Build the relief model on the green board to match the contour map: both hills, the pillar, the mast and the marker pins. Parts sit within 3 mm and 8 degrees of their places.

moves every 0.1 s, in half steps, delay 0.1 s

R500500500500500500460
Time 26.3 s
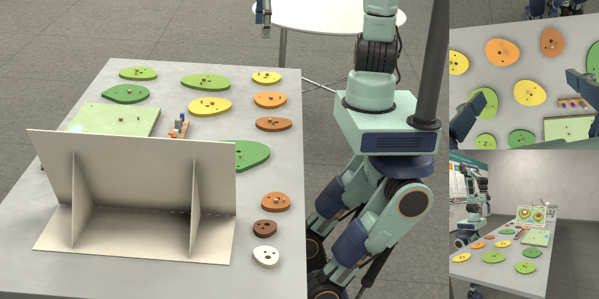C526 R530646751500600500508500400138e596552699

R495504493500496500460
R485512482500492500460
R470526463500484500460
R455540441500474500460
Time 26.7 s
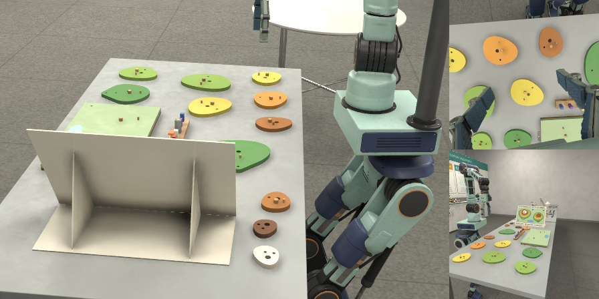C526 R527648748501600500513500401108e596552700

R447548423500468500460
R444552410500464500460
R449556401499464502460
R455554400499466502465e472512539
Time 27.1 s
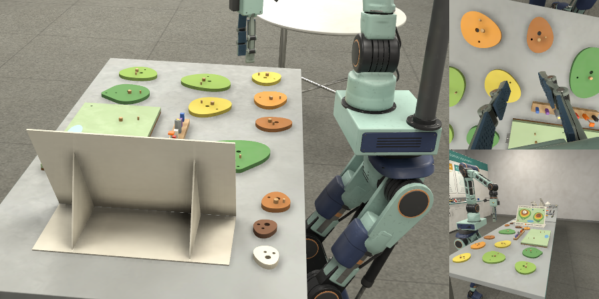C526 R516659730501600500537500407050e593553707

R462554395499466502500e464516540
R469554394499466502500e457516533
R475556392499466502500
R482556392499464502500
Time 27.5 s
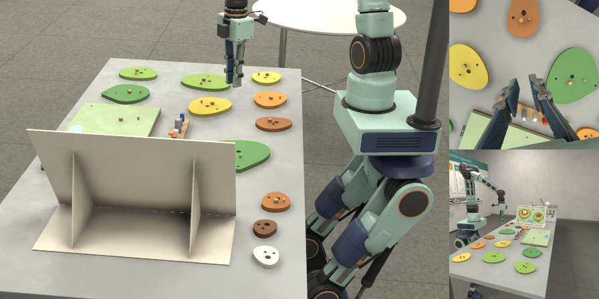C526 R508671707501600501560500420022e585556716

R488558393499464502500
R496560395499466502500
R502562401497466501500
R508562411497468501500e434530496
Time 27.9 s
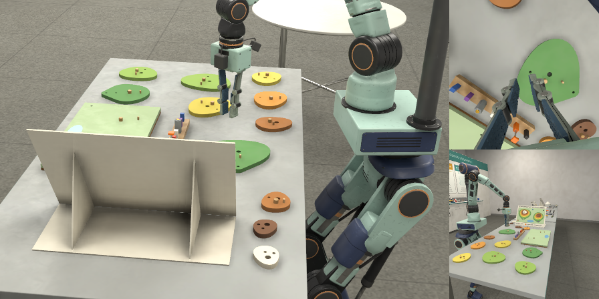C526 R506685684501600501580500439022e570561717

R509554434499476502500e447526493
R505540462499486502500
R502522483499494502500
hold
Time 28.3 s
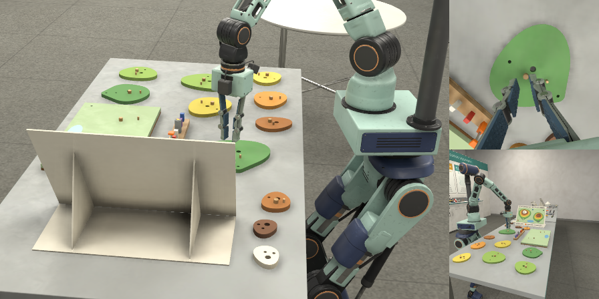C526 R508696671500600500588500453022e556568715

hold
hold
hold
R504508502
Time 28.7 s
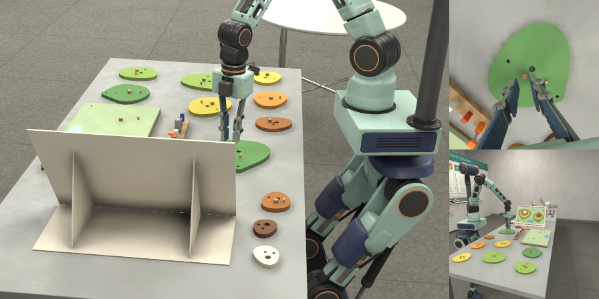C526 R508696671500600500588500453022e556567715

R505518503501498498500
R504524502
R500526500
R500524500
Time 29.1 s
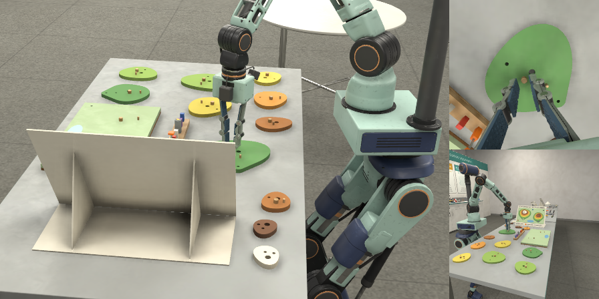C526 R508701671501600501589500454022e553569715

R500518500
hold
hold
hold
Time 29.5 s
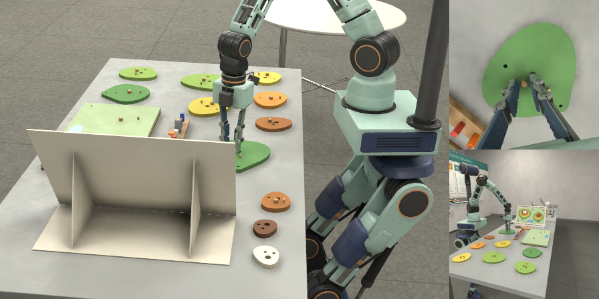C526 R508703671501600501589500454022e552570715

R500500500500500500496
R500502500
R500502500500500500479
hold
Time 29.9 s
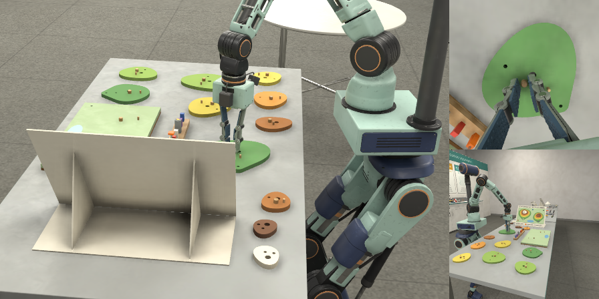C526 R508703671501600501589500454016e552570715

hold
hold
hold
hold
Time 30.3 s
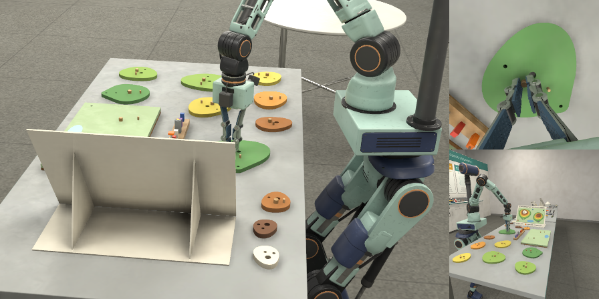C526 R508703671501600501589500454011e552571715

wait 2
R500482500
R500460500
R500432500
R500414500
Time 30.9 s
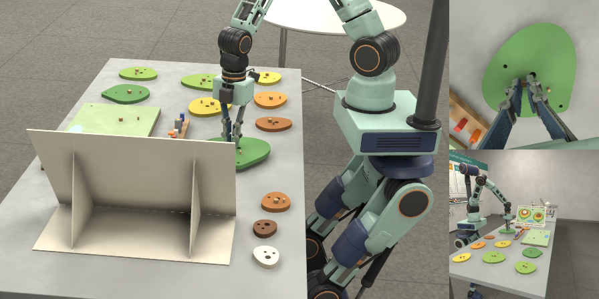C526 R508699671500600501589500454011e555568715

R500426500e546474503
R501452498
R500478500
R500492500
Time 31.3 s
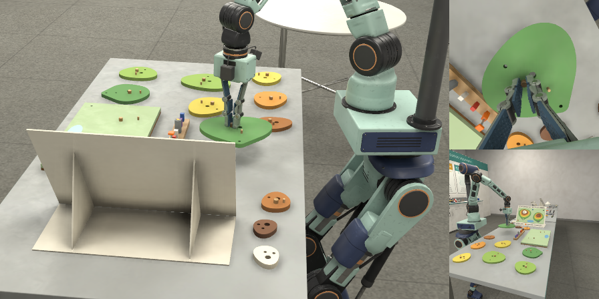C526 R509684671500600501589500454011e565563715

hold
hold
hold
B502496498
B504490494
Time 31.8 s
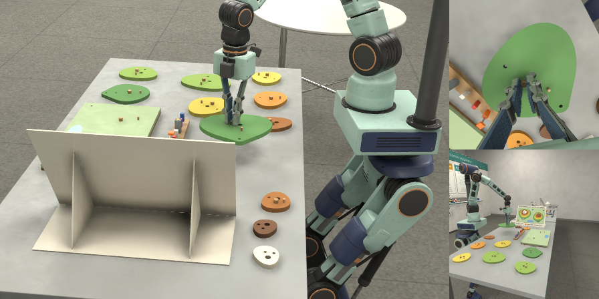C526 R508683671500600501589500454011e565562715

B507483489
B509478486
B511473483
B513469480
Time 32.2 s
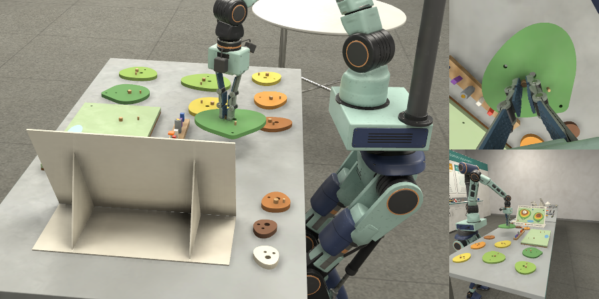C526 R504683683500600501587500451011e563562722

B514466478
B513467479
B513467480
B512470481
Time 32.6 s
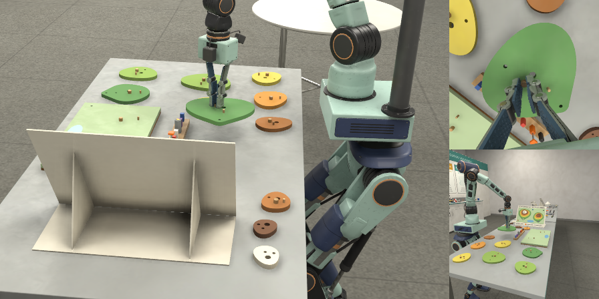C526 R496683706501600500583500444011e557562744

B511474483
B509479486
B506484490
B504491494
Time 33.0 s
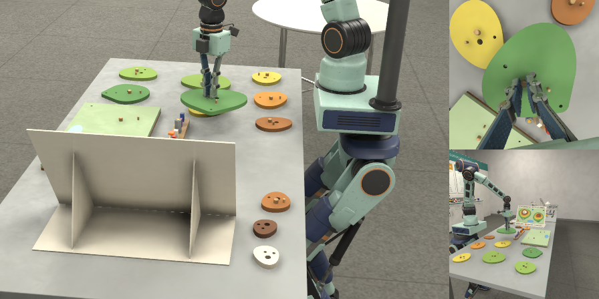C526 R492683720501600500581500441011e555562753

hold
hold
hold
hold
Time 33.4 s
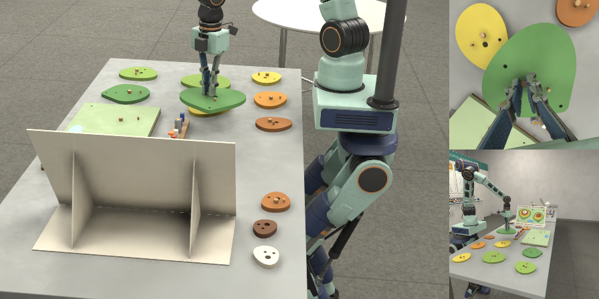C526 R492683722501600501580500440011e554562756

hold
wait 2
R496500500500504500500
R489500499500510500500
R482500499500516500500
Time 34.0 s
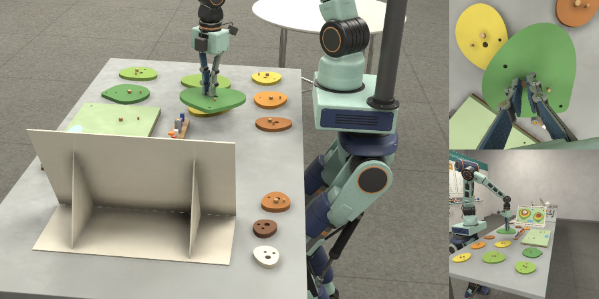C526 R491683722501600501580500440011e554562756

R475500500500524500500e484502484
R466502500500532500500e479502477
R458502497499538502500e473504474
R453504499499542502500e469506474
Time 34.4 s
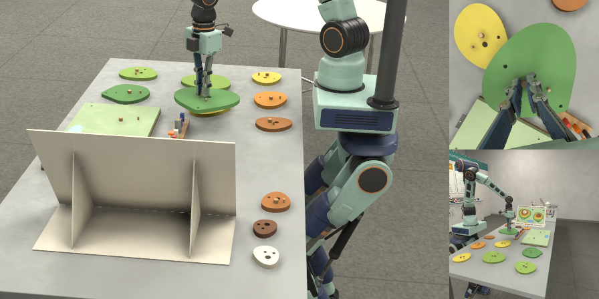C526 R486684722501600501567500426011e550563753

R447506501500548500500e464510471
R442508502500552500500e459514466
R436508501501556503500e459514462
R433506502501556503500e459516459
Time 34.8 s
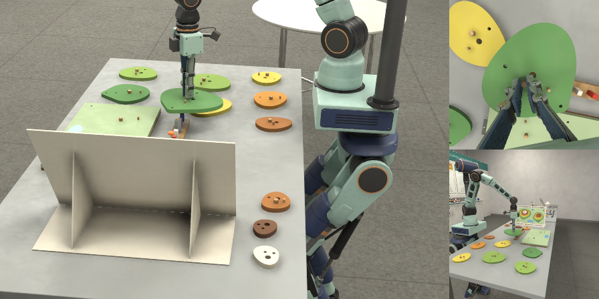C526 R474685722502600500536499407011e541566747

R431504501501556503500e456520455
R428502499501554503500e458524452
R427498496501552503500e459526450
R431490492499548502500e462526449
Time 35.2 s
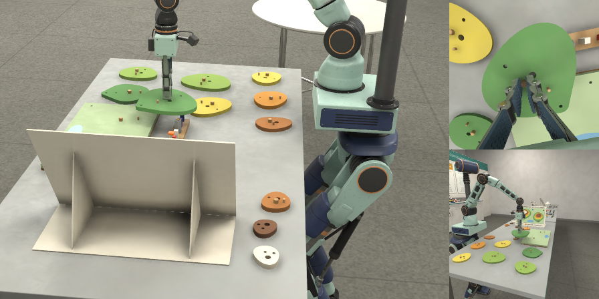C526 R459686722501600500494500400011e531571738

R433486488501542503500e465526451
R441484486501534503500e470526456
R452482483501528503500e476522461
R465484485499520502500e482518470
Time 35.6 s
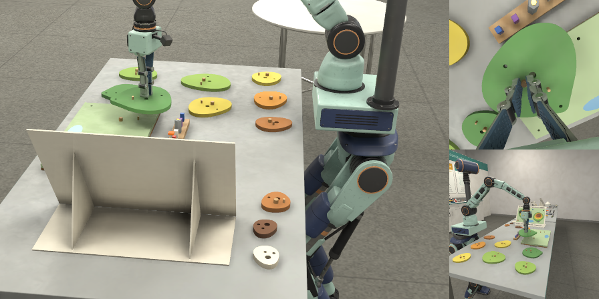C526 R444684720501600500462500408011e523577727

R476488489500514500500
R485492494500508500500
hold
hold
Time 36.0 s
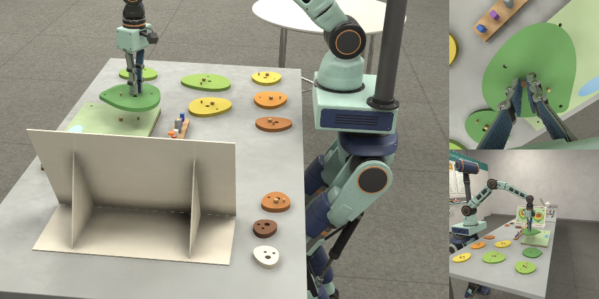C526 R438681717500600500451500413011e520580723

hold
hold
R492508498500506500500
R481520497500514500500
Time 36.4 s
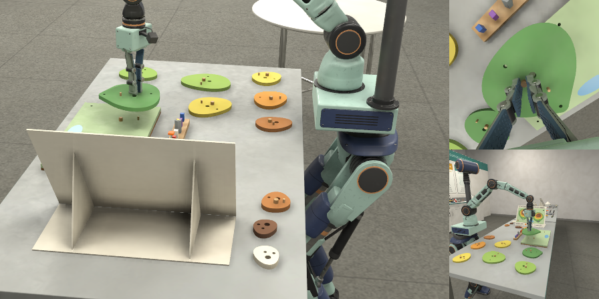C526 R438681717500600500450500413011e520580723

R468538496500524500500
R459548496499532502500
R465542497501526503500
R477526496501518503500
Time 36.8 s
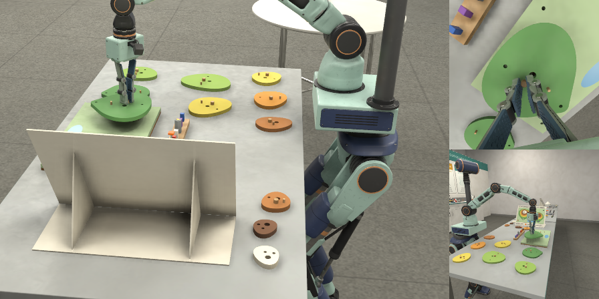C526 R431690716501600500434500424011e514588721

R489510499
R497502501500502500500
hold
hold
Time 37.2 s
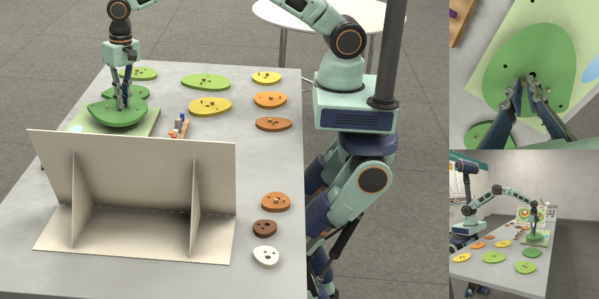C526 R428693716500600500430500428011e511592720

R500500500
R501504503
R500506504
R502508505
R502508505
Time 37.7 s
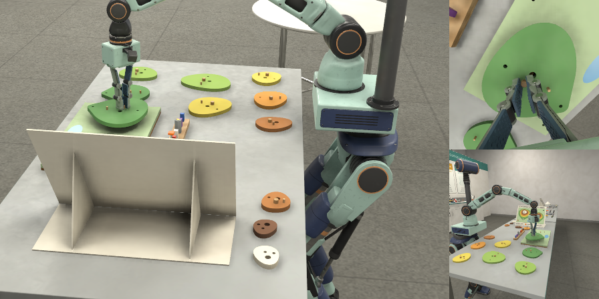C526 R428694717500600500430500428011e511593720

R501508503
R500508500
R500508500
R500508500
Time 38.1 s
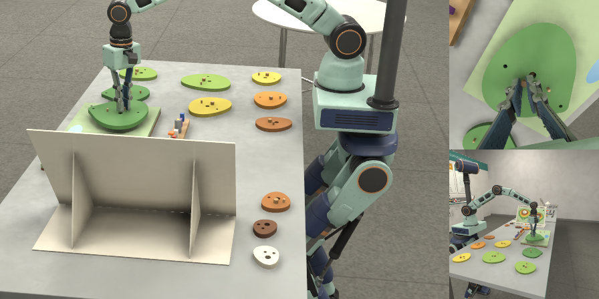C526 R429696717500600500430500428011e510593720

R500508500
R500510500
R500510500
R500508500
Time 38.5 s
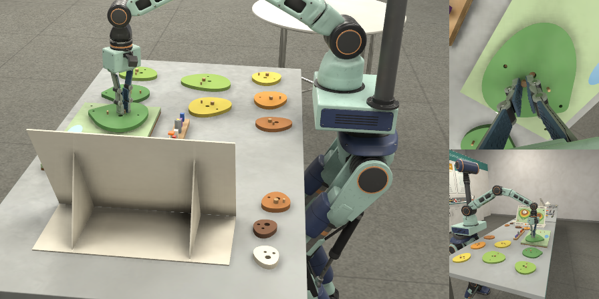C526 R429698717500600500430500428011e510594720

R500504500
R500504500
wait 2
R500502500
R500500500501502498514
R500500500501502498511
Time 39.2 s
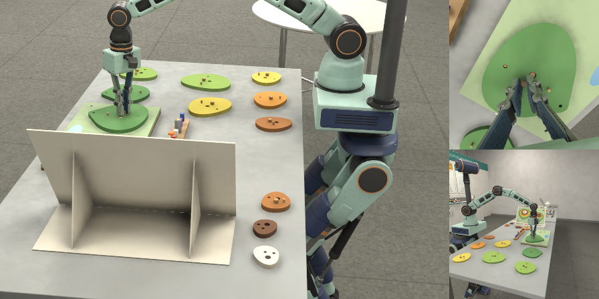C526 R429698717500600500430500428011e510595720

R500500500500500500500
hold
hold
hold
R500484500
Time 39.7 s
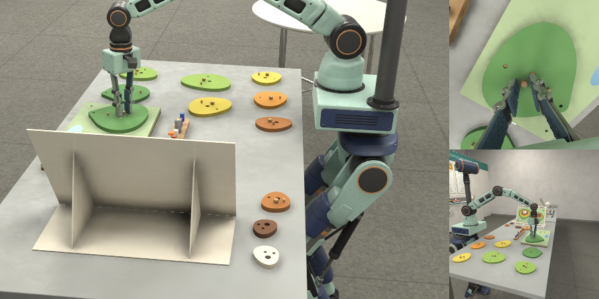C526 R429698718501600501430501429022e509595720

R504468505
R521462532500504500500
R540468565500510500500
R554476589500514500500
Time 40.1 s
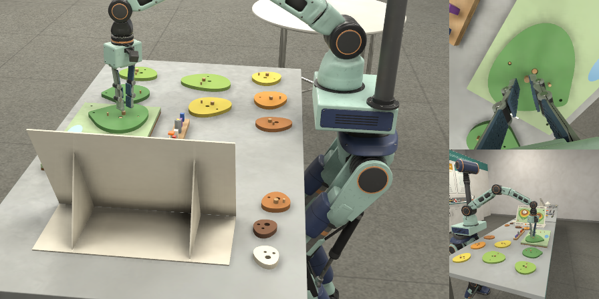C526 R431693720501600501429501429022e512591721

R561486600498516499500
R564492604498516499500
R565496606500516500500
R564498604501516498500
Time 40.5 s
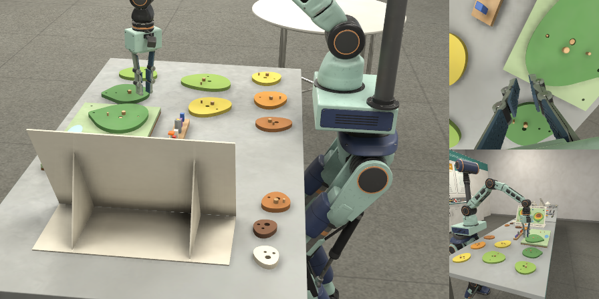C526 R444689741500600500421500438022e521579730

R564498604501516498500
R563500601501516498500
R565502602500516500500
R564504604500516500500
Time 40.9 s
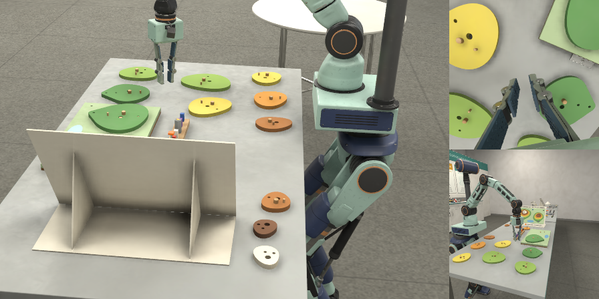C526 R460689767500600500414500450022e530572741

R565506606501516498500
R562508603501516498500
R563510601500516500500
R560514595500514500500
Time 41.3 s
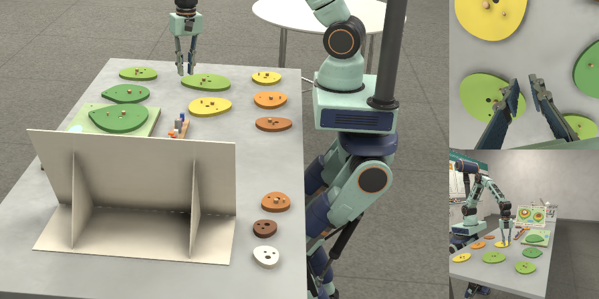C526 R472690787500600500409500459022e534571748

R554518584501512498500
R536520559503510499500
R520518534502506501500
R508510514
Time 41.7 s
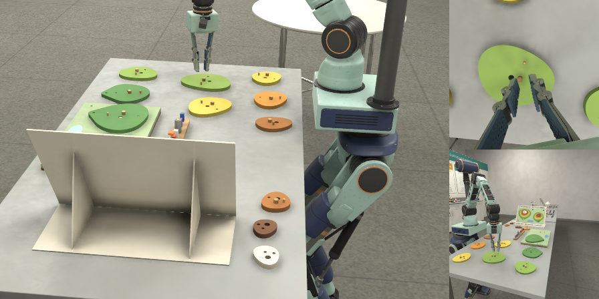C526 R484694805500600500405500468022e536573756

hold
hold
hold
R500500500
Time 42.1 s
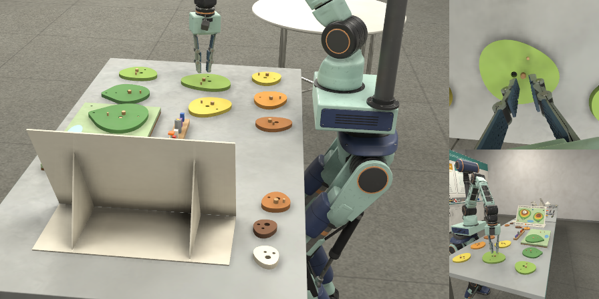C526 R485695807500600500405500469022e536573757

R501506498
R502514496499500497500
R502524496
R501530498
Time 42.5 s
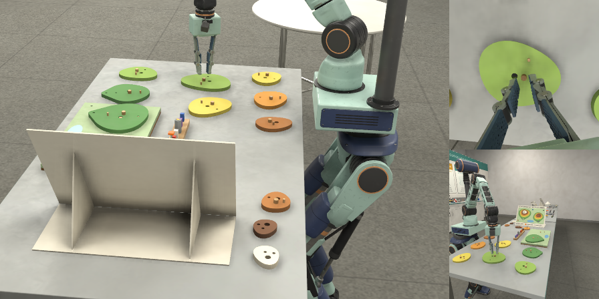C526 R485697806501600500405501469022e535574757

R501530498
R500522500
R500514500
hold
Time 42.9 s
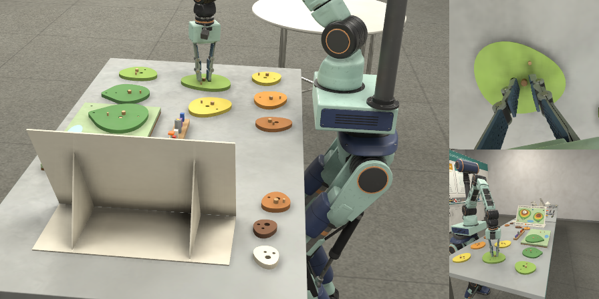C526 R485703806501600500405501469022e533577759

hold
R500500500500500500497
hold
R500500500500500500478
hold
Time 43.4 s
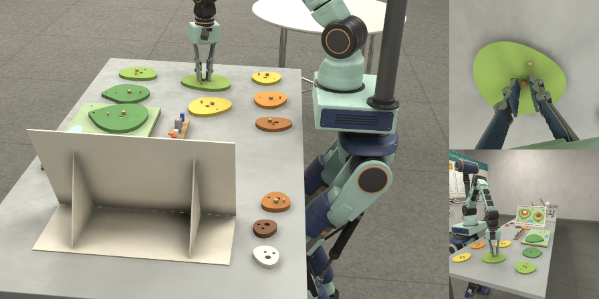C526 R485703806501600500405501469019e532577759

hold
hold
hold
hold
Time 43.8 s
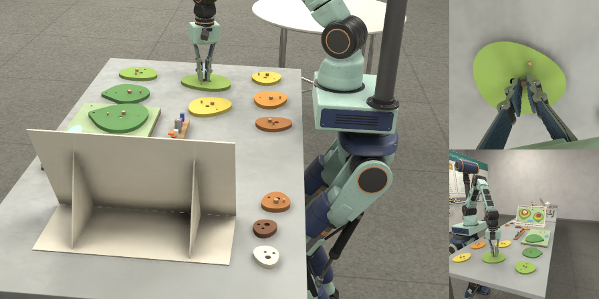C526 R485703806501600500405501469011e532577759

hold
hold
R497486496500498500500
R493472487500494500500
R477464458501478498500
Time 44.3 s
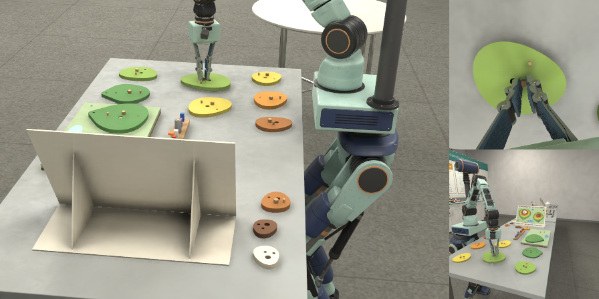C526 R485701805501600500405501468011e533576758

R458464427501462498500
R445468406500452500500
R441474397500446500500
R441480397500446500500
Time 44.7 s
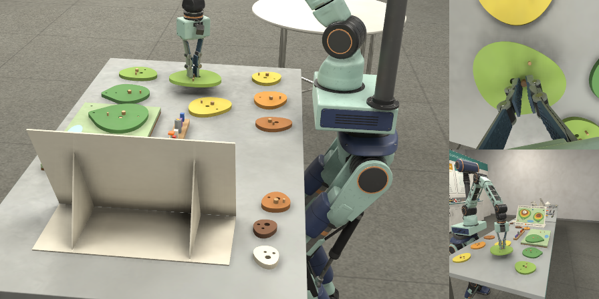C526 R475694789501600501419501441011e534572751

R437480395500446500500
R436480392497446501500
R437484390497444501500
R438486393499444502500
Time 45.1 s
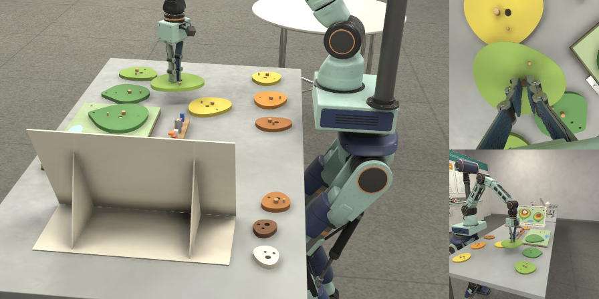C526 R461690765501600500450501413011e531572743

R439488396500446500500
R439488396500446500500
R438490393499446502500
R438492393499446502500
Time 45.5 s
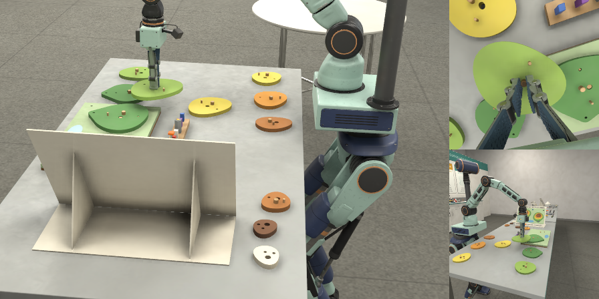C526 R447687742501600501491501400011e525576736

R439494396499446502500
R441500399499448502500
R447504409499454502500
R462510436499468502500
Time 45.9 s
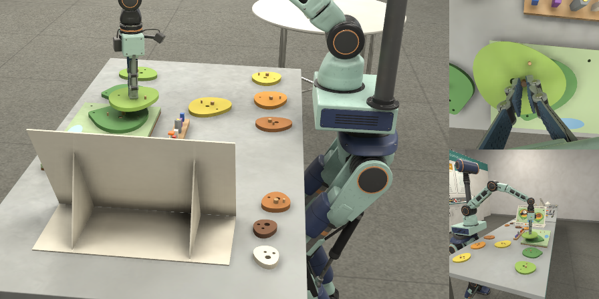C526 R434687719500600501531500405011e517584729

R479512463499480502500
R492508486
R497502496
R500498500
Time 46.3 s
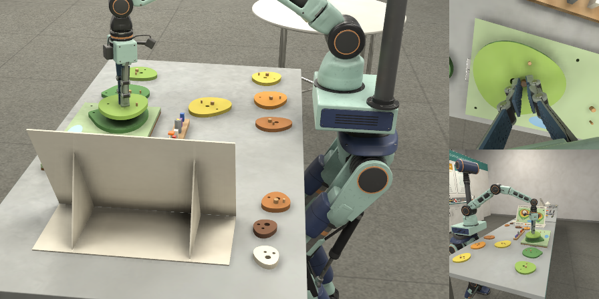C526 R430689712500600500543500410011e512590726

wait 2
R499504502
R498508504501500498500
R496510503
R497510501
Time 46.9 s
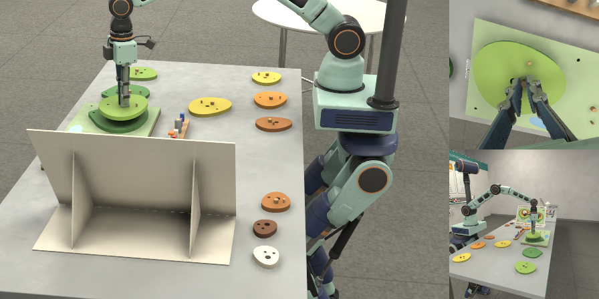C526 R430690712500600500543500410011e512591726

R499512502
R499510502
R499508502
R500508500
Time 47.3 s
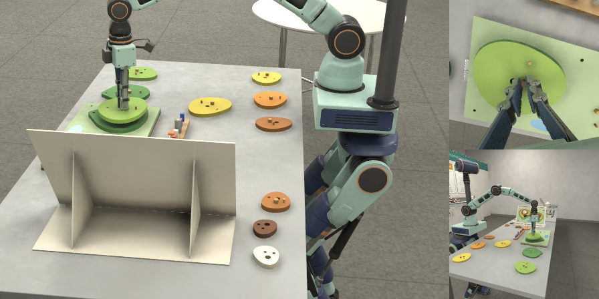C526 R429692712501600501543500410011e511593726

R500510500
R500510500
R500508500
R500508500
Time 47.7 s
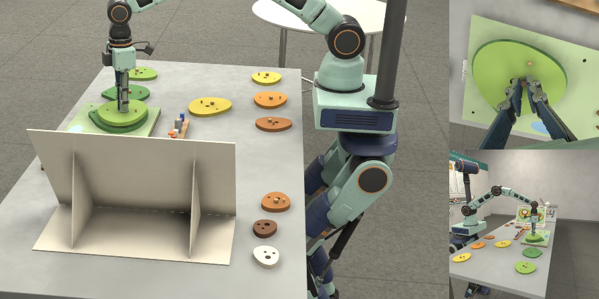C526 R429694713500600501543500410011e510594726

R500508500
R502506501
hold
hold
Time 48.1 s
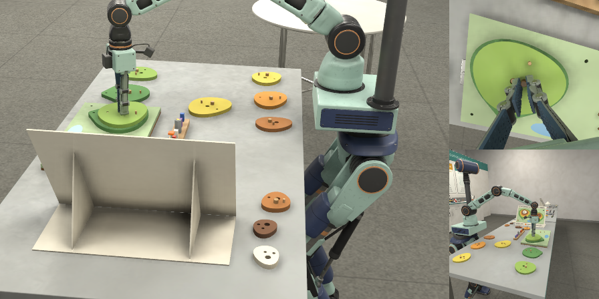C526 R429695713500600501543500410011e510594726

R500502500
hold
R500500500
R500500500501500498514
R500498500501500498511
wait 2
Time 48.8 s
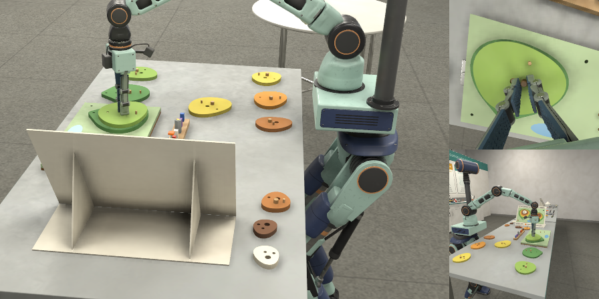C526 R429695713501600501543500410019e509594726

R500500500
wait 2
R500486500
R505470503500502500500
R531462519499514502500
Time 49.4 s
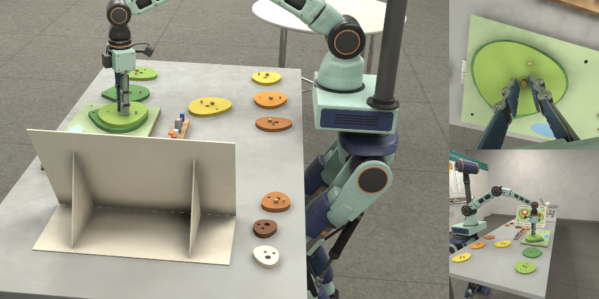C526 R429694713501600501543500410022e510594726

R562466541500526500500
R585476558500534500500
R595490564498540499500
R600498567498544499500
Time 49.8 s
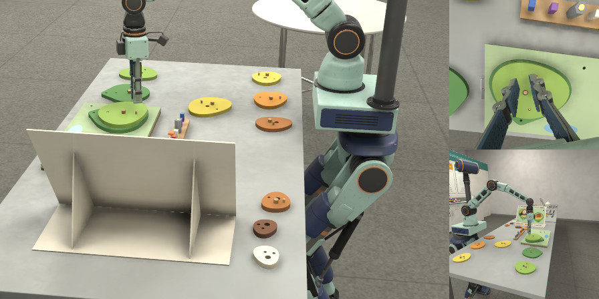C526 R441687720500600501527501404022e520580729

R599500566500544500500
R600504564501542498500
R601508565499542497500
R600512567499542497500
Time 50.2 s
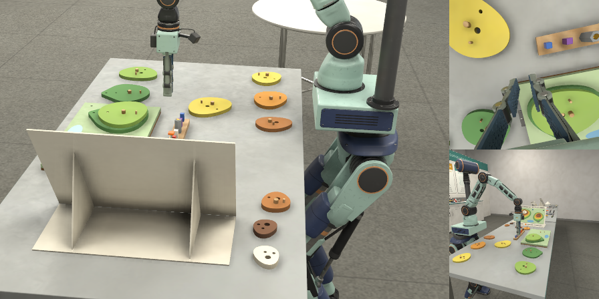C526 R466688736499600500490500401022e539565733

R600514567501542498500
R593518560501540498500
R579524552499534497500
R553524536499522497500
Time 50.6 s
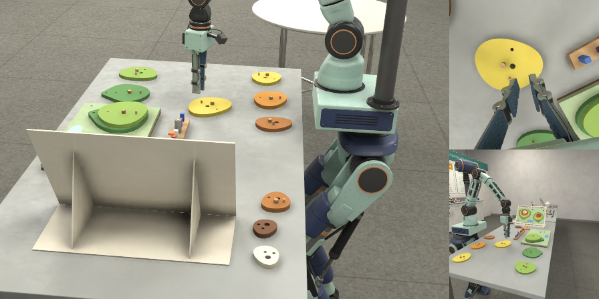C526 R485691749499600500462500407022e548560735

R531522522501512498500
R511512509
R504504502501502498500
hold
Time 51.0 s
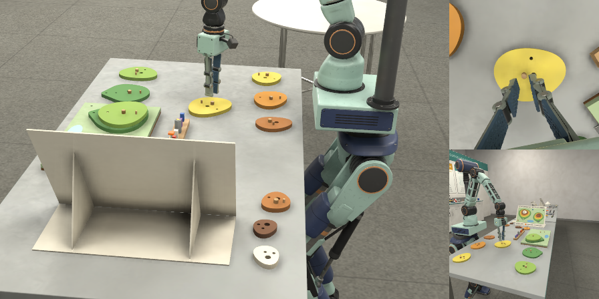C526 R493695754500600500452500412022e549560737

hold
R501510498
R503520495
R503528495501500498500
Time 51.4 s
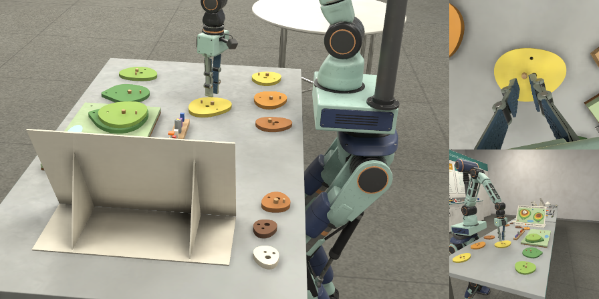C526 R493696754500600500452500413022e549560737

R501530498
R499526502
R500518500
R500508500
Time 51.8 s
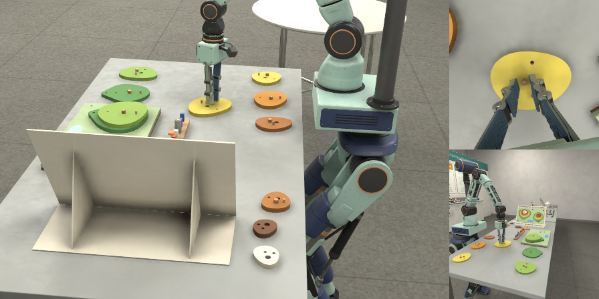C526 R494702754501600500452501413022e544562737

hold
hold
R500500500500500500497
hold
R500502500500500500478
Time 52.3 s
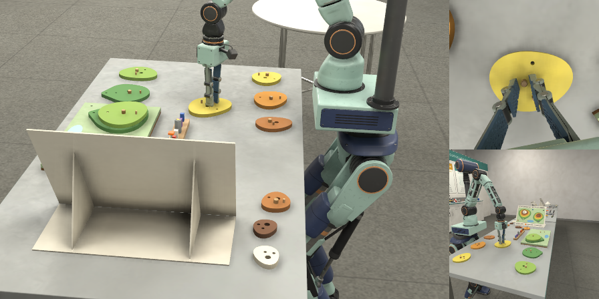C526 R494703754501600500452501413022e543563738

hold
hold
hold
hold
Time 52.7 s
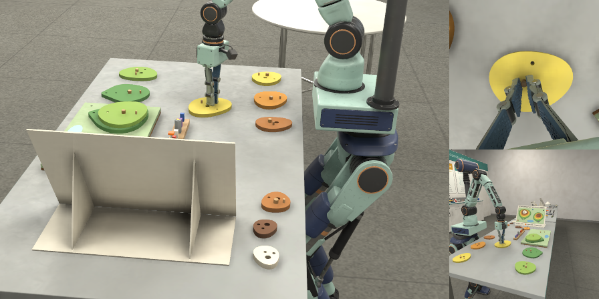C526 R494703754501600500452501413011e543563738

hold
hold
hold
R500486500
R495468497500498500500
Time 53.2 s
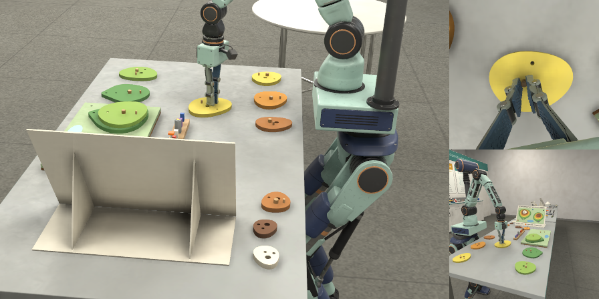C526 R494703754501600500452501413011e543563738

R473452483500494500500
R447442468500488500500
R425446454500480500500
R411456446500478500500
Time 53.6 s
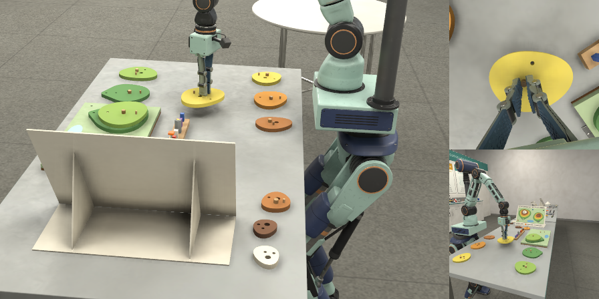C526 R486692749501600501458501409011e547561735

R404468443500476500500
R402474442499476502500
R400478441498476504500
R400484441498476504500
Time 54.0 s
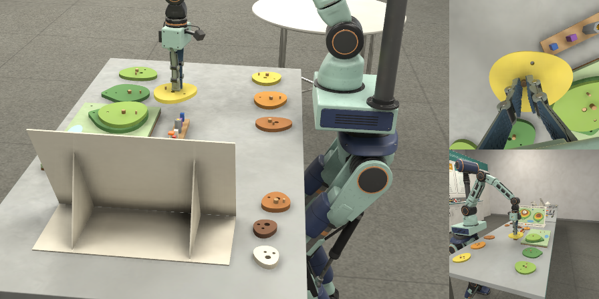C526 R464685736502600501475501403011e538565732

R400488441499474502500
R401492443499476502500
R406500446501478503500
R416506449500480504500
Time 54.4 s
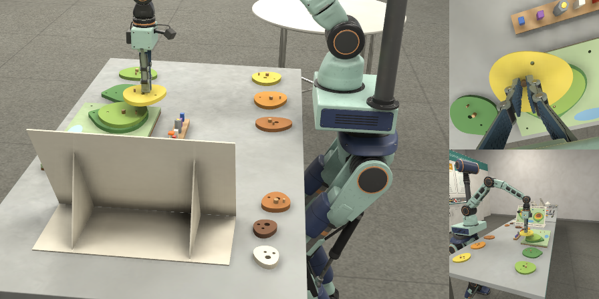C526 R440683722501600501496501400011e520580727

R441512465498486504500
R468514483499492502500
R488510493499496502500
hold
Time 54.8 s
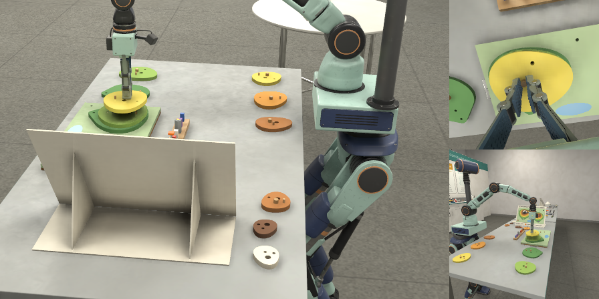C526 R431685717501600500503500400011e514588725

R499498502
hold
hold
hold
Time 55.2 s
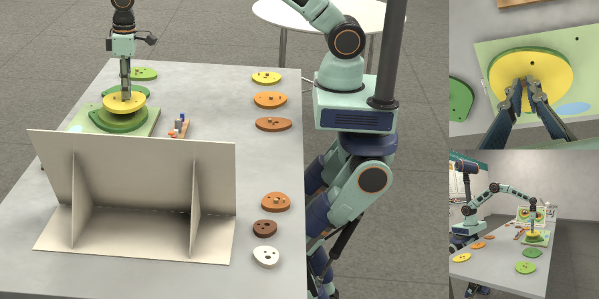C526 R431686717500600500503500400011e514588725

R500504500
R499508502
R499512502502502501500
R499510502
R499510502
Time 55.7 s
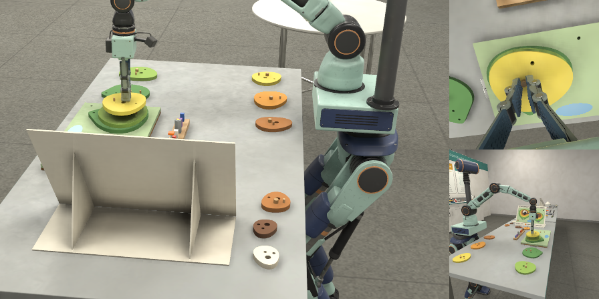C526 R431687717500600500503500400011e513588725

R499510502
R499510502501500498500
R500508500
R500510500
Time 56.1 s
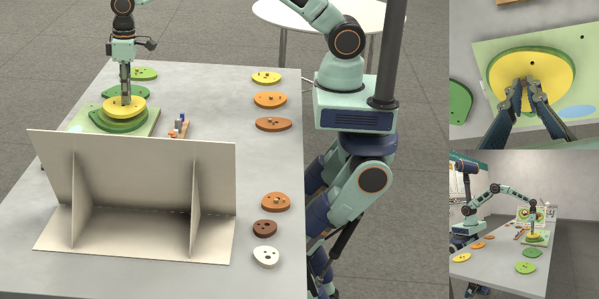C526 R431689718500600501502501400011e513590725

R500510500
R501508498
R501508498
R500508500
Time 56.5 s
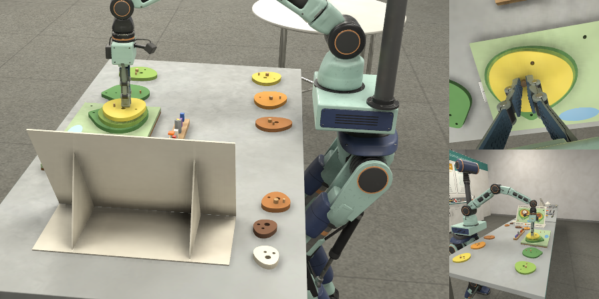C526 R431692718501600501502501400011e512590725

hold
hold
hold
R500500500500500500514
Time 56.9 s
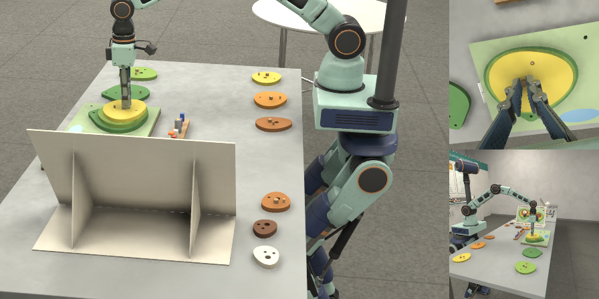C526 R431692717501600501502501400011e512591725

R500500500500500500511
hold
hold
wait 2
R500486500
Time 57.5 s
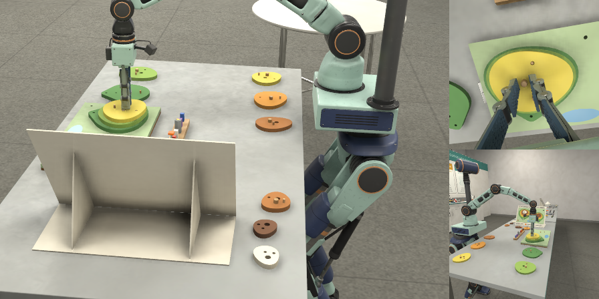C526 R431692718501600501502501400022e512591725

R500474504499498502500
R497464530500492504500
R495466559499484506500
R491480586498474508500
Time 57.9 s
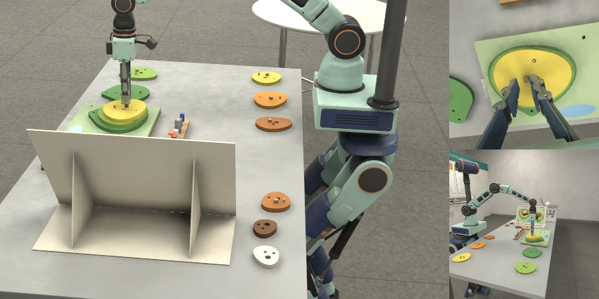C526 R431688720499600501505501400022e514588726

R491496604499468511500
R489506611497468510500
R489510611497468510500
R488516612496468511500
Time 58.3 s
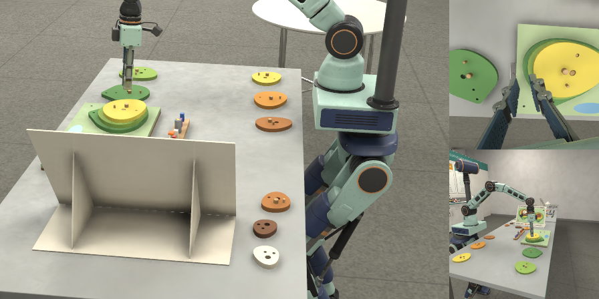C526 R429685741492600498527500404022e517586739

R491522607496468511500
R491528595495472509500
R491530582496476507500
R494528556497484505500
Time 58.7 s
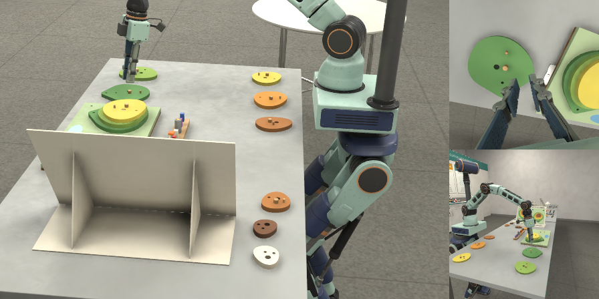C526 R426690765486599492549500413022e518591755

R498522529498492504500
R500512509
R499502502502500501500
hold
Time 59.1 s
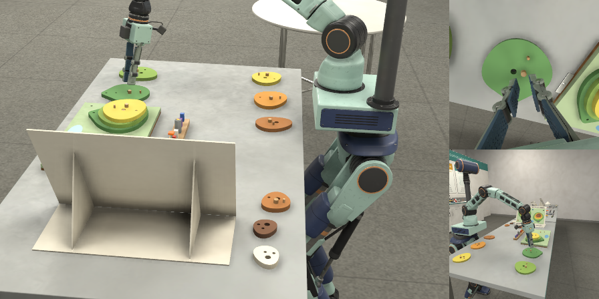C526 R426695773484598489556499417022e517596761

hold
R501510498
R501522498501500498500
R501530498
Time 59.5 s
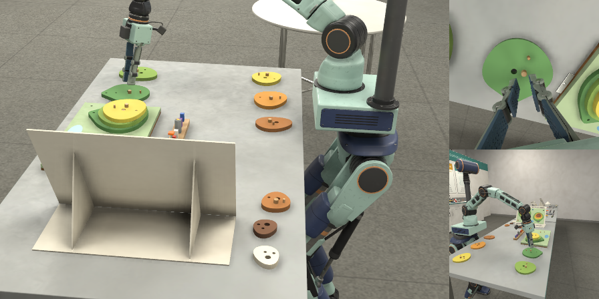C526 R426695773484598489556500417022e517596761

R501532498
R500526500
R500518500
hold
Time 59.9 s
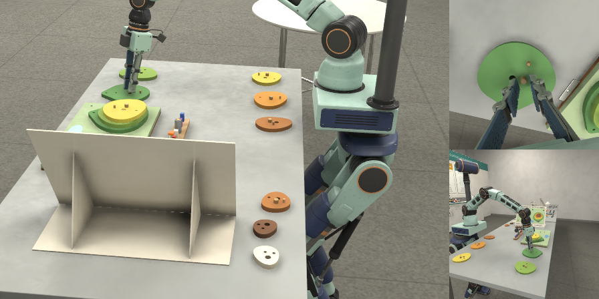C526 R426702772485598490556500417022e515599761

hold
R500500500
R500502500500500500497
hold
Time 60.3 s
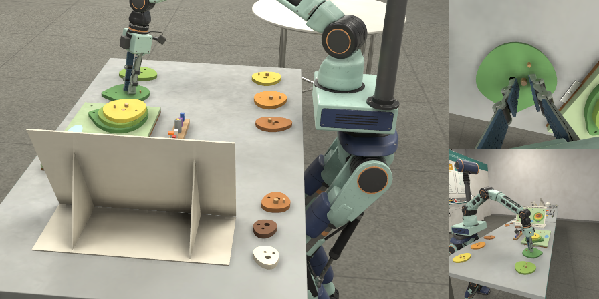C526 R426703772485598490556500417022e515599761

R500500500500500500478
hold
R500500500
hold
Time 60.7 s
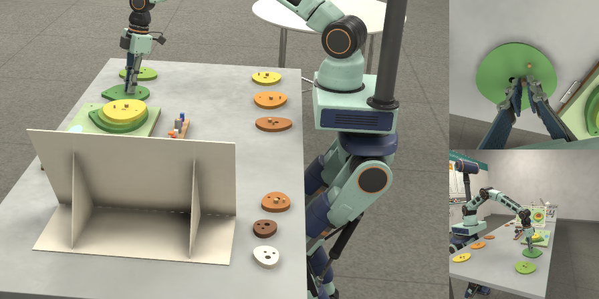C526 R426703772485598490556500417011e515599762

hold
hold
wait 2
R500484500e506494506
R499466493
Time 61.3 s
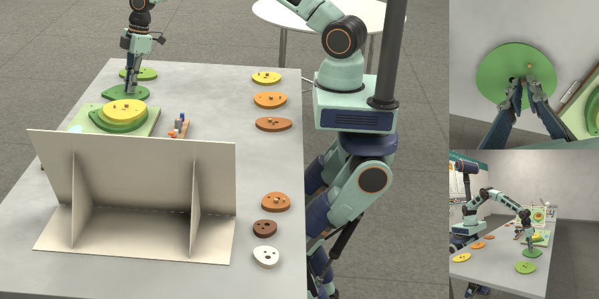C526 R426703772485598490556500417011e515599762

R498444471
R495432443
R494436412500502500500
R491450392500504500500
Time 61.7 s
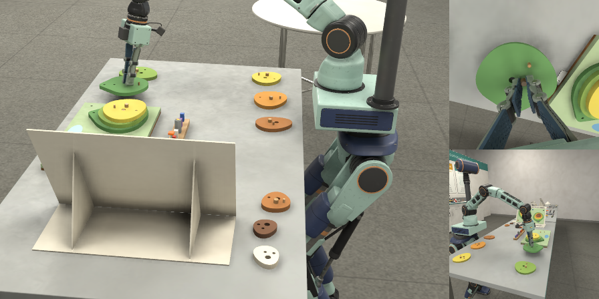C526 R425692766484598490556500417011e517593758

R490466385
R490474381498502499500
R489480380498504499500
R490484378
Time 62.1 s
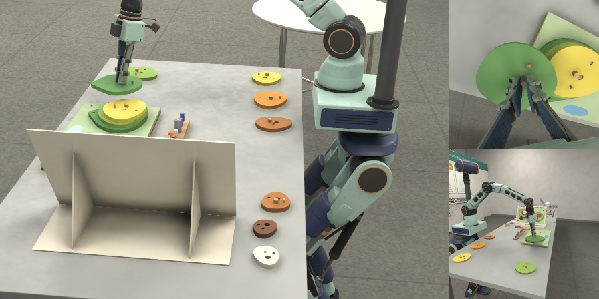C526 R423684741484598490554500416011e518587746

R490488378499502502500
R491492379499502502500
R491496379499504502500
R490500381
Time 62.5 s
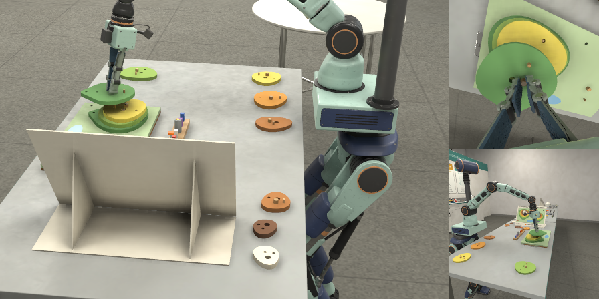C526 R421681714484598490552500414011e515586732

R490504378500502500500
R491508376500504500500
R490512378
R490518381499504502500
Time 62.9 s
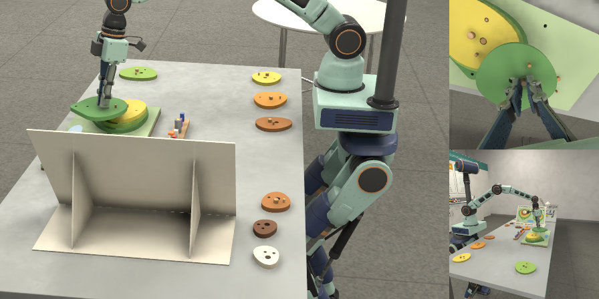C526 R419682687484598491549500413011e512591718

R490526390
R491534404499502502500
R494534440
R497528469
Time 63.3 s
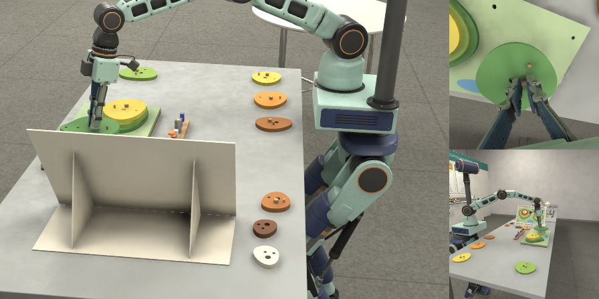C526 R417688663484598492547501412011e508604703

R499514490497500501500
hold
hold
R500498500
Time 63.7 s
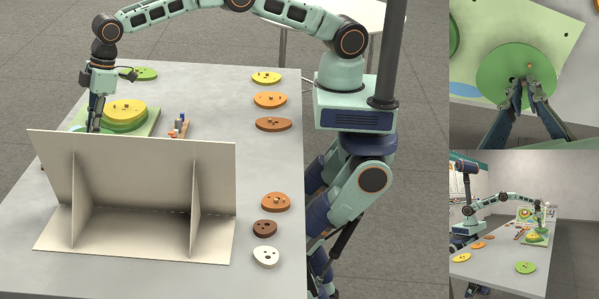C526 R416692659483598491547500412011e507607701

R500500500
R499504502
R497508501502500501500
R496510503
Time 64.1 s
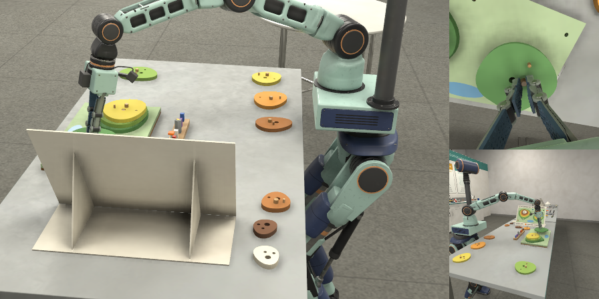C526 R416692659483598491547500412011e507607701

R497510501502502501500
R497510501
R498510499
R500510500
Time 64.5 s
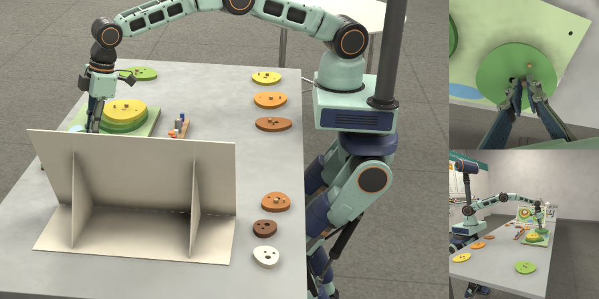C526 R415695659483598492546501411011e506609700

R500508500
R500508500
R500508500
R500508500
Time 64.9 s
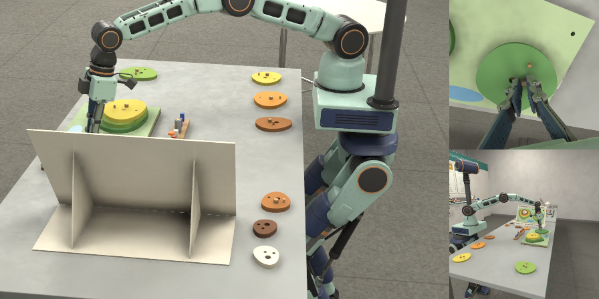C526 R415697659483598492546501411011e506610700

R500508500
R500508500
hold
hold
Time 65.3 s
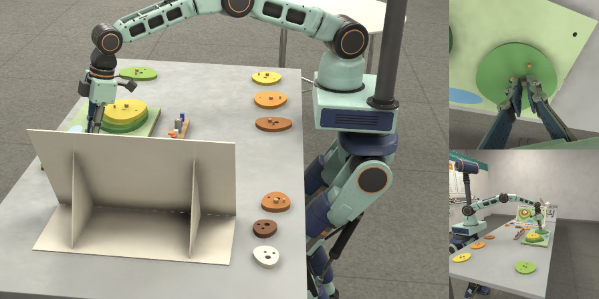C526 R415698659483598492546501411011e506610700

hold
R500500500501500498514
R500500500501500498511
hold
hold
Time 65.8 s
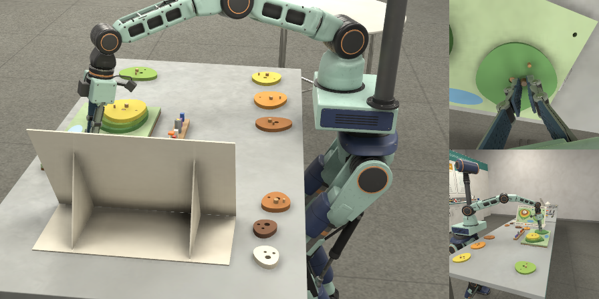C526 R415698659483598492546501411016e506611700

hold
R500500500
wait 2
R500484500
R501468507
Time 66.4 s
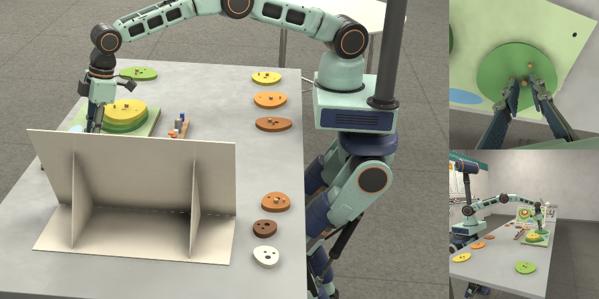C526 R415698659484598492546501411022e506611700

R502460542499506502500
R504466584499510502500
R505474612499514502500
R506482622499514502500
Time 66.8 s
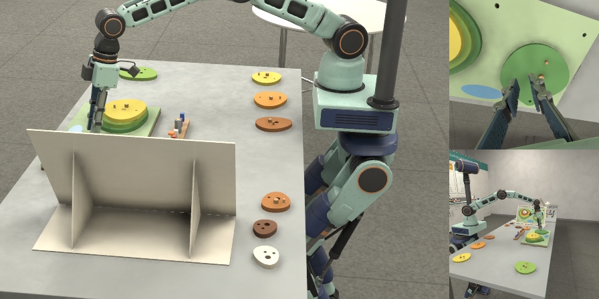C526 R416690675481598493540501408022e509598709

R507488625500514500500
R508490627500516500500
R507492625500516500500
R508492627500516500500
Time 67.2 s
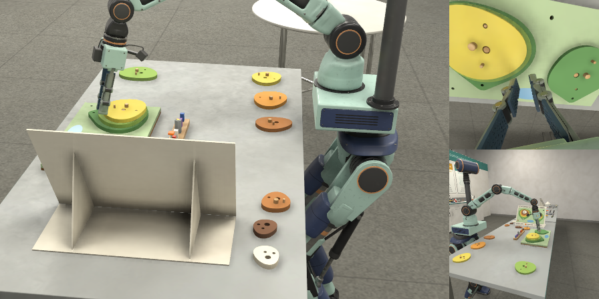C526 R418688700480598494530501405022e512590720

R506492626499516502500
R507494625499516502500
R507496625502516501500
R506496626502514501500
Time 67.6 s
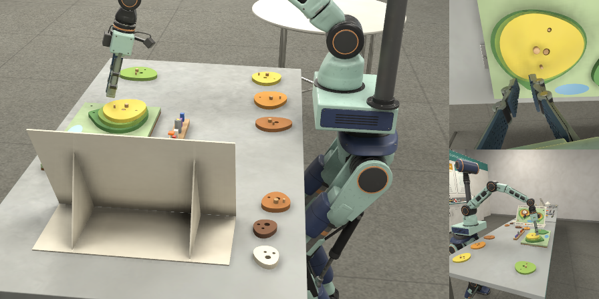C526 R419686728478597496518500402022e516585732

R506498626499514502500
R506500626499516502500
R507500625501516503500
R507500625501516503500
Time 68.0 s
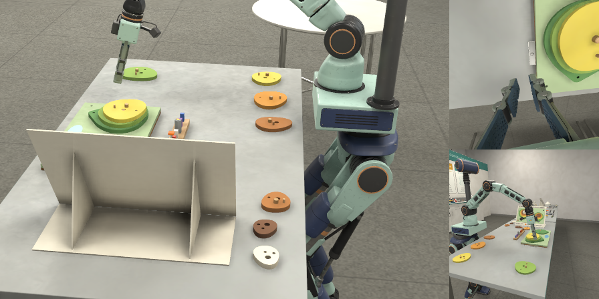C526 R421686756476597498507500400022e518585744

R508502627502516501500
R508504627502516501500
R508506623501516503500
R507506625501516503500
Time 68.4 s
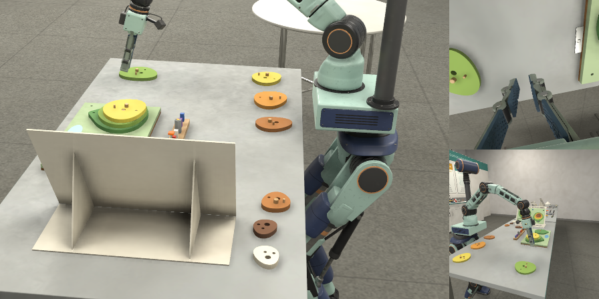C526 R422686784475597502495501400022e519589755

R508510627501516503500
R506516622501514503500
R506522618501514503500
R504526605501514503500
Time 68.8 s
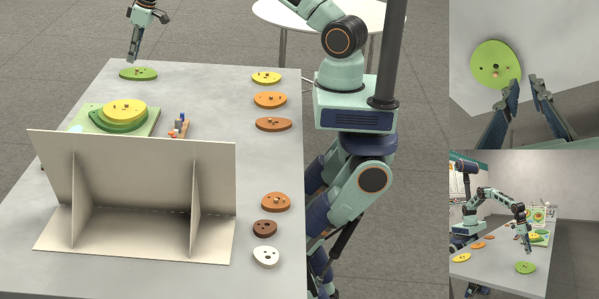C526 R424689811474596505483500401022e518599767

R503528573
R502526538502504501500
R499514513
R498504504
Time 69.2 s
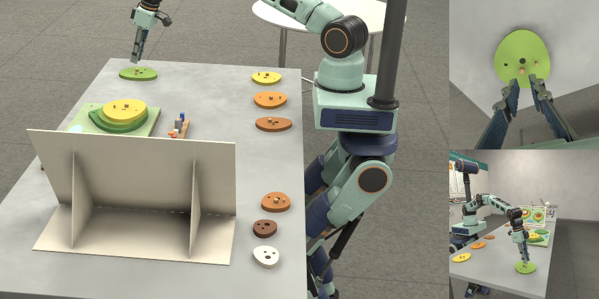C526 R425695825474596506478500403022e517611775

hold
hold
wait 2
R499498497
hold
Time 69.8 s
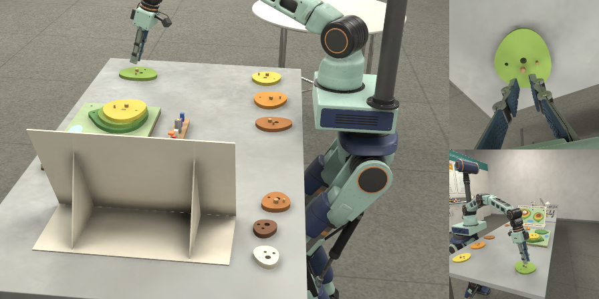C526 R425695825474596506478500403022e517611774

hold
hold
R503510499
R505522498500502500500
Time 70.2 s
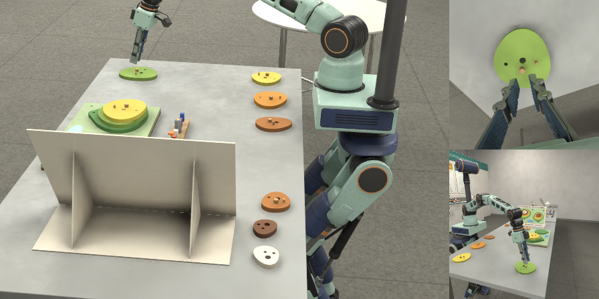C526 R425694824474596507478500403022e517611774

R504530500
R503532499
R500528500
R500518500
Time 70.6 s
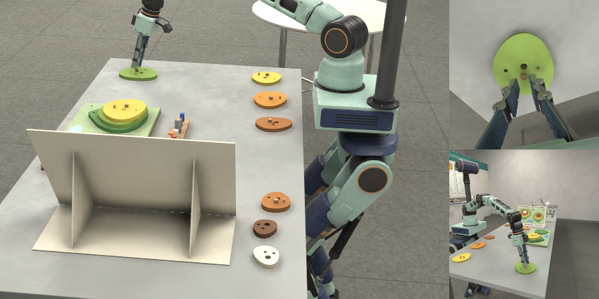C526 R426700824474596507477500403022e517612775

R500508500
hold
R500500500
R500500500500500500497
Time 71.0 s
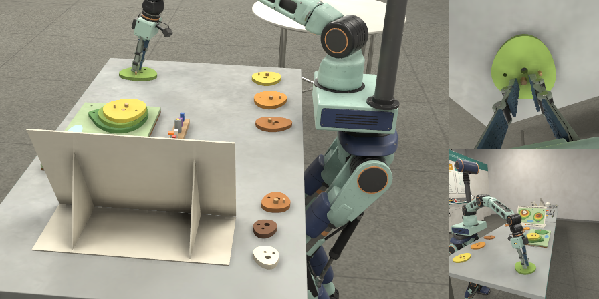C526 R426703824474596507477500403022e516613775

hold
R500500500500500500480
hold
hold
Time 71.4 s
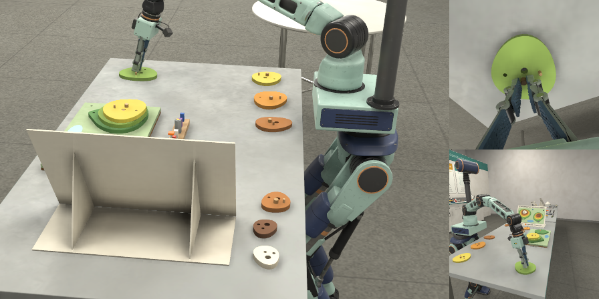C526 R426703824474596507477500403011e516613775

hold
hold
hold
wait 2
R499486497
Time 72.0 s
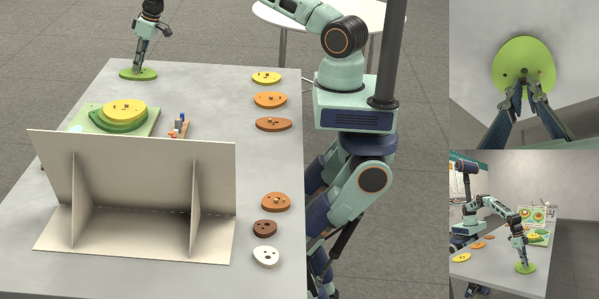C526 R426703824474596507477500403010e516613775

R499472490500504500500
R499460461500518500500
R498458426500532500500
R496456400501542498500e499424424
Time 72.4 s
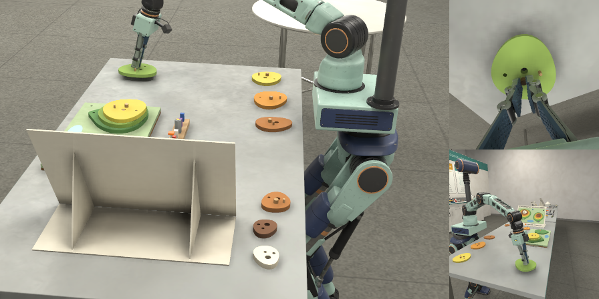C526 R425698821474596508471500404010e517607772

R496462391499546497500e494440415
R496466386498548499500
R496468383498550499500
R496470386498550499500
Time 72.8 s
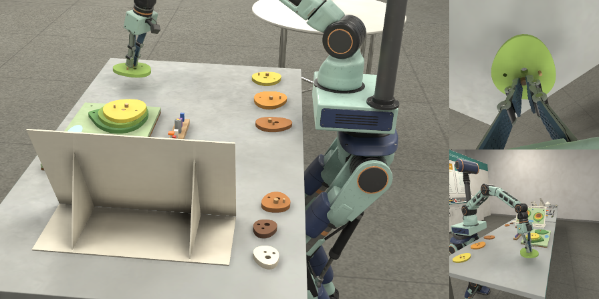C526 R424689797478596517441500420010e516592753

R496474386500550500500
R496476383500550500500
R495478381498550499500
R496480383498550499500
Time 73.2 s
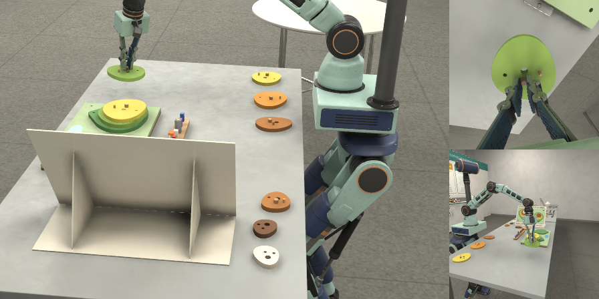C526 R424683772485596524415500448010e514588732

R496484386500550500500
R497490389500548500500
R498496403500542500500
R498504433498530499500
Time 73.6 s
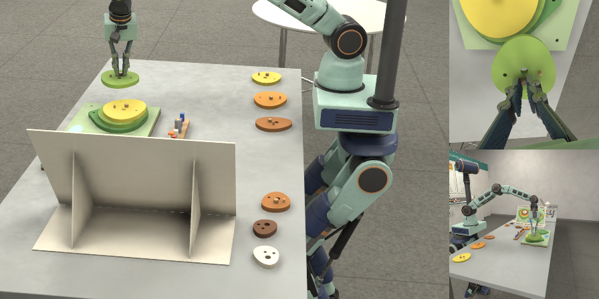C526 R423679747495596527401500483010e511593717

R498510462498518499500
R500508484
R500502496500502500500
hold
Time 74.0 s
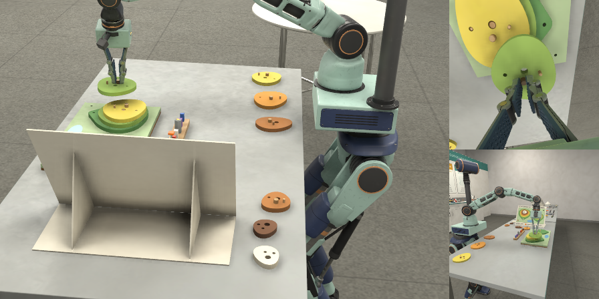C526 R422681736500596528400500499010e509598712

hold
hold
R500500500
B500501500
B500504500
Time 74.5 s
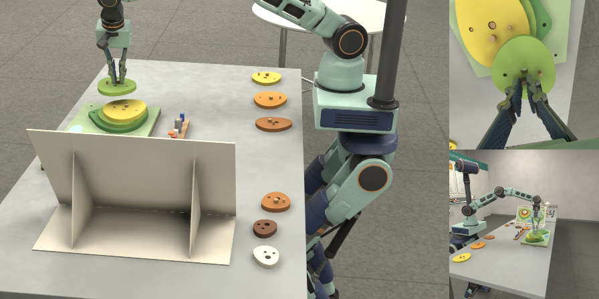C526 R422681736500596528400500499010e509598712

B500508500
B500512500
B500516500
B499520500
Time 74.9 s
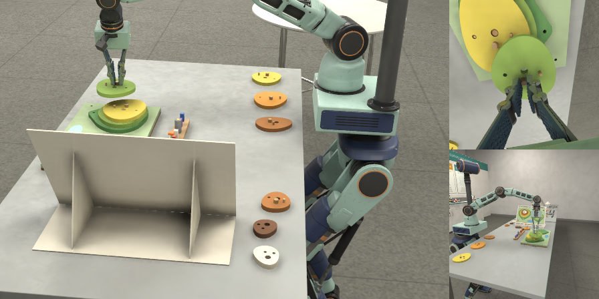C526 R422681732500596528400500499010e508598709

B499523499
B500526499
B500529499
B500532500
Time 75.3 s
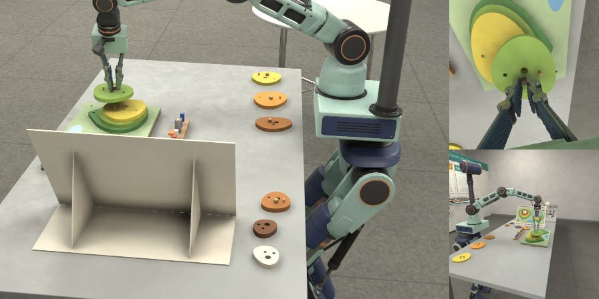C526 R421681722500596528400500499010e508598699

B500534500
B500535499
B499536499
B499537500
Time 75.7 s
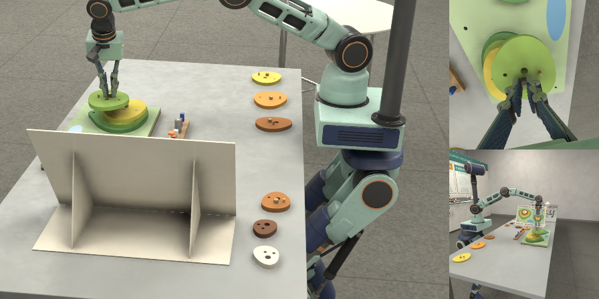C526 R420681707500596528400500499010e507598685

B499538500
B500538499
B500536499
B500536499
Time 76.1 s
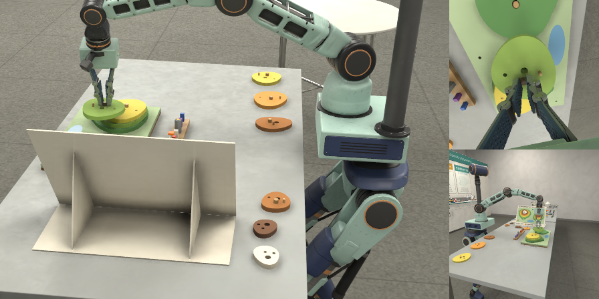C526 R419681691500596528400500499010e506598668

B500534500
B499532500
B499530499
B500527499
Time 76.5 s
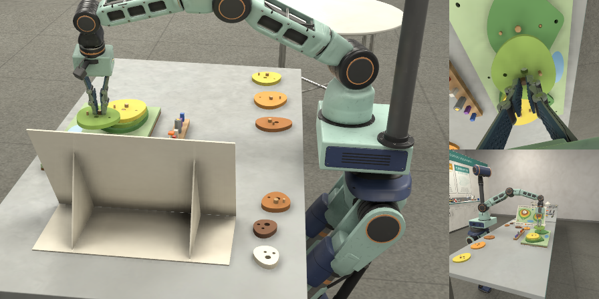C526 R418681676500596528400500500010e505598653

B500525500
B500521500
B500517500
B500513500
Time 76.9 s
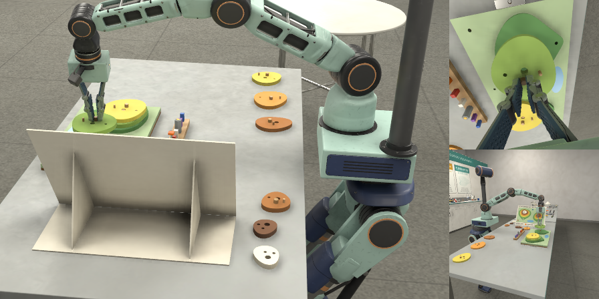C526 R417681666500596528400500500010e504598642

B500510499
B500506499
hold
hold
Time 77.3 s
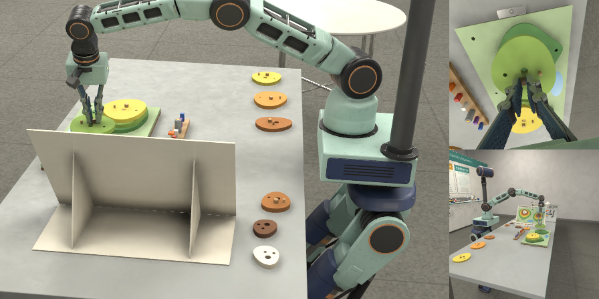C526 R417681662500596528400500500010e503598638

R501514503
R501528503
R503536504500498500500
R503532504
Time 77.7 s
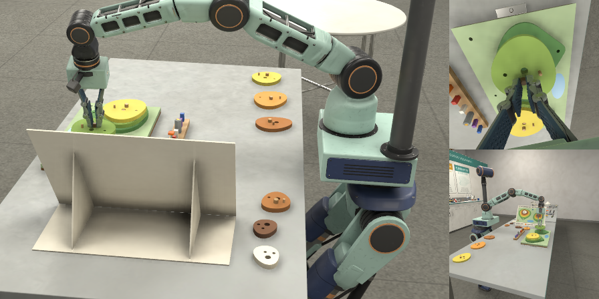C526 R417685663500596528400500500010e503599638

R502518501
hold
hold
hold
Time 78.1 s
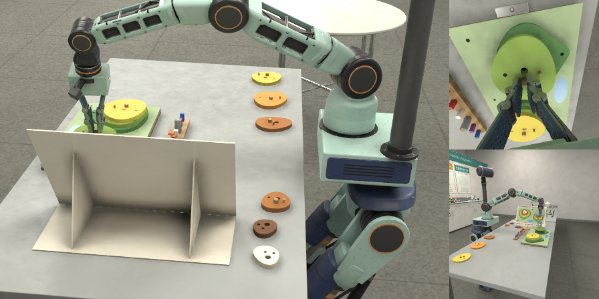C526 R418688663500596528400500499010e503599637

hold
R497504501
R496508500
R496510500
R496510498
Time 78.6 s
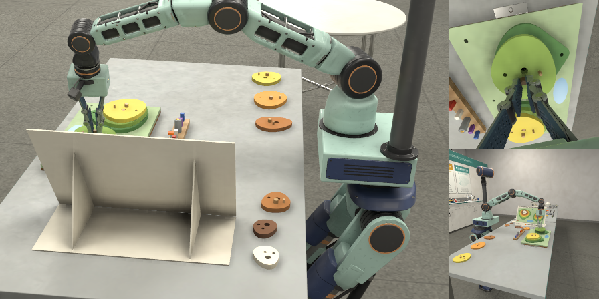C526 R417689663500596528400500499010e502600638

R496510498498502499500
R498510499
R499510502500500500500
R500508500
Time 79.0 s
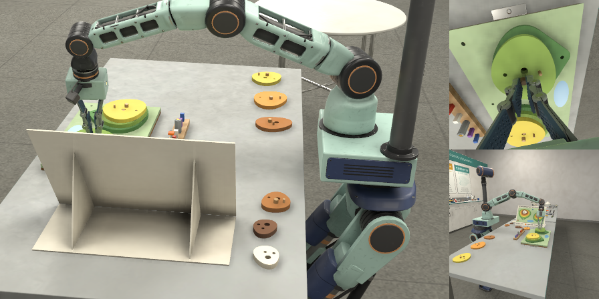C526 R416692663501596527400501500010e501603638

R500508500
R500510500
R500510500
R500508500
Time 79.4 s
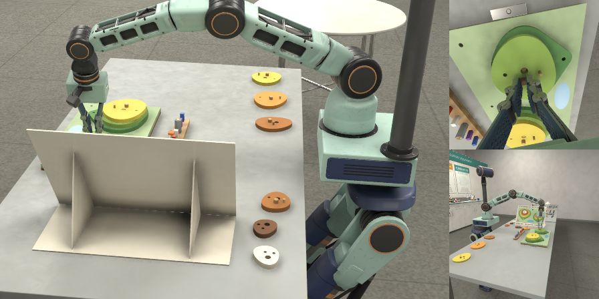C526 R416694663501596527400501500010e501603638

R500508500
hold
hold
R500500500
R500500500500500500514
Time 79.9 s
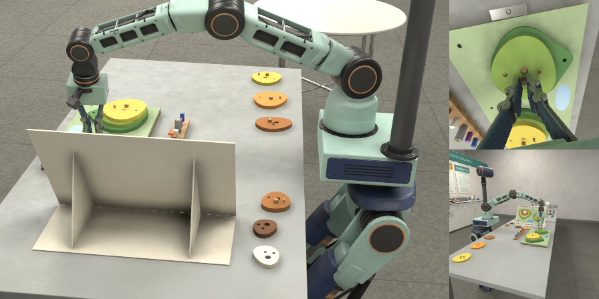C526 R416695663500596527400501500010e500604638

R500498500500500500511
hold
hold
hold
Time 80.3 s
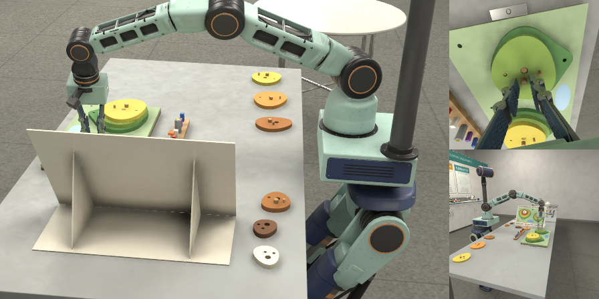C526 R416695663500596527400501500021e500604638

hold
R500484500
R504470505500498500500
R530466528498492499500
R561472554496486500500
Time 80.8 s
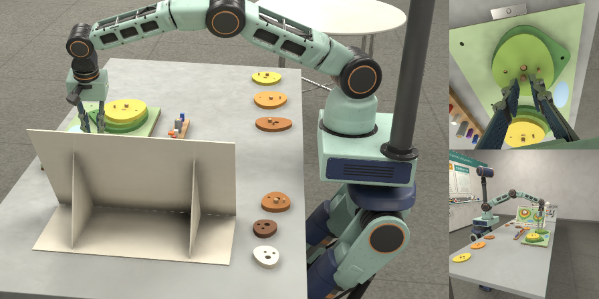C526 R417691664500596527400501499021e501602638

R583480573494482499500
R592488578494480499500
R593494581494480499500
R594496582495478497500
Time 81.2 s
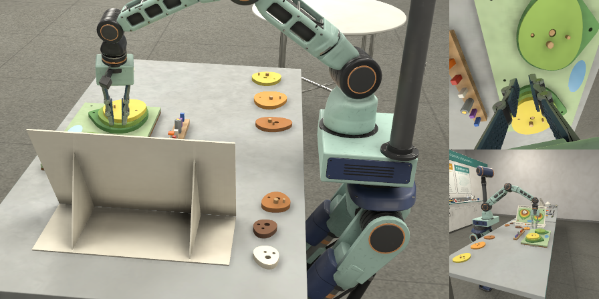C526 R433687678497597523401500486021e513582644

R594498582495478497500
R593500581495480497500
R594500582495480497500
R593502581495478497500
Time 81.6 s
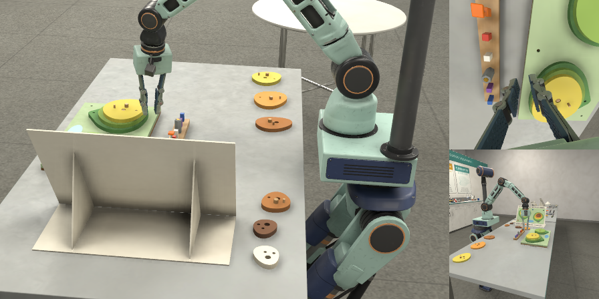C526 R454686696494598518405500469021e526570655

R593502581496478495500
R594502582494480494500
R593504581493480496500
R594504582496478495500
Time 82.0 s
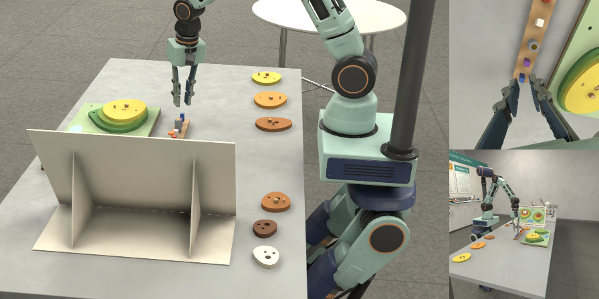C526 R475687713493599513411500454021e537564666

R594504582496478495500
R594506582496478495500
R594506582496478495500
R595506580496478495500
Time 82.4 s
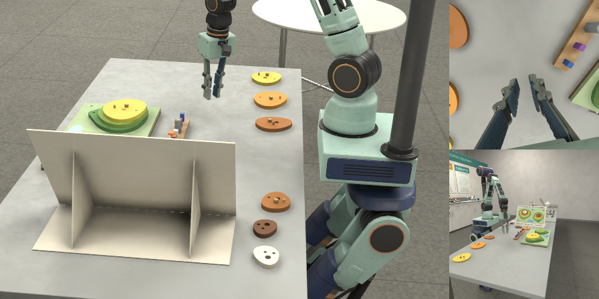C526 R496688731494600508420500440021e546562676

R595508580496478495500
R593510581497478494500
R593510581498478495500
R593512581498480495500
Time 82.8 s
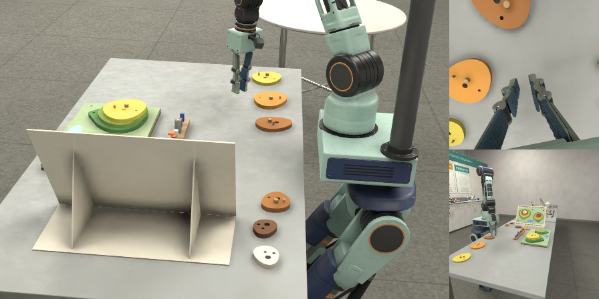C526 R517690749496600503431499427021e552564687

R588516576497480494500
R579518568498482495500
R558518548499488497500
R533516527499492497500
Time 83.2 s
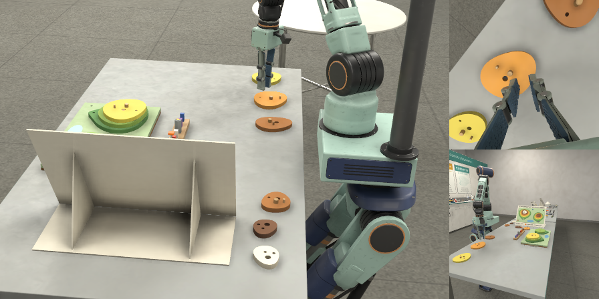C526 R536693766499600500443499418021e557569699

R512508511
hold
R500500500
hold
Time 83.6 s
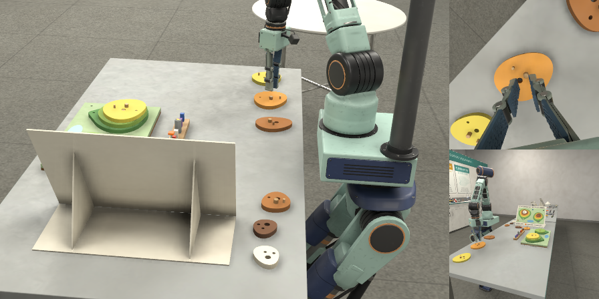C526 R541695769500600499446499416021e558571703

hold
hold
R500508496
R500518491
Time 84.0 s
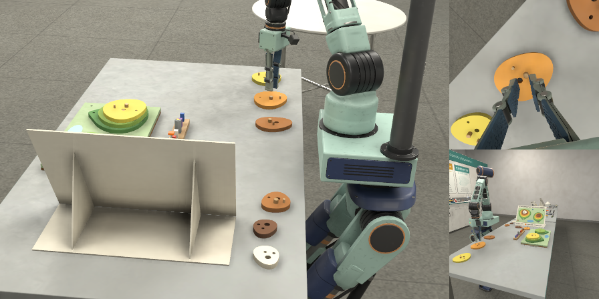C526 R541695769500600500446500416021e558571703

R498528492
R497532496
R501528498
R501520498502500501500
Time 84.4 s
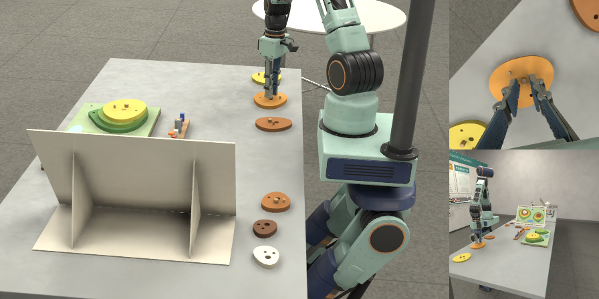C526 R540701768500600499446500416021e557573704

R500508500
hold
hold
R500500500500500500497
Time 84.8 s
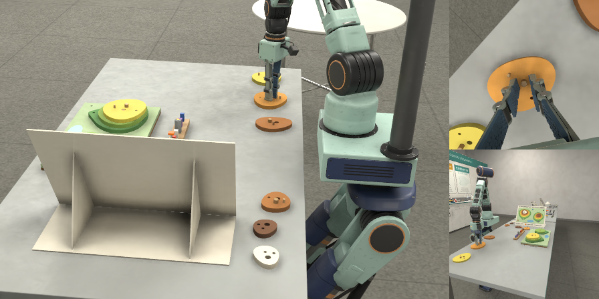C526 R540703768500600500446500416021e557573705

hold
R500502500500500500480
hold
hold
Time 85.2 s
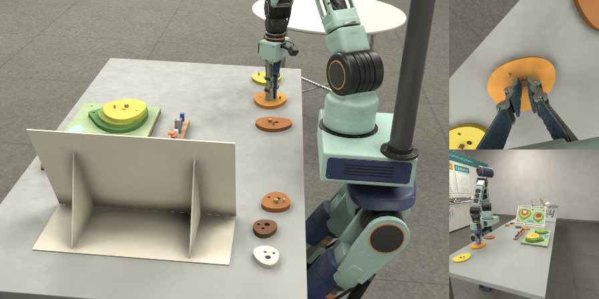C526 R540703768500600500446500416011e557573705

hold
hold
hold
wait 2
R496486498
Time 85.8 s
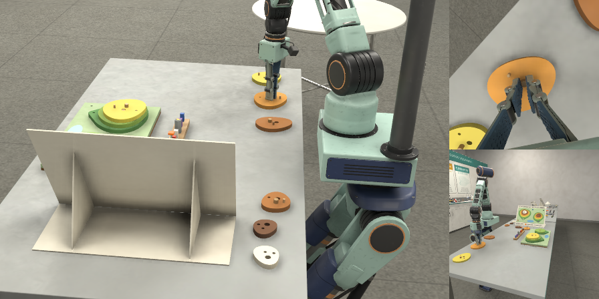C526 R540703768500600500446500416010e557574705

R488470493
R458462477500498500500
R424464460500496500500
R400466450500494500500
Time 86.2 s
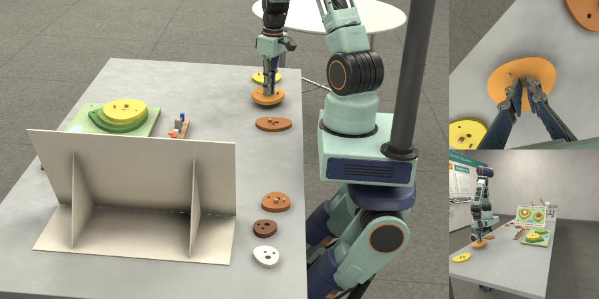C526 R536698766500600500447500415010e556571702

R396470445
R394474444498496499500
R392476443500494500500
R389478444499494502500
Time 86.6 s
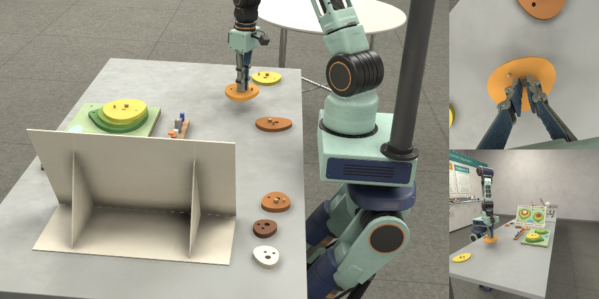C526 R514691754500600500450500414010e549568693

R390478442499496502500
R389480444499496502500
R392482443500494500500
R390482442
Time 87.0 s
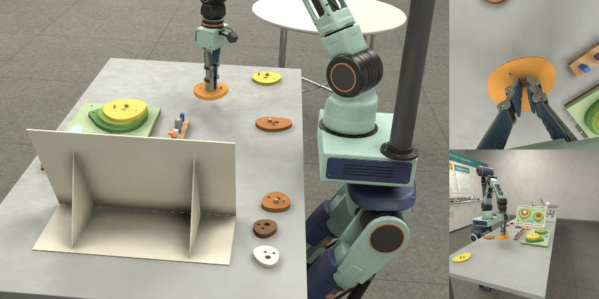C526 R489687742500600500453500412010e540570687

R392484443499496502500
R392486443499494502500
R392486443499494502500
R389488444501496503500
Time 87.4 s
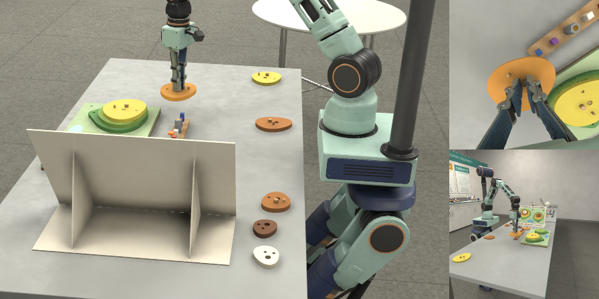C526 R465683729501600500456500410010e529575683

R389490444501496503500
R397496446500496500500
R408500452500496500500
R434508466501496503500
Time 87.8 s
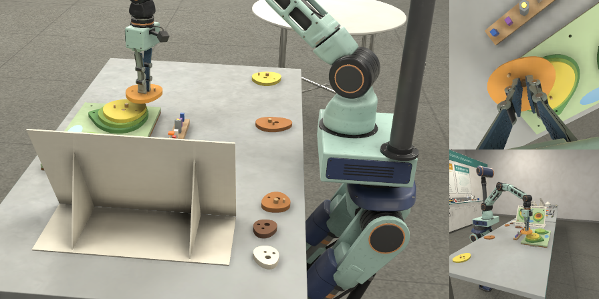C526 R441681717501600500459500409010e516586680

R460510481
R484506491
R496502498
hold
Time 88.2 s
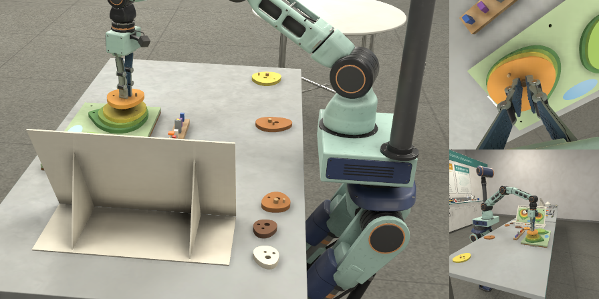C526 R431683711500600501461501408010e510593678

hold
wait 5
R501502503
R501506503
R501510503
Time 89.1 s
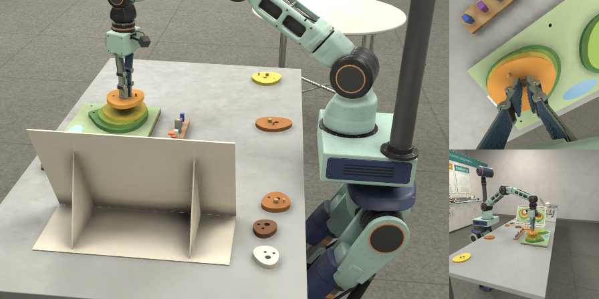C526 R431683712500600500461500408010e510593678

R501512503502500501500
R500510504
R501508503503500499500
R499510502
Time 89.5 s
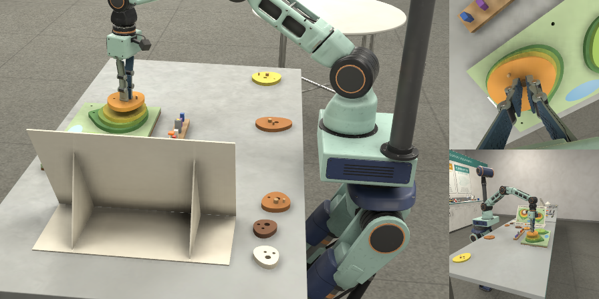C526 R431685712499600501461501408010e510593678

R498510499
R500510500
R502510501
R500508500
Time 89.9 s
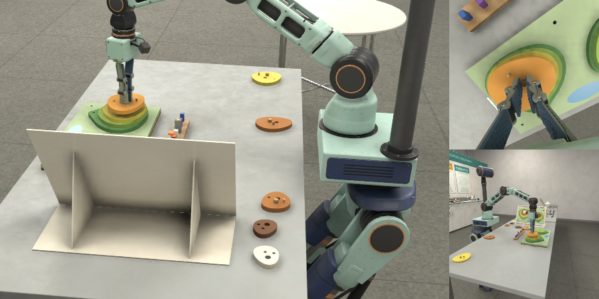C526 R431687713500600502461502408010e509594678

R500508500
R500510500
R500508500
R500504500
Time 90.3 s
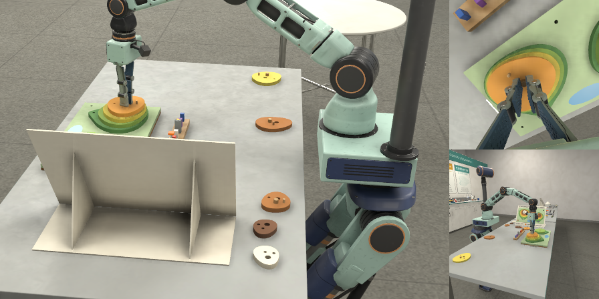C526 R431689713500600502461502408010e509595678

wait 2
R500502500
R500500500500500500515
R500500500500500500511
hold
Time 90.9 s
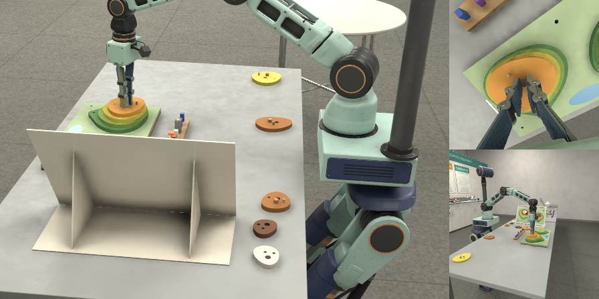C526 R431690713500600502461502408013e509595679

hold
hold
hold
R500484500
R506470501
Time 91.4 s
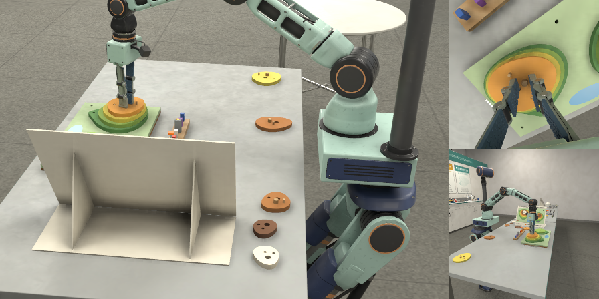C526 R431689713500600502461502408021e509595679

R539466508498502499500
R578472516497506496500
R605482521497506496500
R617496523497506496500
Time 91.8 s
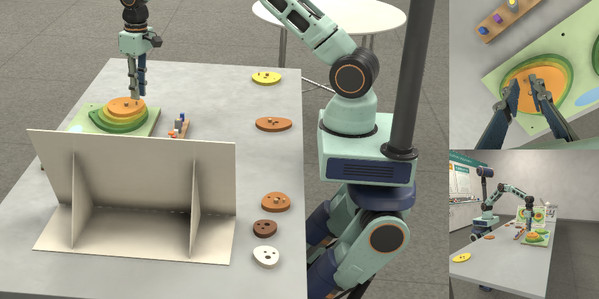C526 R443683715501600501459501409021e515586678

R622504524497506496500
R621506521498506495500
R622508519498506495500
R620510518497506496500
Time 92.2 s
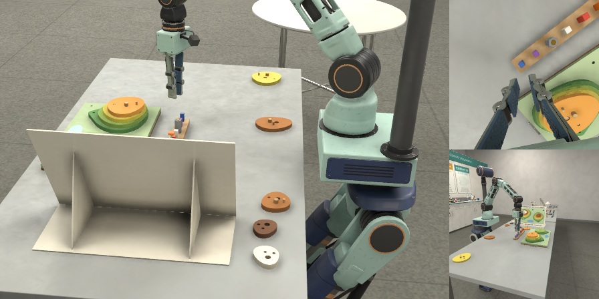C526 R470684719503600500455501411021e530572678

R623512517497506494500
R620512514497506494500
R621514512498506495500
R620514509497506496500
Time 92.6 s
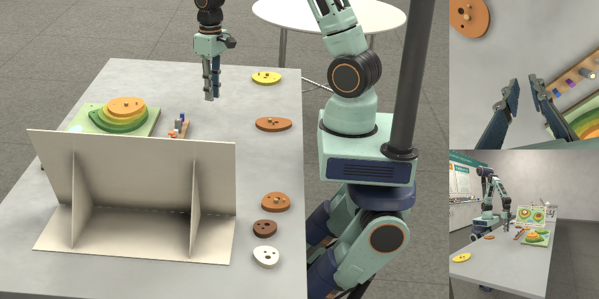C526 R500687723506600497450500413021e546562677

R621516507497506496500
R621520505498506495500
R613522503498504495500
R599524502497504496500
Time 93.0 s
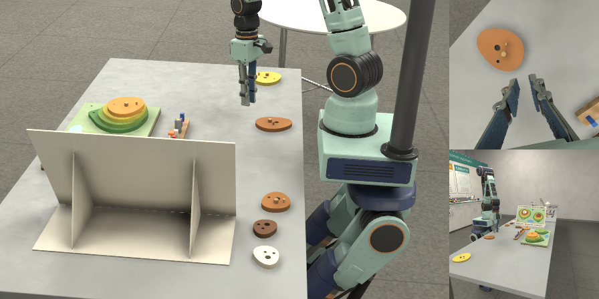C526 R523690724507600496447500415021e554559676

R571524500
R539518499499502497500
R517510498
hold
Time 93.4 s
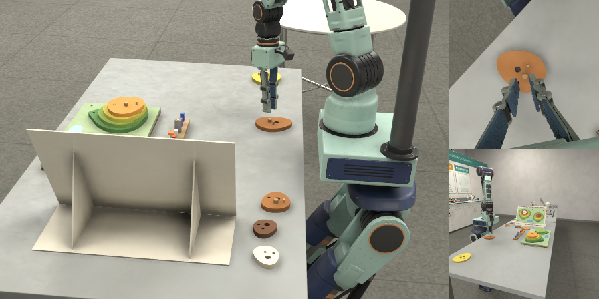C526 R537695723508599494445500416021e558558677

hold
hold
R499510497
R498520495
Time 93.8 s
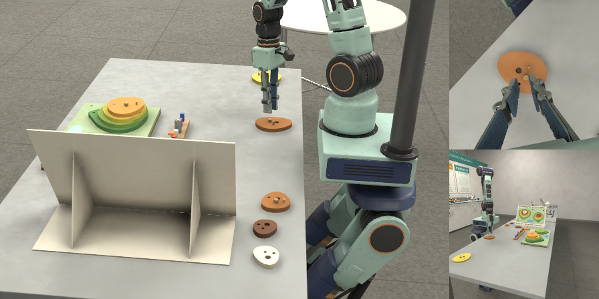C526 R537695723509599494445500416021e558558677

R498528495499498497500
R499530497
R498526499500500500500
R500518500
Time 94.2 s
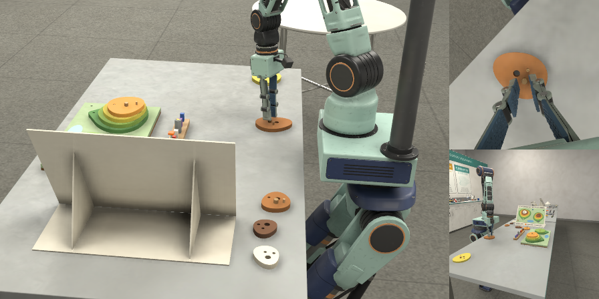C526 R537701723510599494446500416021e554560681

R500510500
hold
hold
R500500500500500500497
hold
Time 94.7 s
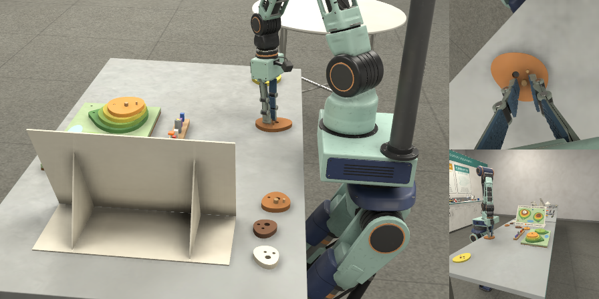C526 R537703723510599494446500416021e553561682

R500500500500500500478
hold
hold
hold
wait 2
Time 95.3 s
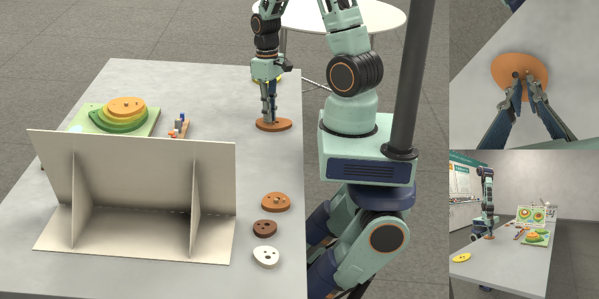C526 R537703722510599494446500416011e553561682

hold
hold
R496486500
R486472501500506500500
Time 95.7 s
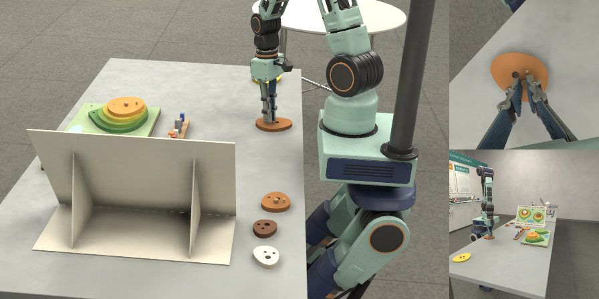C526 R537703722510599494446500416010e553561682

R454462504500522500500
R418462508500538500500
R395466508500548500500
R386470508499552502500
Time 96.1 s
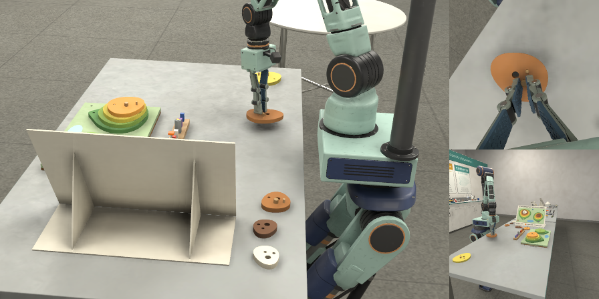C526 R527696724509599493433501426010e552561679

R382472503499554502500
R379472500499558502500
R379474495501558503500
R379476495501560503500
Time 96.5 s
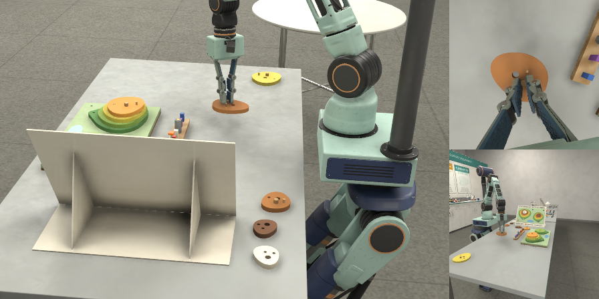C526 R501689725506599490408501460010e541565679

R380478491501562503500
R380478489501562503500
R381478487499564502500
R380478486499568502500
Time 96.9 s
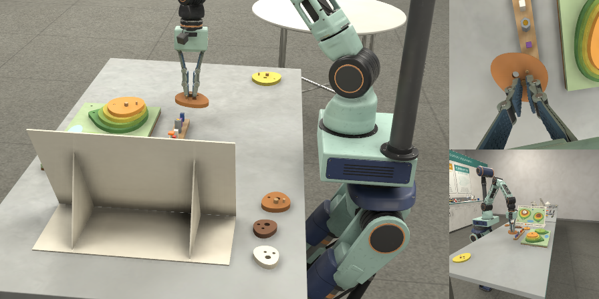C526 R471683723499599489401501512010e526574676

R382480483502568501500
R387484481502568501500
R396490482501566503500
R411496483501558503500
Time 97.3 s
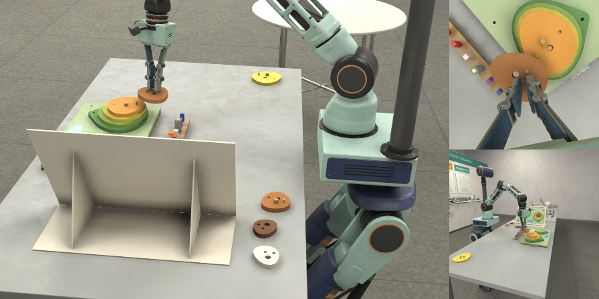C526 R448679720495599491416501555010e517583674

R439502487501542503500
R465510492499526502500
R485508499499512502500
hold
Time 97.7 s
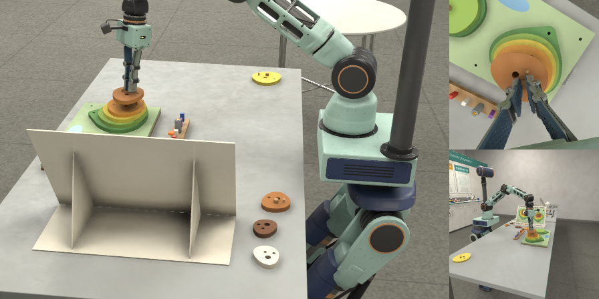C526 R434680716492599493439501579010e509591672

hold
hold
hold
R501504503
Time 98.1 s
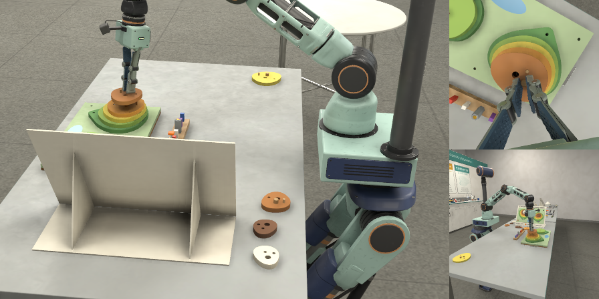C526 R433680717492599493440500580010e509591672

R502508505500502500500
R502510505497502501500
R502510505
R500508504
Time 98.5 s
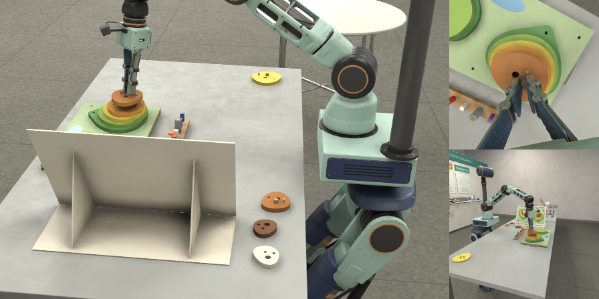C526 R433682718491599492441501580010e509592673

R500508500
R500510500
R500510500
R500508500
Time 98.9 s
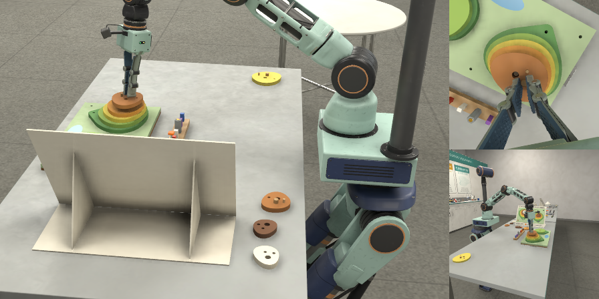C526 R433684718491599492440501580010e509593674

R500508500
R500510500
R500510500
R500506500
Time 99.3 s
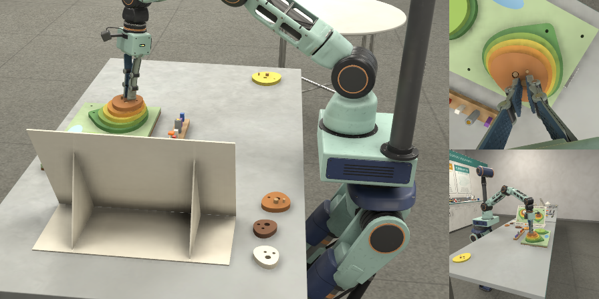C526 R433686718491599492440501580010e508594674

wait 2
R500502500
R500500500500500500514
R500500500500500500511
hold
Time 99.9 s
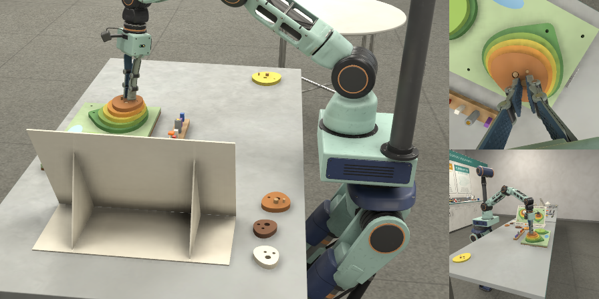C526 R433686718491599492440501580012e508594674

hold
hold
hold
R500486500
R503472495500498500500
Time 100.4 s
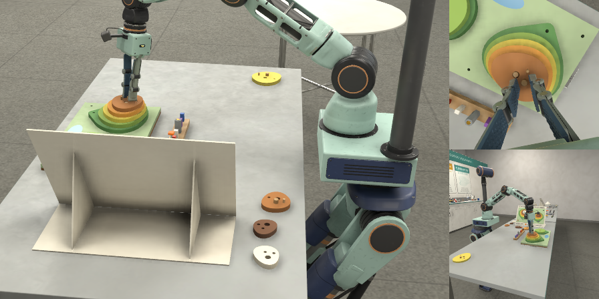C526 R433685718491599492440501580021e508593674

R518466467501490498500
R536474435501480498500
R549486411504474497500
R557496401504470497500
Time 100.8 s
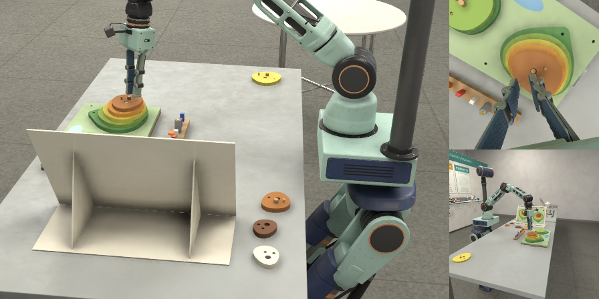C526 R439680708492599492432501574021e512586668

R560504396502468496500
R560506396502468496500
R557510397502470496500
R557510397502470496500
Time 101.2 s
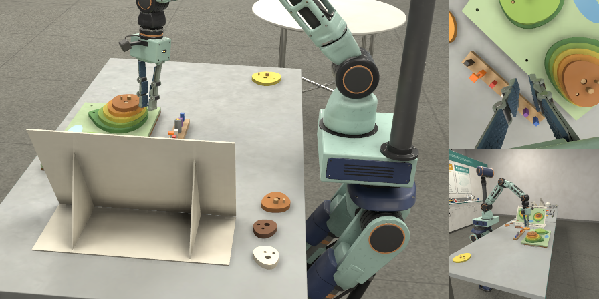C526 R453681683496600494415500553021e526570653

R560512396504468497500
R558514395504468497500
R558514395502468496500
R556514398502470496500
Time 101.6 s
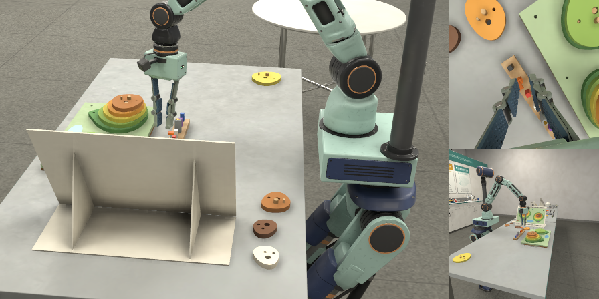C526 R465684662498600496406499534021e534564647

R559516398504470497500
R559520398503468499500
R556522398503470499500
R555522400503470499500
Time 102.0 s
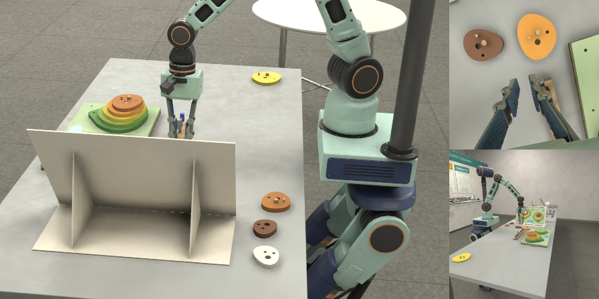C526 R477688640499600498401499510021e543560640

R553524404501472498500
R547526419501476498500
R531524444501482498500
R517520468500490500500
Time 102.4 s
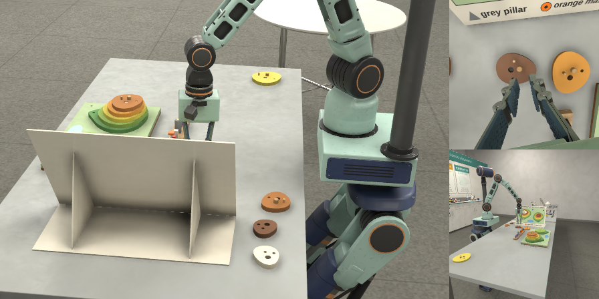C526 R488693620500600500400500490021e547559634

R508512486
hold
hold
hold
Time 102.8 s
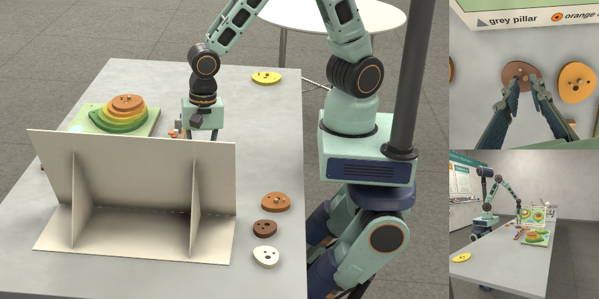C526 R489695618500600500401500488021e547560632

R497510501
R496520503499498497500
R496528503
R499530502
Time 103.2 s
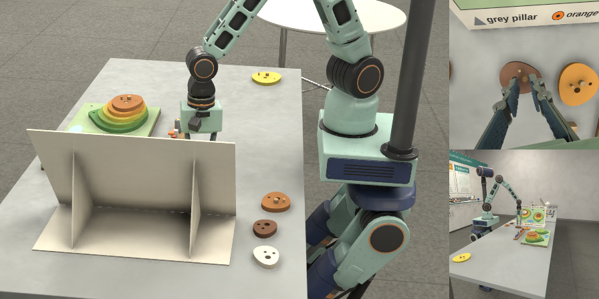C526 R489698618501600500401501487021e544561631

R501524498
R501518498
hold
R499502502
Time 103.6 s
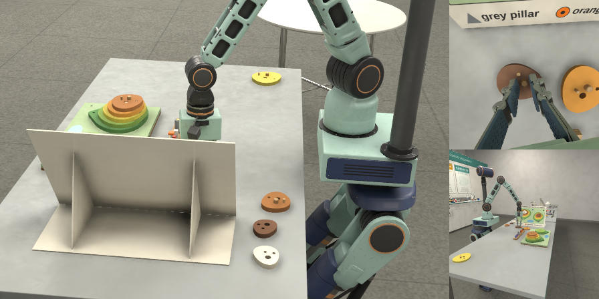C526 R489703618501600500401501487021e541563630

hold
R500500500500500500497
hold
R500500500500500500479
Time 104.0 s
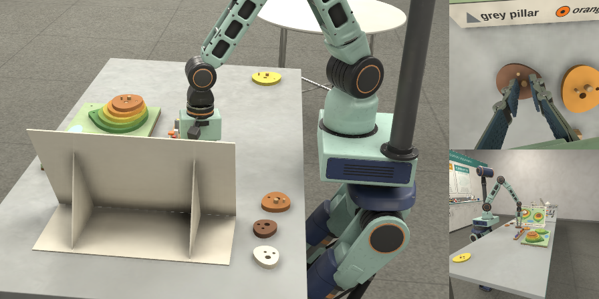C526 R489703618501600500401501487020e540563630

hold
hold
hold
hold
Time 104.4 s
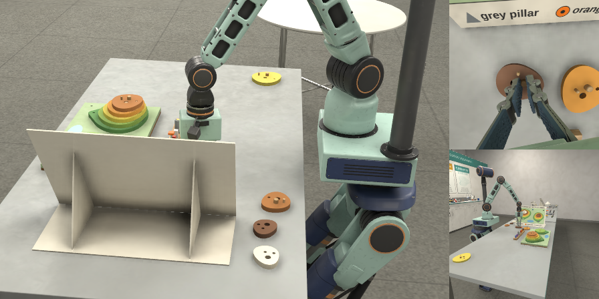C526 R489703618501600500401501487010e540563630

hold
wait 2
R500486500
R495468504500496500500
R478450524500482500500
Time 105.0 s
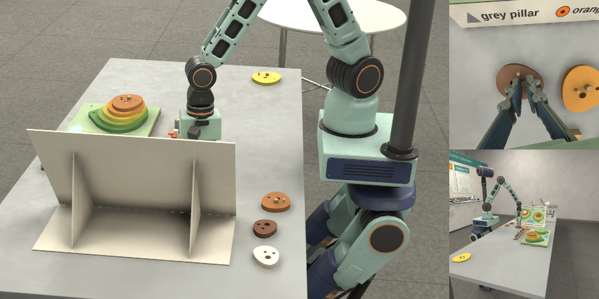C526 R489702618501600500401501487010e541563630

R459442550500466500500
R441444570500452500500
R432452579500442500500
R425460582502438501500
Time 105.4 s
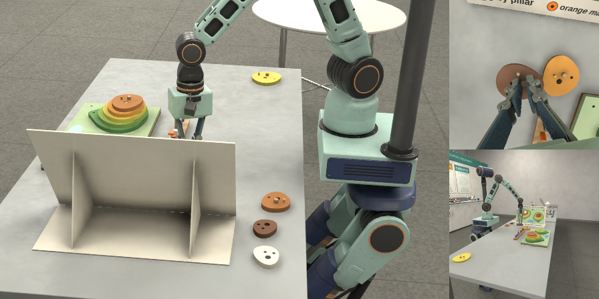C526 R480690628501600499407500463010e543560638

R423464586502436501500
R424468588502436501500
R424474588501436503500
R421476589501434503500
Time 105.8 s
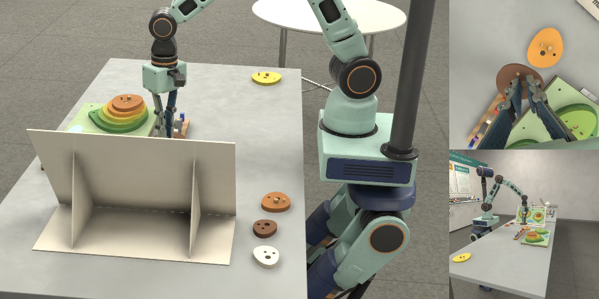C526 R464682646501600500435501424010e536563646

R421478589502434501500
R421482589500434500500
R424486588499436502500
R429492584501438503500
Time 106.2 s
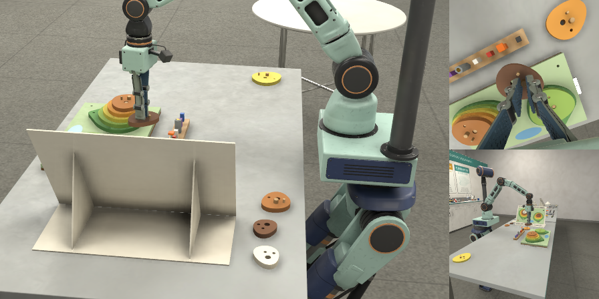C526 R446677666501600500480500402010e525571657

R436498574501444503500
R453506552501460503500
R472512530501478503500
R488508509502490501500
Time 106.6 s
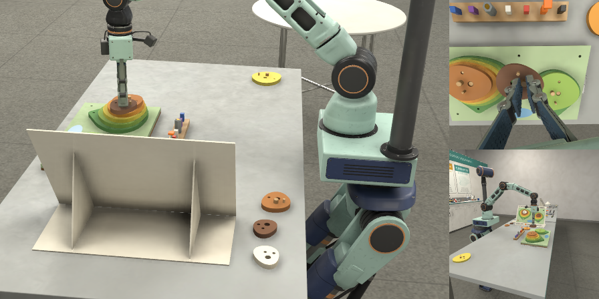C526 R433677682501600499520499402010e515582667

R497502501
hold
hold
hold
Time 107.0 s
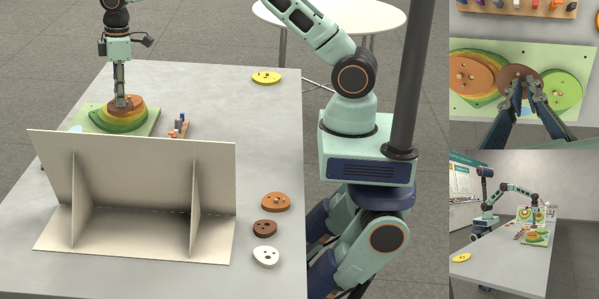C526 R431677684501600500524500403010e514584667

R500500500 B500497500
B500490500
B501482501
B501476501
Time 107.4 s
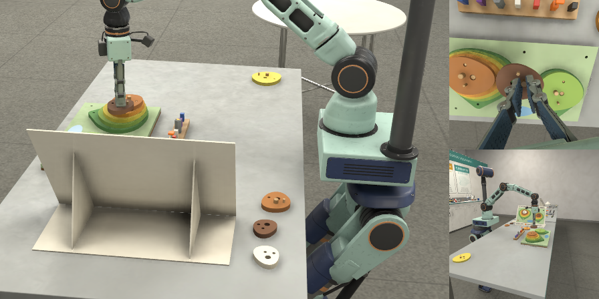C526 R432677685501600500524500403010e514584669

B501471501
B500468501
B501467501
B501469501
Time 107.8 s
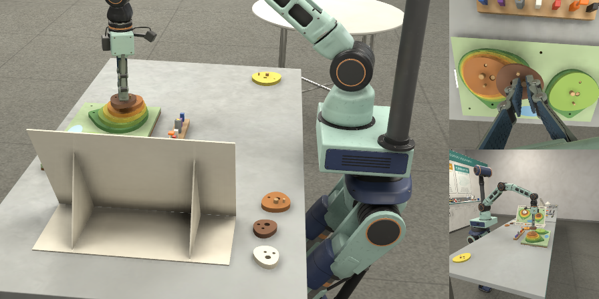C526 R432677697501600500524500403010e515584681

B501471501
R500500500 B500476501
B500481501
B500488501
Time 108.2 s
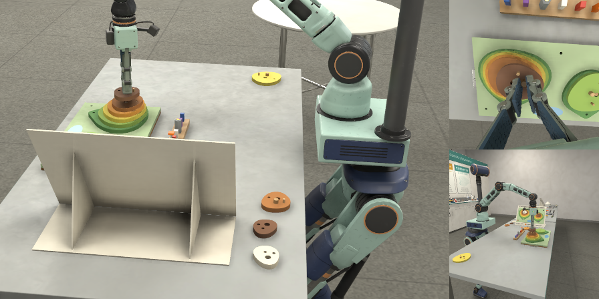C526 R433677710501600500525500403010e515584694

B501495500
hold
hold
hold
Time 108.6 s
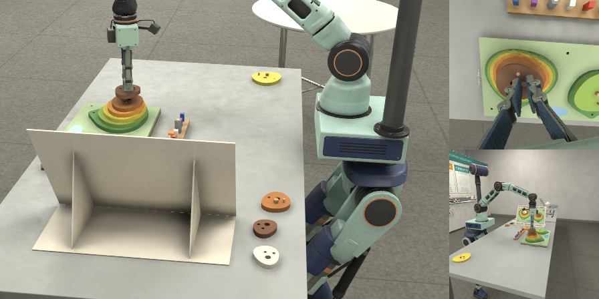C526 R433678713501600500525500403010e515584697

hold
hold
R500502500
R502506501
R504510502
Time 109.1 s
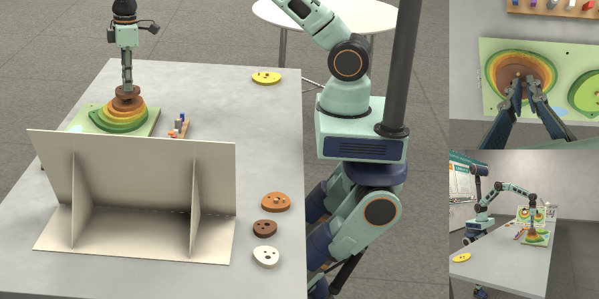C526 R433678712501600500525500403010e515584697

R504510502502500501500
R502510501
R501510498
R500510500
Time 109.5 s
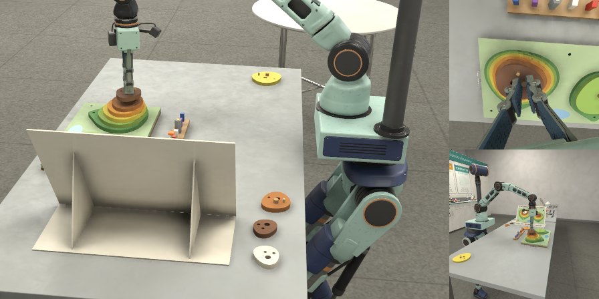C526 R433680713500600501525501403010e515583697

R500508500
R502508501
R503510499500498500500
R501510498
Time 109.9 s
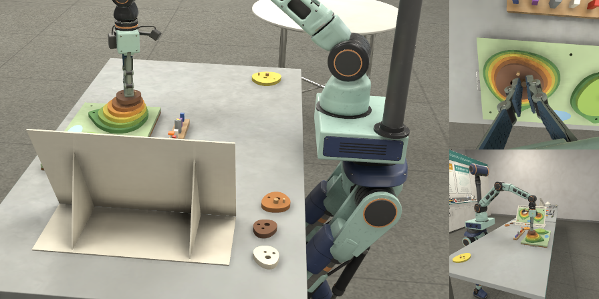C526 R433682713500600501525501403010e515584697

R500510500
R500508500
hold
hold
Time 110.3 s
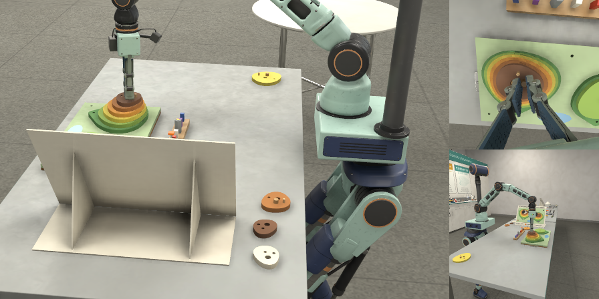C526 R434683713500600501526501403010e515584697

R500502500
R500500500500500500515
R500500500500500500511
hold
hold
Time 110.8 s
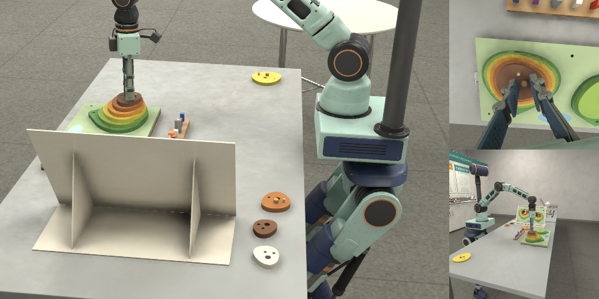C526 R434683713500600501526501403025e515584697

hold
hold
hold
hold
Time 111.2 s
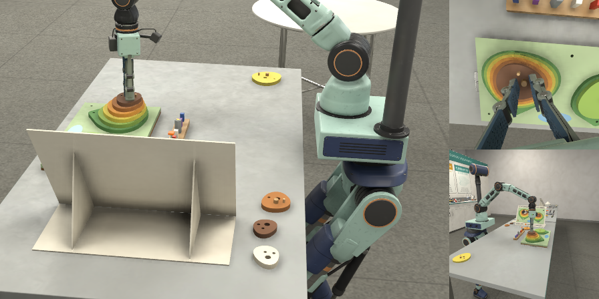C526 R434683713500600501526501403021e515584697

R500482500
R506466506
R532468533500498500500
R562480566499496497500
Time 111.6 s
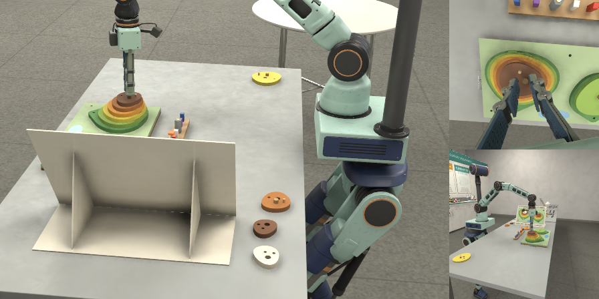C526 R435679714500600501526501403021e516583697

R578490586499496497500
R585500590501496498500
R587504591502496496500
R588506594500496496500
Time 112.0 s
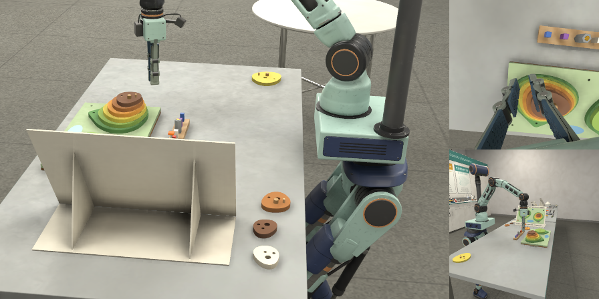C526 R452677732501600501529501404021e526574703

R587508596500496496500
R588510594502496496500
R589510592502496496500
R587512591502496496500
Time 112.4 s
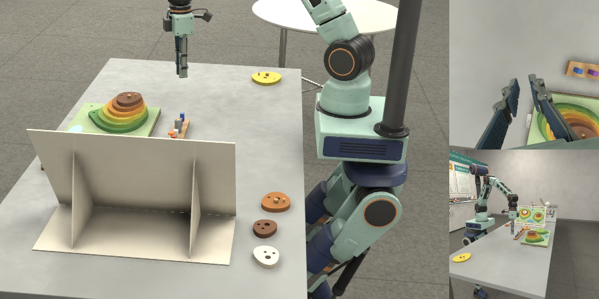C526 R472679753503600502532501405021e536570710

R588512594502496496500
R586512593502496496500
R587514591
R587516591501496498500
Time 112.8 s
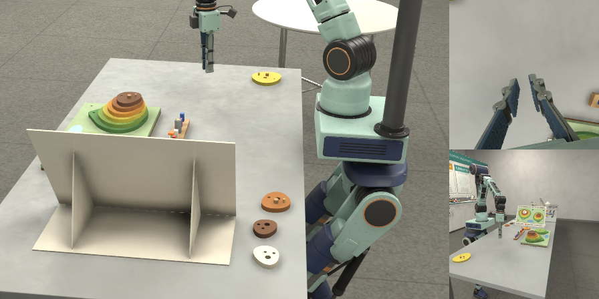C526 R491682773505600502535500406021e543569718

R586514593502496496500
R586514593502496496500
R588518594502496496500
R589520592502496496500
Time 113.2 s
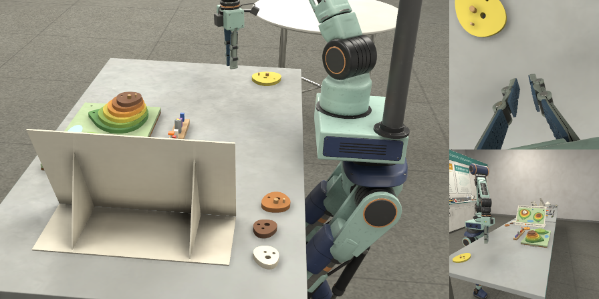C526 R510685794507600503538500407021e548572727

R587520591502496496500
R585520590501496498500
R581524586503496499500
R574526577504496497500
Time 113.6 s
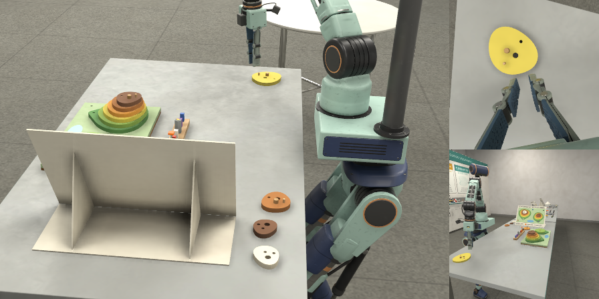C526 R530690814508600503541499409021e554578739

R550524555
R528520532
R511510513
hold
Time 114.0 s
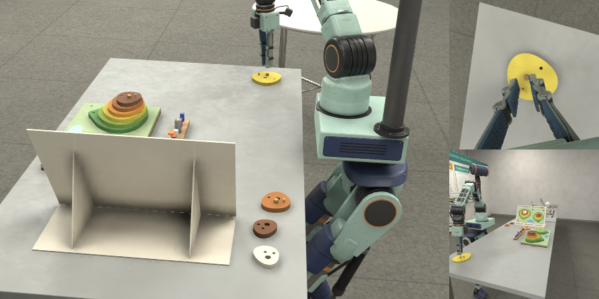C526 R540695824509600504542500409021e558585747

hold
R500500500
hold
R501506498
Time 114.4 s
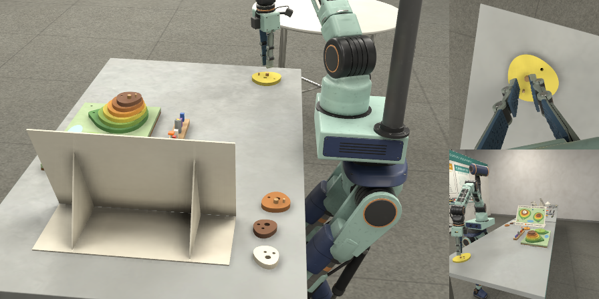C526 R540695824509599504542500409021e558585747

R501514494
R501522494
R500528496
R499530497
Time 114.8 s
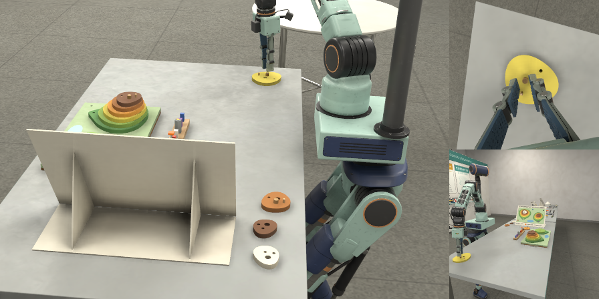C526 R540699823509599504542500409021e558586747

R500524500
R500514500
hold
hold
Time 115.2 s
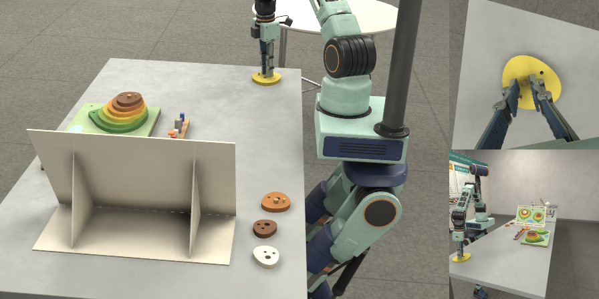C526 R540703823509599504542500409021e557588749

R500500500500500500497
R500500500500500500507
R500500500500500500490
R500500500500500500481
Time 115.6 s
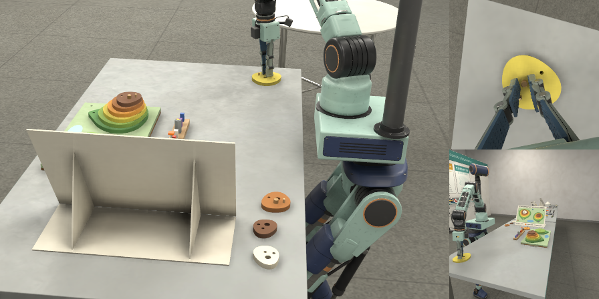C526 R540703823509599504542500409018e557588749

hold
hold
hold
hold
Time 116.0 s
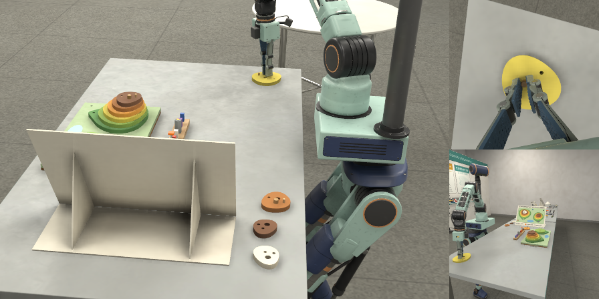C526 R540703823509599504542500409011e557588749

hold
hold
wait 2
R499484497
R496468486500504500500
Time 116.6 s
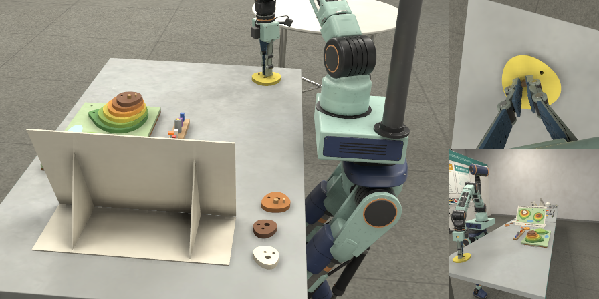C526 R540703823509599504542500409010e557588749

R485460453500516500500
R474462419498530499500
R463466397498538499500
R458472386498542499500
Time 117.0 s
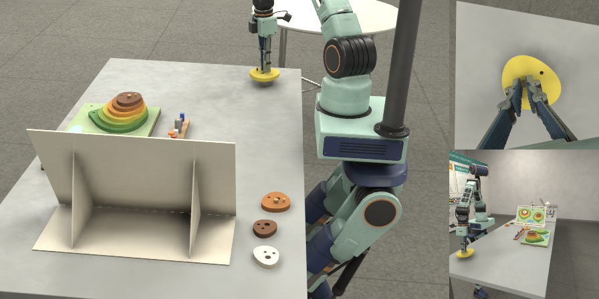C526 R537696814510599504531501405010e556580741

R454478381498544499500
R450482383496546498500
R447486384496546500500
R446486383497546501500
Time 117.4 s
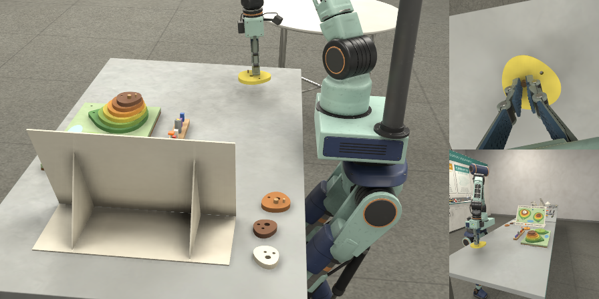C526 R527690788511599501498501400010e552569725

R443486384498546499500
R439488387498546499500
R437490390497546501500
R436490392497546501500
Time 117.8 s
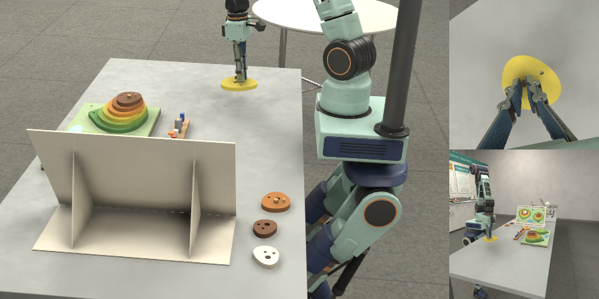C526 R514687763510599497464501407010e549563711

R434490393497546501500
R430490391497546501500
R430492395497546501500
R426492398499546502500
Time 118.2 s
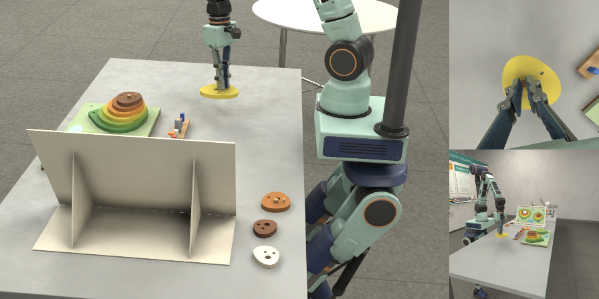C526 R500685739508599493434500425010e547561700

R423494399499546502500
R422494398499548502500
R421494404497546501500
R417494406497546501500
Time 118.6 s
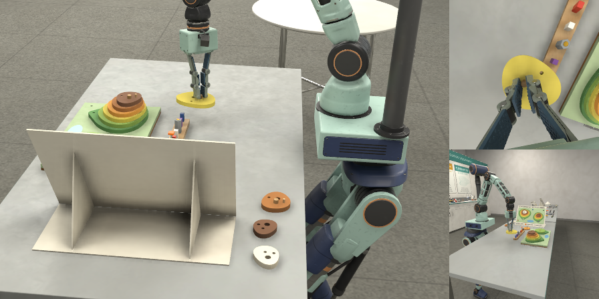C526 R483684717505599491412500453010e542561692

R412496406499548502500
R412498406499546502500
R411498408499546502500
R409498411499546502500
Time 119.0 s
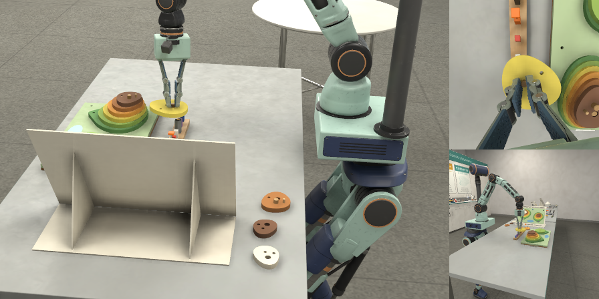C526 R464683696502599490401501487010e534566684

R408498415499546502500
R406498418499546502500
R405500420499544502500
R404504422499544502500
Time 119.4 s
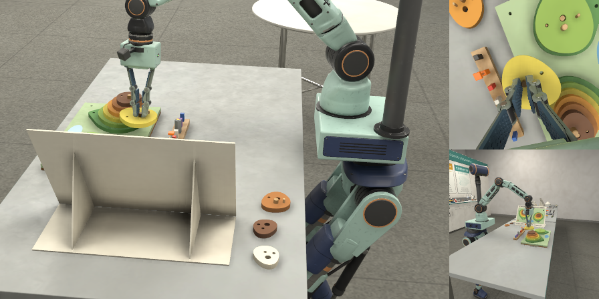C526 R443682677499599490402501522010e523574674

R408508427499542502500
R416508438501536503500
R438510455501526503500
R462512474499518502500
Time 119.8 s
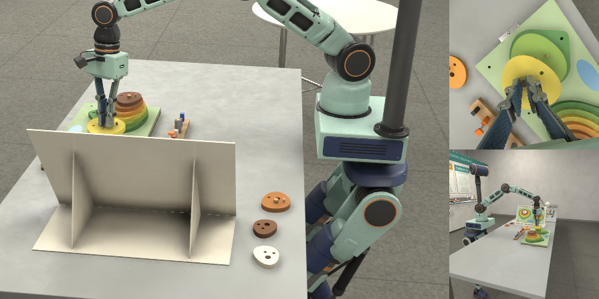C526 R423684661496600491414501551010e510590665

R482508490
hold
R502498501499500502500
hold
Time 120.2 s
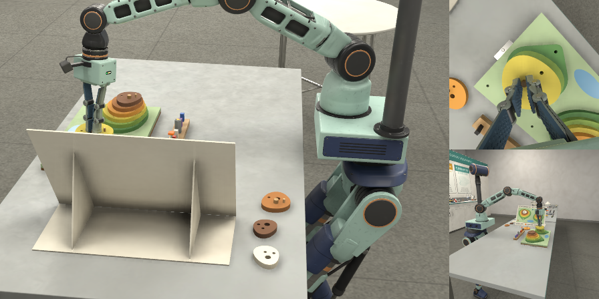C526 R418686657494599491418500558010e507595664

hold
hold
R498504504
R497508505
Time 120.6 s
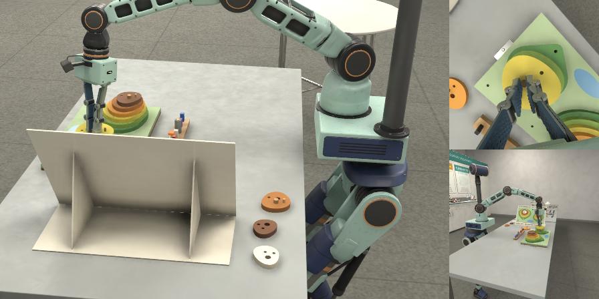C526 R418685657494599491418500558010e508595664

R497510505
R497510505
R497510505501500498500
R497510505
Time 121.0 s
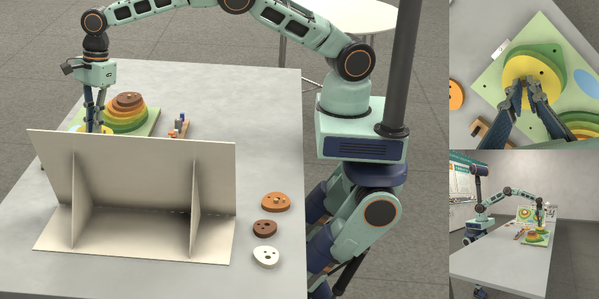C526 R417688659494599491418500558010e507596664

R498510504
R500508500
R500508500
R500508500
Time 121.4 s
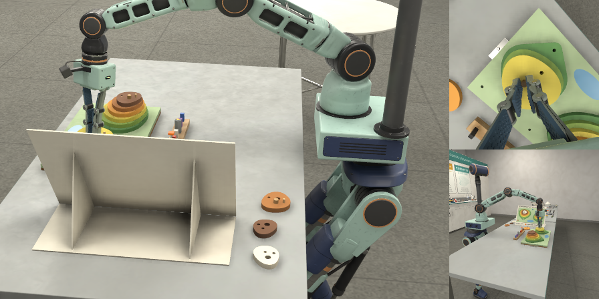C526 R417690659495600491418501558010e506598664

R500510500
R500510500
R500510500
R500506500
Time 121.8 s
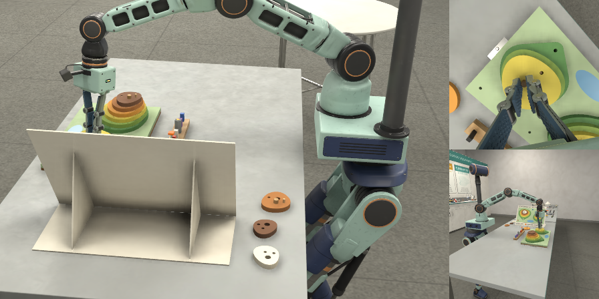C526 R417692659495600491418501558010e505598664

hold
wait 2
R500500500500500500515
R500500500500500500511
hold
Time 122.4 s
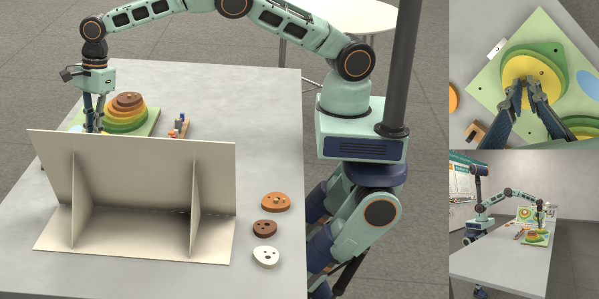C526 R417692659495600491418501558013e505599664

hold
hold
hold
R500484500
R503470499500496500500
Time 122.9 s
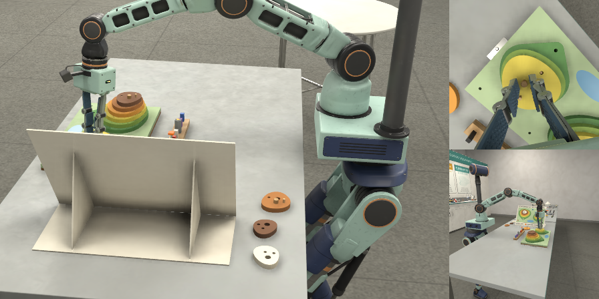C526 R417691659495600491418501558022e505598664

R515466490500478500500
R525472479501456498500
R533482473503442499500
R537490470503434499500
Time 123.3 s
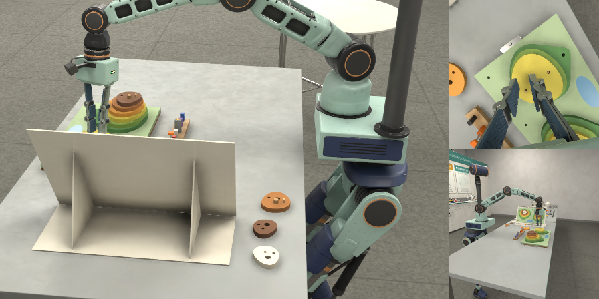C526 R421685656497600491407501537022e507595664

R540498469503434499500
R540500469503434499500
R541502468504432500500
R541502468504432500500
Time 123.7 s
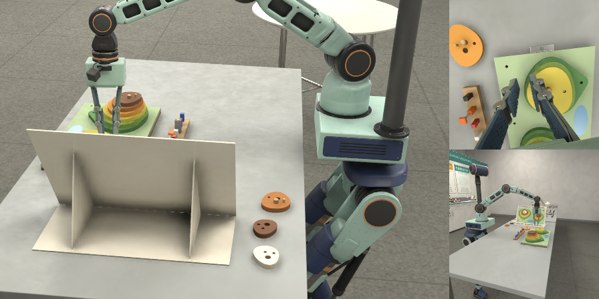C526 R430685649501600493401500487022e511589663

R539504467502432501500
R540506469502432501500
R540506469502432501500
R540508469502432501500
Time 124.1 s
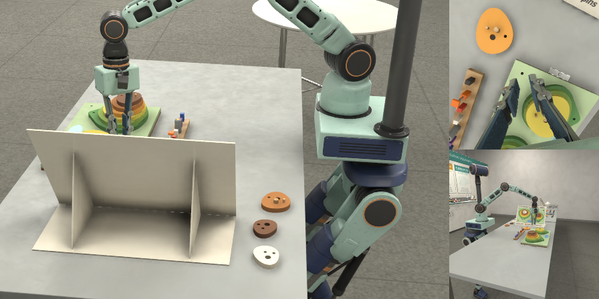C526 R438686642503600496421500439022e516584662

R538508468502432501500
R541510468502432501500
R538510468501434503500
R540512469501434503500
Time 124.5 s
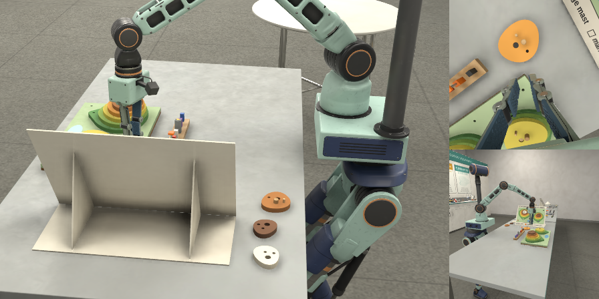C526 R447688635503600499463500407022e520580661

R538512468501432503500
R538516468501432503500
R534518471499438502500
R532520474499446502500
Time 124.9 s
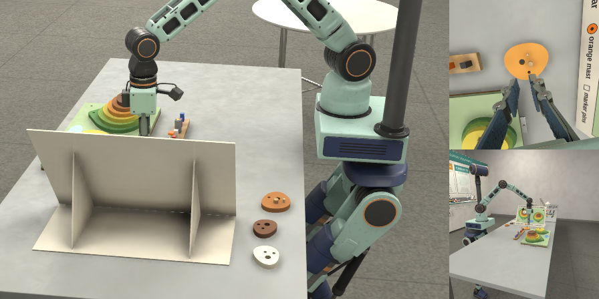C526 R456691628501600500513500401022e523577661

R523520483500462500500
R513518489500476500500
R507512495
hold
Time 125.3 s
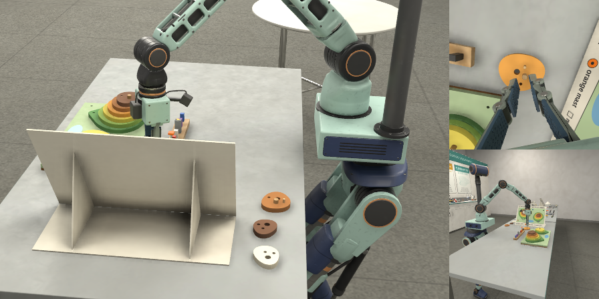C526 R460695625500600500539500408022e524576661

R500498500500500500500
hold
hold
hold
R498510499
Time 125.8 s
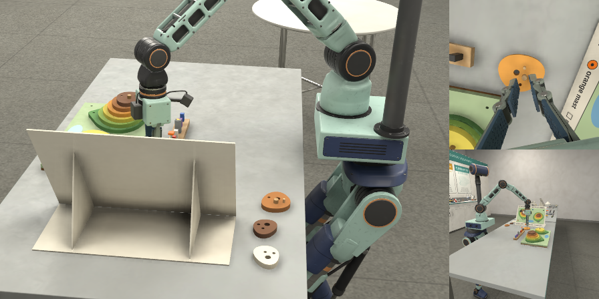C526 R460695625500600500539500408022e524576661

R498522499
R498530499501500498500
R500532500
R500526500
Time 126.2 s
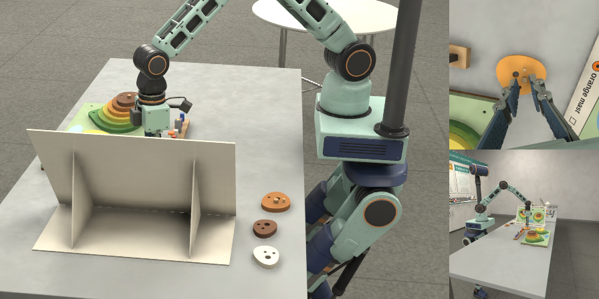C526 R460700624501600500539500408022e522578660

R500518500
R500508500
hold
hold
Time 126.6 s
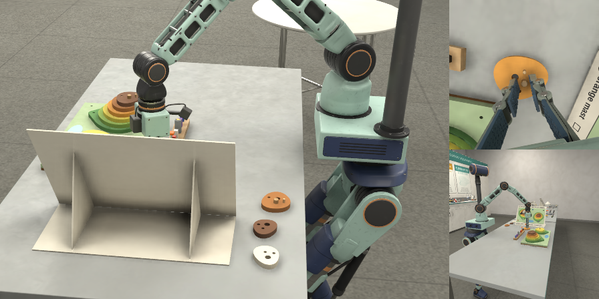C526 R460703624501600500539500408022e520580659

R500500500500500500497
R500502500500500500507
R500502500500500500490
R500500500500500500481
hold
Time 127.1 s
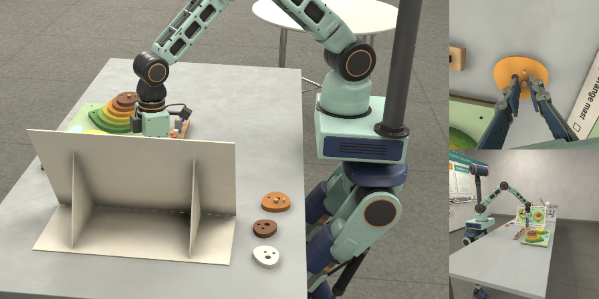C526 R460703624501600500539500408016e520580659

hold
hold
hold
hold
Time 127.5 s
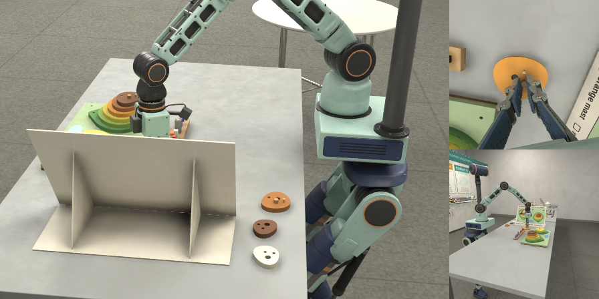C526 R460703624501600500539500408010e520580659

hold
R499486502500504500500
R495470504500512500500
R486464513500532500500
R474468522500552500500
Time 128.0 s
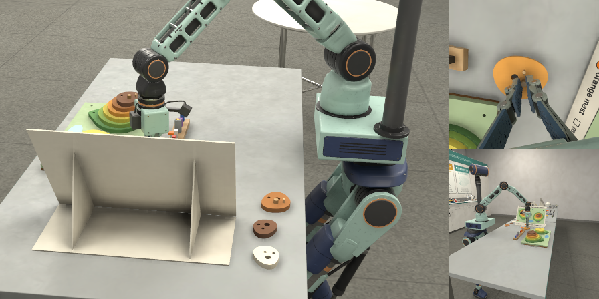C526 R459700625501600500535500406010e521579660

R468474528500564500500
R467476530500570500500
R467478532500572500500
R467480532500572500500
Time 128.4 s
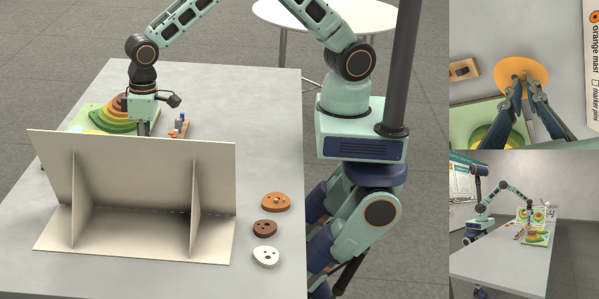C526 R453694631501600500489500401010e522578660

R467482532500570500500
R467482530500570500500
R465482531502572501500
R467484532502572501500
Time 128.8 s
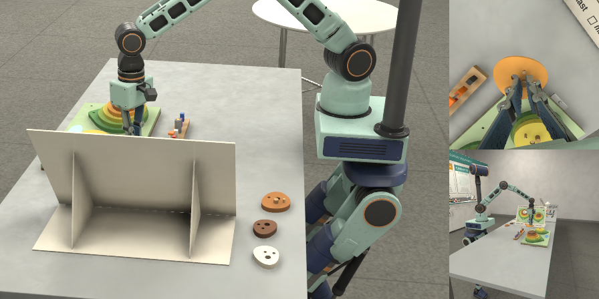C526 R446690638501600500438500421010e520580659

R467488532499572502500
R467486532499572502500
R467486532500572500500
R467488532500572500500
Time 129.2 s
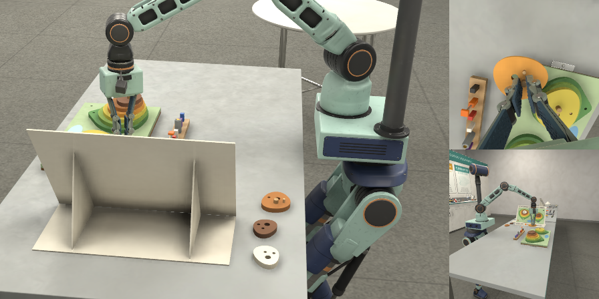C526 R438686645500600500406500466010e518583658

R467488532500572500500
R467490532502572501500
R467490532502572501500
R467492530500572500500
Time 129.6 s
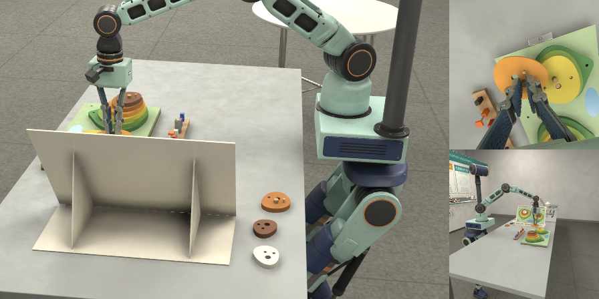C526 R431684652500600500402500521010e514588658

R467492532499572502500
R465496531499572502500
R467498530500568500500
R471504528500560500500
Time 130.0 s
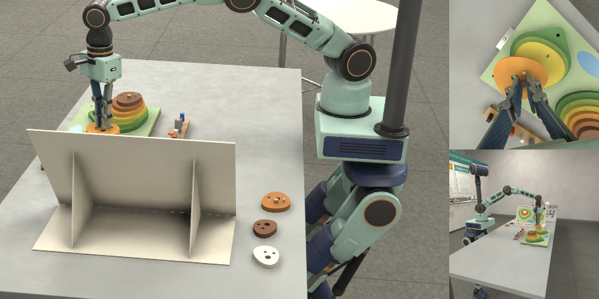C526 R422682660500600500433500574010e508596659

R480508519500544500500
R489510512500528500500
R493506505502514501500
R497502501
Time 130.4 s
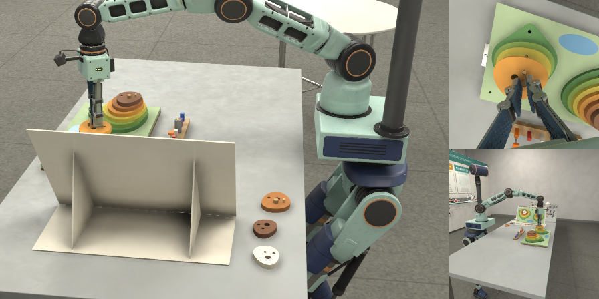C526 R419683663500600500457500590010e505600661

hold
hold
hold
R500506500498500499500
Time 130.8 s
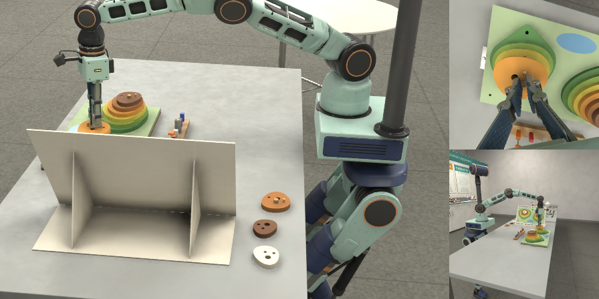C526 R418684663500600501458499591010e505601660

R502510501
R501512503498500499500
R500510500
R500510500
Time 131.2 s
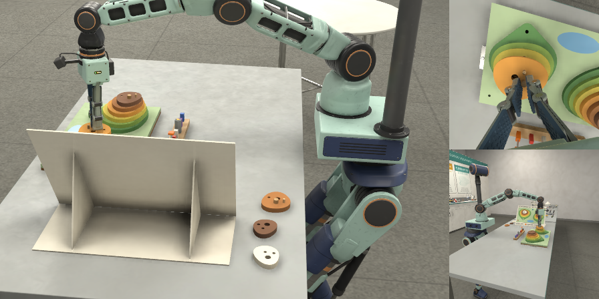C526 R418686664501600500459501591010e505601661

R500508500
R501508498
R501508498
R501510498
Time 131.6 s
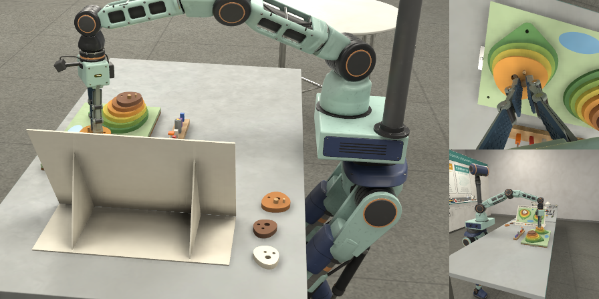C526 R418688663501600500458501591010e504602660

R502510501
R500508500
R500504500
R500504500
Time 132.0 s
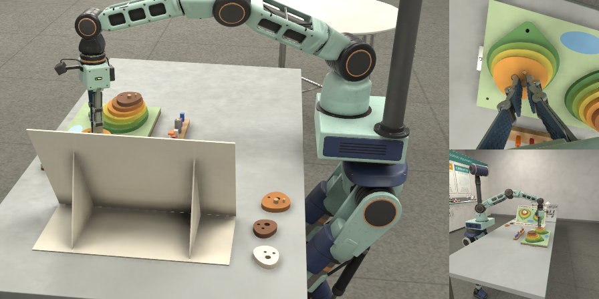C526 R419690663501600500459500591010e504602660

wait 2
R500502500
R500500500498500499515
R500500500498500499511
R500500500500500500500
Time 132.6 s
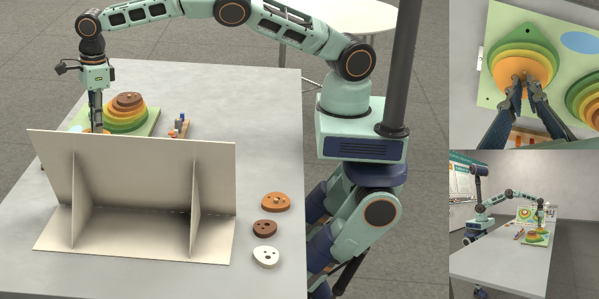C526 R419690663501600499458501591014e504602660

hold
hold
R499500502
hold
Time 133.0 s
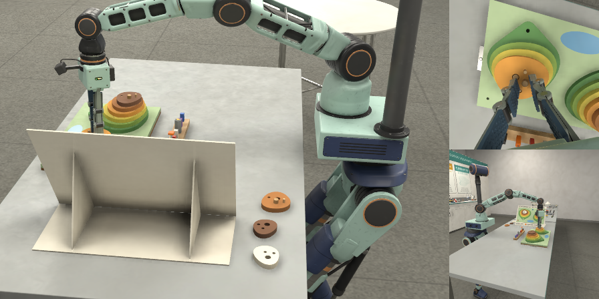C526 R419689663501600500458501591021e504602660

hold
hold
R500486500
R506470497500496500500
R535466483500478500500
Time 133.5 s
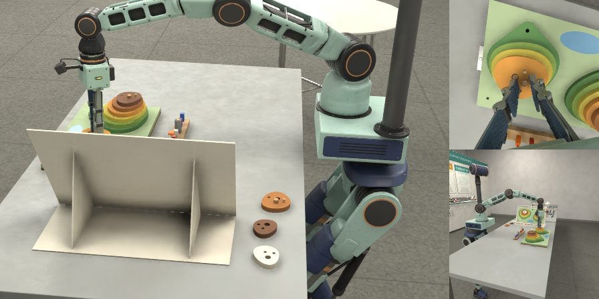C526 R419689663501600499458501591021e504602660

R569472465500458500500
R592482453500442500500
R604492448500434500500
R607500447503432499500
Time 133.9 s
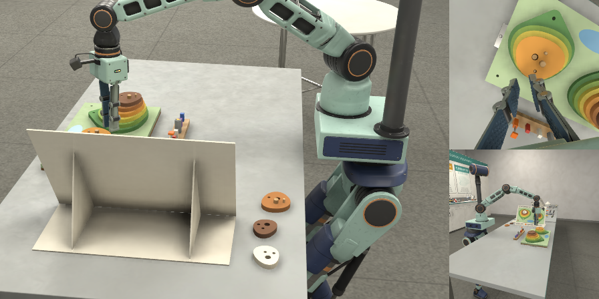C526 R432683657500600499434501575022e515587656

R610502446501432498500
R607504447501432498500
R607506447501432498500
R608508445501432498500
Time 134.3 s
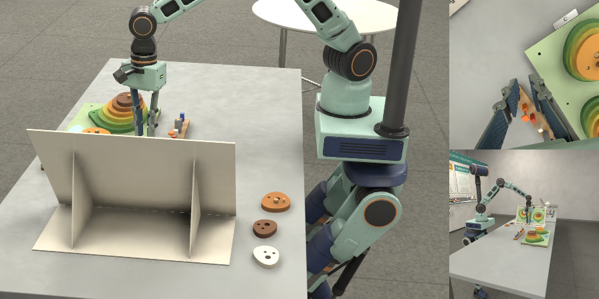C526 R455683645500600500405500532022e532571654

R608508445501432498500
R607508447499432497500
R608510445499432497500
R607510447501434498500
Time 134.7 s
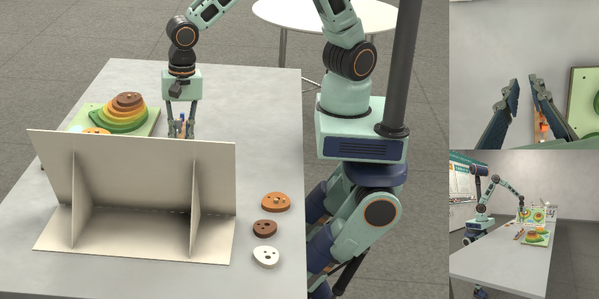C526 R479685633500600500402500479022e546562656

R607512447501434498500
R607514447501432498500
R608514445499432497500
R608516445499432497500
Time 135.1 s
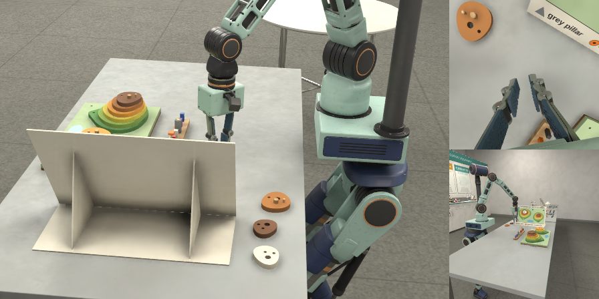C526 R503687621500600501425500433022e556558658

R604518448500434500500
R598520451500440500500
R588522457499446497500
R563522468499460497500
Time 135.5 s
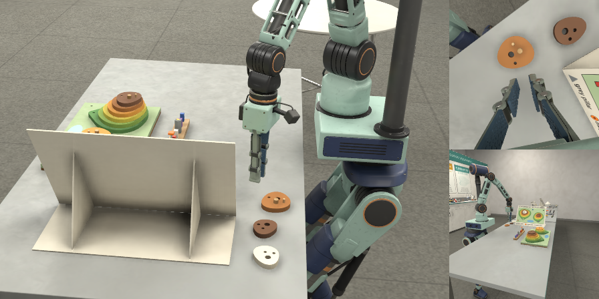C526 R526691609499600501467500406022e562557656

R535518483499478497500
R514510492
R502504496
hold
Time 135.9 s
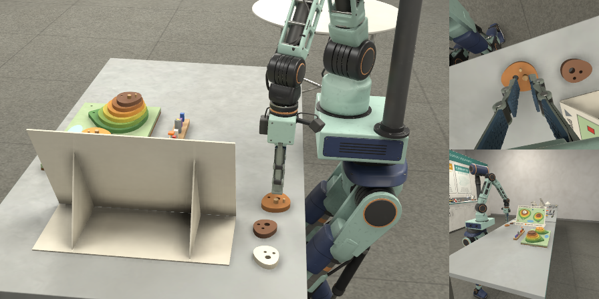C526 R535695605500600501487501401022e563557653

R499500502500500500500
hold
R500502500
R498510499
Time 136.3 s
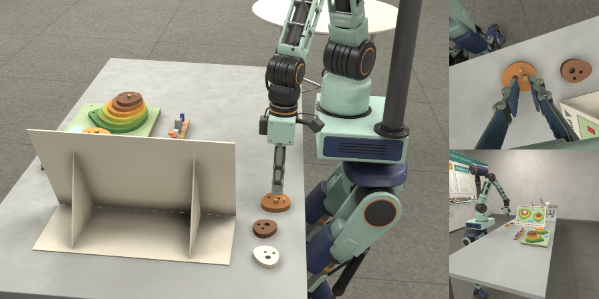C526 R535695605500600500487501401022e562558653

R496518498
R498526499500498500500
R498528499
R500526500
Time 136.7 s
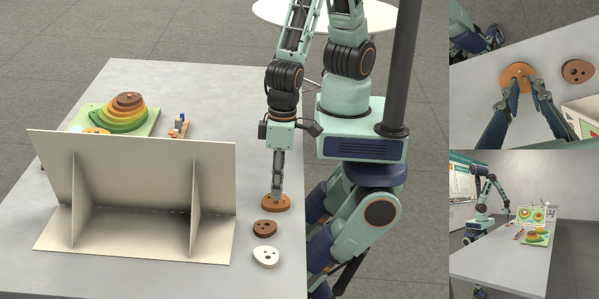C526 R535699605500600501488501401022e560559651

R500518500
hold
R500502500
hold
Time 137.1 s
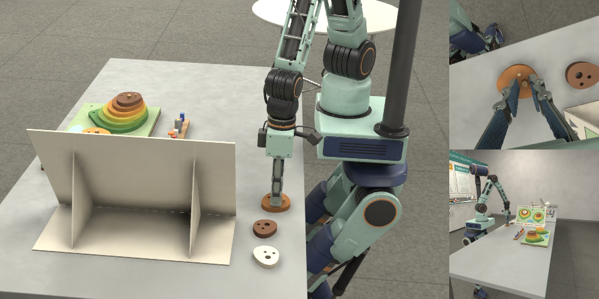C526 R535703605500600501488501401021e559561648

R500500500500500500497
hold
R500500500500500500480
hold
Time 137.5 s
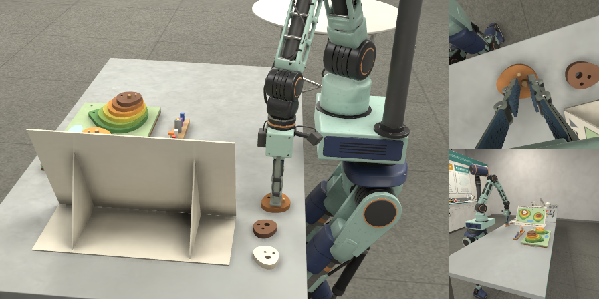C526 R535703605500600501488501401017e559561648

hold
hold
hold
hold
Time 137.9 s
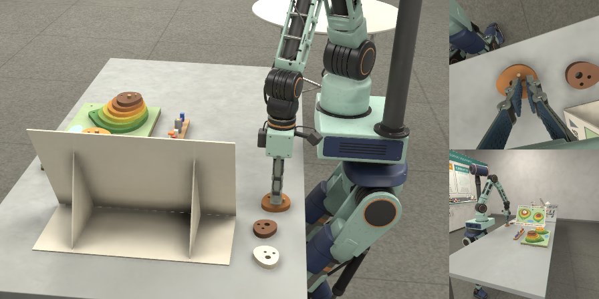C526 R535703605500600501488501401010e558561648

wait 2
R497486501
R488472505
R461466517500496500500
R430466532500494500500
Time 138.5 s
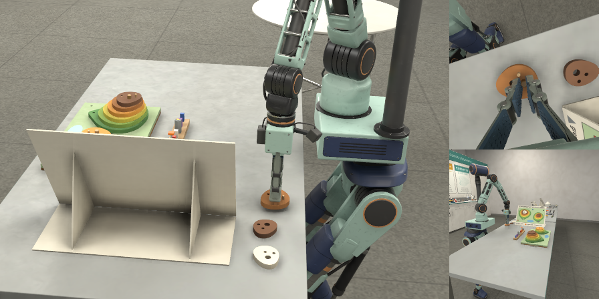C526 R534700605500600500488500401010e560559650

R408468543500492500500
R401470548500490500500
R398474549502490501500
R396476548501490503500
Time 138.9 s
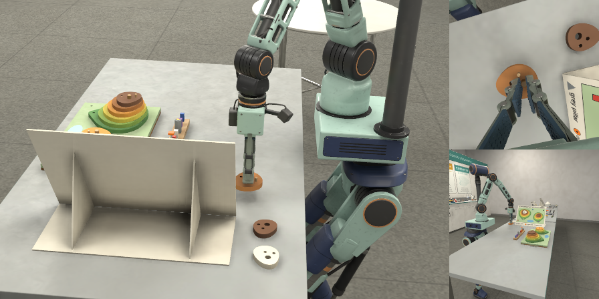C526 R515693614501600500494500400010e556558657

R393478549501490503500
R395478550500490500500
R393480549500490500500
R396482548501490503500
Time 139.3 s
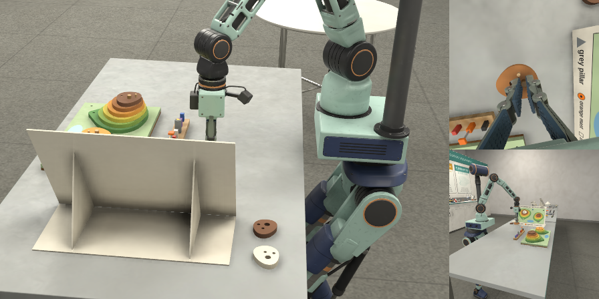C526 R492688624501600500502500400010e547560661

R396482548501490503500
R393482549501490503500
R393484549501490503500
R394484547499490502500
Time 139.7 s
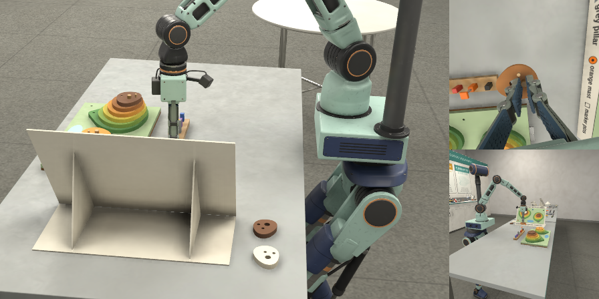C526 R469683635501600500510500401010e536566664

R393484549499490502500
R392486550502490501500
R393490549501490503500
R396492548501490503500
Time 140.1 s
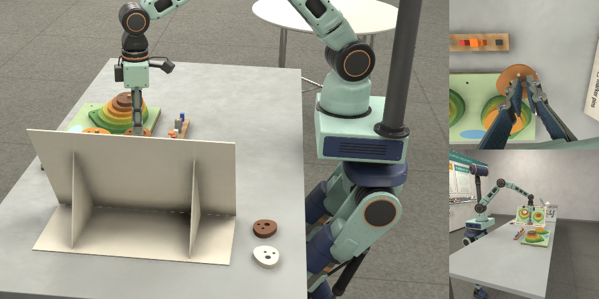C526 R445680646501600500518500402010e522576668

R402494546501492503500
R412500540501492503500
R436506529501494503500
R462510516499496502500
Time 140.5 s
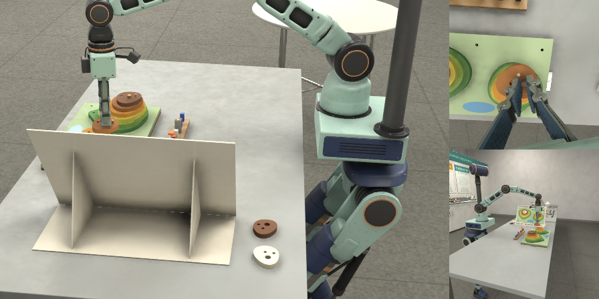C526 R424679656501600500525500403010e508592671

R484506505
hold
hold
hold
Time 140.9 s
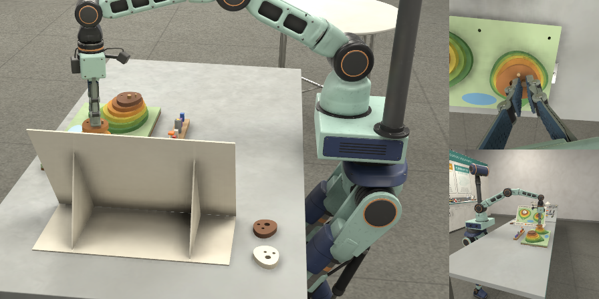C526 R419681658500600500526500404010e504598672

hold
hold
R500502500
R500506500503500499500
R502510501
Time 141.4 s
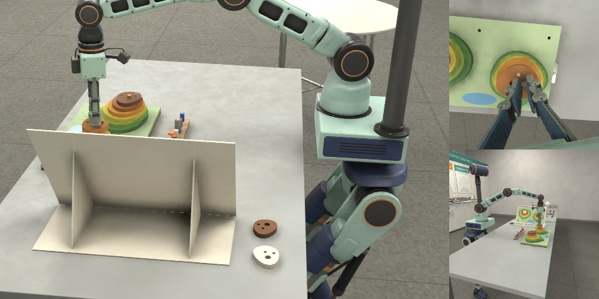C526 R419681658500600500526500404010e504597672

R501510498501498498500
R501510498
R500510500
R500510500
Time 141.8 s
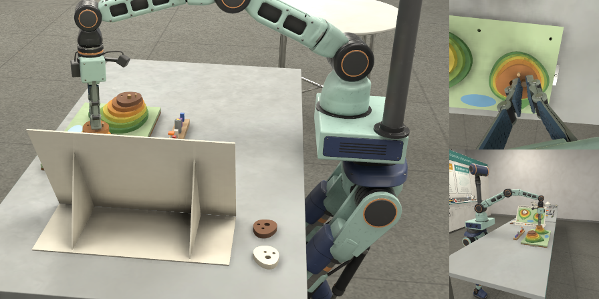C526 R419683658501600501527500404010e504599672

R500510500
R501510498
R501510498
R501510498
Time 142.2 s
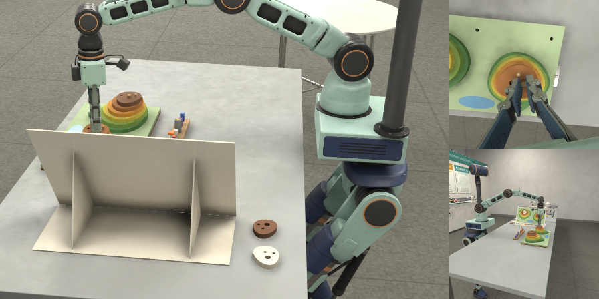C526 R419685658501600501527500404010e503599672

R501510498
R500506500
hold
hold
R500502500
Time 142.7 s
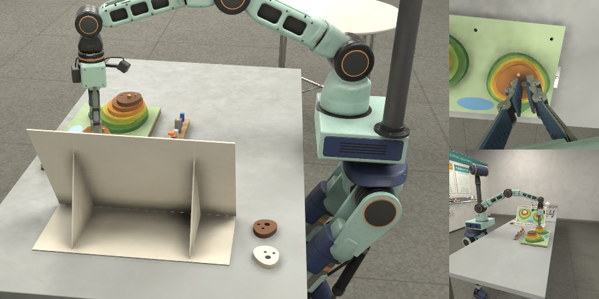C526 R419686658501600501527500404010e503600671

R500500500502500501514
R500500500502500501512
hold
hold
R500498500
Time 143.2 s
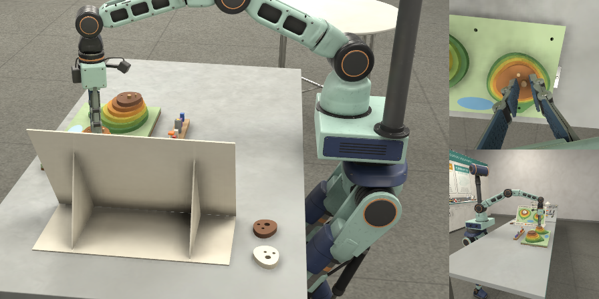C526 R419686658501600501527501404022e504599671

hold
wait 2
R500486500
R504468500500498500540
R528448504500490500540
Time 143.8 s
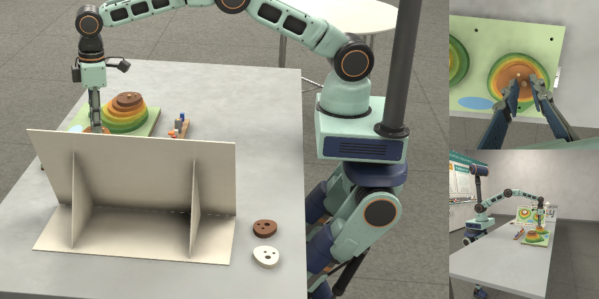C526 R419684658501600502527501404022e504598671

R554438509500480500540
R583440511500468500540
R604454509501460498531
R615468506499454497500
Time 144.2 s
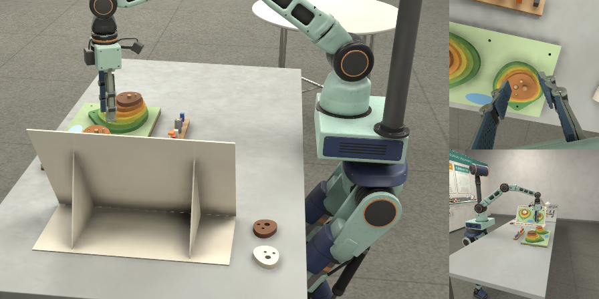C526 R430673659500600501541501409060e514583674

R616476500499452497500
R619482495501450498500
R619486488501446498500
R616490480499444497500
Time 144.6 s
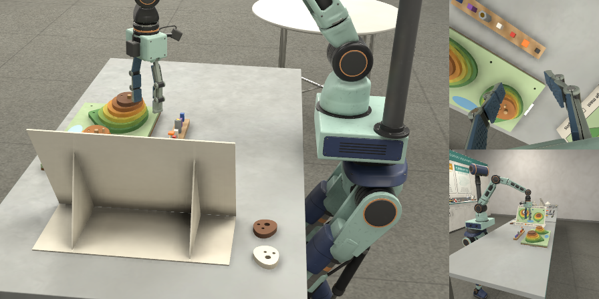C526 R456667659499600501571502430077e536564678

R614494471499442497500
R611498460501442498500
R608502450502440496500
R603506438500438496500
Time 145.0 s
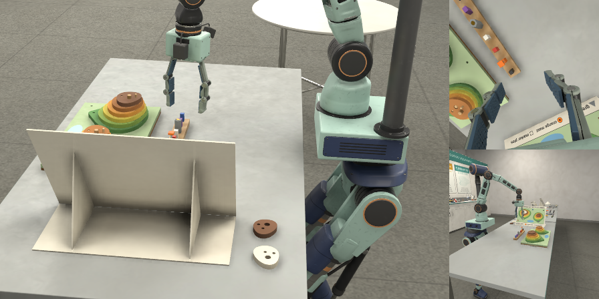C526 R481666653498600501594502467077e556555678

R596508429499440497500
R590512419499440497500
R580516412499440497500
R570520406499442497500
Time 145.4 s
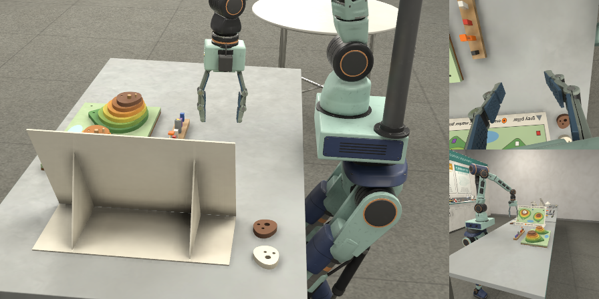C526 R503668638499600501599501514077e568552676

R564524400499444497500
R554526397498446499500
R547530394498448499500
R541536392499452497500
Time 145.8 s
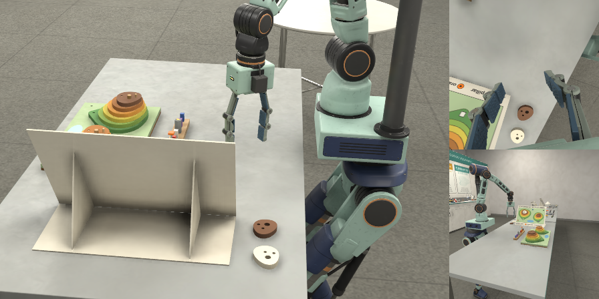C526 R517673617499600501584501554077e565553672

R535540391498454499500
R529548393498456499500
R524556399498460499500
R515566415496468500500
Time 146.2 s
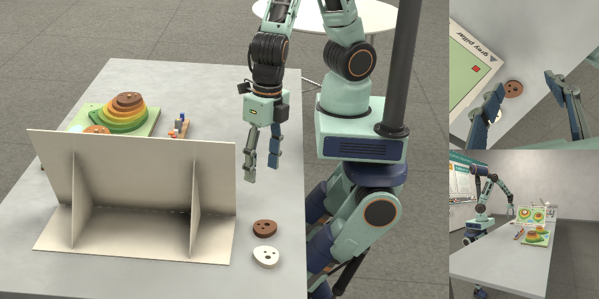C526 R525682593500600501559499581077e549560659

R510570432496476500500
R505556462497486501500
R500540484
R497520496
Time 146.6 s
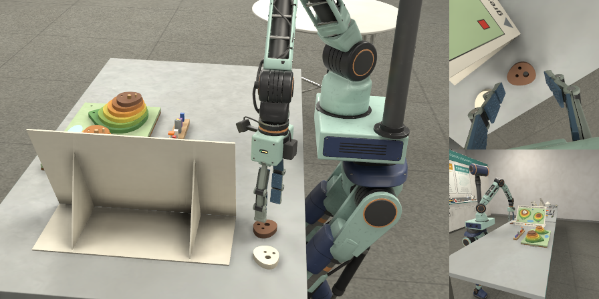C526 R528696578500600501542499591077e539570646

R497506501
R499500502500500500500
hold
hold
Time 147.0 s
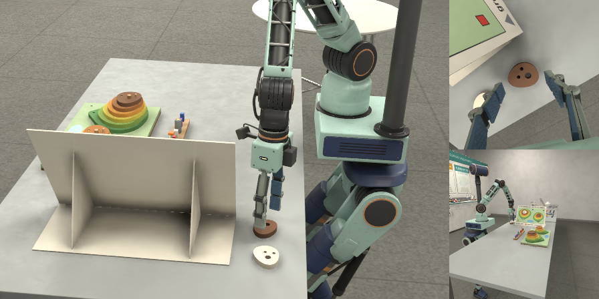C526 R528698578500600500542500591077e538572644

R497510501
R496520500
R496528498500498500500
R498528499
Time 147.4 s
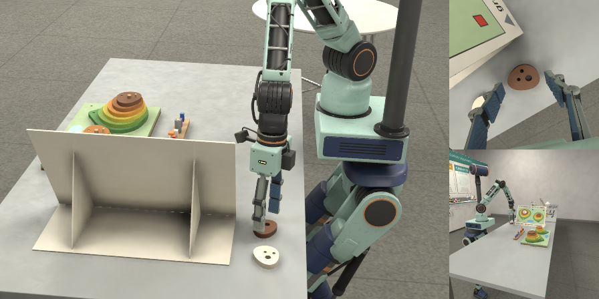C526 R527701578500600500541500591077e537573643

R500524500499500502500
R500518500
hold
R500502500
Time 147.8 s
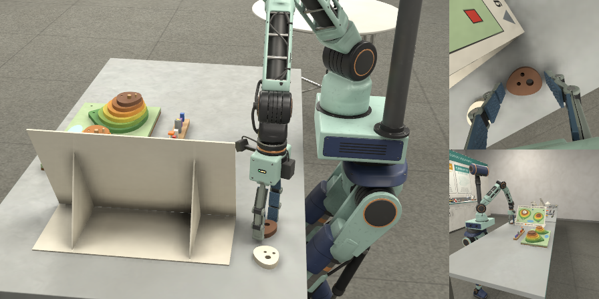C526 R528706578499600500541500591077e536575641

hold
R500500500500500500497
hold
R500502500500500500460
R500502500500500500460
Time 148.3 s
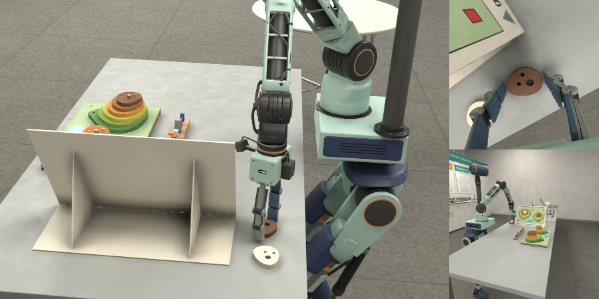C526 R527706578499600500541500591074e536575641

R500500500500500500460
R500500500500500500490
R500500500500500500490
R500500500500500500490
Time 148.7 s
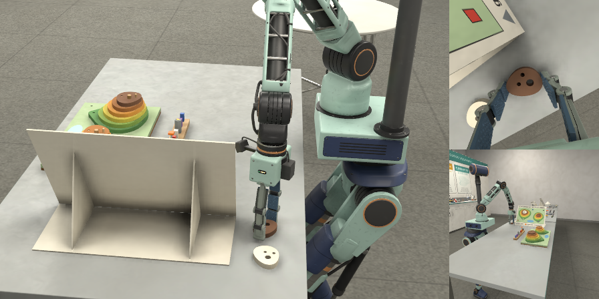C526 R528706578499600500541500591063e536575641

hold
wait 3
R499484502
R498466508500504500500
R494450536500514500500
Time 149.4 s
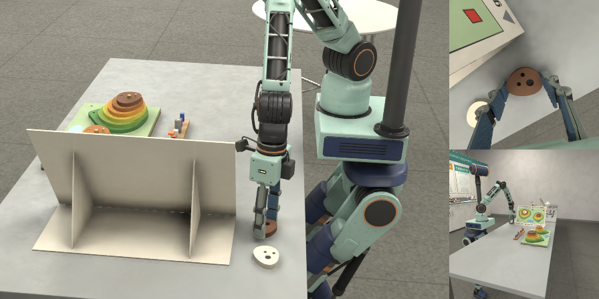C526 R527705578499600500541500591062e536575641

R489442565500526500500
R484444592501538498500
R478454607501546498500
R470464613501550498500
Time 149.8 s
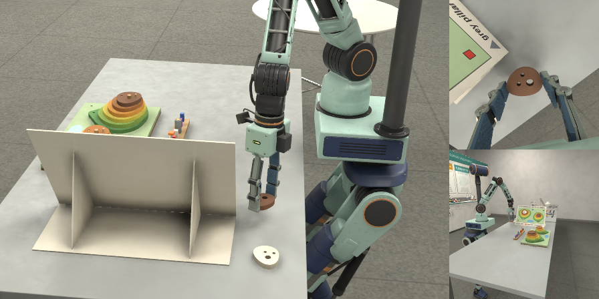C526 R525693591499600499557501582062e543564654

R462468614501554498500
R456472613501558498500
R449476609503558499500
R441480607503560499500
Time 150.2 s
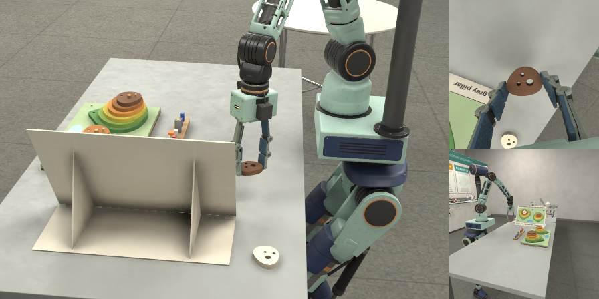C526 R517686616499600499585501552062e555556669

R431480604503564499500
R424482597503566499500
R415484588502566501500
R409486578502566501500
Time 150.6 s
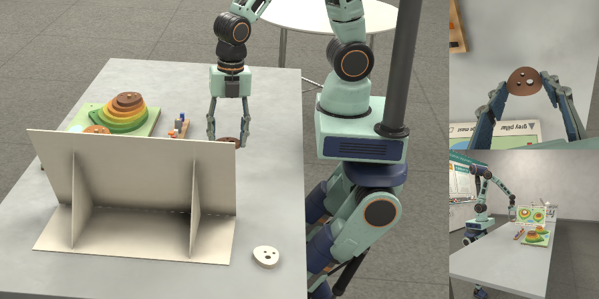C526 R503681638500600500600500506062e559554675

R401488571500566500500
R393490562500566500500
R390492551502566501500
R385494539502566501500
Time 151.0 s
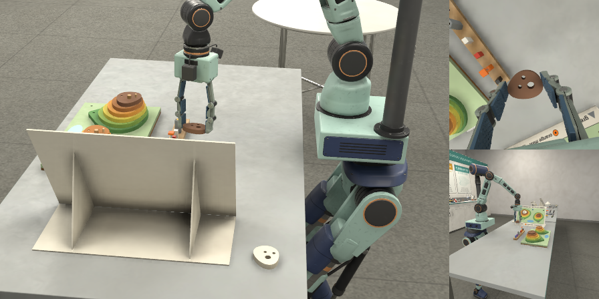C526 R482679654501600499590499456062e549558678

R381496530501564503500
R379498520501560503500
R380500511501558503500
R379502504501556503500
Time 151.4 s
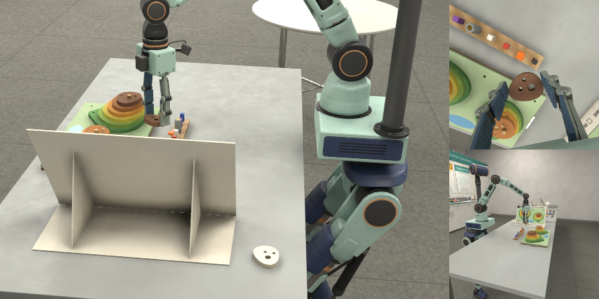C526 R456677661501600500558499419062e531567678

R378504497501552503500
R386506492501548503500
R398510490498542504500
R427514492498528504500
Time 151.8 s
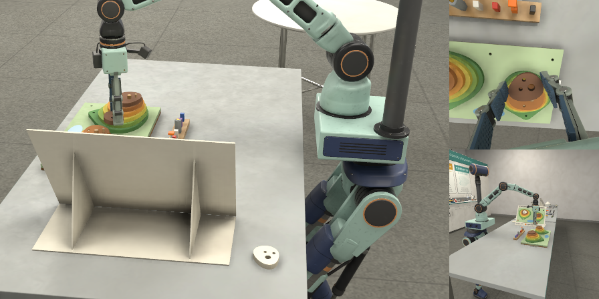C526 R429678662501600501521500402062e512585673

R456514492501516503500
R481508494501508503500
hold
hold
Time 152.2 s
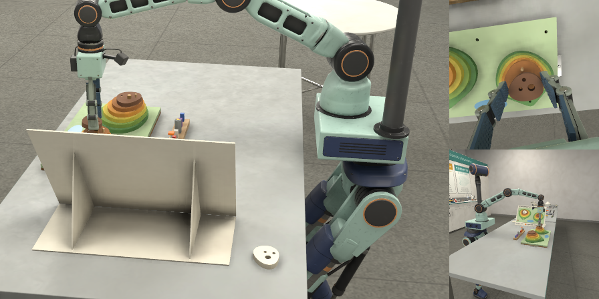C526 R418681660500600501505501400062e504598671

hold
R504500500500500496500
R508502502500500491500
R508506502501500489500
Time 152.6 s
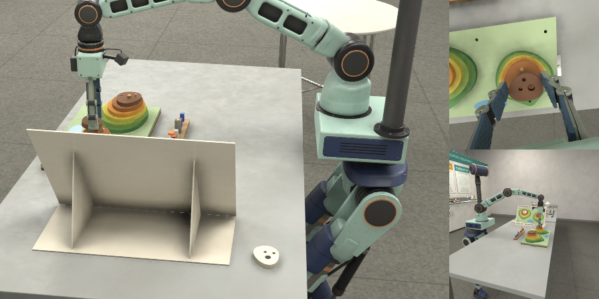C526 R418681660501600500505500400062e504598672

R511506501501500489500
R511504501500502488500
R509504500499502490500
R506508501
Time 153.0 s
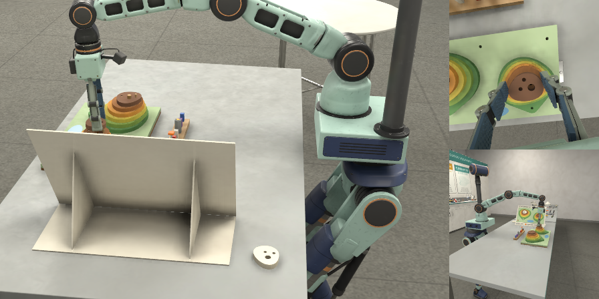C526 R420681661509600501505500400062e501605671

R502508501501500498500
R500508500
R498512499
R500510500
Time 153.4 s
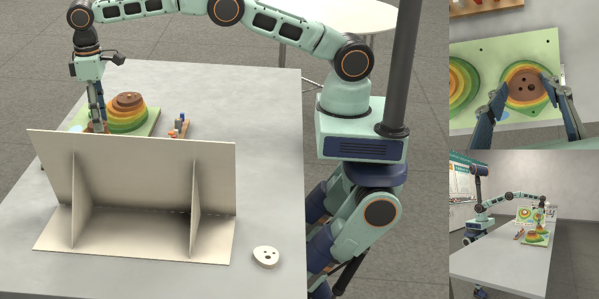C526 R421683661512599501504500400062e500607671

R500510500
R500508500
R500508500
R500506500
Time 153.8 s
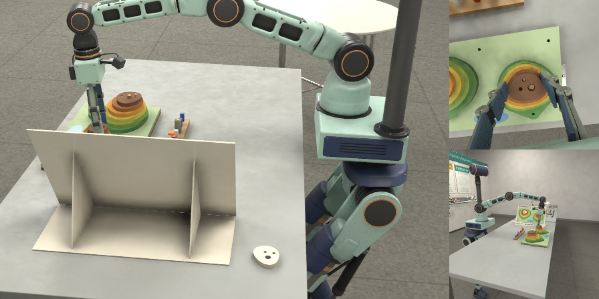C526 R421685661512599501504500400062e500607671

hold
hold
R500500500
R500498500500500500515
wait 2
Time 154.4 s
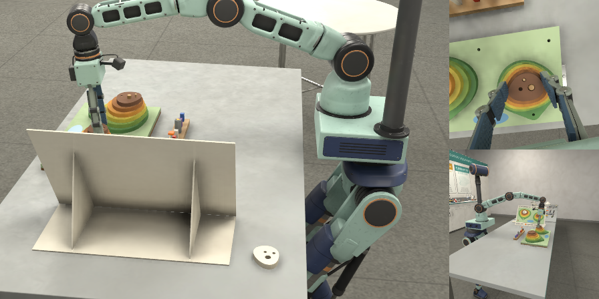C526 R421686661512599501504500400063e500608671

hold
hold
hold
R500484500
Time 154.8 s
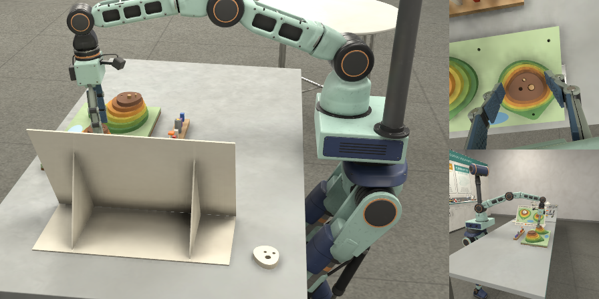C526 R421685661512599501504500400078e500607671

R504470500500500500505
R529470498499500502500
R556480494500500504500
R573482492
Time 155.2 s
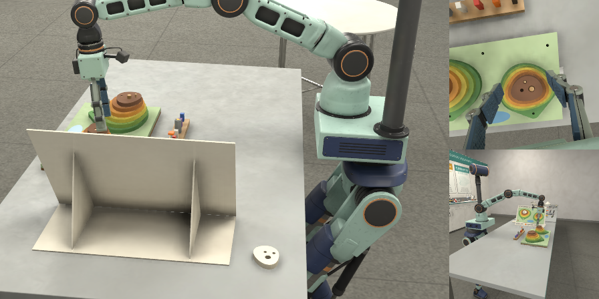C526 R425681660511599500504500400083e503601672

R591488488500500504500
R604496484500500504500
R617498478499498506500
R620500472499498506500
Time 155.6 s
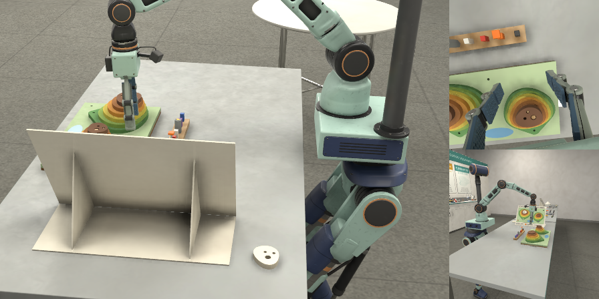C526 R446678657506600500504500400083e519578672

R620502465500500504500
R616504459500500504500
R613506453502498505500
R612506445502498505500
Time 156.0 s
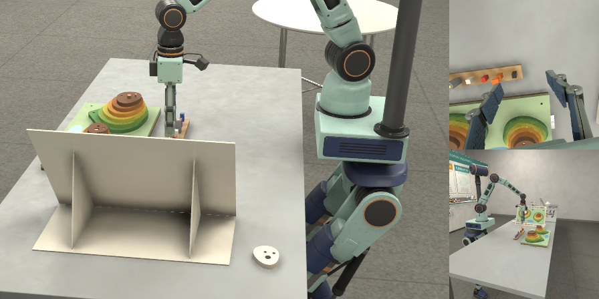C526 R472679649499600500505500400083e540562671

R605506437499498506500
R600508430499498506500
R593510423499498506500
R586510415499498506500
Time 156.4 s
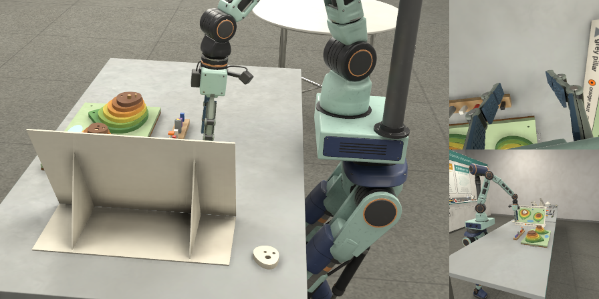C526 R495680635492600500507500400083e557555669

R581510407499500506500
R574512404499500506500
R566514397499498506500
R559514393498498508500
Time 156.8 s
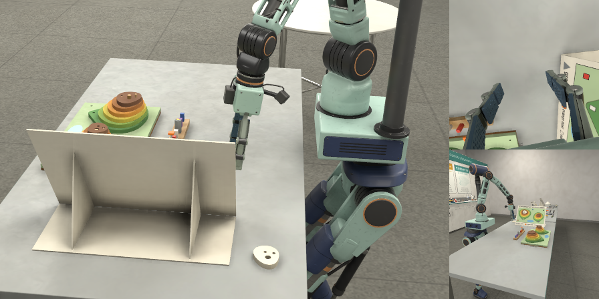C526 R512683614486599500507501400083e564554665

R553516387498498508500
R545516385496498507500
R537518383497498505500
R531520382499500506500
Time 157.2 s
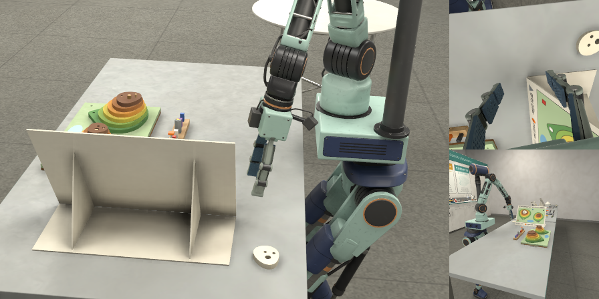C526 R523687586480598499509501400083e561560648

R524522381498500508500
R520524385496498507500
R513528393496498507500
R507532404497498505500
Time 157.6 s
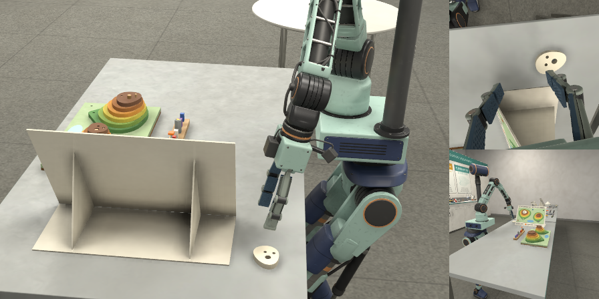C526 R528691563475597499509501400083e561567634

R503530433498498504500
R499524465
R498512487496500503500
R499504497
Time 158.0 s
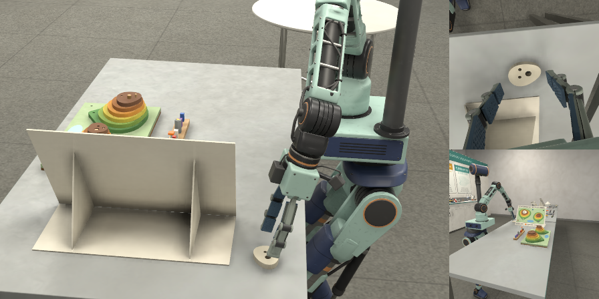C526 R528698551473596498510501400083e560577621

hold
hold
hold
hold
R496510500501498498500
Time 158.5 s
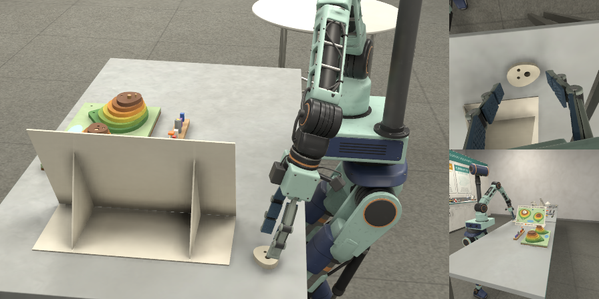C526 R528698551472596497510500400083e561577621

R491520500
R491528500
R496530500
R501526498
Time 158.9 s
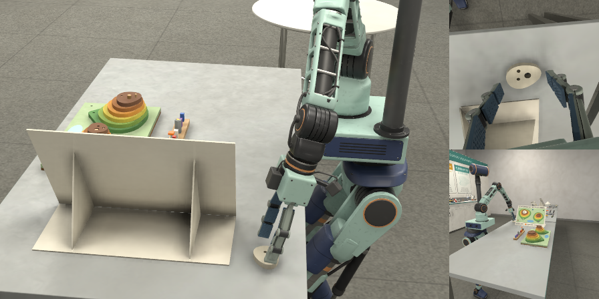C526 R527702551473596498511501401083e559579619

R502518501
R500510500
hold
hold
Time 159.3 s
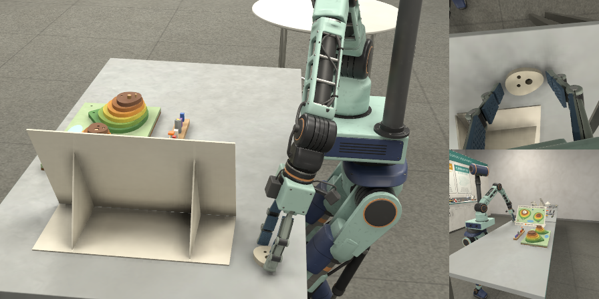C526 R527706551473596498511500401083e559581618

R500498500500500500497
R500500500
hold
R500502500500500500460
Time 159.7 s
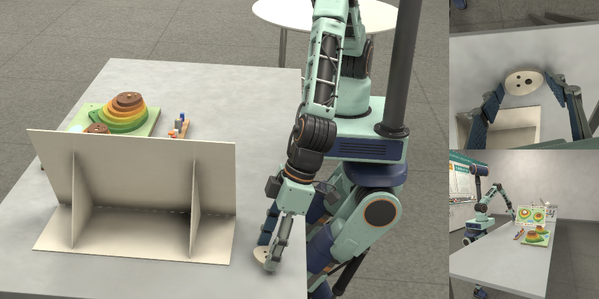C526 R527706550473596498511500401080e559581617

R500500500500500500460
R500500500500500500460
R500500500500500500490
R500500500500500500490
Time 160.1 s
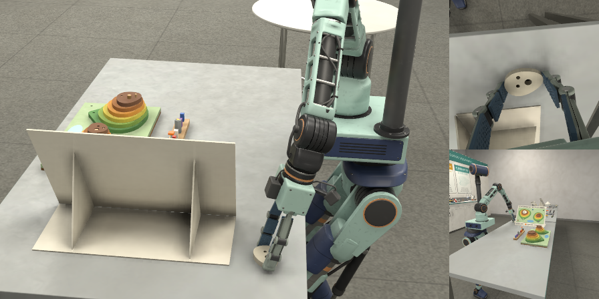C526 R527706550473596498511500401068e559581617

R500500500500500500490
hold
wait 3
R500486504
R501472514
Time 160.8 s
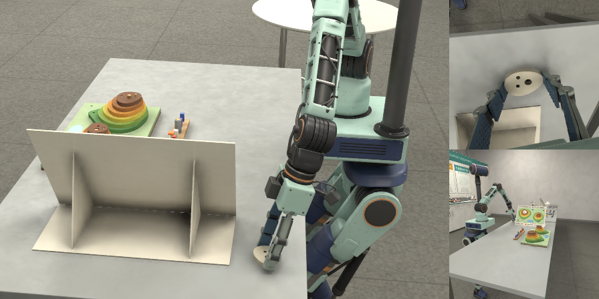C526 R527706550473596498511500401067e559581617

R504468548500502500500
R500470582500506500500
R497470605500506500500
R493474617503506499500
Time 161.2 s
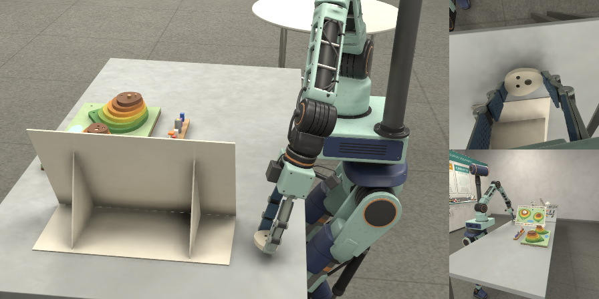C526 R527700560472596497509500400067e561573626

R489478620503506499500
R484478617503508499500
R477478617503508499500
R470480616503506499500
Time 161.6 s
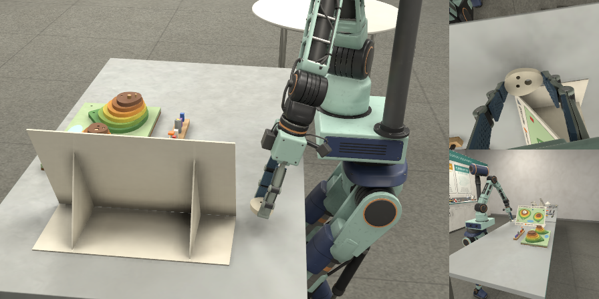C526 R524693590472596499504499400067e565559647

R466482616503506499500
R461482616503508499500
R457482611502508501500
R454482612502506501500
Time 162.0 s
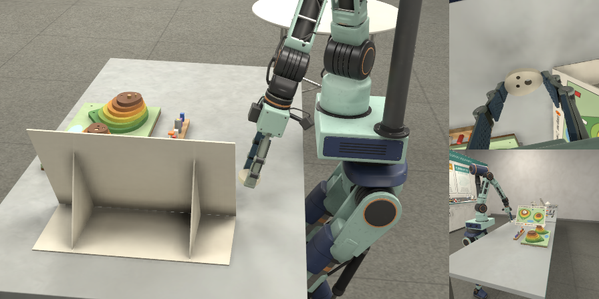C526 R518690612473596500500500400067e568555659

R451484610502506501500
R446484610502508501500
R443484608
R442484605502506501500
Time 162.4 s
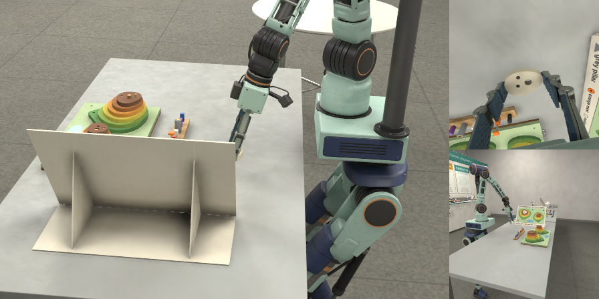C526 R507686636473596501494499400067e571552671

R439484603502508501500
R434484603502506501500
R432486602502506501500
R429486600502506501500
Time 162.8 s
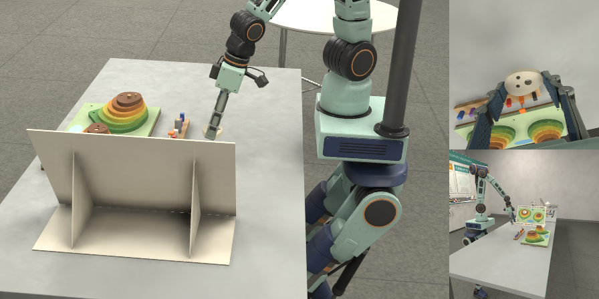C526 R494683659473596502490499400067e571552676

R425486596504506502500
R423486595504506502500
R419486590502506501500
R413488587502506501500
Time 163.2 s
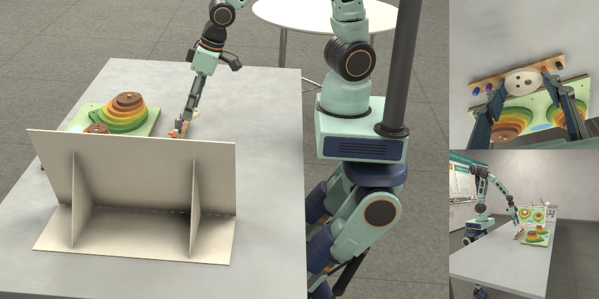C526 R478680681473596504485500401067e562553677

R409490582502508501500
R406488576502508501500
R404490571501506503500
R403492565501506503500
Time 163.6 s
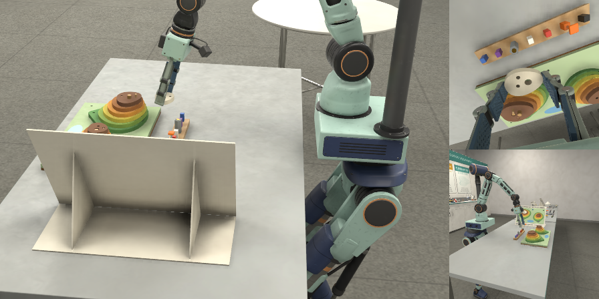C526 R458677699474596505480500402067e546559680

R406496558501506503500
R414500549501506503500
R436504533
R461508517
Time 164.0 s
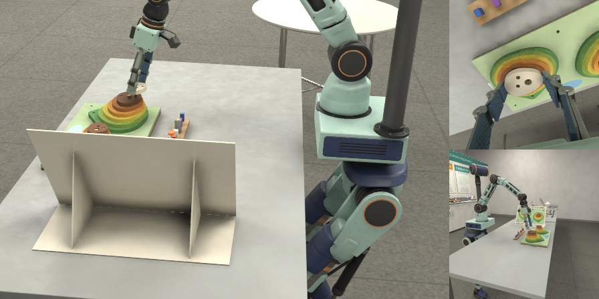C526 R438676712474596506476500403067e530568685

R484504505
hold
hold
R500500500
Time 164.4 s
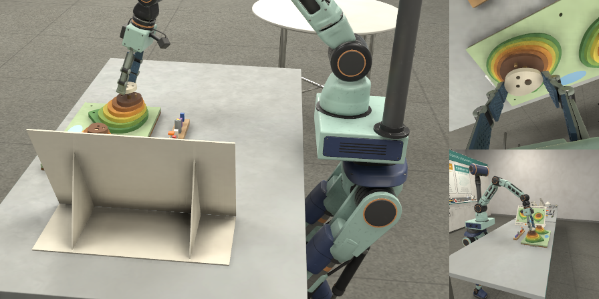C526 R432677715473596507475500403067e526571686

hold
R503504499
R507506499
R507508499498502499500
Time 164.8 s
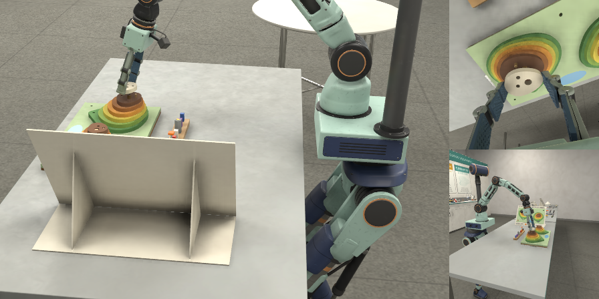C526 R433678715473596507475500403067e526571686

R507508499
R506510501
R504508502
R502510501
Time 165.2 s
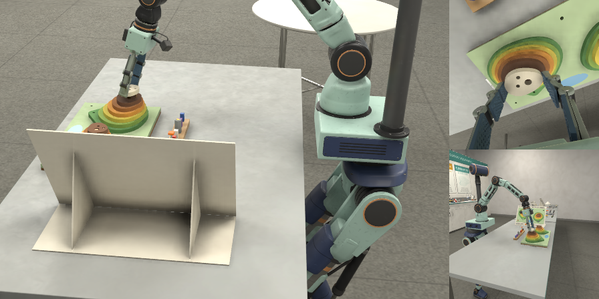C526 R434679715474596506475499403067e526571686

R500510500
R500508500
R500508500500498500500
R500510500
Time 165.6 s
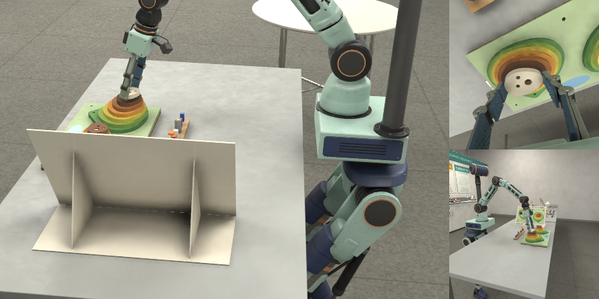C526 R434681715474596506475499403067e526572686

R500510500
R500508500
hold
hold
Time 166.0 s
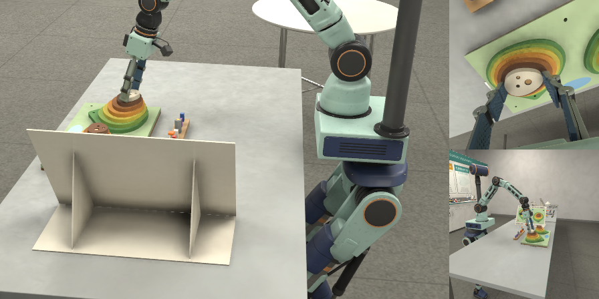C526 R434683715474596506475500403067e525572686

R500502500
R500500500500500500515
hold
hold
hold
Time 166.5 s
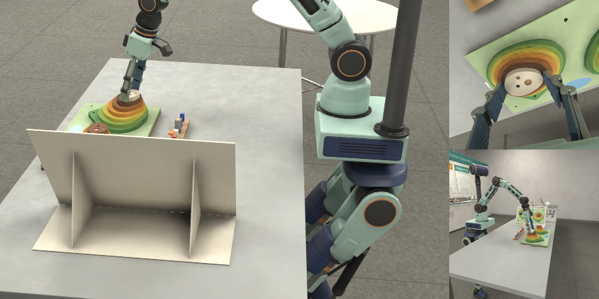C526 R434683715474596507475500403076e525572686

hold
hold
R500482500
R506466497498502499460
R540464481498512492460
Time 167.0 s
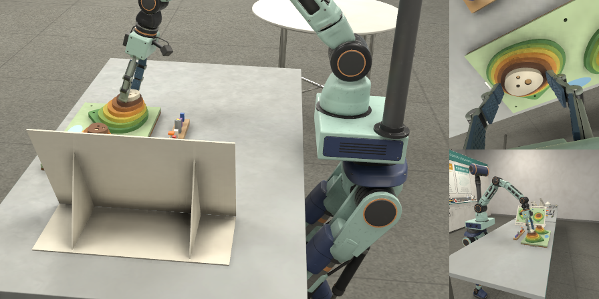C526 R434681715474596506475500403082e527571686

R578476463495522484460
R601496448494528478460e539472462
R611516447490530476470e534476466
R607532447489530478500e529484477
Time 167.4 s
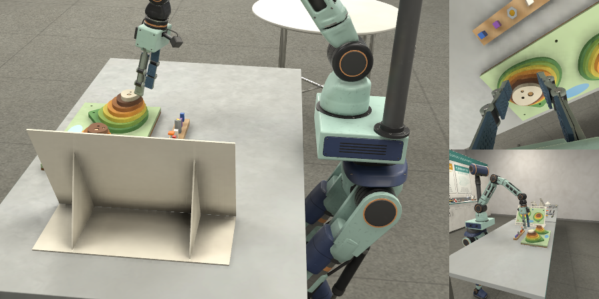C526 R449677708484599506462500408044e534566681

R597540453491528479500
R566538468493518484500
R533532482496510491500
R513520493
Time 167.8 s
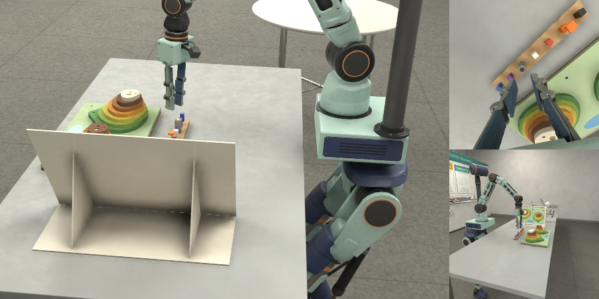C526 R469684698498600501445500417028e538563677

R504508497
R502500501498500499500
hold
hold
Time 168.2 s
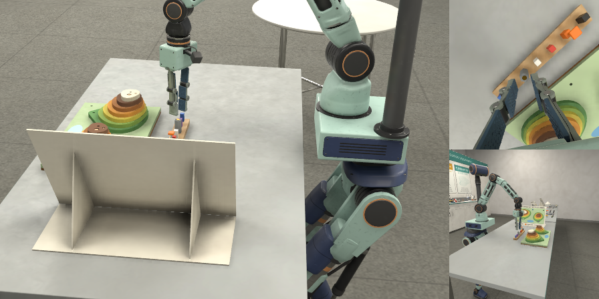C526 R471687697500600500443500418028e537563677

R498516499
R499532497
R498544499
R500546500
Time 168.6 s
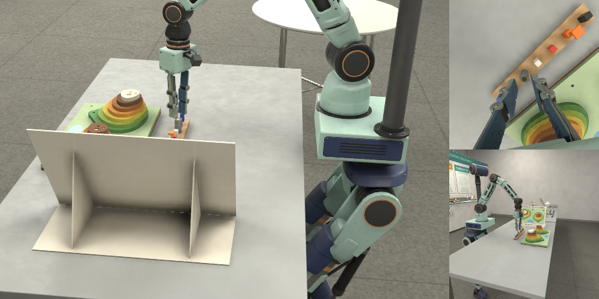C526 R470690697501600500443500418028e535565677

R500538500
R500526500
hold
hold
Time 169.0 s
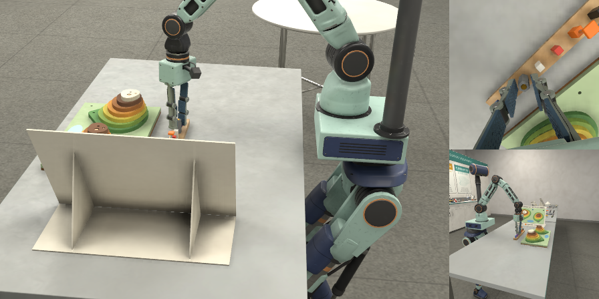C526 R470698697501600500443500418028e531568677

R500500500
R500500500500500500496
R500502500
R500500500500500500474
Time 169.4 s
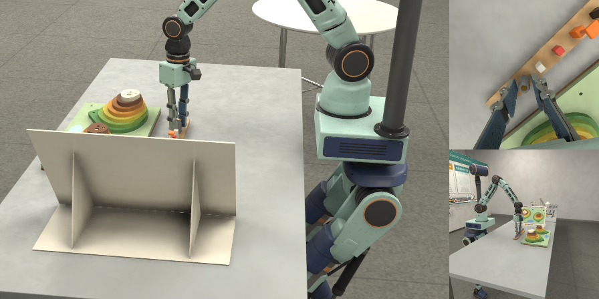C526 R470699697500600500443500418026e530568677

hold
hold
hold
hold
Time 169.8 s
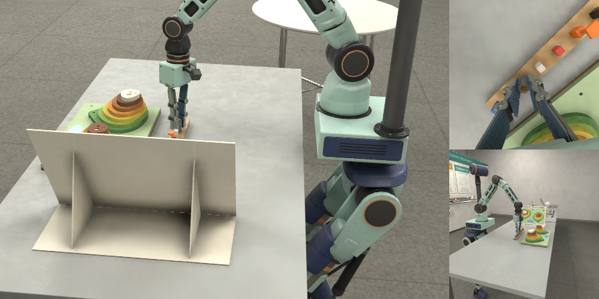C526 R470699697500600500443500418017e530568677

hold
R500486500
R497468501
R483444511
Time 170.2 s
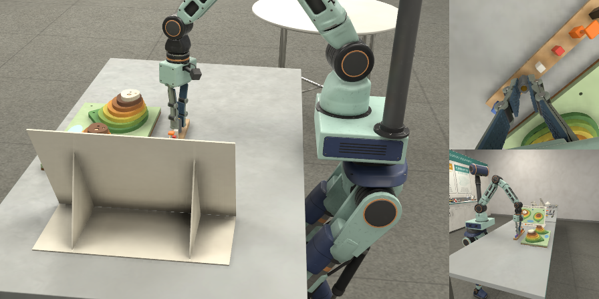C526 R470698697500600500443500418017e531568677

R463428521
R438424534
R420430545
R410438551
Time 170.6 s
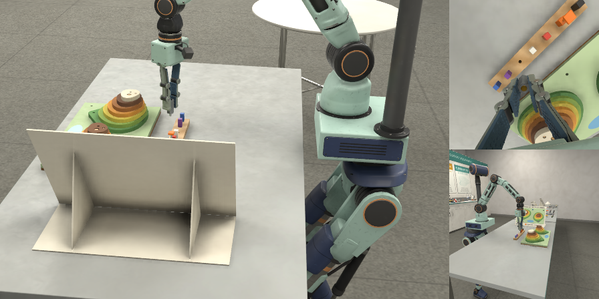C526 R462683701500600500443500418017e533566679

R409446553
R413456550
R419468544501498503500
R441490533
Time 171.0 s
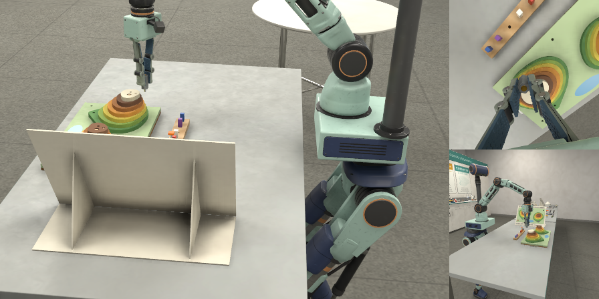C526 R443670713501600500443501418017e521575684

R464506519
R484508507
hold
hold
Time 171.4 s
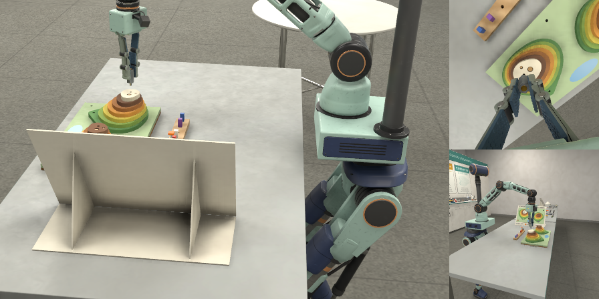C526 R434670717500600500444500417017e515582688

R500502500
R500506500
R500510500
R499512502
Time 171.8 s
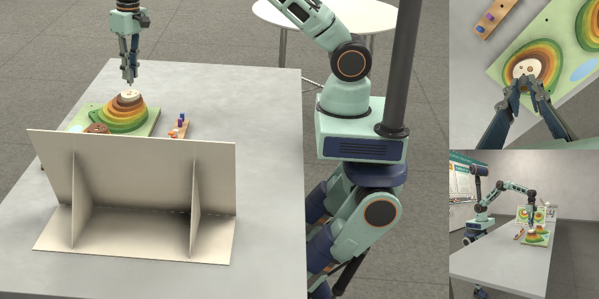C526 R434670717500600500444500417017e515582688

R499512502500502500500
R500512500
R500510500
R500510500
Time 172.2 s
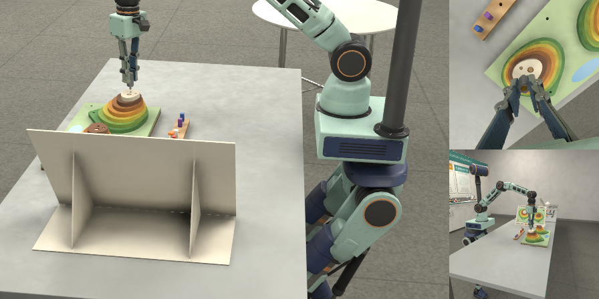C526 R434673718500600500443500418017e514583688

R500510500
R500508500
R500508500
R500510500
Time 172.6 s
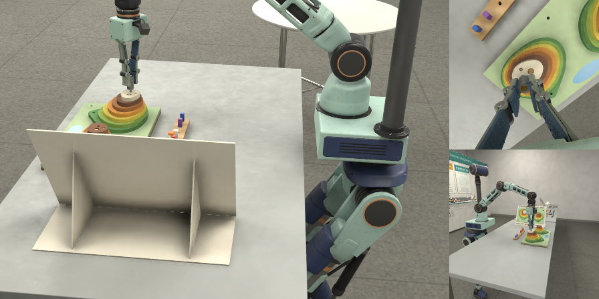C526 R434675718500600500443500418017e514584688

R500510500
R500508500
R500508500
R500506500
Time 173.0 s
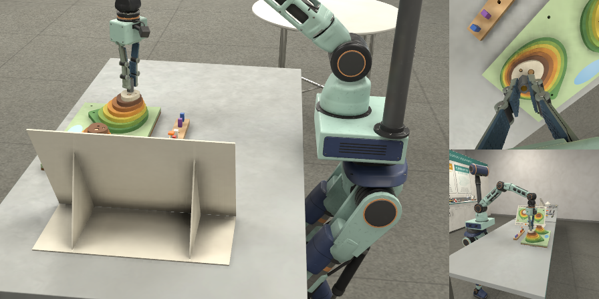C526 R434677718500600500443500418017e514584688

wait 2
R500502500
R500500500500500500514
R500500500500500500511
hold
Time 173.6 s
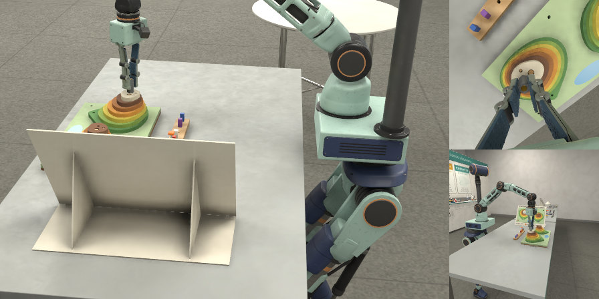C526 R434677718500600500443500418017e513584688

hold
hold
hold
R500484500
R502466496
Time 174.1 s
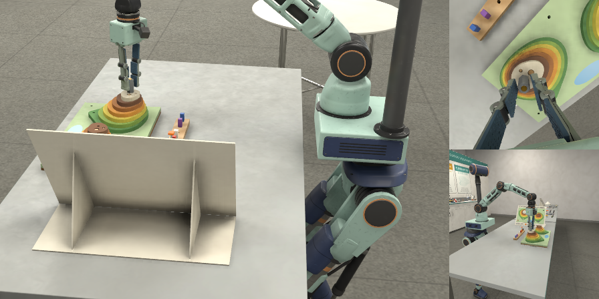C526 R434677718500600500443500418028e513584688

R516452479500494500503
R531450456500486500500
R550472425500478500496
R563502407500472500500
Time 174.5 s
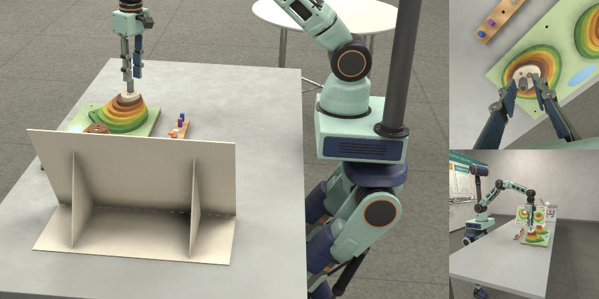C526 R437668713500600500447500415031e519578685

R568518398501470498500
R568524398499470497500
R568530398499470497500
R565534403498470499500
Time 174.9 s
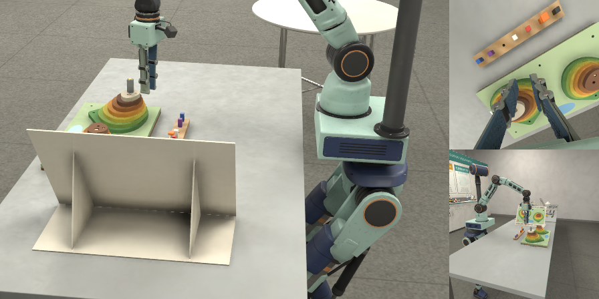C526 R452671691500600500468500405025e532567677

R562538408498472499500
R556540419499476497500
R538536443501484498500
R519530469500492500500
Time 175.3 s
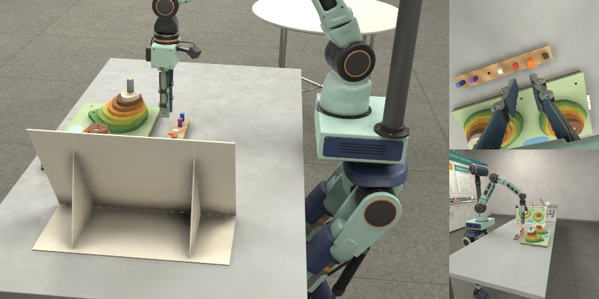C526 R466680669500600500490500401025e540562671

R509516489
hold
R500500500498500499500
hold
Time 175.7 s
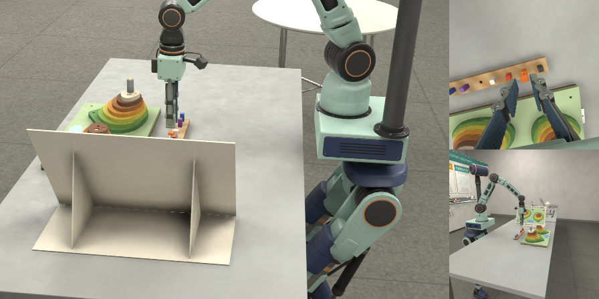C526 R468683667500600500492500400025e540562671

hold
R498512499
R497524501501498498500
R497542501
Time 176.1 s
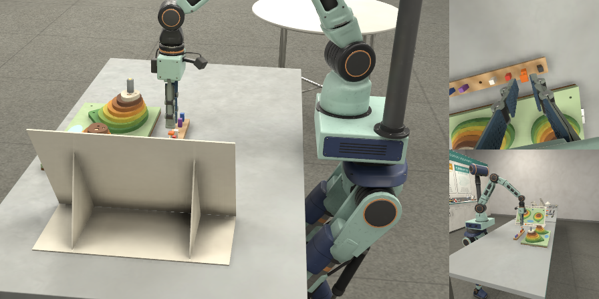C526 R468684667500600500492500400025e539563671

R500554500
R502556501e474518486
R500546500e476516485
R498532499e483512493
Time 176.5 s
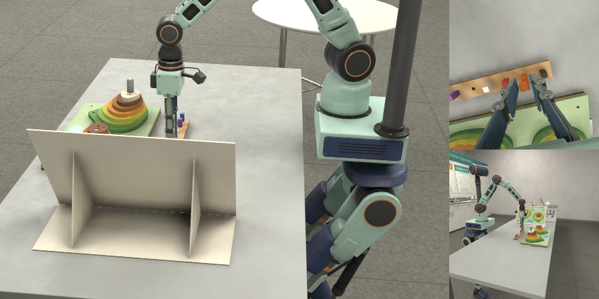C526 R468695667501600500493500400025e533567669

R500522500e489508499
Re497502501
hold
hold
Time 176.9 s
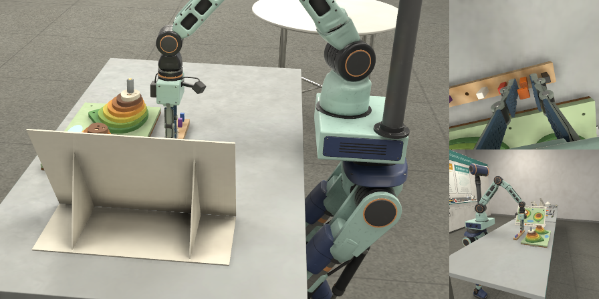C526 R468700667501600500493500400025e530569668

R500500500500500500497
R500502500
R500502500500500500477
hold
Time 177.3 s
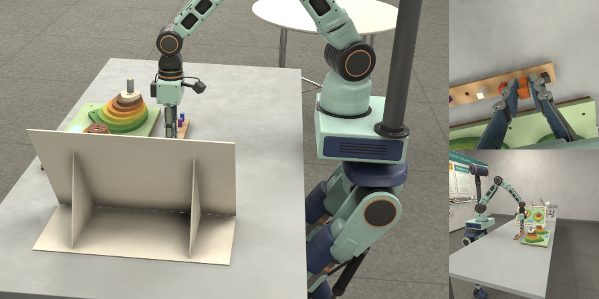C526 R468700667501600500493500400022e531569668

hold
hold
hold
hold
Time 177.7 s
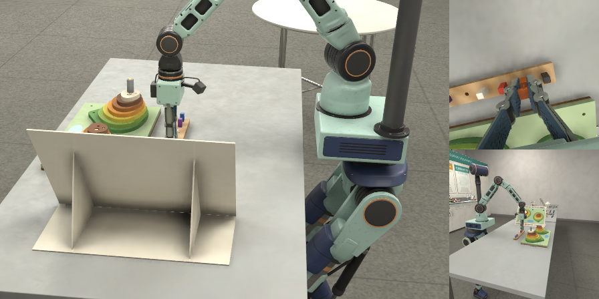C526 R468700667501600500493500400013e530569668

hold
hold
R500484500
R496464500
R471440498
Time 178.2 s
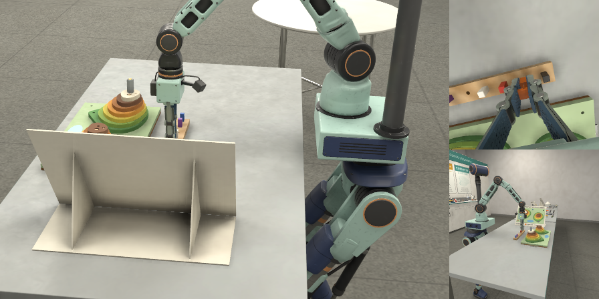C526 R468697667501600500493500400013e531568668

R443428496
R417432493
R396440491
R385446489
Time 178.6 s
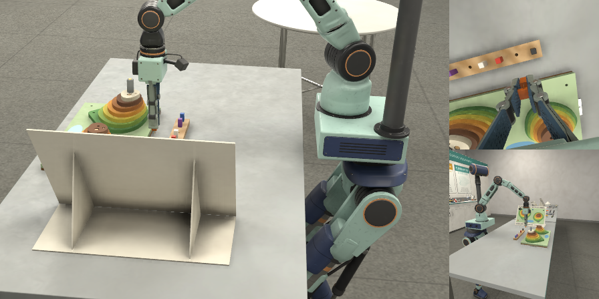C526 R453682666501600500493500400013e531569668

R383454488
R385464489
R394476490498500504500
R423494494
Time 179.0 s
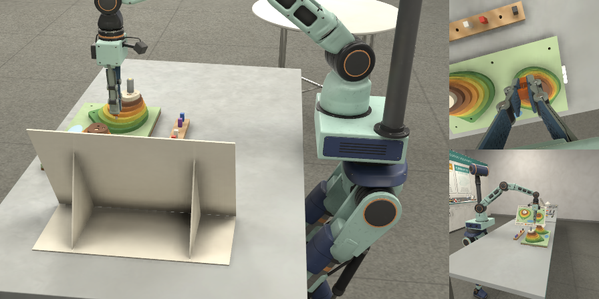C526 R428673664502600500493500400013e515583668

R456510496
R480510496
hold
R500500500
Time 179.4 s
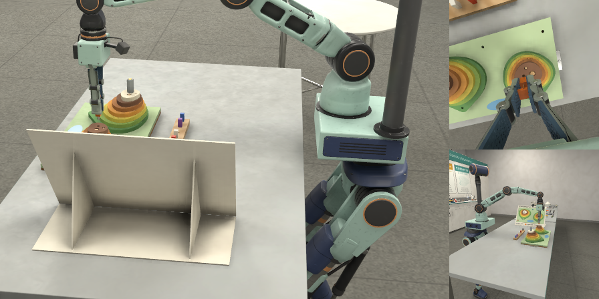C526 R420674663500600500492500400013e507594668

hold
R500502500
R500506500
R499510502
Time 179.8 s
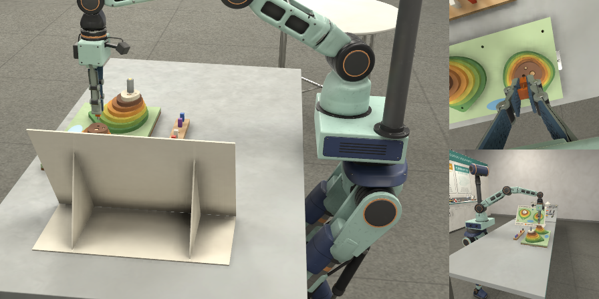C526 R420674663500600499492499400013e507594668

R497512501503500499500
R497512501
R500510500
R502510501
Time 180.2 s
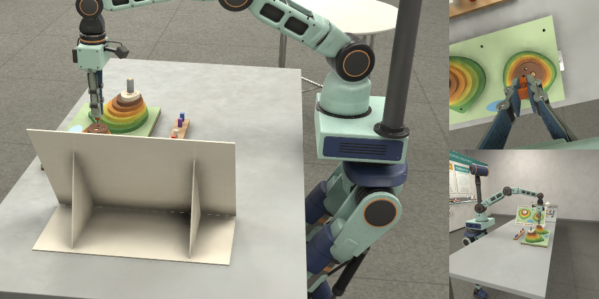C526 R419677663501600501492501400013e506595668

R500510500
R498508499
R500508500
R500510500
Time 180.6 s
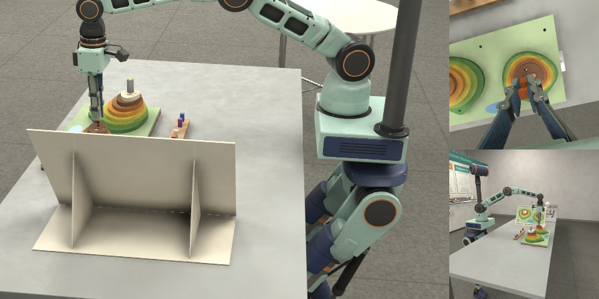C526 R419678663500600501492501400013e506596668

R498510499
R498510499
R500508500
R502506501
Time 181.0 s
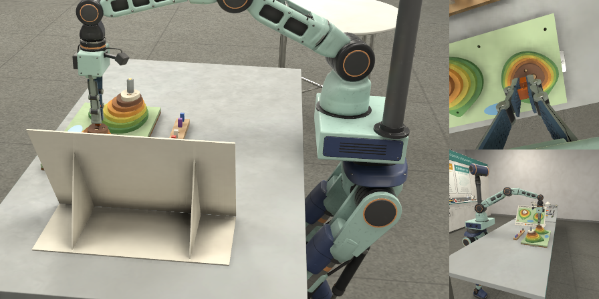C526 R419681663500600501492501400013e506596668

hold
R500500500
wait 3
R500500500500502500515
R500500500500502500513
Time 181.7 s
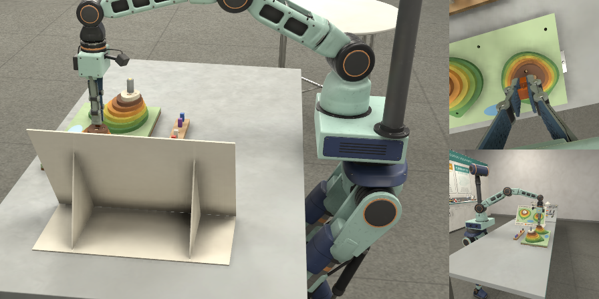C526 R419681663500600501492501400013e506596668

hold
hold
hold
hold
R500484500
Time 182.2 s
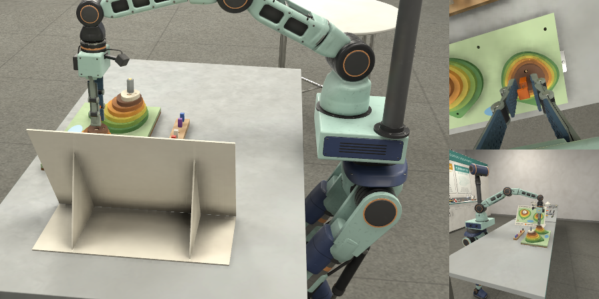C526 R419681663500600501492501400026e506596668

R500466500500500500495
R502438501
R509424509
R537450541
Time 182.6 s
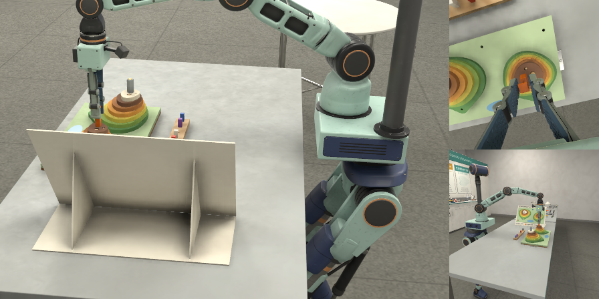C526 R420674663500600501492501400021e507595668

R566488571
R577512584
R579522585
R578528582
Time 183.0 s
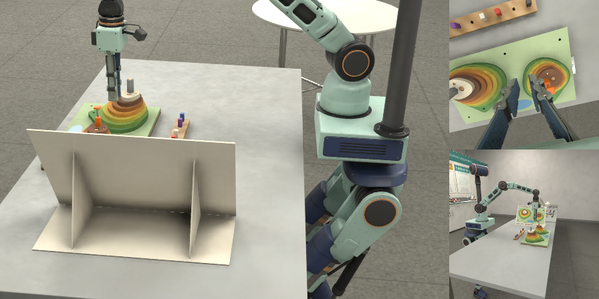C526 R432669676500600500492500400021e518579673

R578530582
R578534582
R576536581
R576538581
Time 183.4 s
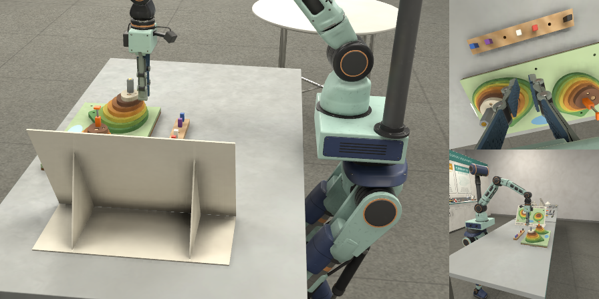C526 R449675694500600500492500400021e528569680

R575540580500500500500
R569544574
R558542564
R540536543
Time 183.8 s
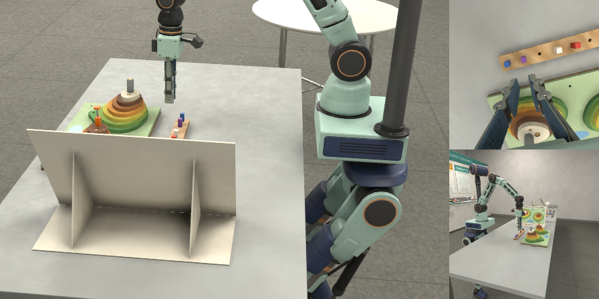C526 R466684711499600500492500400021e535565687

R521526523
R507514508
R502506501
hold
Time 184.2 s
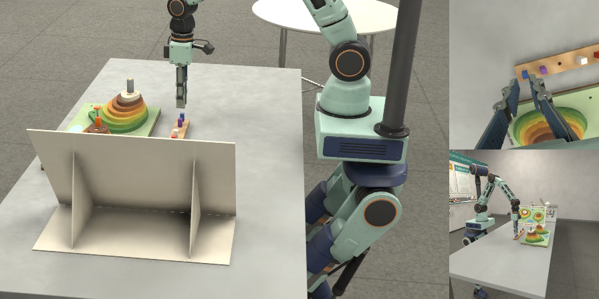C526 R471690717500600500492500400021e535565690

hold
R501510498501500498500
R505522496
R502532496
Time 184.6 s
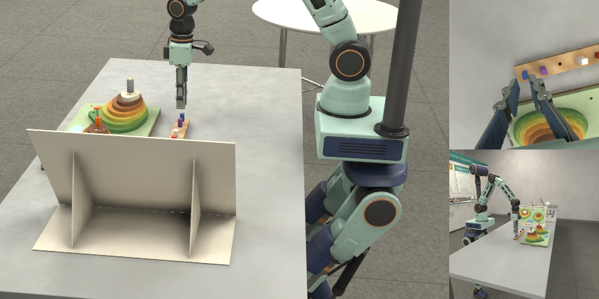C526 R472692717501600500492500400021e533566689

R501534498500498500500e479514497
R500530500
R500520500
R500510500
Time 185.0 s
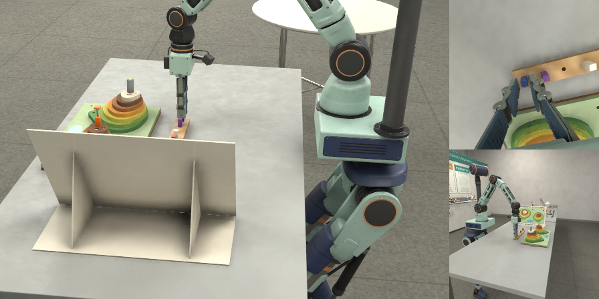C526 R472698717501600500493500400021e530568689

hold
hold
R500498500500500500496
R500500500
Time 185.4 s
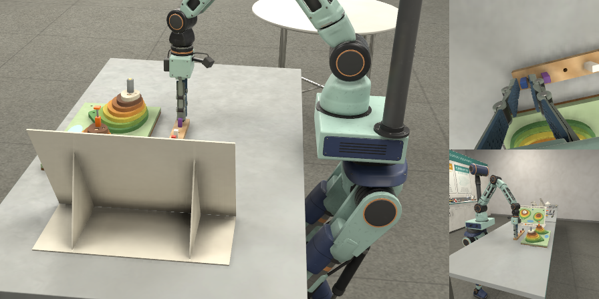C526 R472700717501600500493500400021e529569689

hold
R500500500498500499483
R500500500
hold
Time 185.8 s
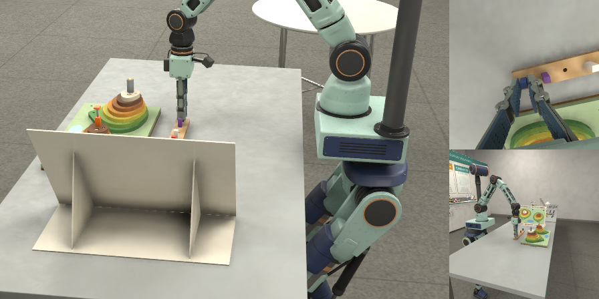C526 R472700716501600500493500400012e529569690

hold
hold
hold
R500486500
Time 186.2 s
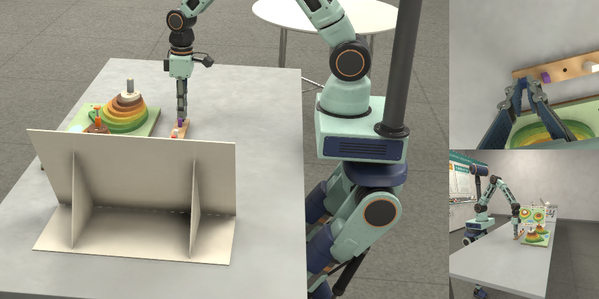C526 R472700717501600500493500400011e529569690

R499470497
R485454482
R467448464
R447458439
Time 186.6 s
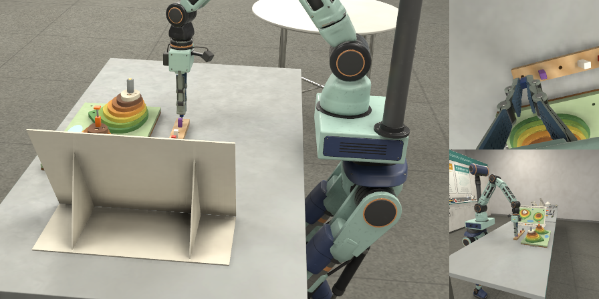C526 R471694715501600500493500400011e532567689

R434476420
R426490411502500501500
R425498413
R431506421499500502500
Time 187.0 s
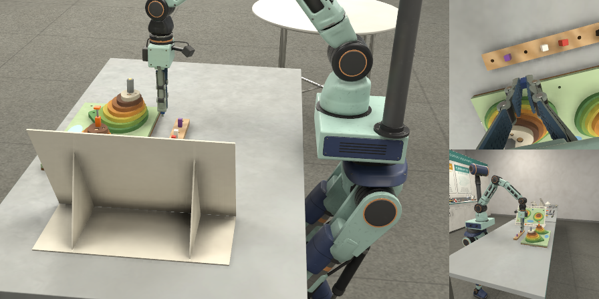C526 R457687699501600501493501400011e528570681

R441514433
R461520455
R479522475
R491514491
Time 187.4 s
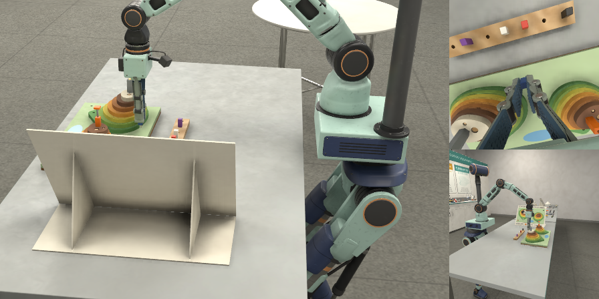C526 R444690685501600501492501400011e520577676

hold
hold
hold
hold
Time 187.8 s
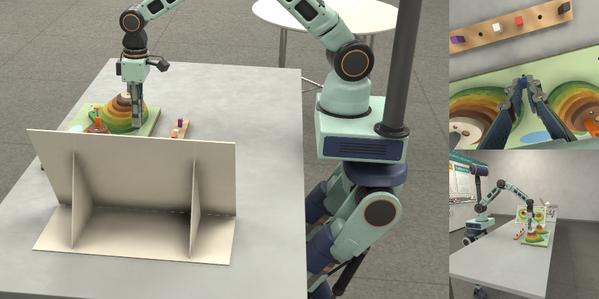C526 R443692684500600500493500400011e519578675

R500504500
R499508502
R499512502
R499512502500502500500
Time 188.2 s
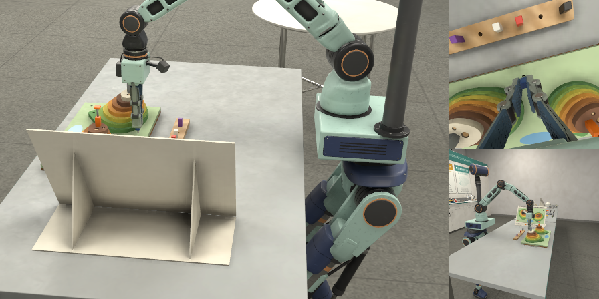C526 R443693684501600500493500400011e518578675

R499512502
R499510502
R500510500
R500510500
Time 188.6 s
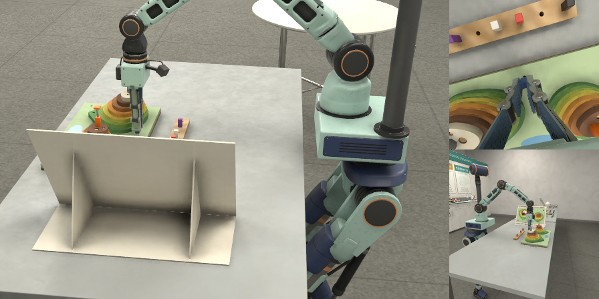C526 R443695684501600500492500400011e517580675

R500510500
R500508500
R500508500
R500508500
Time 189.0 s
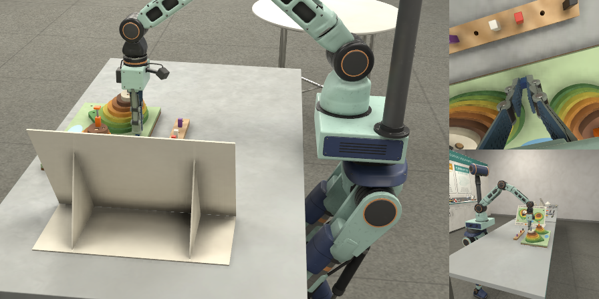C526 R443698684501600500492500400011e516581675

R500510500
R500508500
R500506500
hold
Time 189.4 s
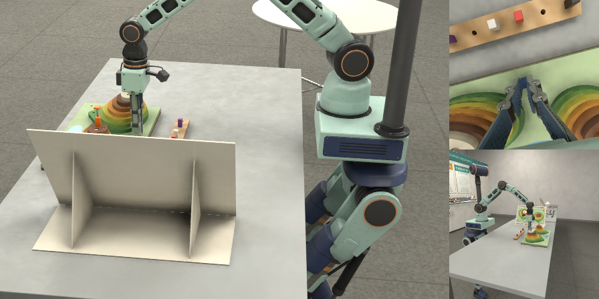C526 R443699684501600500492500400011e516581675

hold
R500500500
R500500500500500500515
R500498500500500500510
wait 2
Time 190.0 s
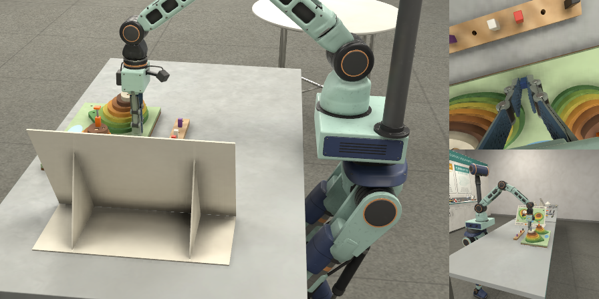C526 R443699684501600500492500400016e516581676

R500500500
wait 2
R500484500
R505466503
R527450522502500505500
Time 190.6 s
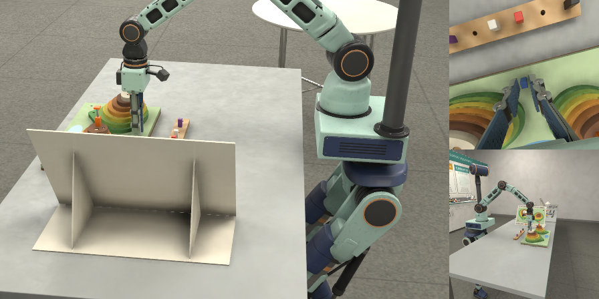C526 R443697684501600500492500400021e516580676

R552446542501500510500
R575458562501500514500
R590478572500500516500
R591498571500500516500
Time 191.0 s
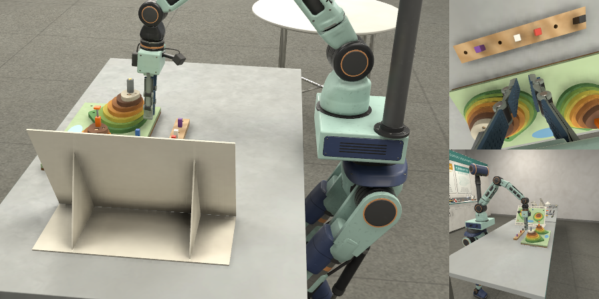C526 R453687693493600501492501400021e530568679

R583510564500500516500
R556518544501500510500
R531522526503500504500
R510516510
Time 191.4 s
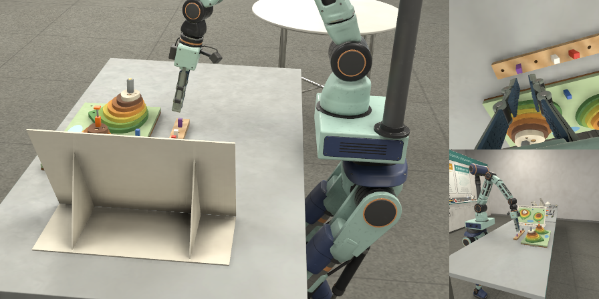C526 R471688706481598501492500400021e545559685

hold
hold
hold
R499512497
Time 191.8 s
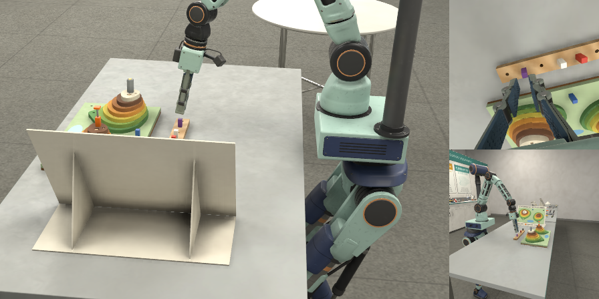C526 R472690707481598502492500400021e544560686

R500524496
R500532496499500497500
R501534498
R500530500
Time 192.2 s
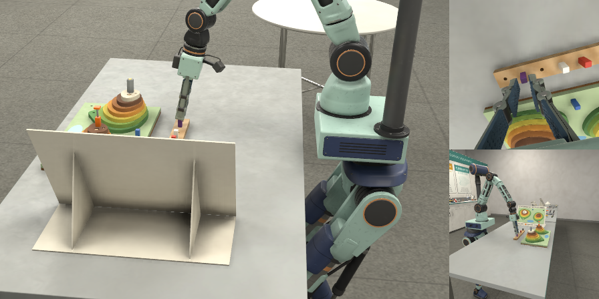C526 R472696706482598502492500400021e541561686

R500520500
R500510500
hold
hold
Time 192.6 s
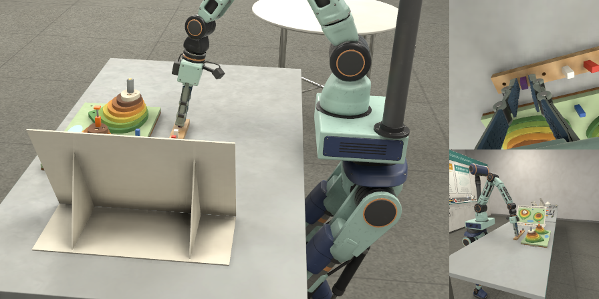C526 R472700706482598502492500400021e538563687

R500500500500500500497
hold
R500500500500500500481
R500500500
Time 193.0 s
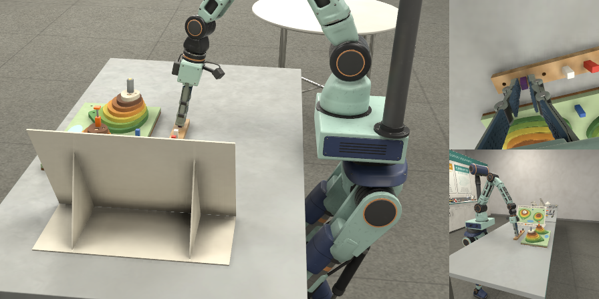C526 R472700706482598502492500400016e538563687

hold
hold
hold
hold
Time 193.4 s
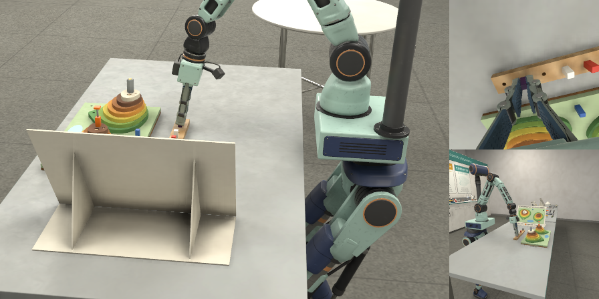C526 R472700706482598502492500400011e538563687

R500484500
R498462499
R488432500
R471410502500500500500
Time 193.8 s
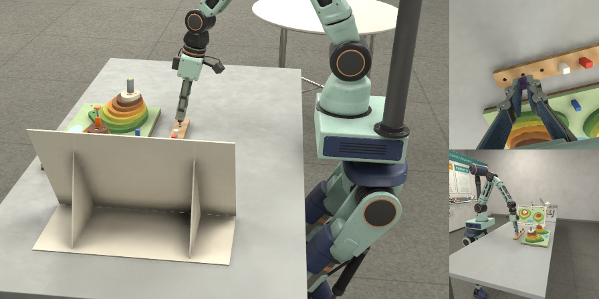C526 R472694706482598502492500400011e541562686

R439408503
R409424503
R388448496500500500500
R381464485e429542488
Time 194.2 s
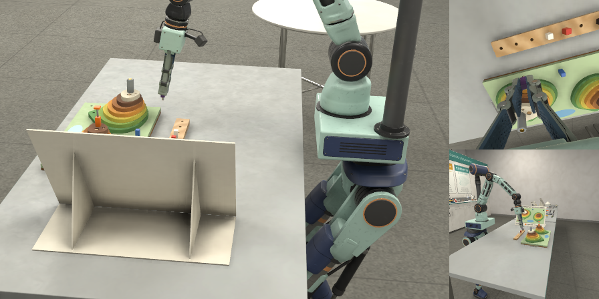C526 R456675707482598502492500400011e543560685

R378478472
R380490461
R383502447
R392510434
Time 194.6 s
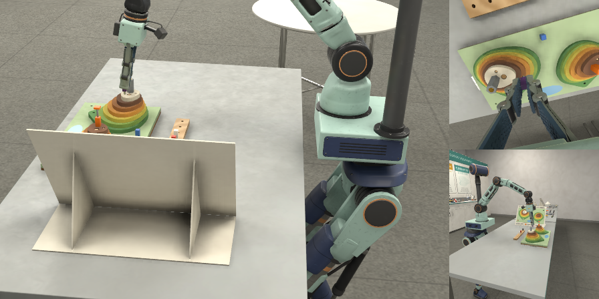C526 R430671700483599502492500400011e525572682

R401518418
R412524411
R423532403
R433538397498498504500
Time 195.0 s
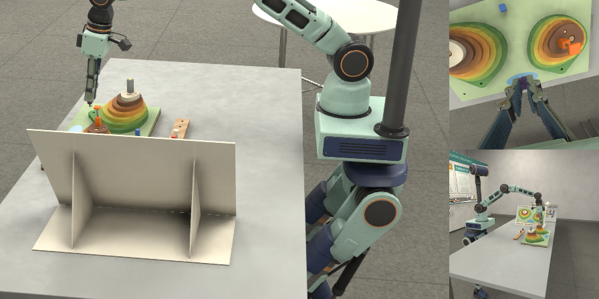C526 R409675682483598502492501400011e509589676

R447546402
R459548413
R473544442
R487536470
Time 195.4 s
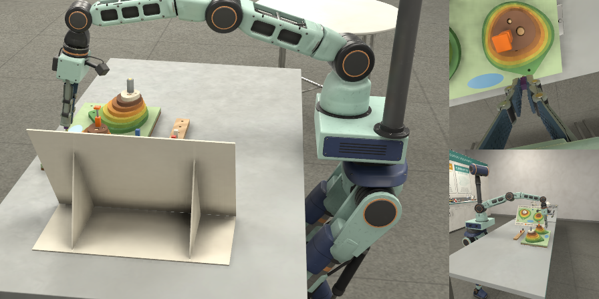C526 R398685662482598502492500400011e499609669

R496518491
R499504497
hold
hold
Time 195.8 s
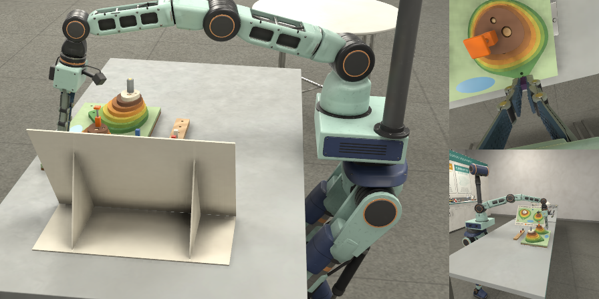C526 R397689660481598501492500400011e498614667

R499502502
R498506504
R498510504
R499512502500502500500
R499512502
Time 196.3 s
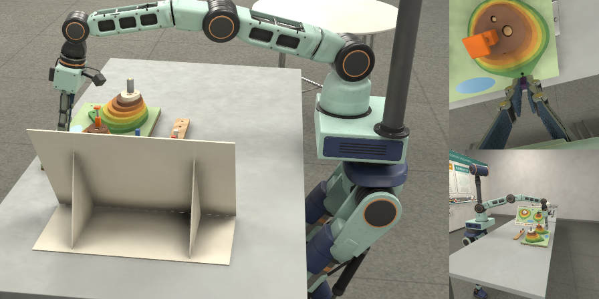C526 R397690661481598501492500400011e498615668

R498510504
R498510504
R499510502
R498510499
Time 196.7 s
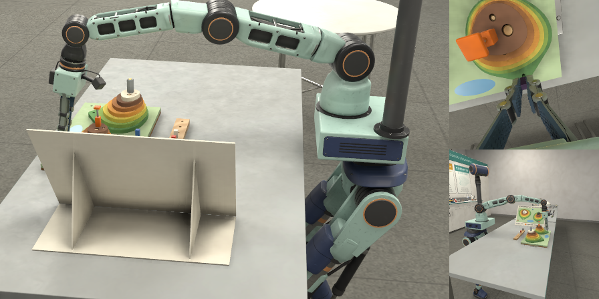C526 R397692661481598501492500400011e497616668

R498508499
R500508500
R500510500
R500510500
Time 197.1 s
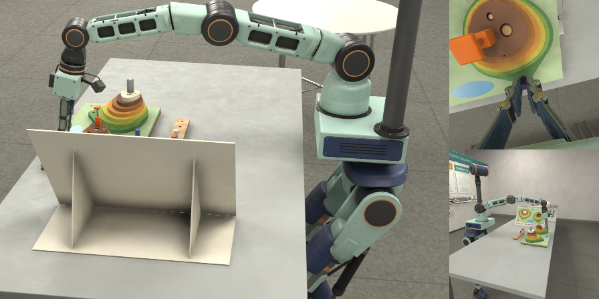C526 R397695661481598501492500400011e497617668

R500510500
R500508500
hold
hold
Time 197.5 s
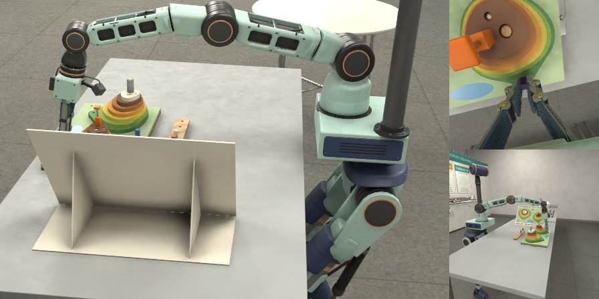C526 R397696661481598501492500400011e497618668

R500502500
R500500500500500500514
R500500500500500500510
hold
hold
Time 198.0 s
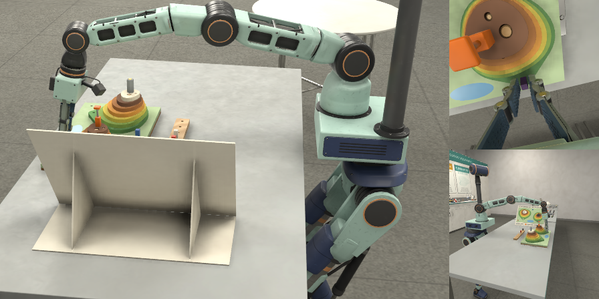C526 R397696661481598502492500400021e497618668

hold
hold
R500484500
R503468504
R515448522
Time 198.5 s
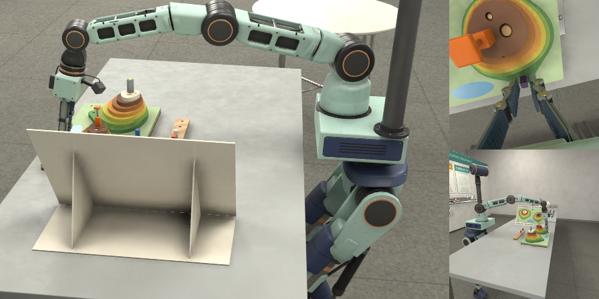C526 R397693661481598502492500400021e497616668

R530440544
R552446563501500503500
R571464574501500503500
R587476575501500503500
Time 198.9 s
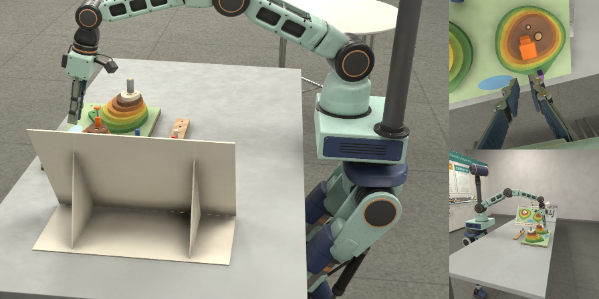C526 R408682674479598502492500400021e508592672

R597484569501500503500
R605492553
R613498539502500501500
R616504521502500501500
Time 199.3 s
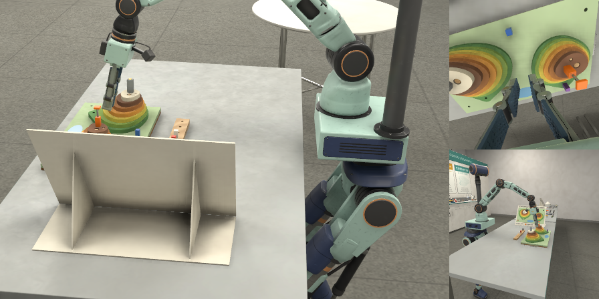C526 R430679686475597502492500400021e525572676

R619510504500500500500
R618516485500500500500
R614522471500502500500
R602530465500502500500
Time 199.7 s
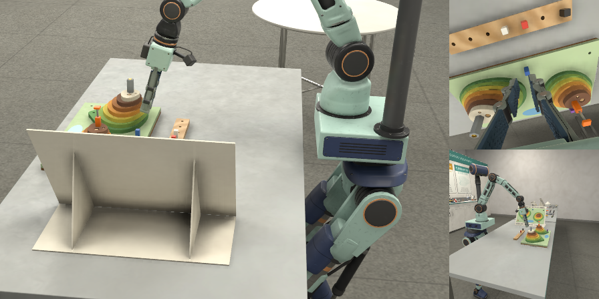C526 R456682684473596502492500400021e544560676

R585538462500500500500
R558538470
R529532484
R510520494
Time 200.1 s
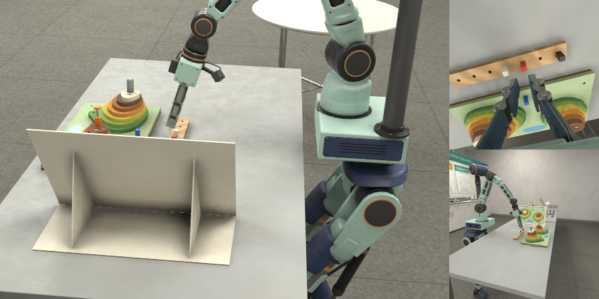C526 R469689678472596502492500400021e549558675

hold
hold
R500500500
R500502500
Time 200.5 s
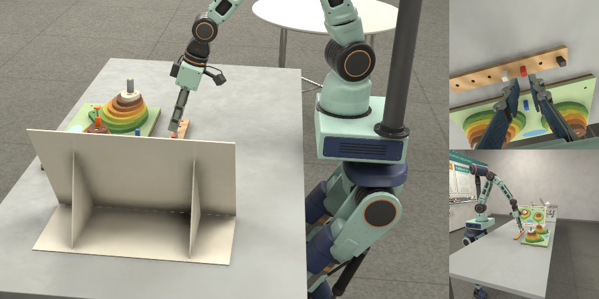C526 R470691677473596502492500400021e548558674

R501510498501500498500
R502520496503500499500
R502530496
R503536499
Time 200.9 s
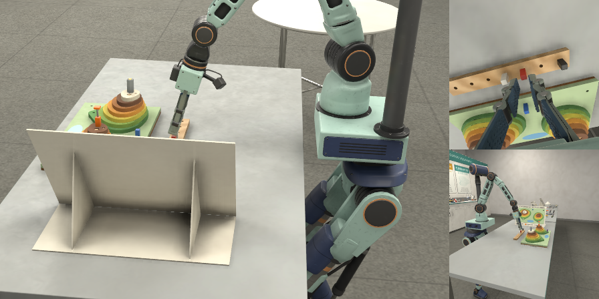C526 R470694677473596503492501400021e546559673

R502530501
R500522500
R500510500
hold
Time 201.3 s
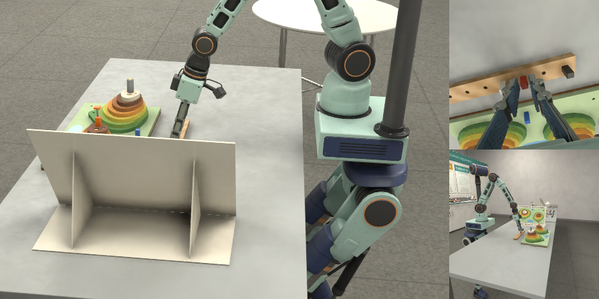C526 R470700677473596503492501400021e542561673

hold
R500500500500500500497
hold
R500502500500500500479
hold
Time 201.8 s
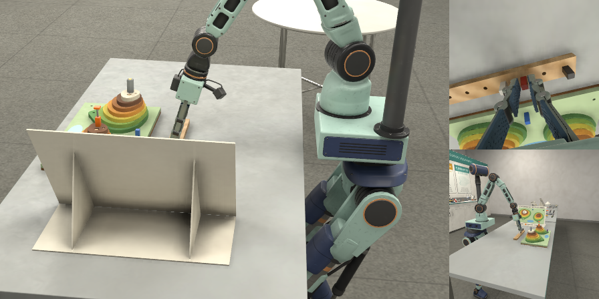C526 R470700677473596503492501400018e541562673

hold
hold
hold
hold
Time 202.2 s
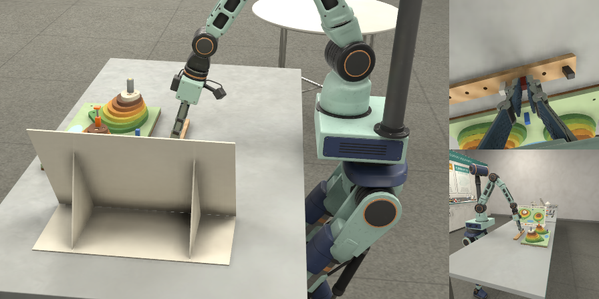C526 R470700677473596503492501400011e541562673

hold
hold
R500484500
R496466500
R473448503e521490495
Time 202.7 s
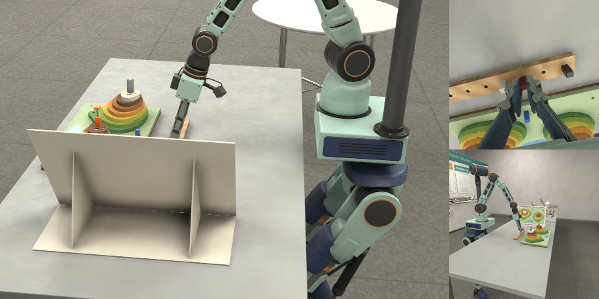C526 R470697677473596503492501400011e542561673

R445438509
R416448516
R393462524
R384476532
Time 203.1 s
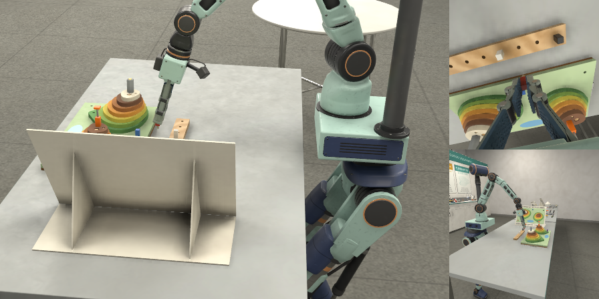C526 R456686679474596503492501400011e543561673

R387482540
R392486555
R398490565
R404494575
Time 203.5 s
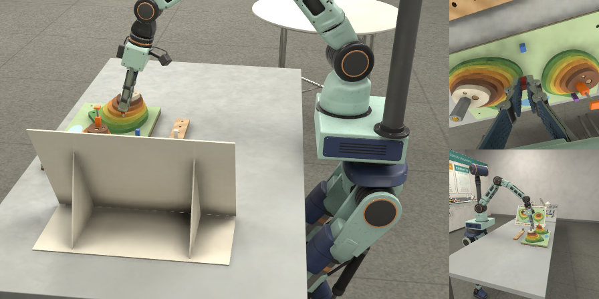C526 R431682690474597503492501400011e527570676

R413500584
R423504595
R432506602
R443512608
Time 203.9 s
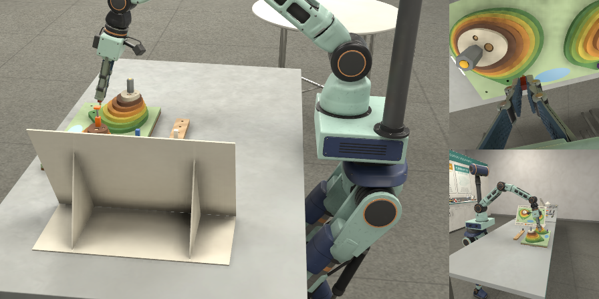C526 R413682709474597503492501400011e513584686

R451518610
R462526602
R472532592500500504500
R485532560
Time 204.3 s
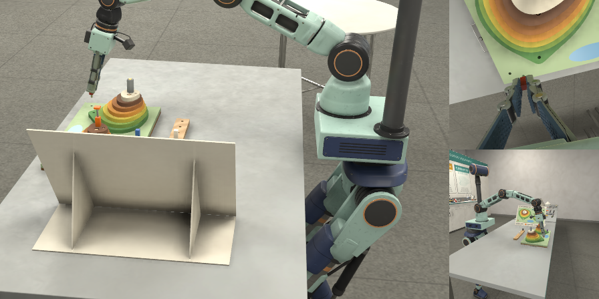C526 R403688735473596502492500400011e503606704

R493528530
R495514509502500501500
hold
hold
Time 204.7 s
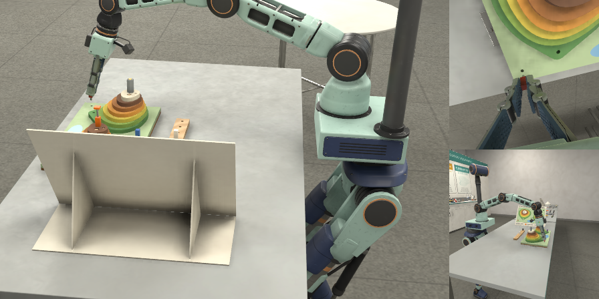C526 R402692739473596502492500400011e502611706

hold
R500500500
hold
R500506500
R502510501
R502512501
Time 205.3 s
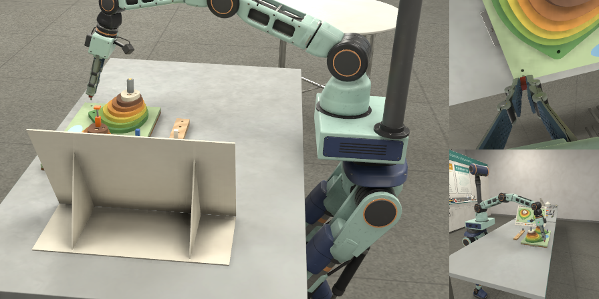C526 R402692739472596502492500400011e502611706

R500510500
R500510500
R500512500
R500510500
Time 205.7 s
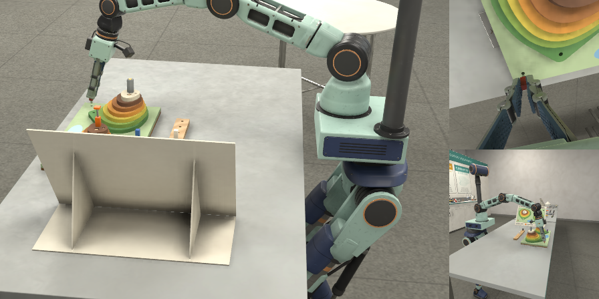C526 R402695739473596502492500400011e502611706

R500510500
R500510500
R500510500
R500510500
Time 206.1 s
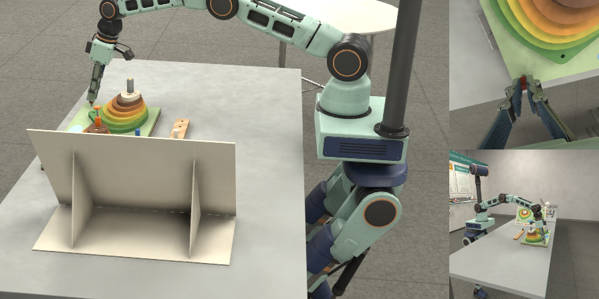C526 R402697739472596502492500400011e502612706

R502510501
R502508501
R500508500
R500506500
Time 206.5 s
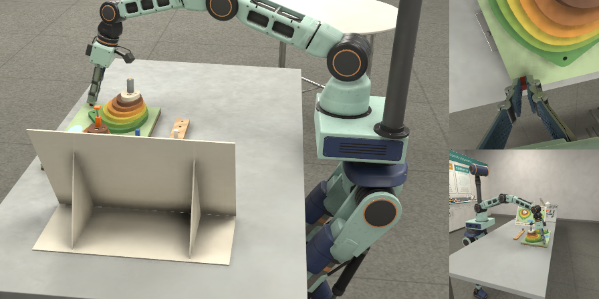C526 R402699739472596502492500400011e501612706

hold
hold
R500502500
R500500500500500500514
R500500500500500500510
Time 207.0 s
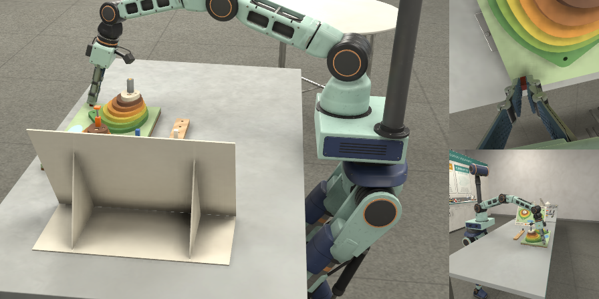C526 R402699739472596502492500400011e501613706

hold
hold
hold
hold
R500486500
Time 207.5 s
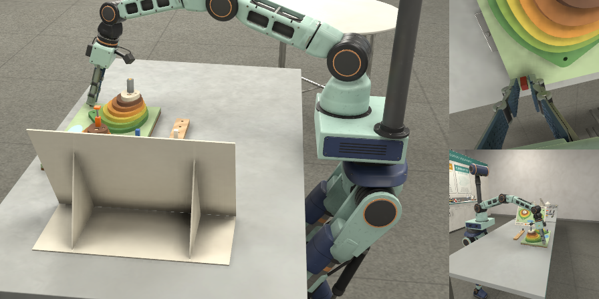C526 R402699739472596502492500400021e501613706

R501468498
R504442484
R511428463
R521432432499500497500
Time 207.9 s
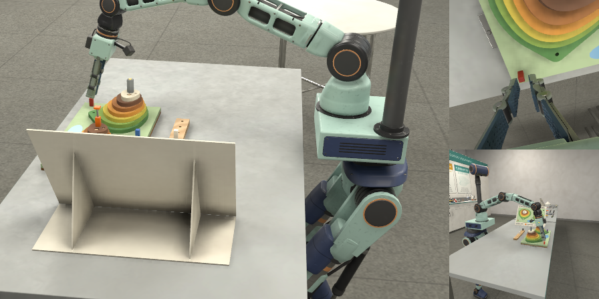C526 R403690737472596502492500400021e503609705

R535452407
R544470399500500496500
R556480398
R565492406500500496500
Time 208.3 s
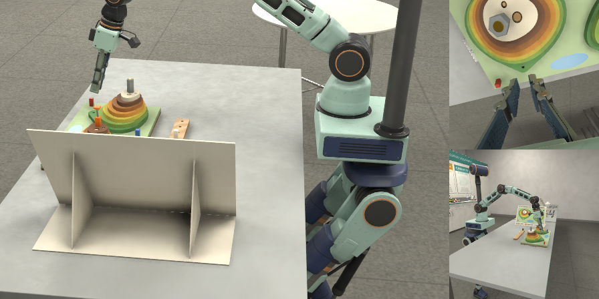C526 R411680716474596502492500400021e509591694

R573498412498500495500e548438446
R585502421498500495500
R594508429498500495500
R602512444498500495500
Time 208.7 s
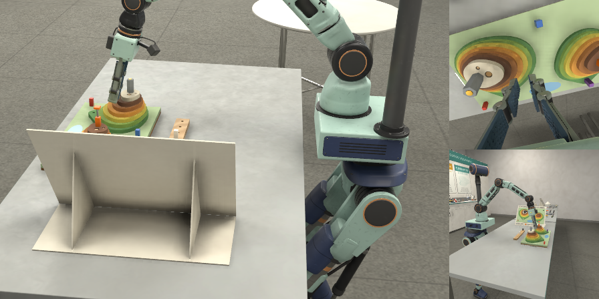C526 R428680698476597502492500400021e521575682

R606516456499500493500
R610520467
R609524476498500495500
R605526487498500495500
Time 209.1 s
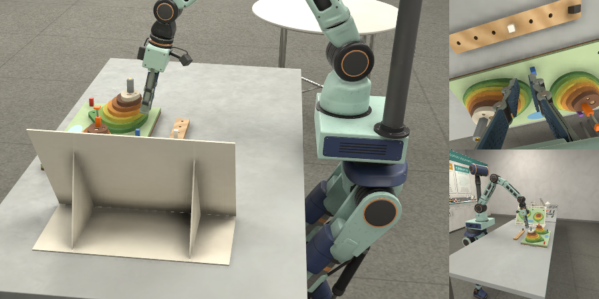C526 R452684688478598502492500400021e535564677

R592528494
R564526499500500496500
R537520500
R513512501
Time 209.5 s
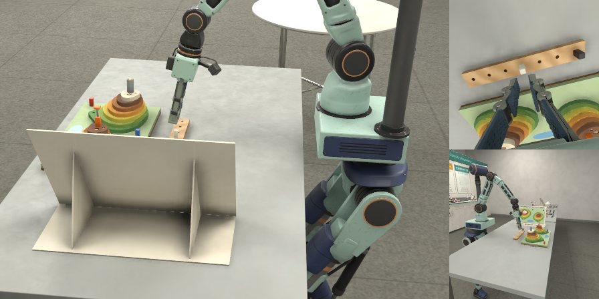C526 R470690687480598502492500400021e545559678

hold
hold
hold
R498510499501498498500
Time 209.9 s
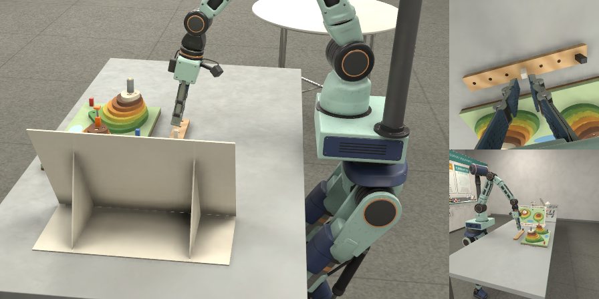C526 R471691687481598502492500400021e545559678

R499522497
R499532497501500498500
R500534500
R500528500
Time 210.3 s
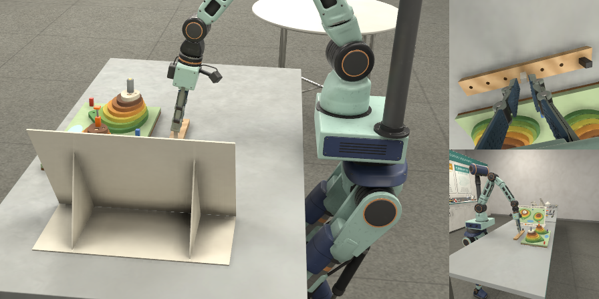C526 R470696687482598502492501400021e541561677

R500520500
R500508500
hold
R500500500
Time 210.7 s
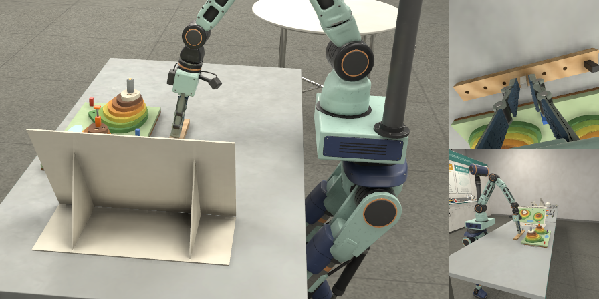C526 R470699687482598502492501400021e538563677

R500500500500500500497
R500502500
R500502500500500500480
hold
hold
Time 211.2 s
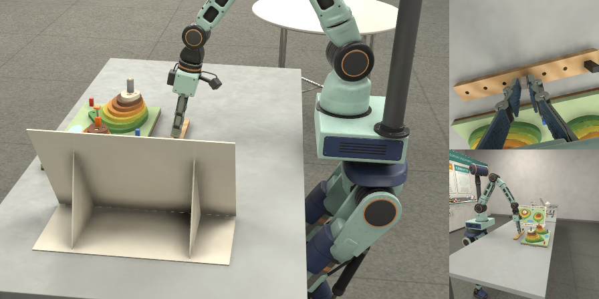C526 R470700687482598502492501400012e538563677

hold
hold
hold
hold
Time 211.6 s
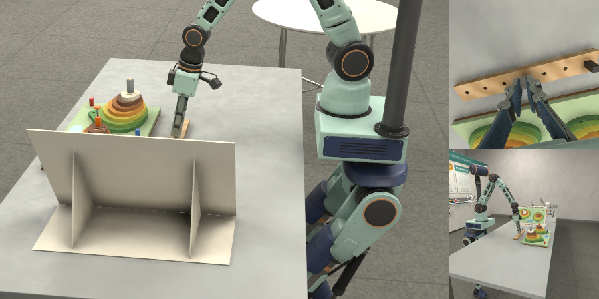C526 R470700687482598502492501400011e538563677

hold
R500482500
R495464497
R465454490
R429452484
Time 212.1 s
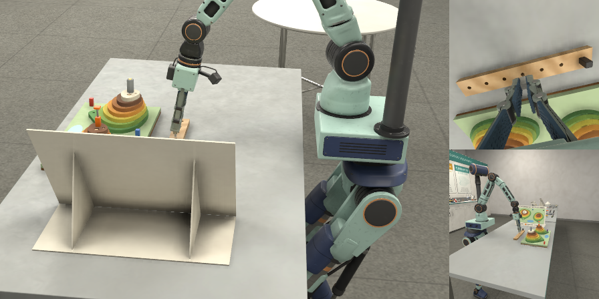C526 R469694686482598502492501400011e541561677

R399462484
R385474489
R375482504499500502500
R377486521
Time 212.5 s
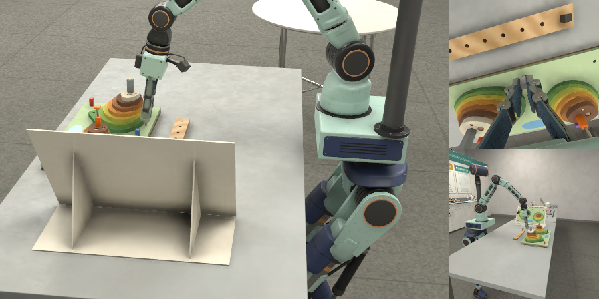C526 R446687684483599502492501400011e532567675

R383488543
R392490564
R405494585
R419500597
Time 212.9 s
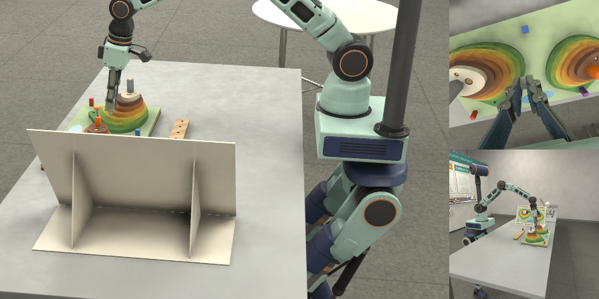C526 R421684695483599502492501400011e516581679

R433506600497500505500
R448510595
R468512571
R483514543
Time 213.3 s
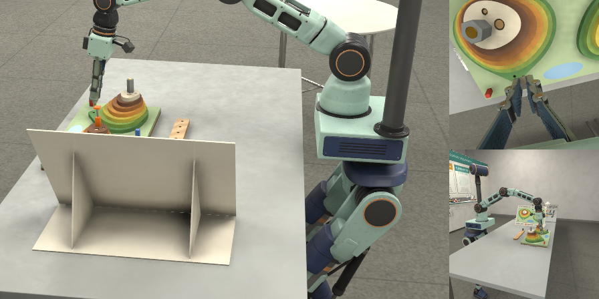C526 R408686716482598500492499400011e505598692

R493510517
R497504505502500501500
hold
hold
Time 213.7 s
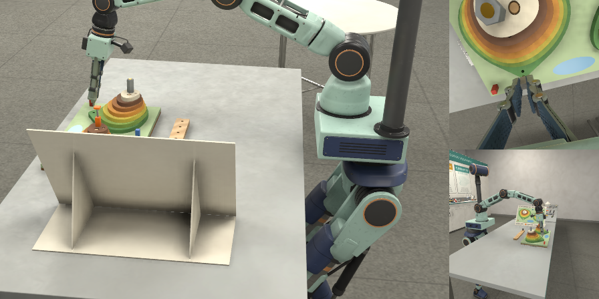C526 R407688719481598501492500400011e503602696

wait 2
R500504500
R500510500
R500512500
R500510500
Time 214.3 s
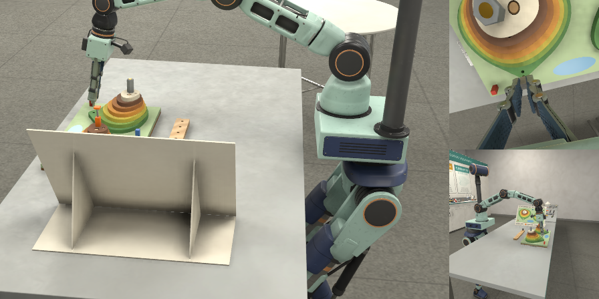C526 R407689719481598501492500400011e503602696

R500510500502500501500
R500512500
R499512502
R499512502501500498500
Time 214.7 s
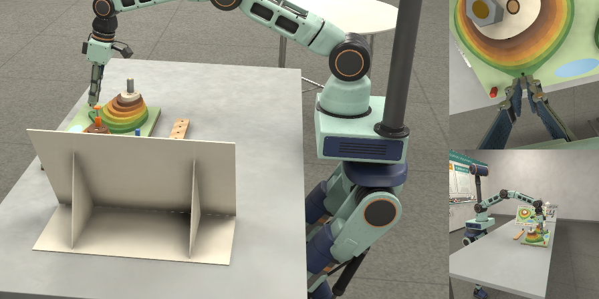C526 R407691719481598502492500400011e503603695

R500510500
R501510498
R500508500
R499508502
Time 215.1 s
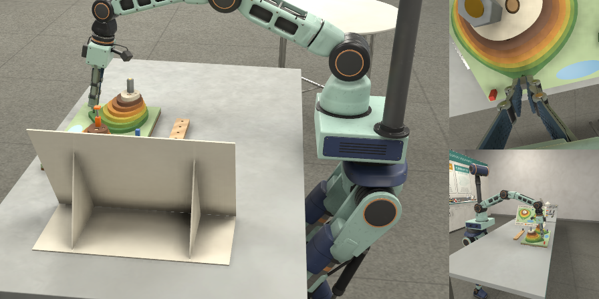C526 R407693719482598502492501400011e502604695

R500510500
R500510500
R500508500
R500508500
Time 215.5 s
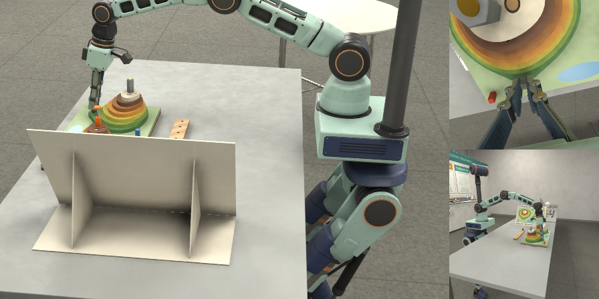C526 R407695719482598502492501400011e502605695

hold
hold
R500502500
R500500500500500500515
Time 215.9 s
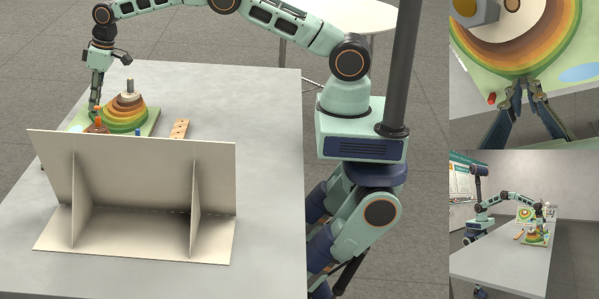C526 R407696719482598502492501400011e501605695

R500500500500500500510
R500498500
hold
hold
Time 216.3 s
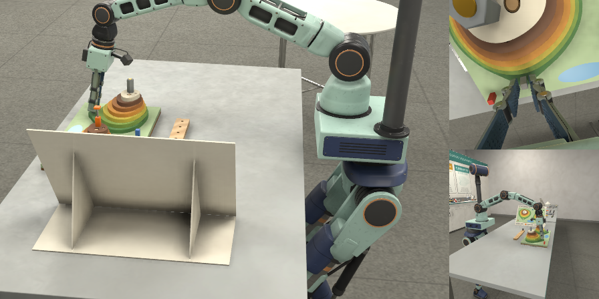C526 R407696719482598502492501400021e502605695

hold
R500484500
R502464496
R514440487
R531426469499500497500
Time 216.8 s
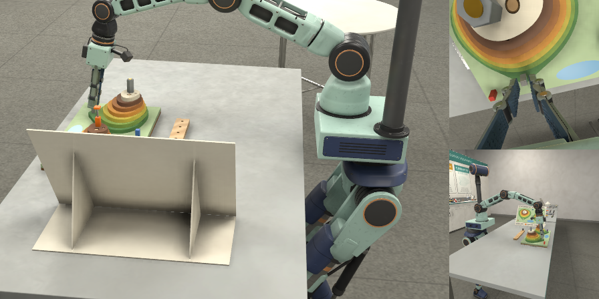C526 R407692719481598502492501400021e502603695

R553432445498500495500e539424458
R574456424499500493500
R584478414500500491500
R588490411499500490500
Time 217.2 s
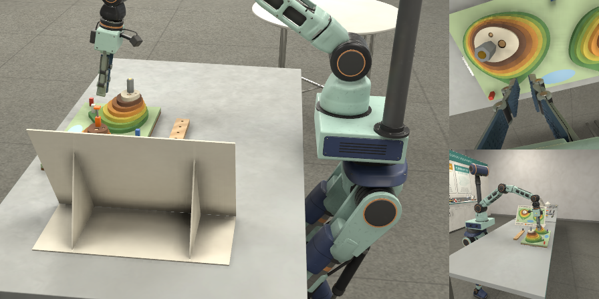C526 R418679708484599502492500400021e511586687

R587502409499500490500
R587508409499500490500
R585514412499500490500
R587518413499500490500
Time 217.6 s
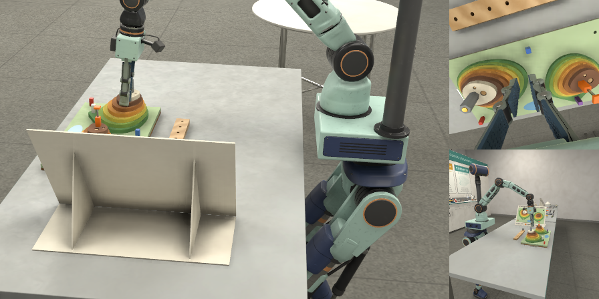C526 R437678688489599501492500400021e524573677

R585524412499500490500
R584528414499500490500
R577532419499500490500
R568534430499500490500
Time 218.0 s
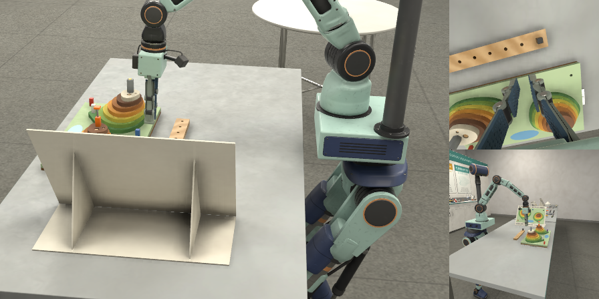C526 R456683669495600501492500400021e533566670

R548530451
R526524473
R510514490
hold
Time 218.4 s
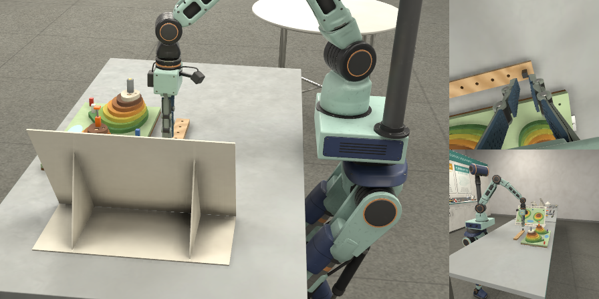C526 R467690657499600501492501400021e536566665

hold
R500500500
R500502500
R500512500499500497500
R500522500
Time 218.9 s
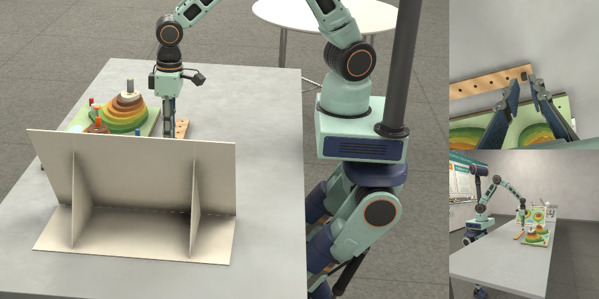C526 R467690657500600500492500400021e536566665

R498530499501500498500
R498534499
R500530500
R500520500
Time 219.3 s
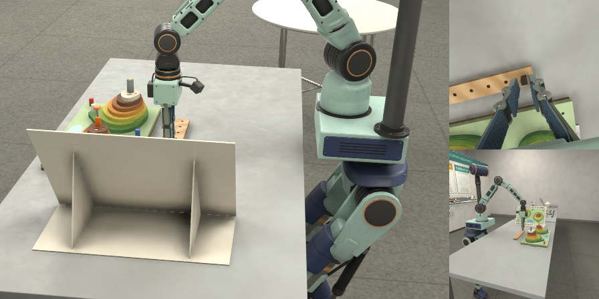C526 R467697657501600501493501400021e532569664

R500508500
hold
hold
R500500500500500500497
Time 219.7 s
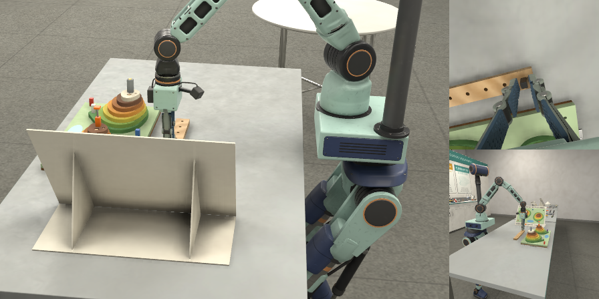C526 R467699657501600500492501400021e530570664

hold
R500502500500500500482
hold
hold
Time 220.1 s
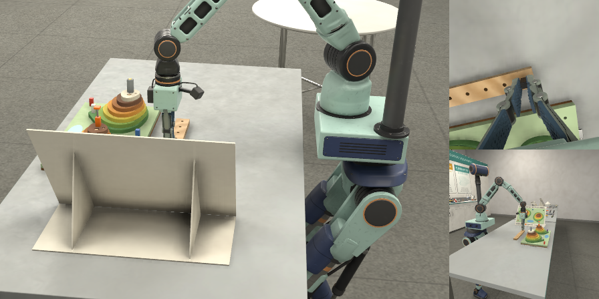C526 R467699657501600500492501400011e530570664

hold
hold
hold
R500486500
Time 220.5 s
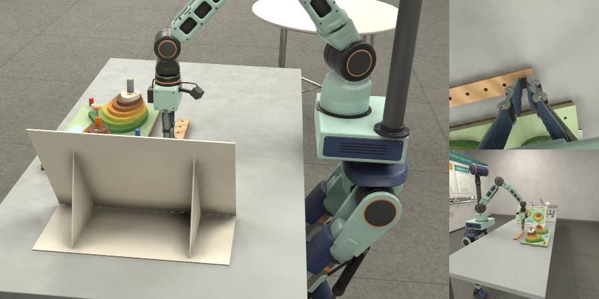C526 R467700657501600500492501400011e530570664

R496470498
R479450488
R455444478
R428458465500500500500
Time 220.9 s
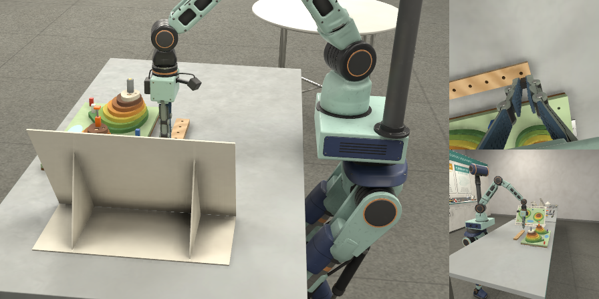C526 R462690655501600500492500400011e532569664

R409478454
R405500452
R417514456
R445522472498500504500
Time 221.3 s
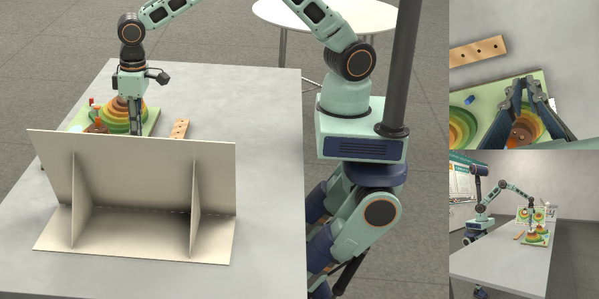C526 R445688646502600501492501400011e523577660

R471522486
R490514497
hold
hold
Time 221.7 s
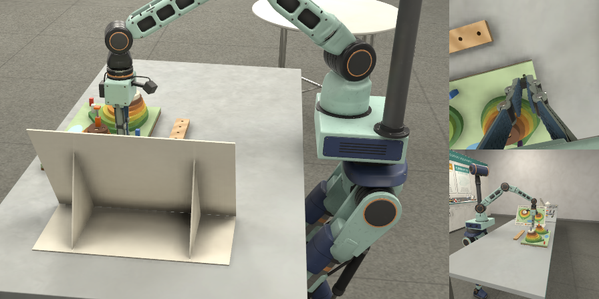C526 R439691643501600500492500400011e517584658

R500500500
R500502500
R500506500
R500510500
R500512500
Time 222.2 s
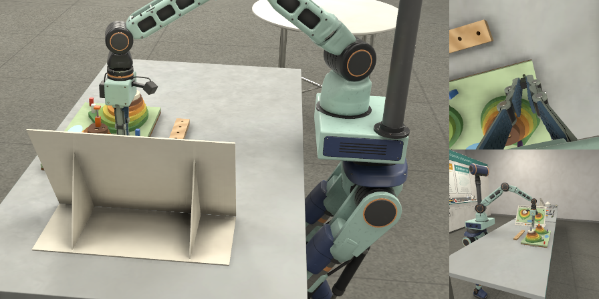C526 R439692643500600500492500400011e516584658

R500512500
R500510500
R498510499
R497510501
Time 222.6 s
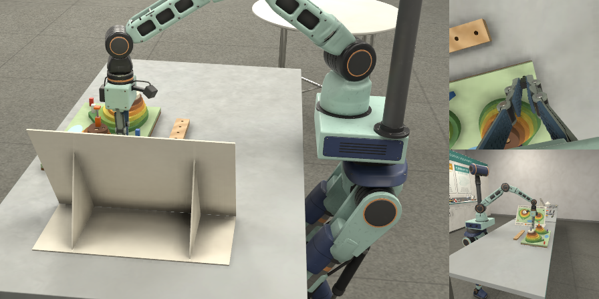C526 R439694643501600500492500400011e516585658

R499510502
R500510500
R501510498
R500508500
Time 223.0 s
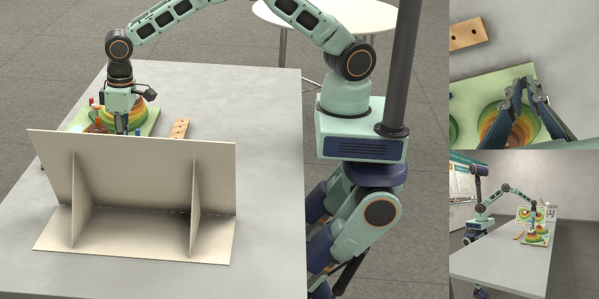C526 R438697643500600500492500400011e515586658

R500508500
R500510500
R500510500
R500506500
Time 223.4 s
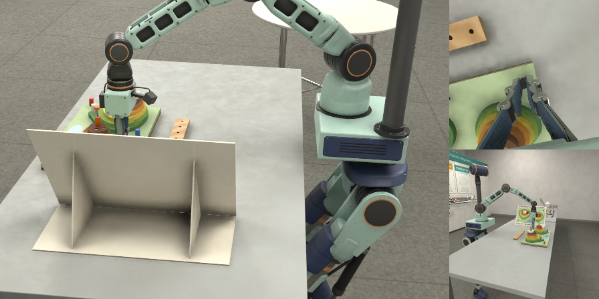C526 R438699643500600500492500400011e514587658

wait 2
R500502500
R500500500501500498514
R500500500501500498510
hold
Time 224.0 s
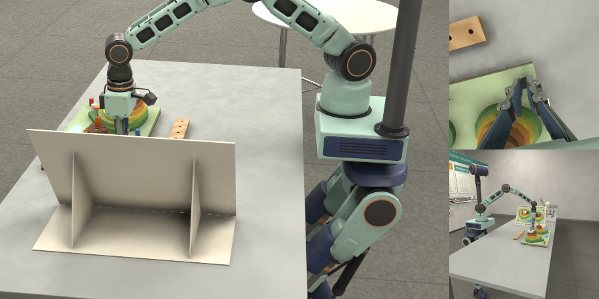C526 R439699643501600500492500400011e514588658

hold
hold
hold
R500484500
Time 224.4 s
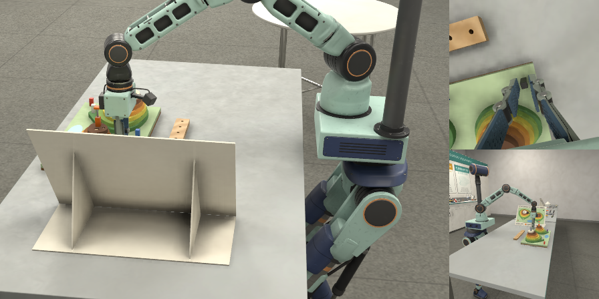C526 R439699643501600500492500400021e514588658

R503464499500500500540
R509434491499498502540
R520416477500494500540
R538410455500490500540
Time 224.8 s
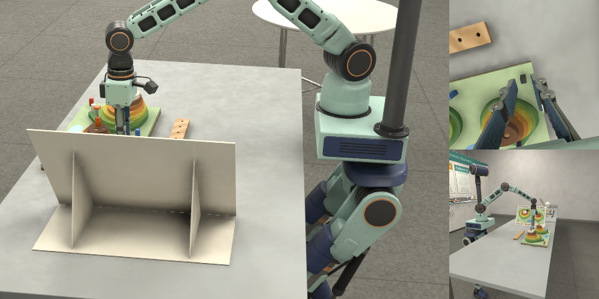C526 R440688642500600500494500400034e517584658

R555418434500484500540
R564426426500482500535
R566434422501482498500
R565444424501480498500
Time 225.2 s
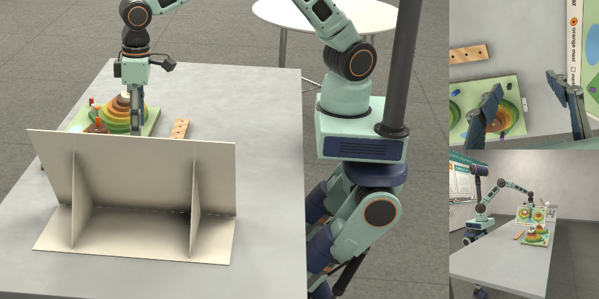C526 R452671627500600500505500400089e529573656

R560458428500482500500
R545480447498488499500
R526500469499492497500
R509506487
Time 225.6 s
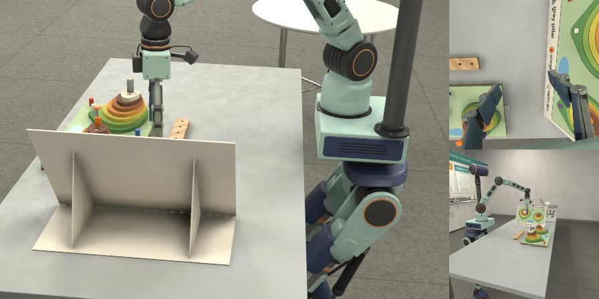C526 R463663614500600500517500401090e538568653

hold
R500500500500500500500
hold
hold
hold
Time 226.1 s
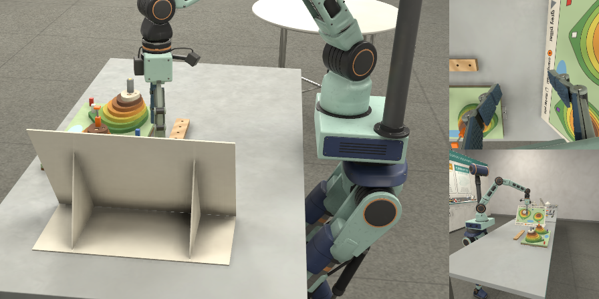C526 R464664613500600500518500402090e538568653

hold
hold
hold
hold
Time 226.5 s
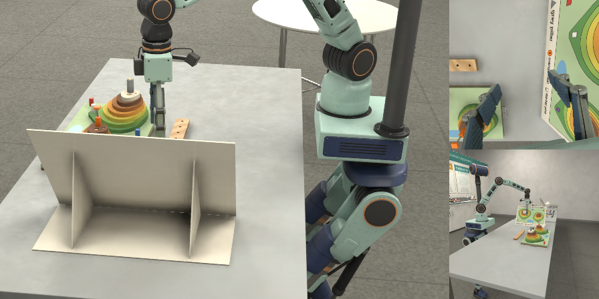C526 R464664613500600500518500402090e538568653

hold
hold
hold
hold
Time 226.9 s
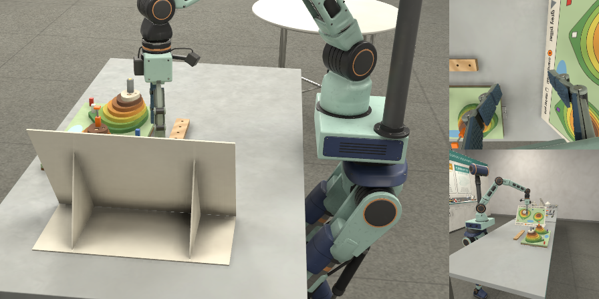C526 R464664613500600500518500402090e538568653

done
